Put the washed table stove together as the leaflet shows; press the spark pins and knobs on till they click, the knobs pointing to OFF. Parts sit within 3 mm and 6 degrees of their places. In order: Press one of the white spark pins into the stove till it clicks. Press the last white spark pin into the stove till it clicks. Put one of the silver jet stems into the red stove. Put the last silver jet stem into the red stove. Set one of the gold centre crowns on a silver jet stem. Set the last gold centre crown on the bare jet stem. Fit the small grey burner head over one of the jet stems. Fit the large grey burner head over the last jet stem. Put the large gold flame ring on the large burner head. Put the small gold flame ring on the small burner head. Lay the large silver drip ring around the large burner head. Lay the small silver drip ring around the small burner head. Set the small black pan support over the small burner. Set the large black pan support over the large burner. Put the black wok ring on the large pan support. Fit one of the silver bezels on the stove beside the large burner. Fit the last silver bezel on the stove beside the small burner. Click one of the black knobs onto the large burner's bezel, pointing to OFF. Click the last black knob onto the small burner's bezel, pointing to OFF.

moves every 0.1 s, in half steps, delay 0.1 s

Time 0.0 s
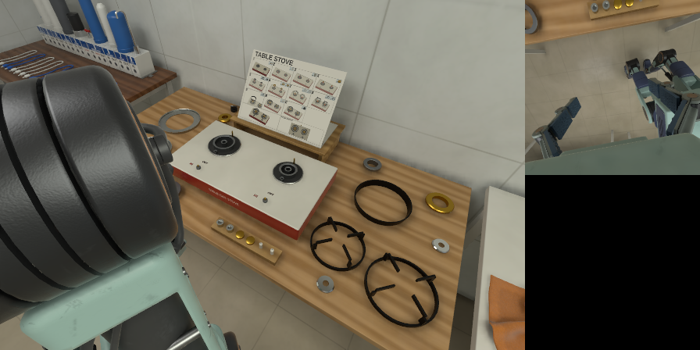C546 R437636333500600499590500456138e476520271

hold
R500506500
R500520500e500518500
R500536500e500536500
R500546500e500544500
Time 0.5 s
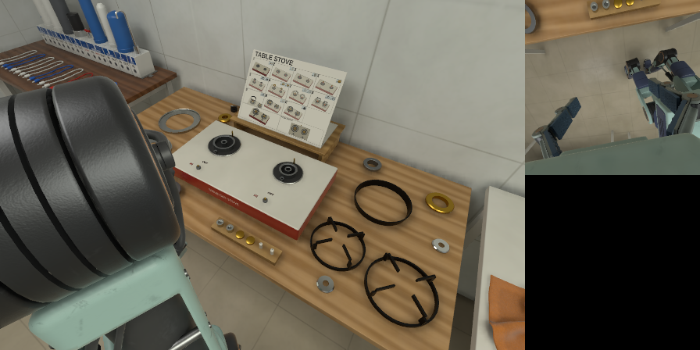C546 R437641333500600499590500456138e476524271

R500546500e500542503
R500542500e500540500
R500530500e502538493
Re502524493
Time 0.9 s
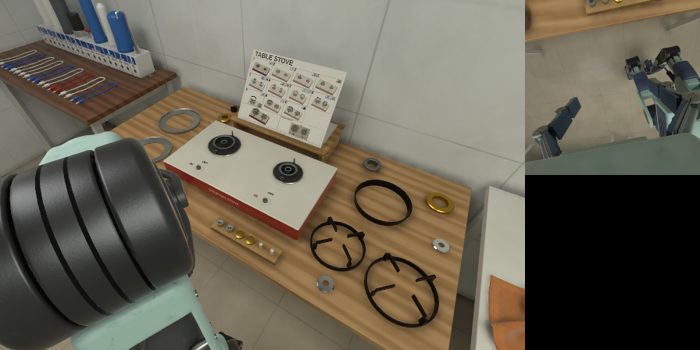C546 R437650333500600499590500456138e476533271

hold
hold
hold
R500502500
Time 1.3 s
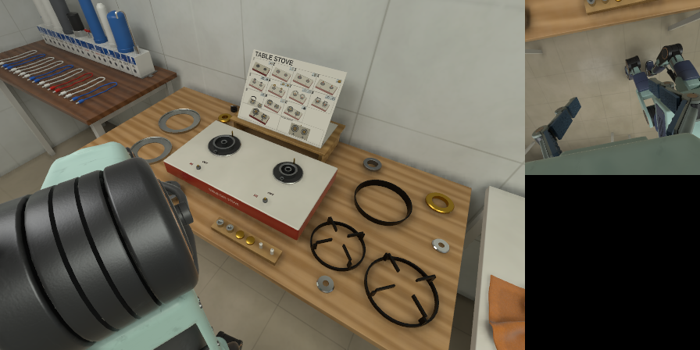C546 R437650333500600499590500456138e476534271

R501502502
R510506503
R522510506500500500460
R538518514500498500460
R553526520500498500460
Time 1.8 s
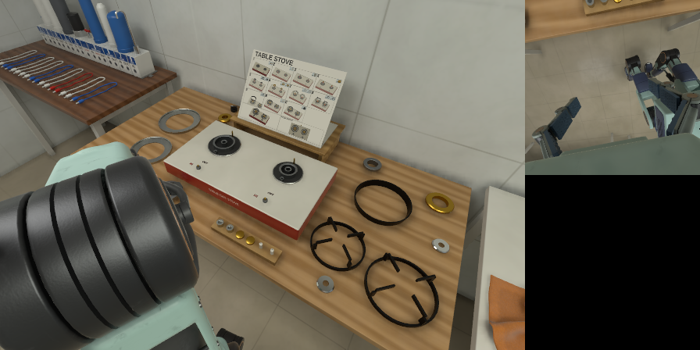C546 R439651334500600499590500456138e476534271

R572534526500498500460
R587540529502498499460
R594544532502498499460
R594544532500498500460
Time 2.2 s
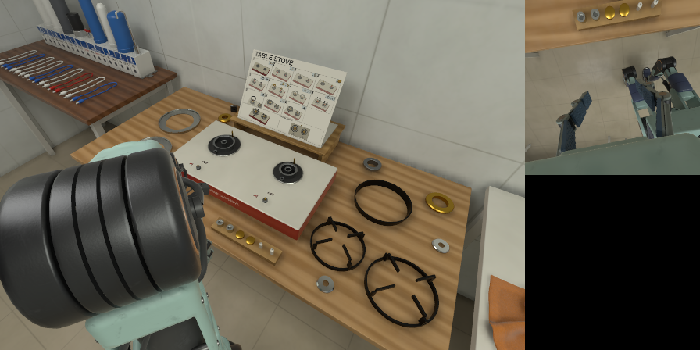C546 R454659340500600499591500458091e477534275

R592544533500498500460
R592544533500498497468
R592544533
R592542533502498499500
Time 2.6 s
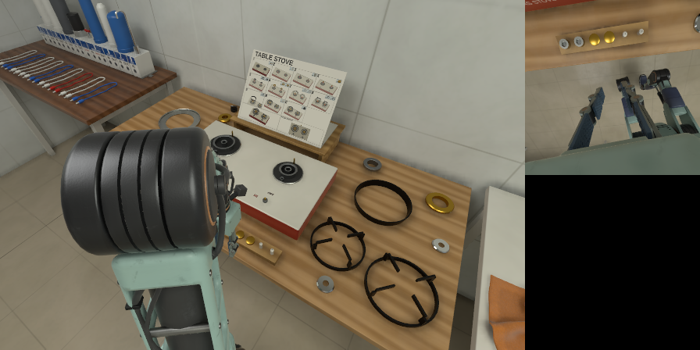C546 R477670348499600499591500459029e481537289

R595544533502496499500
R591542531
R579538528502498499500
R561528521
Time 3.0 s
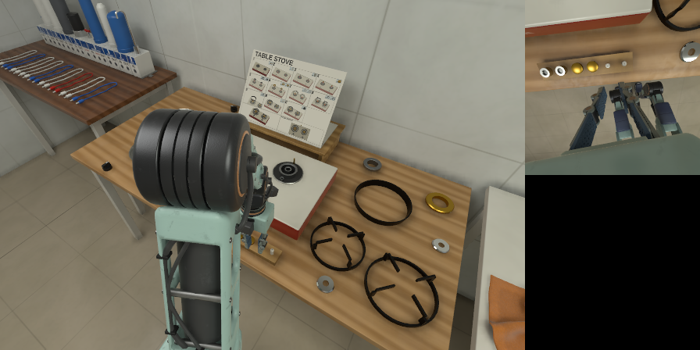C546 R497679355499600499592500461029e488542302

R544520515
R528514511
R516508508
R510504503
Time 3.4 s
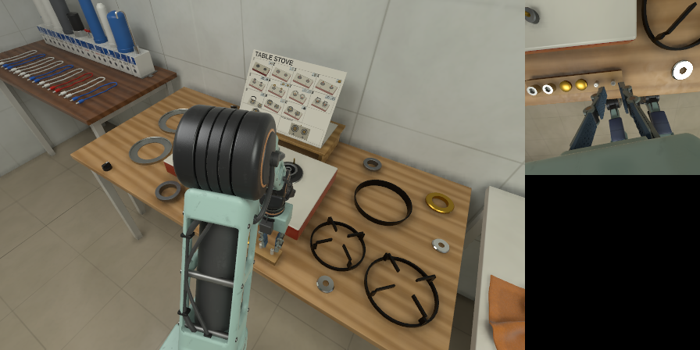C546 R506683358499600500592501461029e492545306

hold
hold
hold
hold
R500500500500498500500
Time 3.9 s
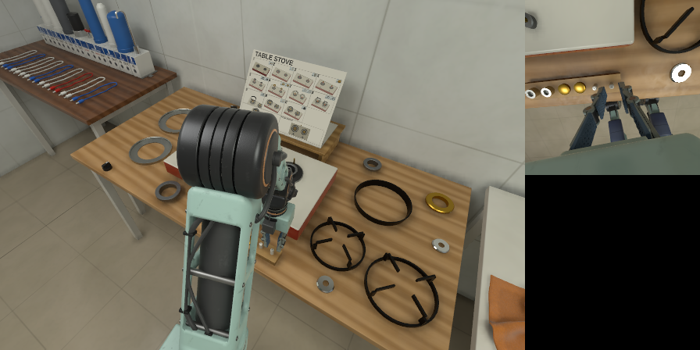C546 R507684358500600500592500461029e492545306

hold
hold
R500508500
R497516500
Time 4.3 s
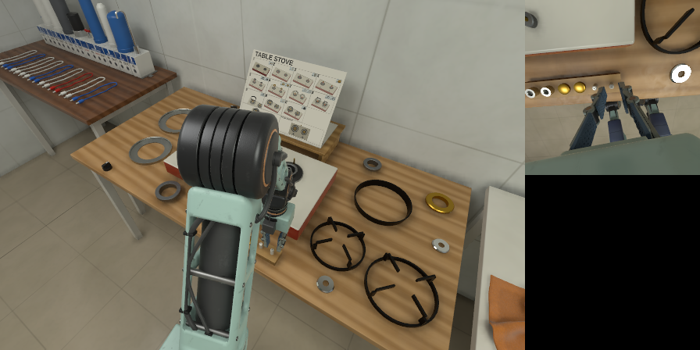C546 R507684358500600500593500462029e492545306

R496524501
R496528501
R497528500
R499522498
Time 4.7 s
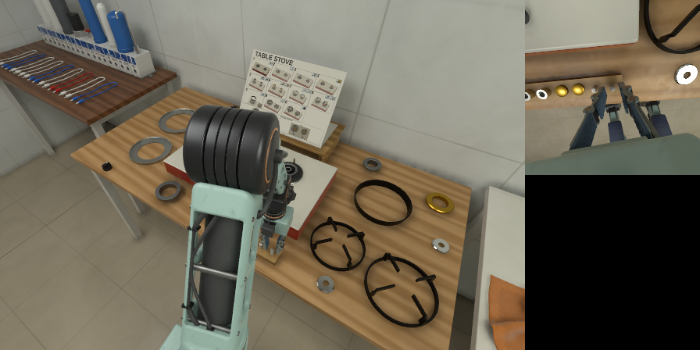C546 R506689358500600500593500462029e493548311

R500514500
R500508500
R500504500
R500502500
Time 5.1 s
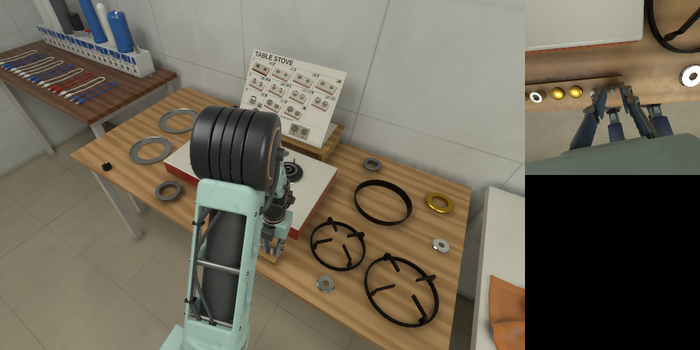C546 R506692358500600500593500462029e493549312

hold
R501500502500500500470
hold
R500500500
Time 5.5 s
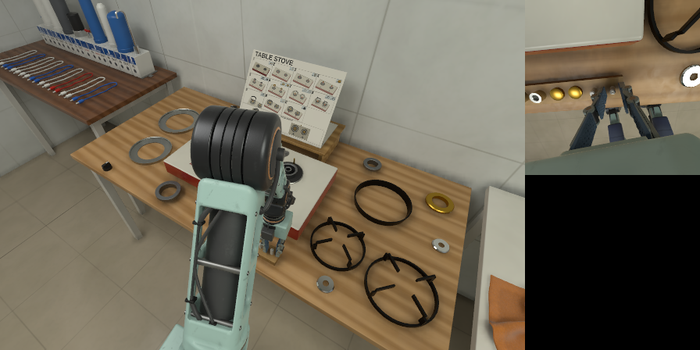C546 R506692358500600500593500462024e493549312

hold
hold
hold
hold
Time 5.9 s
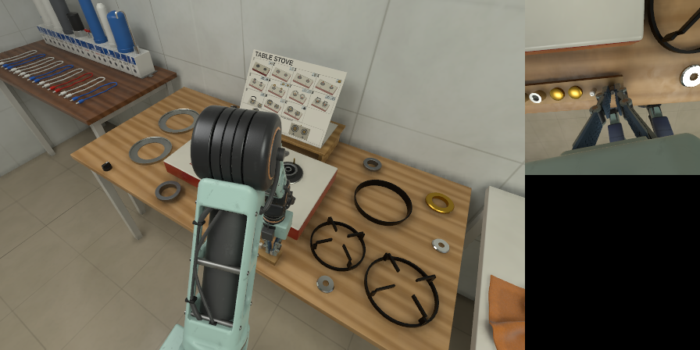C546 R506692358500600500593500462011e493549312

hold
R500488500
R501474502
R501460512
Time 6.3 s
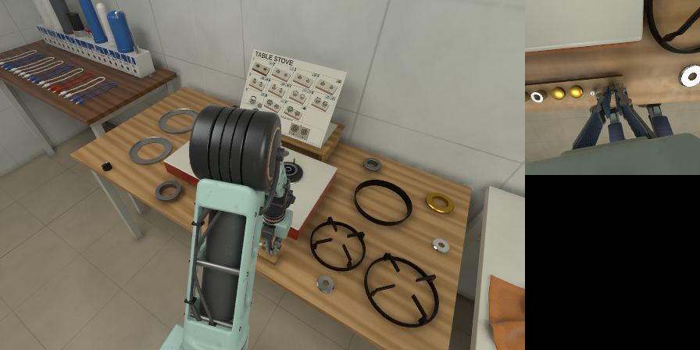C546 R506690358500600500593500462010e493548310

R504448525
R507436550
R511430572
R513436588
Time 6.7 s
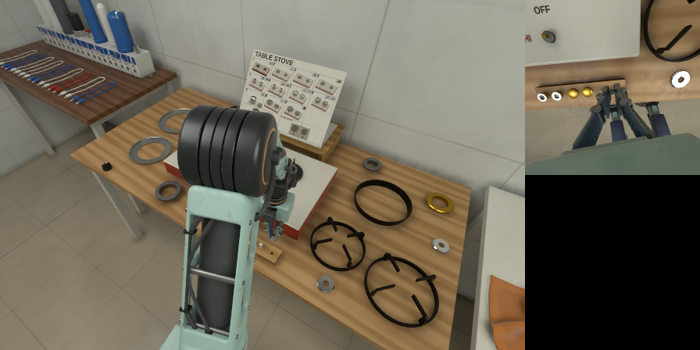C546 R508676369499600500593500462010e491546308

R515448596
R514468602
R515480606
R516488608502500499500
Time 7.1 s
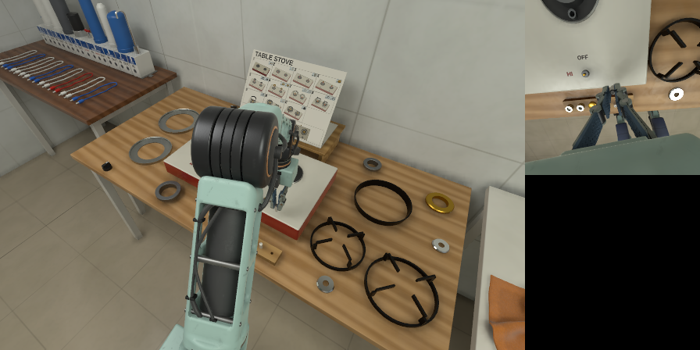C546 R511667391499600499593500462010e493553318

R516490608
R518490610
R518492607
R514496592
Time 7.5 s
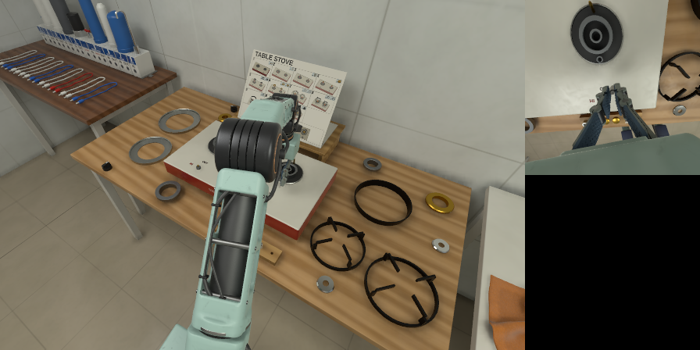C546 R514665414500600498593500462010e496570334

R511504574
R508514547
R504520519
R502516506
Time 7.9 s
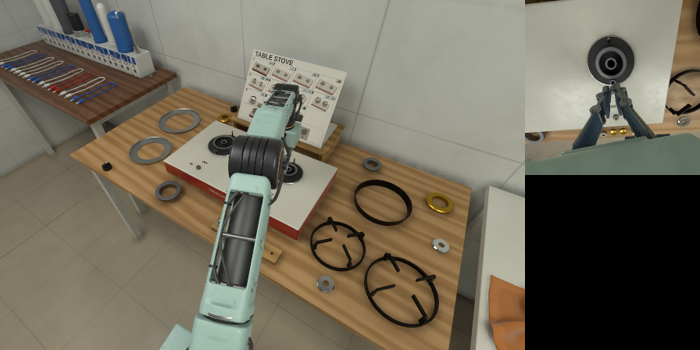C546 R516667425500600499593500462010e497582341

R501508502
R500504500
hold
hold
hold
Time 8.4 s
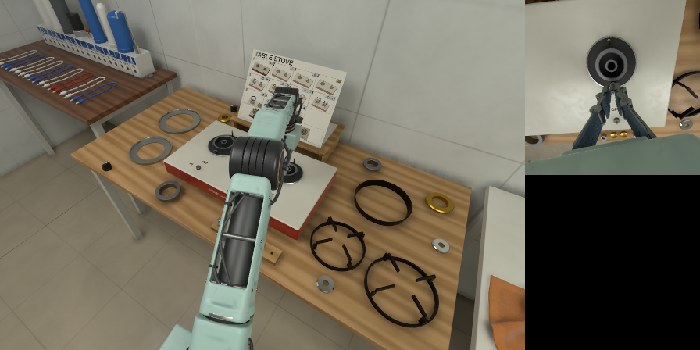C546 R516669425500600500593500462010e498583342

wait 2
R502502499
R503506498
R502508499501500502500
R500508500
R501508502
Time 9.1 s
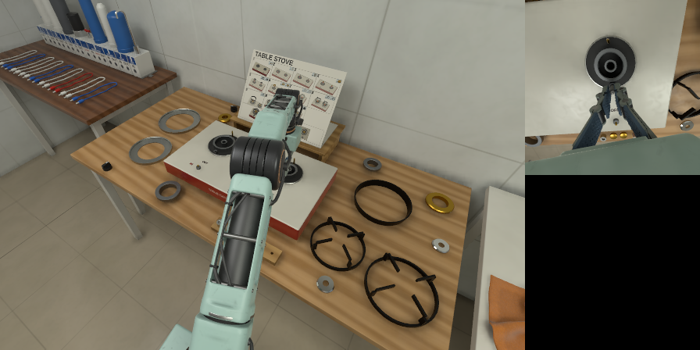C546 R517671425499600500593501462010e498583341

R498510501
R498510501
R500508500
hold
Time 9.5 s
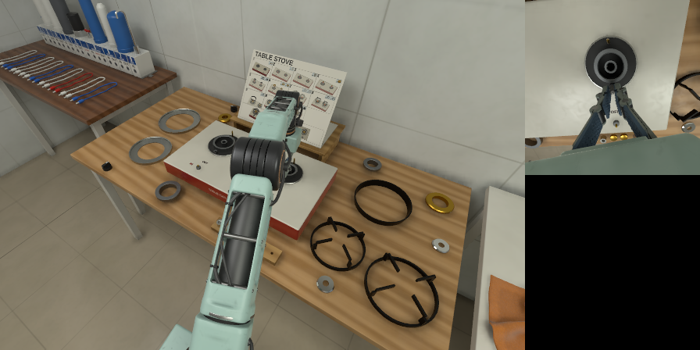C546 R517672425499600500593501462010e498583342

hold
R499512498
R499516498
R497518500
R500520500
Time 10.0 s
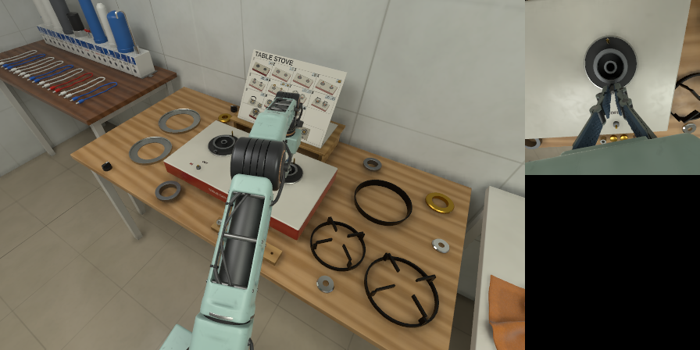C546 R517673425499600501593501462010e498583342

R500520500
R500520500
hold
R497514500
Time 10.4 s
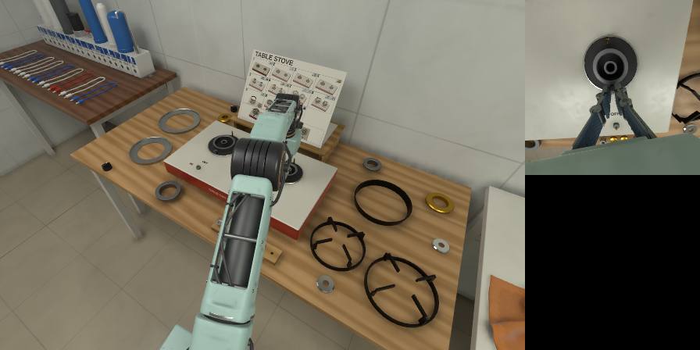C546 R517674425499600501593501462010e498584342

R499510498
R499506498
R500504500
hold
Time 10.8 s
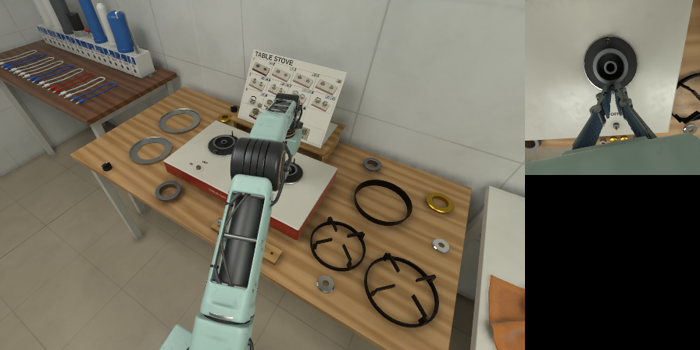C546 R517674425499600500593501462010e498584342

hold
R500500500
hold
R500498500
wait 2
R500498500500500500519
hold
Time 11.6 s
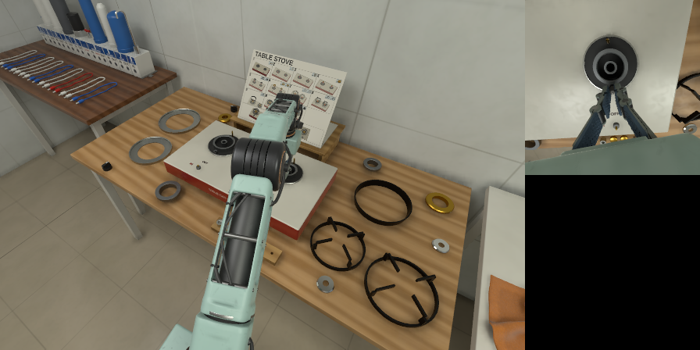C546 R517674425499600500593501462010e498584342

hold
hold
hold
hold
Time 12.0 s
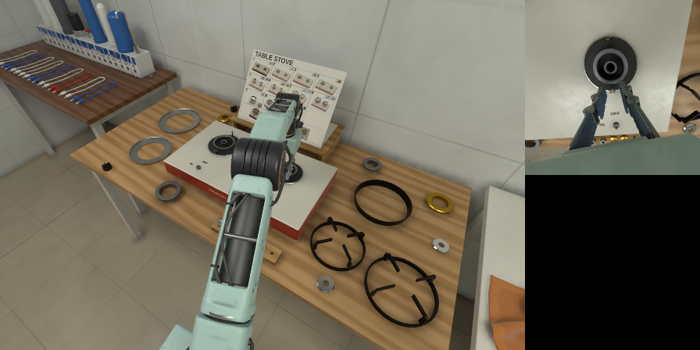C546 R517674425499600500593501462030e498584342

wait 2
R500490500
R499478498
R497464492500496500500
R493458480500492500500
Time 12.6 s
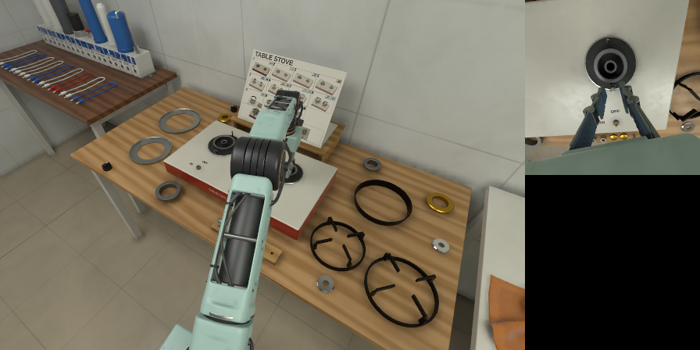C546 R516669425499600500593501463030e498582341

R484468452500480500500
R475490421499468498500
R470504407499462498500
R469514406500462500500
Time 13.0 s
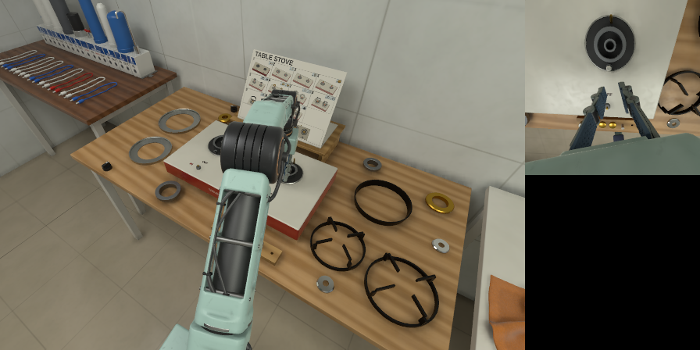C546 R511666410500600501599500484030e496564329

R472520406498462501500
R471520404497462500500
R470522407497462500500
R470524407497462500500
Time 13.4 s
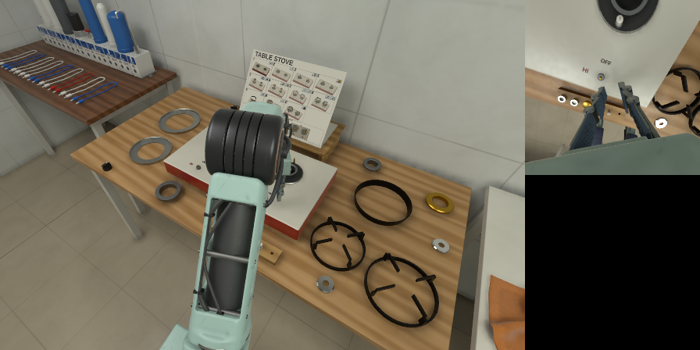C546 R505670389500600501599500513030e494552316

R471530409498464501500
R472534413498466501500
R477536427497472500500
R483532445497478500500
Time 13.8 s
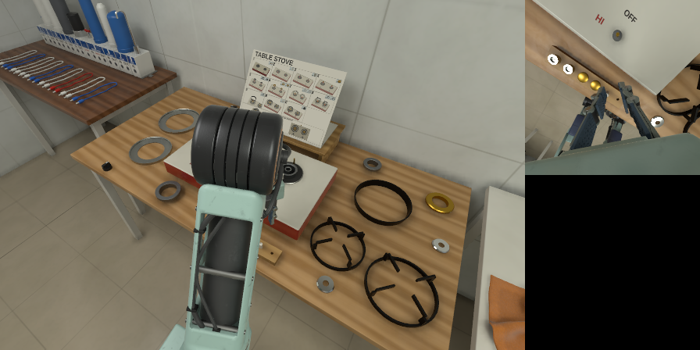C546 R499678370500600501592500538030e493546308

R489526463498484501500
R492518476500490500500
R495510486500494500500
R497504492
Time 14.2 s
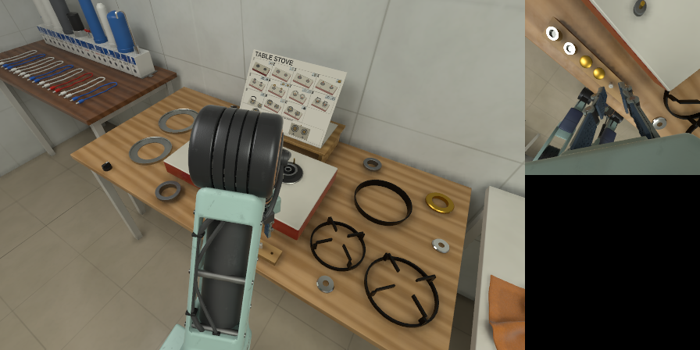C546 R497682364500600501588500547030e494546307

R499502498
hold
hold
hold
hold
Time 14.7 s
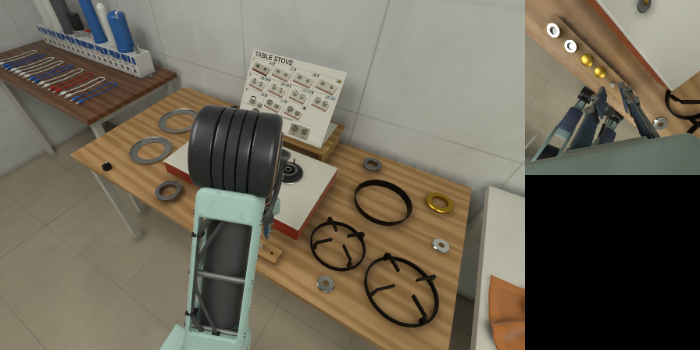C546 R497682364500600500588500547030e494546307

R500508500
R500518500
R500530500
R499534498498500501500
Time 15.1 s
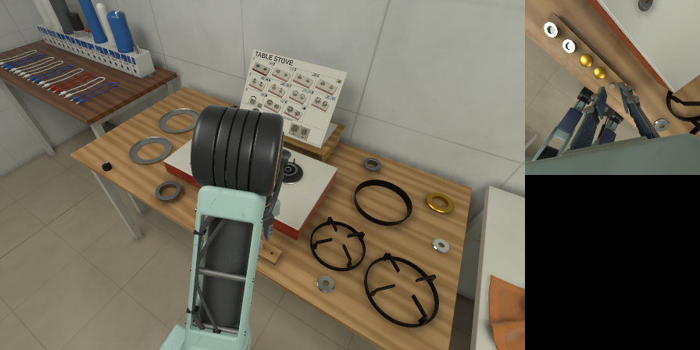C546 R497686364500600500588500547030e494547309

R500530500
R500524500
R500516500
R500512500
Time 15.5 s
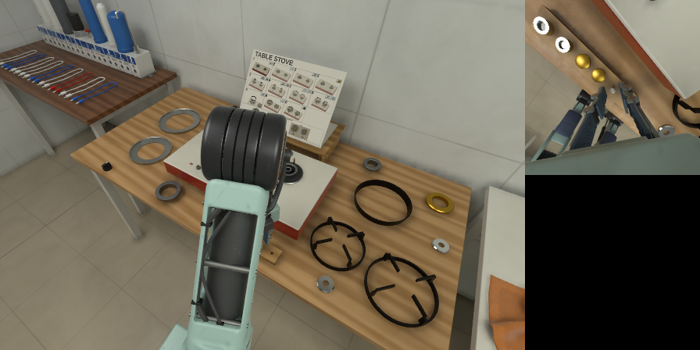C546 R497691364499600500588501547030e495550313

hold
R500502500
R500500500500500500470
hold
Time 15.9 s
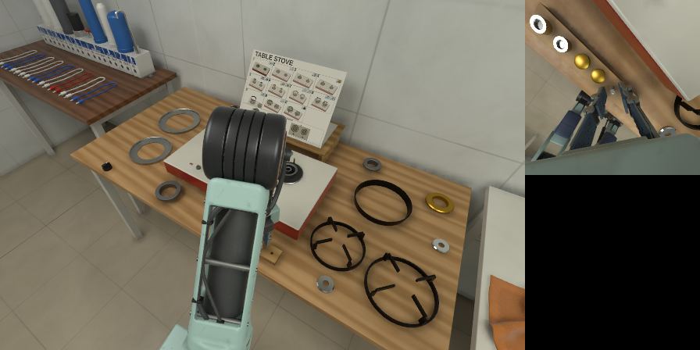C546 R497692364499600500588501547027e495550314

hold
hold
hold
hold
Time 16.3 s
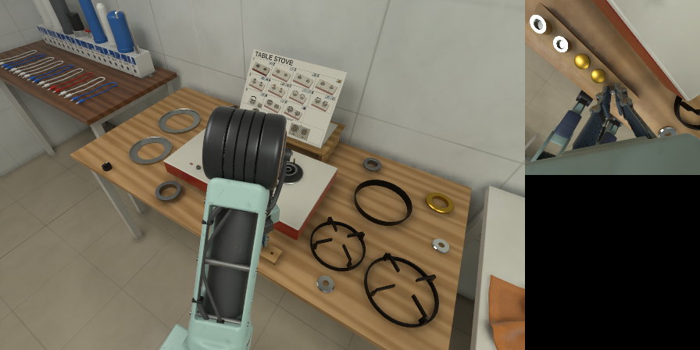C546 R497692364499600499588501547011e495550314

hold
hold
R500490500
R502478499
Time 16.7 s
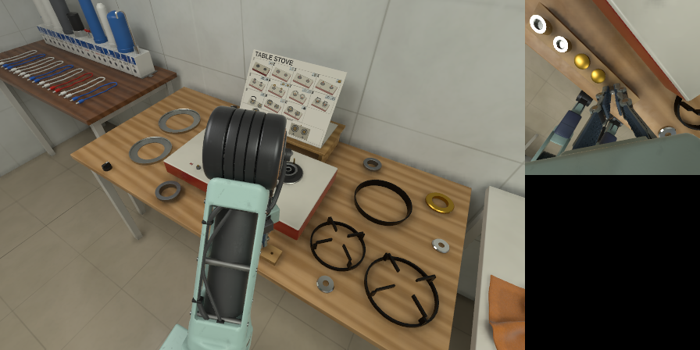C546 R497692364499600499588501547010e495550314

R508466497500504500500
R517456492499508498500
R539448485499518498500
R560446477500526500500
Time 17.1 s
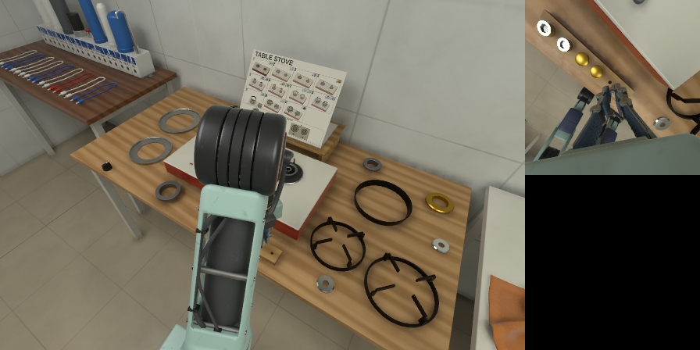C546 R501682362500600500592500540010e495545306

R572450473501532502500
R574454472500534500500
R574454472497532500500
R572454473497532500500
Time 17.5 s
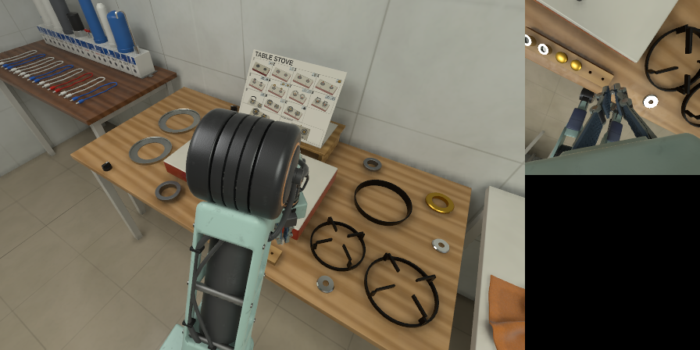C546 R518671356499600500599501516010e497541296

R562460476499528498500
R548468481500522500500
R535478486500516500500
R524486492499510498500
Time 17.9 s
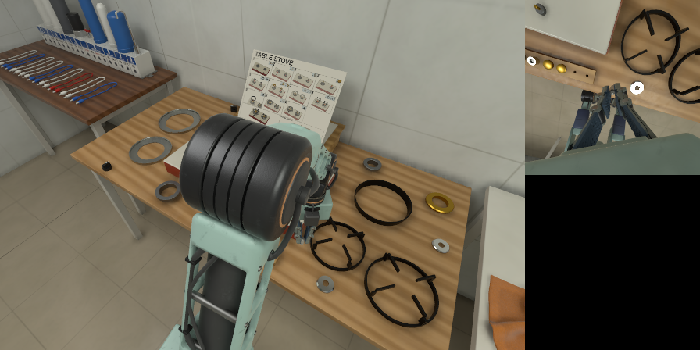C546 R529664352499600500600501498010e498539291

R510494497499506498500
hold
R500500500
R500500500
hold
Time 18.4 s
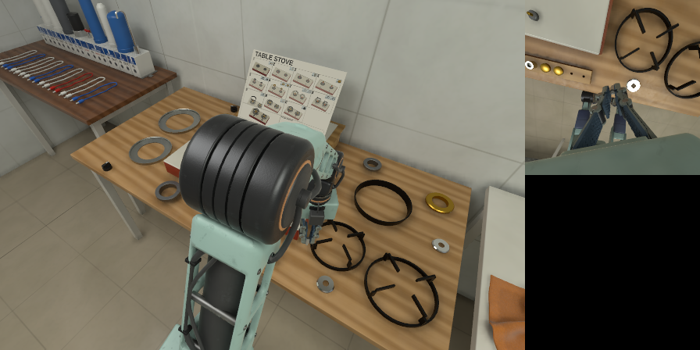C546 R530663351500600499600500496010e497539291

B500501500
B501503500
B502505499
B503508499
B504510499
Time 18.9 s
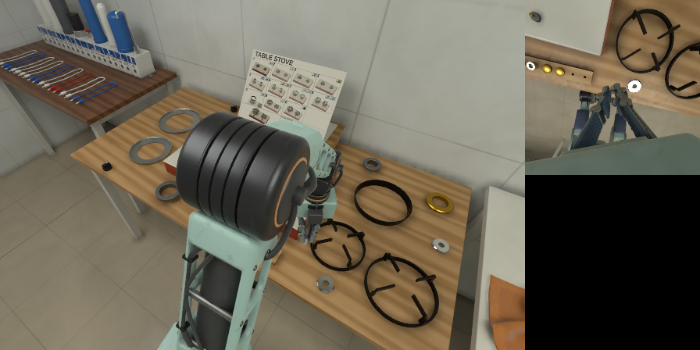C546 R529663353500600499600500496010e497539292

B505512499
B506514499
B506516499
B507518498
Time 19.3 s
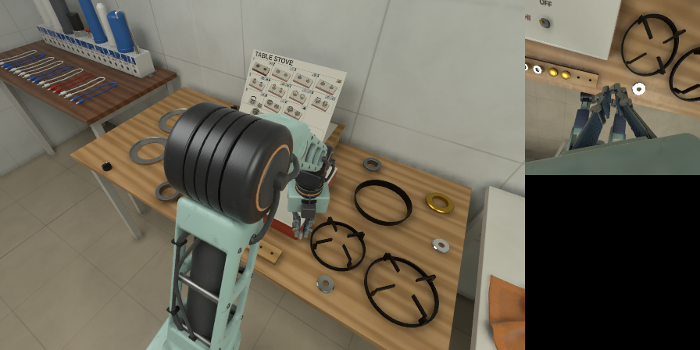C546 R525663357500600499600500495010e493539296

B508520498
B509522498
B509523498
B510525497
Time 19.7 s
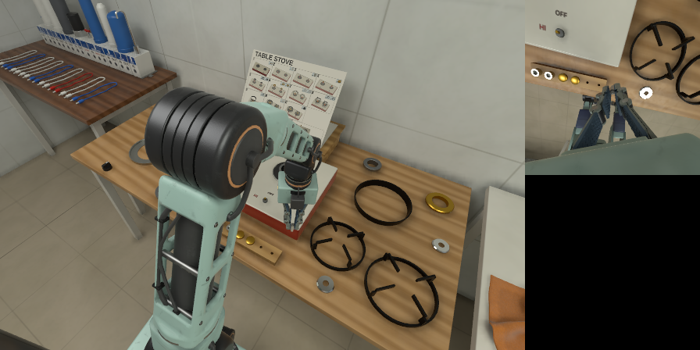C546 R519663364500600499600500495010e487539303

B511527497
B512528497
B512530497
B512531497
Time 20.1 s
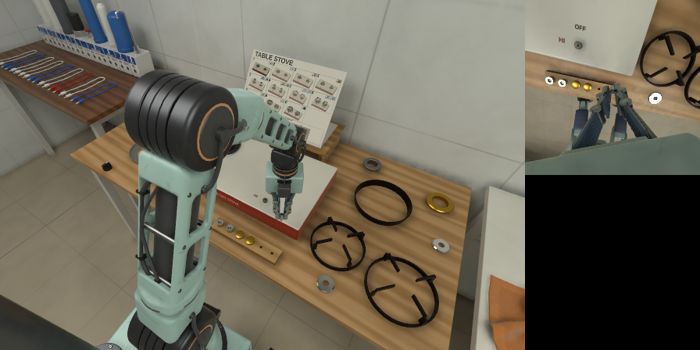C546 R511663375500600499600500494010e477539315

B513532497
B514534497
B514535497
B514536497
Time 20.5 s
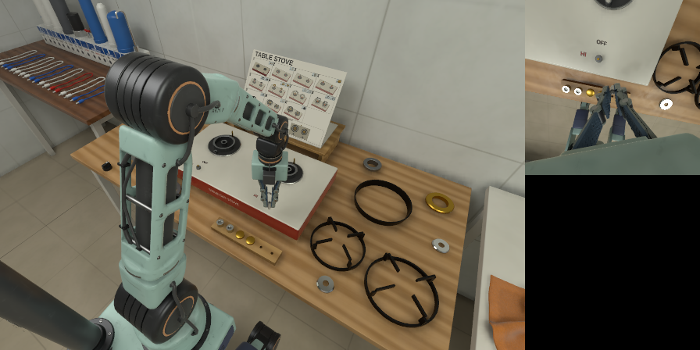C546 R502663385500600499600500493010e469539324

B514537496
B515537496
B515537497
B516539497
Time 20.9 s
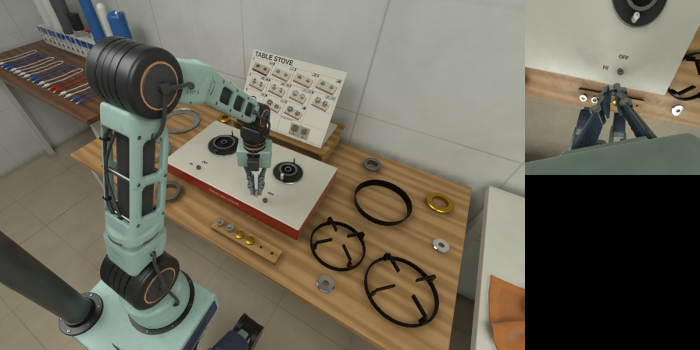C546 R491663399500600499600500492010e456539340

B516540496
B516539496
B516539496
B516539496
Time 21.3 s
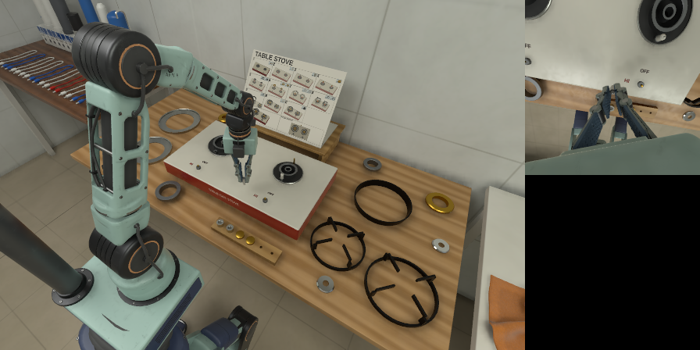C546 R480663413500600499600500491010e444539355

B516539496
B516540496
B515540496
B515539497
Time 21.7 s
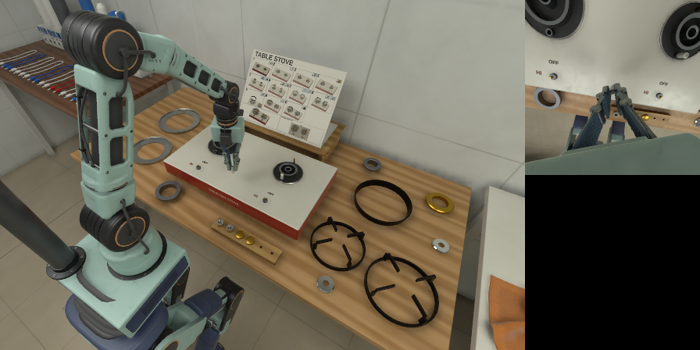C546 R470663426500600499599500489010e435539366

B515538497
B515537496
B515537496
B515536497
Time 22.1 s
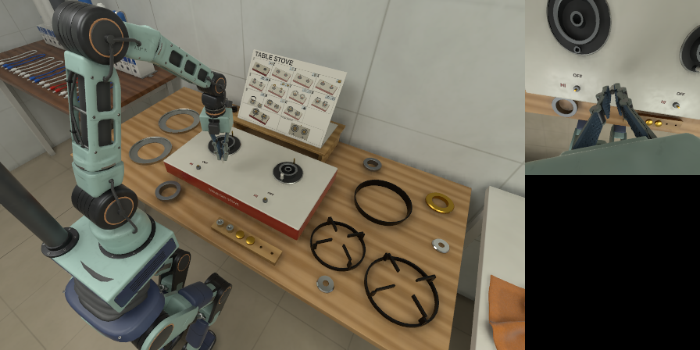C546 R459663441500600499599500488010e422539383

B514535497
B514534496
B513533496
B513532497
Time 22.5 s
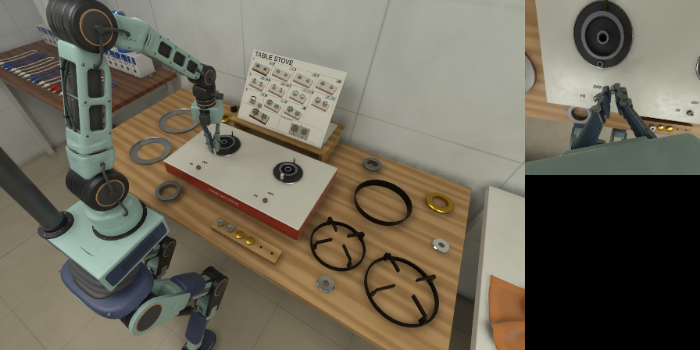C546 R450663453500600499599500487010e412539396

B512530498
B511528498
B511527497
B510526497
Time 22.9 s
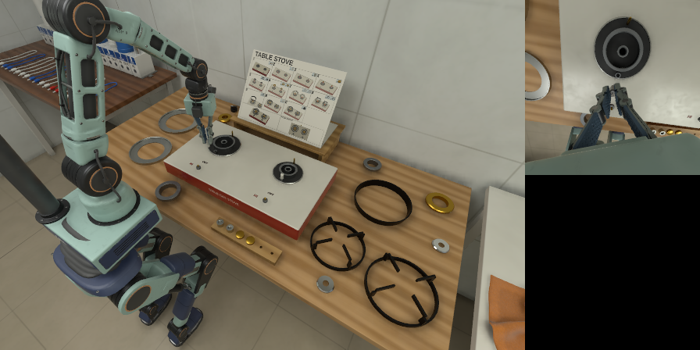C546 R442663464500600499599500486010e404539407

B509524498
B509522498
B508520498
B507518498
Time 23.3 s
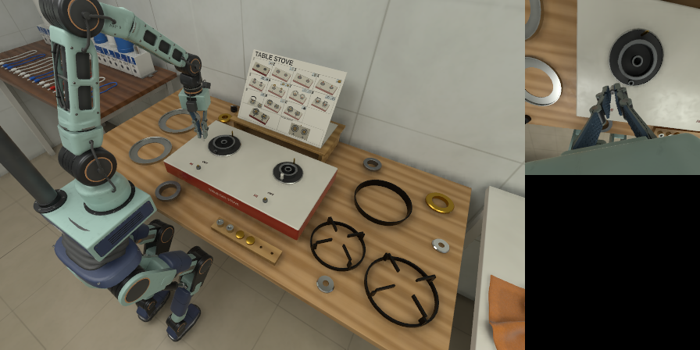C546 R437663472500600499599500486010e398539415

B506516498
B506514499
B505512499
B504510499
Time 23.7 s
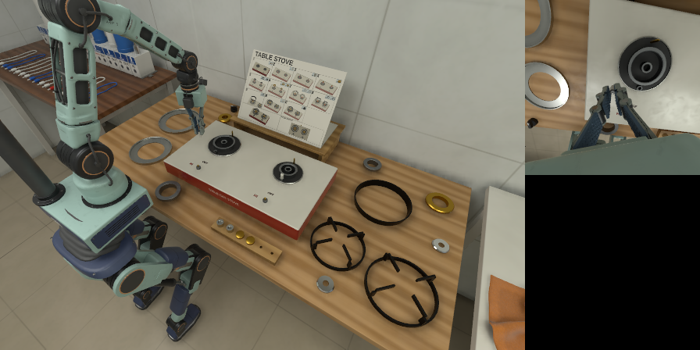C546 R433663477500600499599500485010e395539420

B503507499
B502505500
B501503500
hold
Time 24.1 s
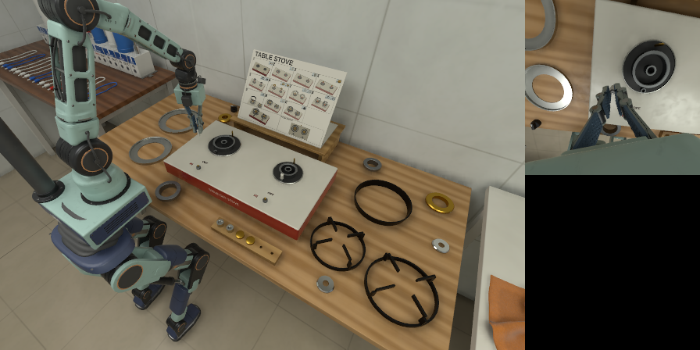C546 R431663480500600499599500485010e393539423

hold
hold
hold
R508500494500504500500
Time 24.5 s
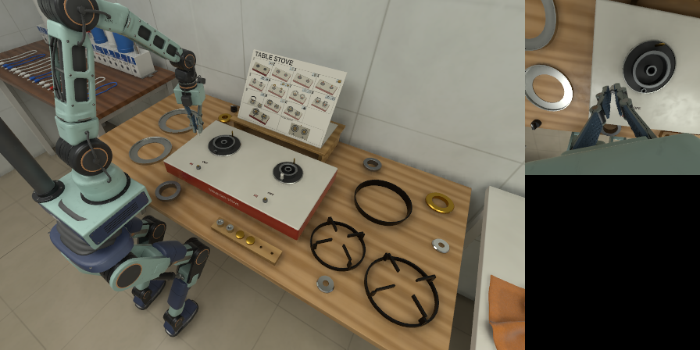C546 R432663479500600499599500485010e393539423

R516500485500510500500
R528502477500518500500
R536502468500526500500
R550504457500534500500
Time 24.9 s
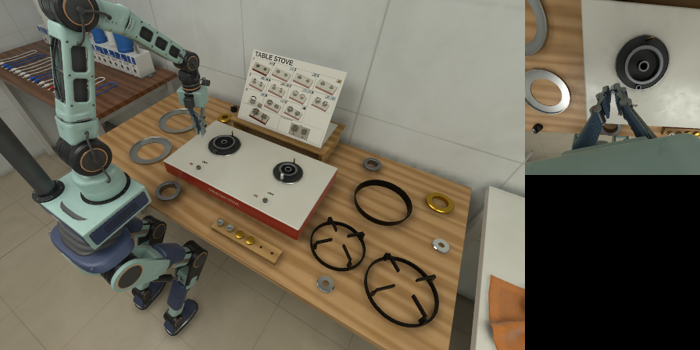C546 R437663475499600500596500472010e394539422

R560504450500540500500
R555510453500536500500
R541516464499528498500
R523520480499516498500
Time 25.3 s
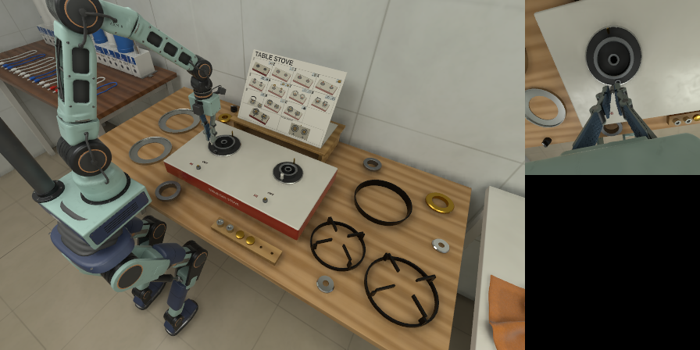C546 R448665465499600500585501448010e398540421

R507522492
R500516500
R498508501
hold
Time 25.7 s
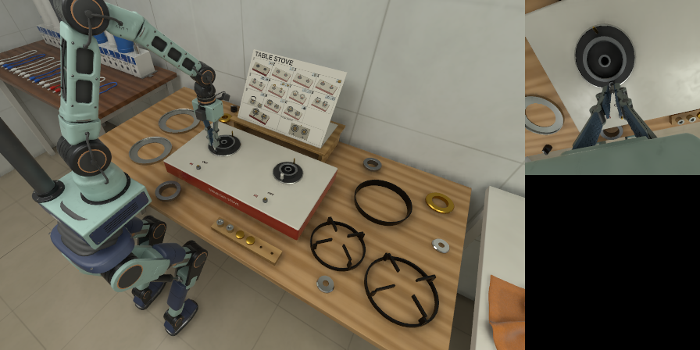C546 R449669464499600500584500446010e399541423

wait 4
R500502500
R500504500502500499500
R500506500
R500506500
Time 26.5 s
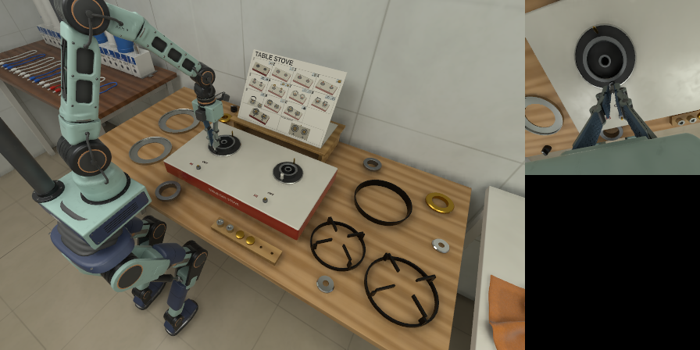C546 R449670464500600500584500446010e399541423

R500510500
R500510500
R500510500
R498510501
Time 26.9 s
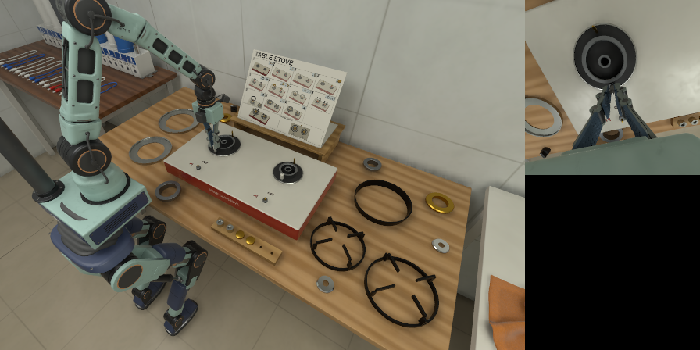C546 R449671464500600500584500446010e400542424

R500508500
R500506500
hold
hold
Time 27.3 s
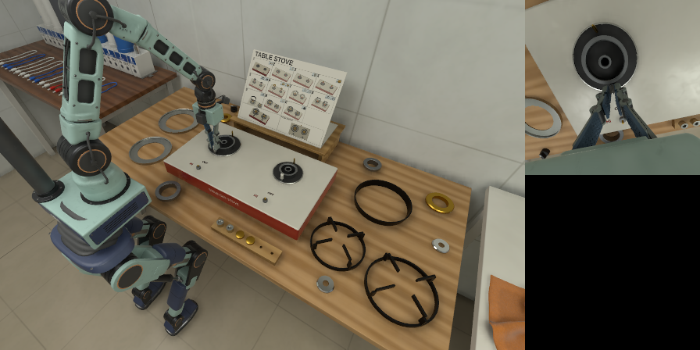C546 R449673465500600500584500446010e401542424

R500508500
R500514500
R500516500
R500518500
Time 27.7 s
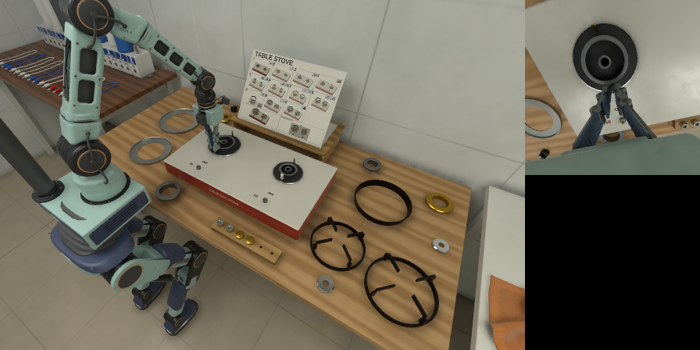C546 R449673465500600500584500446010e401542424

R500516500
hold
R500516500
R500514500
R500510500
R500506500
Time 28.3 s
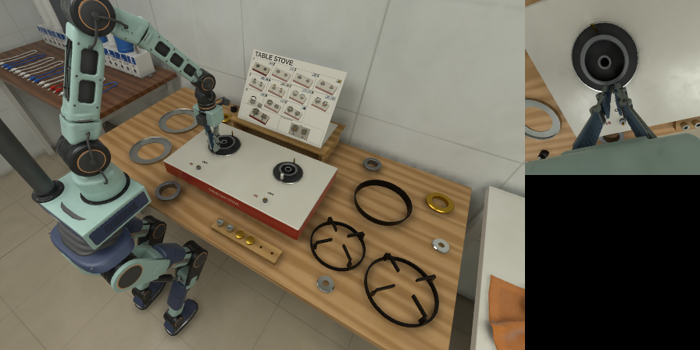C546 R449674465500600500584500446010e402542425

R500504500
hold
hold
R500502500
R500500500
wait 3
R500500500500500500519
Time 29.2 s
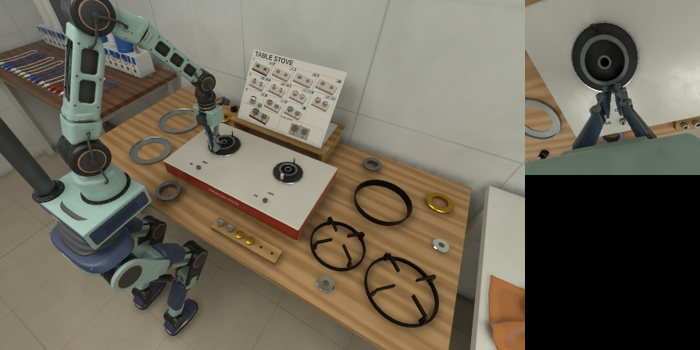C546 R449674465500600500584500446010e401542425

hold
hold
hold
hold
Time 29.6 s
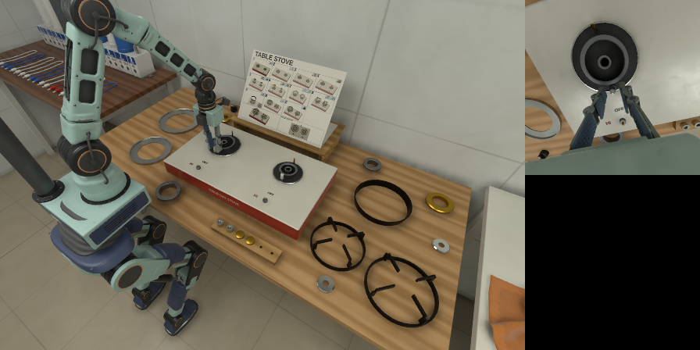C546 R449674465500600500584500446030e401542425

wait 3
R500488500
R500476500
R502464493500502500500
R506458481500508500509
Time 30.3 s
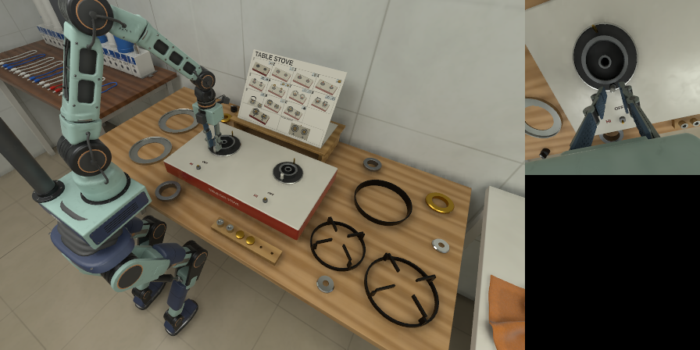C546 R449672465500600500584500446030e400542424

R513466448500518500500
R519484418500528500500
R525500406500534500500
R525510404498536501500
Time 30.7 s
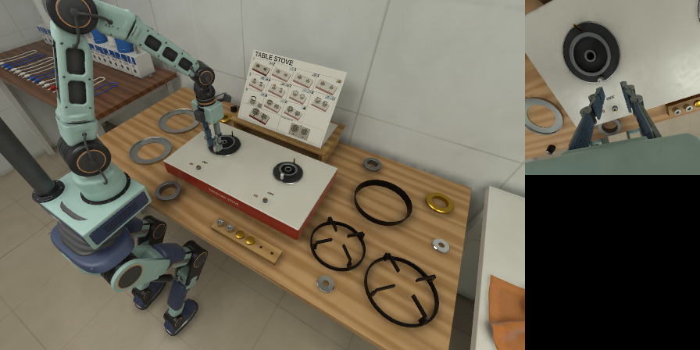C546 R452665451500600501574500433039e396538415

R524516402498536501500
R523516405500534500500
R523516405500534500500
R523518405498534501500
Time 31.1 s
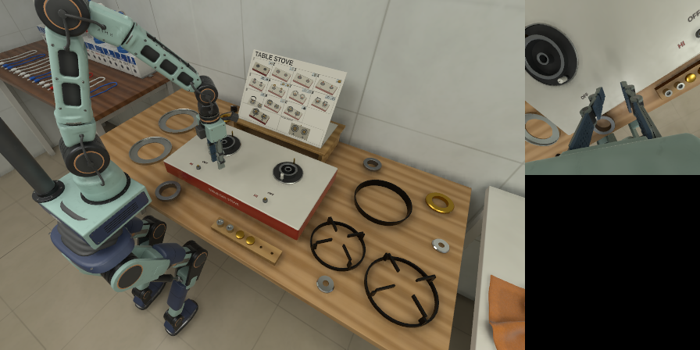C546 R457668433500600501556501417039e397538411

R525518404497534500500
R525518404497534500500
R522516403498534501500
R523520405500534500500
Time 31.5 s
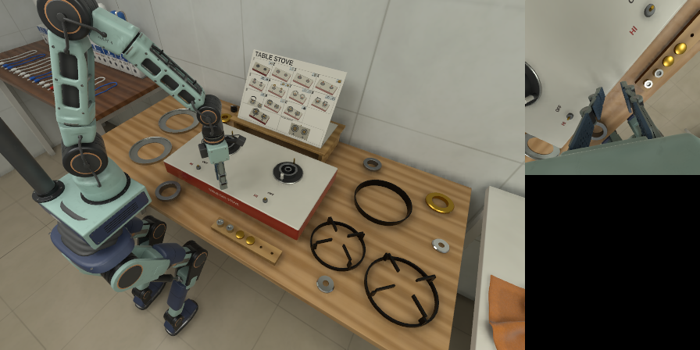C546 R463671412499600501533501406039e402539408

R524530409499532498500
R521540414497530500500
R517540430498526501500
R513536445499520498500
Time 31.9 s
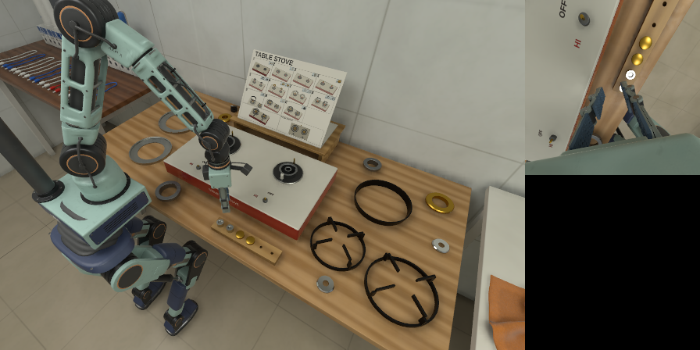C546 R468679390499600501506501400039e415544405

R508528464499514498500
R505518476499508498500
R505510486499504498500
R501506492500502500500
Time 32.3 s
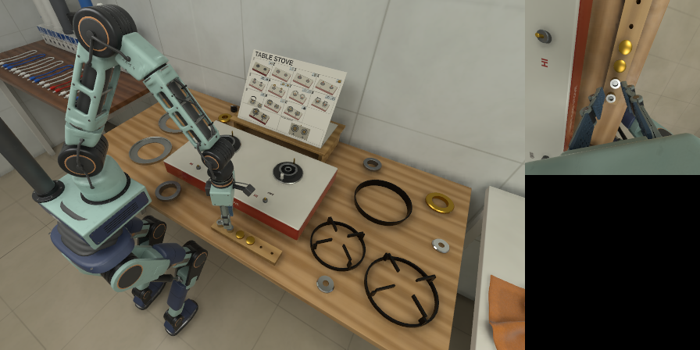C546 R470684382500600501496501400039e420546403

R500502497
hold
hold
hold
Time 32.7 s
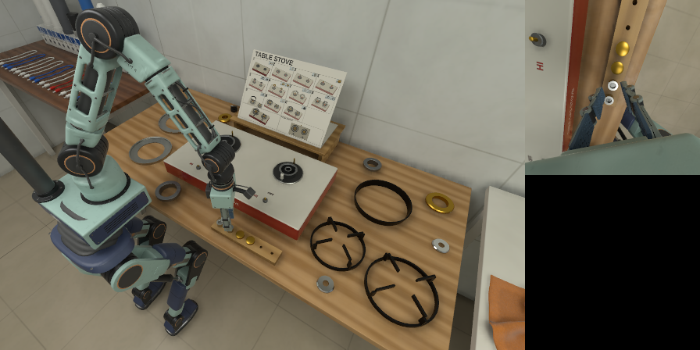C546 R470685382499600501496501400039e420546403

hold
R500508500
R500518500
R500526500
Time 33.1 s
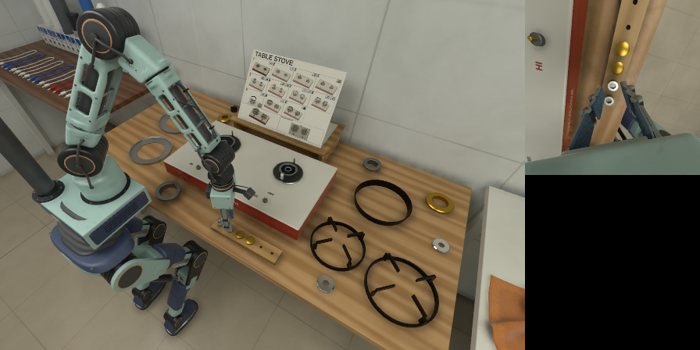C546 R470686382499600501496501400039e421547403

R500528500
R500526500
R500522500
R500516500
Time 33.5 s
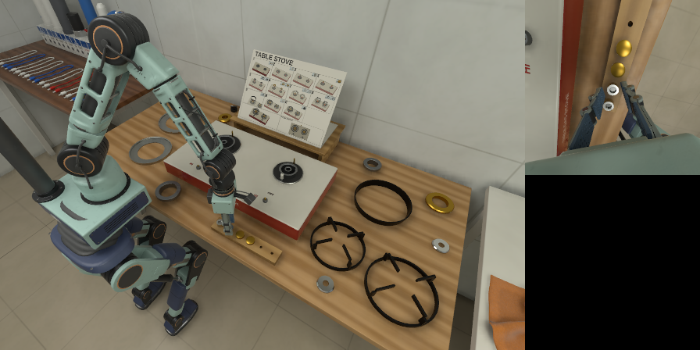C546 R470692382499600501496501400039e425549402

R500508500
R500504500
hold
hold
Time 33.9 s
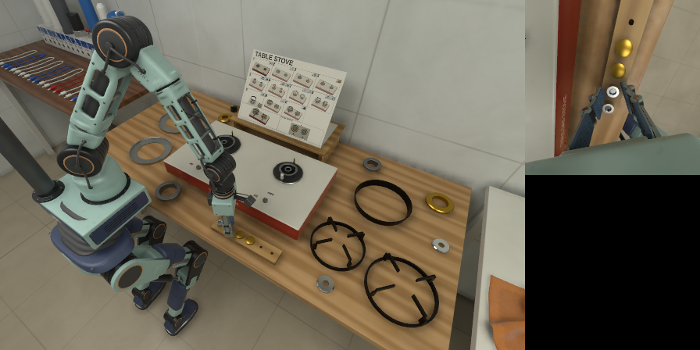C546 R470694382499600501496501400039e427551402

R500500500500502500461
hold
hold
hold
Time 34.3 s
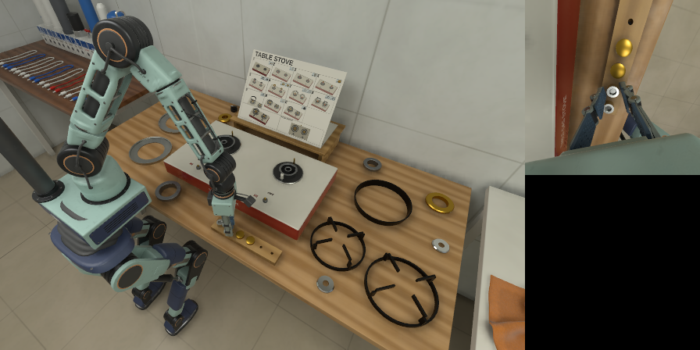C546 R470694382499600501495501400027e427551402

hold
hold
hold
hold
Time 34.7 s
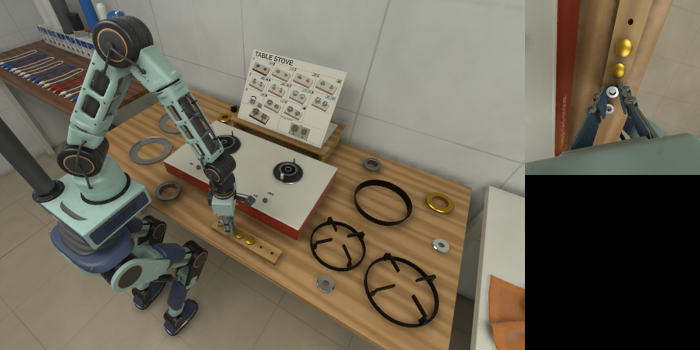C546 R470694382499600501495501400023e427551402

R500488500
R501474502
R505458506500498500500
R516446515
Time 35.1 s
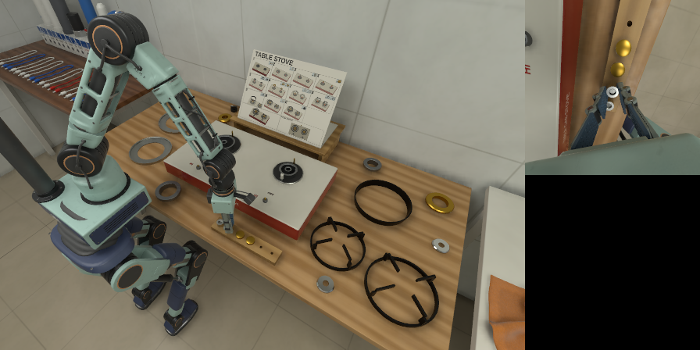C546 R470688382500600501496501400023e423548403

R531434532498498501500
R546428548498496501500
R557432559500494500500
R564440565500494500500
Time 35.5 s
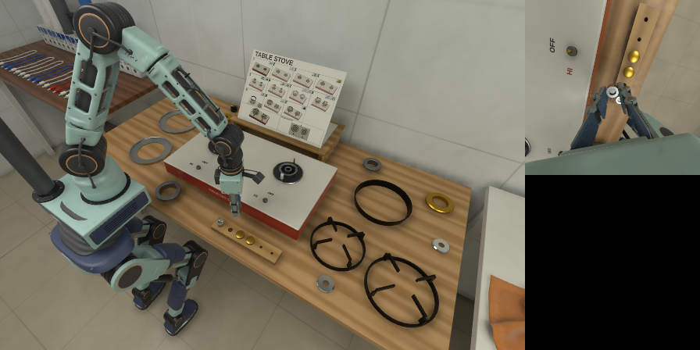C546 R478675390499600500498500400023e418545406

R567454569500494500500
R571466574502492499500
R574472575502492499500
R574474575502494499500
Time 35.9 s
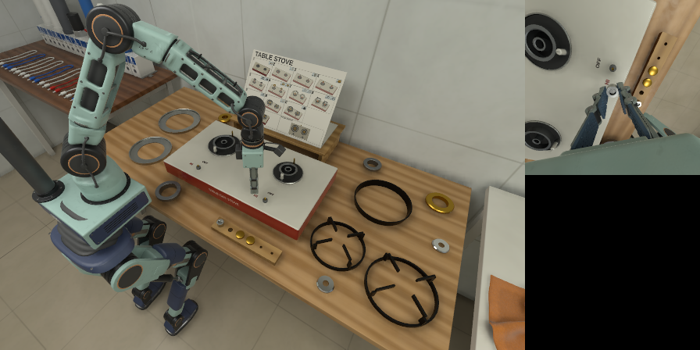C546 R495665408499600500504500400023e422549414

R573478577500494500500
R575484576502492499500
R576492578502492499500
R573502573500494497500
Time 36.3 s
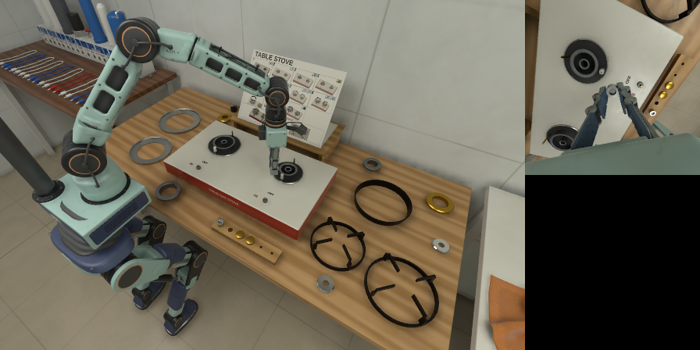C546 R510661423498600500509500400023e429556419

R561516561500494497500
R546526548
R526530525502498499500
R513526510
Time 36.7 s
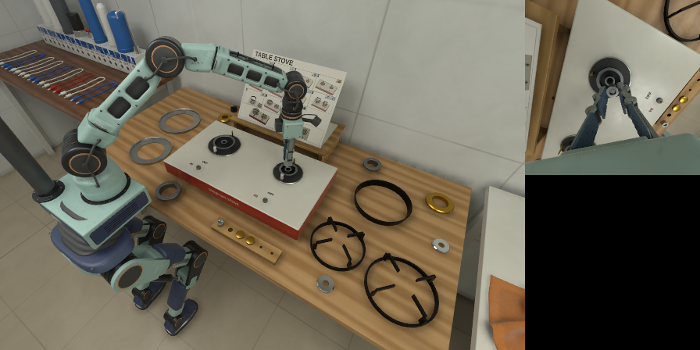C546 R522666436498600500513500401023e440570425

R504516502
R501510502
hold
hold
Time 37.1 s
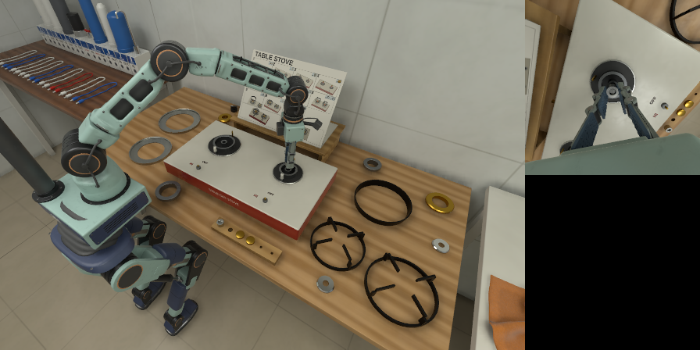C546 R523668436499600500513500401023e441571425

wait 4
R499502498
R499506498
R500508500
R500508500
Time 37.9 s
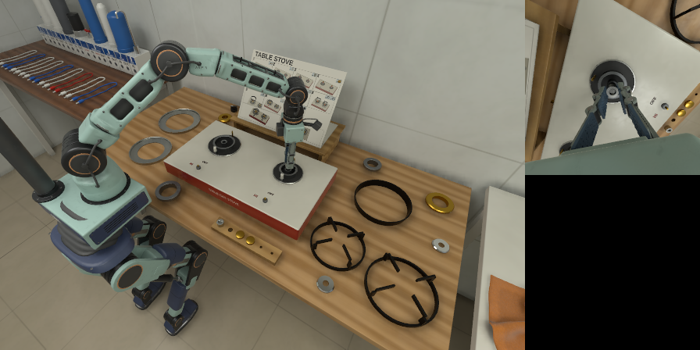C546 R523669436499600500513500401023e441571425

R500508500
R500510500
R500510500
R500508500
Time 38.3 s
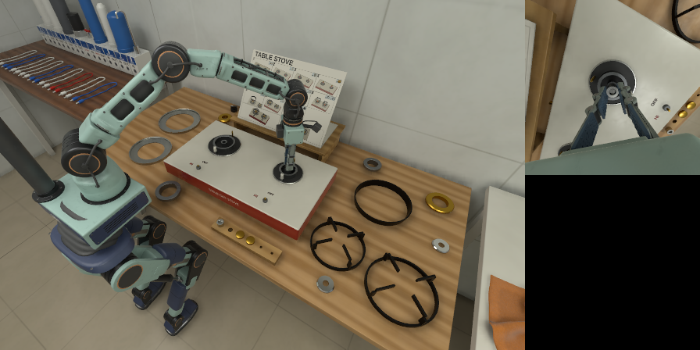C546 R523671436499600500513500401023e442572425

R500506500
R500508500
R500508500
R500506500
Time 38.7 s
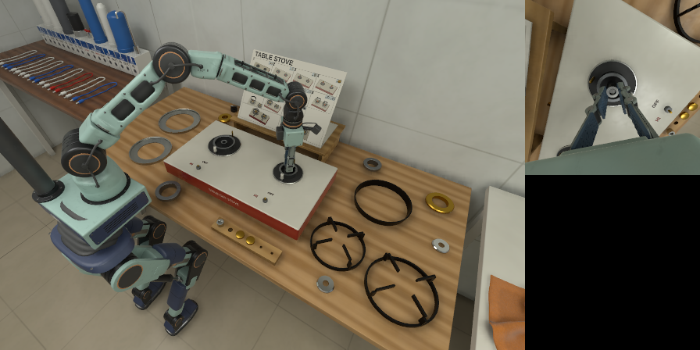C546 R523673436499600500513500401023e442573425

hold
hold
R500502500500500500515
hold
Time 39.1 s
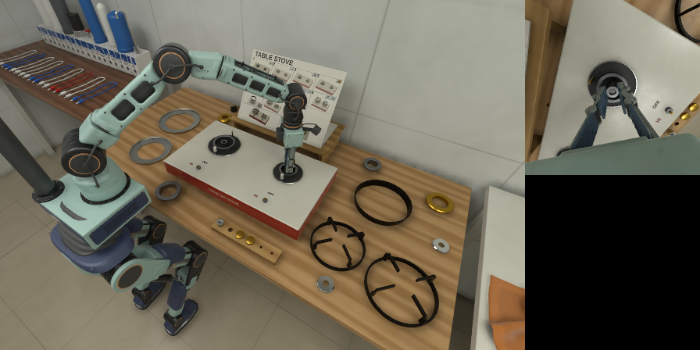C546 R523674436499600500513500401025e442573425

hold
hold
hold
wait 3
R500488500
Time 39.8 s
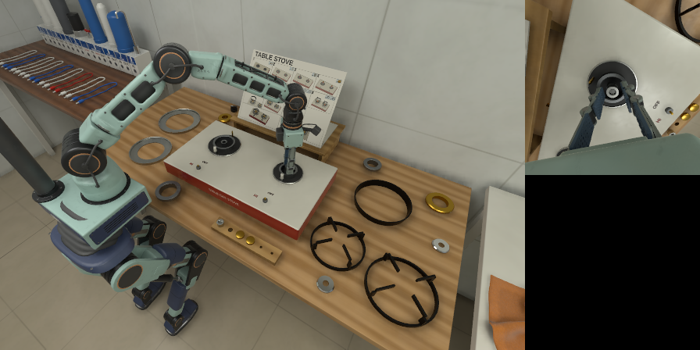C546 R523674436499600500513500401039e442573425

R497476500
R491464494
R480460483
R454468462
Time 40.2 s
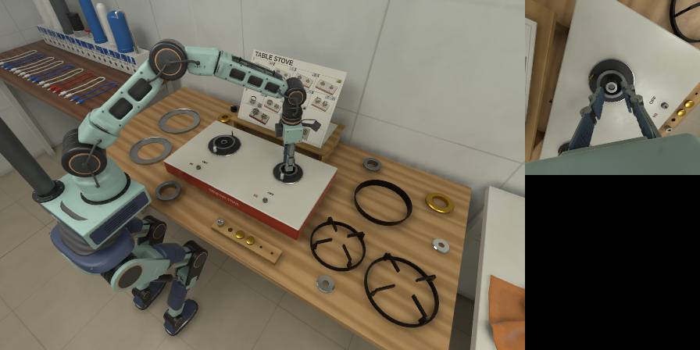C546 R521668435499600500513500401039e440570425

R431482445
R420498437
R419510436
R419516436
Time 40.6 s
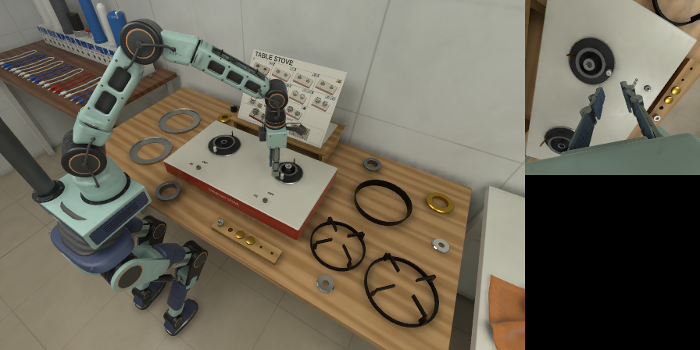C546 R506665423500600501513501401039e430557420

R419518436
R420520437
R420520437
R421520435
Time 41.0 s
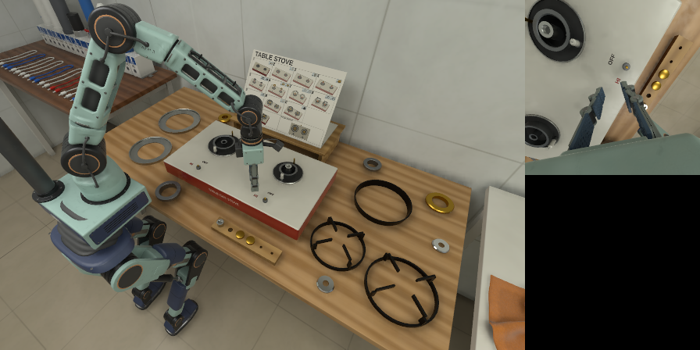C546 R486670407500600501513501401039e418546412

R422522436
R423532438
R427538443
R441542455
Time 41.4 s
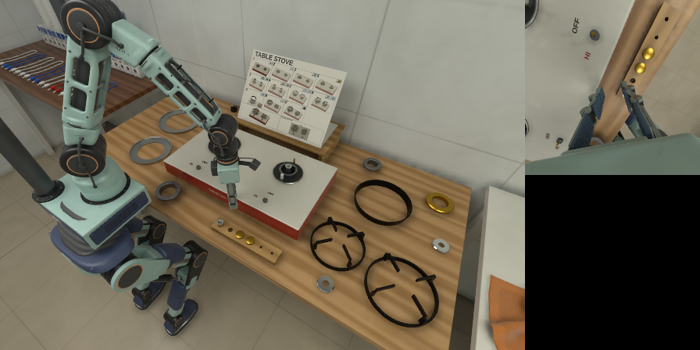C546 R469677393500600501513501401039e412542405

R458540467
R470532477
R481520484
R490512490
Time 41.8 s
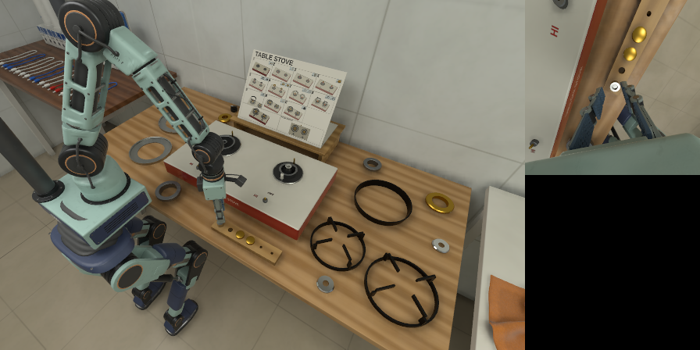C546 R462684388499600501513501401039e413543403

R495508496
hold
R500500500
hold
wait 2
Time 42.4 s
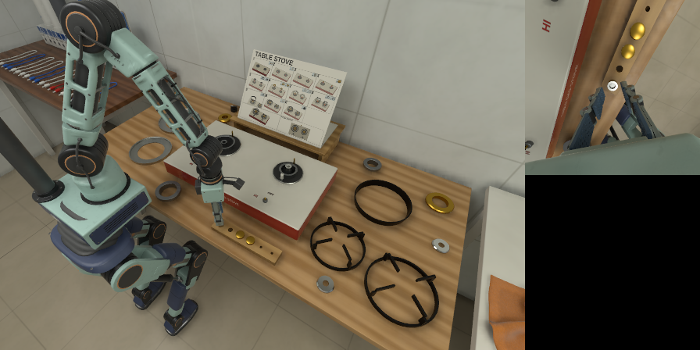C546 R461685387499600500513501401039e414543403

R499508498
R499516498
R500526500500498500500
R501530502
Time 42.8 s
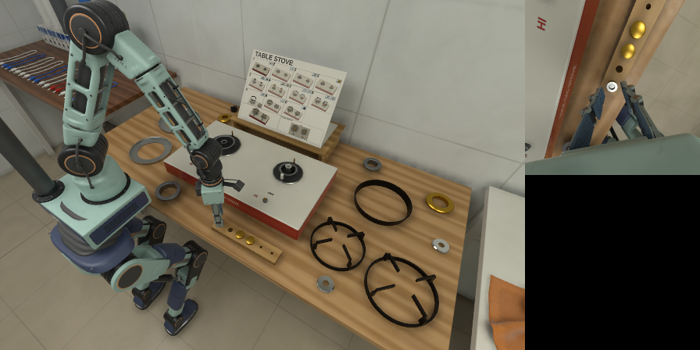C546 R461688387499600500513501401039e417545403

R500526500
R500520500
R500514500
R500510500
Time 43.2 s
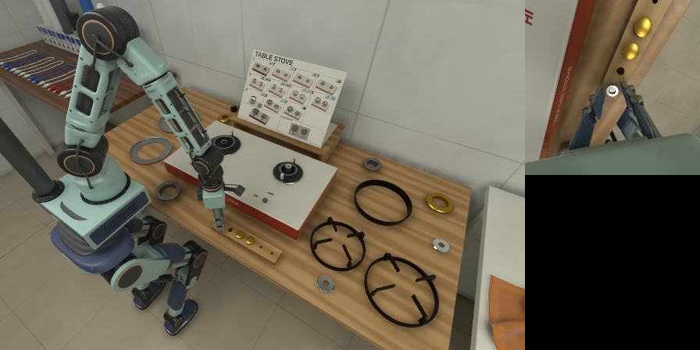C546 R461693387499600500513500401039e421547402

hold
R500502500
R500500500502500499461
hold
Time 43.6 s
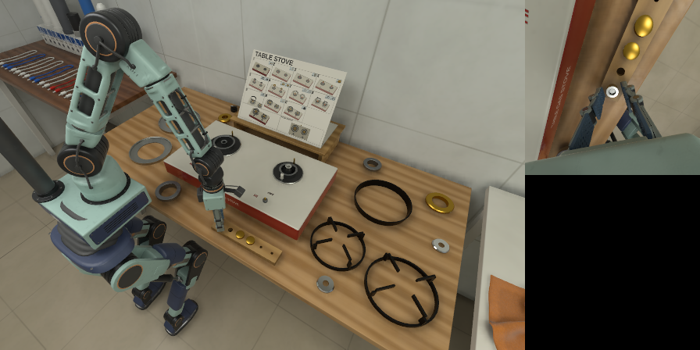C546 R461694387499600501513501401037e422547402

hold
hold
hold
hold
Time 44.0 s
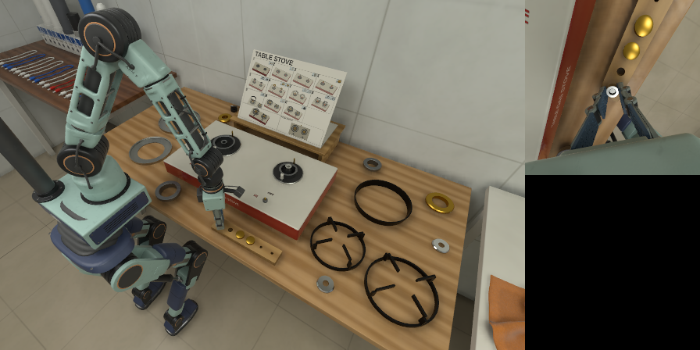C546 R461694387500600501513501401023e421547401

hold
hold
R500488500
R500474503
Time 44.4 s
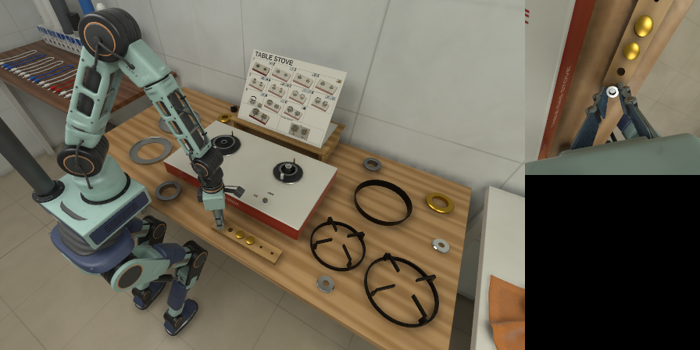C546 R461693387500600501513501401023e421547401

R500460510
R498448521498498501500
R498436547498494501500
R496432571500492500500
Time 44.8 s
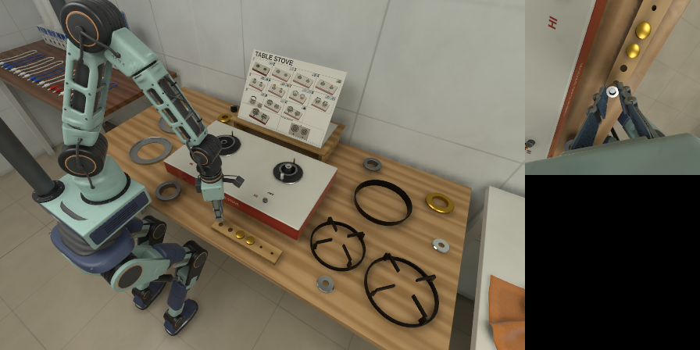C546 R461682393500600501516501401023e410541404

R497438585500490500500
R497448592500490500500
R496462601501490502500
R494474605501488502500
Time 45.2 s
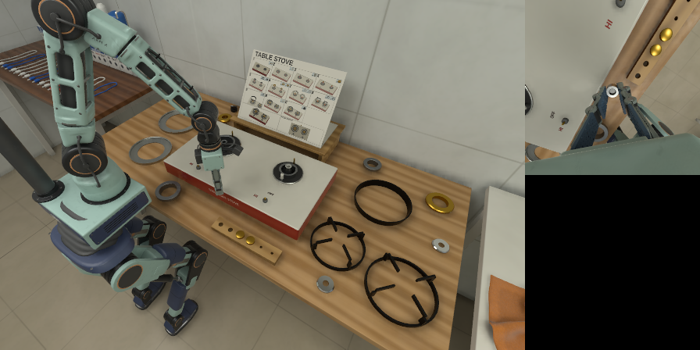C546 R460670413500600500523500403023e399537408

R495484606500488500500
R496488608502488499500
R496488608503488500500
R495488606503488500500
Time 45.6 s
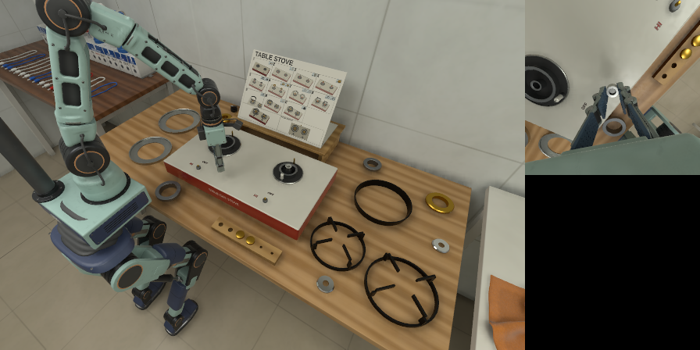C546 R459667436500600499532500405023e398538414

R495488606501488502500
R497490605500488500500
R496494608502488499500
R494498605503488500500
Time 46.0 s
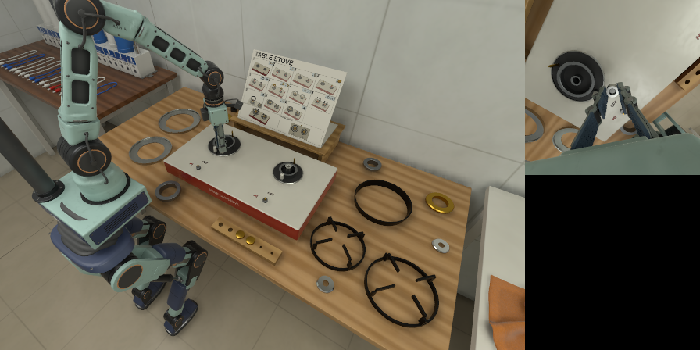C546 R458665457499600499540499408023e399540420

R497502590503490500500
R499508571502492499500
R498512544
R498516521502498499500
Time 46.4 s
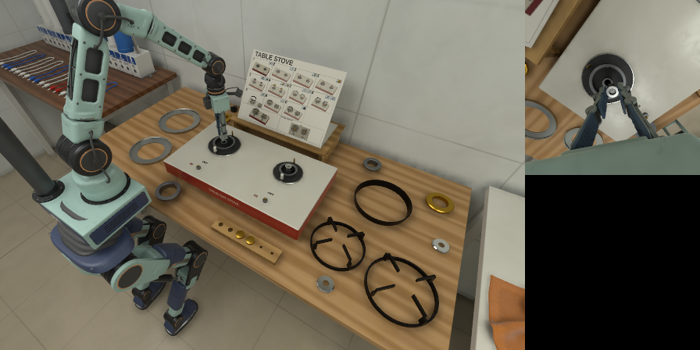C546 R457666476500600499546499411023e402545431

R499514508
R500510503
hold
hold
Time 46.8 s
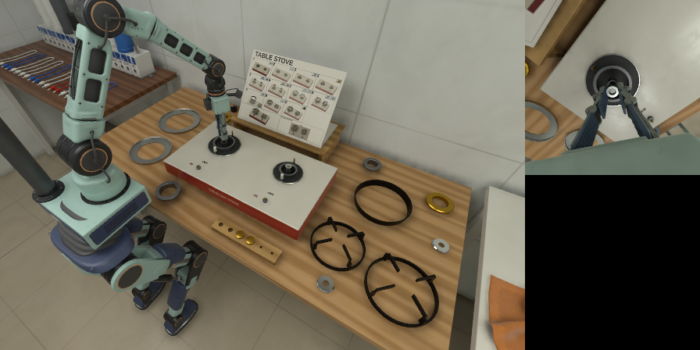C546 R457668477500600500546500411023e403546432

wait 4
R502502499500500503500
R502506499
R500508500e500504510
R500510500
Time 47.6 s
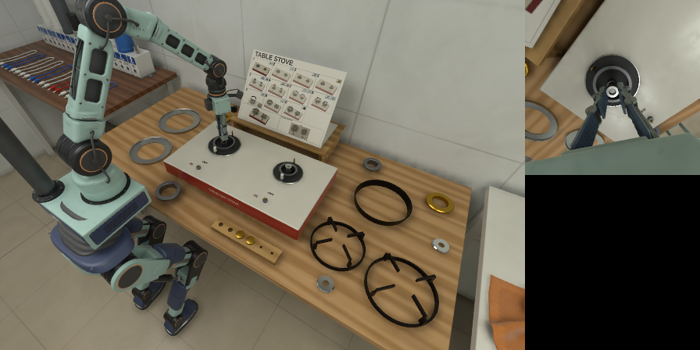C546 R457669477499600500546501411023e404547433

R500510500
R500510500
R500508500
R500508500
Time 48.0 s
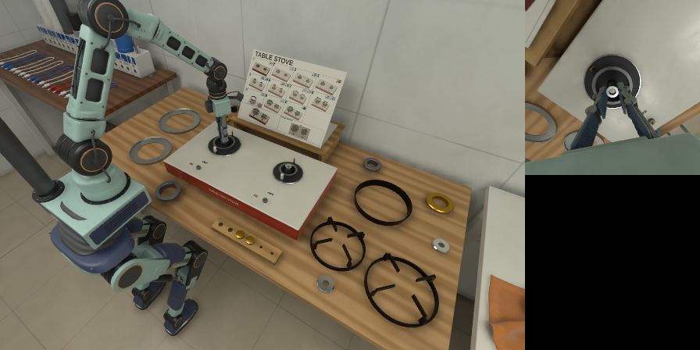C546 R457671477499600500546500411023e404547434

R500508500
R500510500
R500510500
R500508500
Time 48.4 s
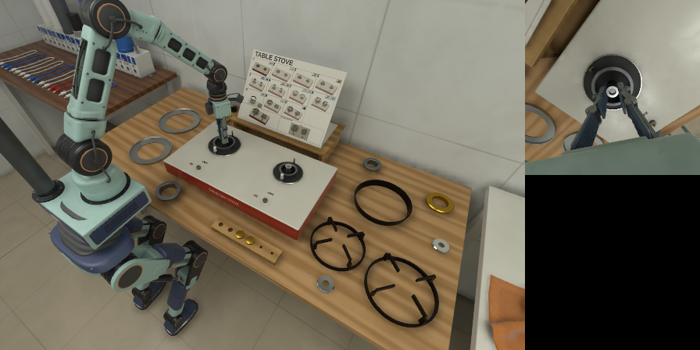C546 R457673477499600500546500411023e405548435

hold
hold
R500500500
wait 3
R500500500500500500516
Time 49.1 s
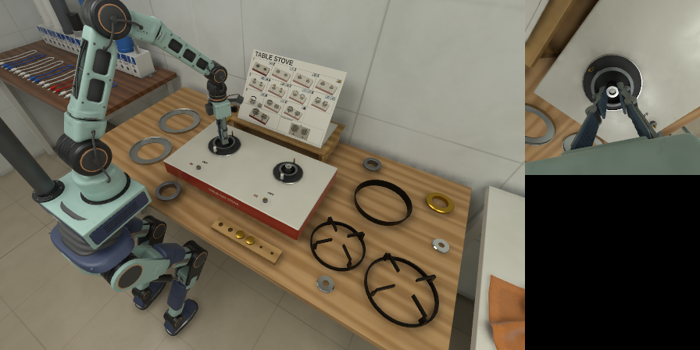C546 R457674477499600500546500411023e405548435

hold
hold
hold
hold
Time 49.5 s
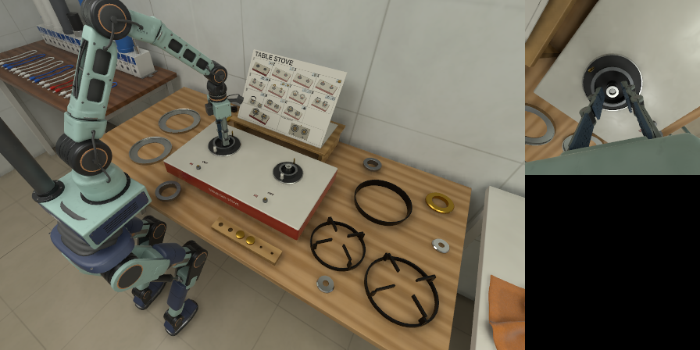C546 R457674477499600500546500411039e405548435

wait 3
R500490500
R500480497
R503468488500502500500
R508464471500504500503
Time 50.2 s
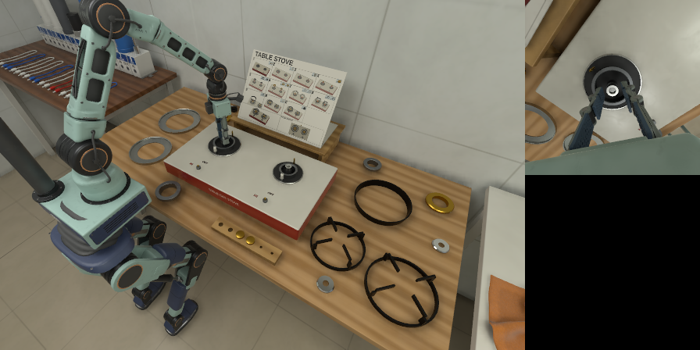C546 R457671476499600500546500411039e404546433

R517472442500508500500
R525486416498512501500
R528498404498512501500
R528506404500514500500
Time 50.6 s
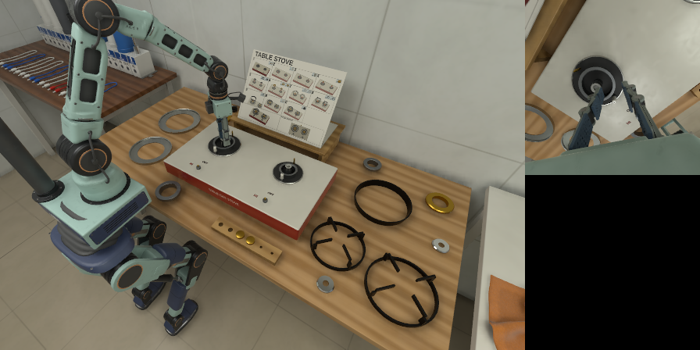C546 R461666465499600500541500409042e402543427

R527510402500514500500
R528512401500514500500
R528512404499514498500
R529512403497514500500
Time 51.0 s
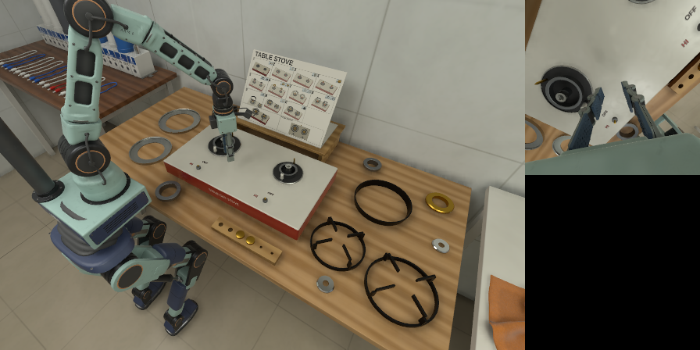C546 R468668441499600501530501405042e405542418

R528510404498514501500
R527512402500514500500
R527512402499512498500
R528512404499512498500
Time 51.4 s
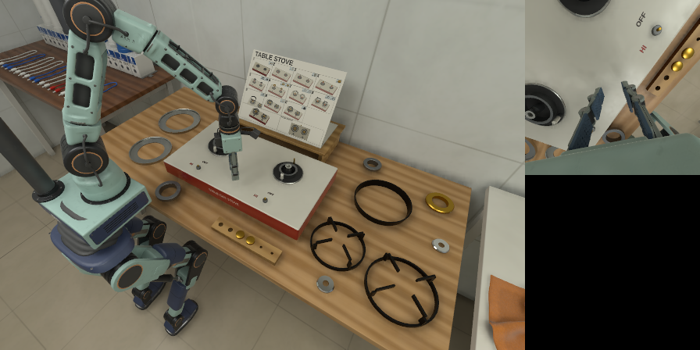C546 R473670422499600501521501402042e409542414

R529512403500514500500
R528510404500514500500
R529514403497514500500
R526518405497514500500
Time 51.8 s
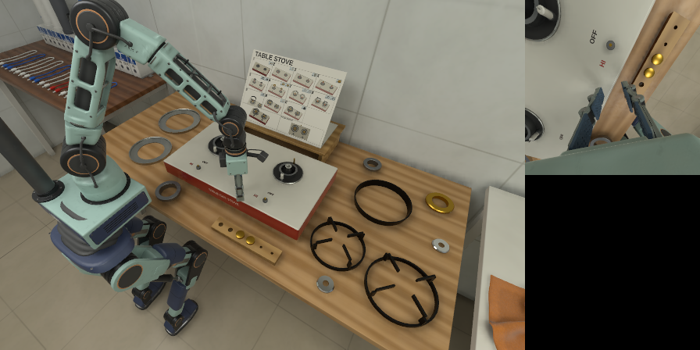C546 R480673398499600501509501400042e418545407

R527530410499514498500
R525542414499512498500
R521544432500508500500
R515538446499508498500
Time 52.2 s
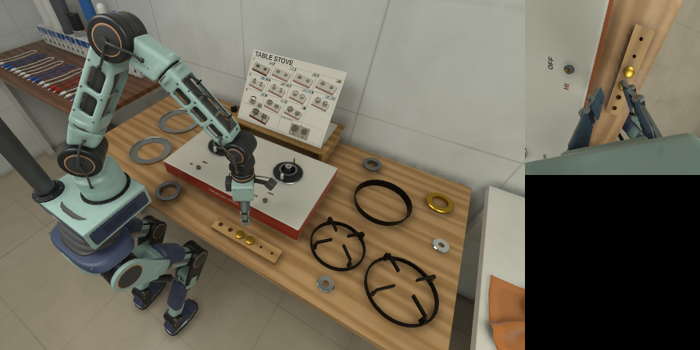C546 R485679381499600501501501400042e426550403

R509528463499506498500
R506518475
R505512486499502498500
R502506493
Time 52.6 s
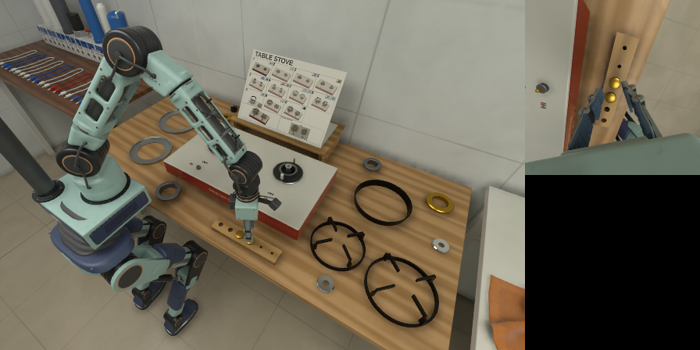C546 R488686371499600501496501400042e432555398

hold
R502500499500500500500
hold
hold
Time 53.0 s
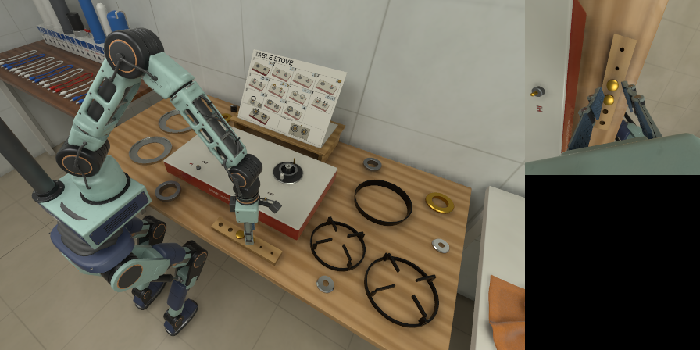C546 R488686371500600501496501400042e433555398

hold
R500510500
R500522500
R500528500
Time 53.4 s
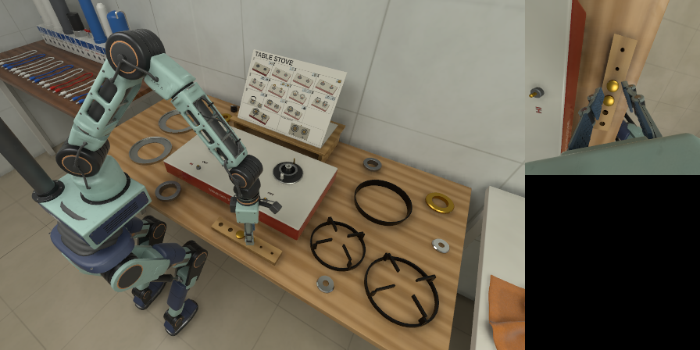C546 R488689371500600501496501400042e434556398

R497528500
R498520501
R500514500
R500508500
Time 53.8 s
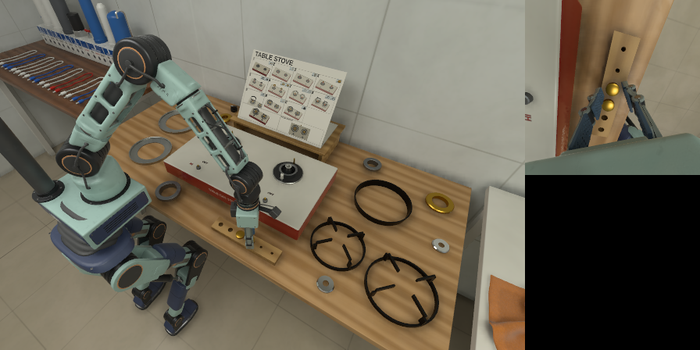C546 R488693371499600501496501400042e436559397

hold
hold
R500500500500500500482
hold
hold
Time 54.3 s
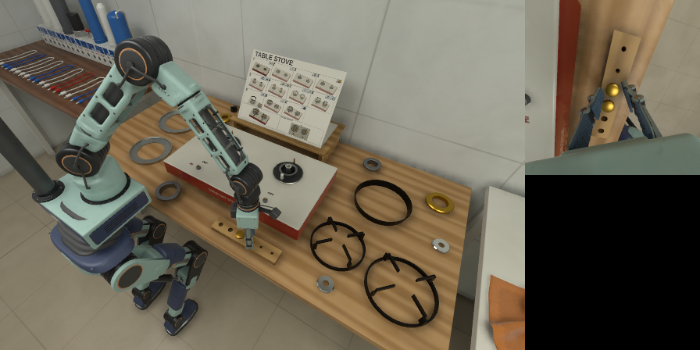C546 R488694371499600501496501400038e436559397

hold
hold
hold
R500500500500500500495
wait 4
R500490500
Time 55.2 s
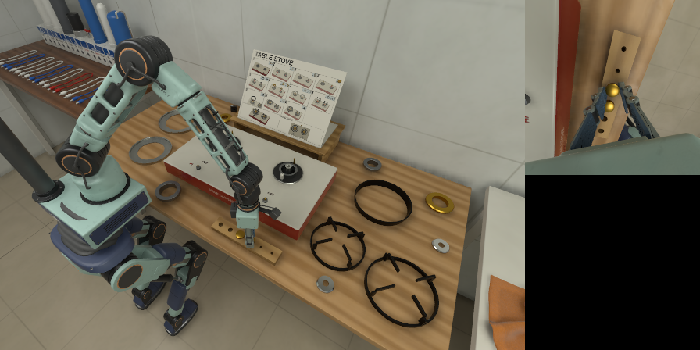C546 R488694371499600501496501400029e436559397

R501476502
R503458508
R509444516
R519432536500498500500
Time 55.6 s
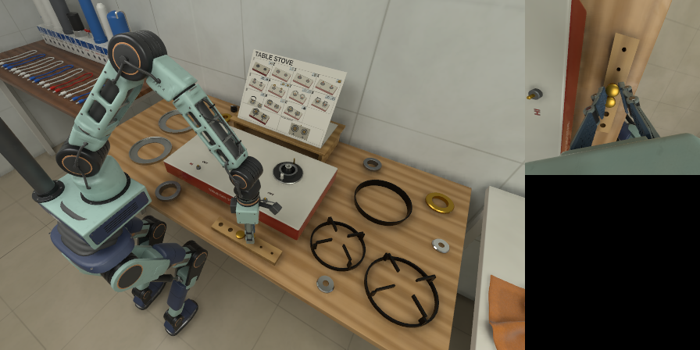C546 R489685372500600501496501400029e432555399

R528428554500496500500
R536434568498494501500
R541444577501494502500
R545454583501494502500
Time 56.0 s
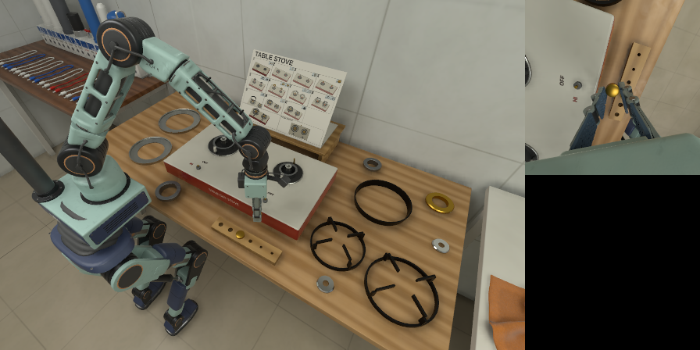C546 R495672384499600500499500400029e428552404

R545464586500494500500
R549474591500492500500
R549480591502492499500
R549484591502494499500
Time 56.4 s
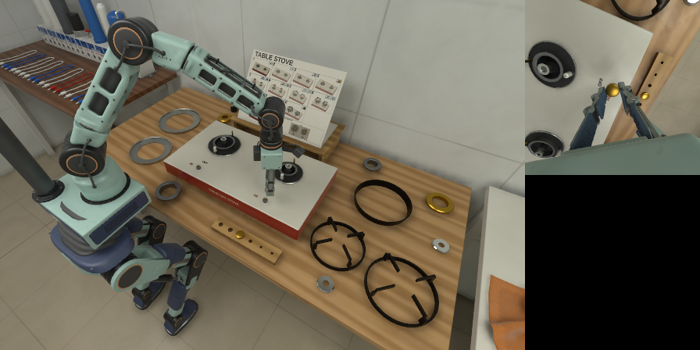C546 R506665404499600500505500400029e429554411

R550486593502494499500
R550492593502492499500
R549496591502492499500
R541502577499494498500
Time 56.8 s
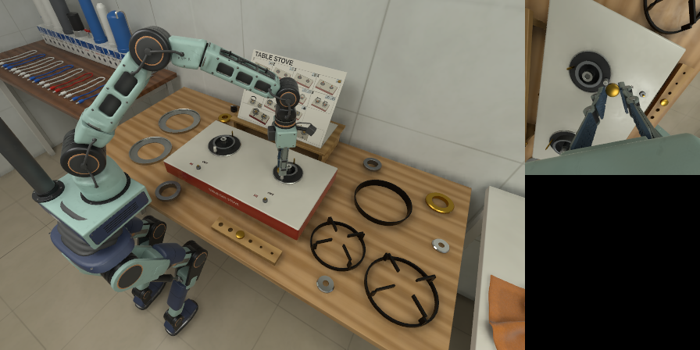C546 R518662426498600500511501401029e436563420

R533508560500496497500
R521514537502498499500
R509518518
R503514508
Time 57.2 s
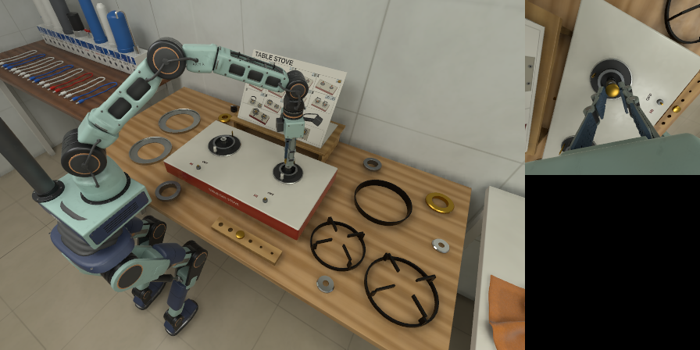C546 R522664435499600500513500401029e440569424

R501508502
hold
hold
hold
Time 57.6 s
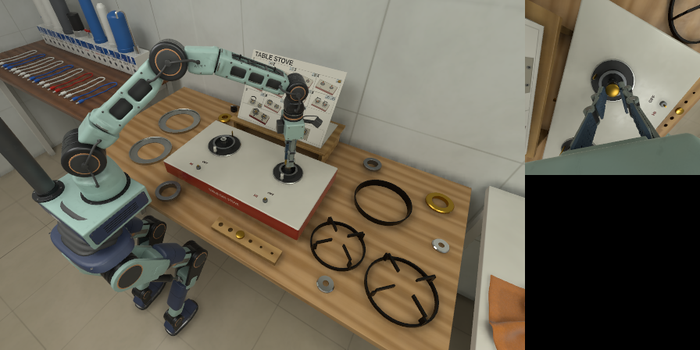C546 R523666436499600500513501401029e441570424

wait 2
R500500500
R502502499
R502506499
R500510500
R500510500
R500510500
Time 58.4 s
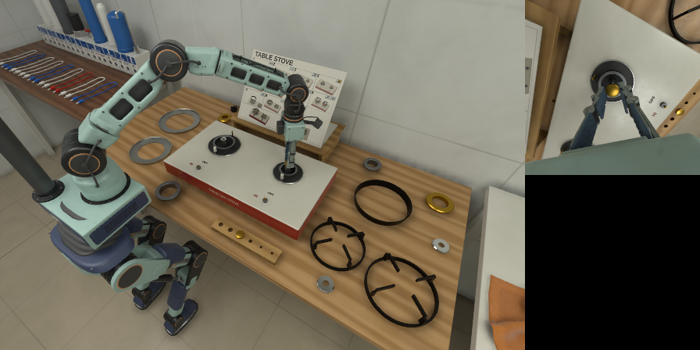C546 R523667436499600500513501401029e441571424

R500510500
R500510500
R500508500
hold
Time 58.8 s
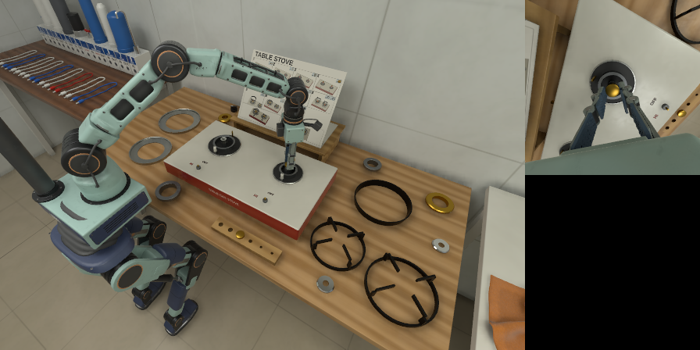C546 R523670436499600500513500401029e442571425

hold
R500502500500500500513
hold
hold
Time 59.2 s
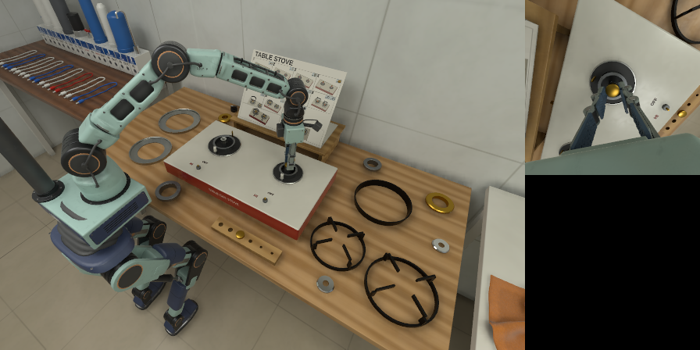C546 R523670436499600500513501401035e442571425

hold
hold
hold
R499490498
R498478497
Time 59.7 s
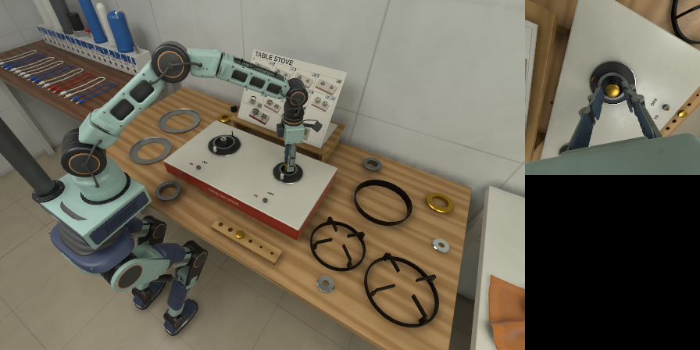C546 R523670436499600500513501401042e442571425

R490470487
R480470473
R464478449
R449490429
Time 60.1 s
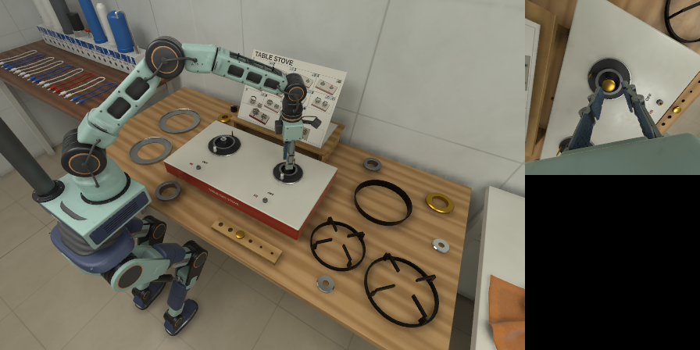C546 R520664431499600500513500401042e437564422

R443504421
R444512422
R443516421
R443516421
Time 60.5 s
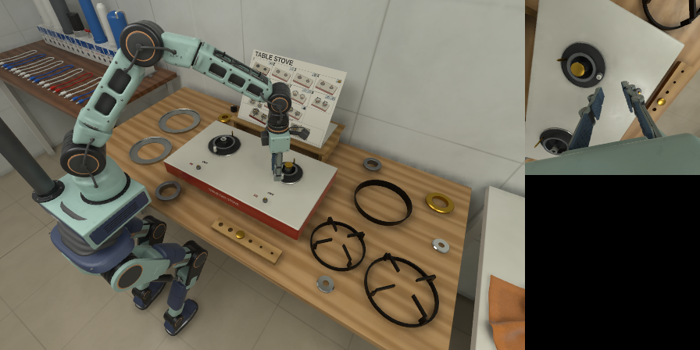C546 R507665414500600501513501401042e429554414

R443518421
R443520421
R445524424
R445532424
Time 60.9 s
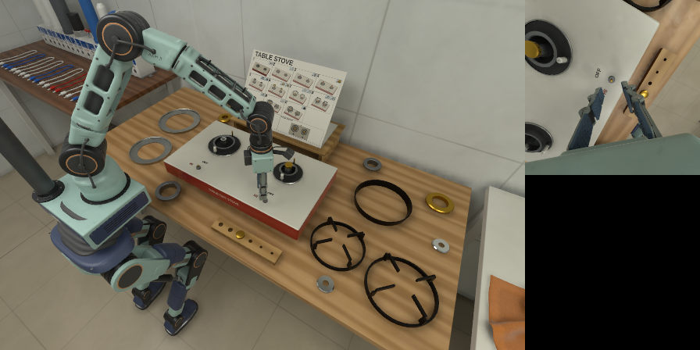C546 R495669397500600501513501401042e423549407

R449542429e499496478
R453550435500498500500e507502480
R461552449
R471544462
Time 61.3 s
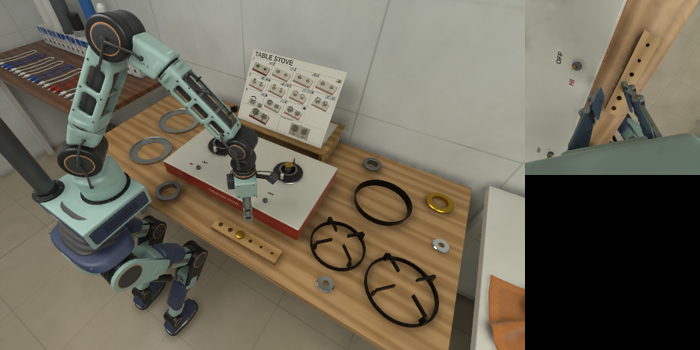C546 R484679381500600501513501401042e425549401

R481534474
R488524484
R493514490
R496506495
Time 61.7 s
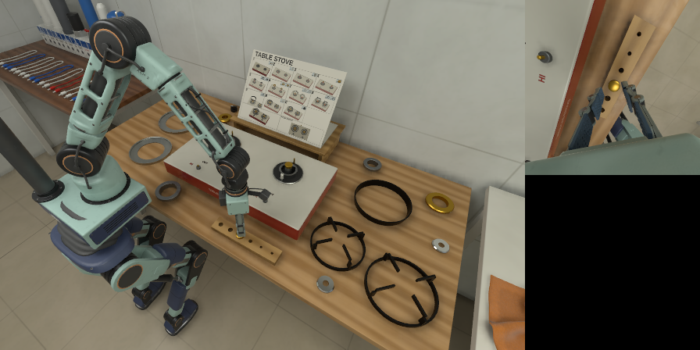C546 R480686376500600501513501401042e427551399

R499502498
hold
hold
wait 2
R500512500
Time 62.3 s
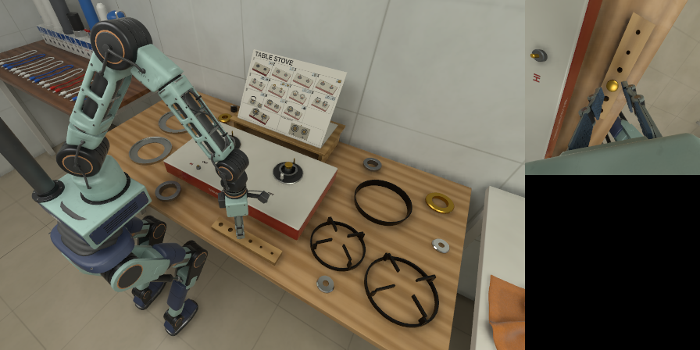C546 R479686376500600501513501401042e427551399

R499524498
R497528500
R500526500
R501522502
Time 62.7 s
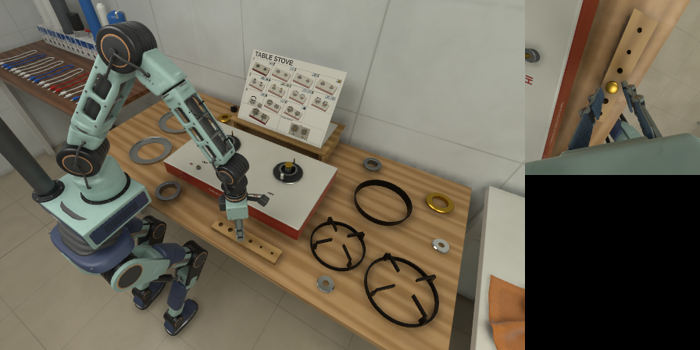C546 R479691376499600501513501401042e430553398

R501514502
R500506500
hold
R500502500
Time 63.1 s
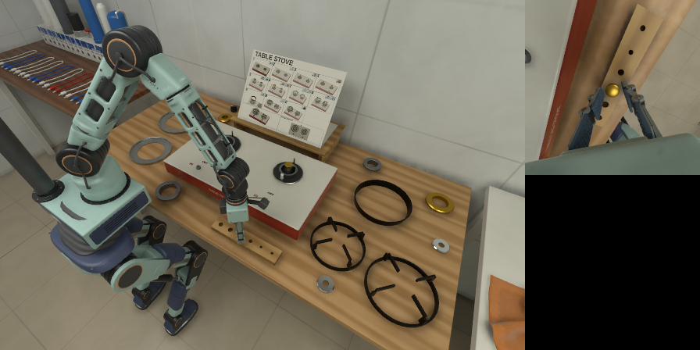C546 R479694376500600501513501401042e432554398

R500502500500502500482
hold
hold
hold
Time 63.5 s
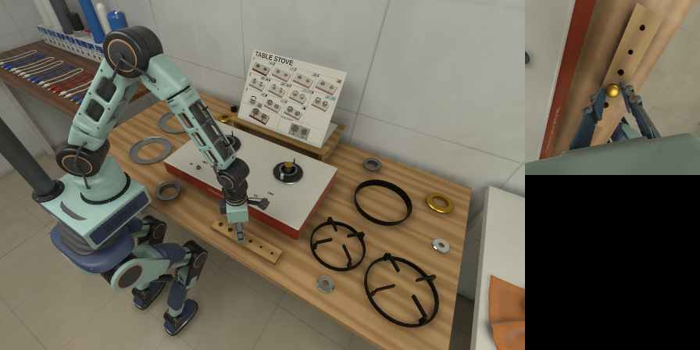C546 R479694376500600501512501401029e432554398

hold
R500498500500498500494
hold
hold
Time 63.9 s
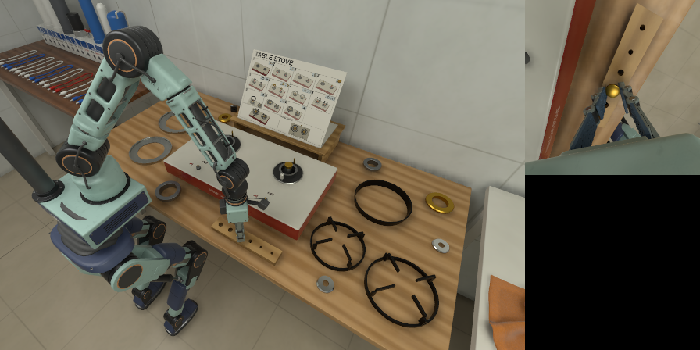C546 R479694376500600501513501401029e432554398

hold
R500488500
R498476501
R495462514
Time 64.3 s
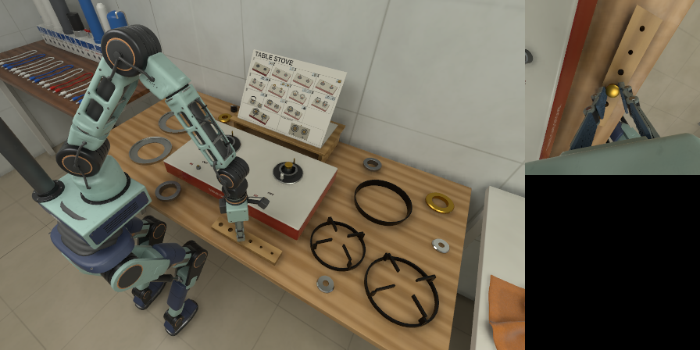C546 R479691376500600501513501401028e430553398

R494450529500498500500
R490438553498494501500
R484432572498492501500
R481440584500492500500
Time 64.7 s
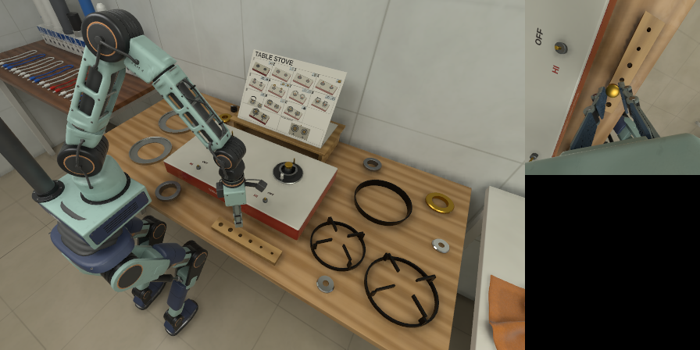C546 R477680385500600500516500401028e423548402

R481452592501492502500
R479468598501490502500
R479480606500490500500
R478486607500490500500
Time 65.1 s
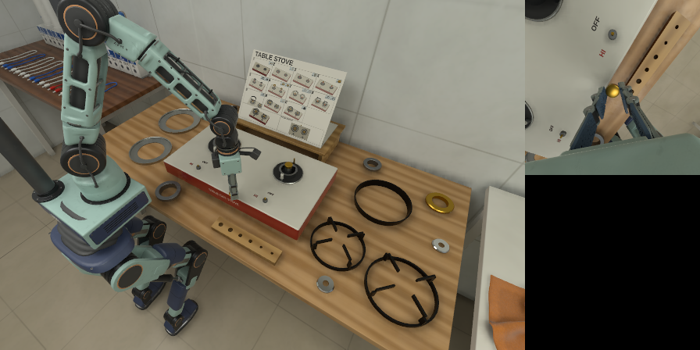C546 R472671408500600500524500403028e408541410

R478486604501490502500
R478488604501490502500
R478488607503488500500
R478486607503488500500
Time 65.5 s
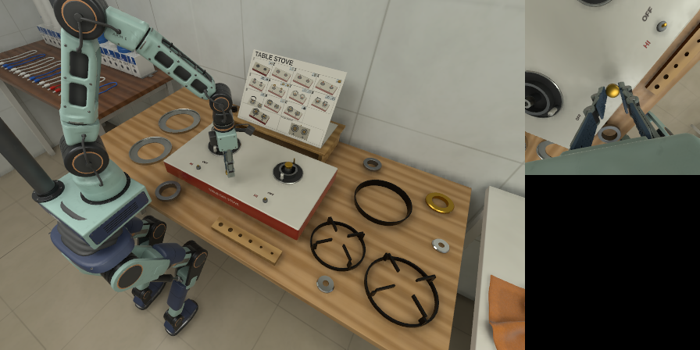C546 R467668431499600500532500405028e404540416

R479486606500490500500
R478488604500490500500
R478488604501490502500
R477488605503490500500
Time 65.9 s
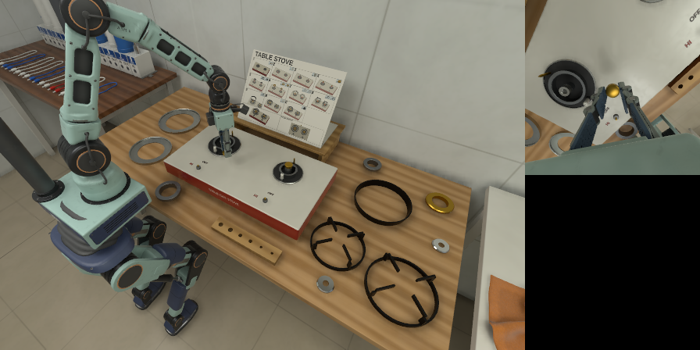C546 R462665454499600499539500408028e402542422

R478490604502490499500
R481494587502490499500
R486500568
R493508543501496502500
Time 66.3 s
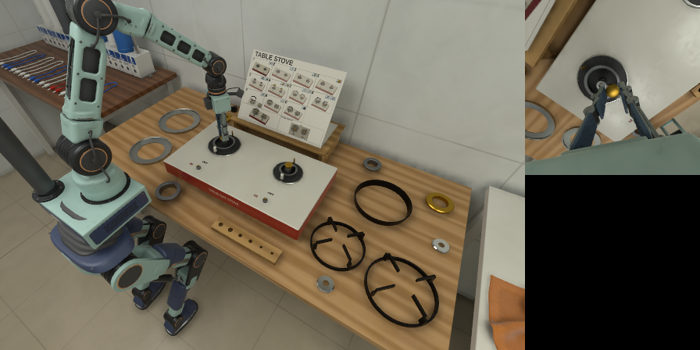C546 R458664472500600499545499411028e401543428

R495514524
R499514508
R501508502
hold
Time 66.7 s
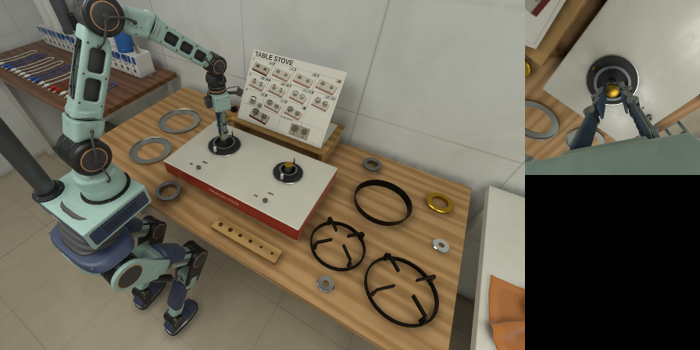C546 R457666477499600499546500411028e403546432

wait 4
R500500500
R498502501
R498506501
R500508500
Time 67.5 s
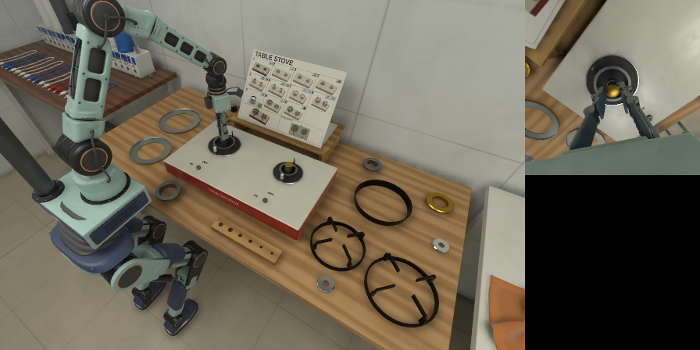C546 R457667477499600500546500411028e403546432

R500510500
R500510500
R500510500
R500510500
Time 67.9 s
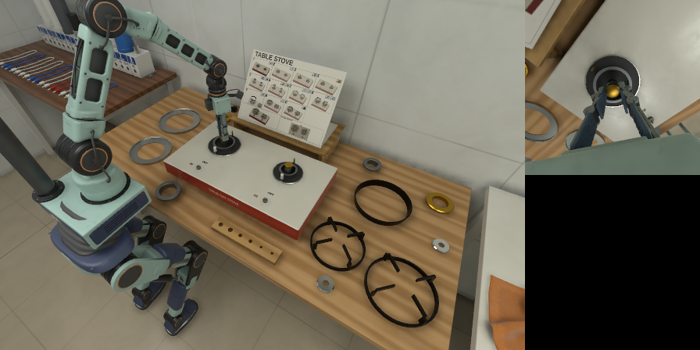C546 R457669477499600500546500411028e403546433

R500508500
hold
hold
R500502500498500501513
hold
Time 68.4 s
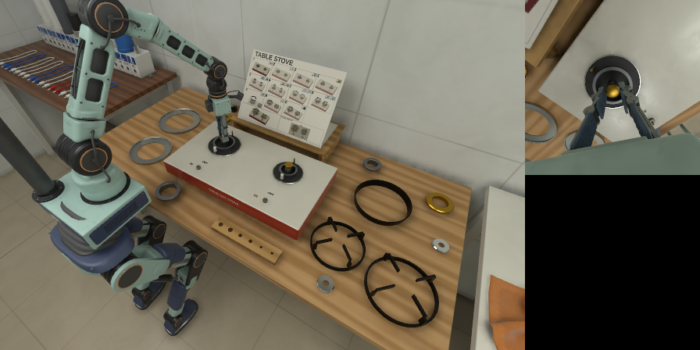C546 R457670477499600500546500411028e404547434

R500502500500500500500
hold
R500498500
hold
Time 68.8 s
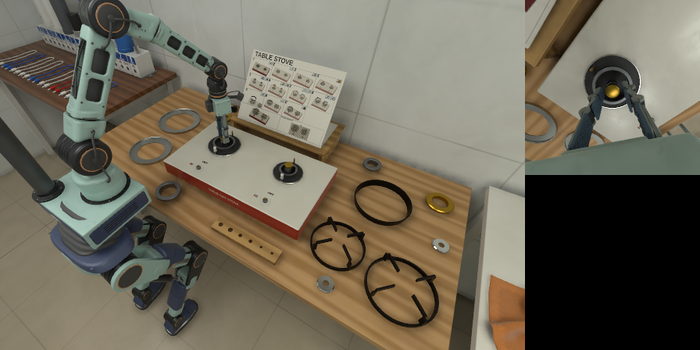C546 R457670477499600499546500411042e404547434

hold
hold
R500492500
R501480502500500500540
R503468508502498499540
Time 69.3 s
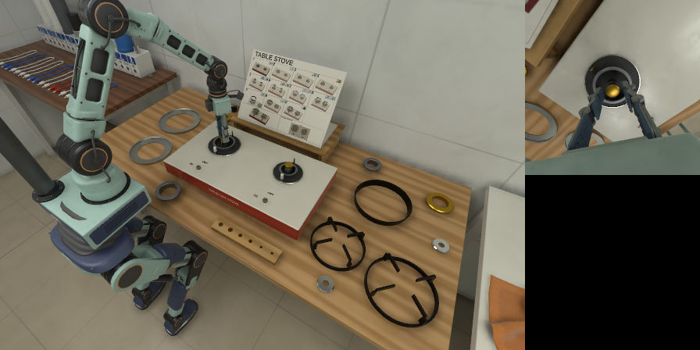C546 R458668477499600499546500411044e404546433

R510464520502494496540
R523466543504488492540
R533474560507482490500
R533482563507482490500
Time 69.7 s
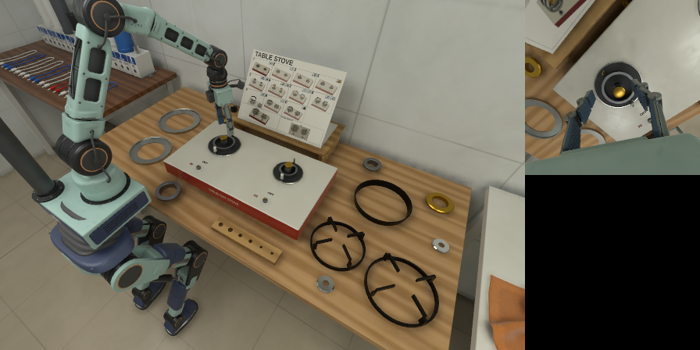C546 R462661486504600503554500416094e403546434

R527488552507486490500
R519492538506490491500
R512494523504492495500
R506498511
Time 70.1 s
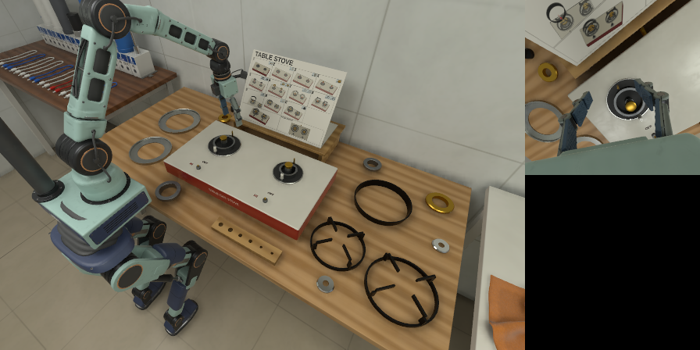C546 R467659495509599507561500421094e404548436

R502500503
hold
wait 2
B500499500
B500497500
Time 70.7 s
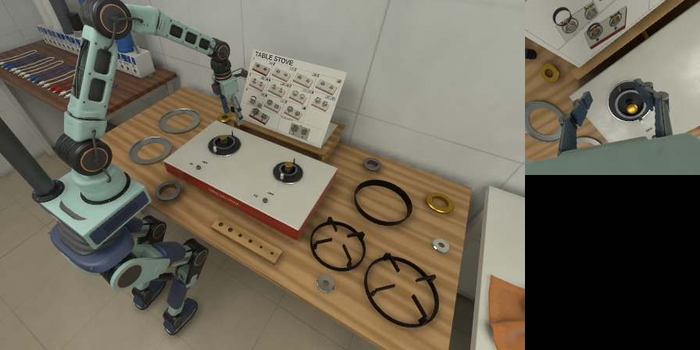C546 R467659495509599507561500421094e404548436

B500494500
B500491500
B500489500
B500487500
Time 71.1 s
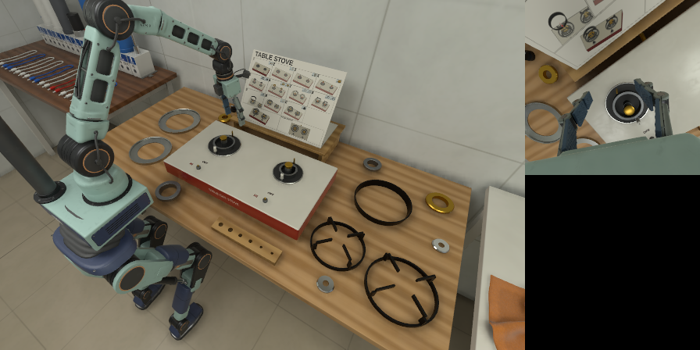C546 R470659493509599507561500421094e407548434

B500485500
B500483500
B500481500
B499479500
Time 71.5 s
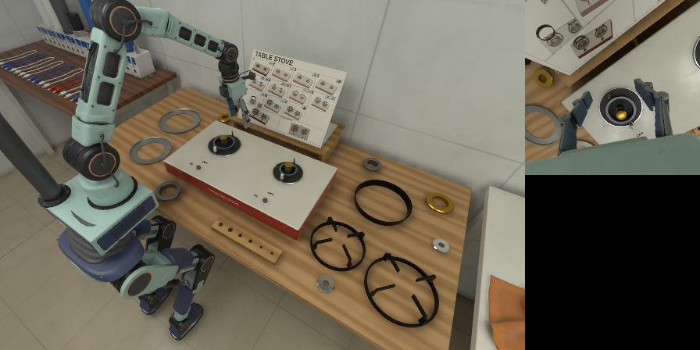C546 R476659489509599507561500421094e414548430

B499477500
B500475500
B500473500
B500471500
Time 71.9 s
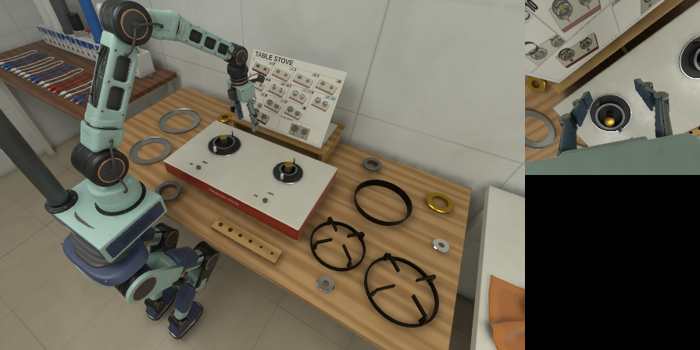C546 R485659483509599507561500421094e423548424

B500469500
B500468500
B499467500
B499466500
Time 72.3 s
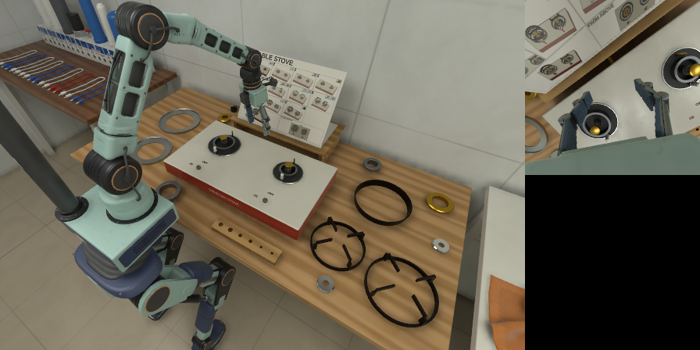C546 R496659476509599507561500421094e432548419

B500465500
B500463500
B500463500
B500462500
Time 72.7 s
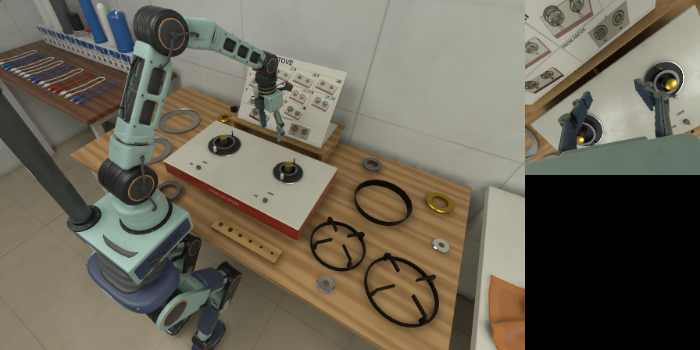C546 R509659468509599507561500421094e445548410

B500461500
B499461500
B499460500
B500460500
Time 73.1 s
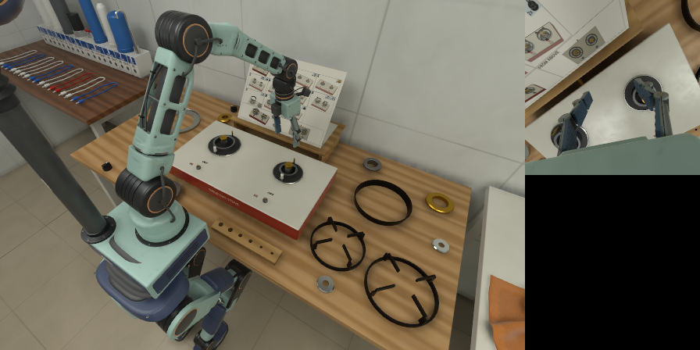C546 R525659457509599507561500421094e463548398

B500460500
B499461500
B499461500
B500461500
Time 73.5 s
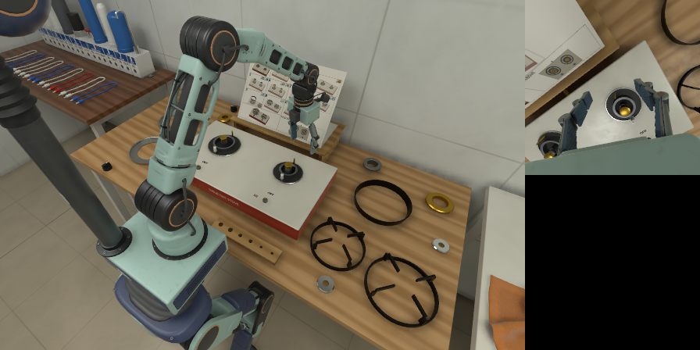C546 R538659449509599507561500421094e474548391

B500462500
B500463500
B500463500
B500464500
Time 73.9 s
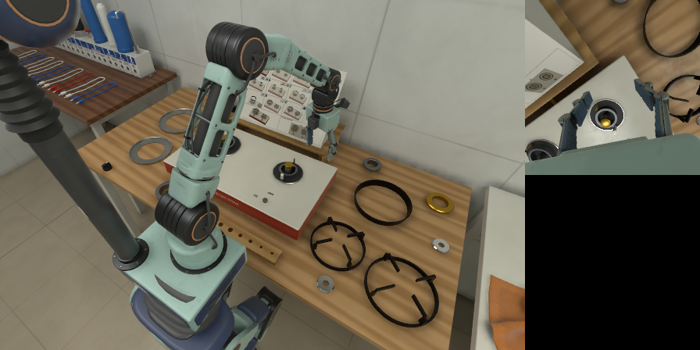C546 R552659439509599507561500421094e488548382

B499465500
B499466500
B500468500
B500470500
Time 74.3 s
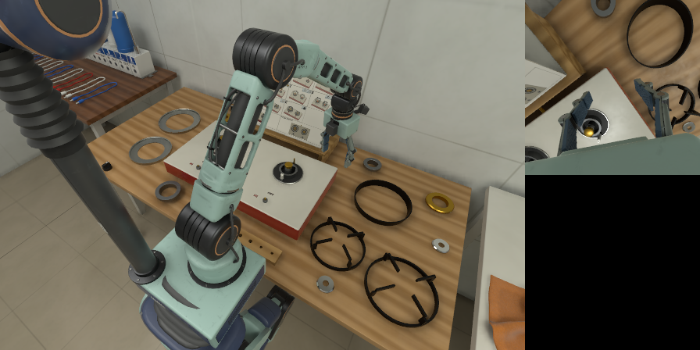C546 R565659431509599507561500421094e501548373

B500471500
B500473500
B500474500
B499476500
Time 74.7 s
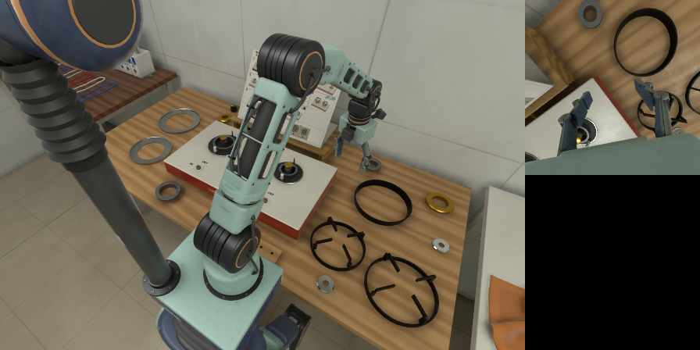C546 R576659424509599507561500421094e512548367

B499478500
B500481500
B500482500
B500484500
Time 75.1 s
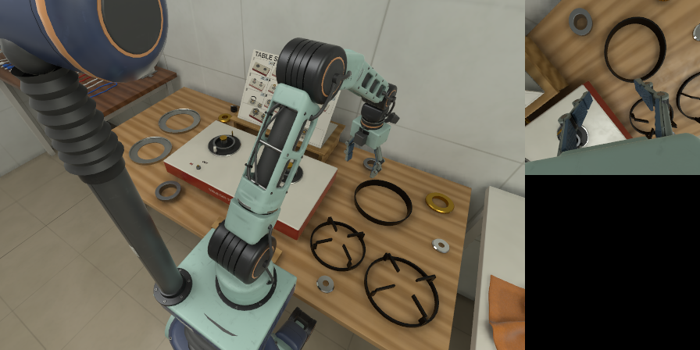C546 R585659419509599507561500421094e522548360

B500487500
B500489500
B500491500
B500494500
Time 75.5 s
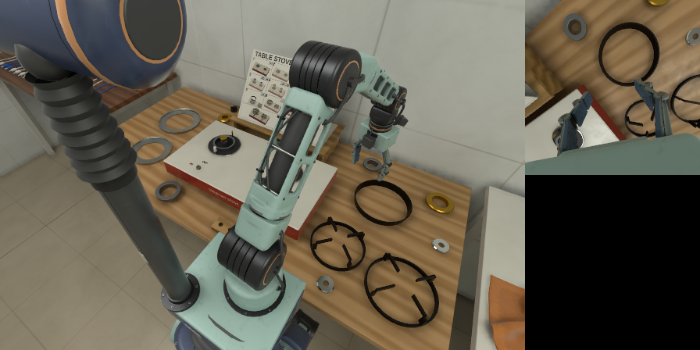C546 R589659416509599507561500421094e526548357

B500497500
hold
hold
R503504508
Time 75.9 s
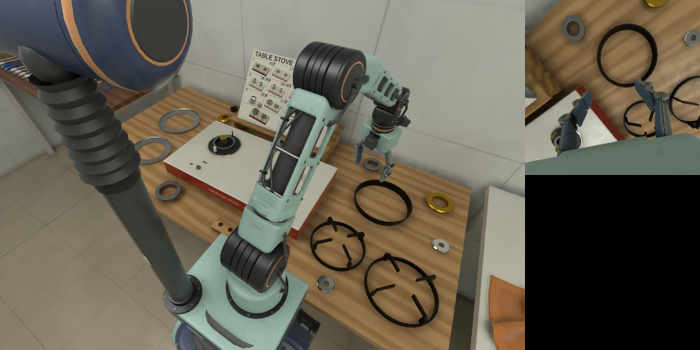C546 R590659415509599507561500421094e527548357

R509510518502498499500
R517520530502496499500
R523528540502496496500
R531534554504494495500
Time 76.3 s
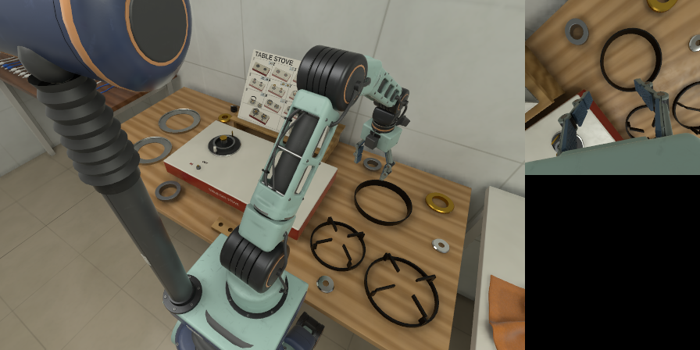C546 R592662420510599508562500422094e529551360

R535540566505492496500
R540546570505492496500
R541546571504492495500
R539544571505492494500
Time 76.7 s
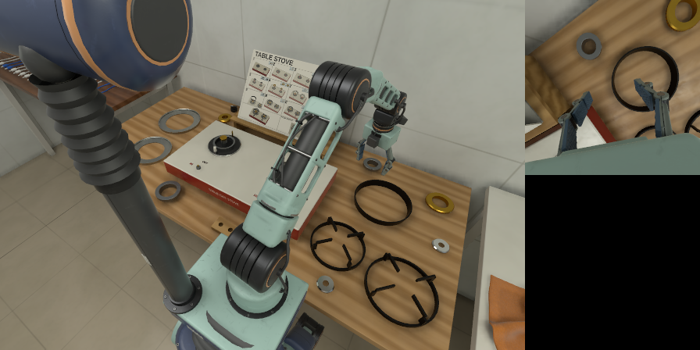C546 R601672437512599511567500426094e538565372

R540546573505492494500
R541544571506492495500
R540544570506492495500
R535538559506494495500
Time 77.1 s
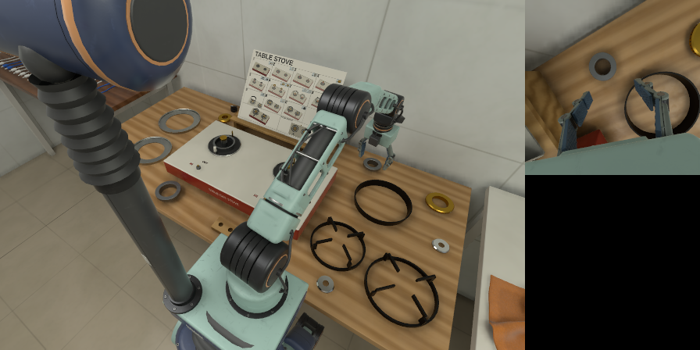C546 R609681451514598515571500430094e544578379

R528528547506496495500
R520518533
R514514522503498498500
R508508514
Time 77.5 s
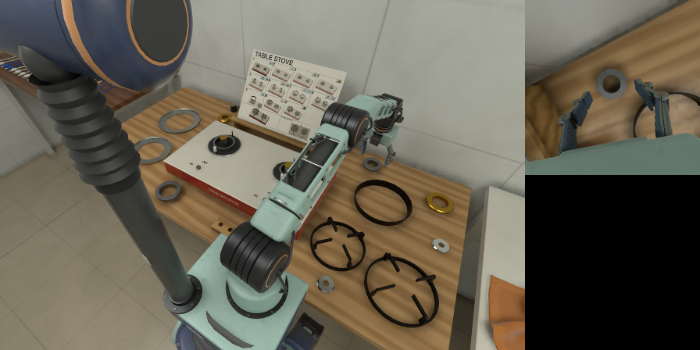C546 R614687461516597518573501432094e548594384

R505504506
hold
R501500502
hold
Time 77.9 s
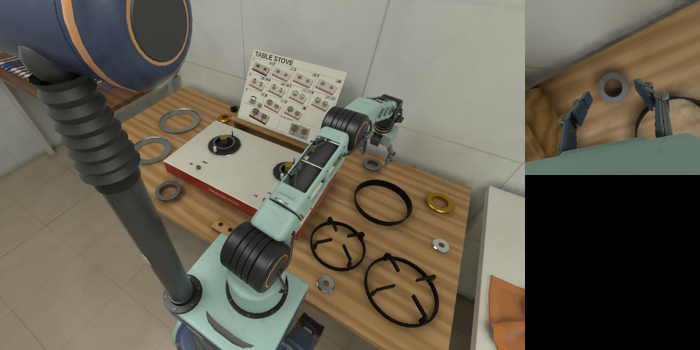C546 R615688462516597519574501432094e549595385

hold
hold
R500510500
R500520500
R498530501
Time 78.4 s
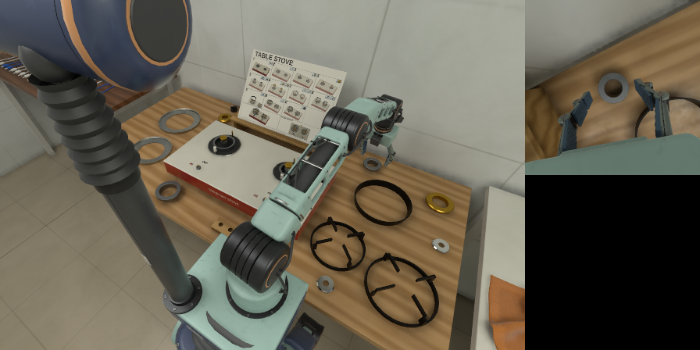C546 R615689462516597519573501432094e549596385

R498534501
R500532500499498498500
R500524500
R500516500
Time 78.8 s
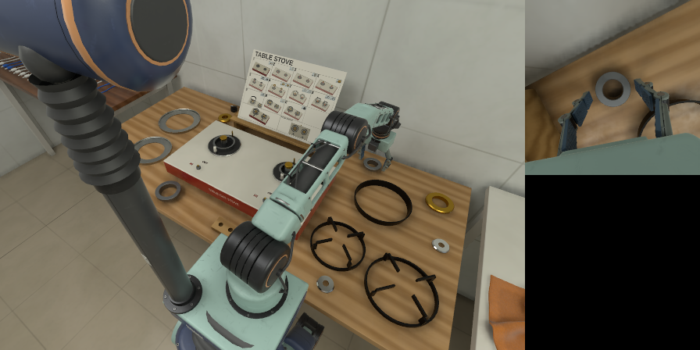C546 R615696462517597518574500433094e549600386

R500510500
R500506500
hold
hold
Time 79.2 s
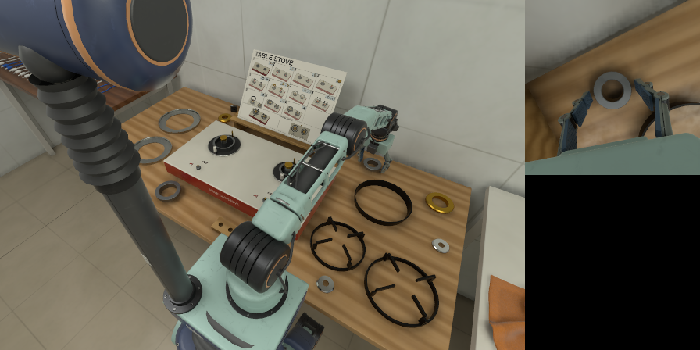C546 R615698462517597518574500433094e549601386

R500500500500500500476
hold
hold
hold
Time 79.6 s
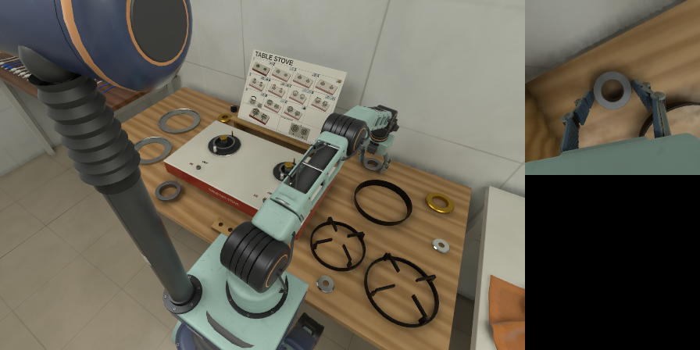C546 R615698462517597518574500433076e549601386

hold
hold
R500500500501500502495
hold
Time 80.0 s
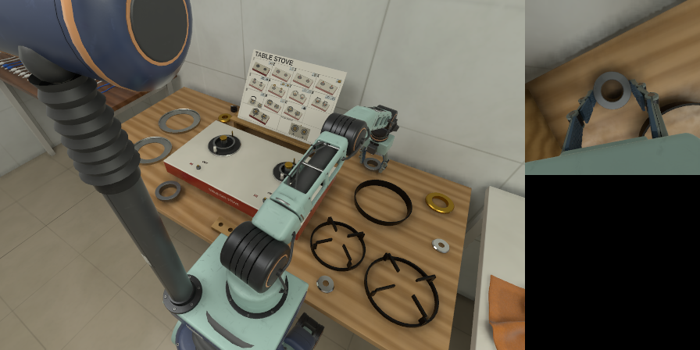C546 R615698462517597519574500433074e550601386

hold
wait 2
R500488500
R497476500
R481464494
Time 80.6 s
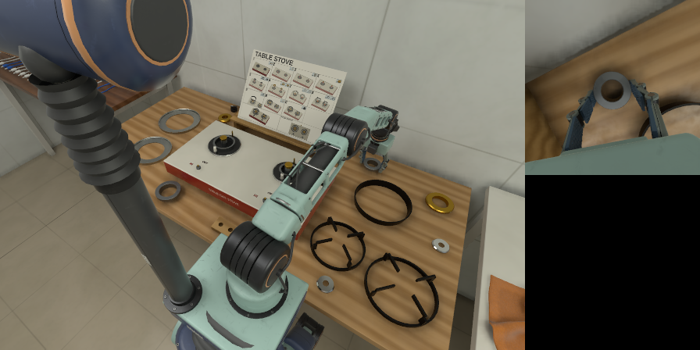C546 R615697462516597519574501433074e549599385

R459460489
R437448483
R423442478
R416440475
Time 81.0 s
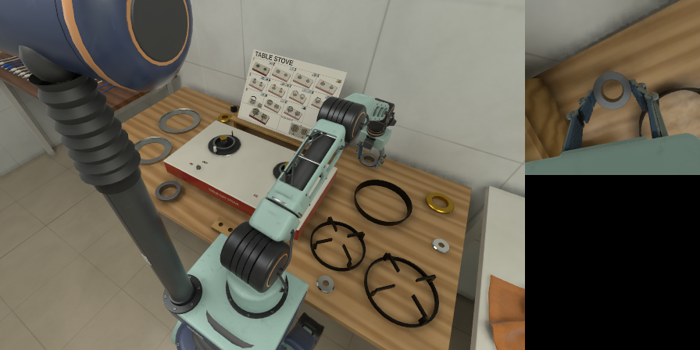C546 R607689459517597519574501433074e544586384

R412442473
R412444473
R414446475
R410454473
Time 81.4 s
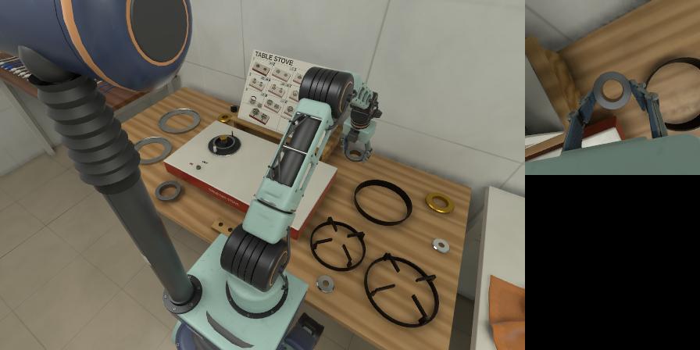C546 R585674453517597519574501433074e528562376

R406462471497500500500
R401472472
R401478472
R401482472
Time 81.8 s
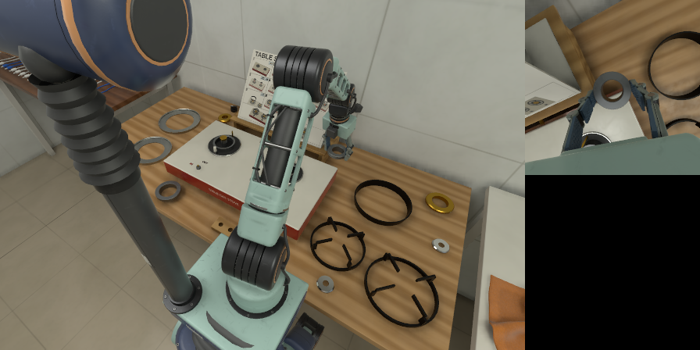C546 R564667446518597519574500433074e514551368

R400482470
R400484470
R400486470
R401492472
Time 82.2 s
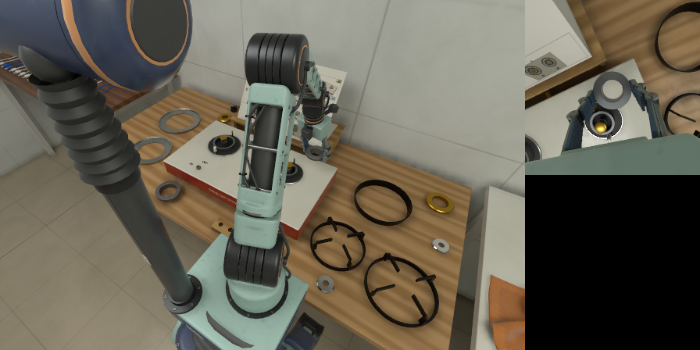C546 R542663439518597519574500433074e502544359

R404502472
R426520478
R451536485
R478538494
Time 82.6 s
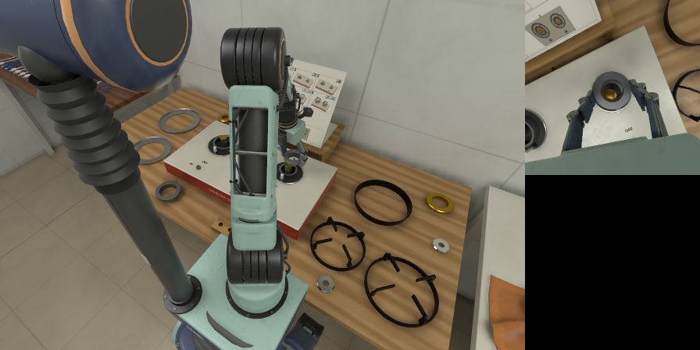C546 R525664434518597518574499433074e497542355

R493530498
R500518500
R501510502
R500504500
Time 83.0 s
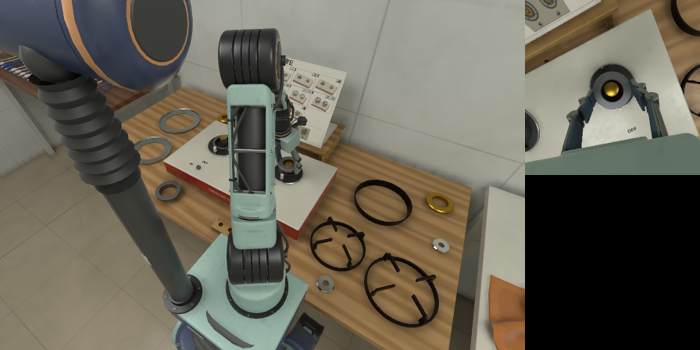C546 R522671433517597518574499433074e496543359

hold
hold
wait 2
R500500500
R498502501
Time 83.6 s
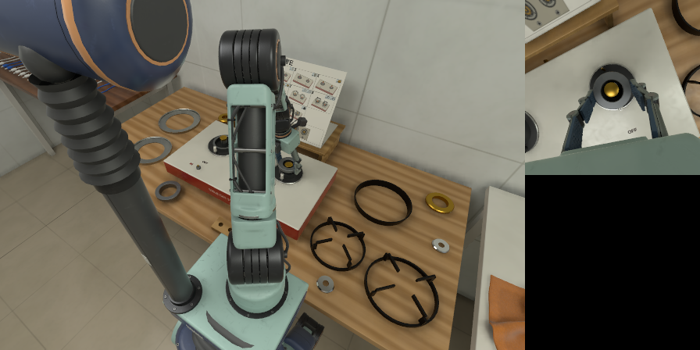C546 R522672433517597518574499433074e496543359

R498506501
R500508500
R500508500
R500508500
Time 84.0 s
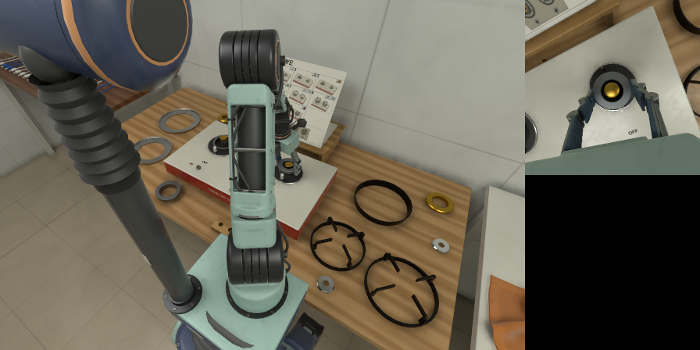C546 R522673434517597518574499433074e496544360

R500508500
R500510500
R499510498498500501500
R499508498
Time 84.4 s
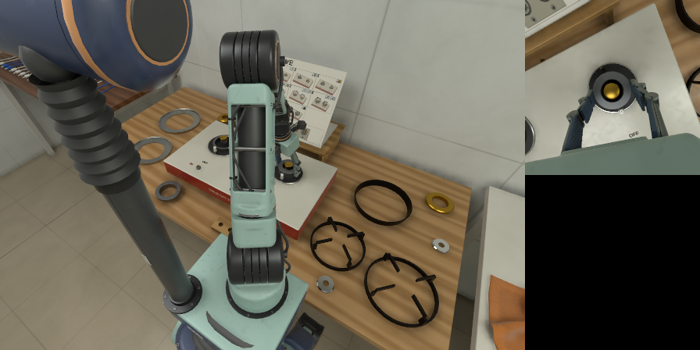C546 R522675434517597518574499433074e496545361

R499506498
R499504498
hold
hold
R499502498500500500519
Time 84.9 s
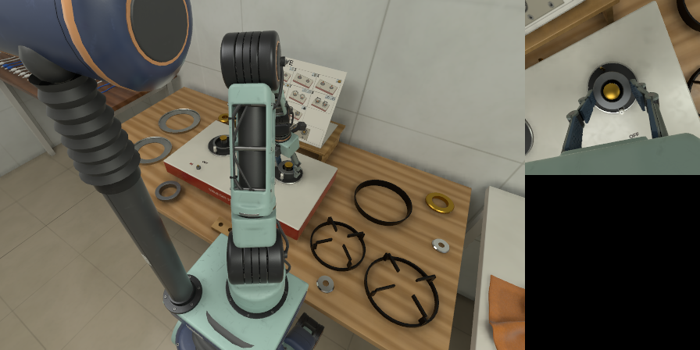C546 R522676434517597518574499433074e496545362

hold
hold
R501498502
hold
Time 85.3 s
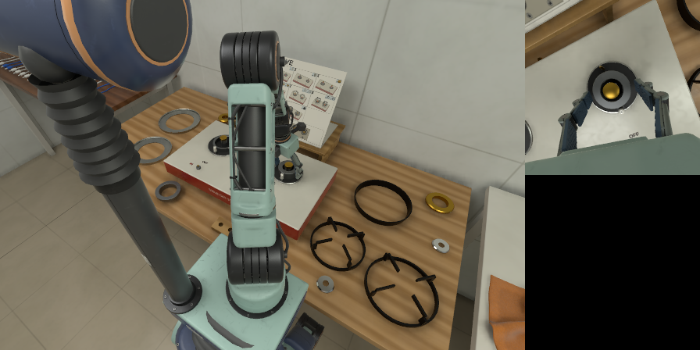C546 R522676433517597518574499433094e496545362

hold
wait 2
R500490500
R499476498
R492464496
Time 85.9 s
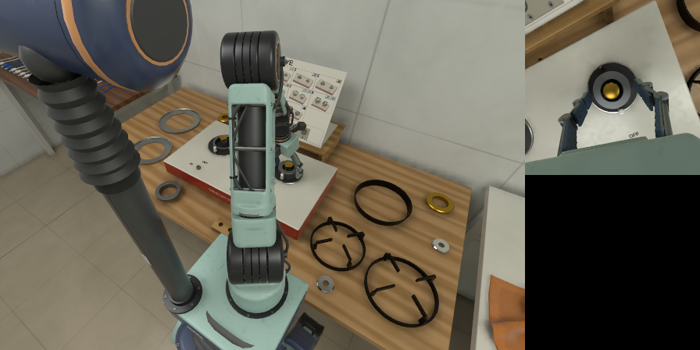C546 R522676434517597518574499433094e496545362

R480456493498496501524
R450462480497488502500
R422476469495482504500
R406492465495480504500
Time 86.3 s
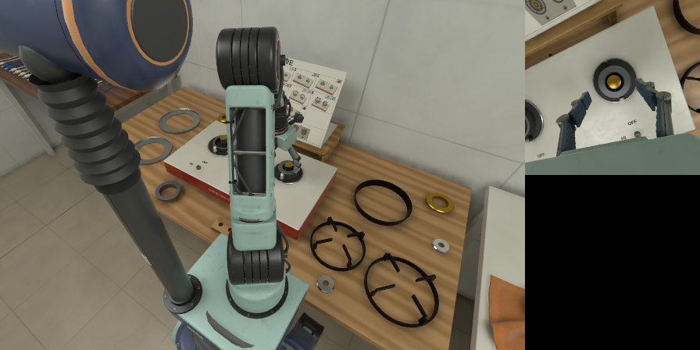C546 R514667430515597518578500437109e494540352

R402504466495480504500
R403510471495480504500
R401510475494478505500
R400512477492478503500
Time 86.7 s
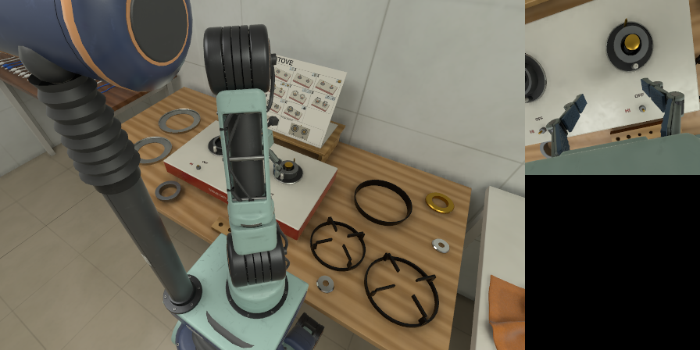C546 R496667424511598517586499448118e491539348

R403512481492478503500
R398514484494478505500
R399512489494478505500
R398512491494478502500
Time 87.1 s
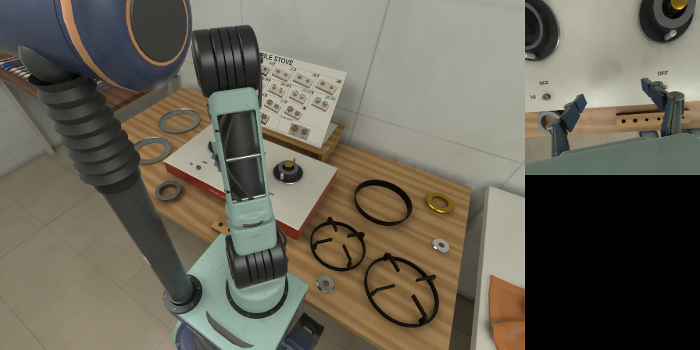C546 R471670419505599512594499466118e485540351

R398512494494478502500
R399512499492480503500
R400512503494480505500
R399512509495478504500
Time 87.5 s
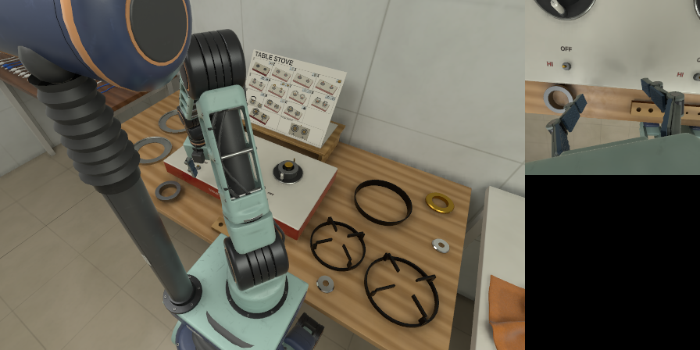C546 R448672418503600508598499482118e477545357

R400512510494478502500
R401512515494478502500
R403514518494480502500
R406524518496480501500
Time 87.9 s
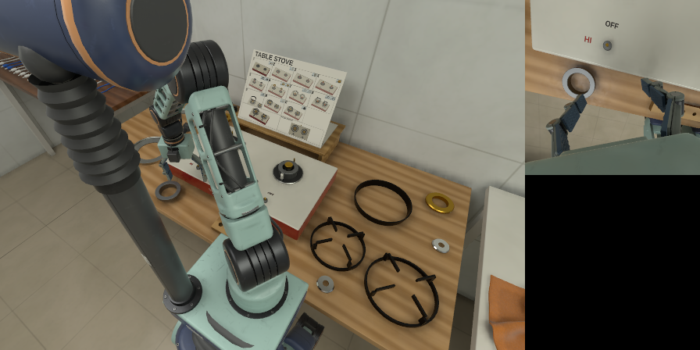C546 R429675420501600504600499497118e470550364

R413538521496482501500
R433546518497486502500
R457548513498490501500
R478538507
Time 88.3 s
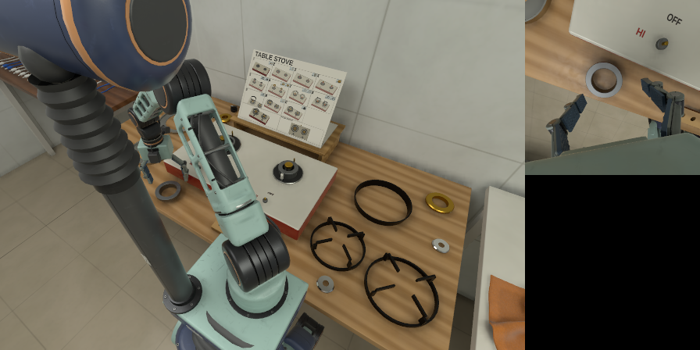C546 R409684425501600499599499511118e458565374

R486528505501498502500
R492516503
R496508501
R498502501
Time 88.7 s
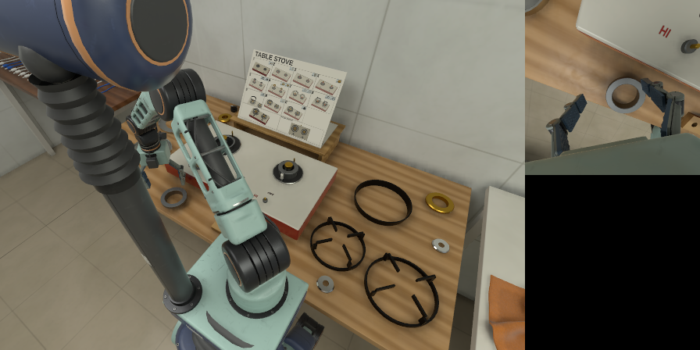C546 R406689425501600499599499512118e456568376

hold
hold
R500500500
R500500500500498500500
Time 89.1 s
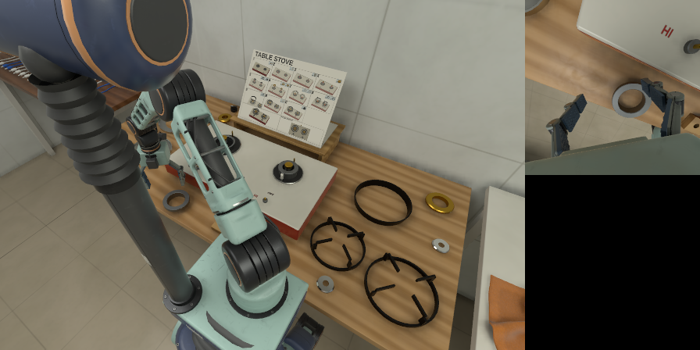C546 R406689426501600500599500512118e456568376

hold
hold
R500490500
R502482496
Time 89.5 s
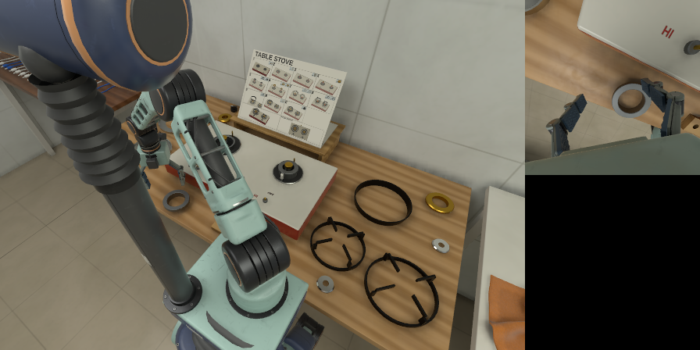C546 R406688426501600500599499513118e457567376

R516484481
R529496466
R536504458
R536510458
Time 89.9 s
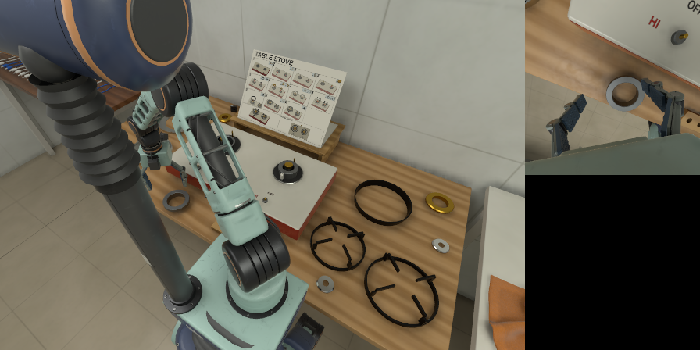C546 R411687420500600500599500513118e459563373

R529512468
R522510479497500500500
R513506488
R505502494
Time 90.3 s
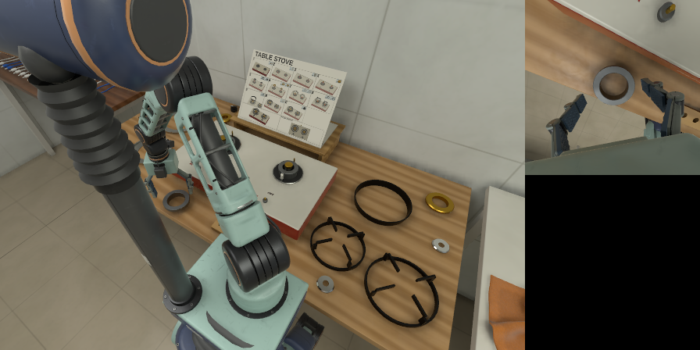C546 R417689414500600499599500513118e462559370

hold
hold
hold
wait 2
R500510500
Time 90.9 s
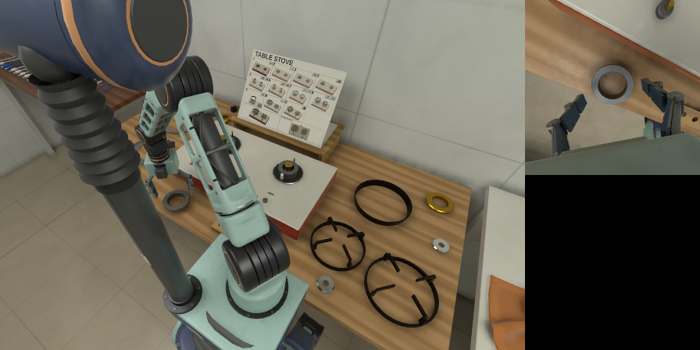C546 R417689414500600499599500513118e462559370

R502520499
R502530499
R500534500
R500532500
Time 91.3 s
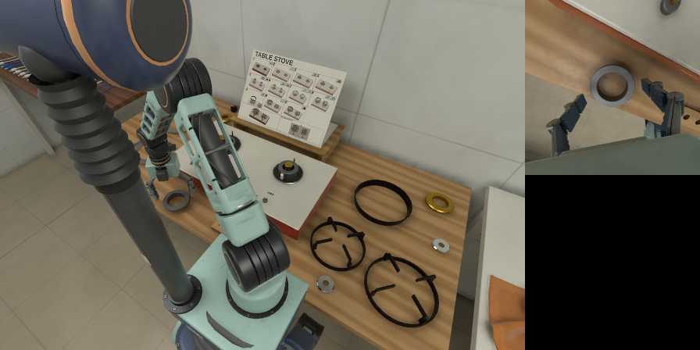C546 R417694413501600499599500513118e460562373

R500526500
R500518500
R500510500
R500504500
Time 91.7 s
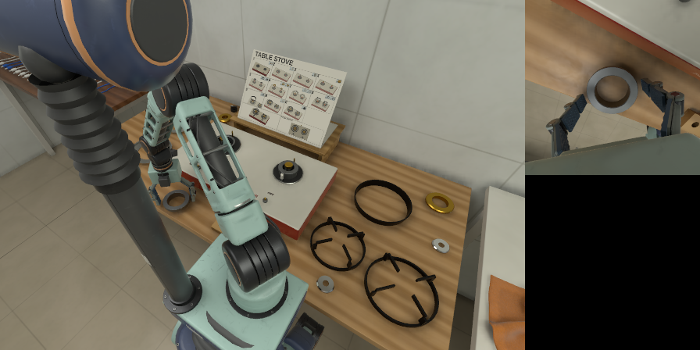C546 R417699413501600499599500513118e459564374

R500504500
R500502500
R500500500501500502476
hold
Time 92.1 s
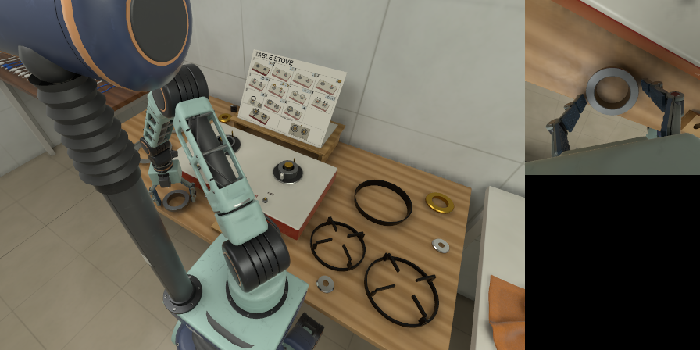C546 R417700413501600499599500513118e459564374

hold
hold
hold
hold
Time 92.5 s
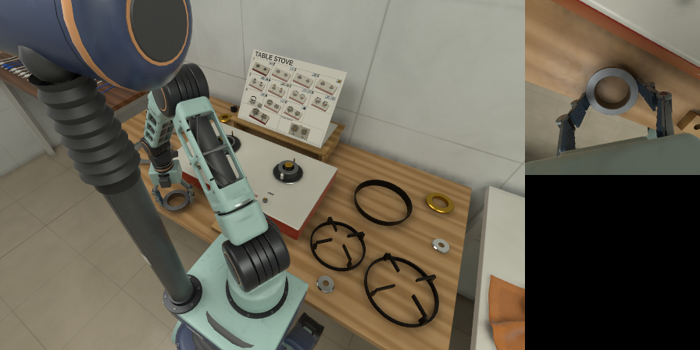C546 R417700413500600499599500513099e459564374

hold
hold
R500488500
R501476502
R505458506
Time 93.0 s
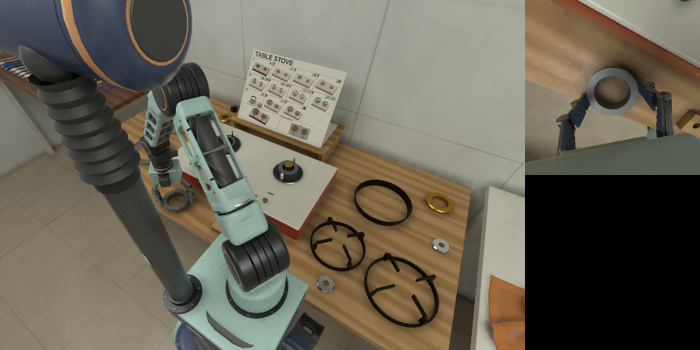C546 R417697413500600499599500513099e460562373

R508442514
R514422522
R520410530
R531414544499500498500
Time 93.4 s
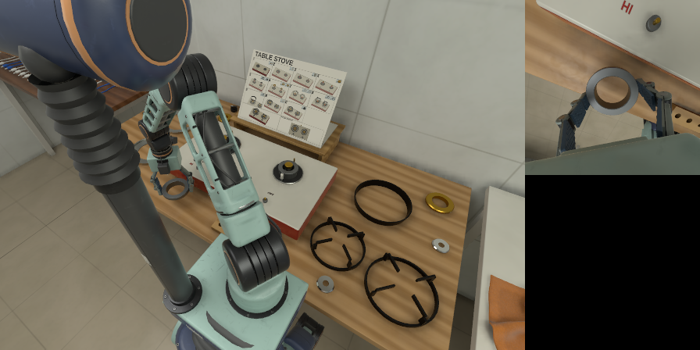C546 R419684417500600500599500513099e464557370

R538426557
R546448571
R553462580
R555474583
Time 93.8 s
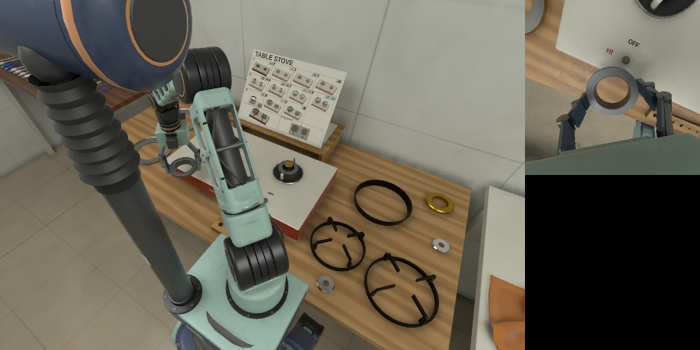C546 R428669431500600499599500513099e472554370

R557480585
R557482585
R557484585
R557488585
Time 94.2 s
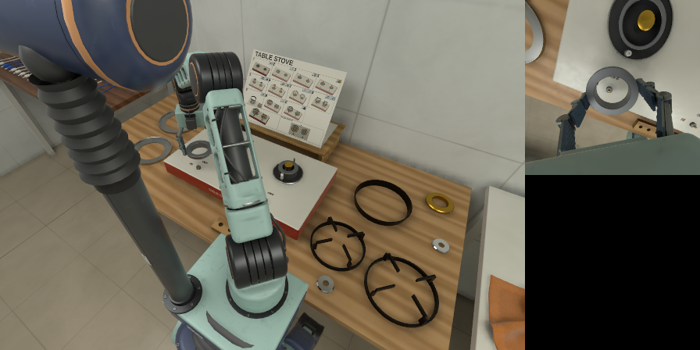C546 R441665449500600498599500513099e477559378

R558492587
R558498587
R554508582
R541524561
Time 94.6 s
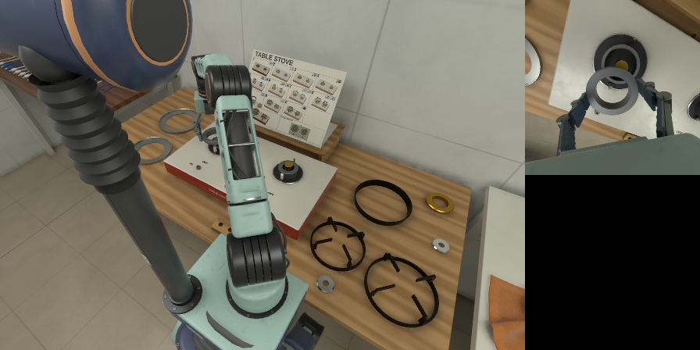C546 R453664469500600498599500513099e481570388

R526534541
R511534522
R502528506
R499518498
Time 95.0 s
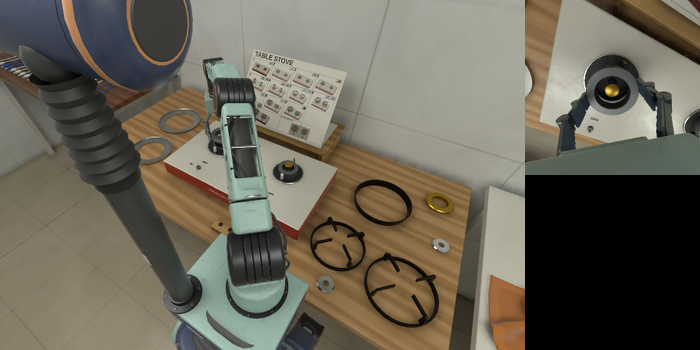C546 R458671476500600499599500513099e482581395

R499510498
hold
hold
hold
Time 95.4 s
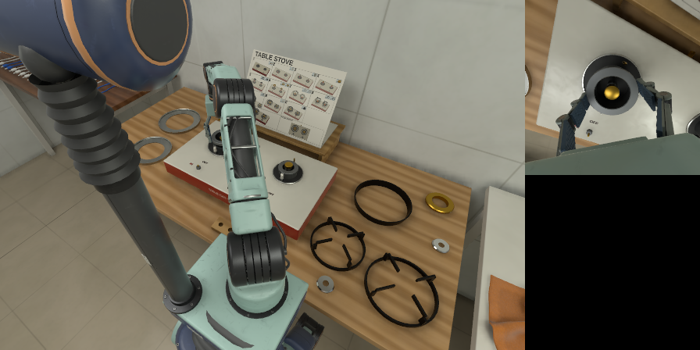C546 R458673476500600499599500513099e482581396

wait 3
R499502498
R499506498
R500508500
R500508500
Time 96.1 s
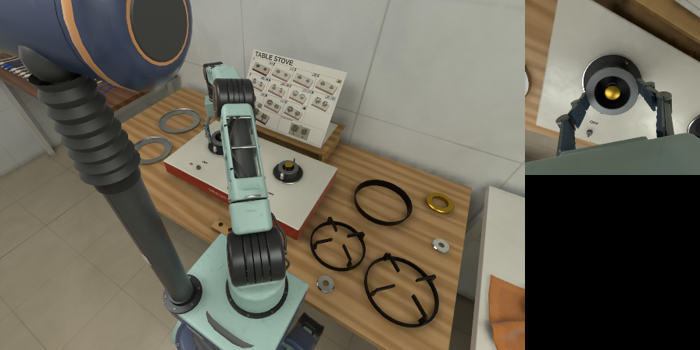C546 R458674476500600499599500513099e482581396

R500508500
R500508500
R500510500
R500510500
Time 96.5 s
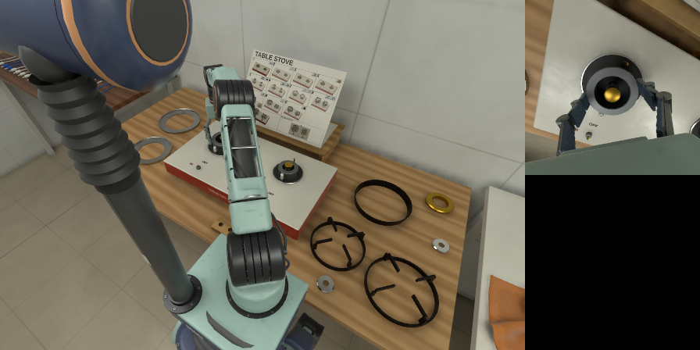C546 R458676476500600499599500513099e482582396

R500508500
R500506500
hold
hold
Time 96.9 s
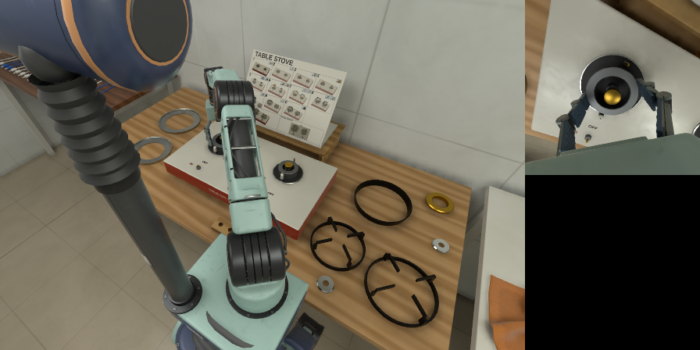C546 R458678476500600499599500513099e482583396

R502502499500500500519
hold
R500500500
hold
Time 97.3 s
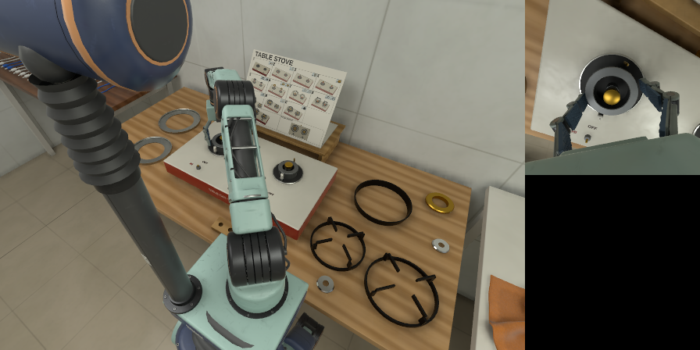C546 R458678476500600499599501513117e482583396

hold
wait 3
R500488500
R502474499
R510460497501502502500
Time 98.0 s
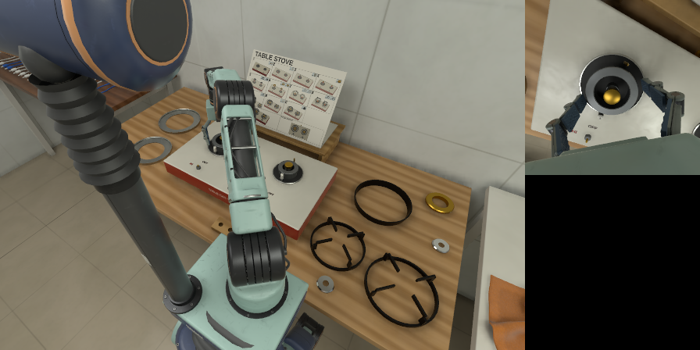C546 R458676476500600499599500513118e482581396

R527454492503504500497
R557456482503508500500
R585466473504512499500
R602482469506514501500
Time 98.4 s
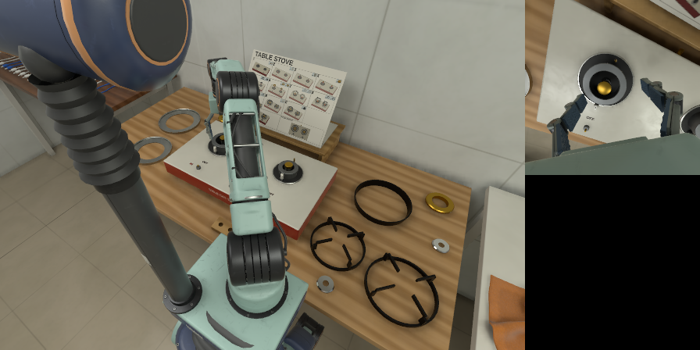C546 R464668474499600501599501510115e486574392

R603496467506516501500
R606504468504516499500
R603508467504514499500
R603508467506514498500
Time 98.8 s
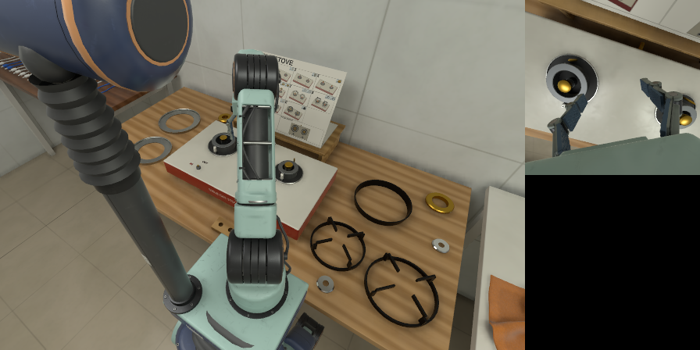C546 R490666466500600506600501497115e499560381

R605506466506516498500
R603506467504516499500
R606508468504516499500
R604510469506514498500
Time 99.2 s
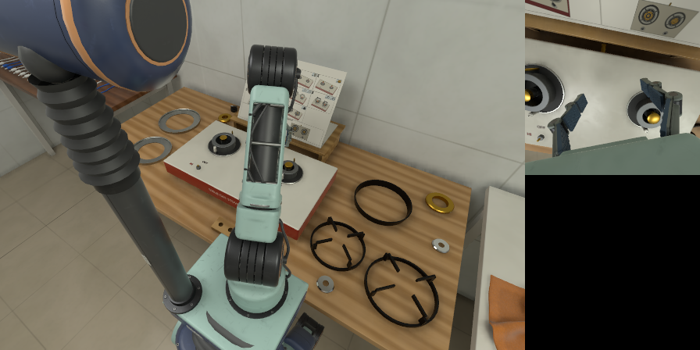C546 R513668459501599511599501485115e508555375

R604508469506514498500
R603508467506516498500
R603506467506516498500
R605506466506514498500
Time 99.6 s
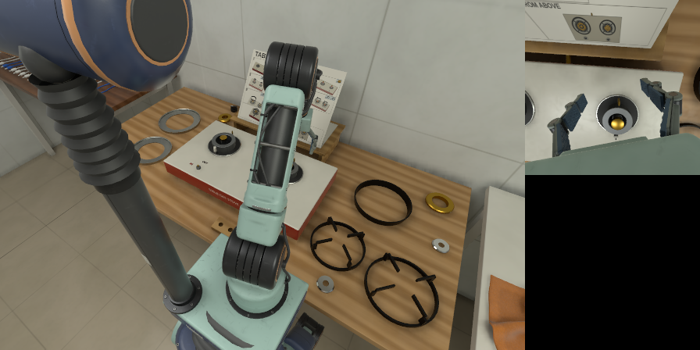C546 R536670452503599515596501474115e516553370

R606508468506514498500
R603510470506516498500
R602508469505516496500
R606508468505516496500
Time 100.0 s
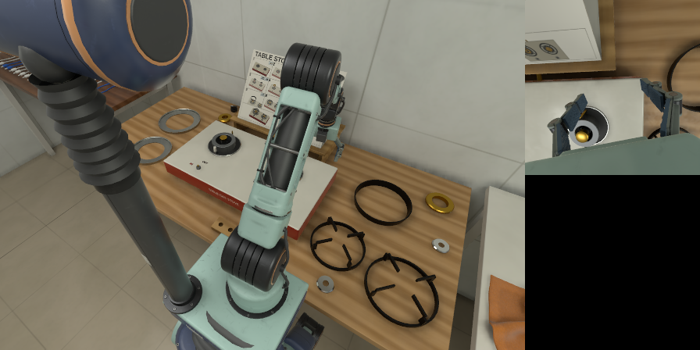C546 R556671446506598519593501464115e522553367

R606508468505514496500
R606512468505514496500
R602516469505516496500
R603520467506516495500
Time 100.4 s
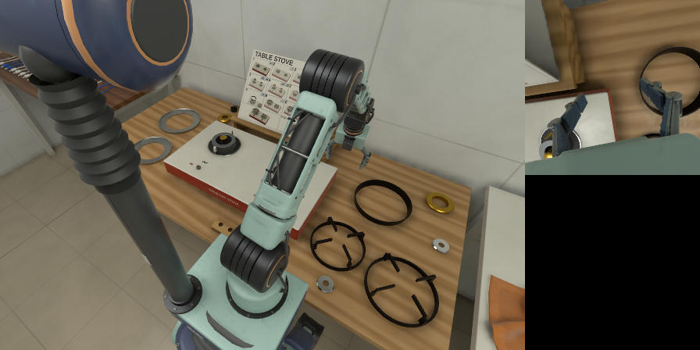C546 R579673439510597522589501454115e532555365

R603520467506514495500
R603520467506514495500
R602520469505516496500
R603520467505516496500
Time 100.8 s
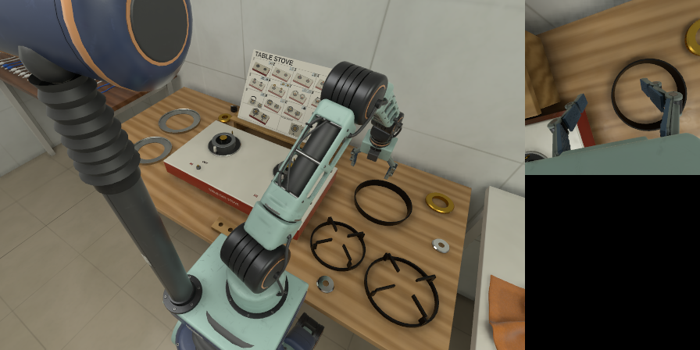C546 R605679431516596525582501443115e545562362

R603520467506516495500
R605520466505514494500
R604520469505514494500
R602520469505516494500
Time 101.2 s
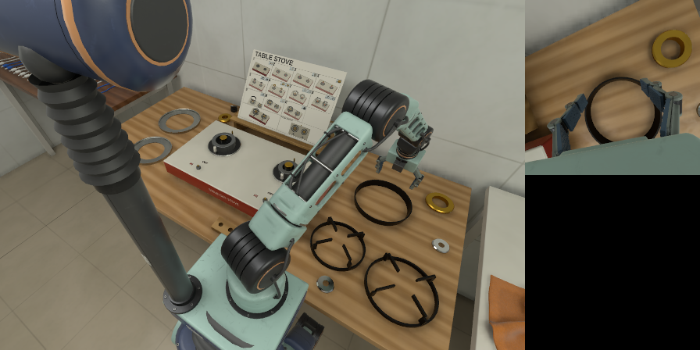C546 R628683424522594526575501434115e556571360

R603520467505516494500
R605520466505516494500
R602520469504514495500
R584516475504512495500
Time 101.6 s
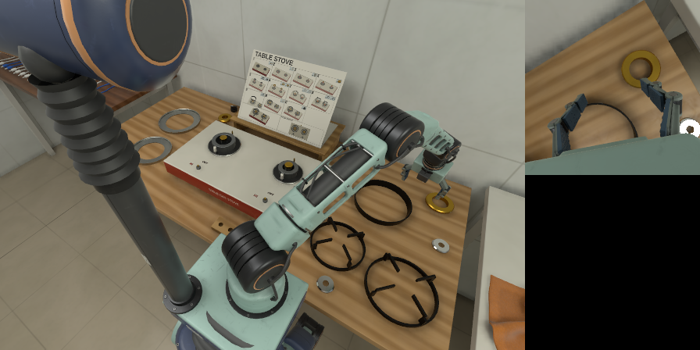C546 R648687418527593526568501426115e564581359

R569514478504510495500
R549510485502508496500
R533506490
R518504497502502499500
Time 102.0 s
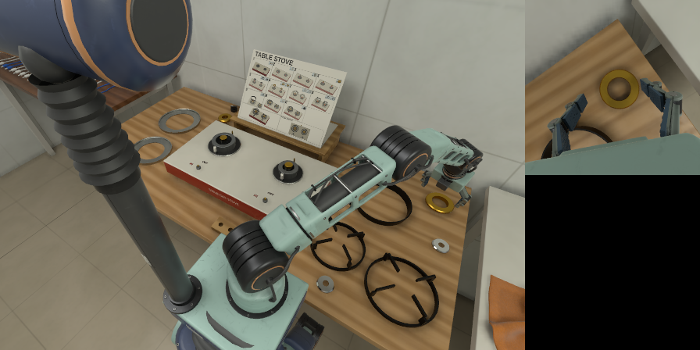C546 R665690413531591526562501421115e571593357

R510500497502502499500
hold
R502500499
hold
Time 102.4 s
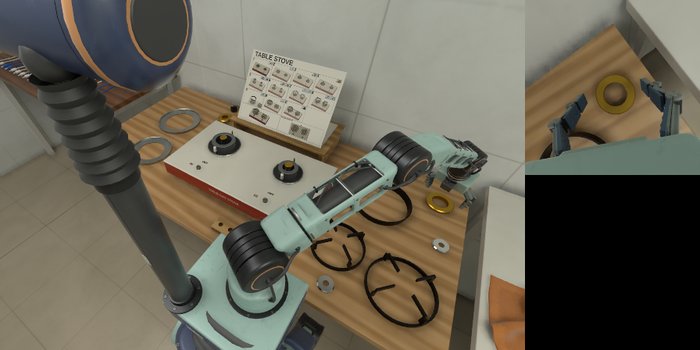C546 R667691412532591526561501421115e572594357

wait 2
R500512500
R499522498
R499530498
R499526498500500497500
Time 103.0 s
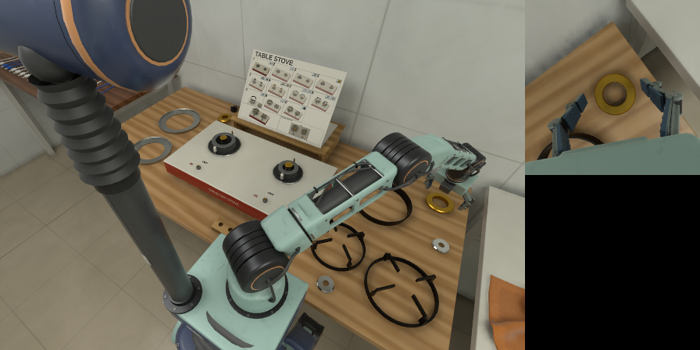C546 R666694412532591526561501421115e572596357

R500522500
R500514500500500500500
R500508500
hold
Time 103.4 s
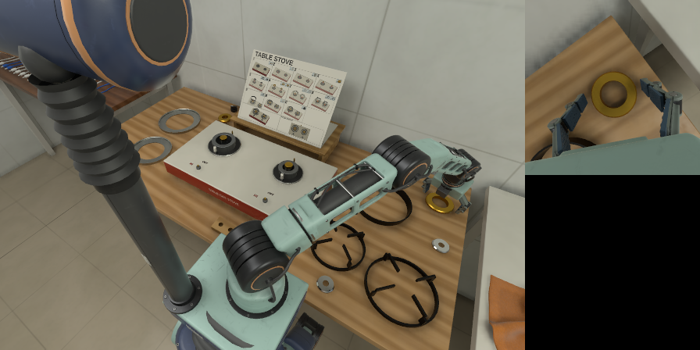C546 R666698412533591526561501421115e573598357

R500500500
R500500500500500500477
hold
hold
hold
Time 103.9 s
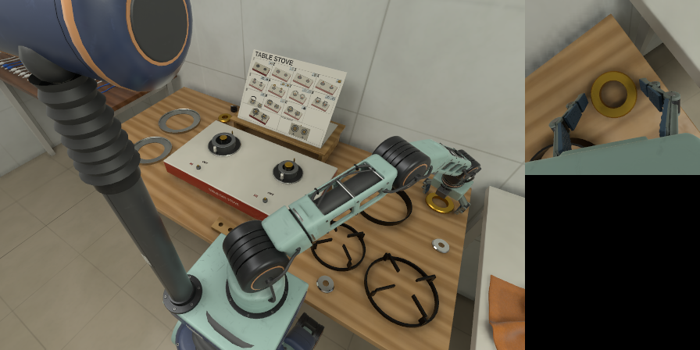C546 R666698412533591526561501421107e573598357

hold
hold
R500500500500500500494
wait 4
R500488500
R497476500
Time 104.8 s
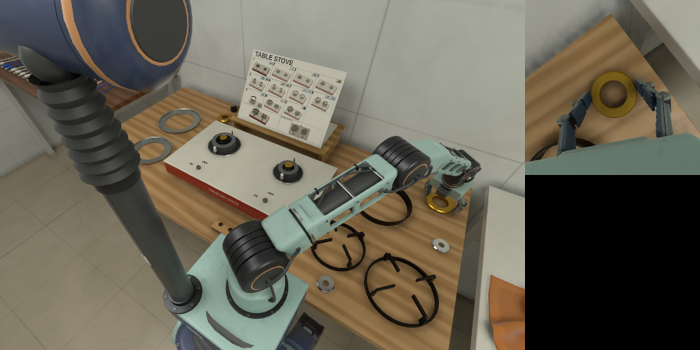C546 R666698412533591526561501421097e573598357

R479466506500498500500
R455464514500494500500
R432460523500492500500
R413460528500490500500
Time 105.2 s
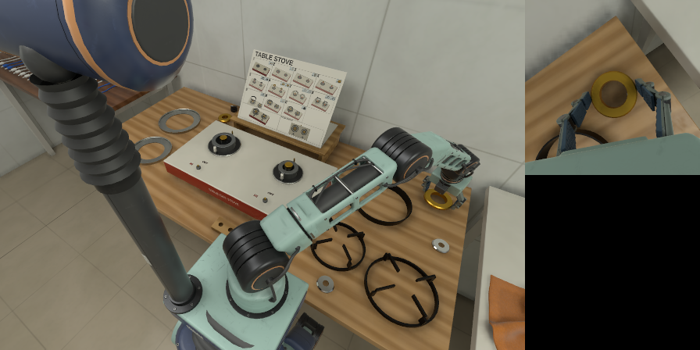C546 R660691414532591527563501422097e568586357

R406466531500488500500
R401470532498488501500
R401474532498488501500
R401476532500488503500
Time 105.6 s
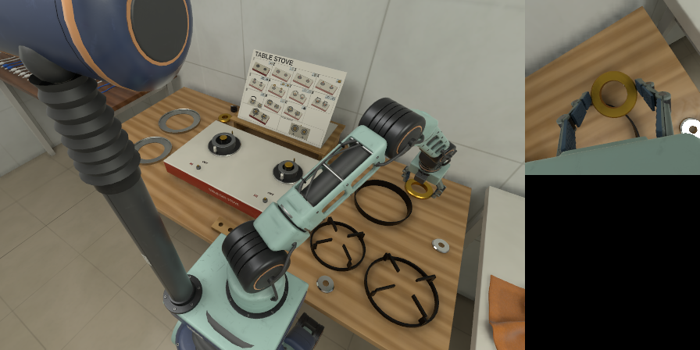C546 R639684421531591530570500428097e556570358

R403478531500488503500
R403476531498488501500
R400476530500488500500
R401476532500488500500
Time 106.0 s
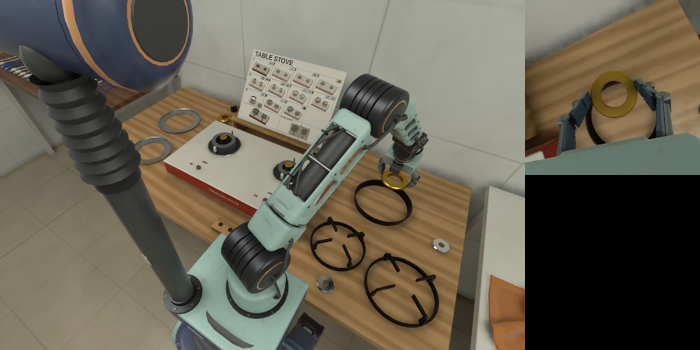C546 R620680427528591532575500434097e548563359

R401478532500488503500
R403478531500488503500
R403478531500488500500
R401476532500488500500
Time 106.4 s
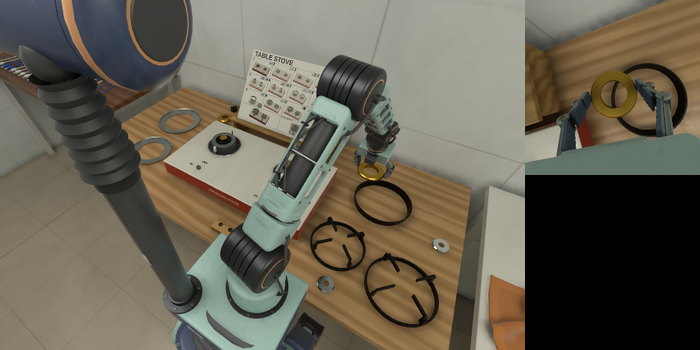C546 R595675434524591534581500442097e533553360

R403476531498488501500
R403478531498488501500
R401478532500488500500
R403478531500488500500
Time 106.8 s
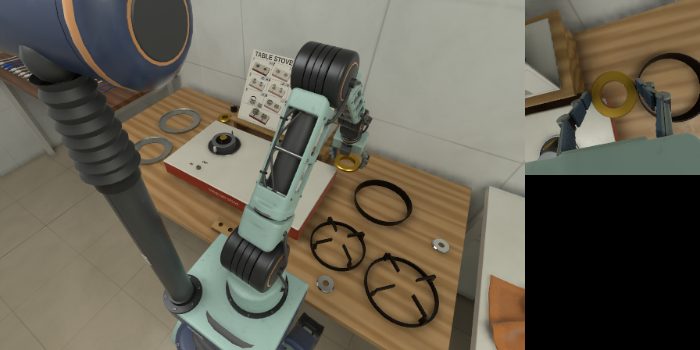C546 R573670441521591536586500449097e521548360

R403478531501488502500
R400480530501488502500
R400482530500488500500
R403484531500488500500
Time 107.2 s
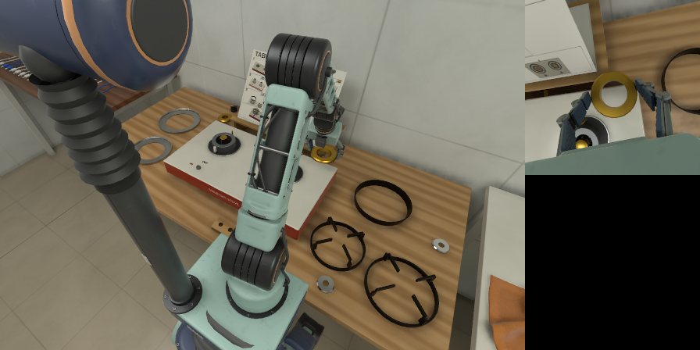C546 R552666447518591538590500457097e511545360

R400486533498488501500
R401490532498488501500
R400494533501486502500
R400498530501486502500
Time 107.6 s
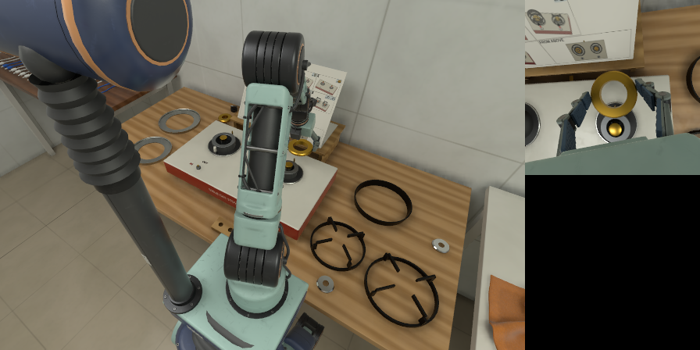C546 R530663454514591539594500466097e502545361

R400498530500488500500
R398496531500488500500
R401494532501488502500
R398496531501488502500
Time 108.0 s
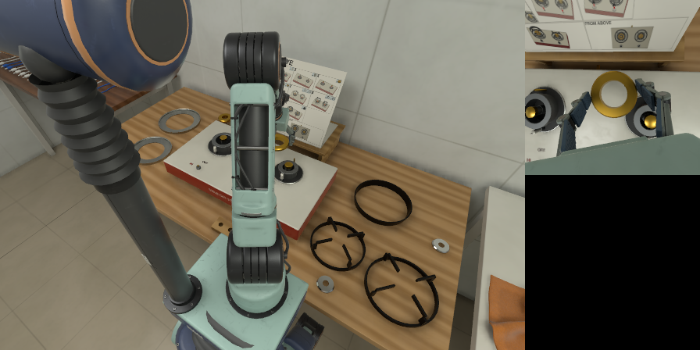C546 R510663460511591540596500474097e495546363

R400498530500488500500
R400496533502488499500
R398496531501486502500
R398496531501486502500
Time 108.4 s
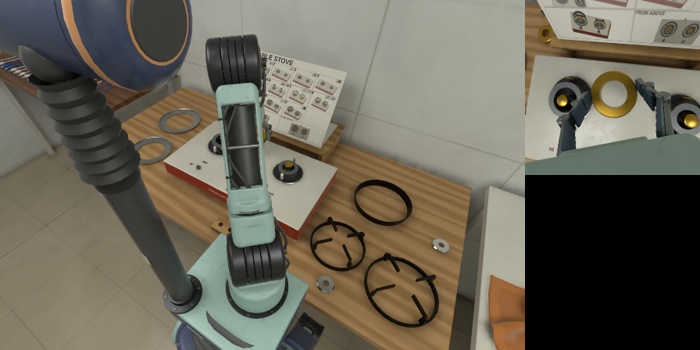C546 R485662468507591541599500484097e485550368

R403498531500488500500
R403500531501488502500
R419508526501490502500
R440516517501492502500
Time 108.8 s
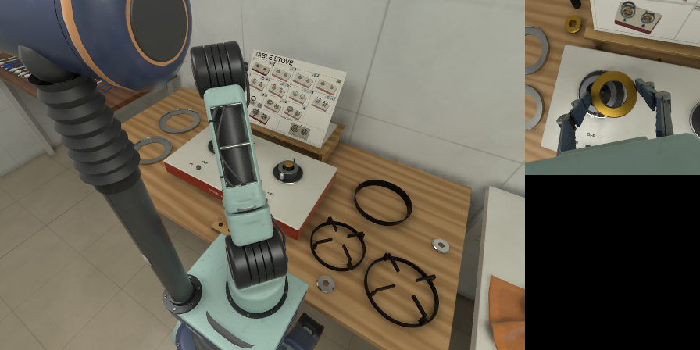C546 R464663475503591541600500493097e478555373

R467524510
R491524504
R500518500
R502508499
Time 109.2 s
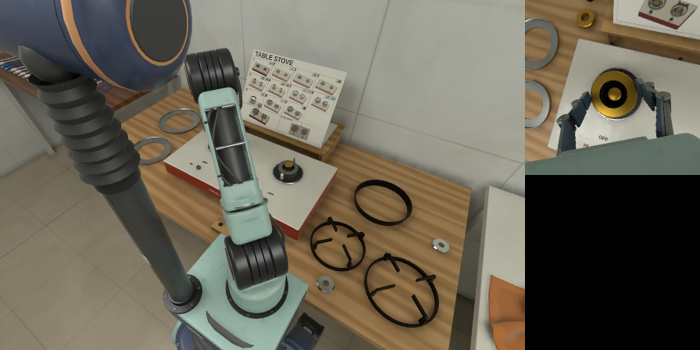C546 R458668477501591542600501496097e475558376

hold
R502500499
hold
hold
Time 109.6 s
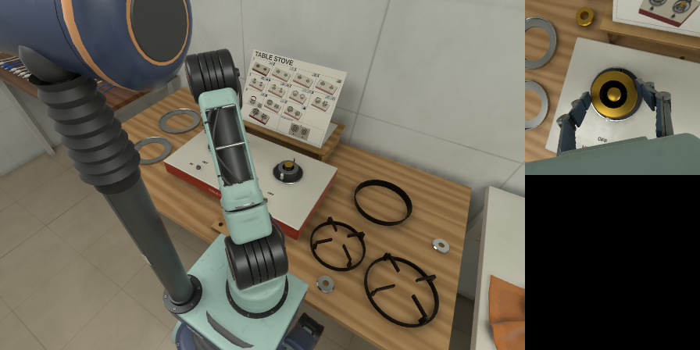C546 R458669477501591542600501496097e475558376

hold
R499498498500500497500
R499500498
R499504498502500499500
R503506500
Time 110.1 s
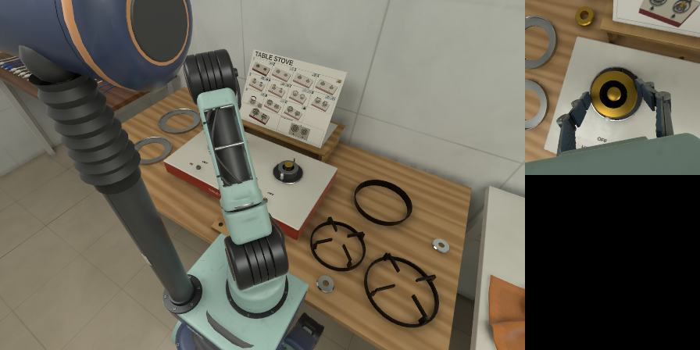C546 R458669477502591542600499496097e474558376

R502508499
R502508499
R500506500
R500506500
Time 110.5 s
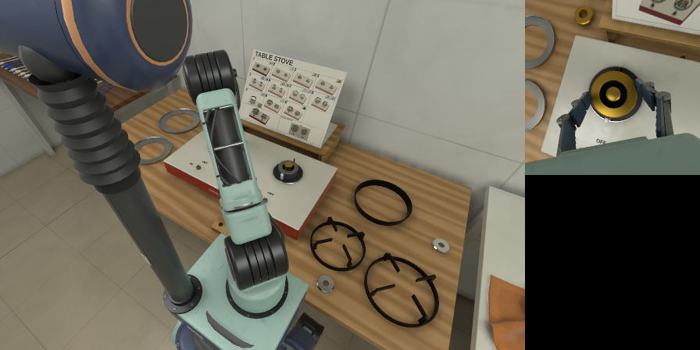C546 R458671477502591542600499496097e474559377

R500504500
hold
hold
R500504497502500499519
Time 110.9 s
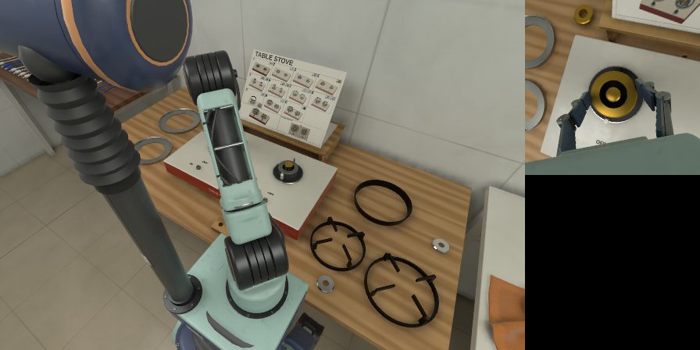C546 R458672477502591542600500496097e474559377

hold
hold
R500498503
hold
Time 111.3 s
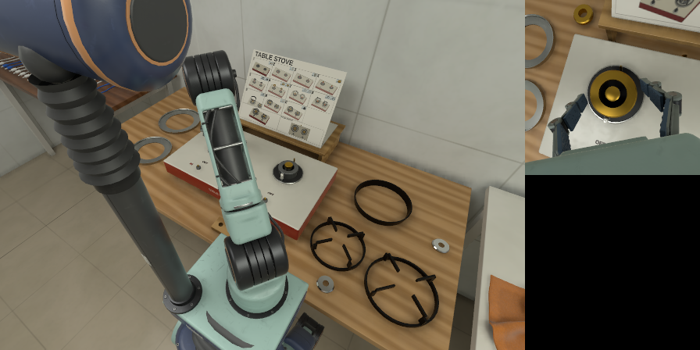C546 R458672476502590543600500496117e474559377

hold
hold
hold
R500490500
R502478499
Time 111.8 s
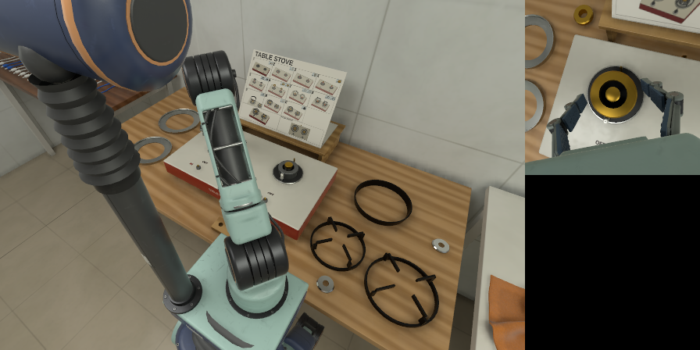C546 R458672477502590543600499496116e474559376

R509466496498500501500
R523464490497500500476
R548464481497500500500
R568468471496500501500
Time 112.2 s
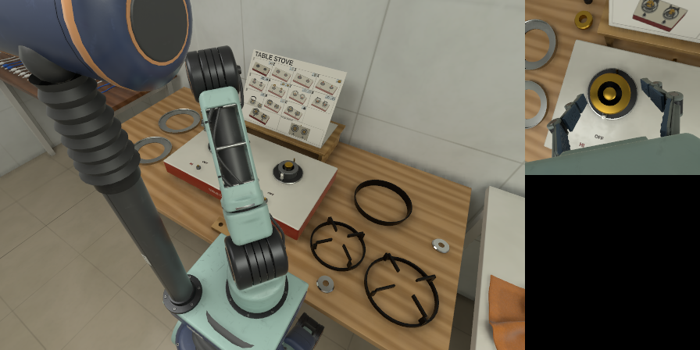C546 R462665475502591542600499496113e476556374

R582476469496500501500
R583482467496500501500
R571486471496500501500e532480476
R560488477e521486482
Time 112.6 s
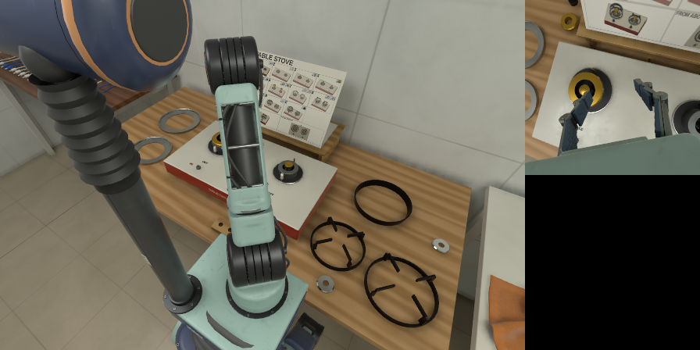C546 R481659468501592540600500496092e488548366

R539492485497500500500e516490488
R526494491e512494493
Re506498498
R503500498499502498500
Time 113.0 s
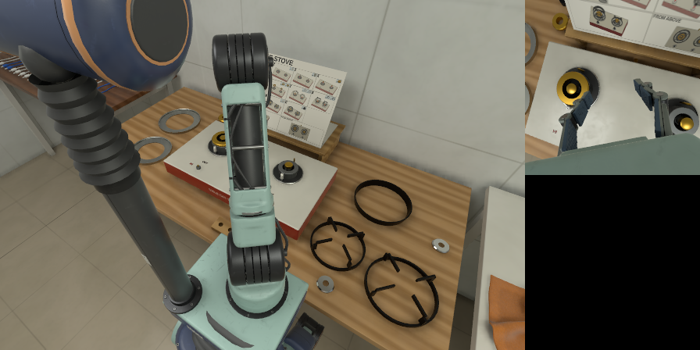C546 R487658465501592539600500496092e491547364

hold
hold
hold
B500502500
B500505500
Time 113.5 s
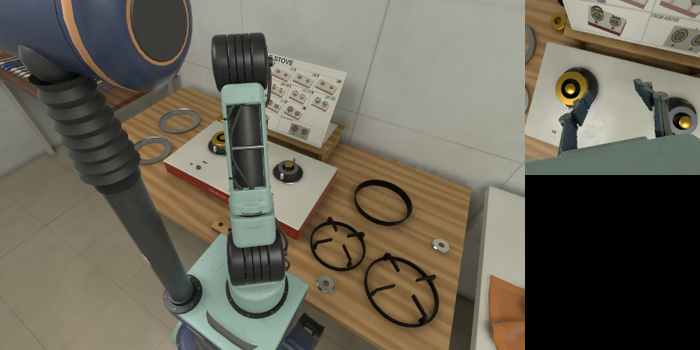C546 R487658465502592538600500495092e490547365

B500508500
B500511500
B500515500
B500519500
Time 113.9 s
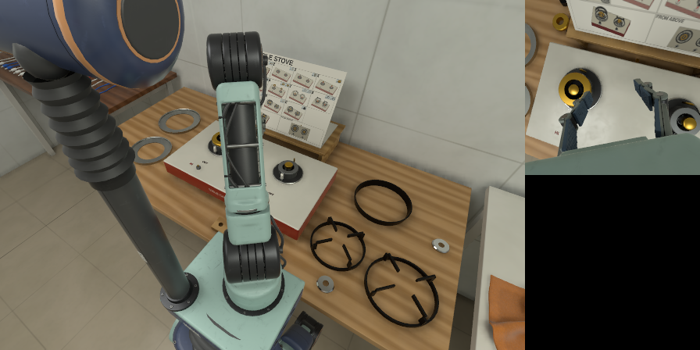C546 R484658467502592538600500495092e486547367

B500521500
B500524500
B501526500
B501529500
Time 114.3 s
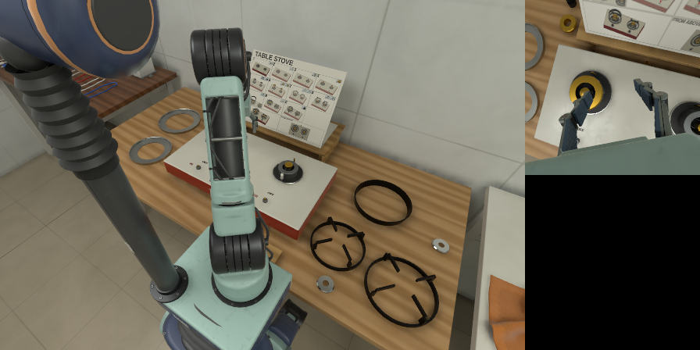C546 R475658473502592538600500495092e478547373

B500531501
B500533501
B500535500
B500536500
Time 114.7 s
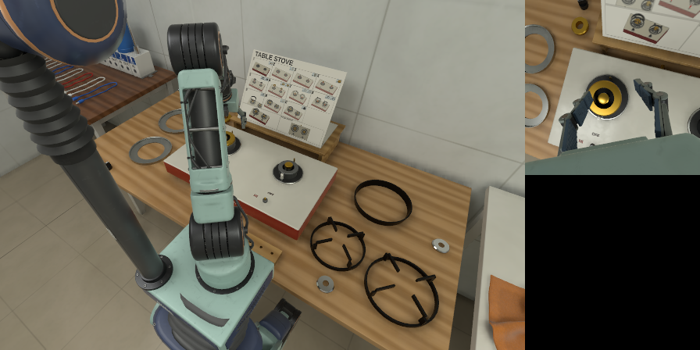C546 R463658480502592538600500495092e465547381

B500537500
B501537500
B501538500
B500538500
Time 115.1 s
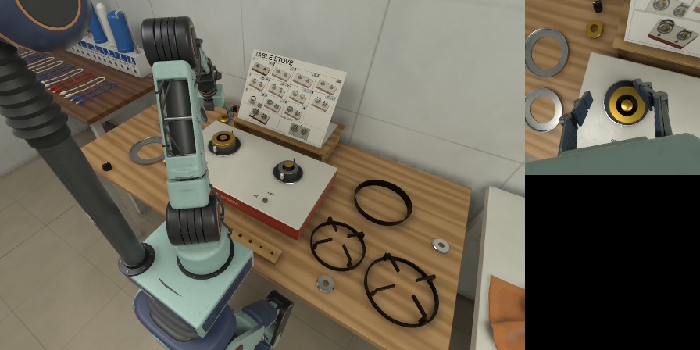C546 R449658489502592538600500495092e451547390

B500538500
B500537500
B501537501
B501536501
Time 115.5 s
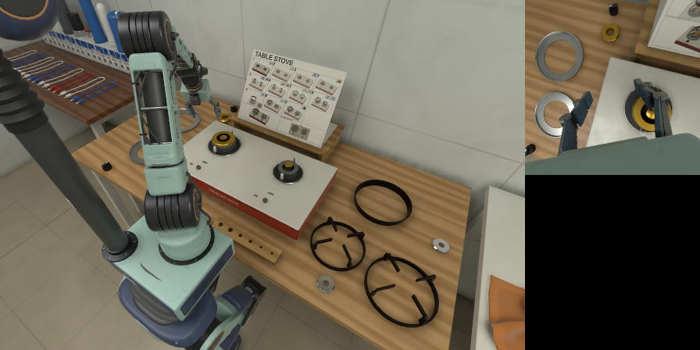C546 R435658498502592538600500495092e437547399

B500535500
B500532500
B500530500
B500528500
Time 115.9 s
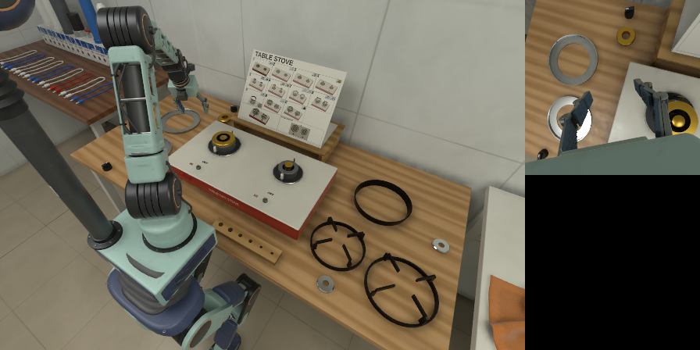C546 R422658506502592538600500496092e425547407

B500526500
R500500500 B501523500
B501520500
B500517500
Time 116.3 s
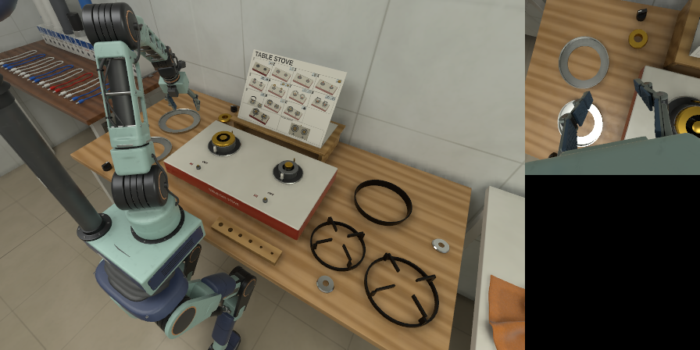C546 R413658513502592538600500495092e416547413

B500514500
B500511500
B500508500
hold
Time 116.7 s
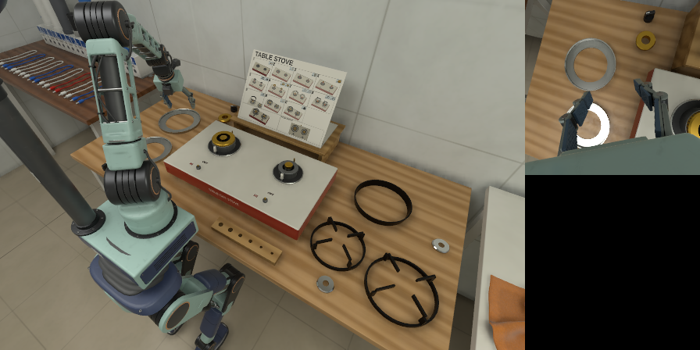C546 R408658516502592538600500495092e412547415

hold
hold
R508506507
R514512515
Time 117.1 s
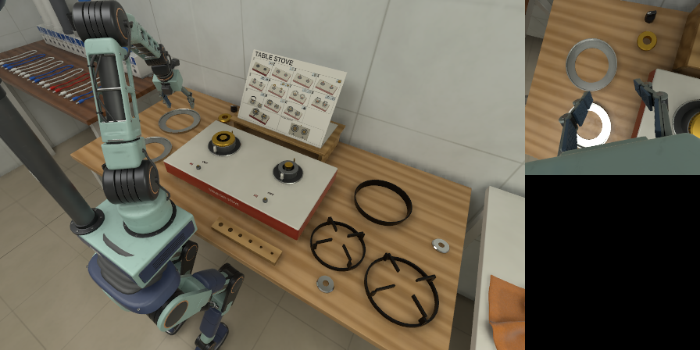C546 R408658516502592538600500495092e412547415

R526520525
R535526534498500501500
R549538545
R559546555497500500500
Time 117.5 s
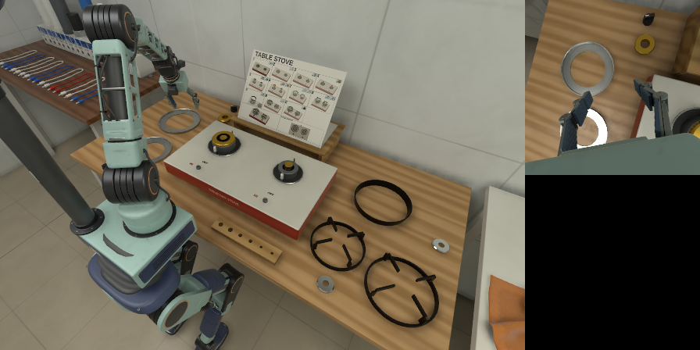C546 R414663523502593537600500496092e416553424

R565548559
R563546560
R566548561500500500500
R566548561498500501500
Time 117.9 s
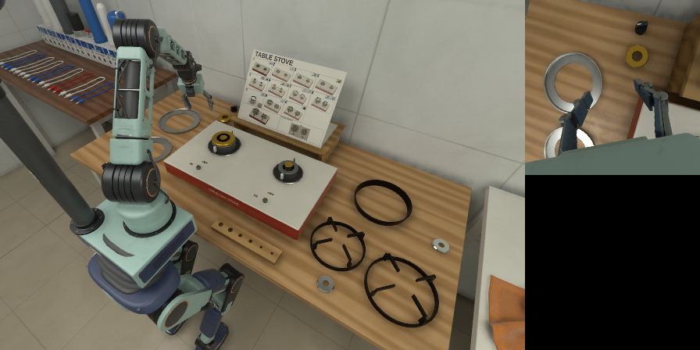C546 R426672534502593536600500496092e422562434

R566548561
R561546557500500500500
R552540549
R542532539
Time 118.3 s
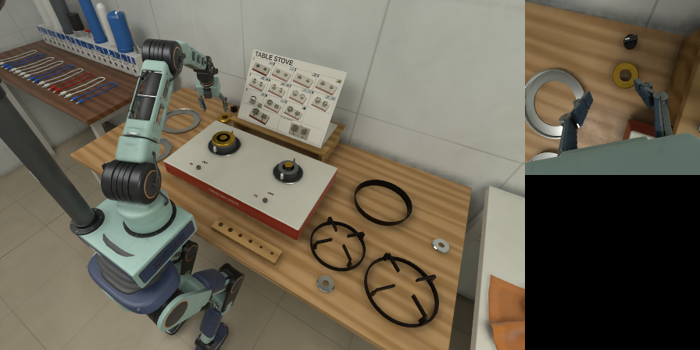C546 R440683547501594534600500496092e430579445

R530522530
R520516520
R511508512
R506502505500500500500
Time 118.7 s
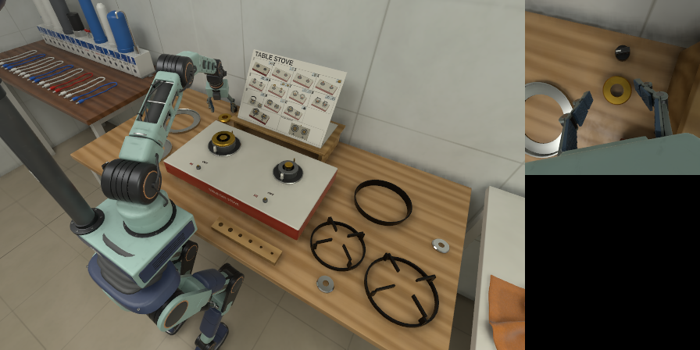C546 R448689555501594534600500496092e434591450

R502500503
hold
hold
hold
hold
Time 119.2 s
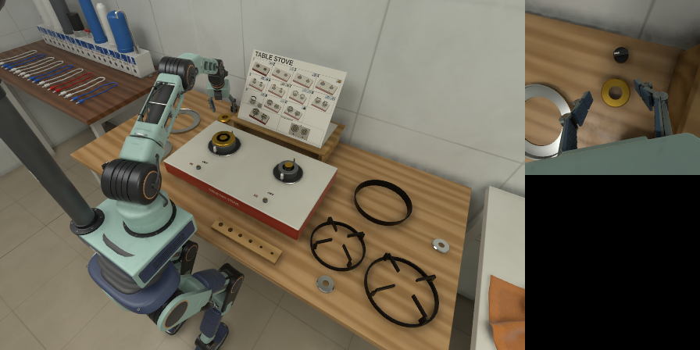C546 R448689555501594534600500496092e435592451

R500508500
R502516499
R503524498
R502528496
R500526497
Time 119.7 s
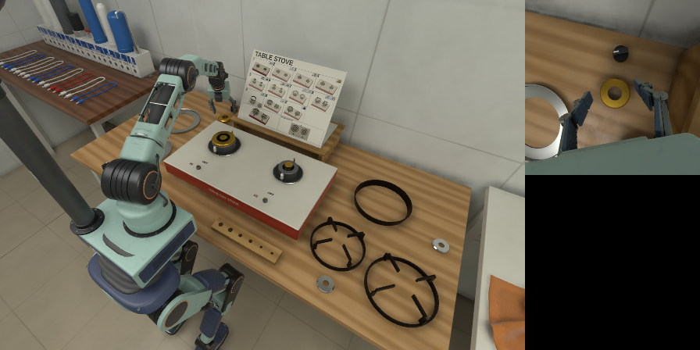C546 R449693555501594534600500496092e435594451

R500520500
R500514500
R500508500
R500504500
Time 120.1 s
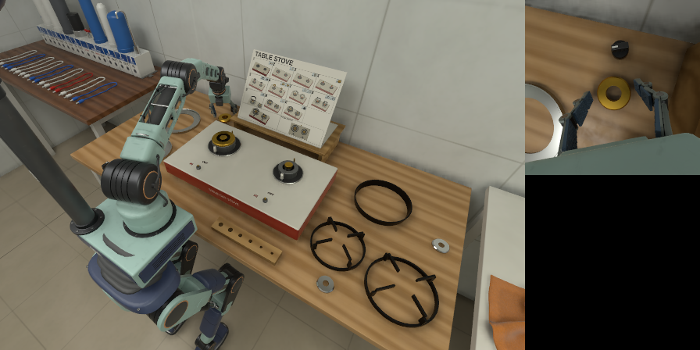C546 R449697555501594534600500496092e435595452

hold
R500500500500502500475
R500500500
R500500500500500500500
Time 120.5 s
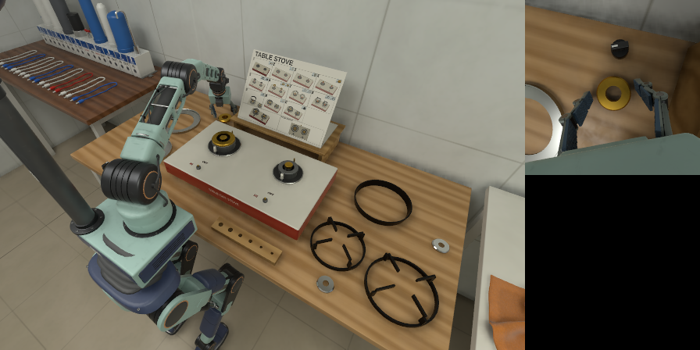C546 R449697555501594534600500495087e435596452

hold
hold
hold
hold
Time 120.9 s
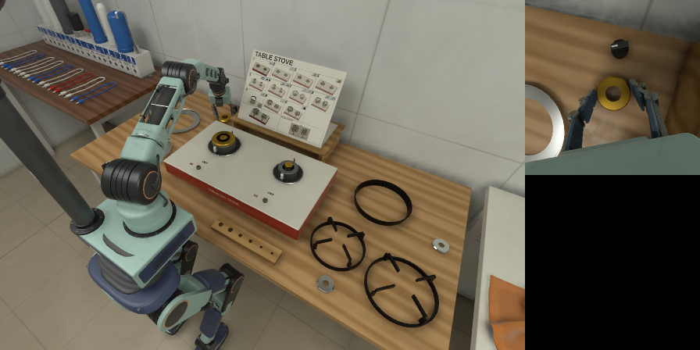C546 R449697555501594534600500495073e435596452

hold
R500490500
R500476497
R502458486
R501446472500502500500
R501432454500504500500
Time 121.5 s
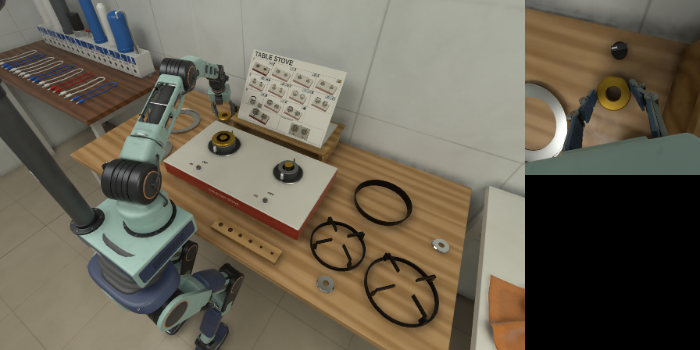C546 R449693553501594534600500495073e435591450

R503422440
R508420434498504501500
R509422433
R509426428497504500500
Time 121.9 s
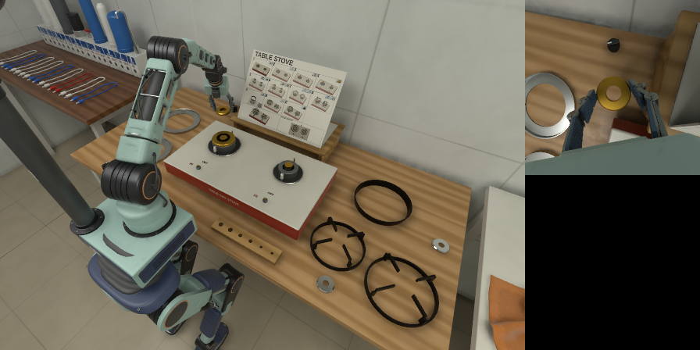C546 R450675539502594534600501492073e435567436

R509432423497506500500
R518446414498506501500
R523464408498506501500
R527482402498508501500
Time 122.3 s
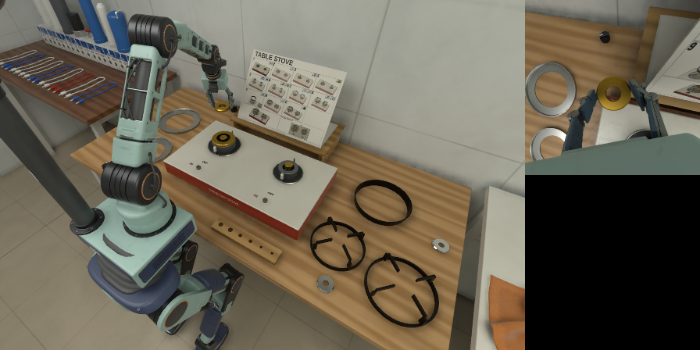C546 R453662521504594534599500488073e434552421

R529494403497508500500
R537500402497508500500
R541500404498508501500
R543500407498506501500
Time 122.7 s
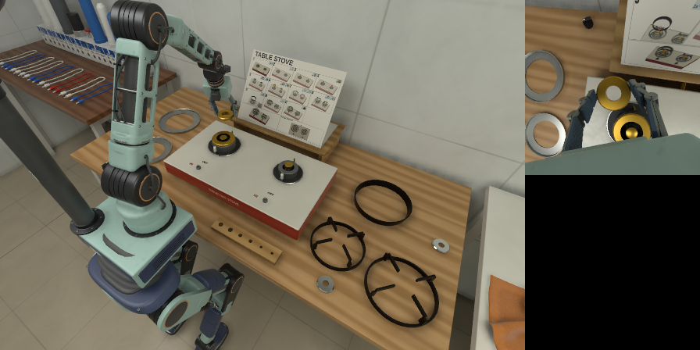C546 R459660503506594534598500483073e434545410

R547500409499506498500
R553500410499508498500
R555500411498508501500
R561500414498508501500
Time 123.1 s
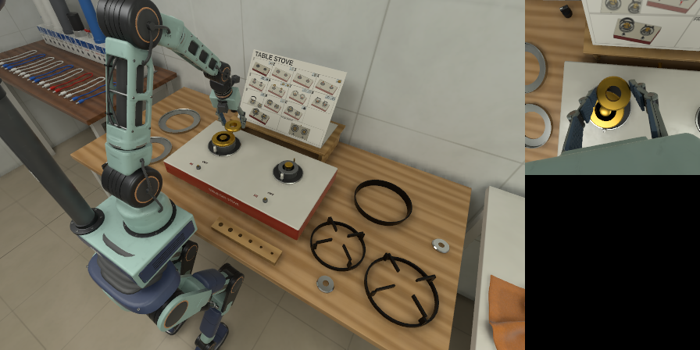C546 R471661480508594534597500477073e436539395

R563500420500508500500
R568500424499508498500
R570498427497506500500
R573500427498506501500
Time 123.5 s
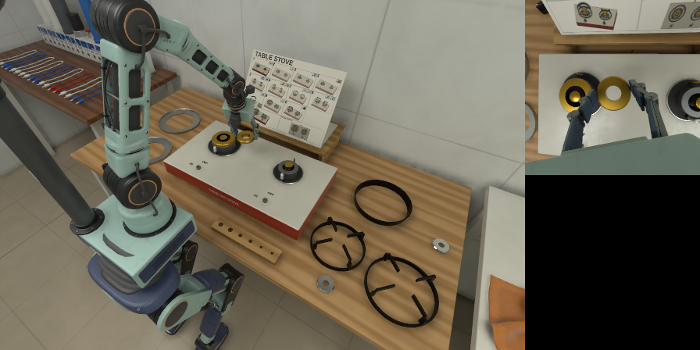C546 R486661462509594533596501471073e438537387

R577500432500508500500
R581500434499508498500
R582500436499508498500
R584502439500508500500
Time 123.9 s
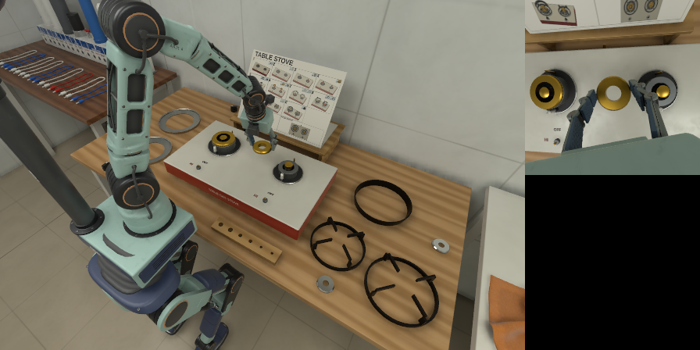C546 R503661448511594532594501466073e444538384

R583502445500506500500
R569510455499506498500
R553518467
R528524484
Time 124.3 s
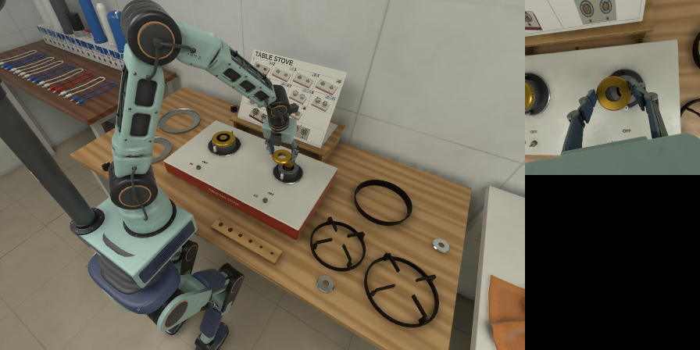C546 R519663437512594532593501462073e452541383

R509526496500502500500
R498518501
R497508500
R496506501
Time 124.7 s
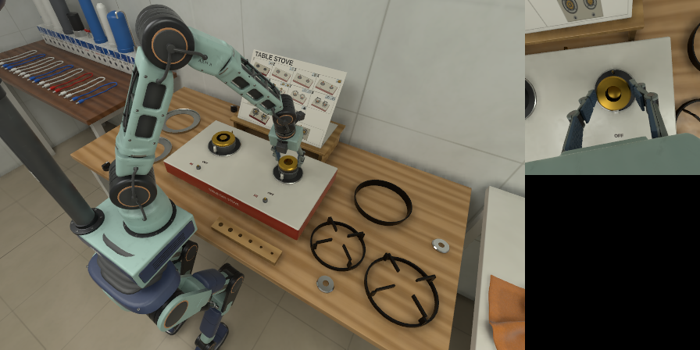C546 R522667435513594532592500461073e455542383

hold
hold
hold
hold
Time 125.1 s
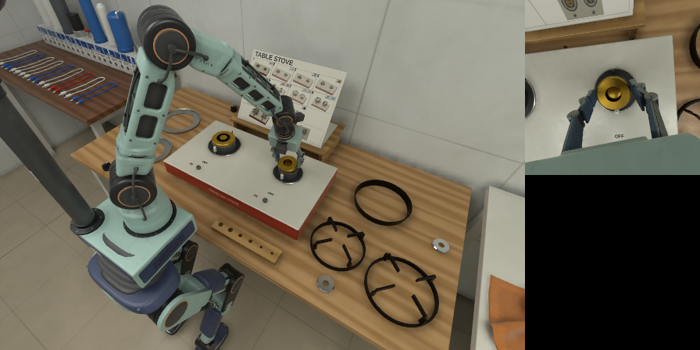C546 R522668436512594532592501461073e455543384

hold
hold
hold
R498498501
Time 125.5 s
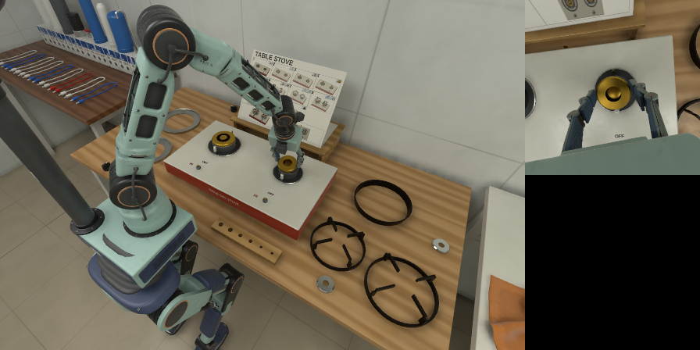C546 R522668436512594532592501461073e455543384

hold
hold
hold
R501500502497500502500
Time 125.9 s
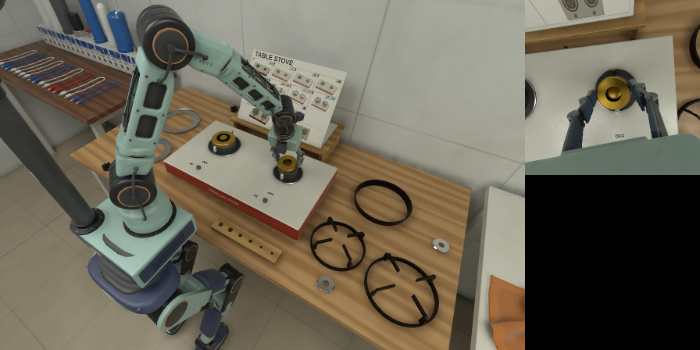C546 R522667436513594532592501461073e455543384

R504502505488500507500
R506504505481500512500
R506504505480500513500
R504506502482500509500
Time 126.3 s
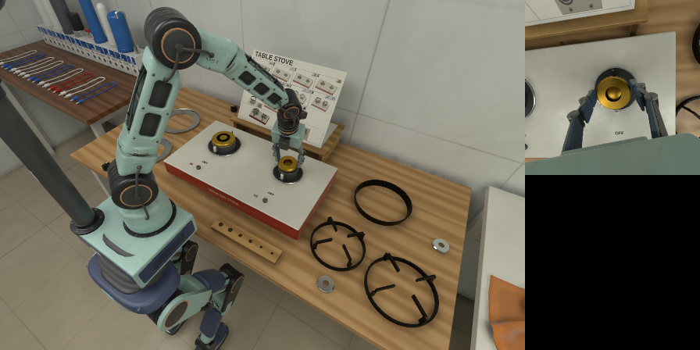C546 R523668437505598520592503461073e458546391

R500508500486500505500
R499508498
R500508500
R499510498
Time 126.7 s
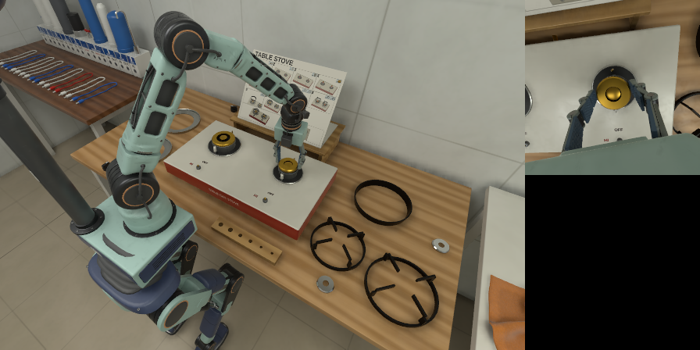C546 R523670437503599514592503461073e460548394

R500508500
hold
R500502500
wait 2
R500500500500500500500
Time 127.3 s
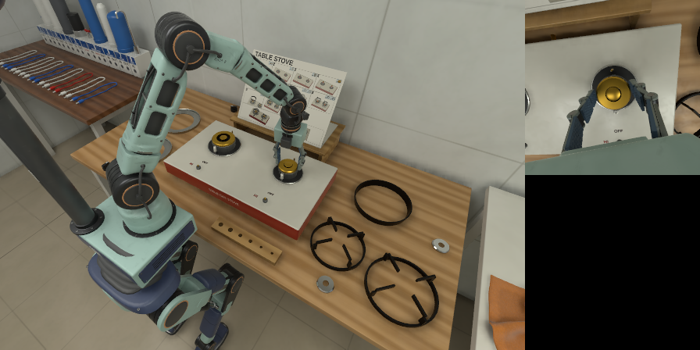C546 R523671437503599514592503461073e460548394

hold
hold
hold
R500500500500500500519
hold
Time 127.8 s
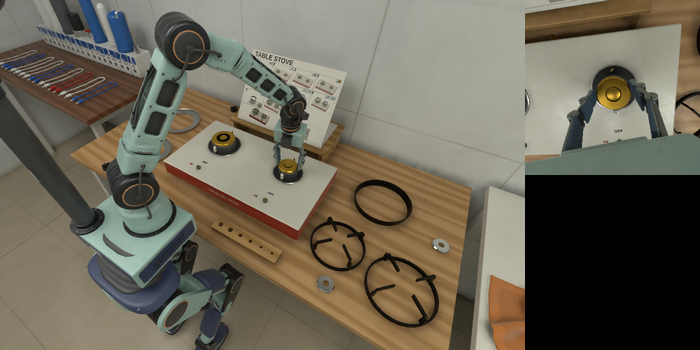C546 R523671437503599514592502461074e460548394

hold
hold
hold
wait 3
R500500500501500502500
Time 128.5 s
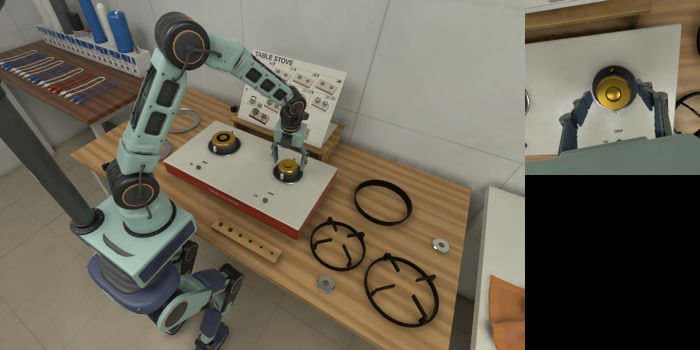C546 R523671437503599514592502461092e460548394

R502500499
hold
hold
hold
R498490501
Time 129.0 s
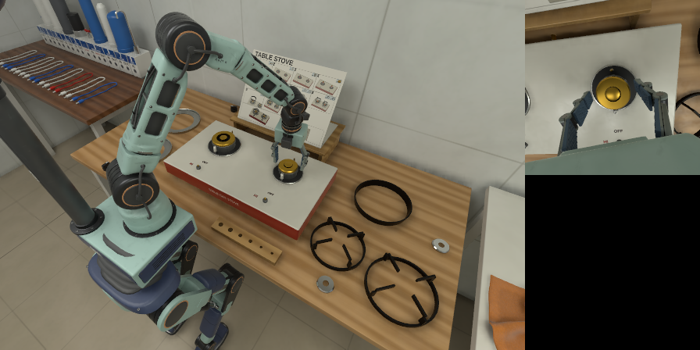C546 R523671436503599514592503461092e460548394

R497480502
R488468511
R474464522498502501460
R451472542498504501460
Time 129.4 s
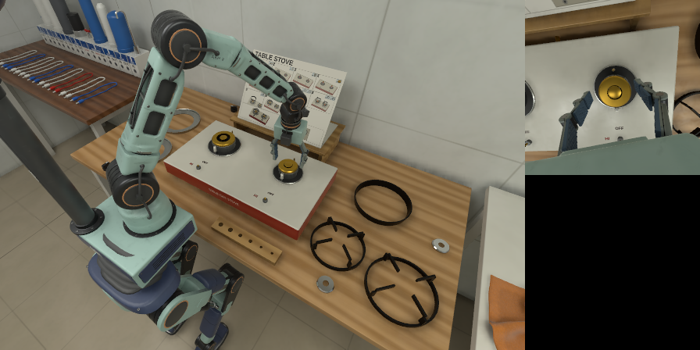C546 R521666438503599514592503461092e456546393

R429486559496506501460
R419496569496506501460
R419500569498508501460
R421500567498508501460
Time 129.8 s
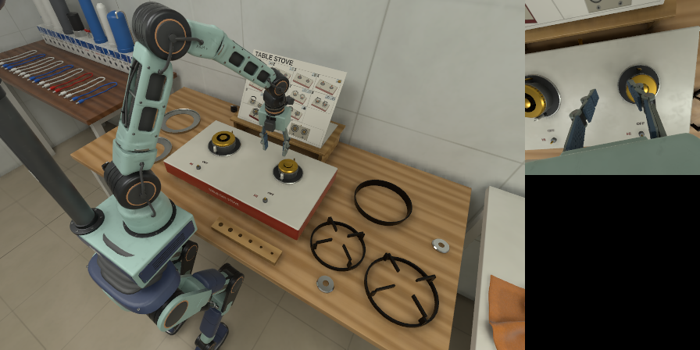C546 R505663451503599512590503457053e447543398

R419502569497506502468
R419502569497506502500
R417502570498506501500
R418502567498506501500
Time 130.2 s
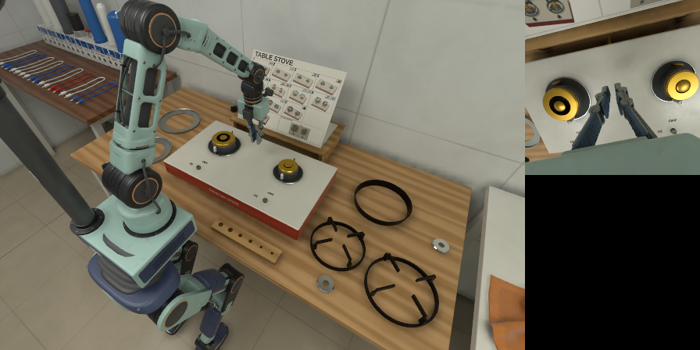C546 R490663464503600509588502452014e442543402

R421502567497508502500
R417502570497508502500
R417502570498506501500
R417502570498506501500
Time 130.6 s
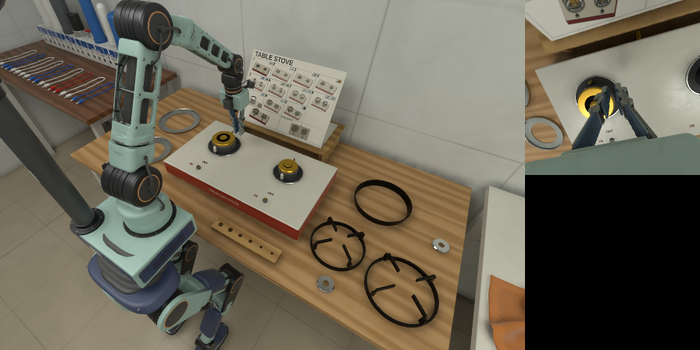C546 R469664481502600506585501447014e435546412

R417502570498508501500
R419504569498508501500
R419508569498506501500
R421516567500506503500
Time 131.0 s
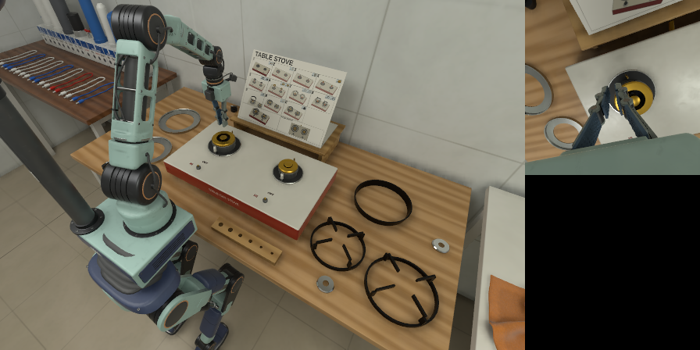C546 R451664496502600504581500442014e428552422

R422524566500506503500
R422528566498506501500
R421532567498506501500
R424536565500506503500
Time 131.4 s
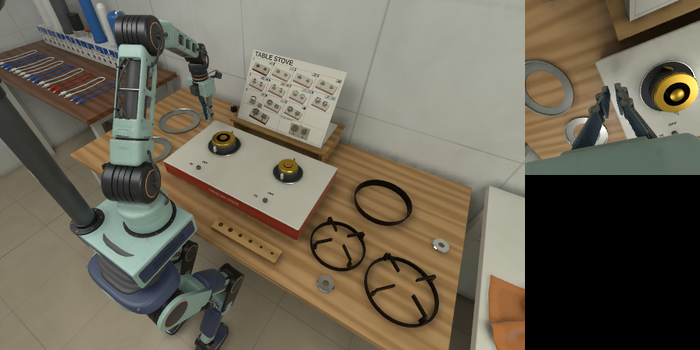C546 R436669509502600502579500439014e424559431

R429540561500506503500
R432552559498506501500
R434562555498506501500
R448558544501504502500
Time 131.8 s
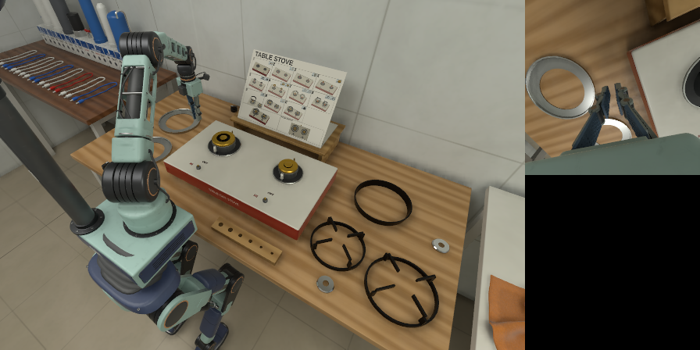C546 R418680524501600499576499435014e415577446

R464548532501504502500
R475536524
R484524515
R490512507
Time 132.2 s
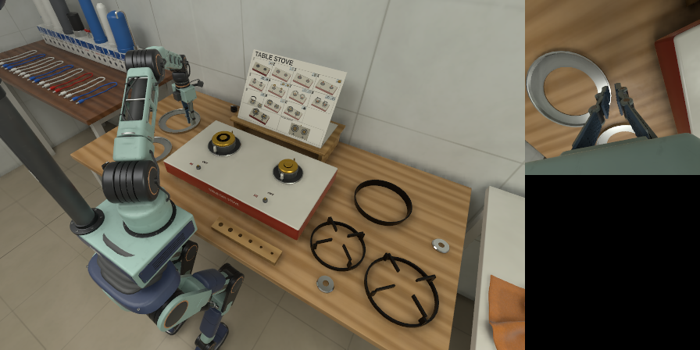C546 R411689531500600499574499433014e412586450

R494506505
hold
R500502500
hold
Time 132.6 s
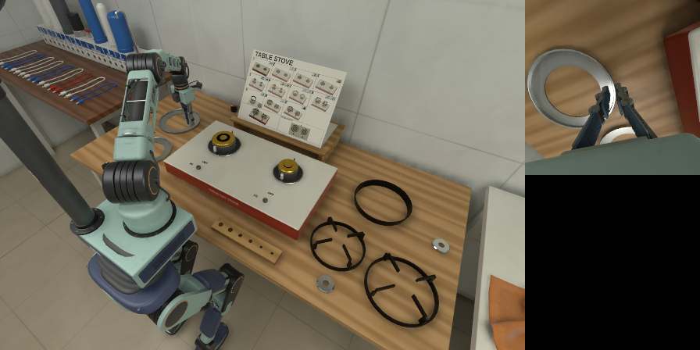C546 R409691532500600499574500433014e412588451

hold
hold
R500508500
R502516499
R502524499
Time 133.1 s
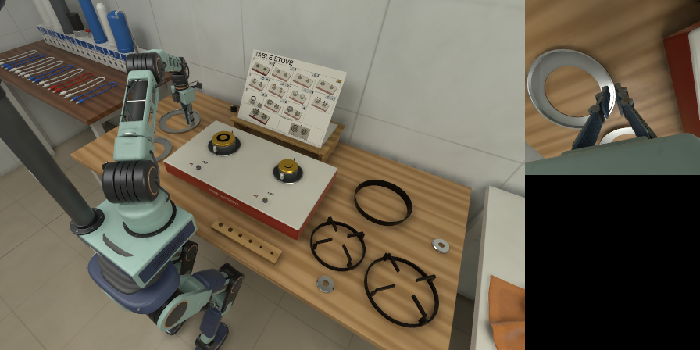C546 R409692532500600500574500433014e412589451

R502526499500502500500
R502524499
R501520502
R500514500
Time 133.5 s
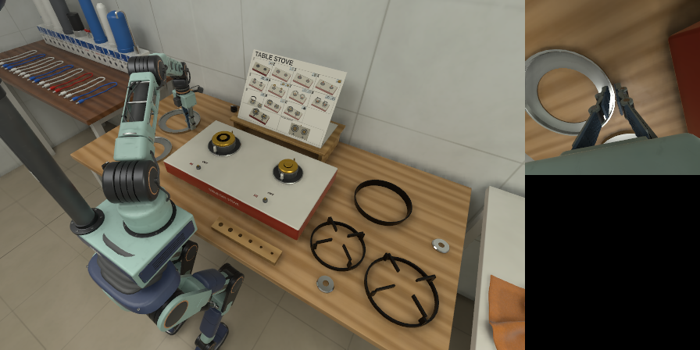C546 R409697531500600499574500432014e412591452

R500508500
R500506500
hold
R500506500498500501486
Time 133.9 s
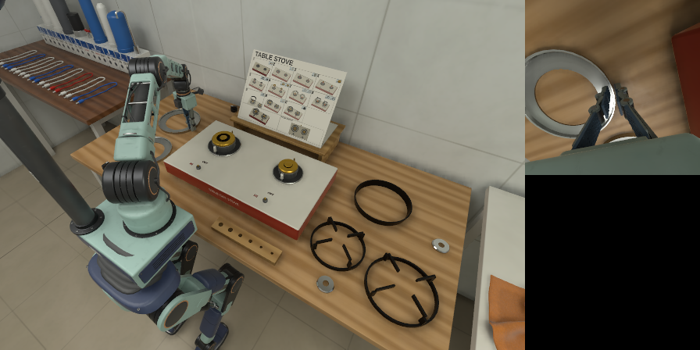C546 R409699532500600500573500432014e412592452

hold
hold
hold
hold
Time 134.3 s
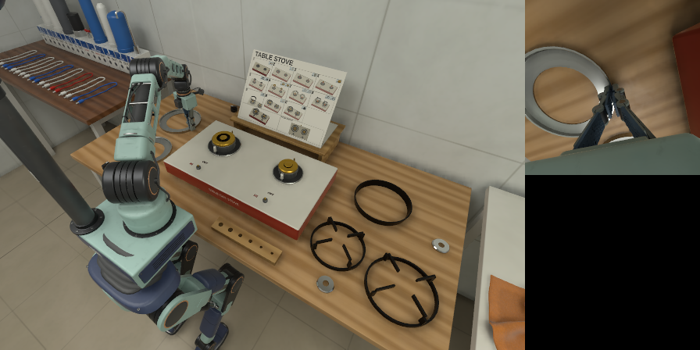C546 R409699532499600499574500432002e412593453

hold
hold
hold
R502494499
R503480498
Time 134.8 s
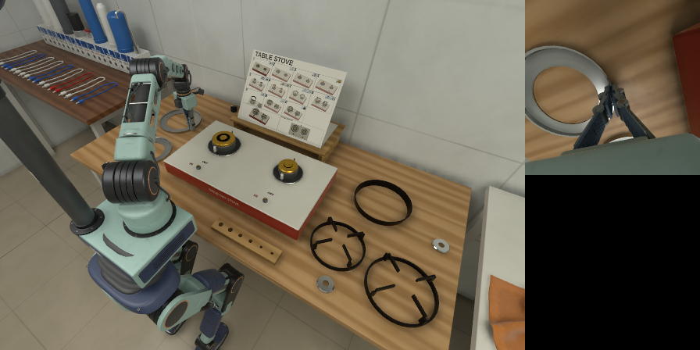C546 R409699532499600499573500432002e412592452

R508462491
R519452478
R534442462
R547436449501500502500
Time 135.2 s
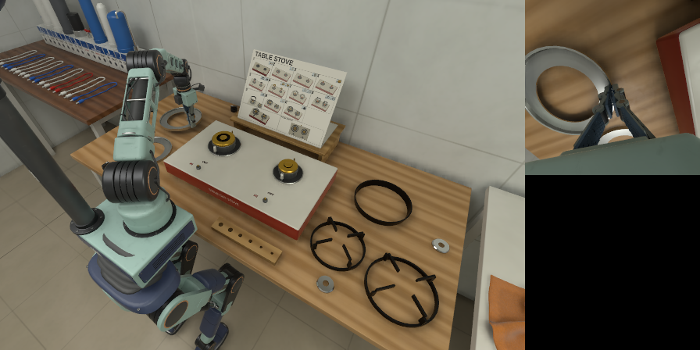C546 R414689527500600499574500432002e414582448

R554436442501500502500
R554440439501500502500
R555446436
R558454434
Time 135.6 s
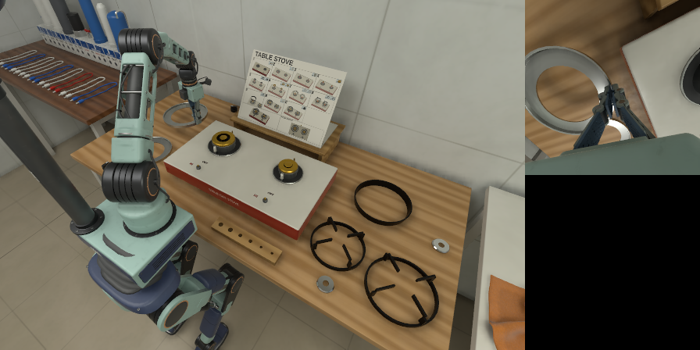C546 R426676513499600501574501432002e420564436

R561460431
R564462429501500502500
R563464430
R564466429
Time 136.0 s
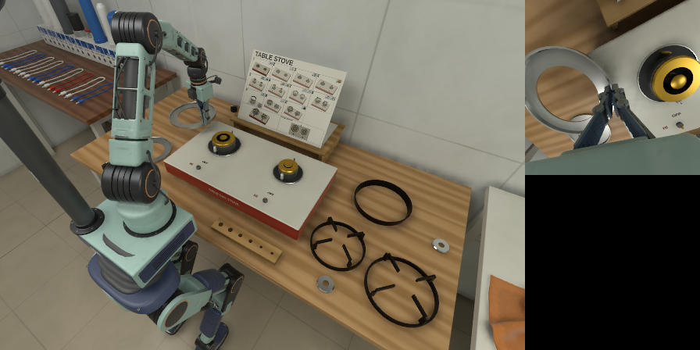C546 R440668498498600502574503432002e426552423

R564472429498500501500
R564478429
R566486428
R566492425501500502500
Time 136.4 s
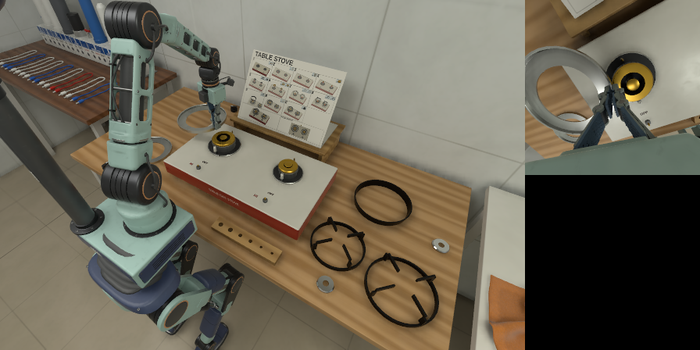C546 R452663484498600501574503433002e429547414

R566496425
R566500425
R566510428
R564518432501500502500
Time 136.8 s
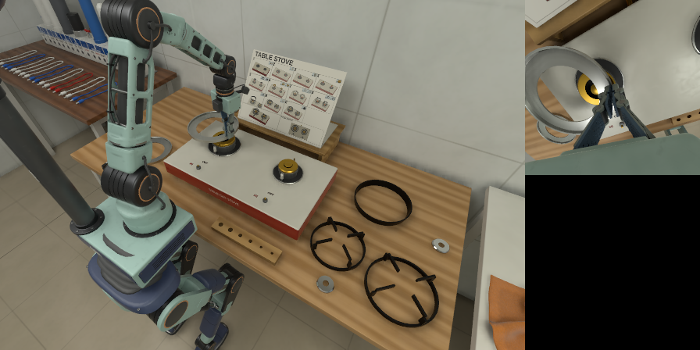C546 R467663467497600502574504433002e433542405

R546530448
R527536470
R512536486
R505528496
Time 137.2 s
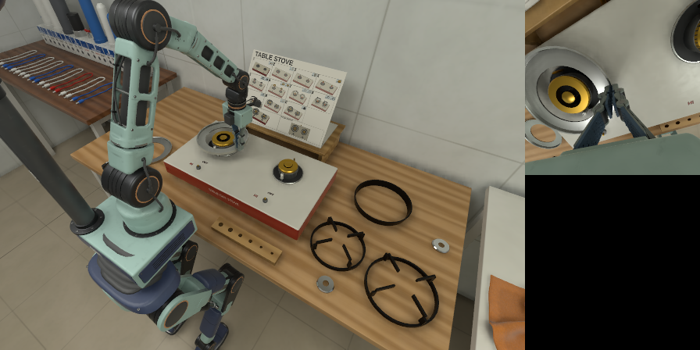C546 R476671458496600502574504433002e439543403

R500518500
R498510501
hold
hold
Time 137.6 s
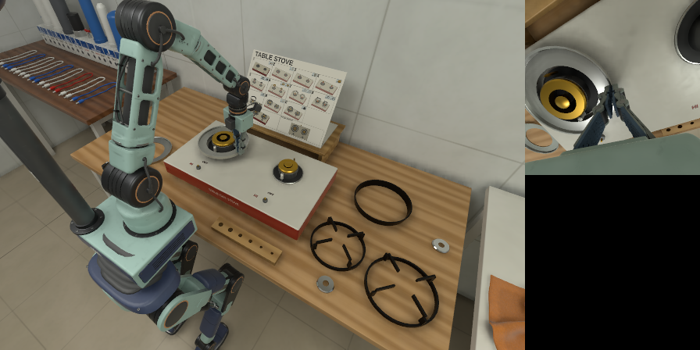C546 R476674458497600502574504433002e440544405

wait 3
R500500500501500502500
R500502500502500503500
R501504502
R500506500
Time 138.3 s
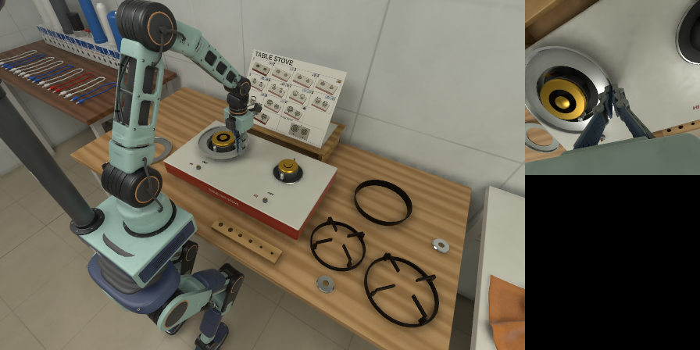C546 R476674458495600503574505433002e440544405

R498508501
R498508501
R500508500
R500508500
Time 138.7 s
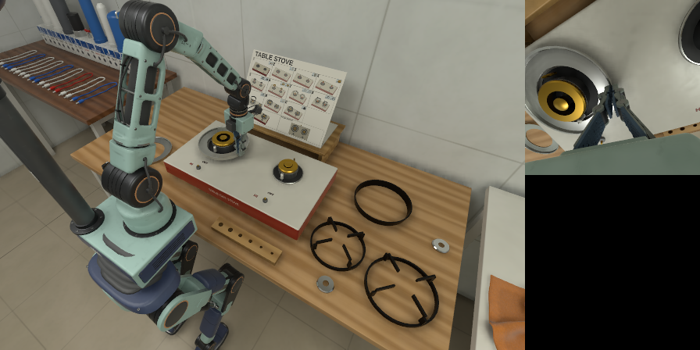C546 R476676458496600503574505433002e441545406

R500508500
R500508500
R499508498
R499508498
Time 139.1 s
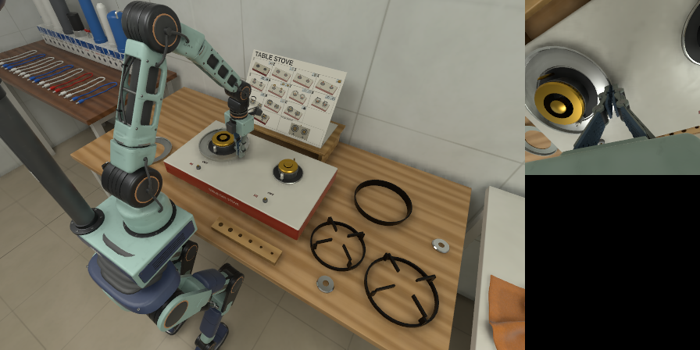C546 R476678458496600503574505433002e442546407

R500506500
hold
hold
R500502500502500499510
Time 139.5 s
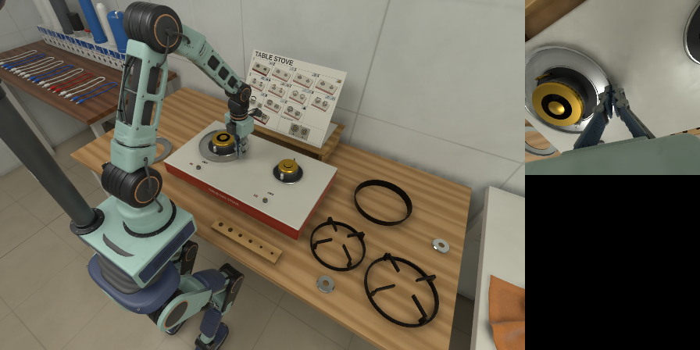C546 R476679458495600503574506433002e442546407

R500502500502500499508
hold
hold
hold
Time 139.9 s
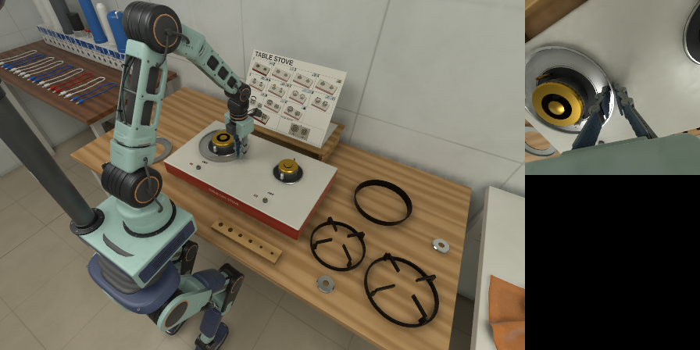C546 R476679458496600504574506433013e442546407

hold
R498492501
R498478501
R494462502
R482450506500496500500
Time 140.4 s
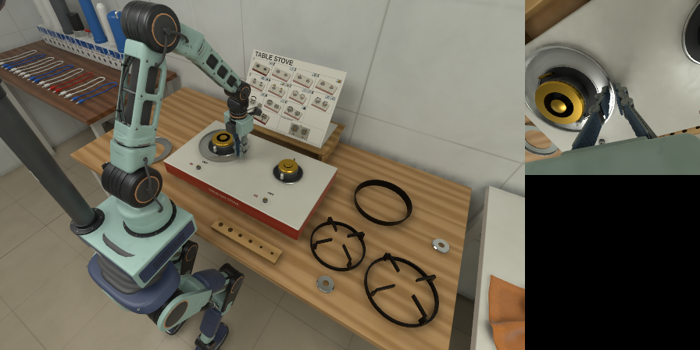C546 R475676458496600504574506433014e440544405

R458444517498490501500
R435448527497484500500
R418466531499480498500
R411484535499478498500
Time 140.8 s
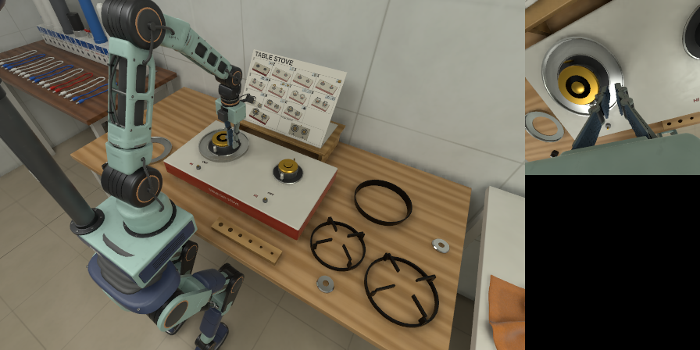C546 R465664462496600503580505440014e432540400

R408496534499478498500
R409502536500480500500
R406506535498478501500
R409512536500478500500
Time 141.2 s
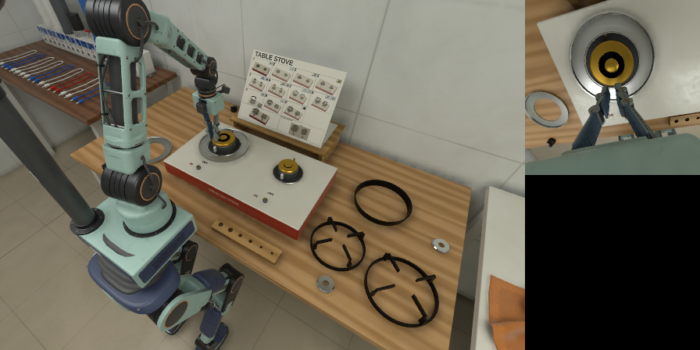C546 R445664470497600501588503453014e427540403

R409520536500478500500
R411526535500478500500
R412528536500480500500
R411530535500480500500
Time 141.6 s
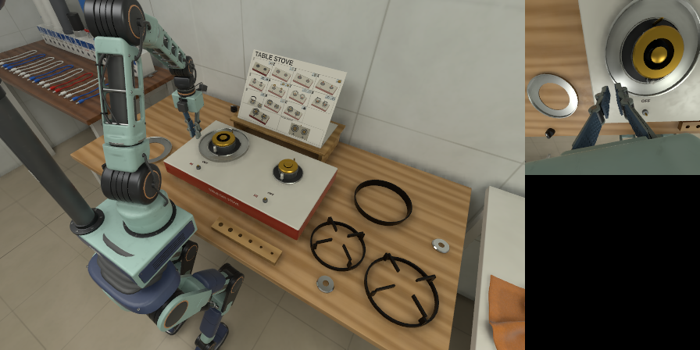C546 R425668477498600500595502469014e422544410

R414534532500480497500
R417540533502480499500
R423552531500480500500
R433560528500484500500
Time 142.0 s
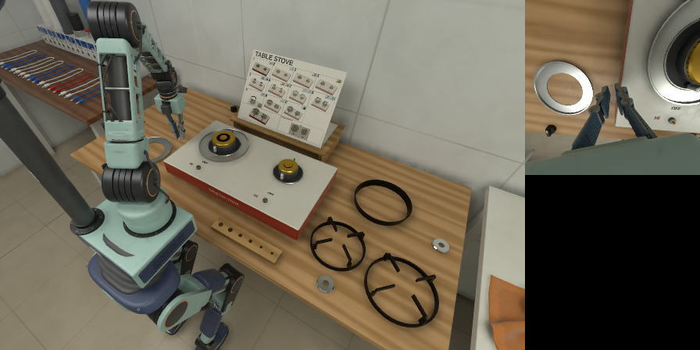C546 R406677484499600499599501484014e416550421

R444556522500488500500
R456546515503490500500
R471534512503492500500
R480522507
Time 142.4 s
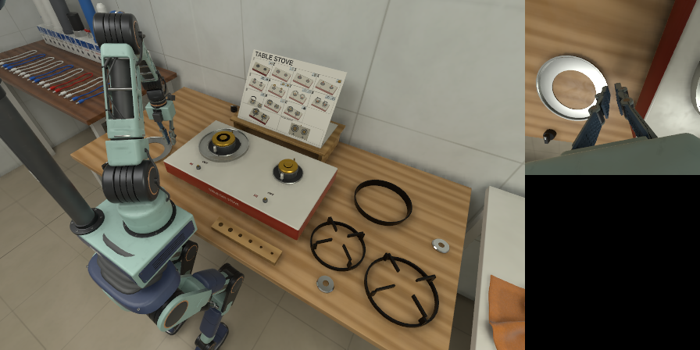C546 R395688489500600499600500493014e411558430

R489512506501498502500
R494506502
R498502501500498500500
hold
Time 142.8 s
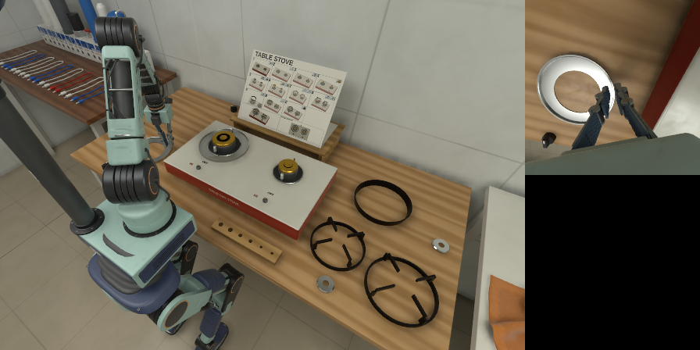C546 R392691490500600499600500495014e410559431

hold
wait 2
R500508500
R500516500
R500524500
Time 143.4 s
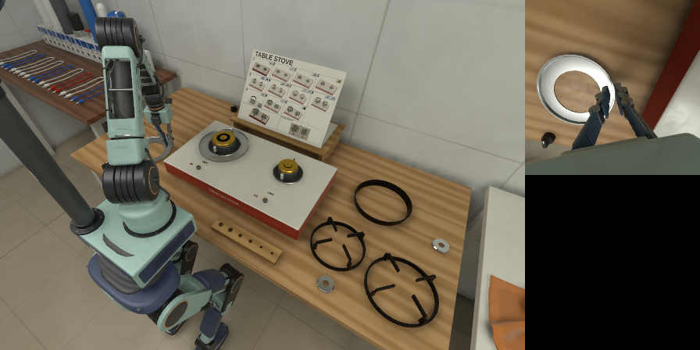C546 R392692490500600499600500496014e410560432

R500528500
R500526500
R500520500
R500514500
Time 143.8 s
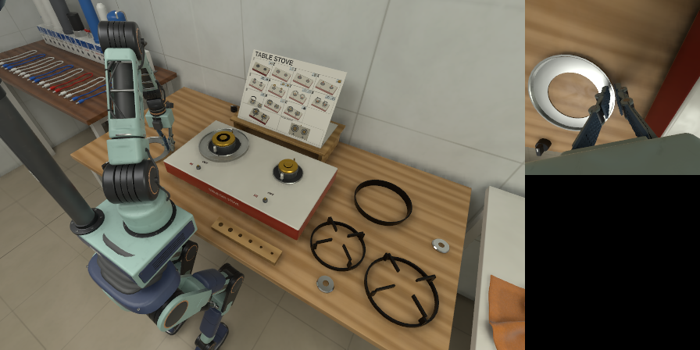C546 R392697490500600499600500496014e410562434

R500508500
R502504499
hold
hold
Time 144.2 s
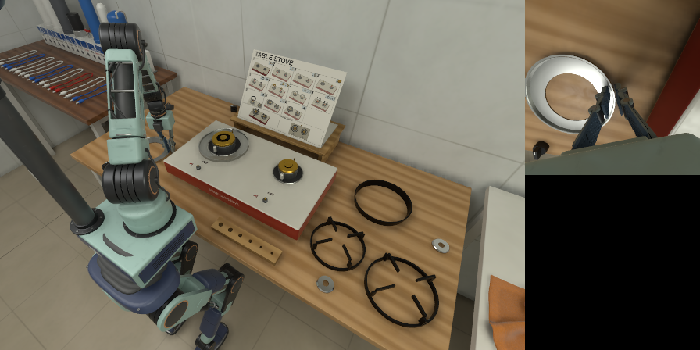C546 R392699490500600500600500496014e409563435

R500504500500500500486
hold
hold
R502504499
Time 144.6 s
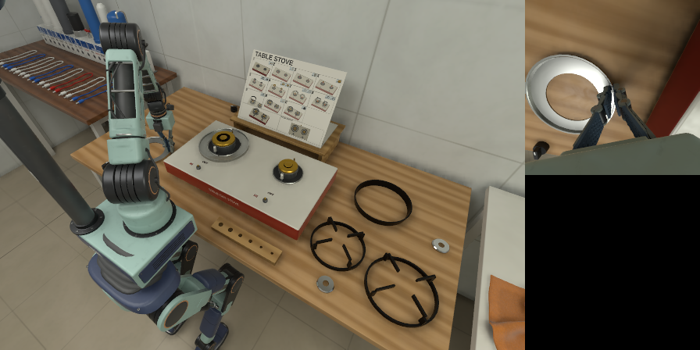C546 R392699490499600500600501496003e410563435

hold
hold
hold
hold
R502492499
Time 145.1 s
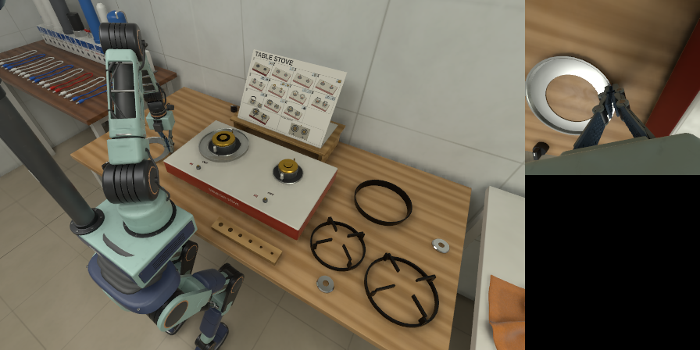C546 R392699490500600500600500495002e409563435

R503478498
R511458494500502500500
R523446488500504500500
R541432481498506501500
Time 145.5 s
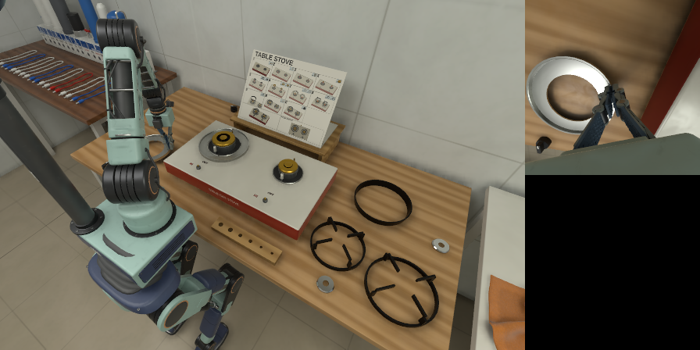C546 R395691488500600500600500494002e411558430

R555422473498508501500
R568424467498510501500
R575436463500510500500
R583450460498512501500
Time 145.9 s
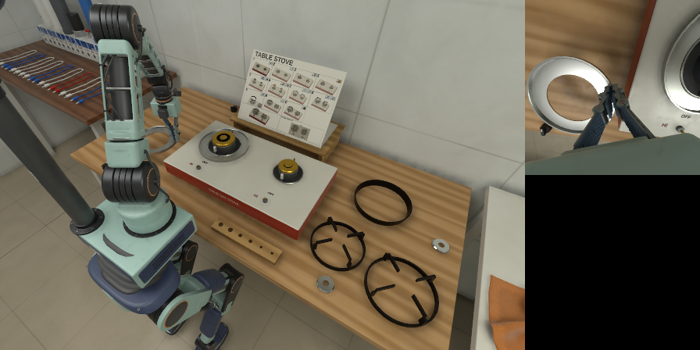C546 R407677483500600500599500489002e417550420

R587462457498512501500
R595468456498512501500
R592472456500512500500
R592472456500512500500
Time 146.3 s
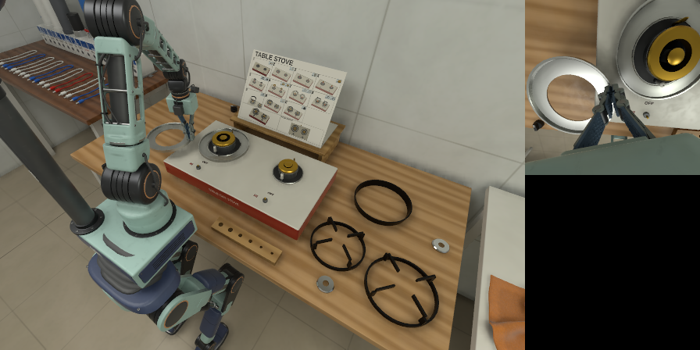C546 R429668472499600500598501479002e425541405

R592472456500514500500
R593478457498514501500
R595484456498512501500
R596490455500512500500
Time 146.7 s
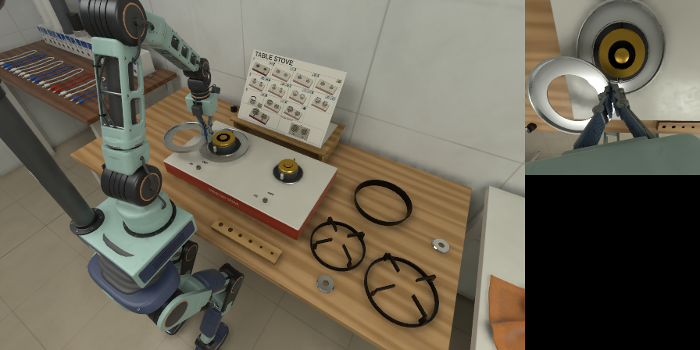C546 R450663462498600500595502469002e429539397

R597494452500514500500
R597496452500514500500
R596498455500514500500
R596500455500512500500
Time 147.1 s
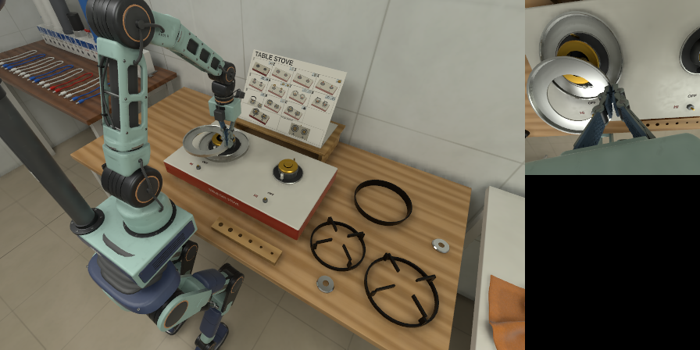C546 R468662453497600501592503460002e433538395

R595500456500512500500
R595500453500514500500
R595498453500514500500
R595500453500512500500
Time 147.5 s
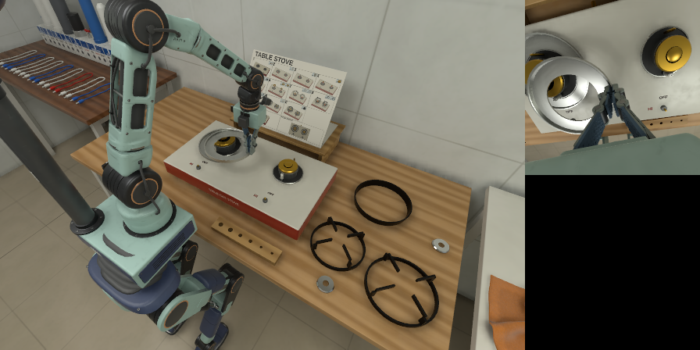C546 R489662443497600501587504451002e440540394

R596502455500512500500
R596502455501514502500
R595500453503514500500e544520509
R593500455502512499500e546522508
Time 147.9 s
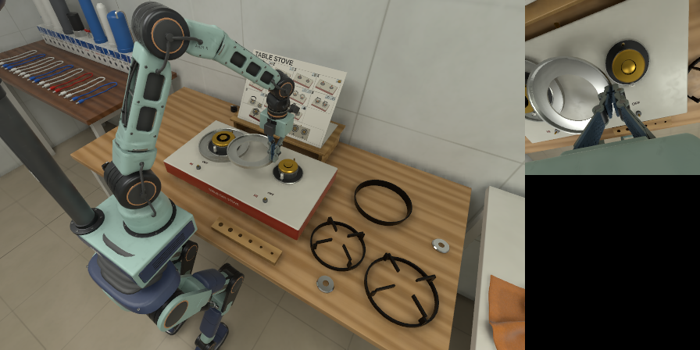C546 R513662432495600503581505442002e452545396

R596502455499512498500
R597510452500514500500
R590518457502514499500
R566528468502510499500
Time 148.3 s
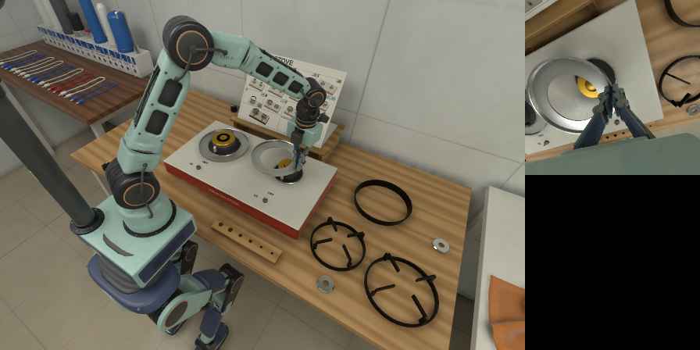C546 R534665422496600503575505434002e465552397

R541538481
R518538491
R503530498
R498518501500502500500
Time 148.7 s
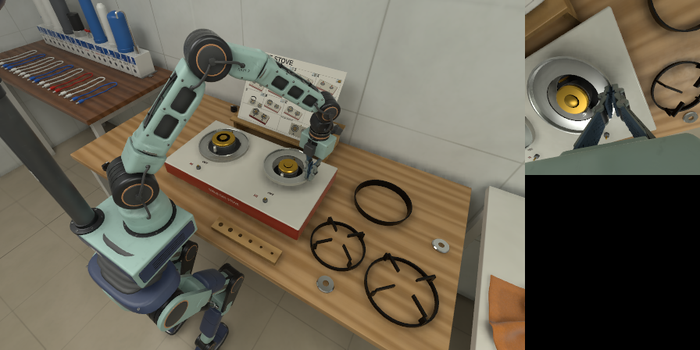C546 R540672420496600503574505433002e471557397

R500510503
hold
hold
hold
hold
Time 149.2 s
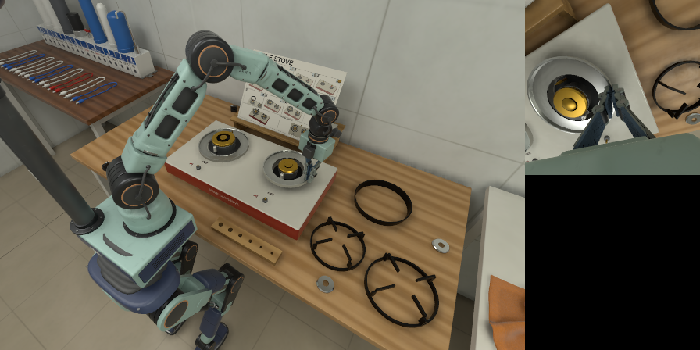C546 R540674420496600503573505432002e471557398

hold
R500500500
R500502500499500498500
R501506502
R500506503
R500508500
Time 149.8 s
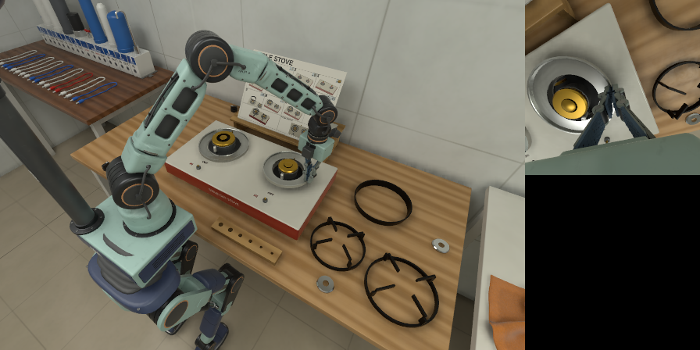C546 R540675420497600502573504432002e471557398

R499508498
R500510500
R500510500
R500508500
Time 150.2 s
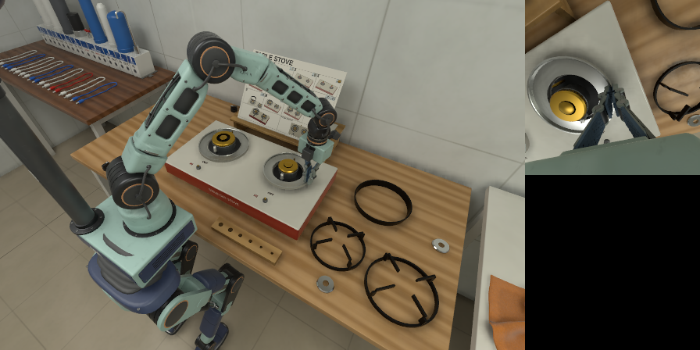C546 R540677420497600502573504432002e472558399

R500508500
R500508500
R500508500
R500506500
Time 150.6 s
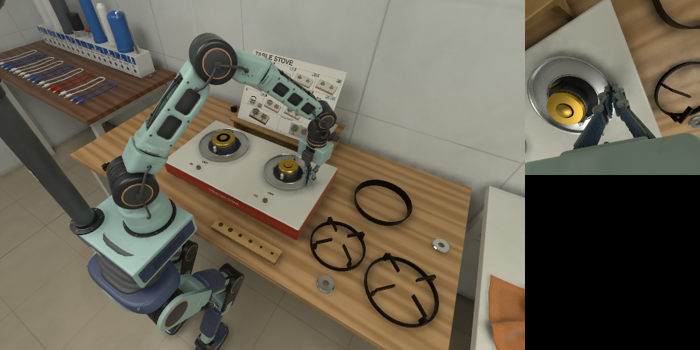C546 R540679420497600502573504432002e473559399

hold
hold
R500500500
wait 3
R500500500500500500510
R500500500500500500508
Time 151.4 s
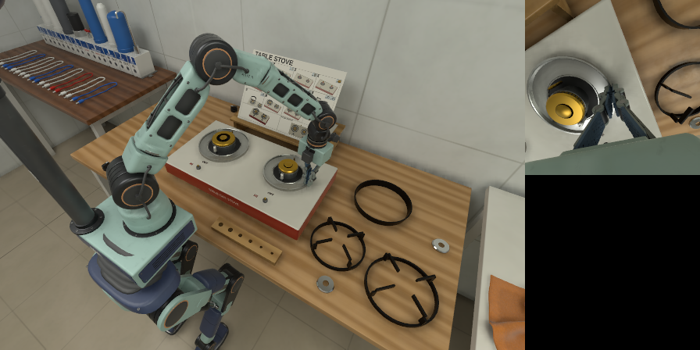C546 R540679420497600502573504432003e473559399

hold
hold
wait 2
R500492500
R500482497
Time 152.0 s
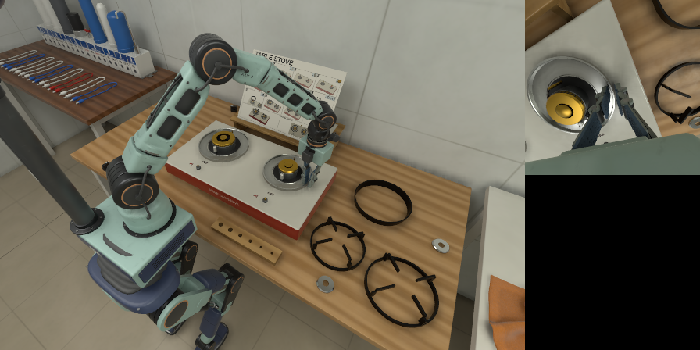C546 R540679420497600502573504432014e473559399

R507470490500504500500
R515468474500508500509
R533478448499518498500
R546494425499526498500
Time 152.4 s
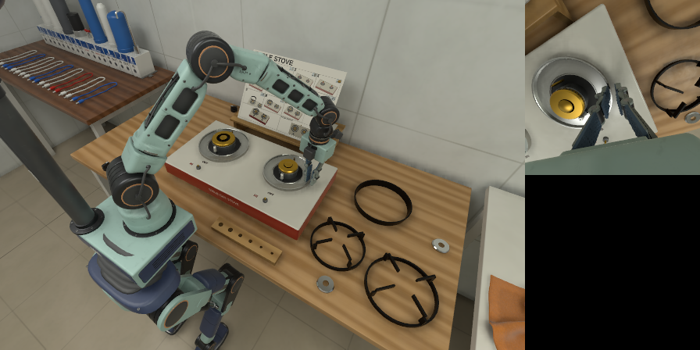C546 R543673416498600502570503429016e472557396

R551508414500530500500
R552514413500530500500
R552516416499530498500
R552518413497530500500
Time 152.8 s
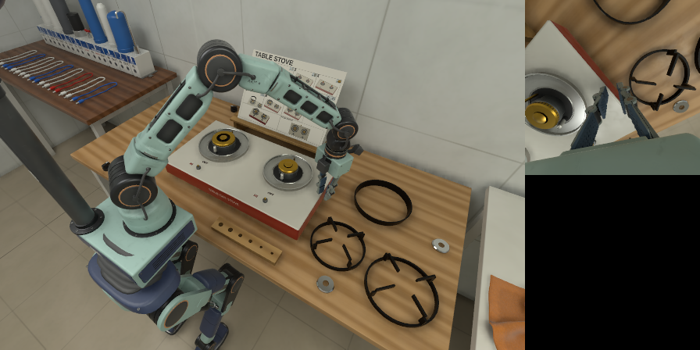C546 R554674398498600502552503415023e480562390

R551516414497530500500
R550516417499528498500
R544514429499524498500
R535512444499520498500
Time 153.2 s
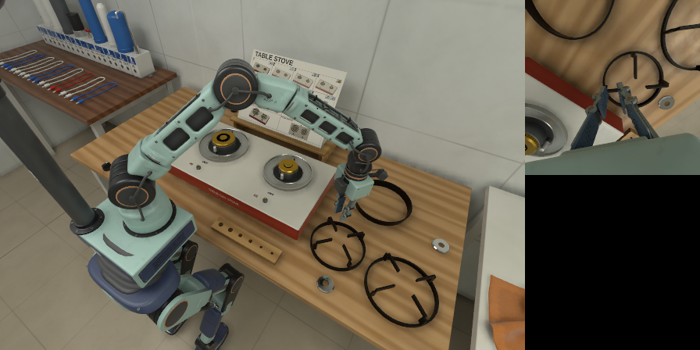C546 R564677381499600502534502406023e487568386

R524508462499514498500
R515506474499510498500
R511504484
R507502492500502500500
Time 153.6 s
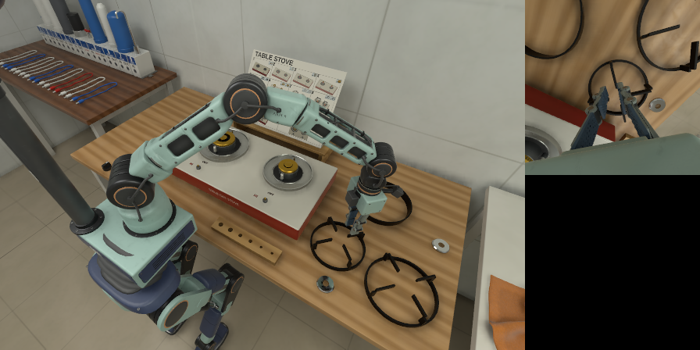C546 R570680371499600501523501403023e492574381

hold
hold
R500498500
hold
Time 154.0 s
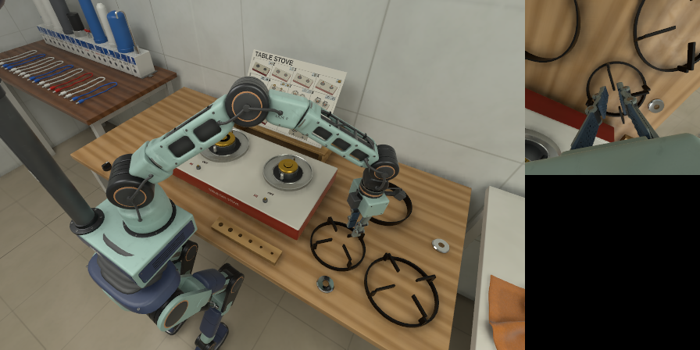C546 R571680371499600501522501402023e492574381

hold
hold
R500508500
R500518500
R500528500500502500500
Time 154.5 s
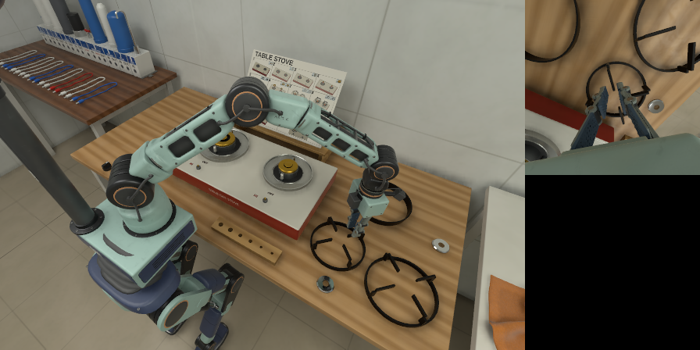C546 R571681371499600501522501402023e492575381

R502530499
R500530497
R500522500
R500514500
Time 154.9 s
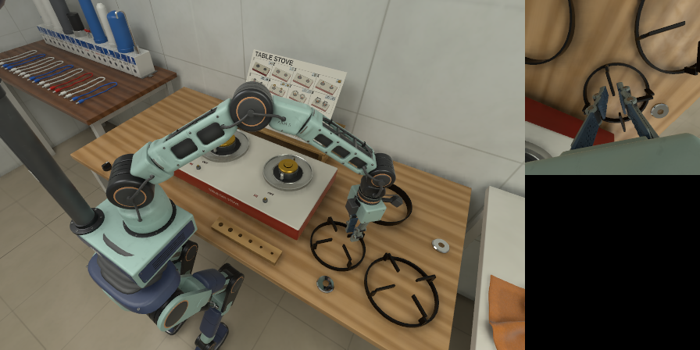C546 R571687370499600501521501402023e494577381

R500510500
R500506500
hold
R500500500500500500477
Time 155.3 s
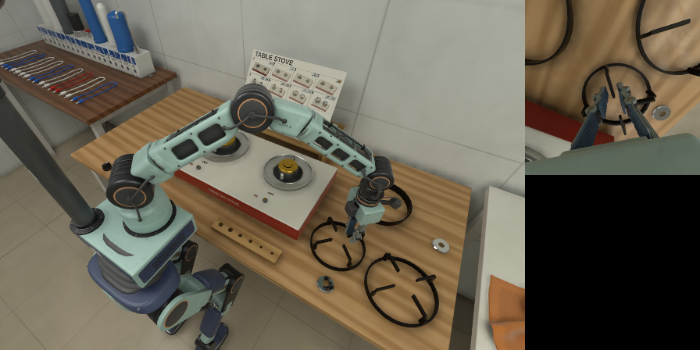C546 R571689371499600501521501402023e495578381

hold
hold
hold
hold
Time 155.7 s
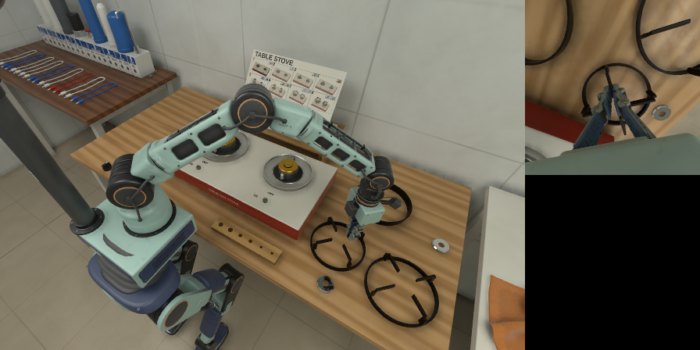C546 R571689371499600501521501402006e495578381

hold
hold
hold
R500488500
R498476501
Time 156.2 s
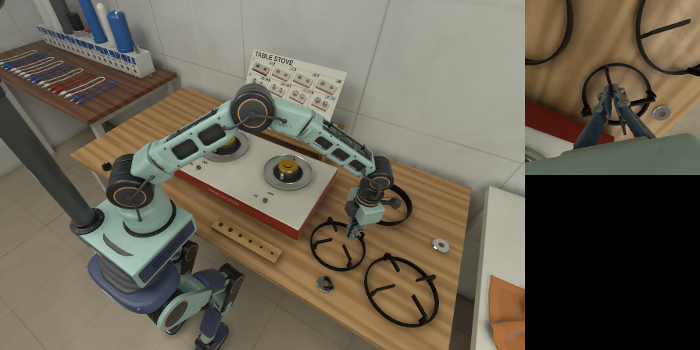C546 R571689371499600501521501402005e494578381

R496454505
R494434512
R490414520
R482406529
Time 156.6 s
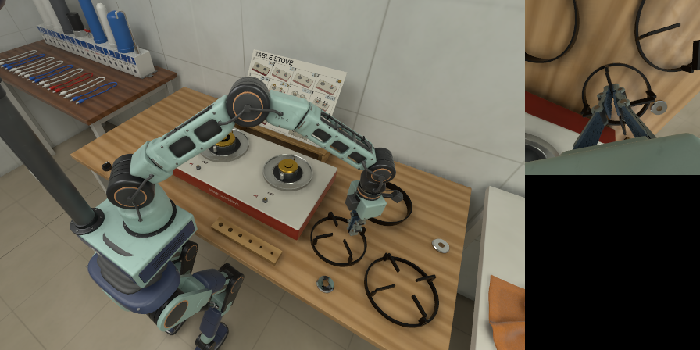C546 R570678372500600501521501402005e490571382

R472414546
R464430565
R456450578
R451462585
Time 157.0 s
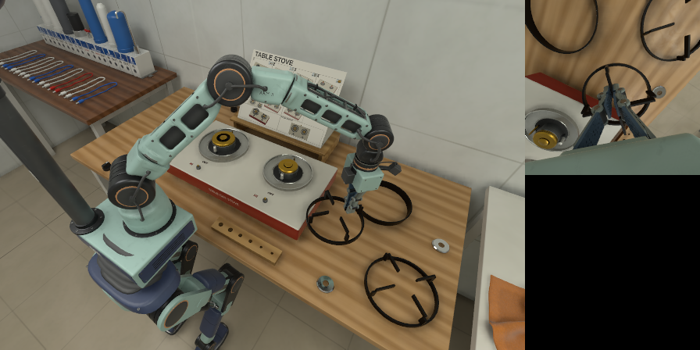C546 R563661384500600501521501402005e479561388

R451468587
R449470586
R449472586
R451476587
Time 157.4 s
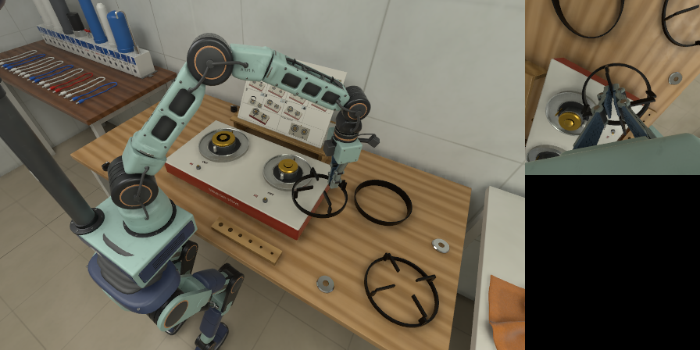C546 R552655403500600501521501402005e469554394

R449486589e464488535
R449494591
R449508589
R451522585
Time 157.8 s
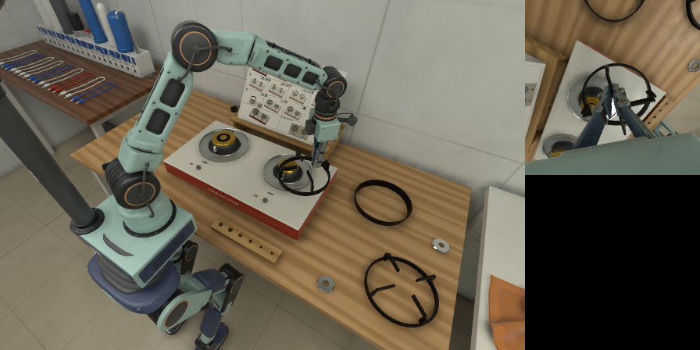C546 R541653423500600501521501402005e461552402

R460530570
R470530553
R482526529
R491520514
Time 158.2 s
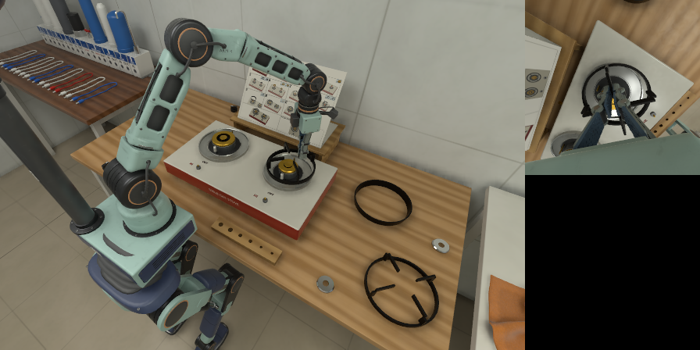C546 R533660437500600501521501402005e459553407

R498512504
R498506501
hold
R500498500
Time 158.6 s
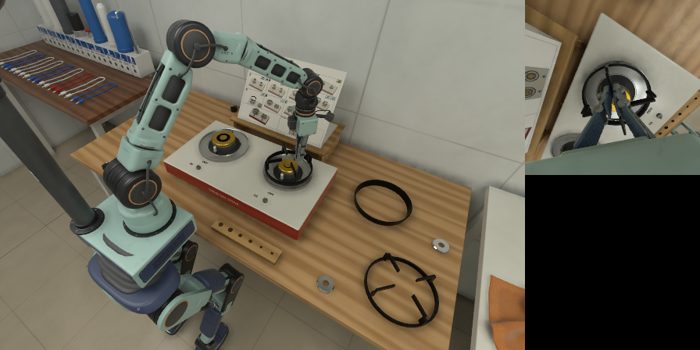C546 R532663438499600501521501402005e460554407

hold
hold
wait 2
R499498498
R499500498
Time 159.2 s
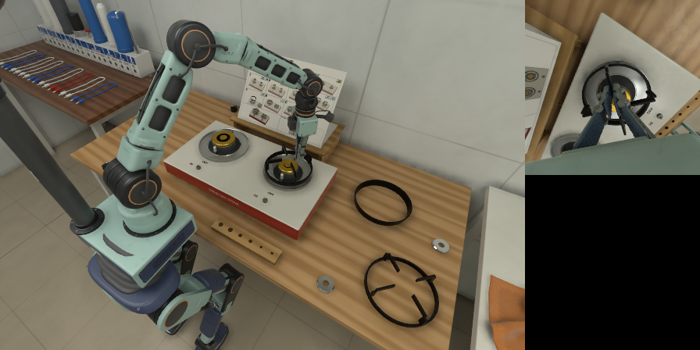C546 R532664438499600501521501402005e460554408

R499504498
R500506500
R500506500
R500506500498498501500
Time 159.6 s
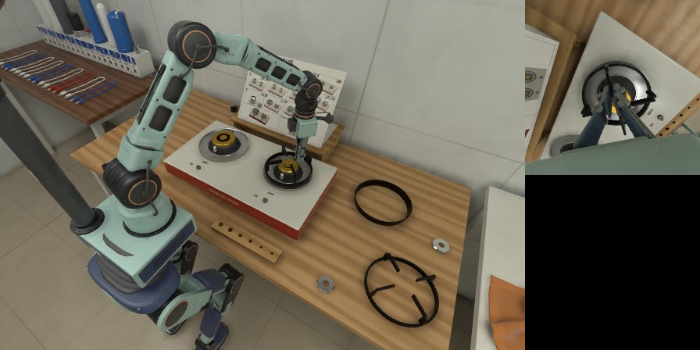C546 R532665438499600501521501402005e461555408

R499506498
R500506500500500503500
R499506498
R500506500
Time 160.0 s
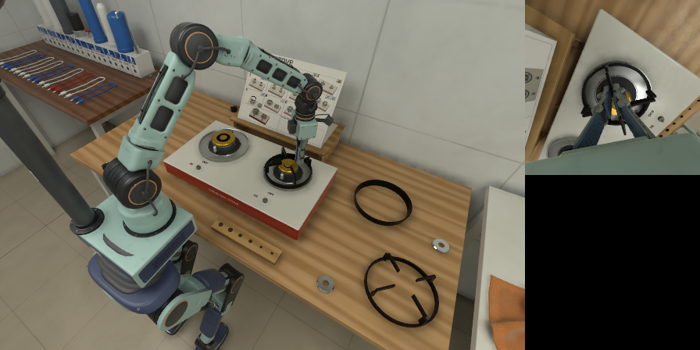C546 R532668438499600500522501402005e462556409

R498504501
hold
hold
R500496500
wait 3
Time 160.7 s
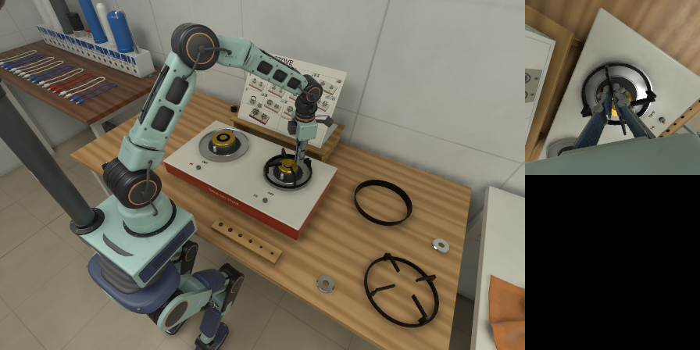C546 R532668438499600500522501402005e462556409

R500500500500500500517
hold
hold
hold
hold
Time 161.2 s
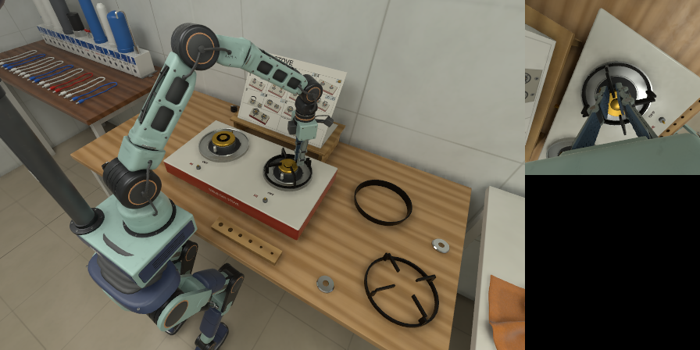C546 R532668438499600500522501402023e462556409

hold
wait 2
R499490498
R500478497
R503466488
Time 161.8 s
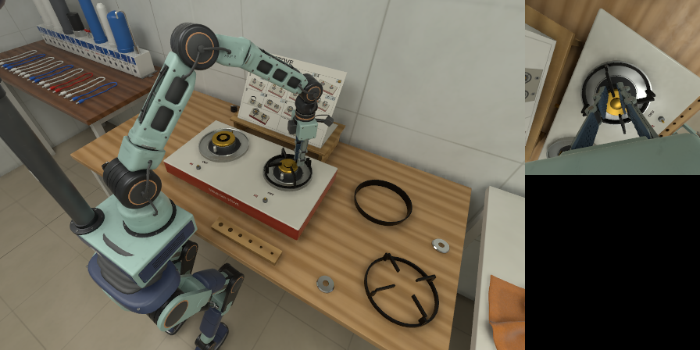C546 R532667437499600500522501402023e462556409

R508462474
R521470444
R529488416500500500500
R534504402
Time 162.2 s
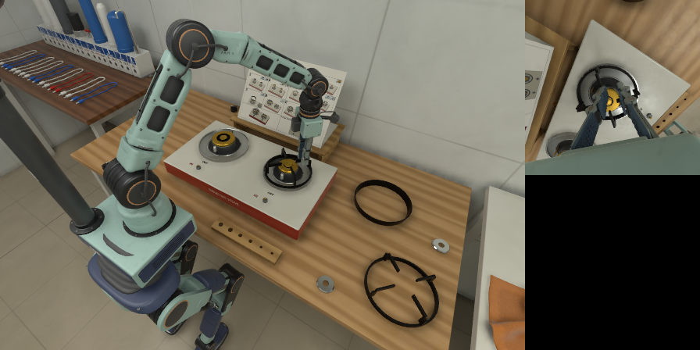C546 R536660426499600500522501402023e462552402

R532512406
R529516418
R524512432
R515508454
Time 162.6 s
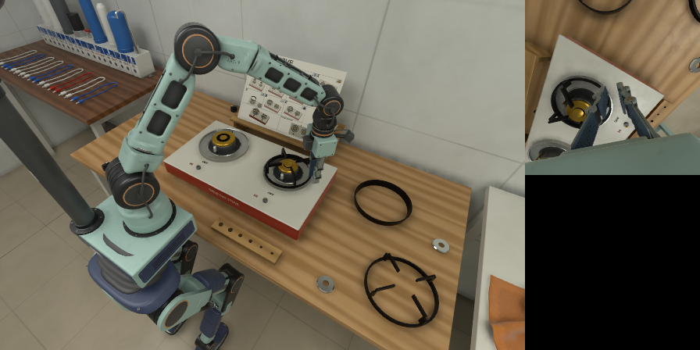C546 R543663408499600501522501402023e466553396

R510504470
R505502486
hold
hold
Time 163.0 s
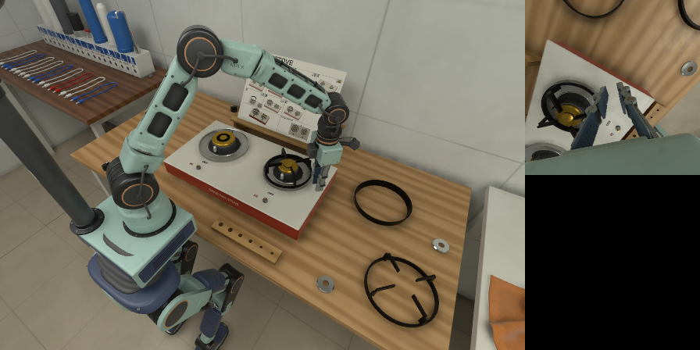C546 R544663404499600501522501402023e468553395

hold
B500498500
B500494500
B500489500
B500484500
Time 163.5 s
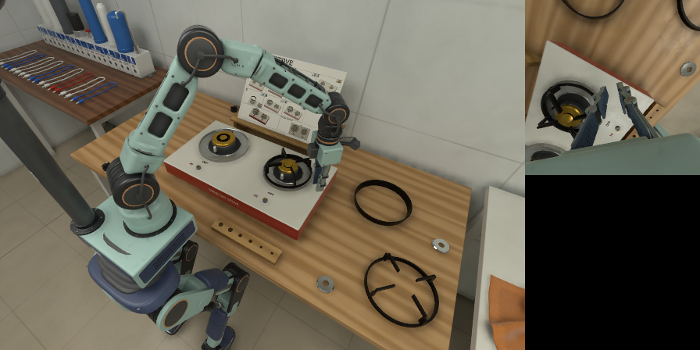C546 R545663403499600500522501402023e470553394

B500480500
B500477500
B500474500
B500471500
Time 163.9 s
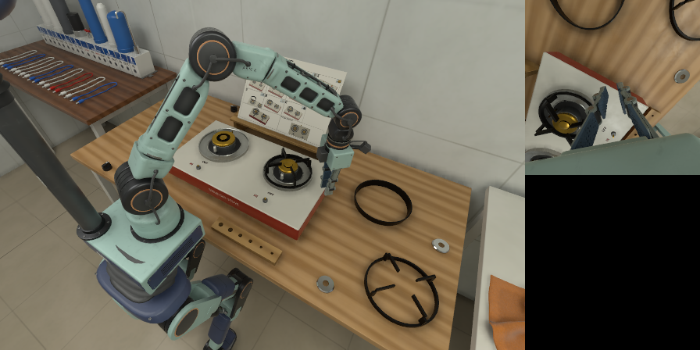C546 R553663398499600500522501402023e478553388

B499468500
B499465500
B500465500
B500464500
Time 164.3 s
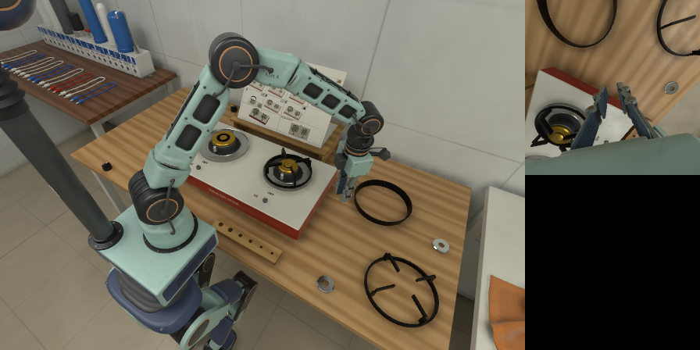C546 R564663391499600501522501402023e487553382

B500463500
B500463500
B500464500
B500465500
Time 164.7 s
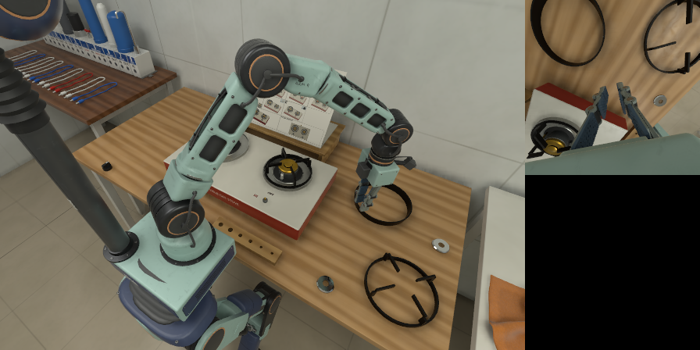C546 R579663381499600501522501402023e504553371

B499467500
B499469500
R500500500 B500472500
B500475500
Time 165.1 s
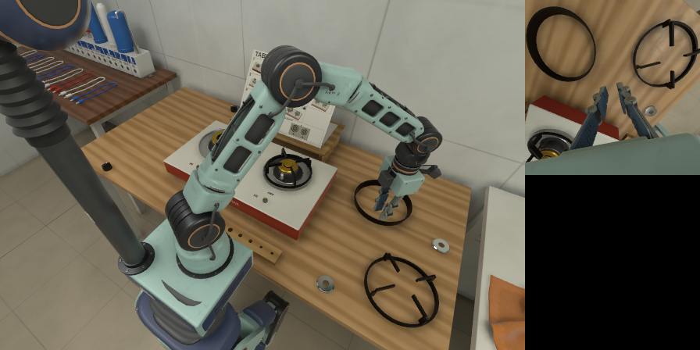C546 R591663373499600501522501402023e516553364

B500479500
B500483500
B500487500
B500491500
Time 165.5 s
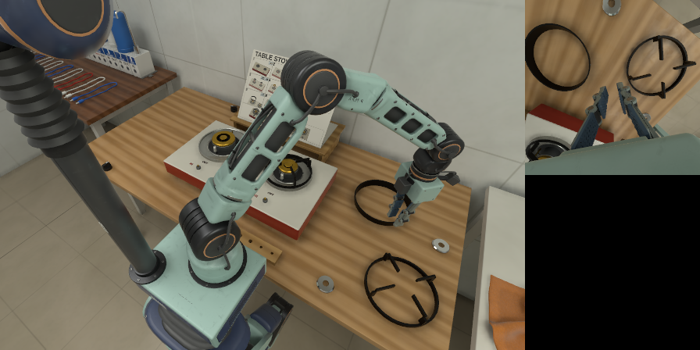C546 R599663369499600501522501402023e523553360

B500496500
hold
hold
hold
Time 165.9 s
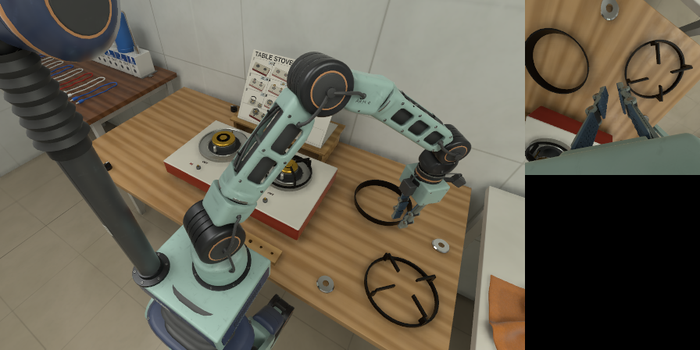C546 R600663368499600501522501402023e524553359

hold
R503504490
R506510481
R512516466
R516522455
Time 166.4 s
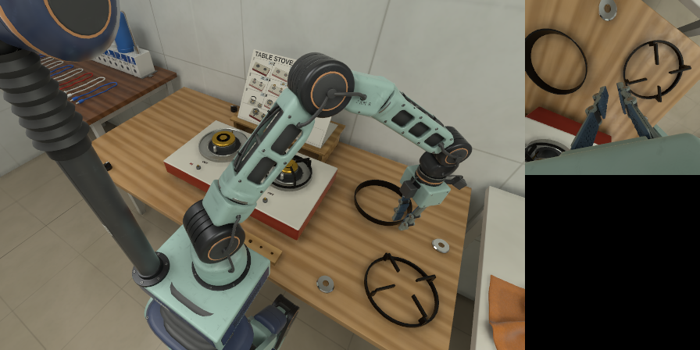C546 R601664366499600501522501402023e524553358

R521530439
R527534427
R530536420
R527538422
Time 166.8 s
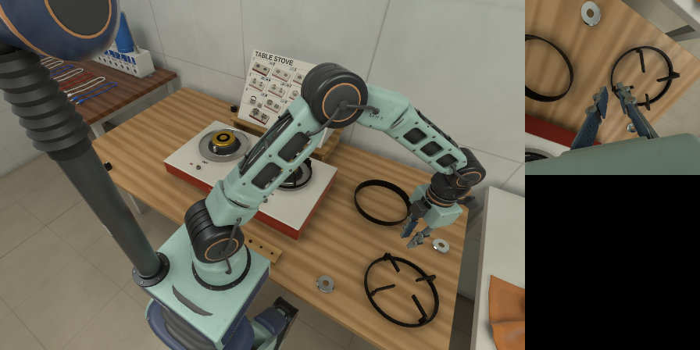C546 R606671351499600501522501402023e533558352

R522532433
R519524446
R513518460
R508512474
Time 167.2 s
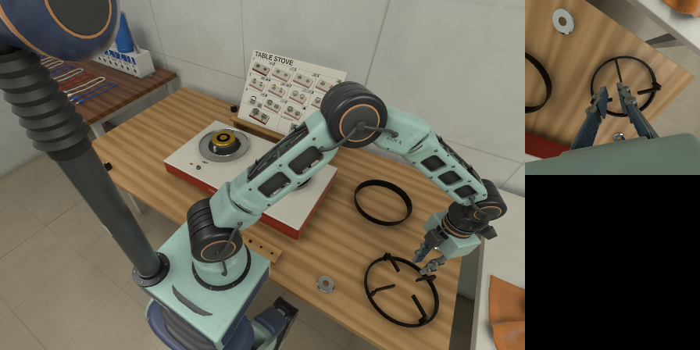C546 R611677338499600501522501402023e538562348

R505506486
R502502493
R500502497
hold
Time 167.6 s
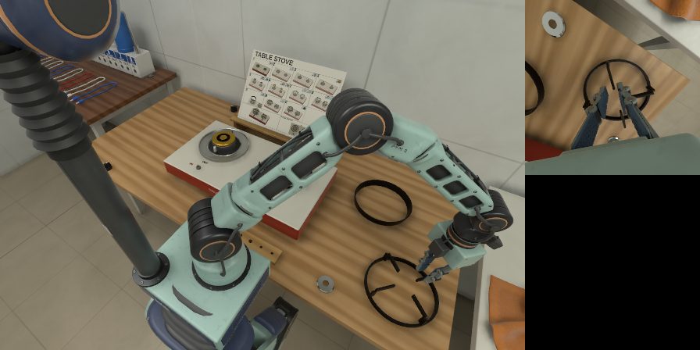C546 R612679334499600501522501402023e539563346

R500500500
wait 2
R501508502
R501518502
R502528499
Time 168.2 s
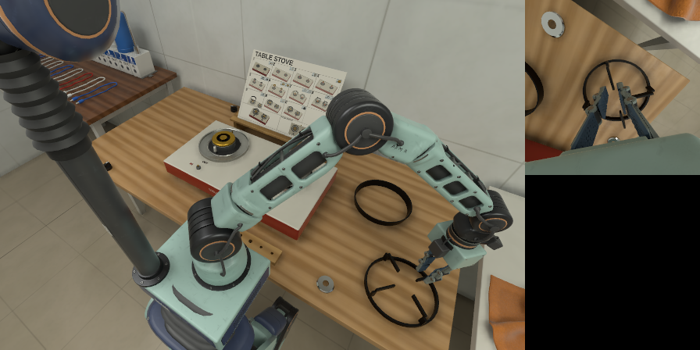C546 R612681334499600501522501402023e540564346

R502532499
R500528500
R500522500
R499516498
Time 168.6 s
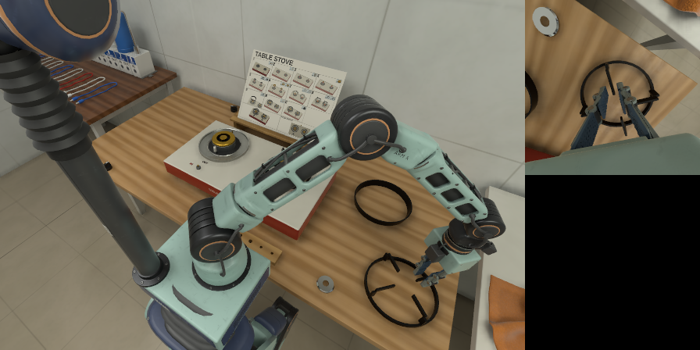C546 R613686334499600501522501402023e542566346

R500510500
hold
R500502500
R500502500500500500477
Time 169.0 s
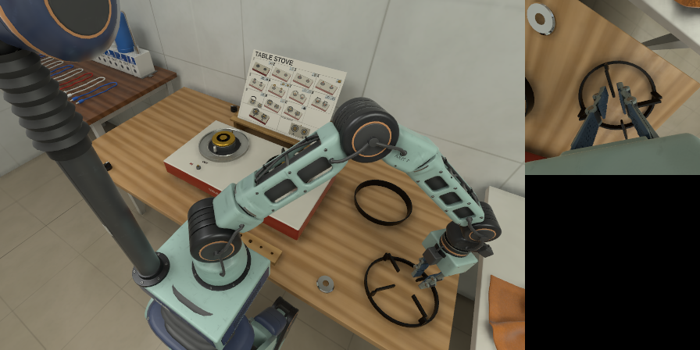C546 R612689334499600501522501402023e543568346

hold
hold
hold
hold
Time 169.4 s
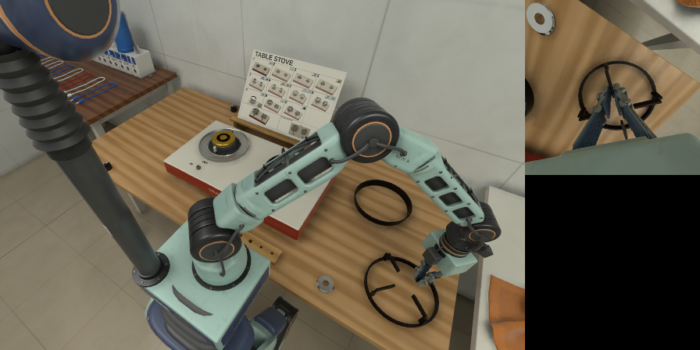C546 R612689334499600501522501402006e543568346

hold
hold
hold
R500488500
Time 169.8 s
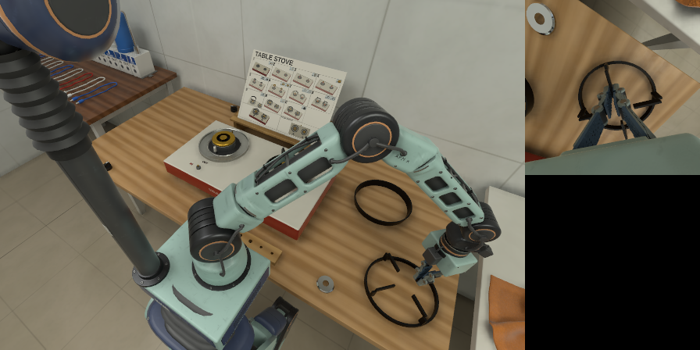C546 R612689334499600501522501402005e543568346

R497476502
R485464516500496500500
R467460532501490502500
R447456553500484503500
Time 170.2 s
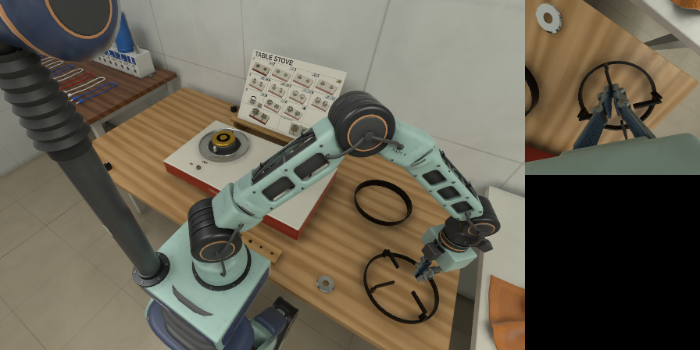C546 R609683338500600501525501403005e538562347

R434454565500482503500
R429456571500480503500
R426458571500480503500
R427458570500480503500
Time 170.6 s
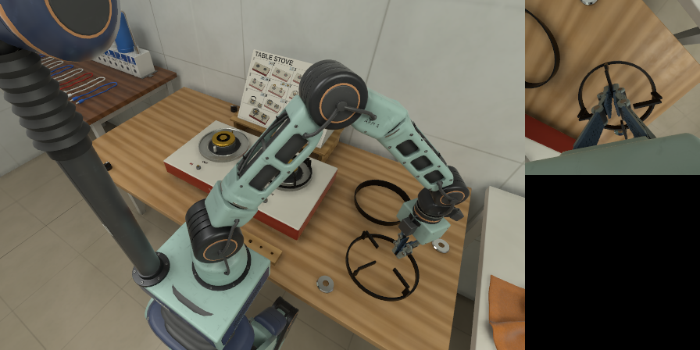C546 R594674352500600501539500408005e524551352

R426458571500480503500
R427458570500480503500
R427458570500478503500
R430458570500480503500
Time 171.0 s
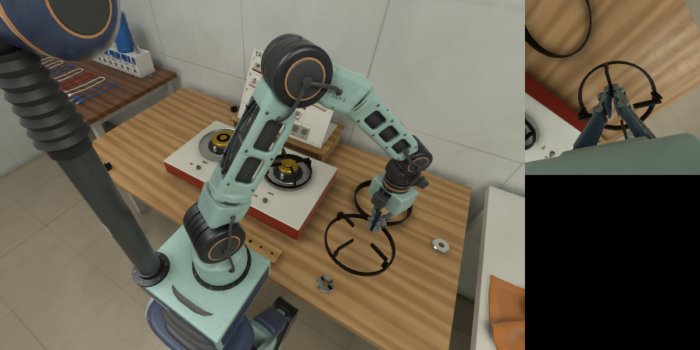C546 R577666368500600500554500416005e509543352

R430458570500480503500
R429458569500480503500
R429460569500480503500
R429460571500480503500
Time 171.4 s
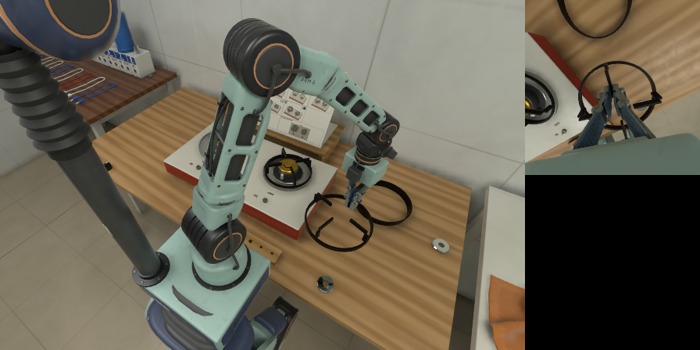C546 R561657383500600500566500425005e497538351

R427460570500480503500
R426462571501478502500
R427468570501478502500
R427478573500480503500
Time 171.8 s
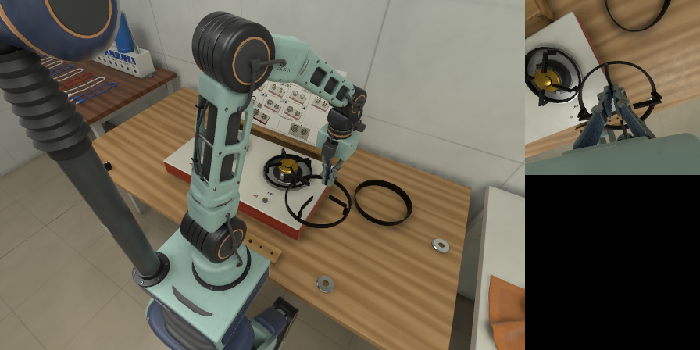C546 R547650397500600501576500435005e490536349

R424488575500480503500
R424494575498478501500
R424496575498476501500
R422496576500478503500
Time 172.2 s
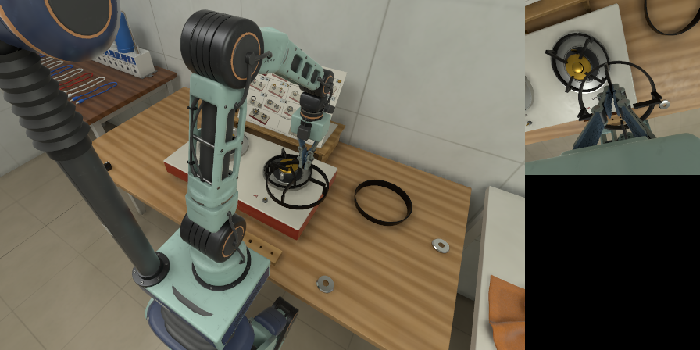C546 R529648415500600500587500451005e486536352

R422498576501478502500
R424498575501478502500
R424496575498478501500
R424496575498478501500
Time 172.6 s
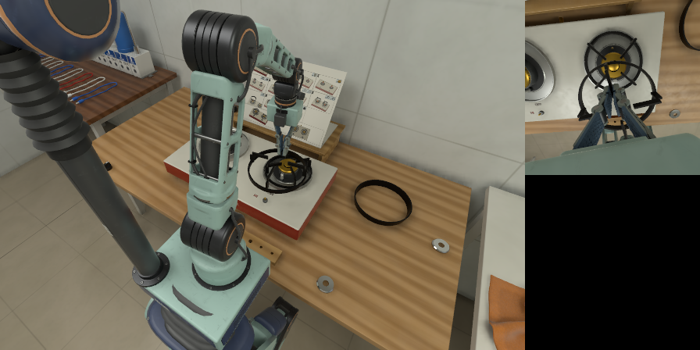C546 R512648432500600500594500466005e485538359

R424496575501478502500
R424496572501478502500
R424496572498478501500
R424498575498478501500
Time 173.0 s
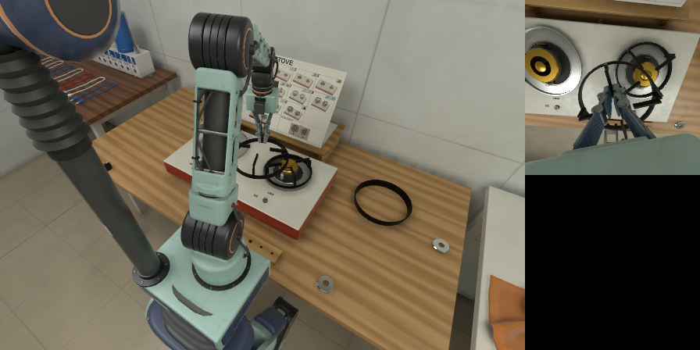C546 R495648448500600500598500483005e483541370

R424500575500478500500
R424502575501480502500
R424506575501480502500
R425510574500478500500
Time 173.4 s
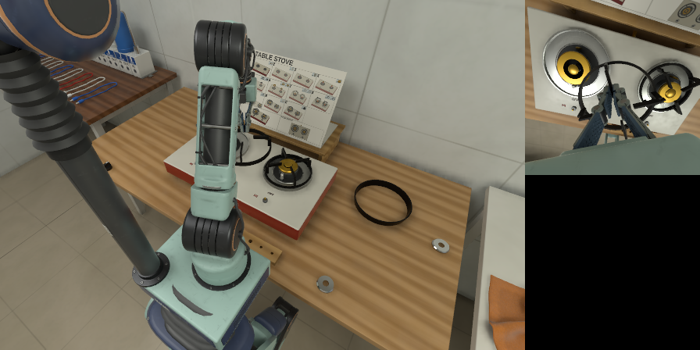C546 R478649465500600500600500499005e480549383

R424514572500478500500
R424522572501478502500
R429528569501480502500
R443530558500484500500
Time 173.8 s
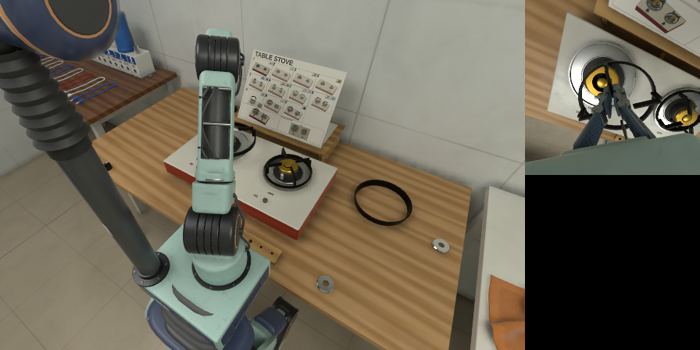C546 R461655481500600500599500516005e475561398

R459530541500488500500
R475526524
R488520511500496500500
R498512504
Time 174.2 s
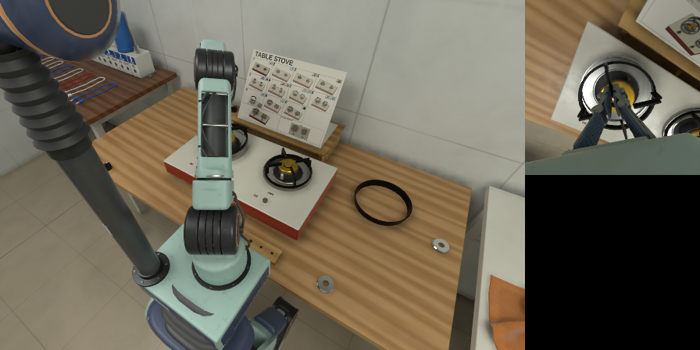C546 R455661487500600500598500522005e472569404

R500506500
hold
hold
R500496497497500500500
hold
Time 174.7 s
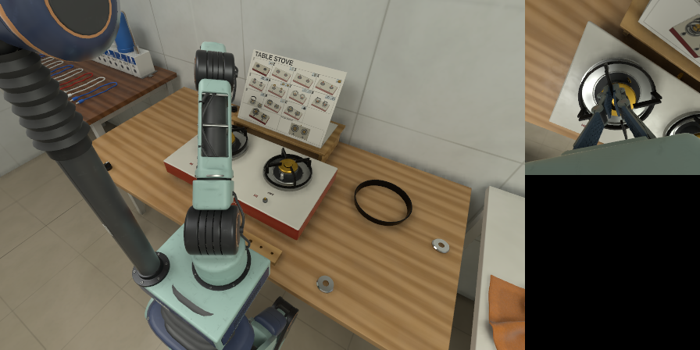C546 R455663487500600500597500522005e472569404

R500496500
hold
hold
hold
R500496500497500500500
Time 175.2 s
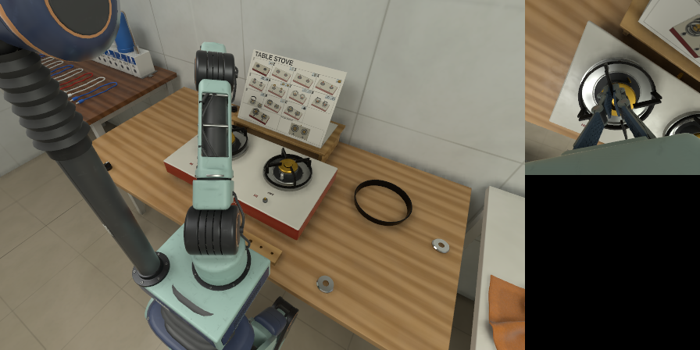C546 R455663488500600500597500522005e472570405

R501498502
R501502502497500500500
R501504502
R500504500497500500500
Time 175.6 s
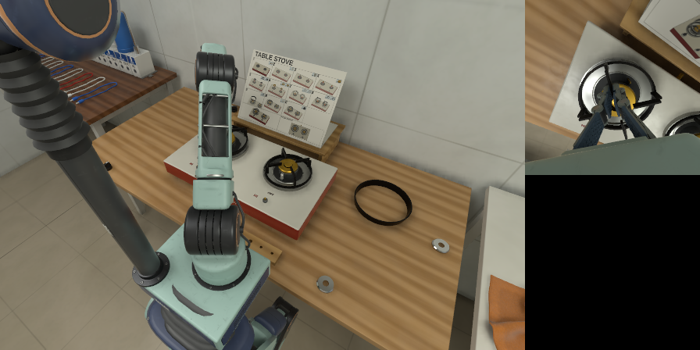C546 R455664488500600499597501522005e472571406

R499506498
R500506497
R502506499
R500504500
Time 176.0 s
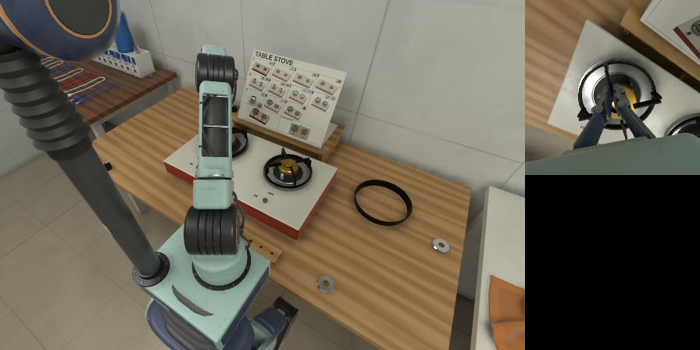C546 R455666488500600498597501522005e472572406

R500504500
R499504498
R500506497
R500504497
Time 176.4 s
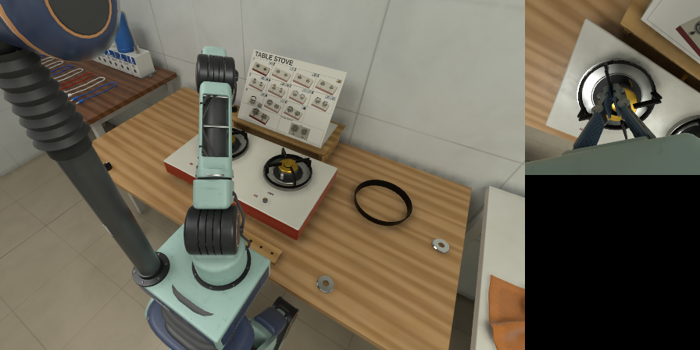C546 R455668488500600499597501522005e472572407

hold
R500498500
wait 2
R500502500500500500517
hold
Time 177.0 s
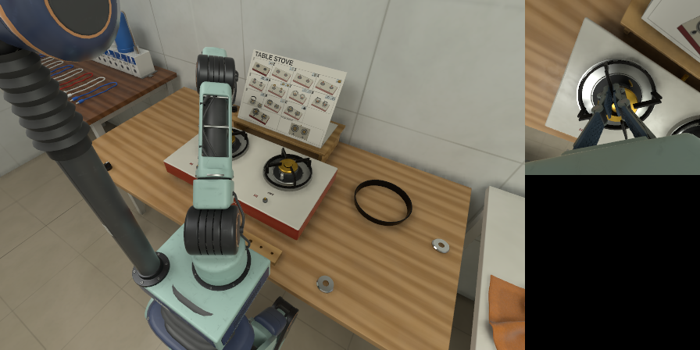C546 R455668488500600498597501522005e471573407

hold
hold
hold
hold
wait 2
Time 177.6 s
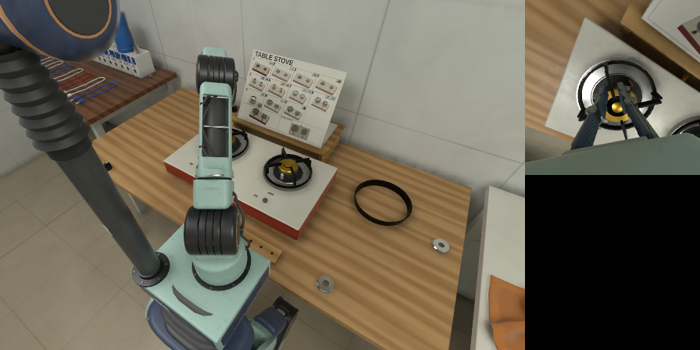C546 R455668488500600498597501522023e471573407

R500488500
R502474499
R512462496500502500500
R527458492502506499500
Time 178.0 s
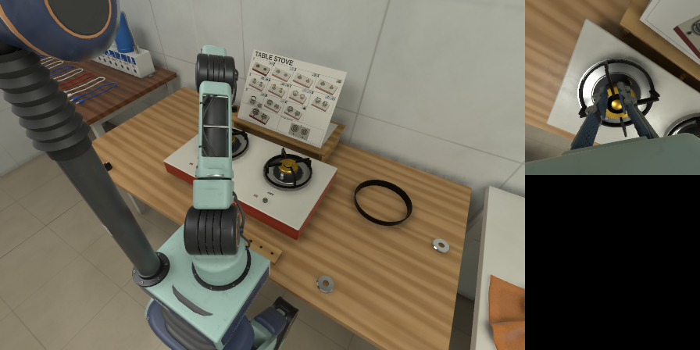C546 R456664488500600498598501522023e472571406

R558468481500510497500
R587482472500514497500
R602492466500516497500
R602496463499516496500
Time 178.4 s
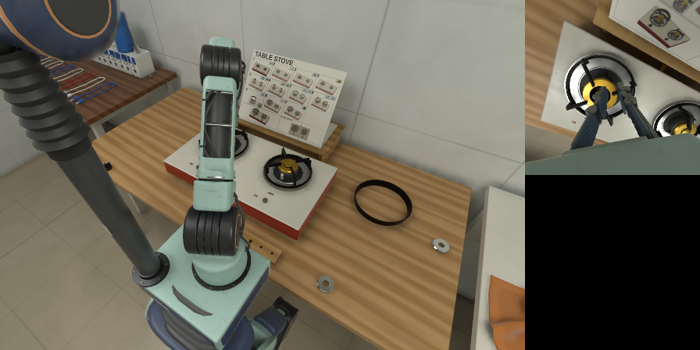C546 R470659483501600499599499514023e476565401

R599498463499516496500
R599500463499516496500
R603500460499516496500
R598500461500516497500
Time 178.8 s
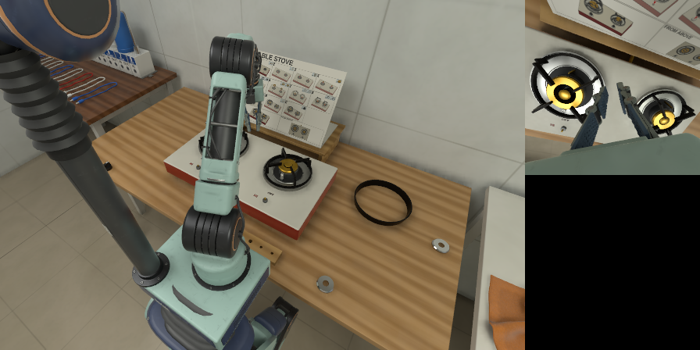C546 R492659475504600499600496501023e484559394

R600500460499516496500
R597498459499516496500
R597500457499516496500
R596502458499516496500
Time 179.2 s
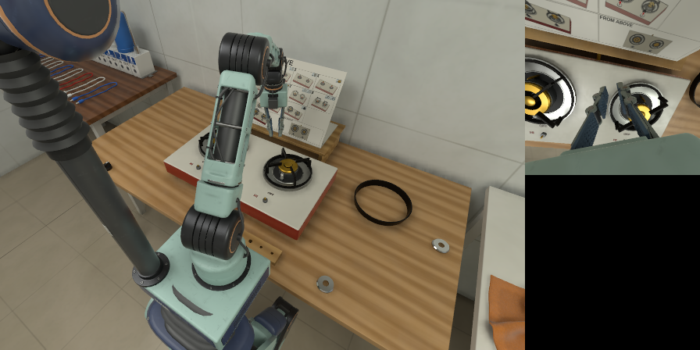C546 R514659466506600498599494489023e491555389

R597508457499516496500
R596514455499516496500
R592520456499516496500
R591526454498516497500
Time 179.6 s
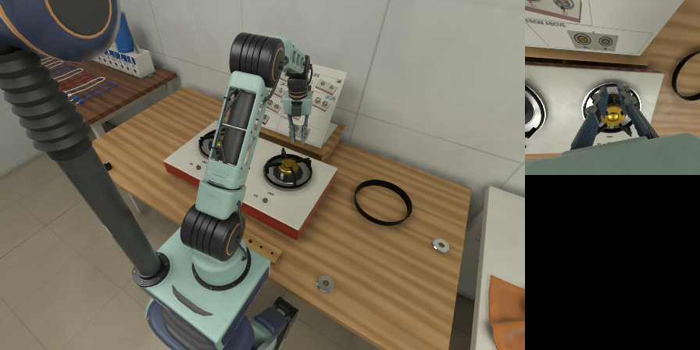C546 R538661455509600497596491475023e499555385

R591528451498516497500
R592526453499516496500
R588528451499514496500
R591530449499516496500
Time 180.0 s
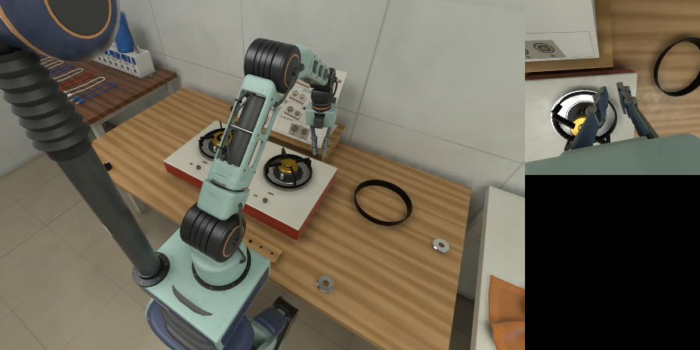C546 R555667446510599495593488465023e505557384

R590528450499516496500
R585532451499514496500
R582542453499514496500
R573552455498514497500
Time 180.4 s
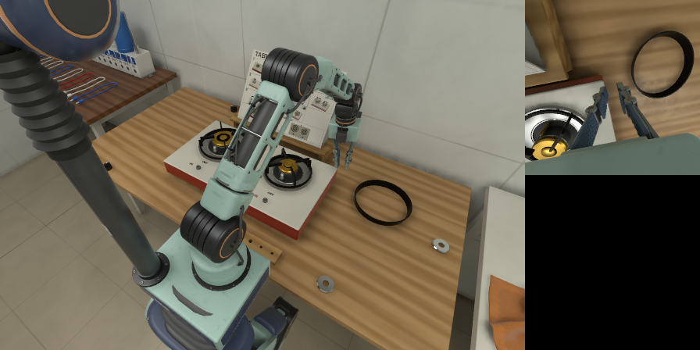C546 R577675434512599493587486454023e516563384

R561554461498512497500
R547546472500508497500
R530532480500506497500
R520522487
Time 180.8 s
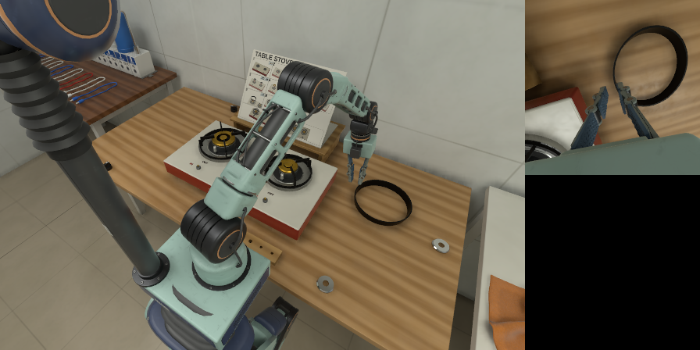C546 R588685427513599491584484447023e523569385

R511514494
R505506496
R502502499
hold
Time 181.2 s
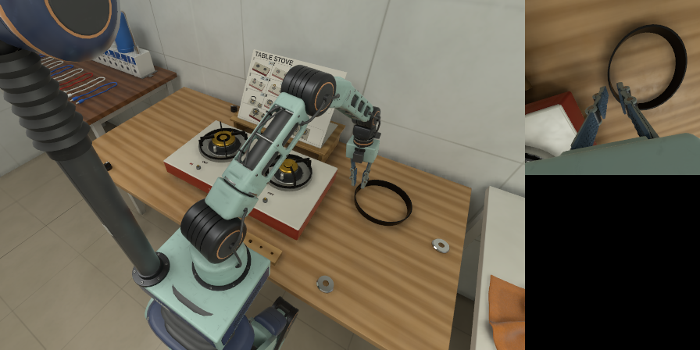C546 R590687426514599491583484447023e524571385

hold
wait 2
R500510500500502500500
R500520500
R500530500
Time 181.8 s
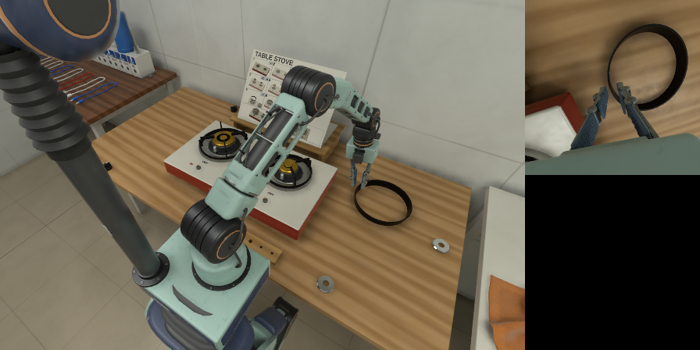C546 R590690426513599491583484446023e525572386

R502534499
R502532499
R500526500
R500516500
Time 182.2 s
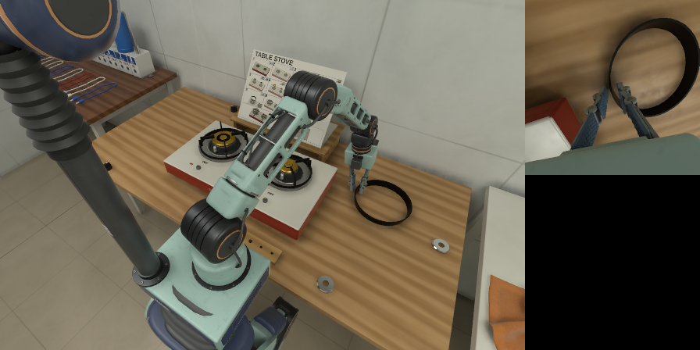C546 R590696426513599491583484446023e526575387

R500510500
R500506500
R500504500
hold
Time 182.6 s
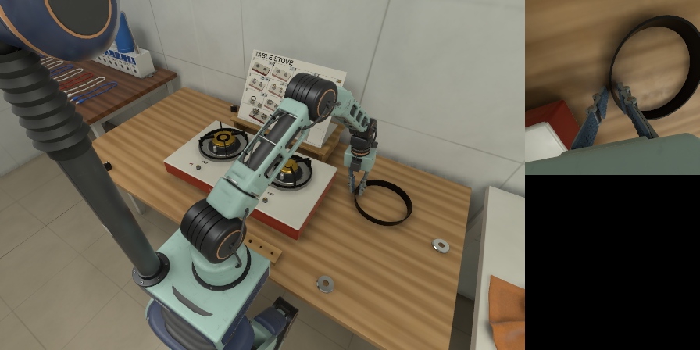C546 R590698426514599491583484446023e527576388

R500500500500500500477
hold
hold
hold
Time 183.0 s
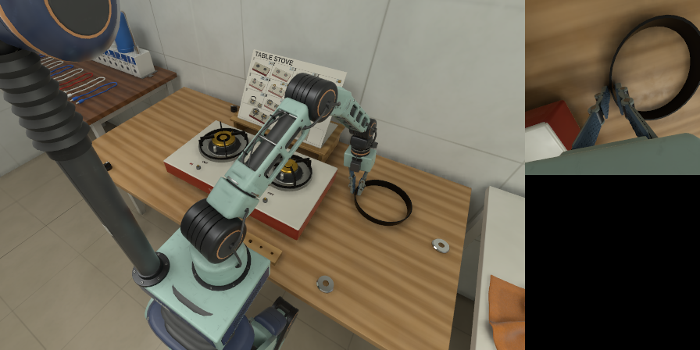C546 R590698426514599491583483447006e527576388

hold
hold
hold
hold
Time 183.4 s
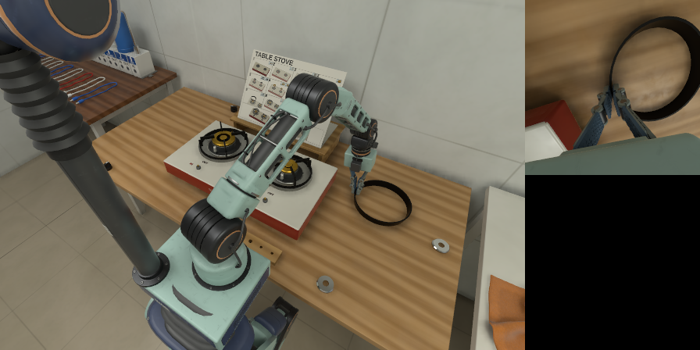C546 R590698426513599491583485447005e527576387

R500488500
R497476500
R485458504
R467444510496498495500
R446430515496496495500
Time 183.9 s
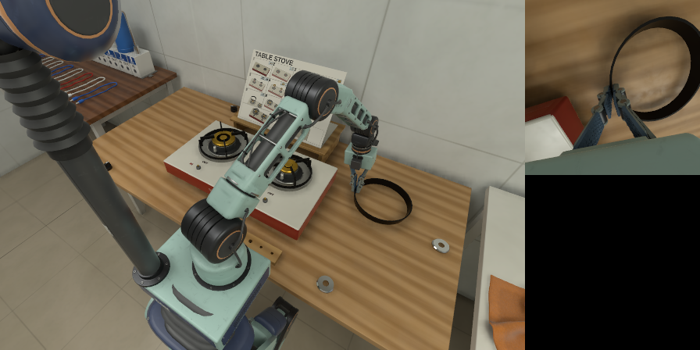C546 R588694426512599491583485446005e526573386

R433424518498494497500
R428424517
R424426519497496500500
R421430522499494498500
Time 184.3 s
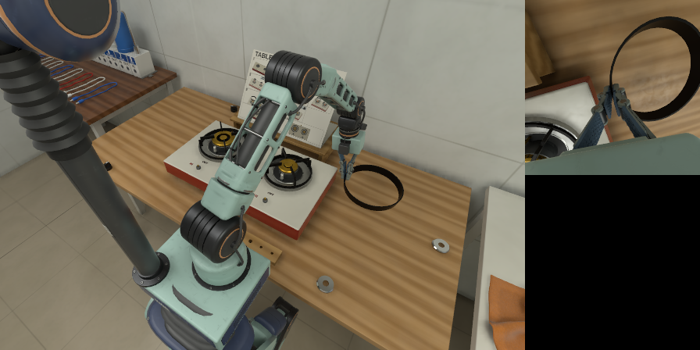C546 R572677430514599491584484449005e511558382

R417434523499494498500
R414438525499494498500
R414444525496494498500
R409456529496494498500
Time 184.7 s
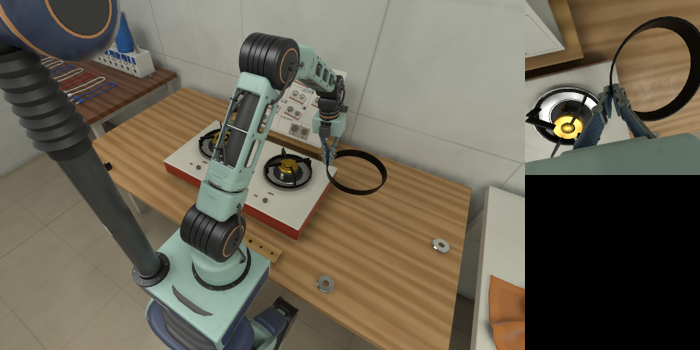C546 R556664435514599492586484452005e502551379

R403470531499494498500
R400484530499492498500
R398492531499492498500
R398498534499494498500
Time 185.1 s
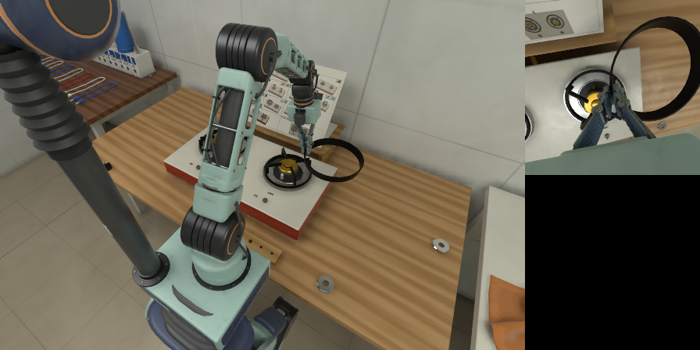C546 R535658441514599492589484457005e492547377

R401498535499494498500
R402496533499492498500
R401496535499492498500
R399496539499494498500
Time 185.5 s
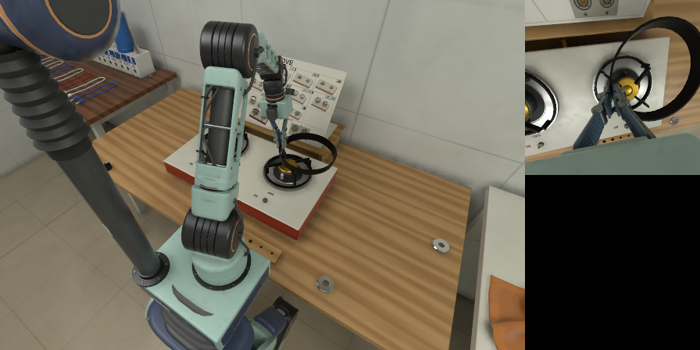C546 R510658449514599493591484462005e483547380

R402498539500494497500
R401498537500492497500
R402496539499492498500
R402496539499494498500
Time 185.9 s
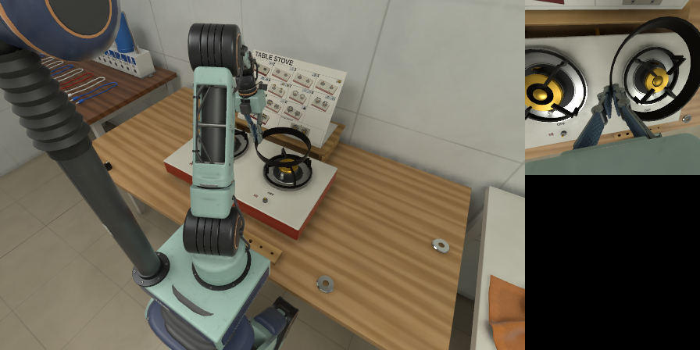C546 R491658457515599494593484466005e477549383

R401498542499494498500
R403496541500492497500
R406496541502492499500
R404498542502494499500
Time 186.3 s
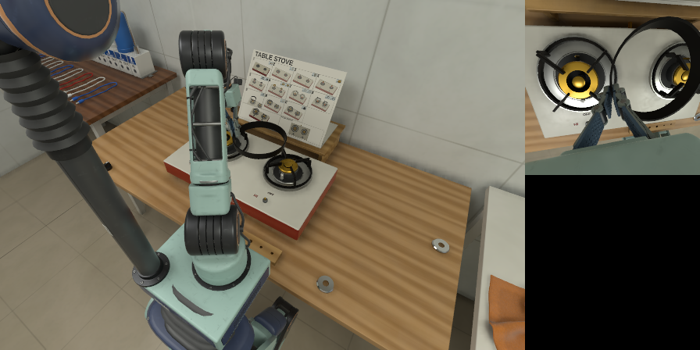C546 R467657467515599494594484471005e467556392

R405498544500494497500
R404498545500492497500
R407498545500492500500
R422500539
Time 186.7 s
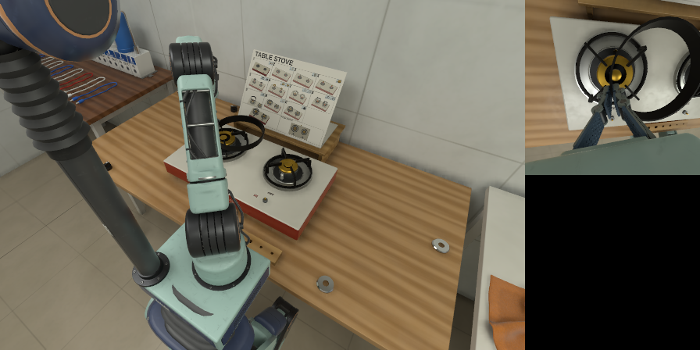C546 R448657475515599495596484475005e460563398

R437502530502496499500
R462506519
R482512509500498497500
R495510504
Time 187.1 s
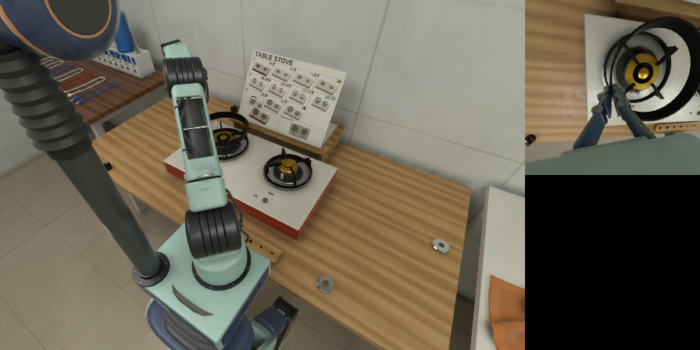C546 R433659483515599496596485478005e453574405

R500506500
hold
R502498499499500496500
R500496500
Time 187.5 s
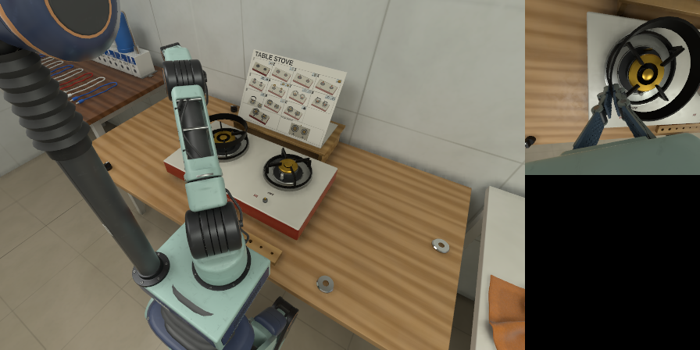C546 R433661483515599495596485479005e452574405

hold
hold
R502496499499500496500
hold
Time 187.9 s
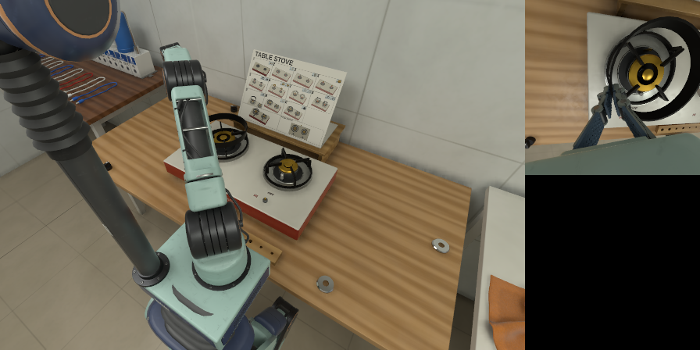C546 R433661483515599495596484479005e452575405

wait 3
R500496497
hold
R500496497
hold
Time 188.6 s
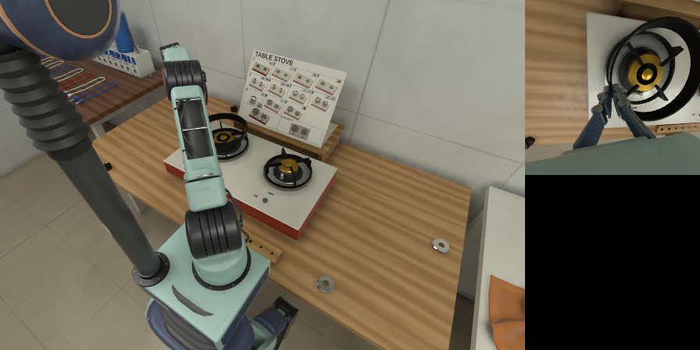C546 R433661483515599495596484479005e452574405

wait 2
R500498500
R500502497500500497500
R500504497
R500504500
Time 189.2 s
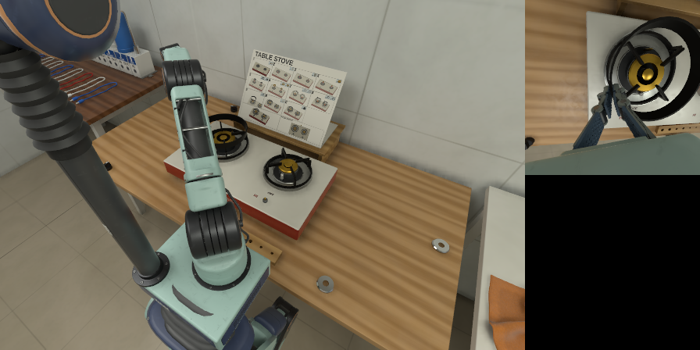C546 R433662482515599496596484479005e452574405

R500506500
R502506499
R500506497
R500506497
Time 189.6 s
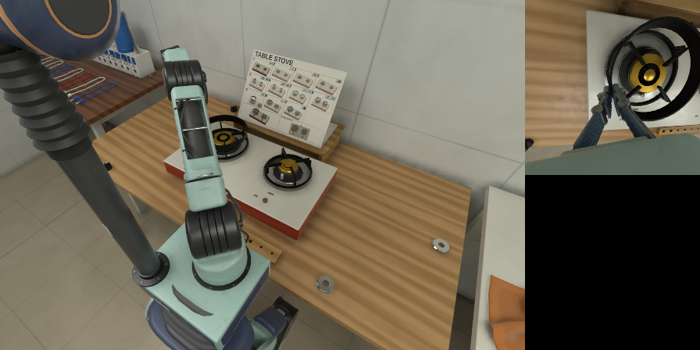C546 R433664483515599496596484479005e452575405

R500506500
R500504500
R502506499
R500506497
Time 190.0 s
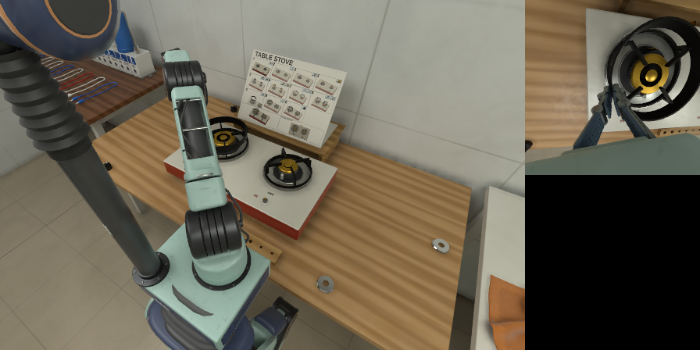C546 R433666483515599496596484479005e452575406

hold
hold
hold
R500500500501500502516
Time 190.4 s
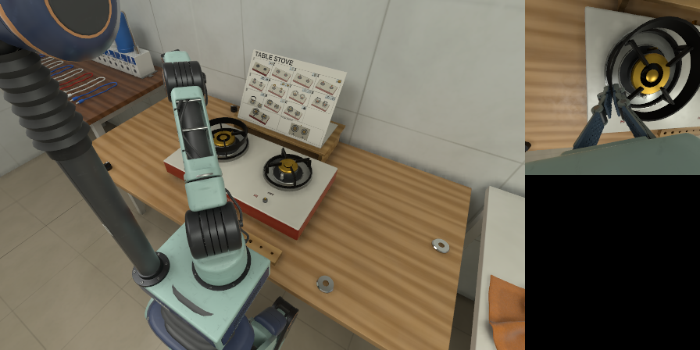C546 R433666482516599496596484479005e452576406

hold
hold
hold
hold
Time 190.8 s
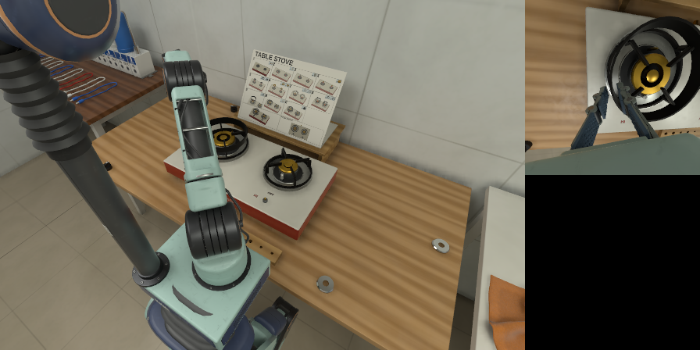C546 R433666482515599496596485479022e452575406

hold
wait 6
R500490500
R500476500
R506458498500502500500
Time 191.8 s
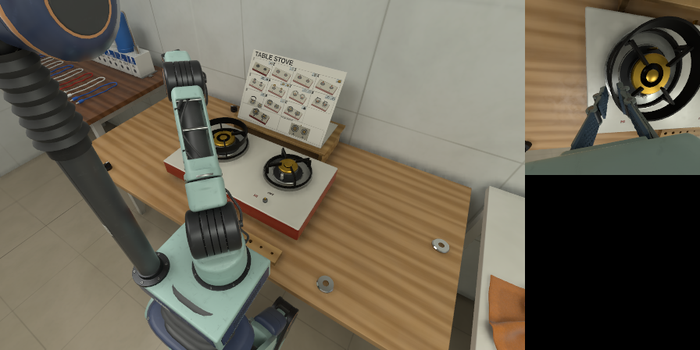C546 R433665482515599496596485479022e452574405

R518450491500502500540
R548458474500506500540
R576470458503512500540
R591484451503514500539
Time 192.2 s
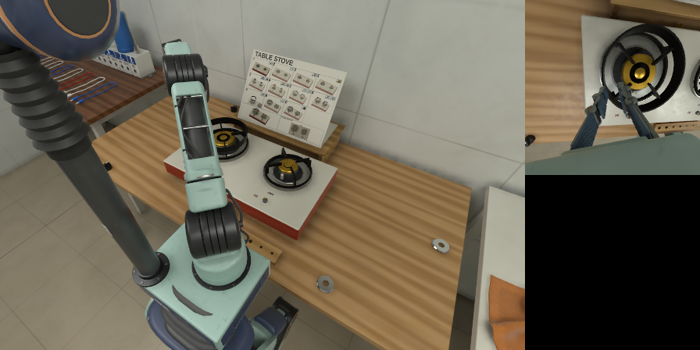C546 R438656480515599496596484476029e455568401

R594494449501512502500
R593500450501512502500
R593500450501514502500
R593500450501512502500
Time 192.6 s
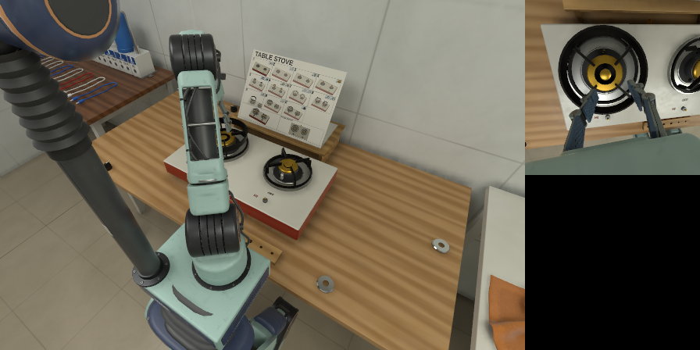C546 R459655469513599497593486466068e466554390

R593500450502512499500
R594500449502514499500
R593502450503512500500
R594504452503512500500
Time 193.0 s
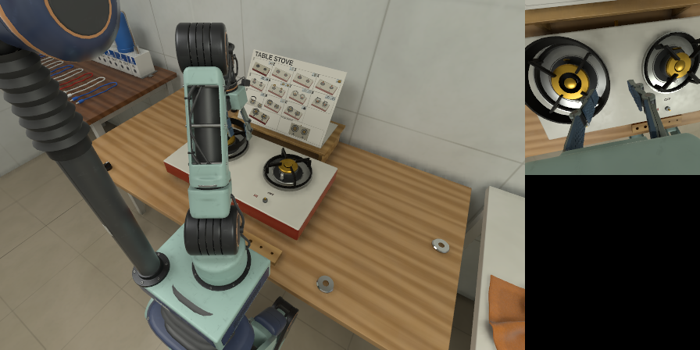C546 R482655456512599498589488456068e475545378

R593504450501514502500
R593506450500514500500
R594506449502512499500
R593506450503512500500
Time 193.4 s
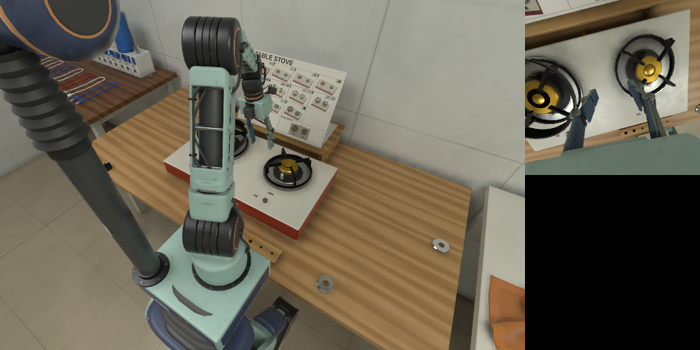C546 R503656445511599499584490447068e481542371

R594506449503514500500
R594506449502514499500
R593506450502512499500
R593506450502512499500
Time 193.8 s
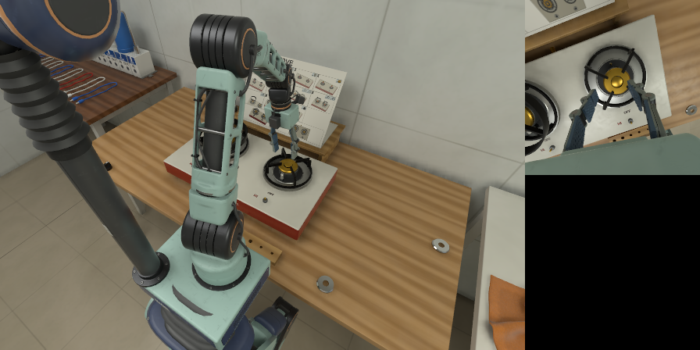C546 R524657434511599500578492438068e486541366

R591508451502514499500
R594514449502514499500
R591520451504512499500
R593524450504512499500
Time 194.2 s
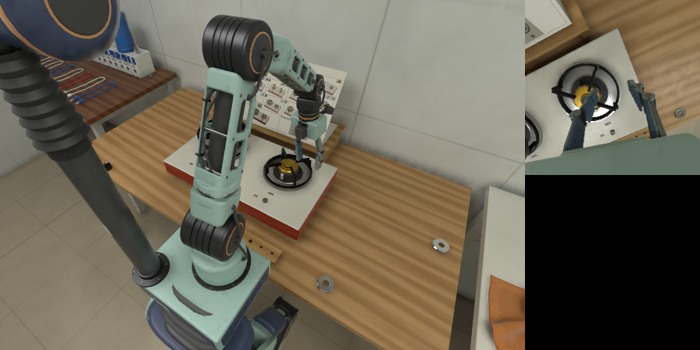C546 R544660423511599501572493431068e493541365

R591526451502512499500
R589528453502512499500
R591526451503514498500
R591526449503514498500
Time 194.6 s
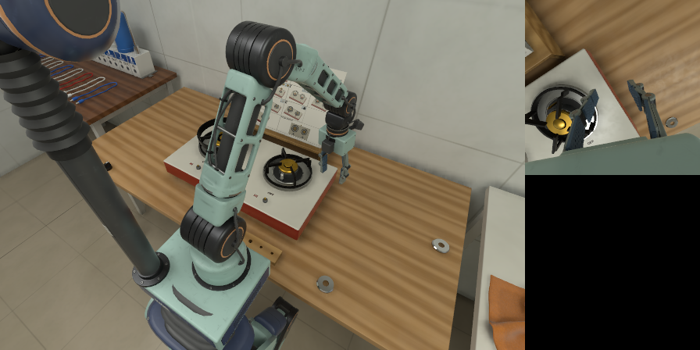C546 R564666413511599502565495424068e503545366

R591528451503512498500
R591528451502512499500
R589528453502512499500
R591528451503512498500
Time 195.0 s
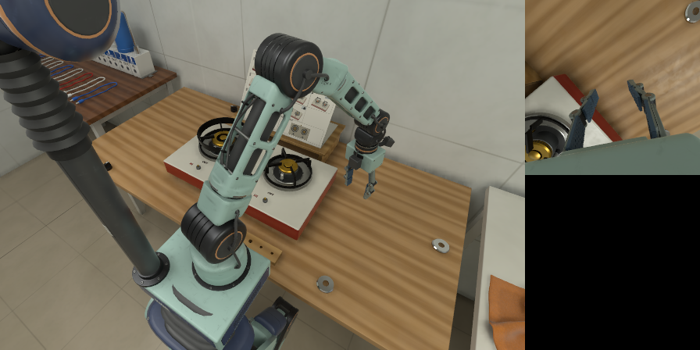C546 R584672402511599503557496418068e516551366

R591528451503512498500
R591526451503514498500
R589528453503514498500
R591528451503512498500
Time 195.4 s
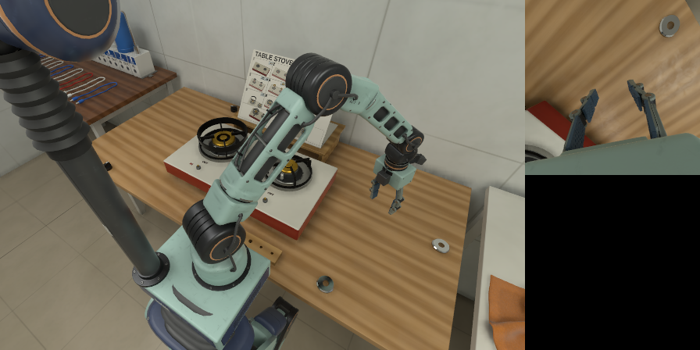C546 R605678391512599504549498413068e530560364

R589528453503512498500
R589526453503512498500
R588526451503512498500
R591528451502512496500
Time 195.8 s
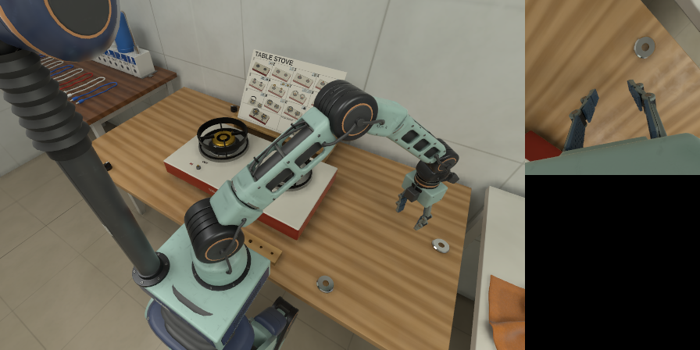C546 R625684381513599505541499409068e543573360

R588528454502512496500
R574524459503510498500
R560518467502508496500
R543512477500506497500
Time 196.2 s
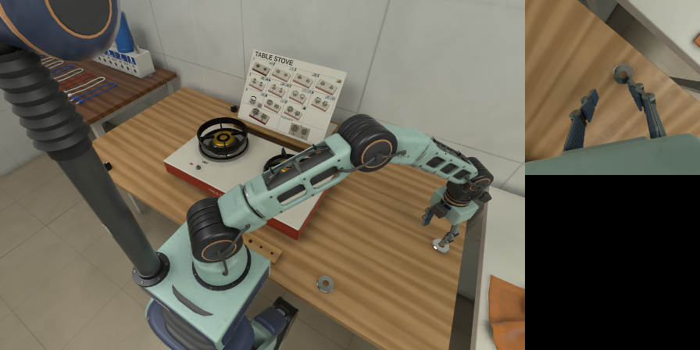C546 R643690371514599506533501406068e553588355

R528508487500504497500
R518504491
R509502496502502499500
hold
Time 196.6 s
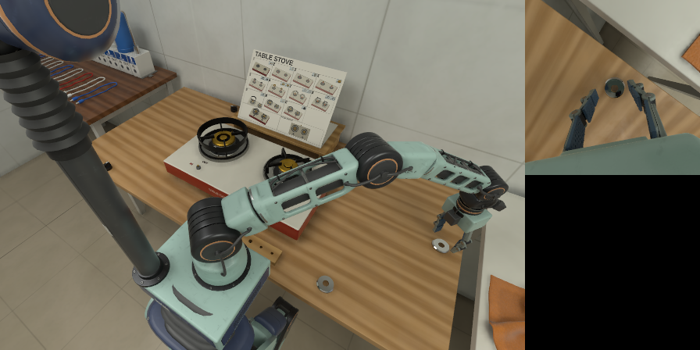C546 R649691368516599506530501405068e556593353

hold
R500500500
hold
hold
R502512499
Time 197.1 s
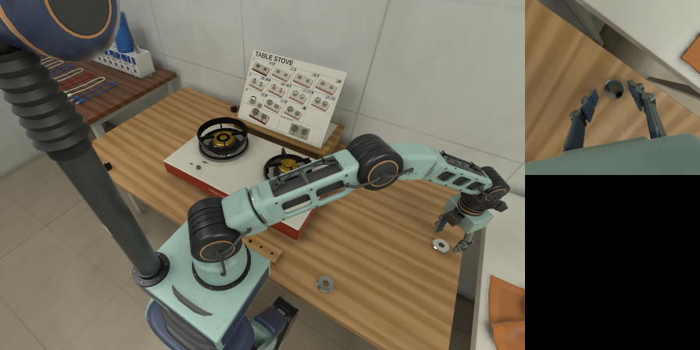C546 R649691368516599506530501405068e556593353

R502524499
R502530499
R501526502499500498500
R501520502
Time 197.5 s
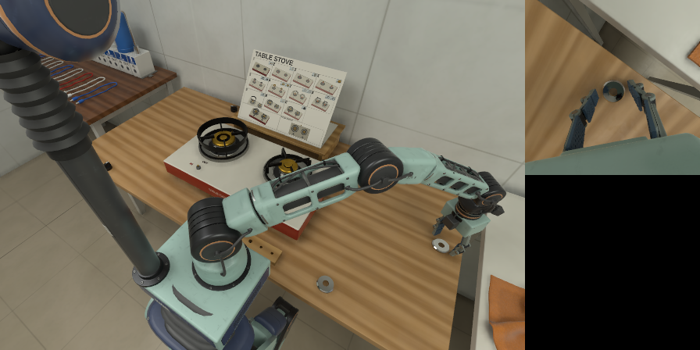C546 R649696368516599506530501405068e557596353

R500514500
R500508500
R500504500
hold
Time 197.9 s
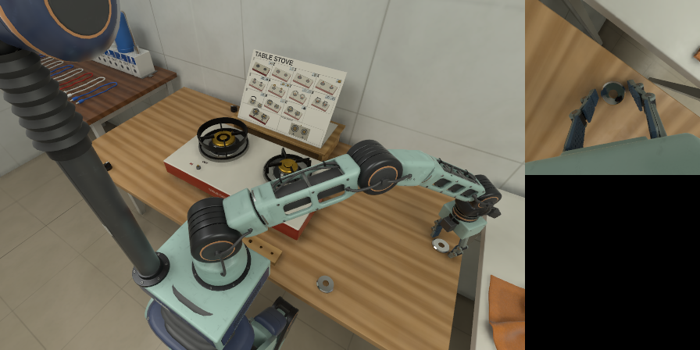C546 R649699368516598506530500405068e557597353

R500502500500500500482
hold
hold
hold
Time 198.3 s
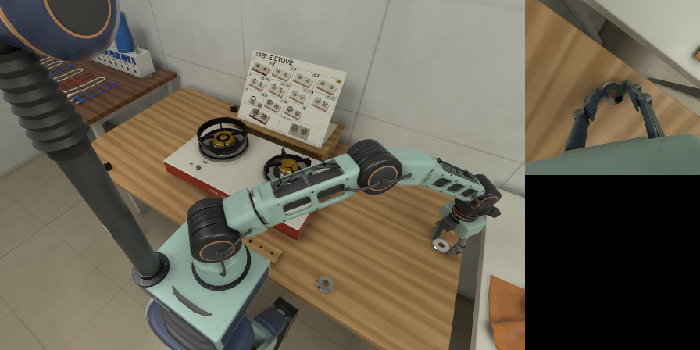C546 R649699368517598506530500405053e557597353

hold
hold
R500492500501500502496
R497482502
R483472518500496500500
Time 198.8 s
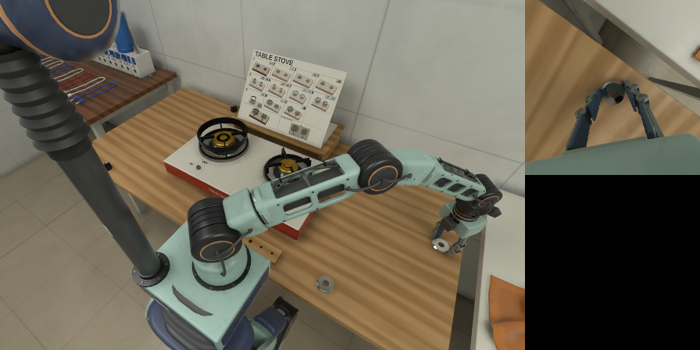C546 R649697368516599506530501405052e557596353

R465470536498492501500
R449468556498490501500
R437470565500488500500
R429468571500486500500
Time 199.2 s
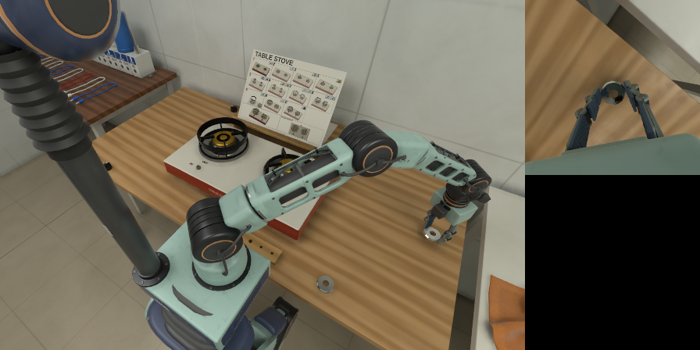C546 R638690379516599507537501407052e550583359

R425468569498486501500
R423470568498486501500
R422470566501484502500
R422470566501484502500
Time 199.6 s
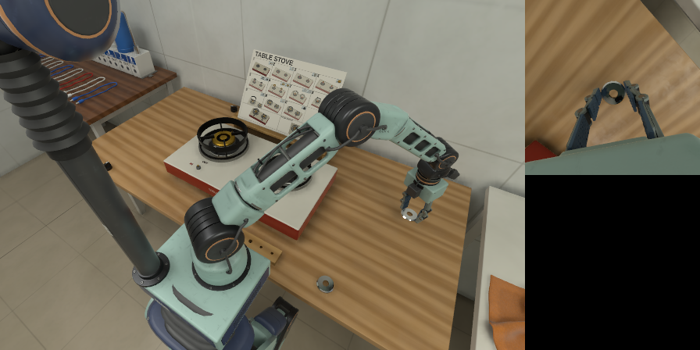C546 R623684392516598508546500411052e541573364

R421470565500486503500
R417470563500486503500
R417470560498484501500
R418470557500484500500
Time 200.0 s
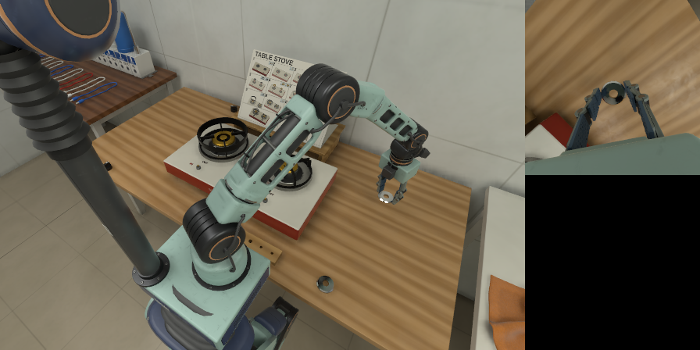C546 R603677408514599510557500418052e527560369

R418468554501484502500
R416468551500484503500
R411468552500486503500
R410468550500486500500
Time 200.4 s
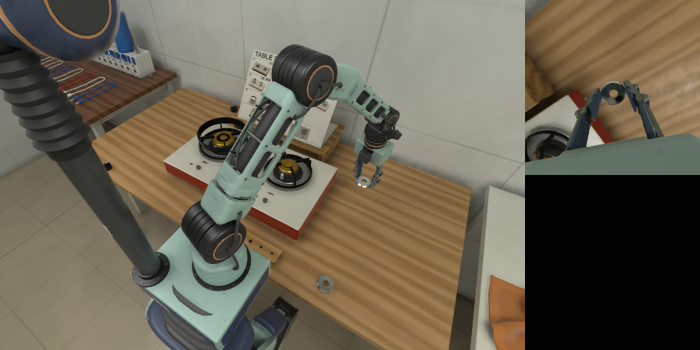C546 R584670419512599511566500425052e516553369

R412468546500484500500
R411470545500484503500
R410470543500484503500
R407470540500484500500
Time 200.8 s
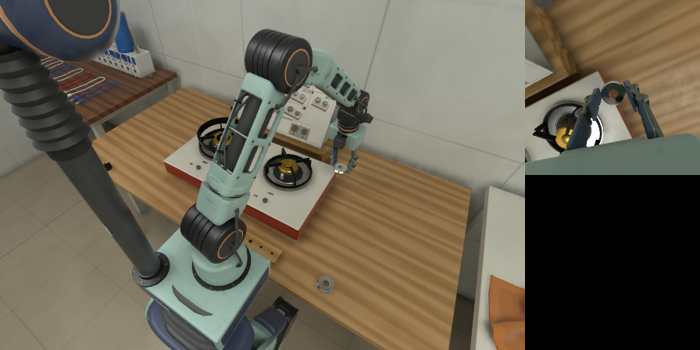C546 R564663429511599513575500434052e504546368

R403472538500484500500
R401480535498484501500
R402490533500484503500
R401494532501484502500
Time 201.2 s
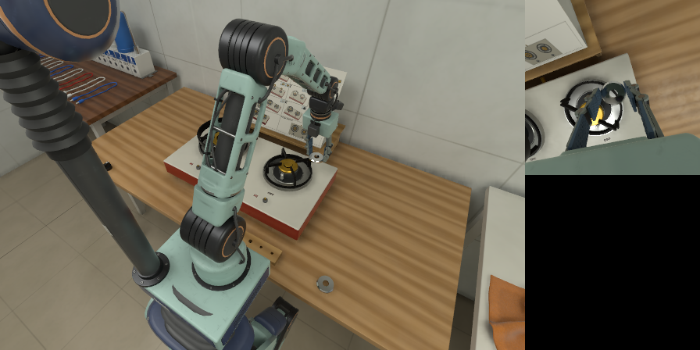C546 R545659436510599513581500442052e497543367

R400494527500484500500
R396496525500484500500
R397496523500484503500
R396496518500484503500
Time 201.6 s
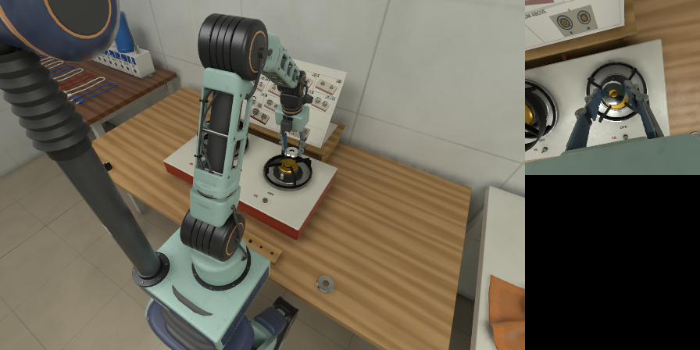C546 R520658442508599515589500454052e487540365

R395496517500484500500
R395498514500484500500
R395496514500484503500
R396496508500484503500
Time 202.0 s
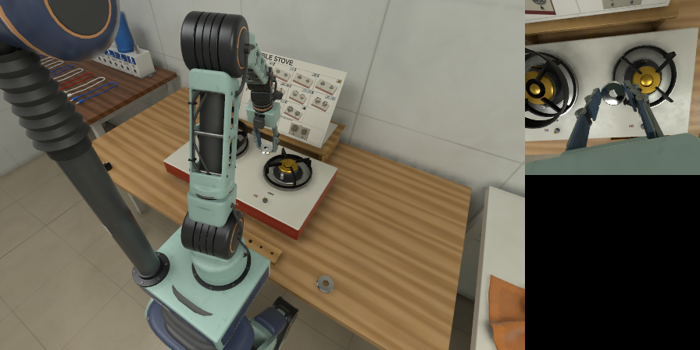C546 R497657445506599515594500465052e481538363

R395496507500484500500
R395496504500484500500
R394498502500484500500
R393498498500484503500
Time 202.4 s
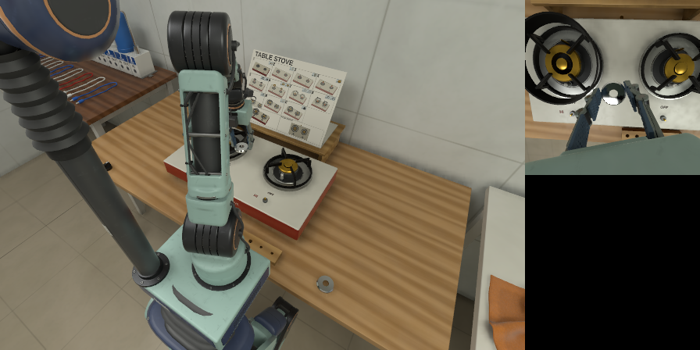C546 R477656446505599516597499475052e476538362

R392500496500484503500
R396506495501484502500
R398518494500486500500
R408538491498488501500
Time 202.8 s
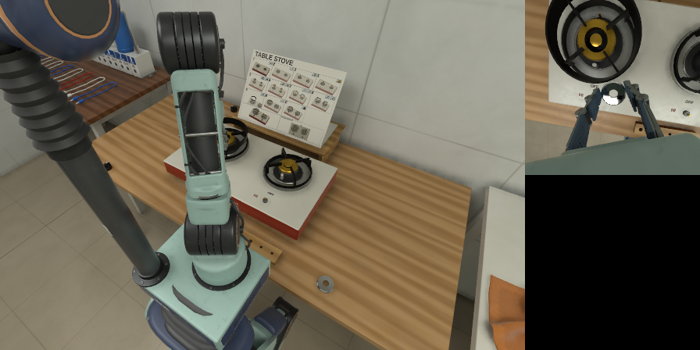C546 R451658445503599516599499488052e470539365

R420558490500488503500
R440562493501490502500
R458554494501494502500
R478544497
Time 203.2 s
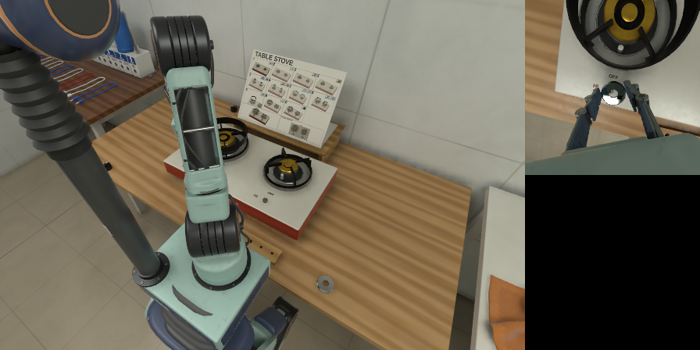C546 R437670443501599516600500495052e464543373

R494532499
R500518500500500500500
R500510500
hold
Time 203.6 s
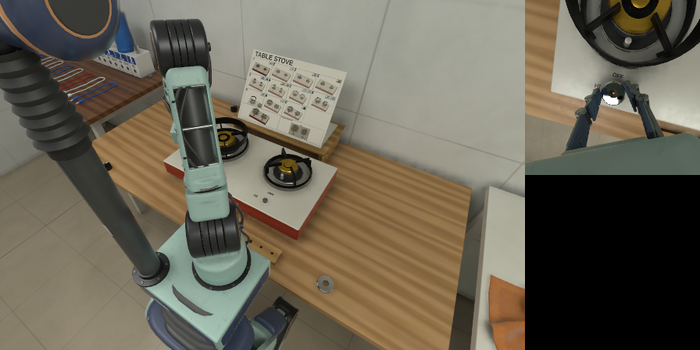C546 R436675443501599516600500495052e463545376

hold
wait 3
R500500500
R500504500
R499506498
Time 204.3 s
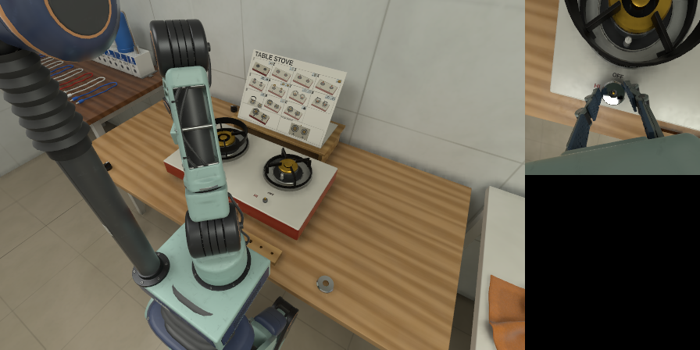C546 R436675443501599516600500495052e463545376

R499508498
R500510500
R501510502
R502510499
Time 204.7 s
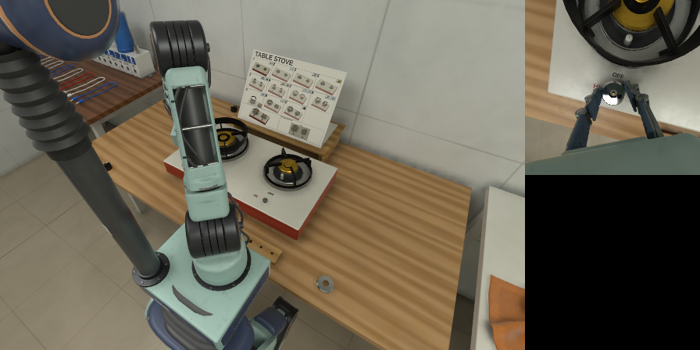C546 R436677443501599516600500495052e463545377

R502510499
R500508500
R500504500
R500504500
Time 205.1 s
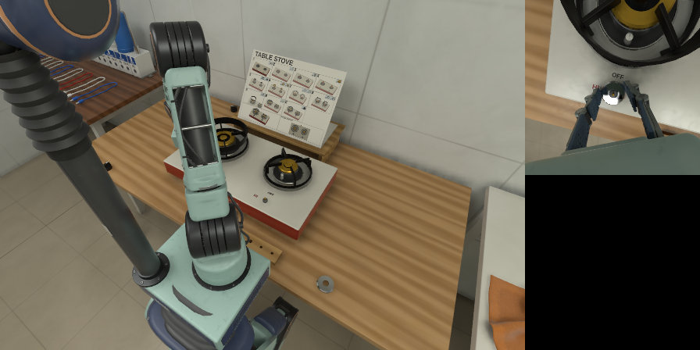C546 R436679443501599516600500495052e462546378

R500504500500500500500
hold
hold
R500500500
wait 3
R500500500500500500515
hold
hold
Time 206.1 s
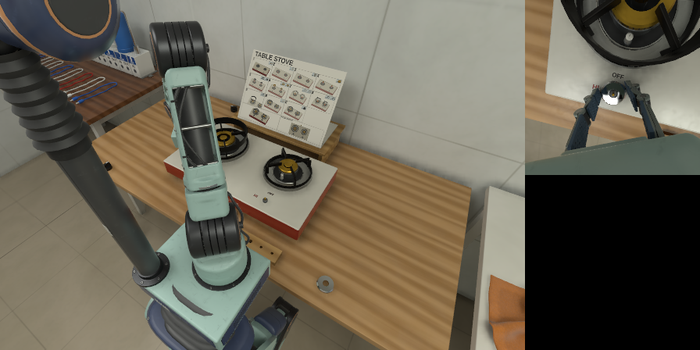C546 R436679443501599516600500495066e462546378

hold
hold
hold
R500490500
R501478502
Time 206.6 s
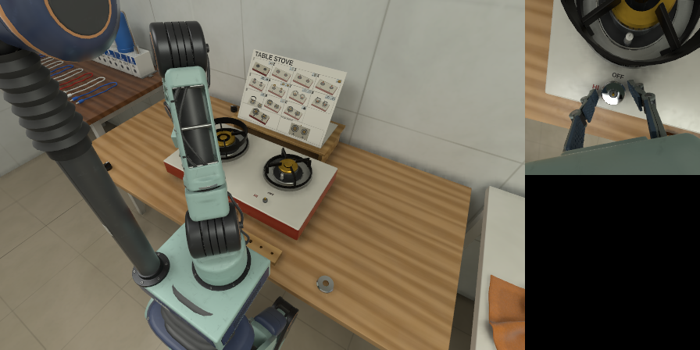C546 R436678443501599516600500495068e462546377

R508460501
R518444504500502500500
R535428506500504500500
R553422510499506498500
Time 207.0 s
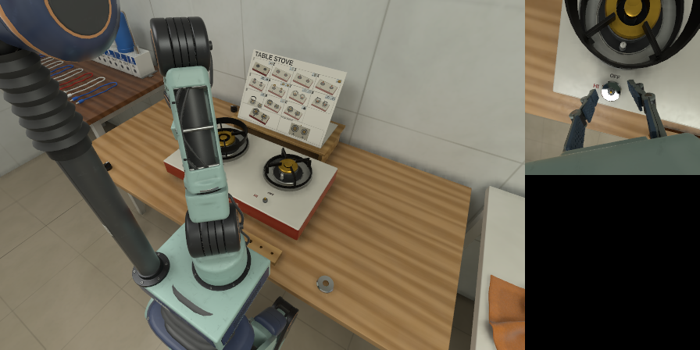C546 R439668443501599517600500494068e465543373

R574438512497510500500
R592462513498512501500
R603480510500514500500
R605492506499514498500
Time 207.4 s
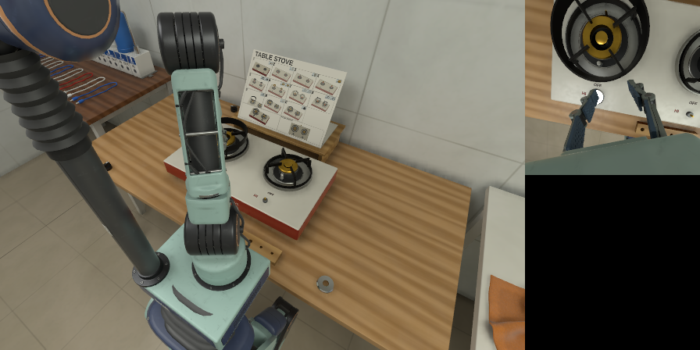C546 R459656446502599516599500485068e472538364

R607498502499514498500
R607498499500516500500
R604498492500516500500
R605498486499516498500
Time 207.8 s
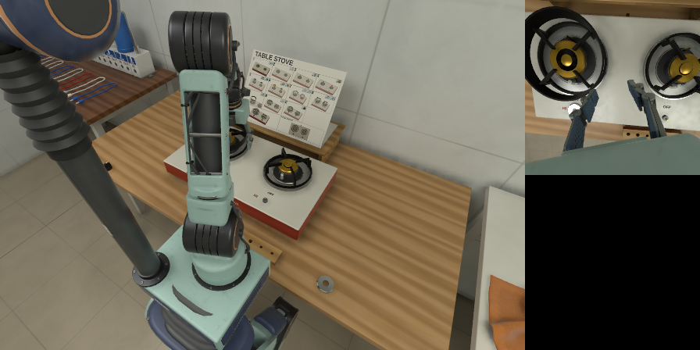C546 R483656446504599515597500474068e478538362

R603500480499516498500
R604498475499516498500
R600498467500516500500
R598498461500516500500
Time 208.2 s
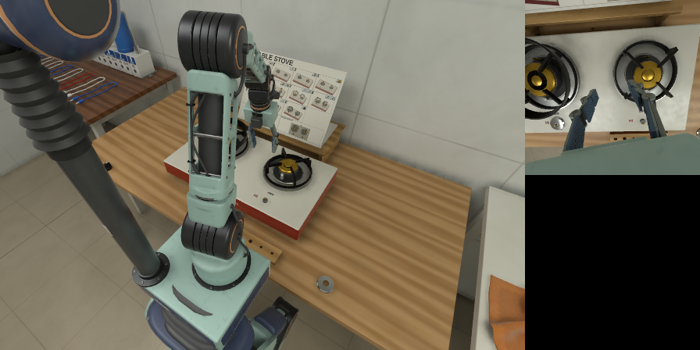C546 R505655440505599514593501462068e483538360

R596500455499516498500
R594500449497518500500
R587500442497516500500
R585498436499516498500
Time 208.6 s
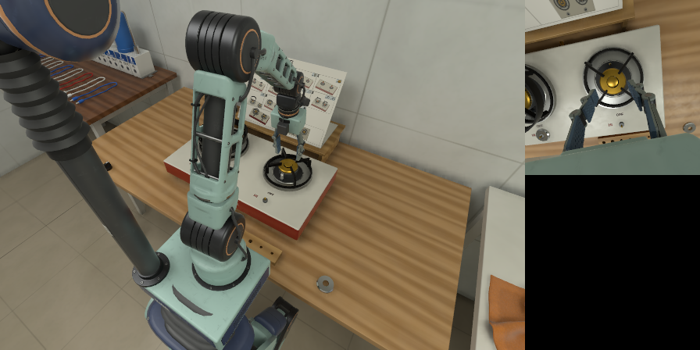C546 R526655429506599512587500451068e487537357

R581498431499516498500
R577498427500516500500
R573500420500516500500
R570500417497516500500
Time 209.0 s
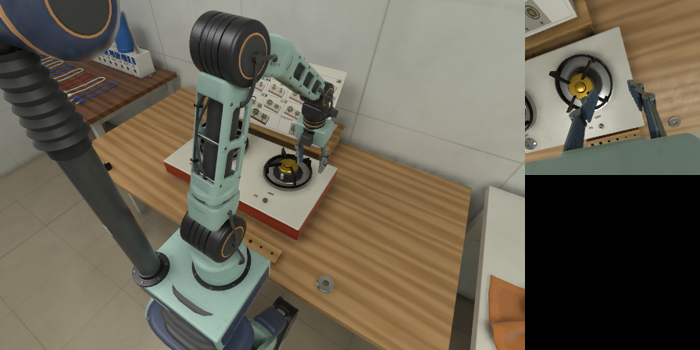C546 R543655413507599512580501441068e489536352

R563498417497514500500
R559498413497514500500
R556498408500514500500
R553500410500514500500
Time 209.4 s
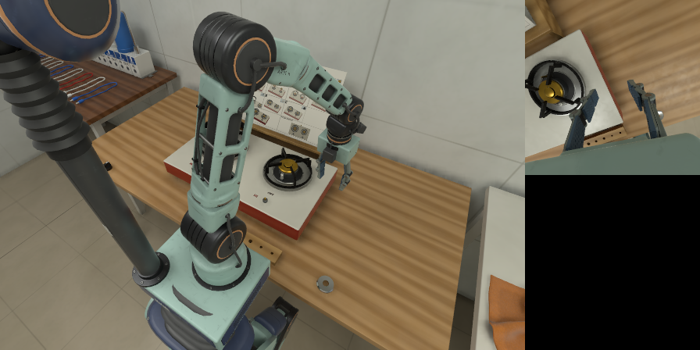C546 R556654394508599510574501432068e491536347

R543500420497512500500
R532500436497510500500
R522500453
R514500469499504498500
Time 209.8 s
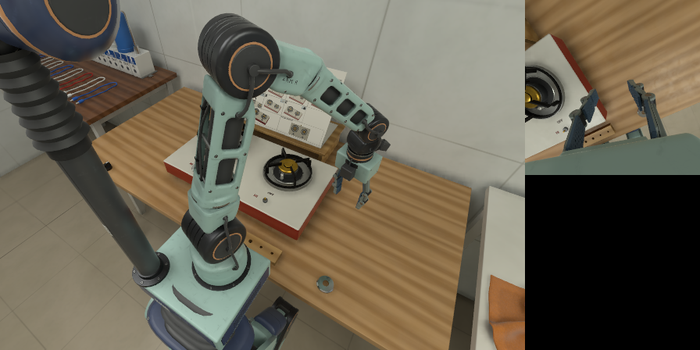C546 R564654381509599509569501427068e492535345

R506500488
hold
hold
R500500500
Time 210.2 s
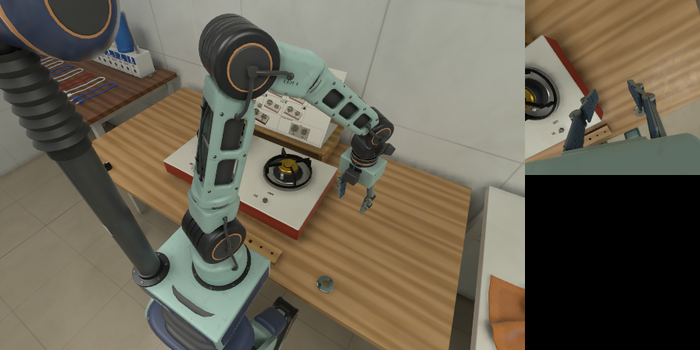C546 R565655378509599509568500426068e492535344

B500503500
B500506500
B500509500
B500512500
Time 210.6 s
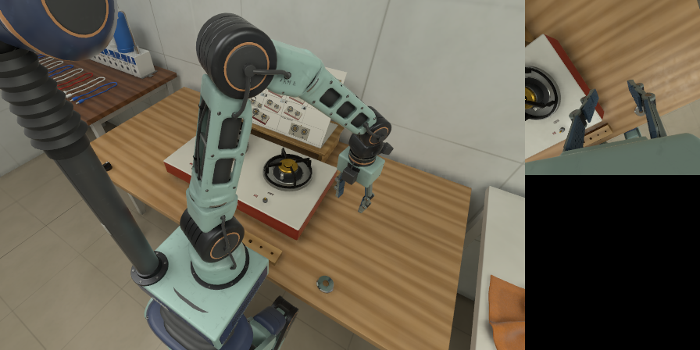C546 R563655379509599509568500426068e491535345

B500516500
B500519500
B500521500
B500523500
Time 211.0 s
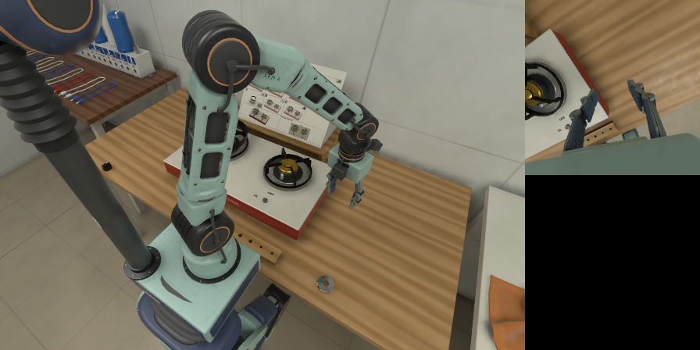C546 R556655383509599509568500426068e483535349

B501525500
B501528501
B500530501
B500533500
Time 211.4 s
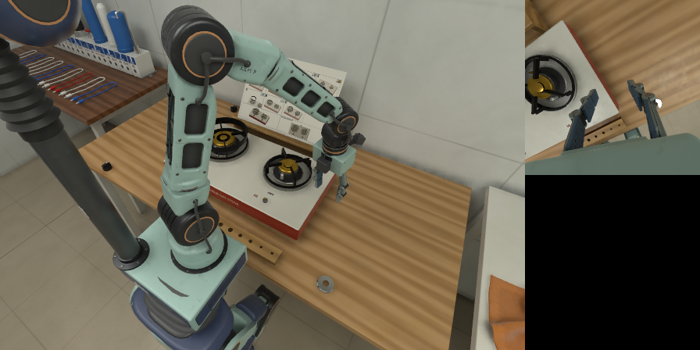C546 R546655390509599509568500427068e473535356

B500534500
B500535500
B500536500
B500538500
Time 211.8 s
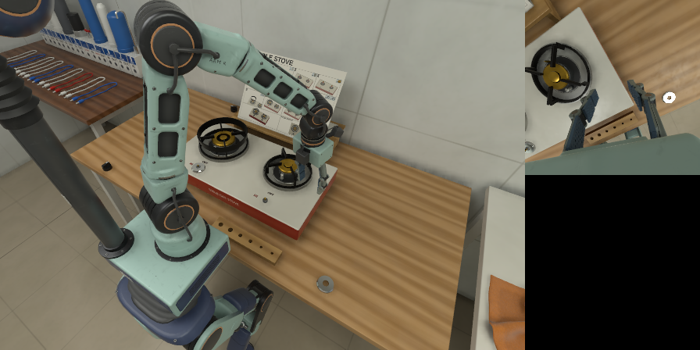C546 R533655398509599509568500427068e460535364

B501538501
B501539501
B500538500
B500538500
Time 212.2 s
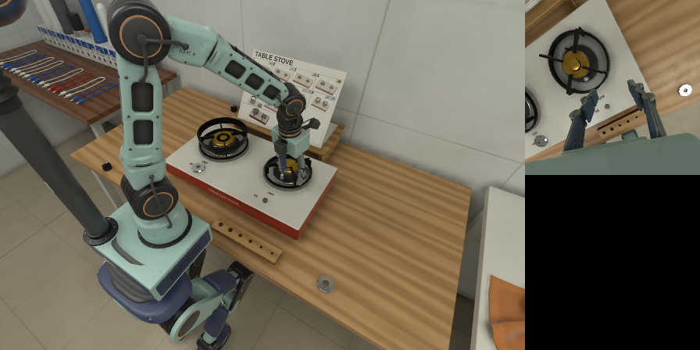C546 R518655408509599509568500427068e445535374

B500538500
B500538500
B500537500
B501536500
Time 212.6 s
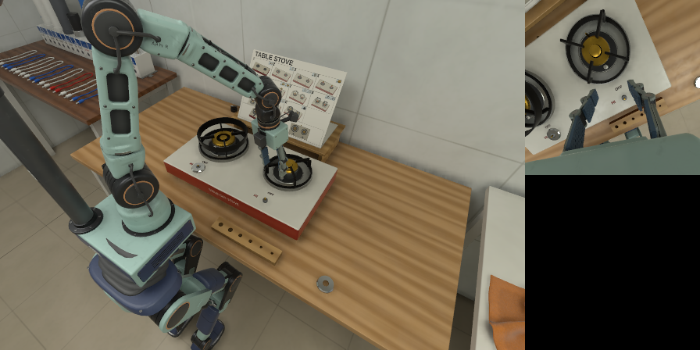C546 R504654417509599509568500427068e431535383

B501535501
B500533501
B500531500
B500529500
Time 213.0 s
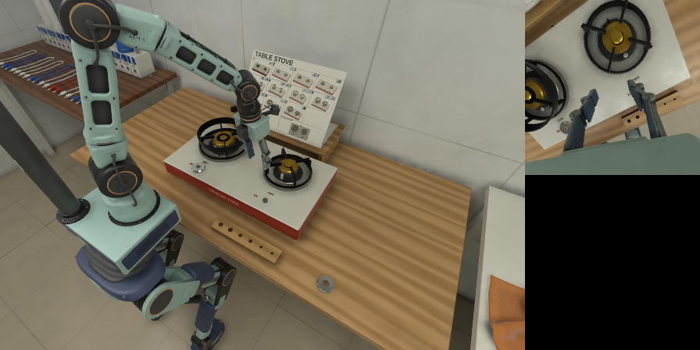C546 R493654424509599509568500427068e422535389

B500527500
B500525500
B500522500
B500520500
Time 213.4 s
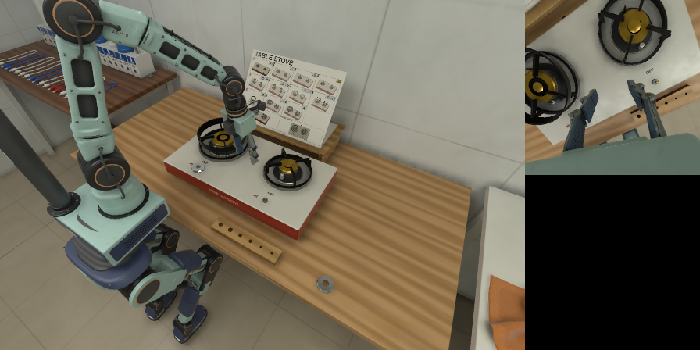C546 R482655431509599509568500427068e409535397

B500517500
B501514500
B501511500
B500508500
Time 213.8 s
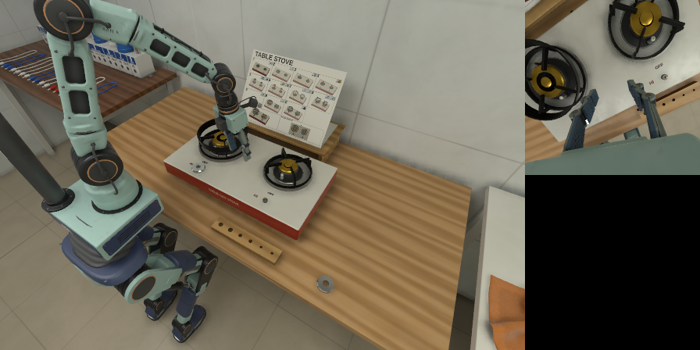C546 R477654434509599509568500427068e405535400

B500504500
hold
hold
hold
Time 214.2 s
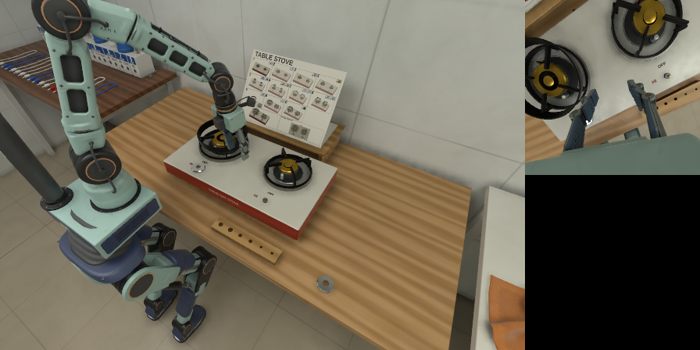C546 R476655435509599509568500427068e403535401

R502500499
R506502491500502500500
R513506480500504500500
R525510466500508500500
R535512451500512500500
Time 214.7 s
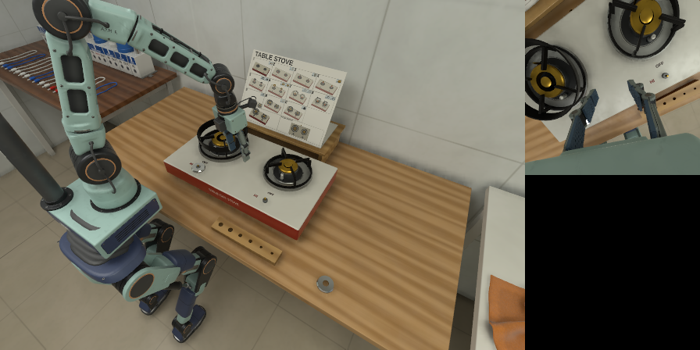C546 R477655433510599509567500426068e404536401

R548516434498516501500
R558520421498518501500
R562522416500518500500
R561522414500520500500
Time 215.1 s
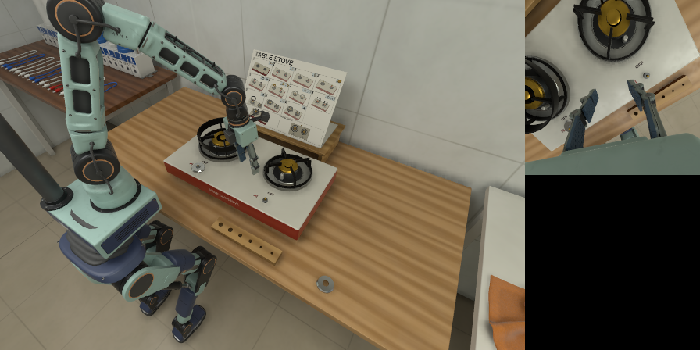C546 R489659417509599507557501418068e414539402

R559522413500520500500
R561524414500520500500
R561522414498520501500
R561520414497520500500
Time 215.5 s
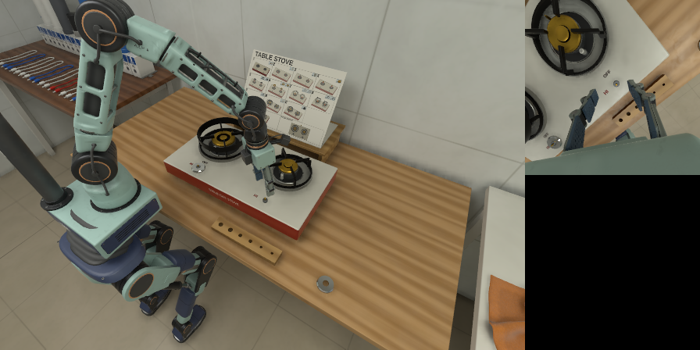C546 R503664398509599506543502410068e427544400

R560522417499518498500
R561522414500520500500
R561522414500520500500
R561522414499520498500
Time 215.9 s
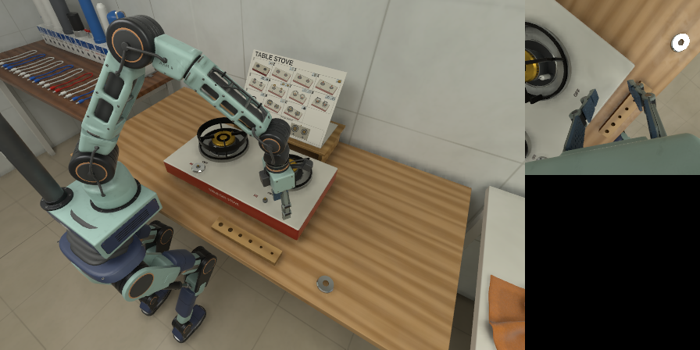C546 R515668382509599505531502405068e438550397

R560522417499518498500
R560526417500518500500
R557534419500520500500
R557544419499520498500
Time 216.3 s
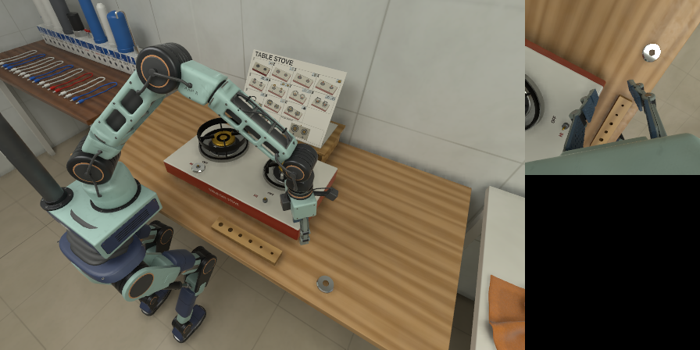C546 R530674361509600503515502401068e454566387

R555550423499518498500
R551554429500516500500
R543548440499514498500
R535538454499510498500
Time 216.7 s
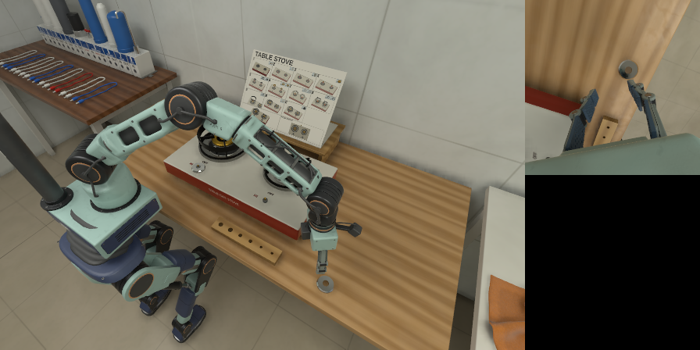C546 R542686344508600502502502400068e465583378

R526526465499508498500
R518518477499506498500
R510510487
R505504494
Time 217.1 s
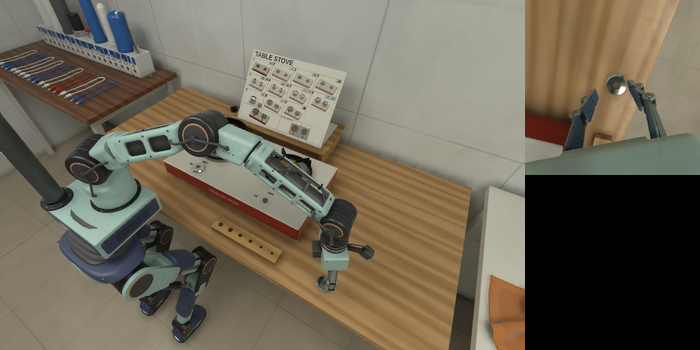C546 R547691337508600501496501400068e468591373

hold
R500500500
hold
hold
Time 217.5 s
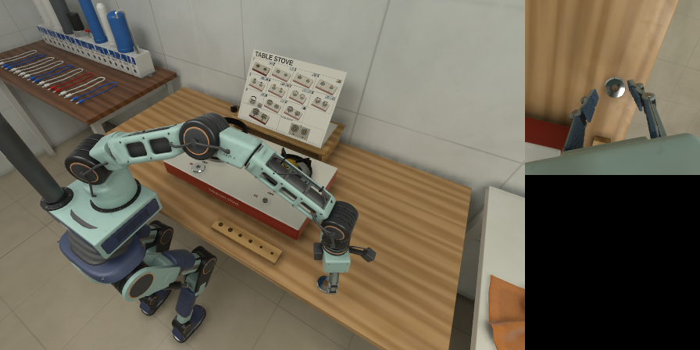C546 R547691337509600501496501400068e468591373

hold
R502508499
R500516497500502500500
R499522496
R498524497
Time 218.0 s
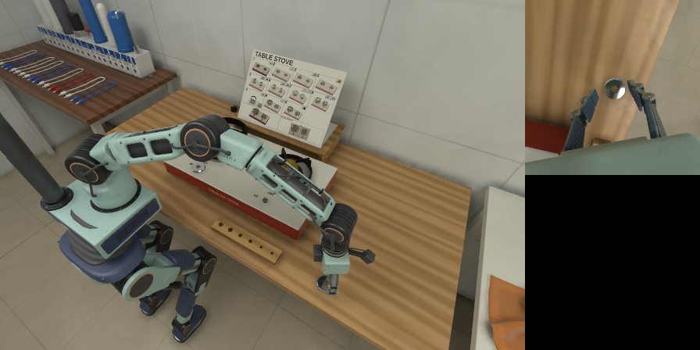C546 R548694336509600501496501400068e468592373

R499524498
R500522500
R500514500
R500506500
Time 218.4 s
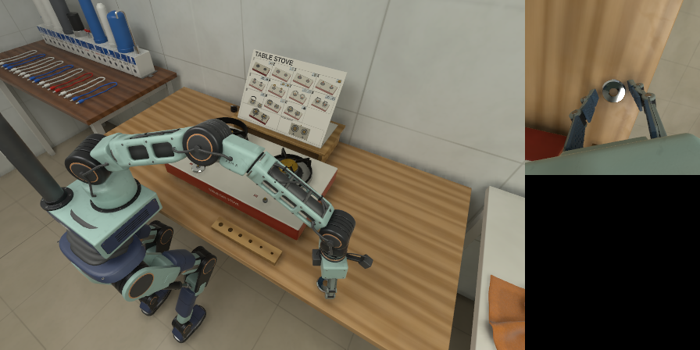C546 R547699336509600501495501400068e469595372

R500504500
R500502500500500500482
hold
hold
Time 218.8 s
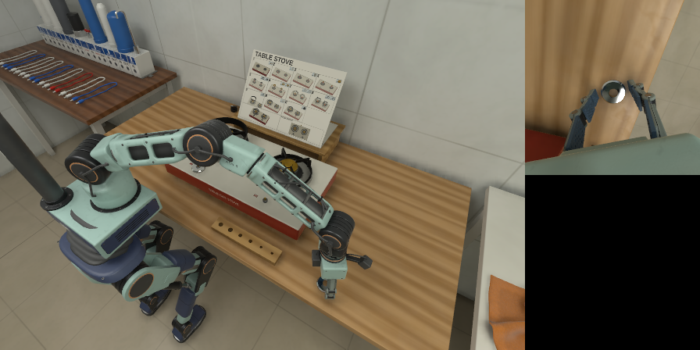C546 R547699336509600501495501400065e469595372

hold
hold
hold
R501504502500500500496
hold
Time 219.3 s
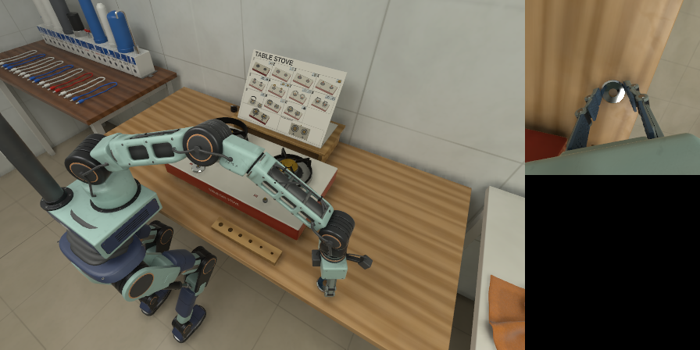C546 R547699336509600501495501400052e469595372

hold
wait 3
R498492501
R497478502
R489464516
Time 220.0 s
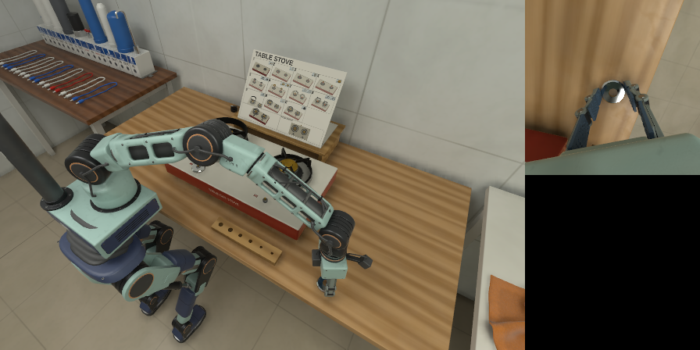C546 R547698336509600501495501400052e468594373

R477454532
R464444552
R457436565
R451434572500500503500e459422559
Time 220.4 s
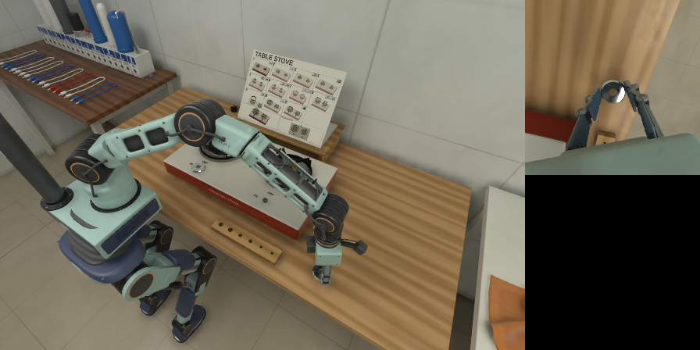C546 R542689343510600501495501400052e465582379

R450438573e455428557
R446450578e451434552
R443460583e447440550
R441472587e446448548
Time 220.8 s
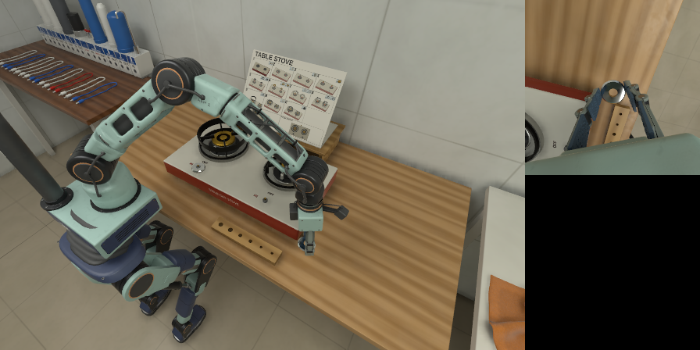C546 R531676359509600500495501400052e454565391

R441480587e447452545
R439486589e447458543
R439488589
R439490589
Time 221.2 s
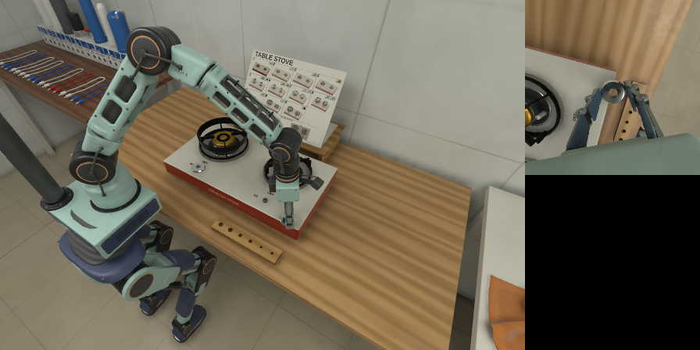C546 R516670381509600500495501400052e438551403

R442492586
R448502574
R462512556
R478522531
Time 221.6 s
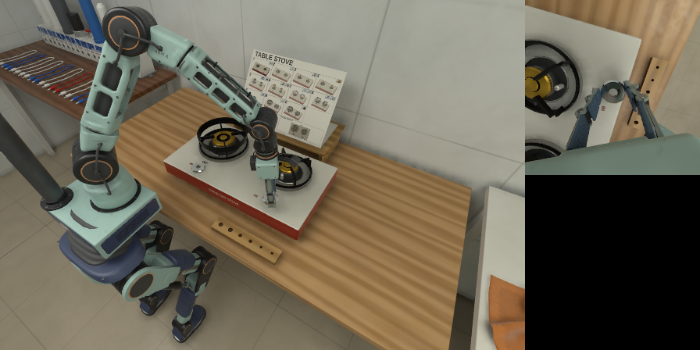C546 R504670398509600500495500400052e428547409

R491526512
R498520501
R502510499
hold
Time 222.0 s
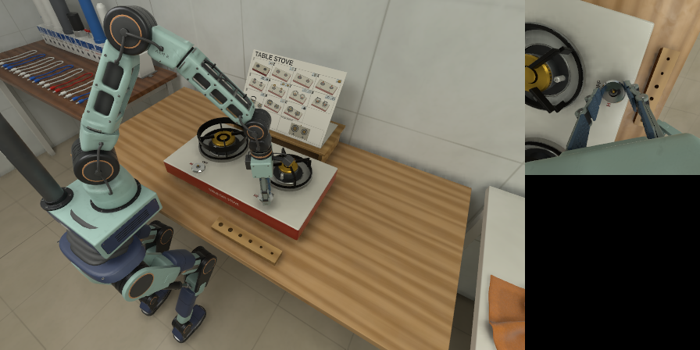C546 R502674401508600500495501400052e430548410

hold
R500500500
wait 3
R498502501501500502500
R498506501
R500508500
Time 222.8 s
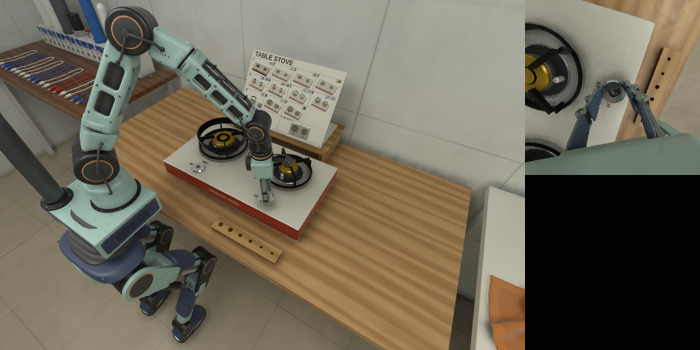C546 R502675401508600501495501400052e431548410

R500510500
R500510500
R500510500
R500508500
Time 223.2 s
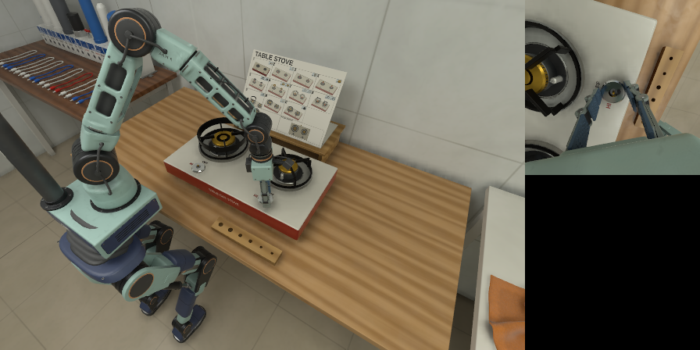C546 R502677401508600501495501400052e432549410

R500510500
R500510500500500500500
R501506502
hold
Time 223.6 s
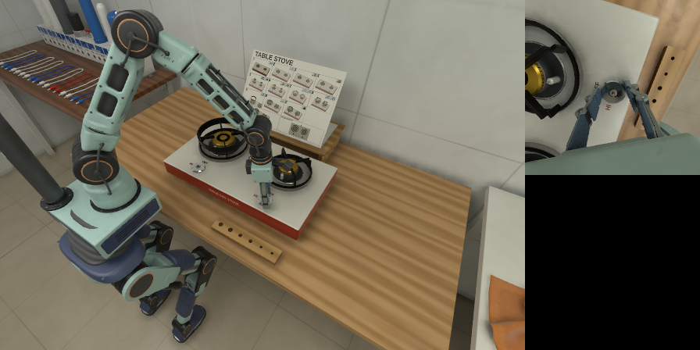C546 R502679401508600501495501400052e433550410

hold
R500502500500500500516
hold
hold
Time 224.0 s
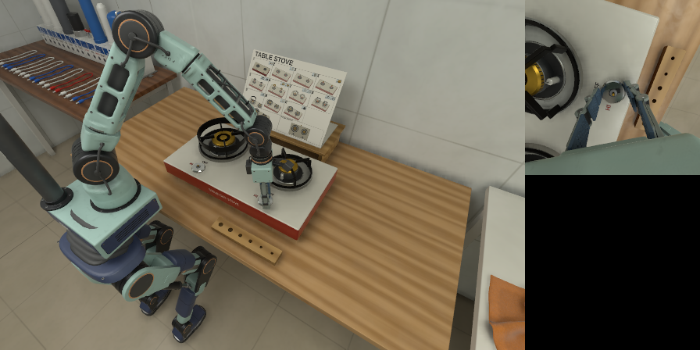C546 R502679401507600500495501400056e433550410

R500502500
hold
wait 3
R500488500
R498476501
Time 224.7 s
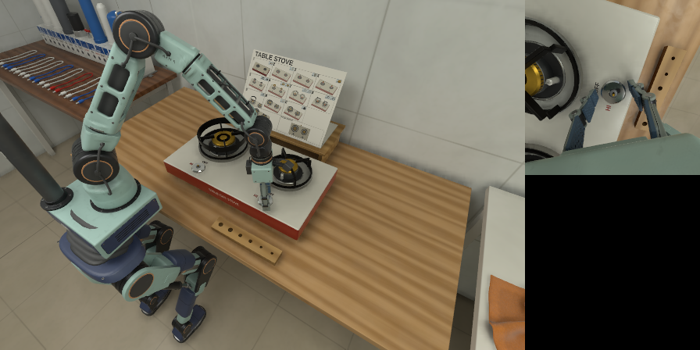C546 R502679401507600500495501400068e433550410

R496462508500498500500
R490452523501496502462
R475452549500494503500
R460458573500490503500
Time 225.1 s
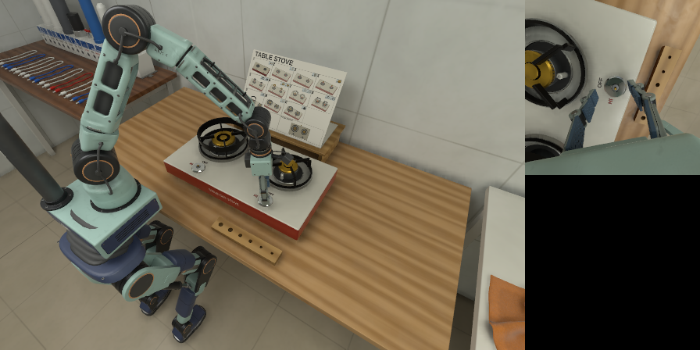C546 R500672403507600501497501400067e428547410

R451466585499488506500
R447472585499486506500
R445474587499486506500
R443474583501486504500
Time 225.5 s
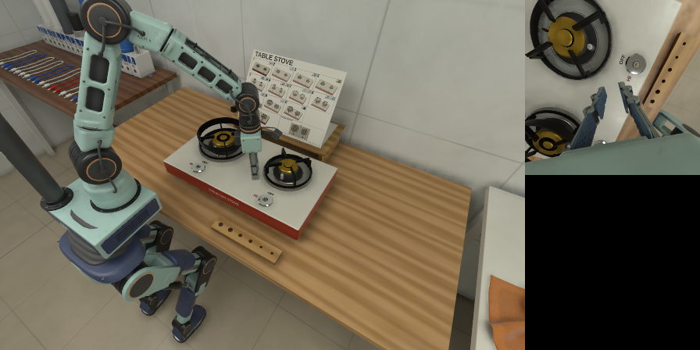C546 R489663423504600500507500400030e414541412

R439476581502486506500
R434476582500484507500
R432480579499484506500
R429486576499484506500
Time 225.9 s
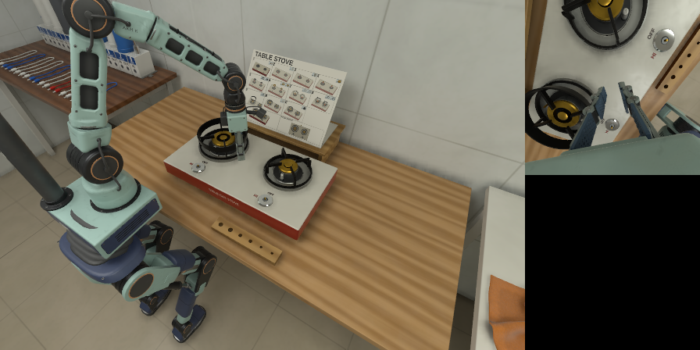C546 R475657441500600500519500402030e406539412

R424492572499484506500
R420498570499484506500
R419500566499484506500
R416500561499484506500
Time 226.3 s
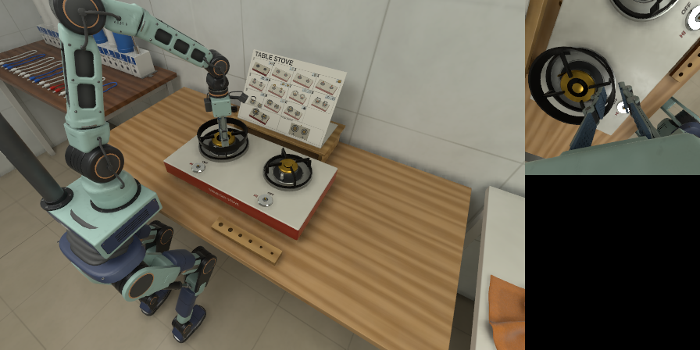C546 R457656457497600499530500405030e401538413

R411500557499482508500
R409500551499482508500
R408502547499484506500
R403504541499484506500
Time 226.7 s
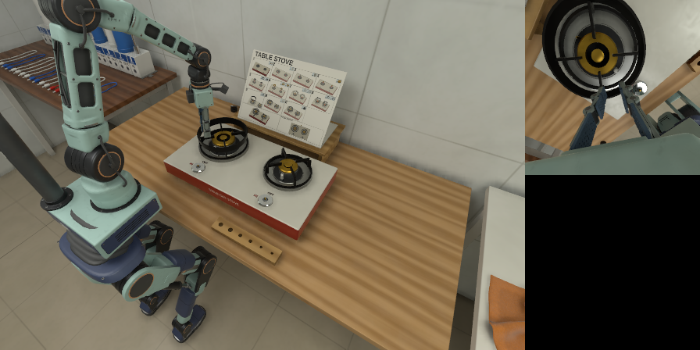C546 R440656467493600497542500409030e398537415

R401512535498482507500
R403522528496482505500
R402530523498484504500
R400534517499484506500
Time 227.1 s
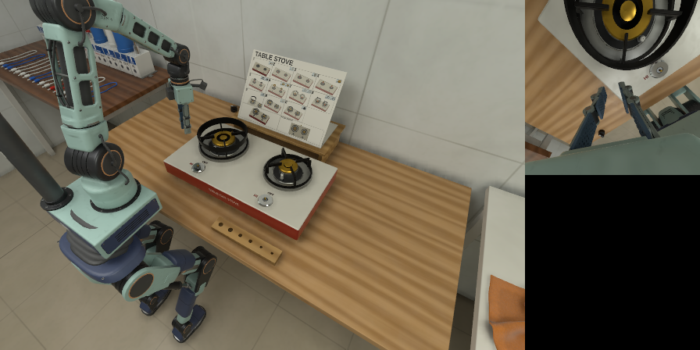C546 R416659476490599493555499416030e393538418

R401534512498484507500
R402532509498484507500
R400532503496484505500
R399532496498484504500
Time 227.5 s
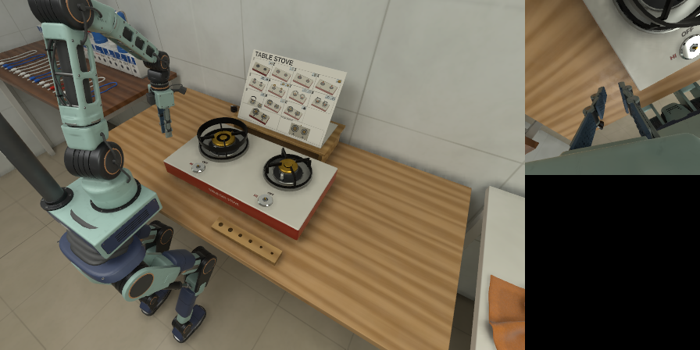C546 R394667478488599489565500424030e389539423

R401532492498486504500
R402532489496486505500
R399532486496486505500
R401530482498486504500
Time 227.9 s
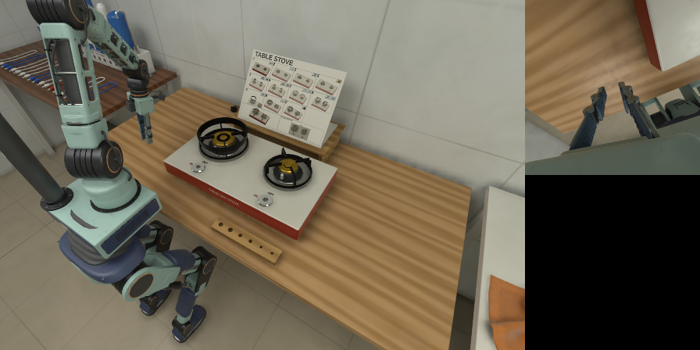C546 R372674476487598485573499432030e383542428

R403528478498486504500e464510519
R401528475496486505500
R401528472496486505500
R407526470498486504500
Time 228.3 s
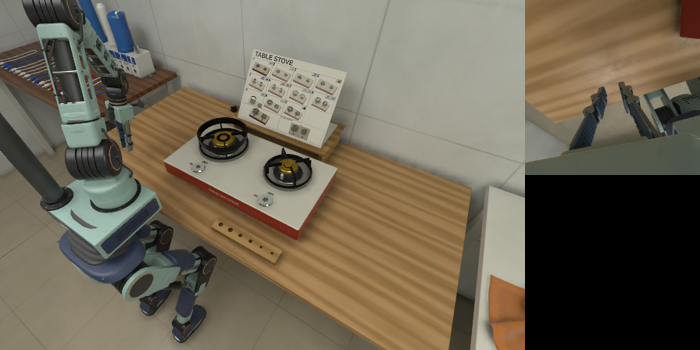C546 R353680471487597481579499439030e377544431

R420522473498490504500
R435518477497492502500
R455514484498494501500
R470508490
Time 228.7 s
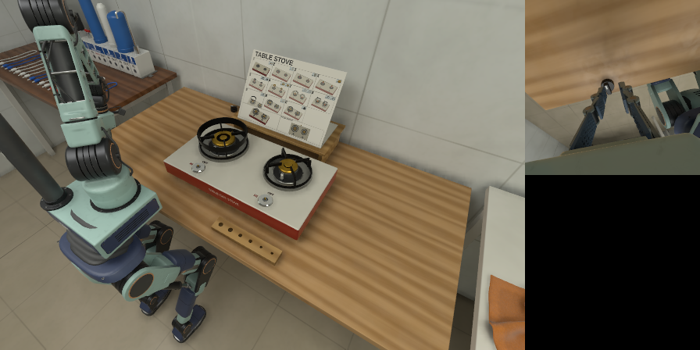C546 R334685465487597478585499447030e368547435

R482504493500498503500
R492502496
hold
R499500498
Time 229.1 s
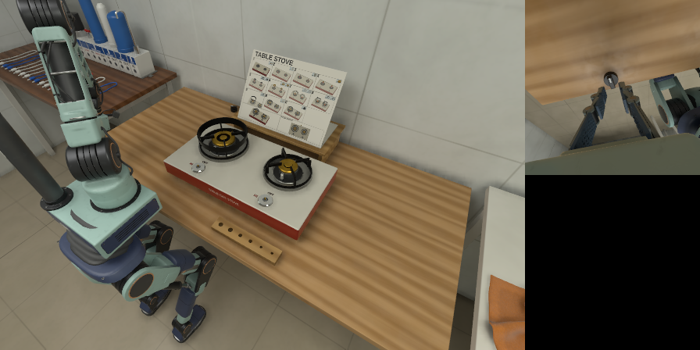C546 R331686464487596477585500448030e368548436

hold
hold
hold
R500508500
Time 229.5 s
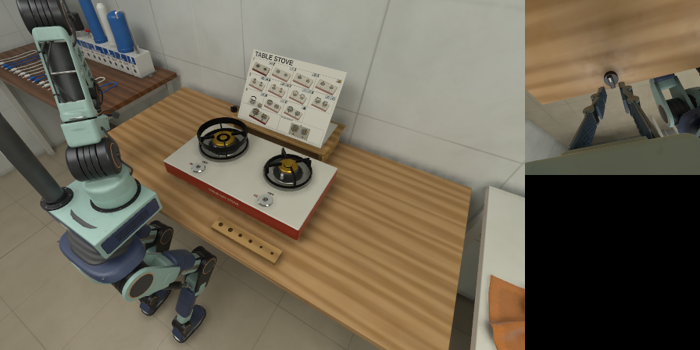C546 R330686463486596477585500448030e368548436

R498516501500498500500
R498524501500496500500
R497528500500496500500
R499526498
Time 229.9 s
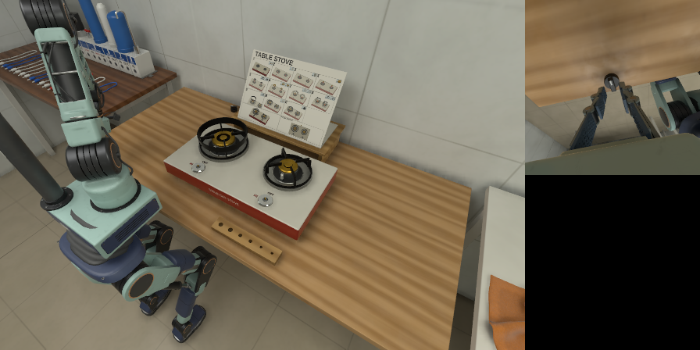C546 R330690464487596477586500449030e367549438

R500520500
R500514500
R500510500
hold
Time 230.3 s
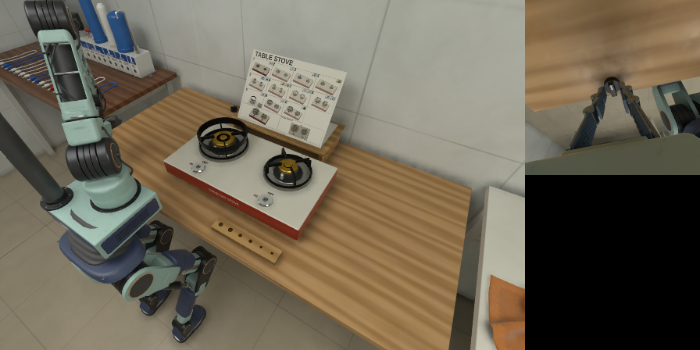C546 R330695463487596477586500450030e366552442

R500502500
R500500500500500500470
hold
hold
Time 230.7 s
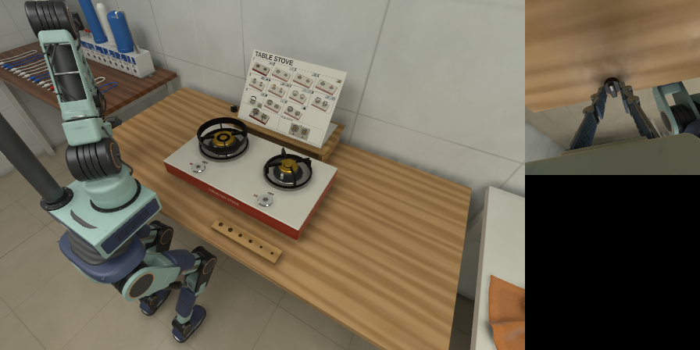C546 R330695463487596477586500450028e366553442

hold
hold
hold
hold
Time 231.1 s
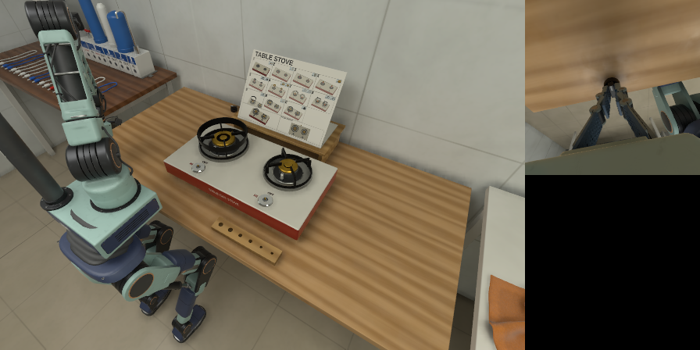C546 R330695463487596477586500450011e366553442

hold
R500490500
R504478502
R523474508
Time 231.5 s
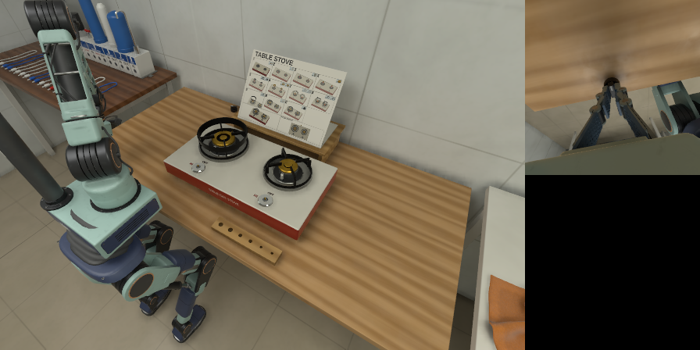C546 R330692464487596477586500450011e366551441

R546474518
R572472529
R588470534
R597472529
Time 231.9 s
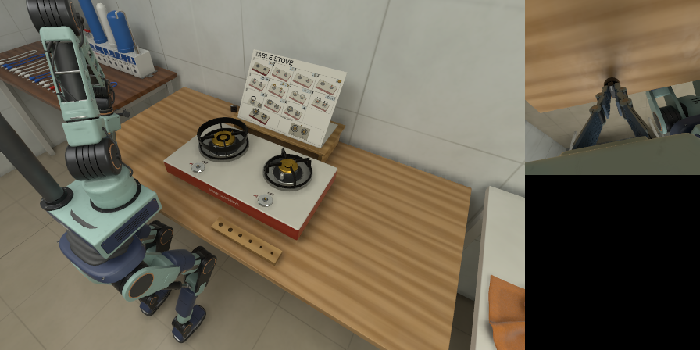C546 R344686469486596477586500450011e374548438

R599472525
R600472520500502497500
R601470514
R602470506
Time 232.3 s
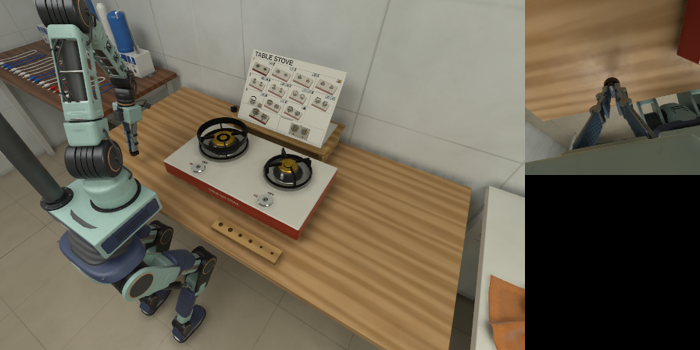C546 R364681473486596477586500449011e381546435

R600470500500502500500
R598472491
R601470484
R598472477499500498500
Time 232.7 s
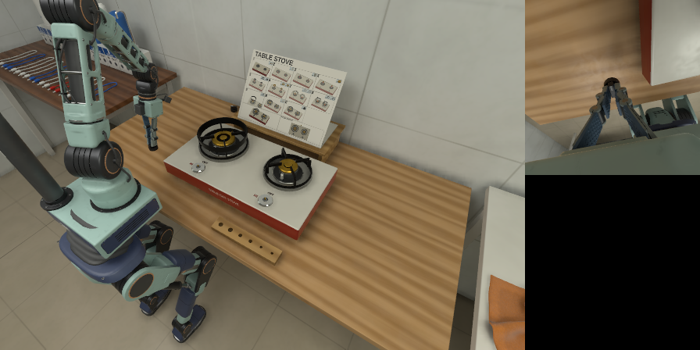C546 R389673472485596478585501448011e391542428

R597474469
R594478462
R593480455499502498500
R590484450
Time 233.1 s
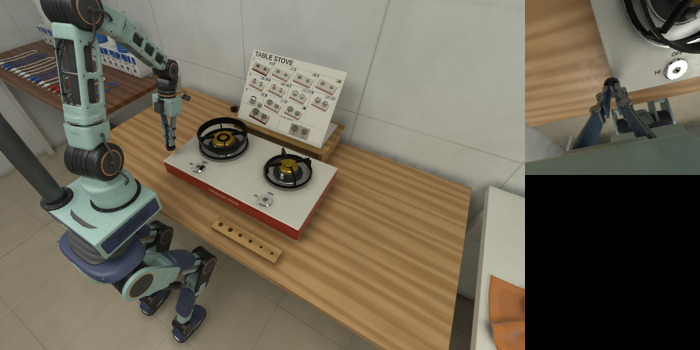C546 R410668464485597478585501447011e396539421

R588486444
R581488439
R579488435
R567494442
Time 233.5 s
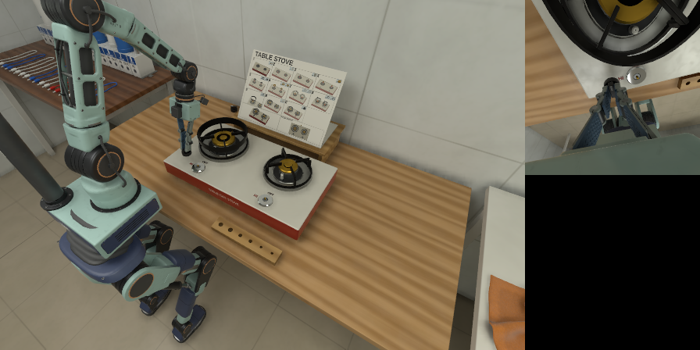C546 R428665451485597478585501447011e400538415

R549500453499502498500
R530510470
R515516484
R506514495
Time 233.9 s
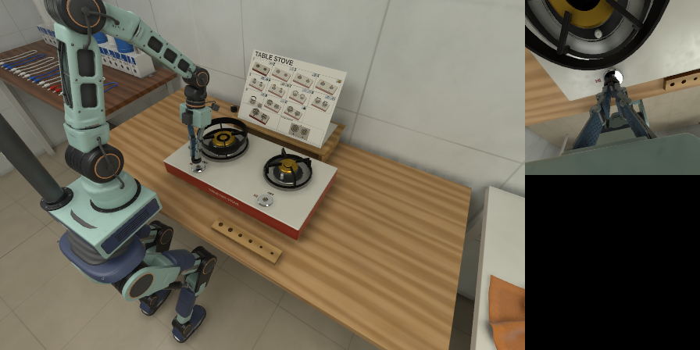C546 R436667443485596478584501446011e402538414

R502508499
hold
hold
hold
hold
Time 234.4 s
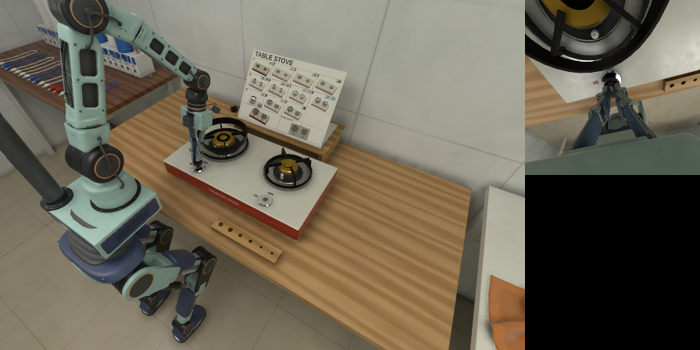C546 R436668443486597478584500446011e402538415

hold
R500502500
R498504501
R498506501
R500506500
R500508500
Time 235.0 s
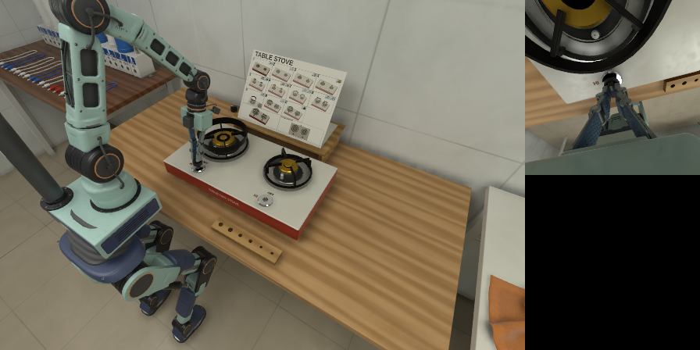C546 R436669443486597478584500446011e403539416

R500508500
R500508500
R500508500
R500510500
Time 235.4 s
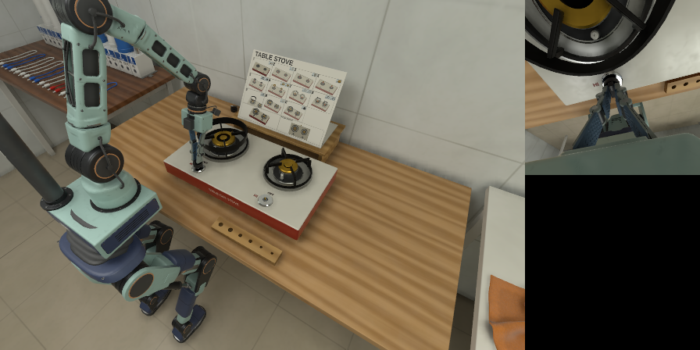C546 R436671443486596478584500446011e404539417

R501512502
R501512502
R501500502500500500500
hold
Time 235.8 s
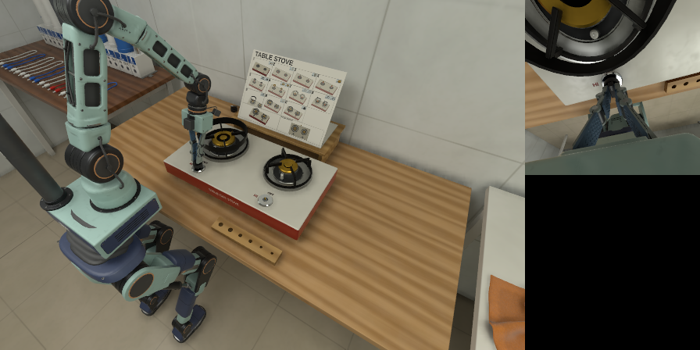C546 R436671443485596477584500446011e404539417

hold
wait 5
R501498502
R500500500
R500506500
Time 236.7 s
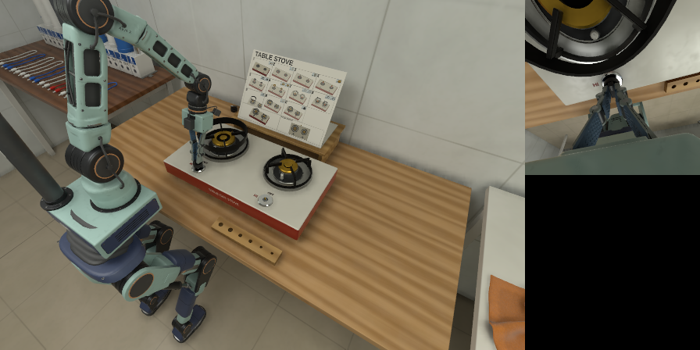C546 R436671443485596477584500446011e404539417

R500510500
R501514502
hold
R501498502500500500500
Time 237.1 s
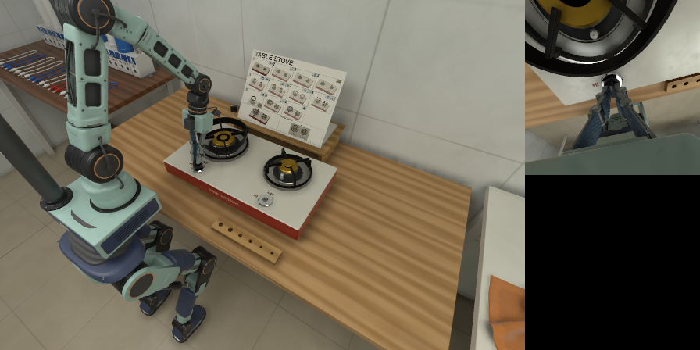C546 R436672443485596477584500446011e405540418

hold
hold
hold
hold
hold
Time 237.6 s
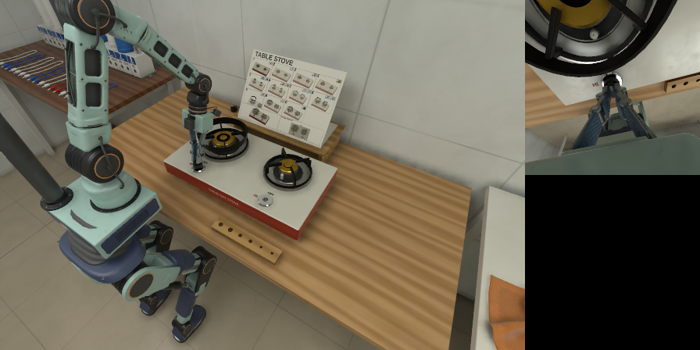C546 R436671443485596476584500446011e404540418

R501500502502500499500
R500498500
hold
R500500500
R500506500
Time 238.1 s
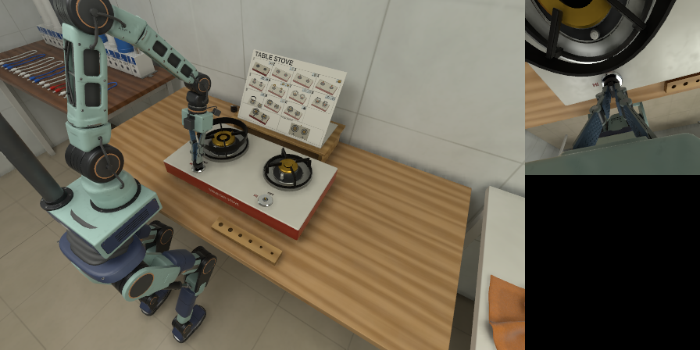C546 R436671443485596477584500446011e404539417

R500510500
R500512500
R500500500500500500500
hold
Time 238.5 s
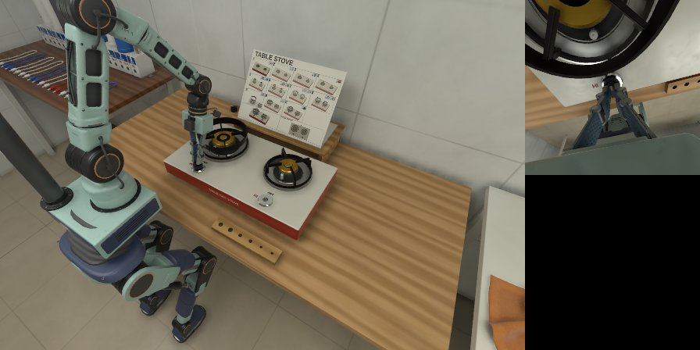C546 R436672443485596477584500446011e404540418

hold
hold
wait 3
R500498500
R501496502
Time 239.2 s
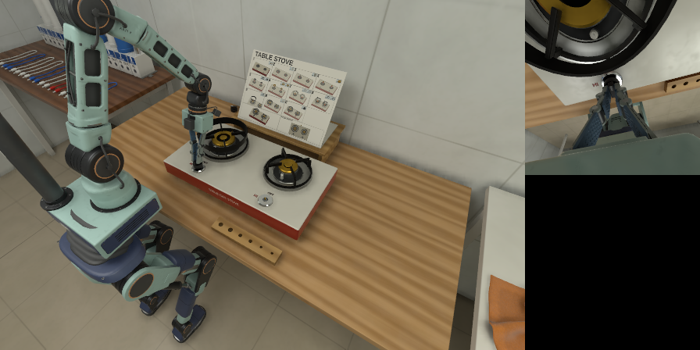C546 R436671443485596477584500446011e404540417

R501500502
R500506500
R500510500
R500512500
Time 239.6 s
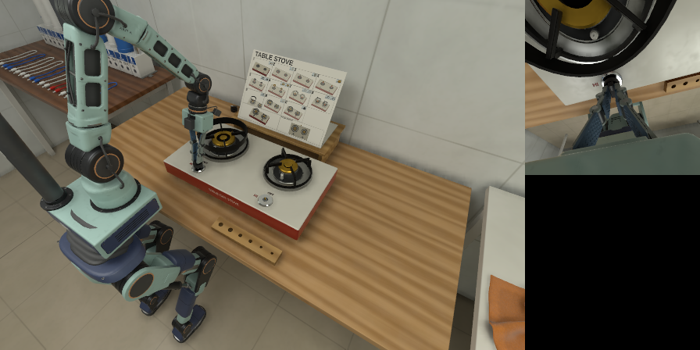C546 R436671443485596477584500446011e404540418

hold
hold
R501500502
hold
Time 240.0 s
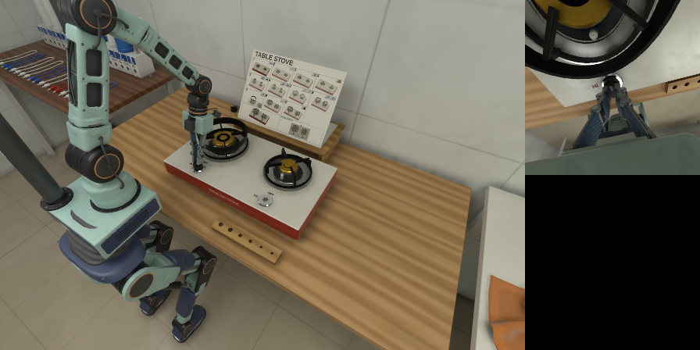C546 R436672443485596477584500446011e405540418

hold
R501504502
R500510500
R500518500
R501524502
R501528502
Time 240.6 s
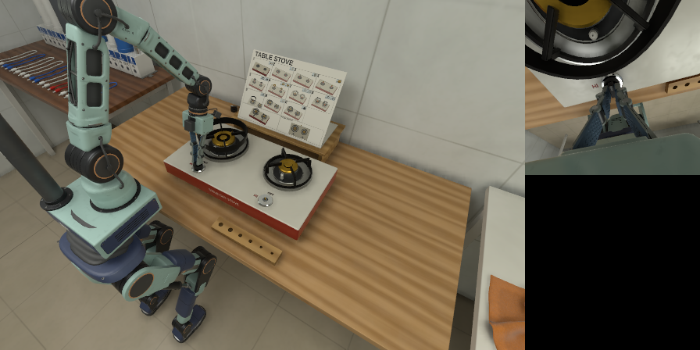C546 R436673443485596477584500446011e405540419

R501534502
hold
hold
R501526502
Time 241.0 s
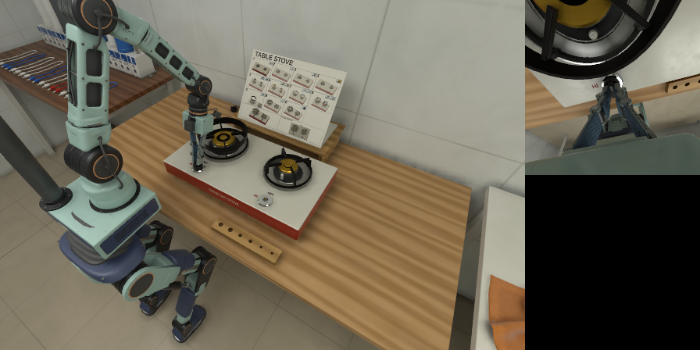C546 R436673443485596476584500446011e405540420

R501518502
R501512502
R501508502
R501506502
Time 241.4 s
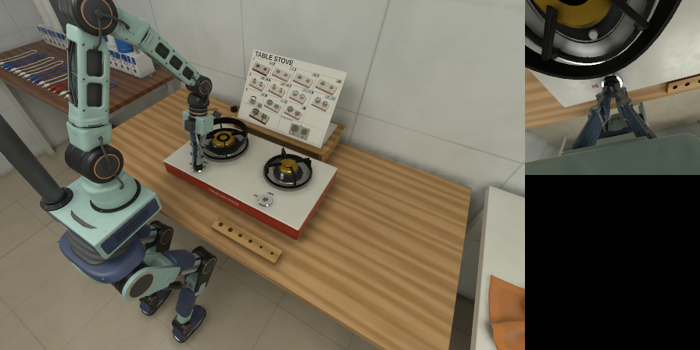C546 R436673443485596476584500446011e405540419

hold
hold
R501502502
R501498502
hold
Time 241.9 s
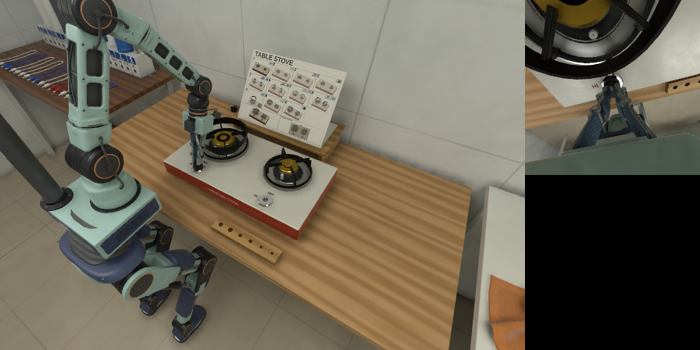C546 R436673443485596477584500446011e405540418

R501496502
hold
hold
R500500500
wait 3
R500500500500500500519
hold
hold
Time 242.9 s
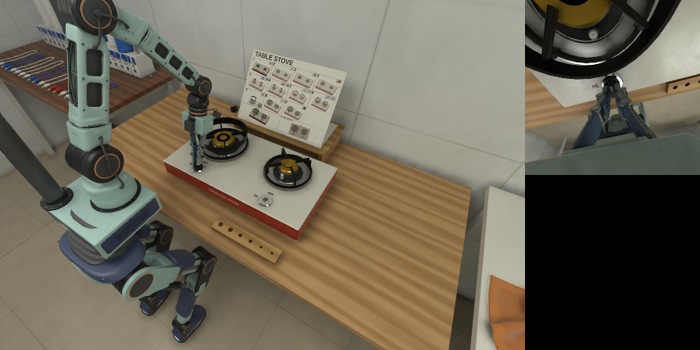C546 R436673443485596477584500446015e405540418

hold
hold
hold
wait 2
R500488500
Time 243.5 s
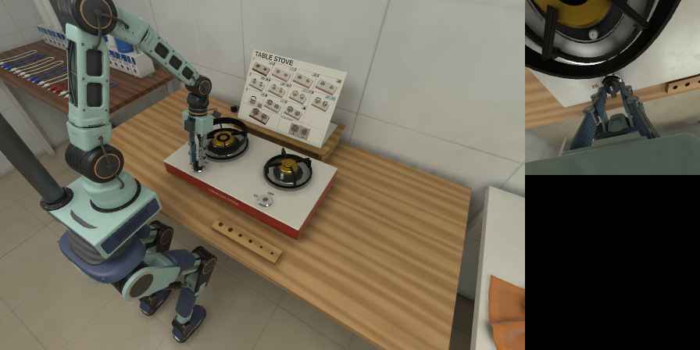C546 R436673443485596477584500446030e405540418

R500472503
R501458512503498500500
R502452526504498499522
R501446552506500495500
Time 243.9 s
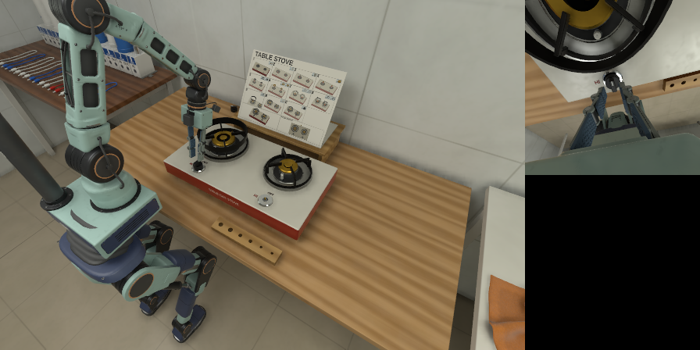C546 R436664446485597479585501447032e402538414

R502446576510498493500
R505460594512498493500
R507478602512498493500
R507494605512498493500
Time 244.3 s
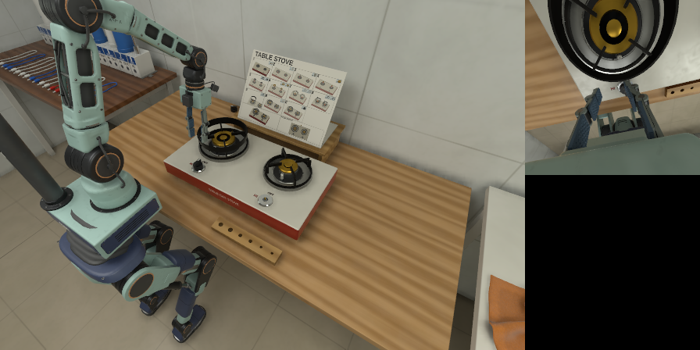C546 R437655465491599486585500448052e400538416

R509500606514498492500
R511502604516496491500
R512502606516496491500
R514500608516498491500
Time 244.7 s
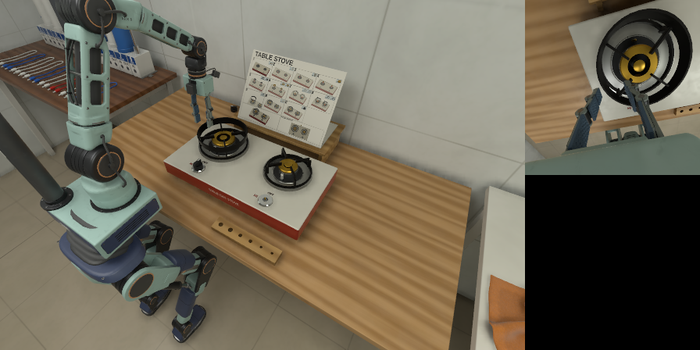C546 R439655485497600494586500450052e402541423

R515502606517498492500
R516508601517498492500
R517516600516498491500
R517528600516498491500
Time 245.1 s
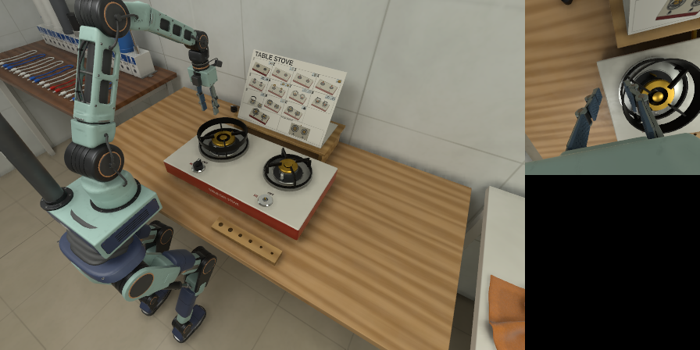C546 R442657511503600507587500451052e405549437

R519538598514498492500
R522544596515498494500
R524546595517496492500
R524544592516496491500
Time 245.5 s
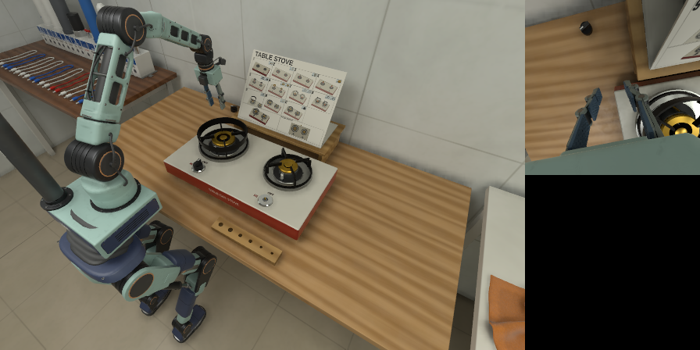C546 R446665530507599515588501453052e407557446

R523544593514498492500
R525544594515498494500
R527544592517498492500
R530544593516498491500
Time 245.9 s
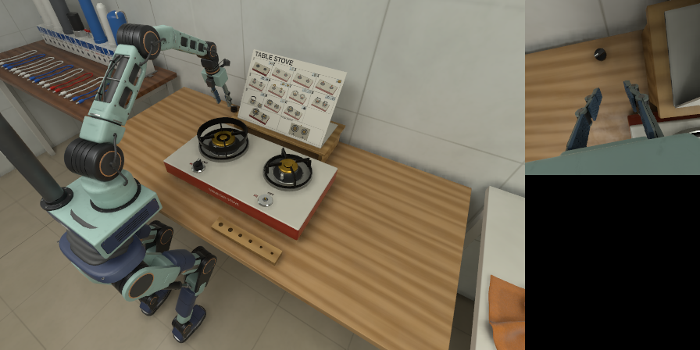C546 R452676554513595527589501455052e411575461

R527542590514498492500
R526538578514498495500
R521530562511498494500
R517520542509498496500
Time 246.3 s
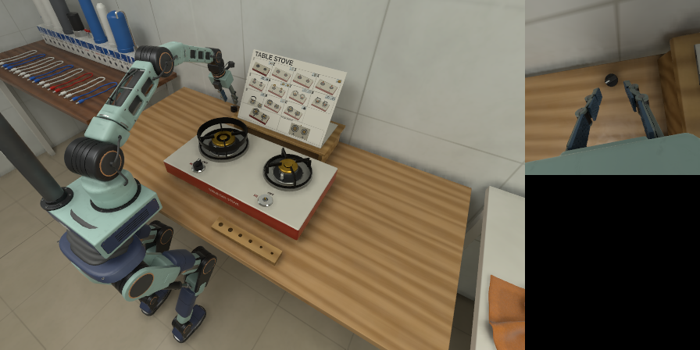C546 R457684571517592535590500456052e414593469

R510514530
R508508517504500499500
R504506509503500498500
hold
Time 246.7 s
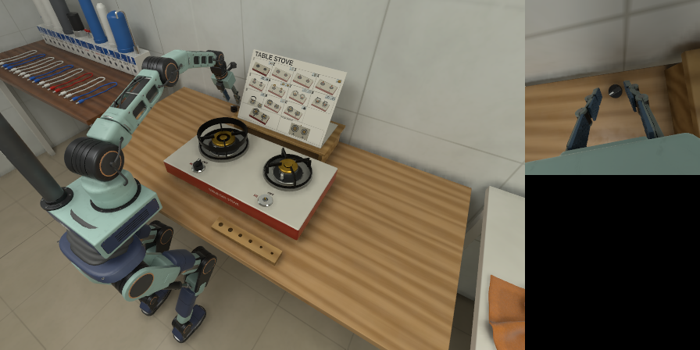C546 R459686575518591537590501456052e415599471

hold
hold
hold
hold
R500510500500502500500
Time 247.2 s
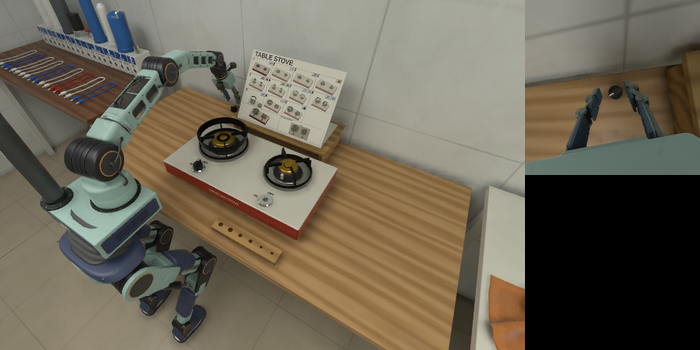C546 R459686575518591538590500456052e415599471

R499522498500504500500
R499534498500506500500
R500538497500508500500
R500536497
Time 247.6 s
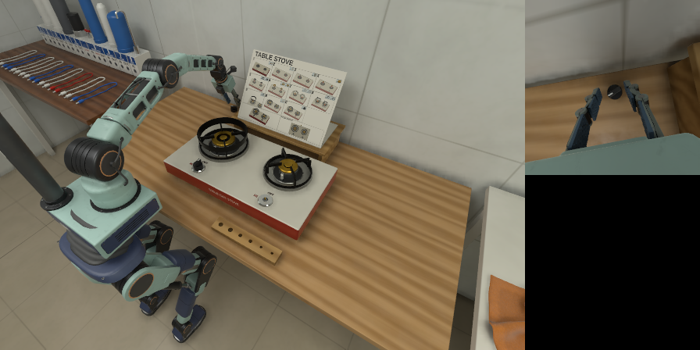C546 R459692575520591537588500452052e414602472

R499530498
R500518500
R500512500
R500508500
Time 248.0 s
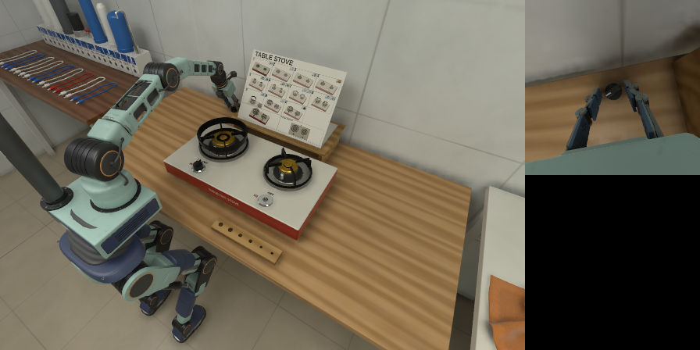C546 R458697575520591537588500452052e414605472

R500504500
hold
R500500500500500500460
R500500500500500500460
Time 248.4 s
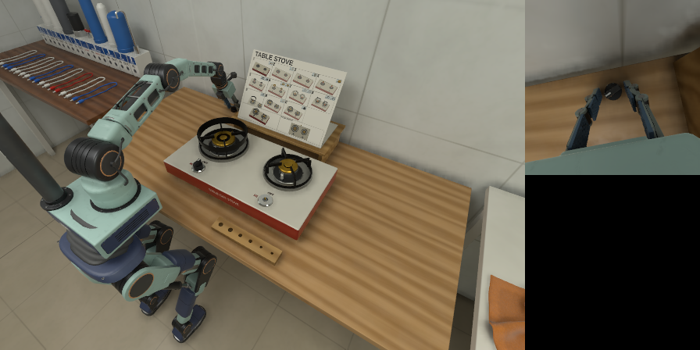C546 R458698575520591537588500452052e414605472

R500500500500500500460
R500500500500500500460
hold
hold
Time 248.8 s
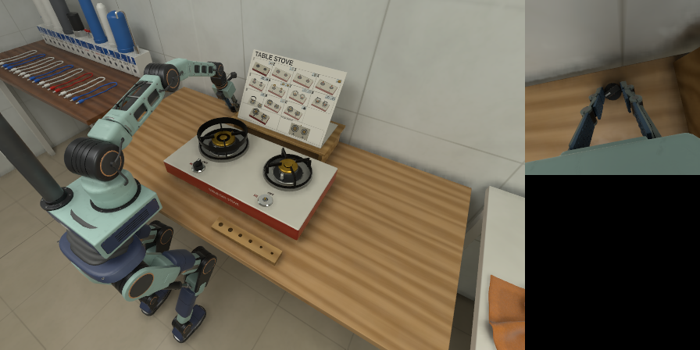C546 R458698575520591537588500452037e414605472

hold
hold
R500488500
R500476497500502500500
R497464480500506500500
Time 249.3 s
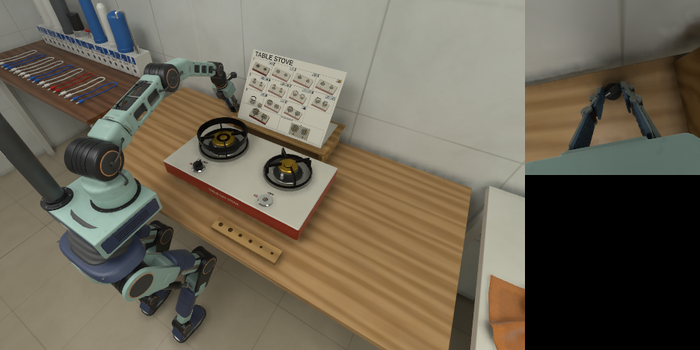C546 R458696575520591537588500452036e413603472

R492460456500512500500
R489450433500520500500
R486446415498526501500
R489444406497528500500
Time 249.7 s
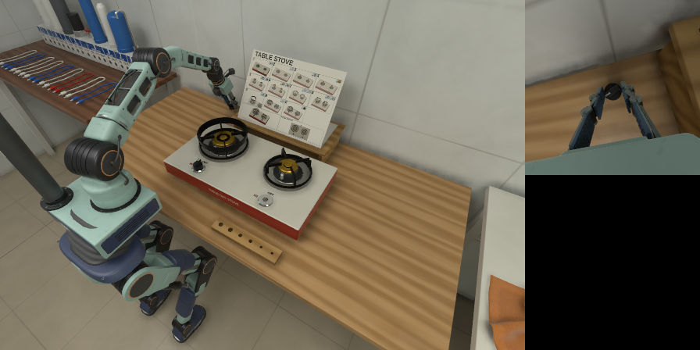C546 R457687564524590535581501442036e407582466

R491446404497530500500
R492446406498530501500
R495446406497530502500
R499446408496530501500
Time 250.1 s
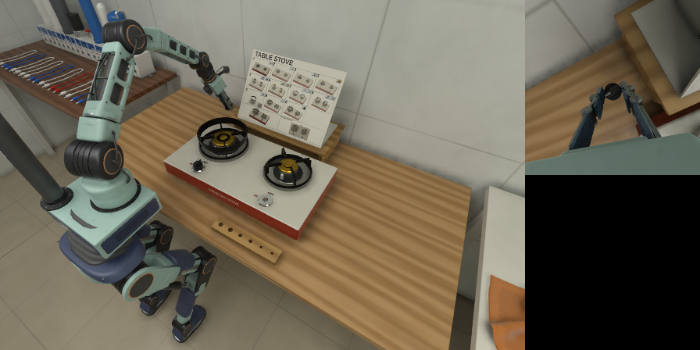C546 R455676545530590530569501427036e398567458

R500444407497530500500
R502442406497530500500
R503444405497530500500
R506450405497530500500
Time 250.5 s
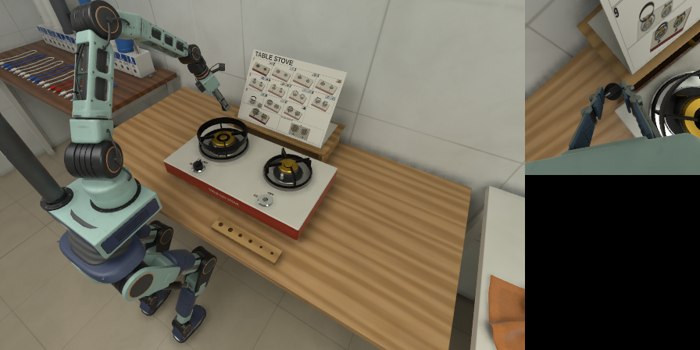C546 R455663524536591522551501414036e390554446

R509458403497532500500
R513474398497534500500
R516490395497536500500
R521498392497536500500
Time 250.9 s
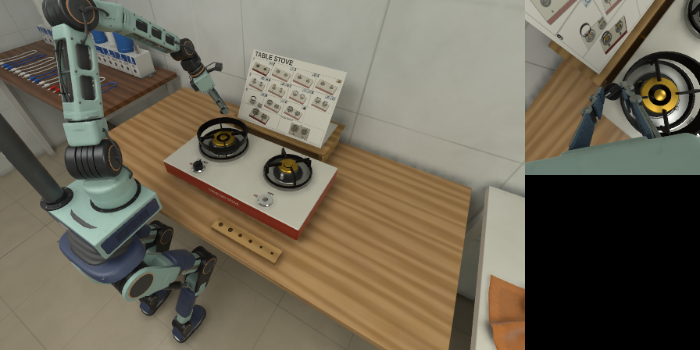C546 R457655500540591512526501404036e383544432

R524500392498536501500
R526500395498536501500
R528500394497536500500
R530498397499536498500
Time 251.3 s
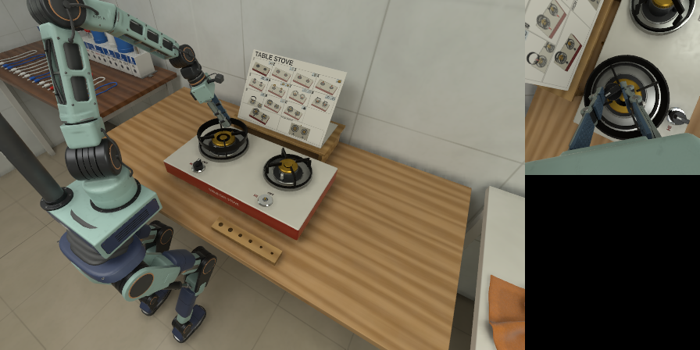C546 R462655476541591500499500400036e383540425

R533498398499534498500
R539502398497534500500e504498492
R541506401498534501500e508502501
R542512403500534500500e516504511
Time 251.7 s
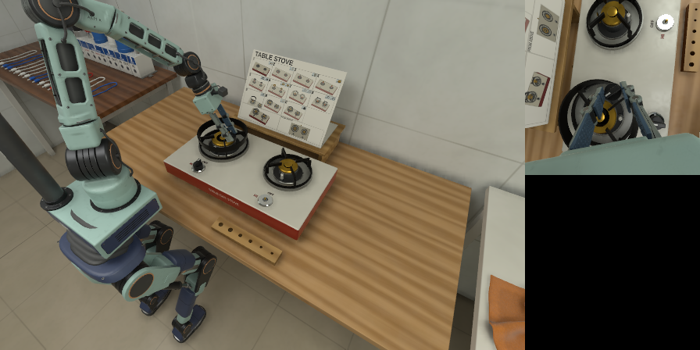C546 R469655456540591490476500403036e384539421

R544518402499534498500e522506519
R548524404499534498500
R549524408500532500500
R551524411500532500500
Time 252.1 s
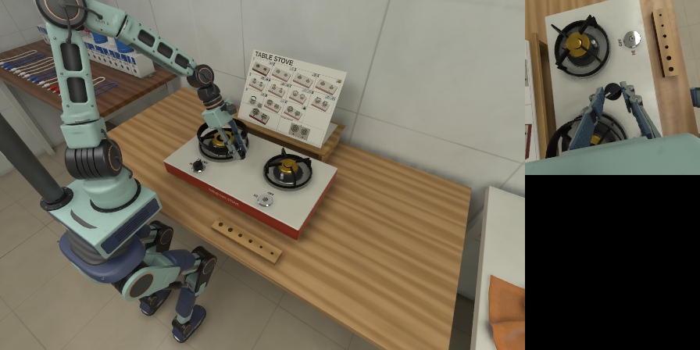C546 R480660432535591479449500414036e392541426

R554524412499532498500
R557524412497530500500
R557524412500530500500
R549522428500526500500
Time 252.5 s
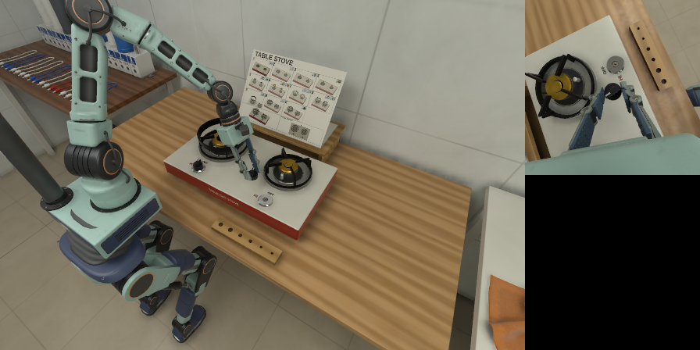C546 R492665412528591471430499429036e406546432

R537518447499520498500
R523518468499512498500
R512520483499506498500
R506516495
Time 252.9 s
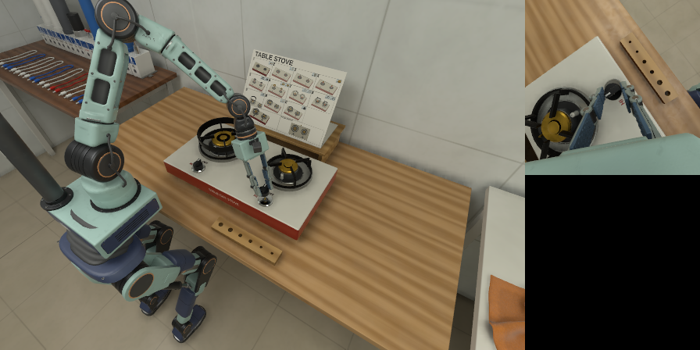C546 R499670402524591467421499439036e415551434

R502510499
hold
hold
hold
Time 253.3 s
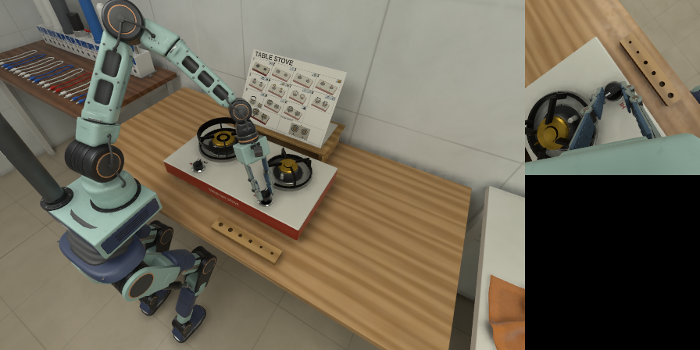C546 R499671402525591466420499439036e415552435

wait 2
R501500502503500500500
R500502503503502500500
R500506503
R498510501
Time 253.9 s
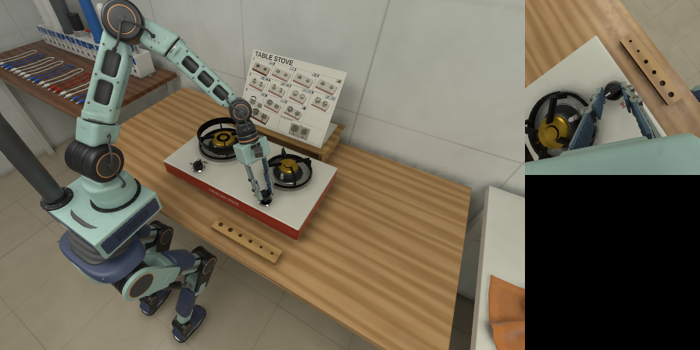C546 R499672402524591467420500440036e416552435

R500510500
R500510500
R500510500
R500512500
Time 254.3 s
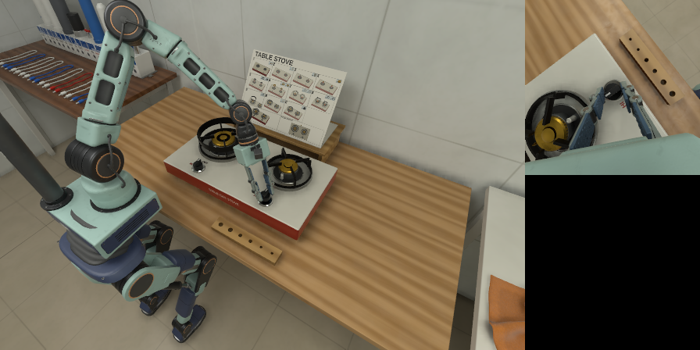C546 R499673402524591467420500440036e417552435

R502514499
R503502500500500500500
R502502499
hold
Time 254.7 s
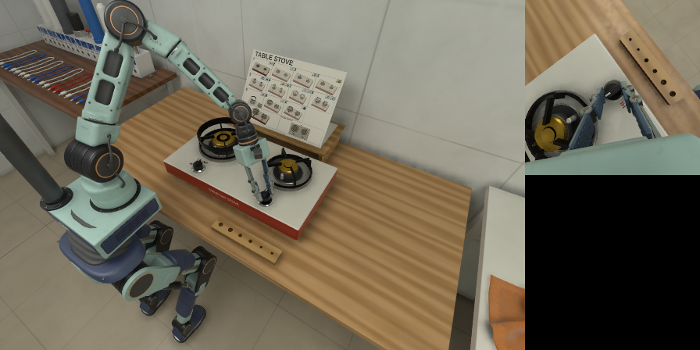C546 R500673402525591467420500440036e417553436

hold
hold
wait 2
R499500498501500502500
R499498498501498502500
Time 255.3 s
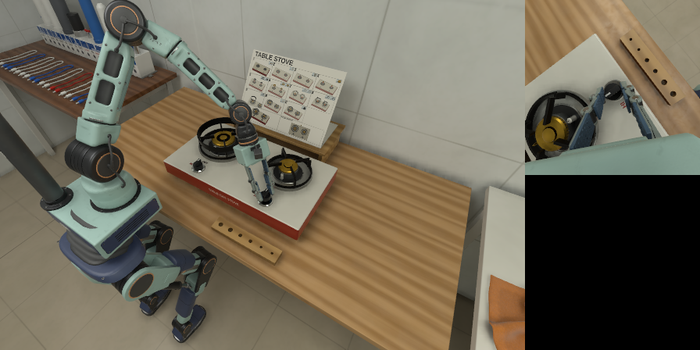C546 R500673402525591467420500440036e417552435

R500500500
R500506500
R500510500
R498512501
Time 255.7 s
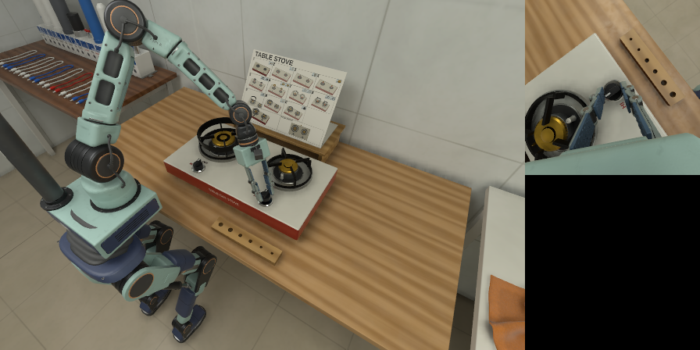C546 R500674402525591468420500439036e417552435

R500512503
hold
hold
hold
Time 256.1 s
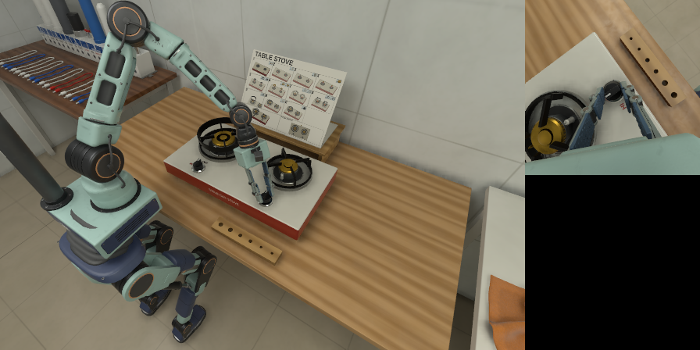C546 R500675402525591467420500440036e418553435

R500508503500502500500
R500516503500504500500
R500524503
R500532503
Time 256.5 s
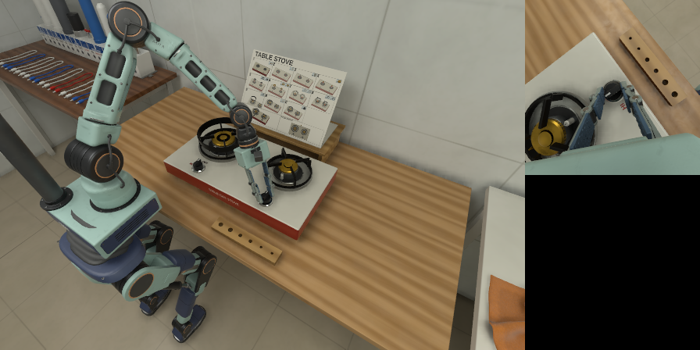C546 R500676402525591467419500441036e418554436

R500536503
R500540503
R500538503
R500534503
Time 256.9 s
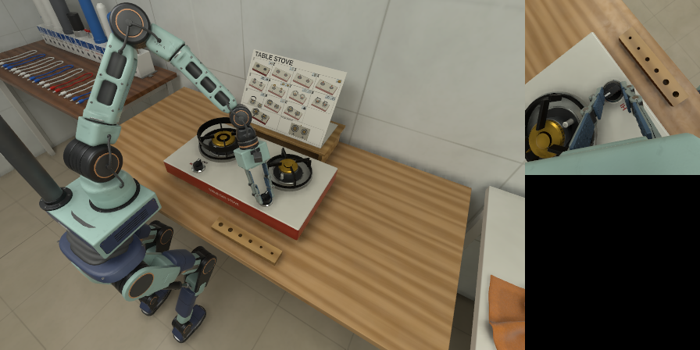C546 R500677402525591466419500441037e419555438

R500524503
R500514503
R500506503
R500502503
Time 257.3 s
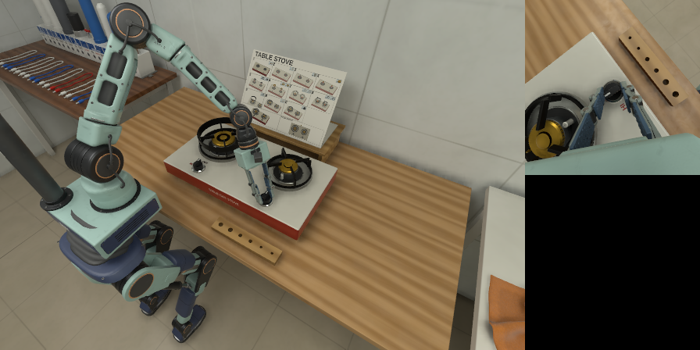C546 R500677402524591466419500441036e418555437

R500500503
hold
hold
hold
R500498503
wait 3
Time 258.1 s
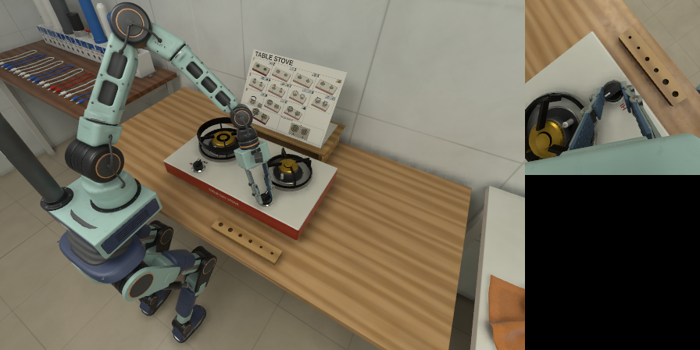C546 R500677402524591467419500441036e419554436

R500500500500500500500
hold
hold
hold
R500500500500500500515
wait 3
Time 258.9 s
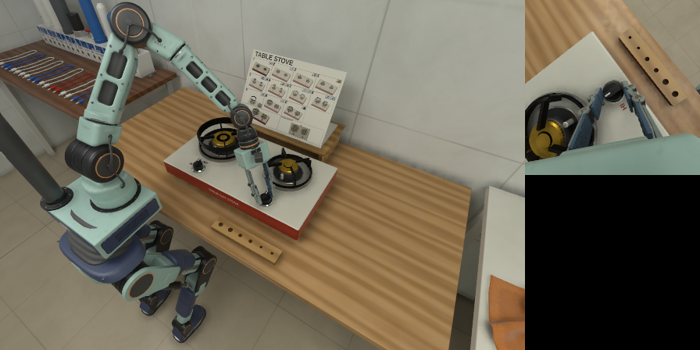C546 R500677402524591467419500441052e419554436

hold
hold
R500490500
R498476501
R498460501
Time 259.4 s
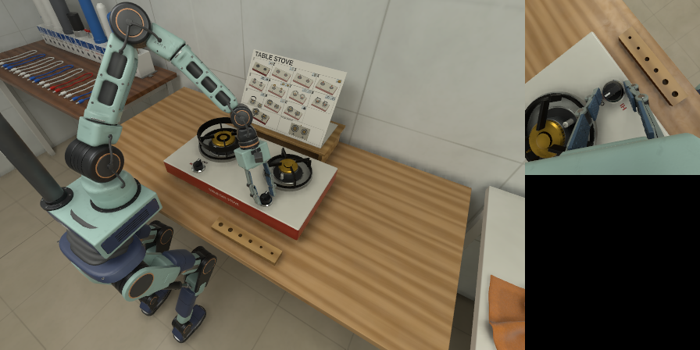C546 R500675401524591467419500441052e417553436

R498446501501500502540
R489430498506500505540
R478418497510500507540
R468416494513500510540
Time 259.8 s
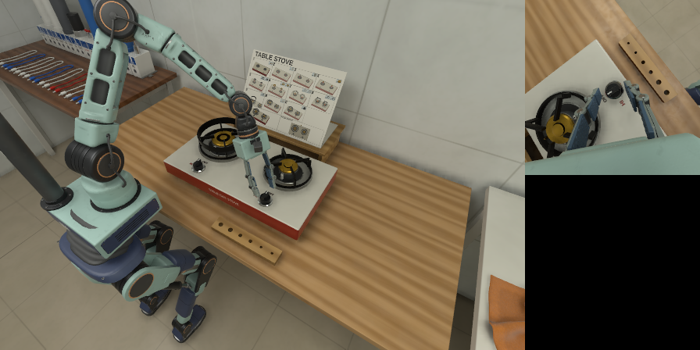C546 R498664402523592469419500441057e412548430

R464418495514500512531
R468430494514500512500
R474444495512500509500
R480460497508500507500
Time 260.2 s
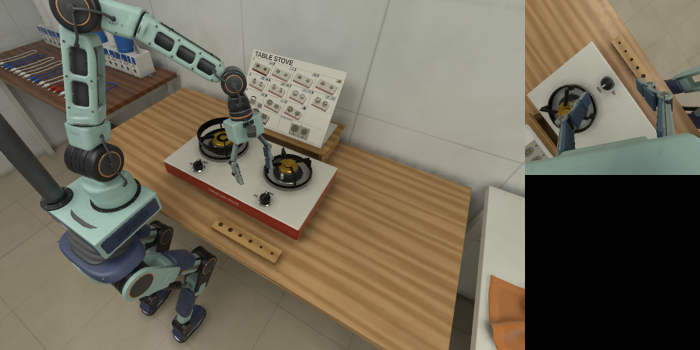C546 R491647401516597479419500441100e403538414

R486474498505500506500
R493486500
R498492501
hold
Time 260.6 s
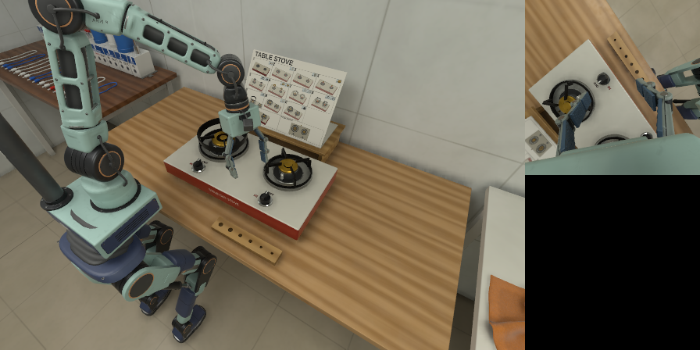C546 R488640400512598484420500441100e400536407

R500500500
hold
hold
hold
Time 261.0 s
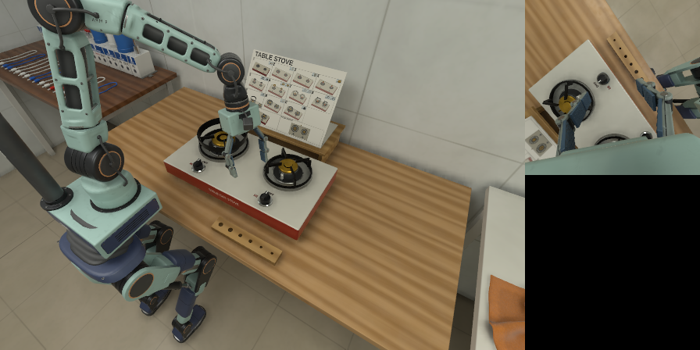C546 R488640400512598483420500441100e400536407

hold
hold
hold
hold
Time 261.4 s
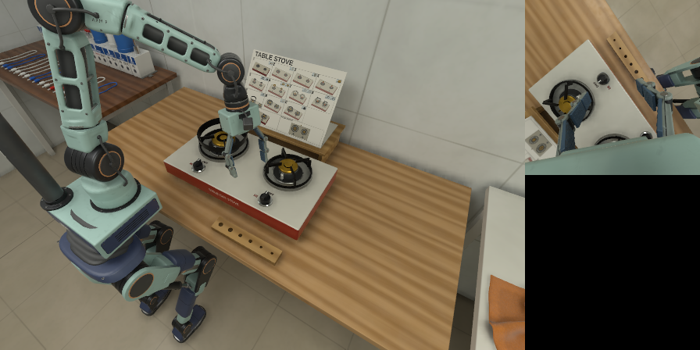C546 R488640400512598483420500441100e400536407

done
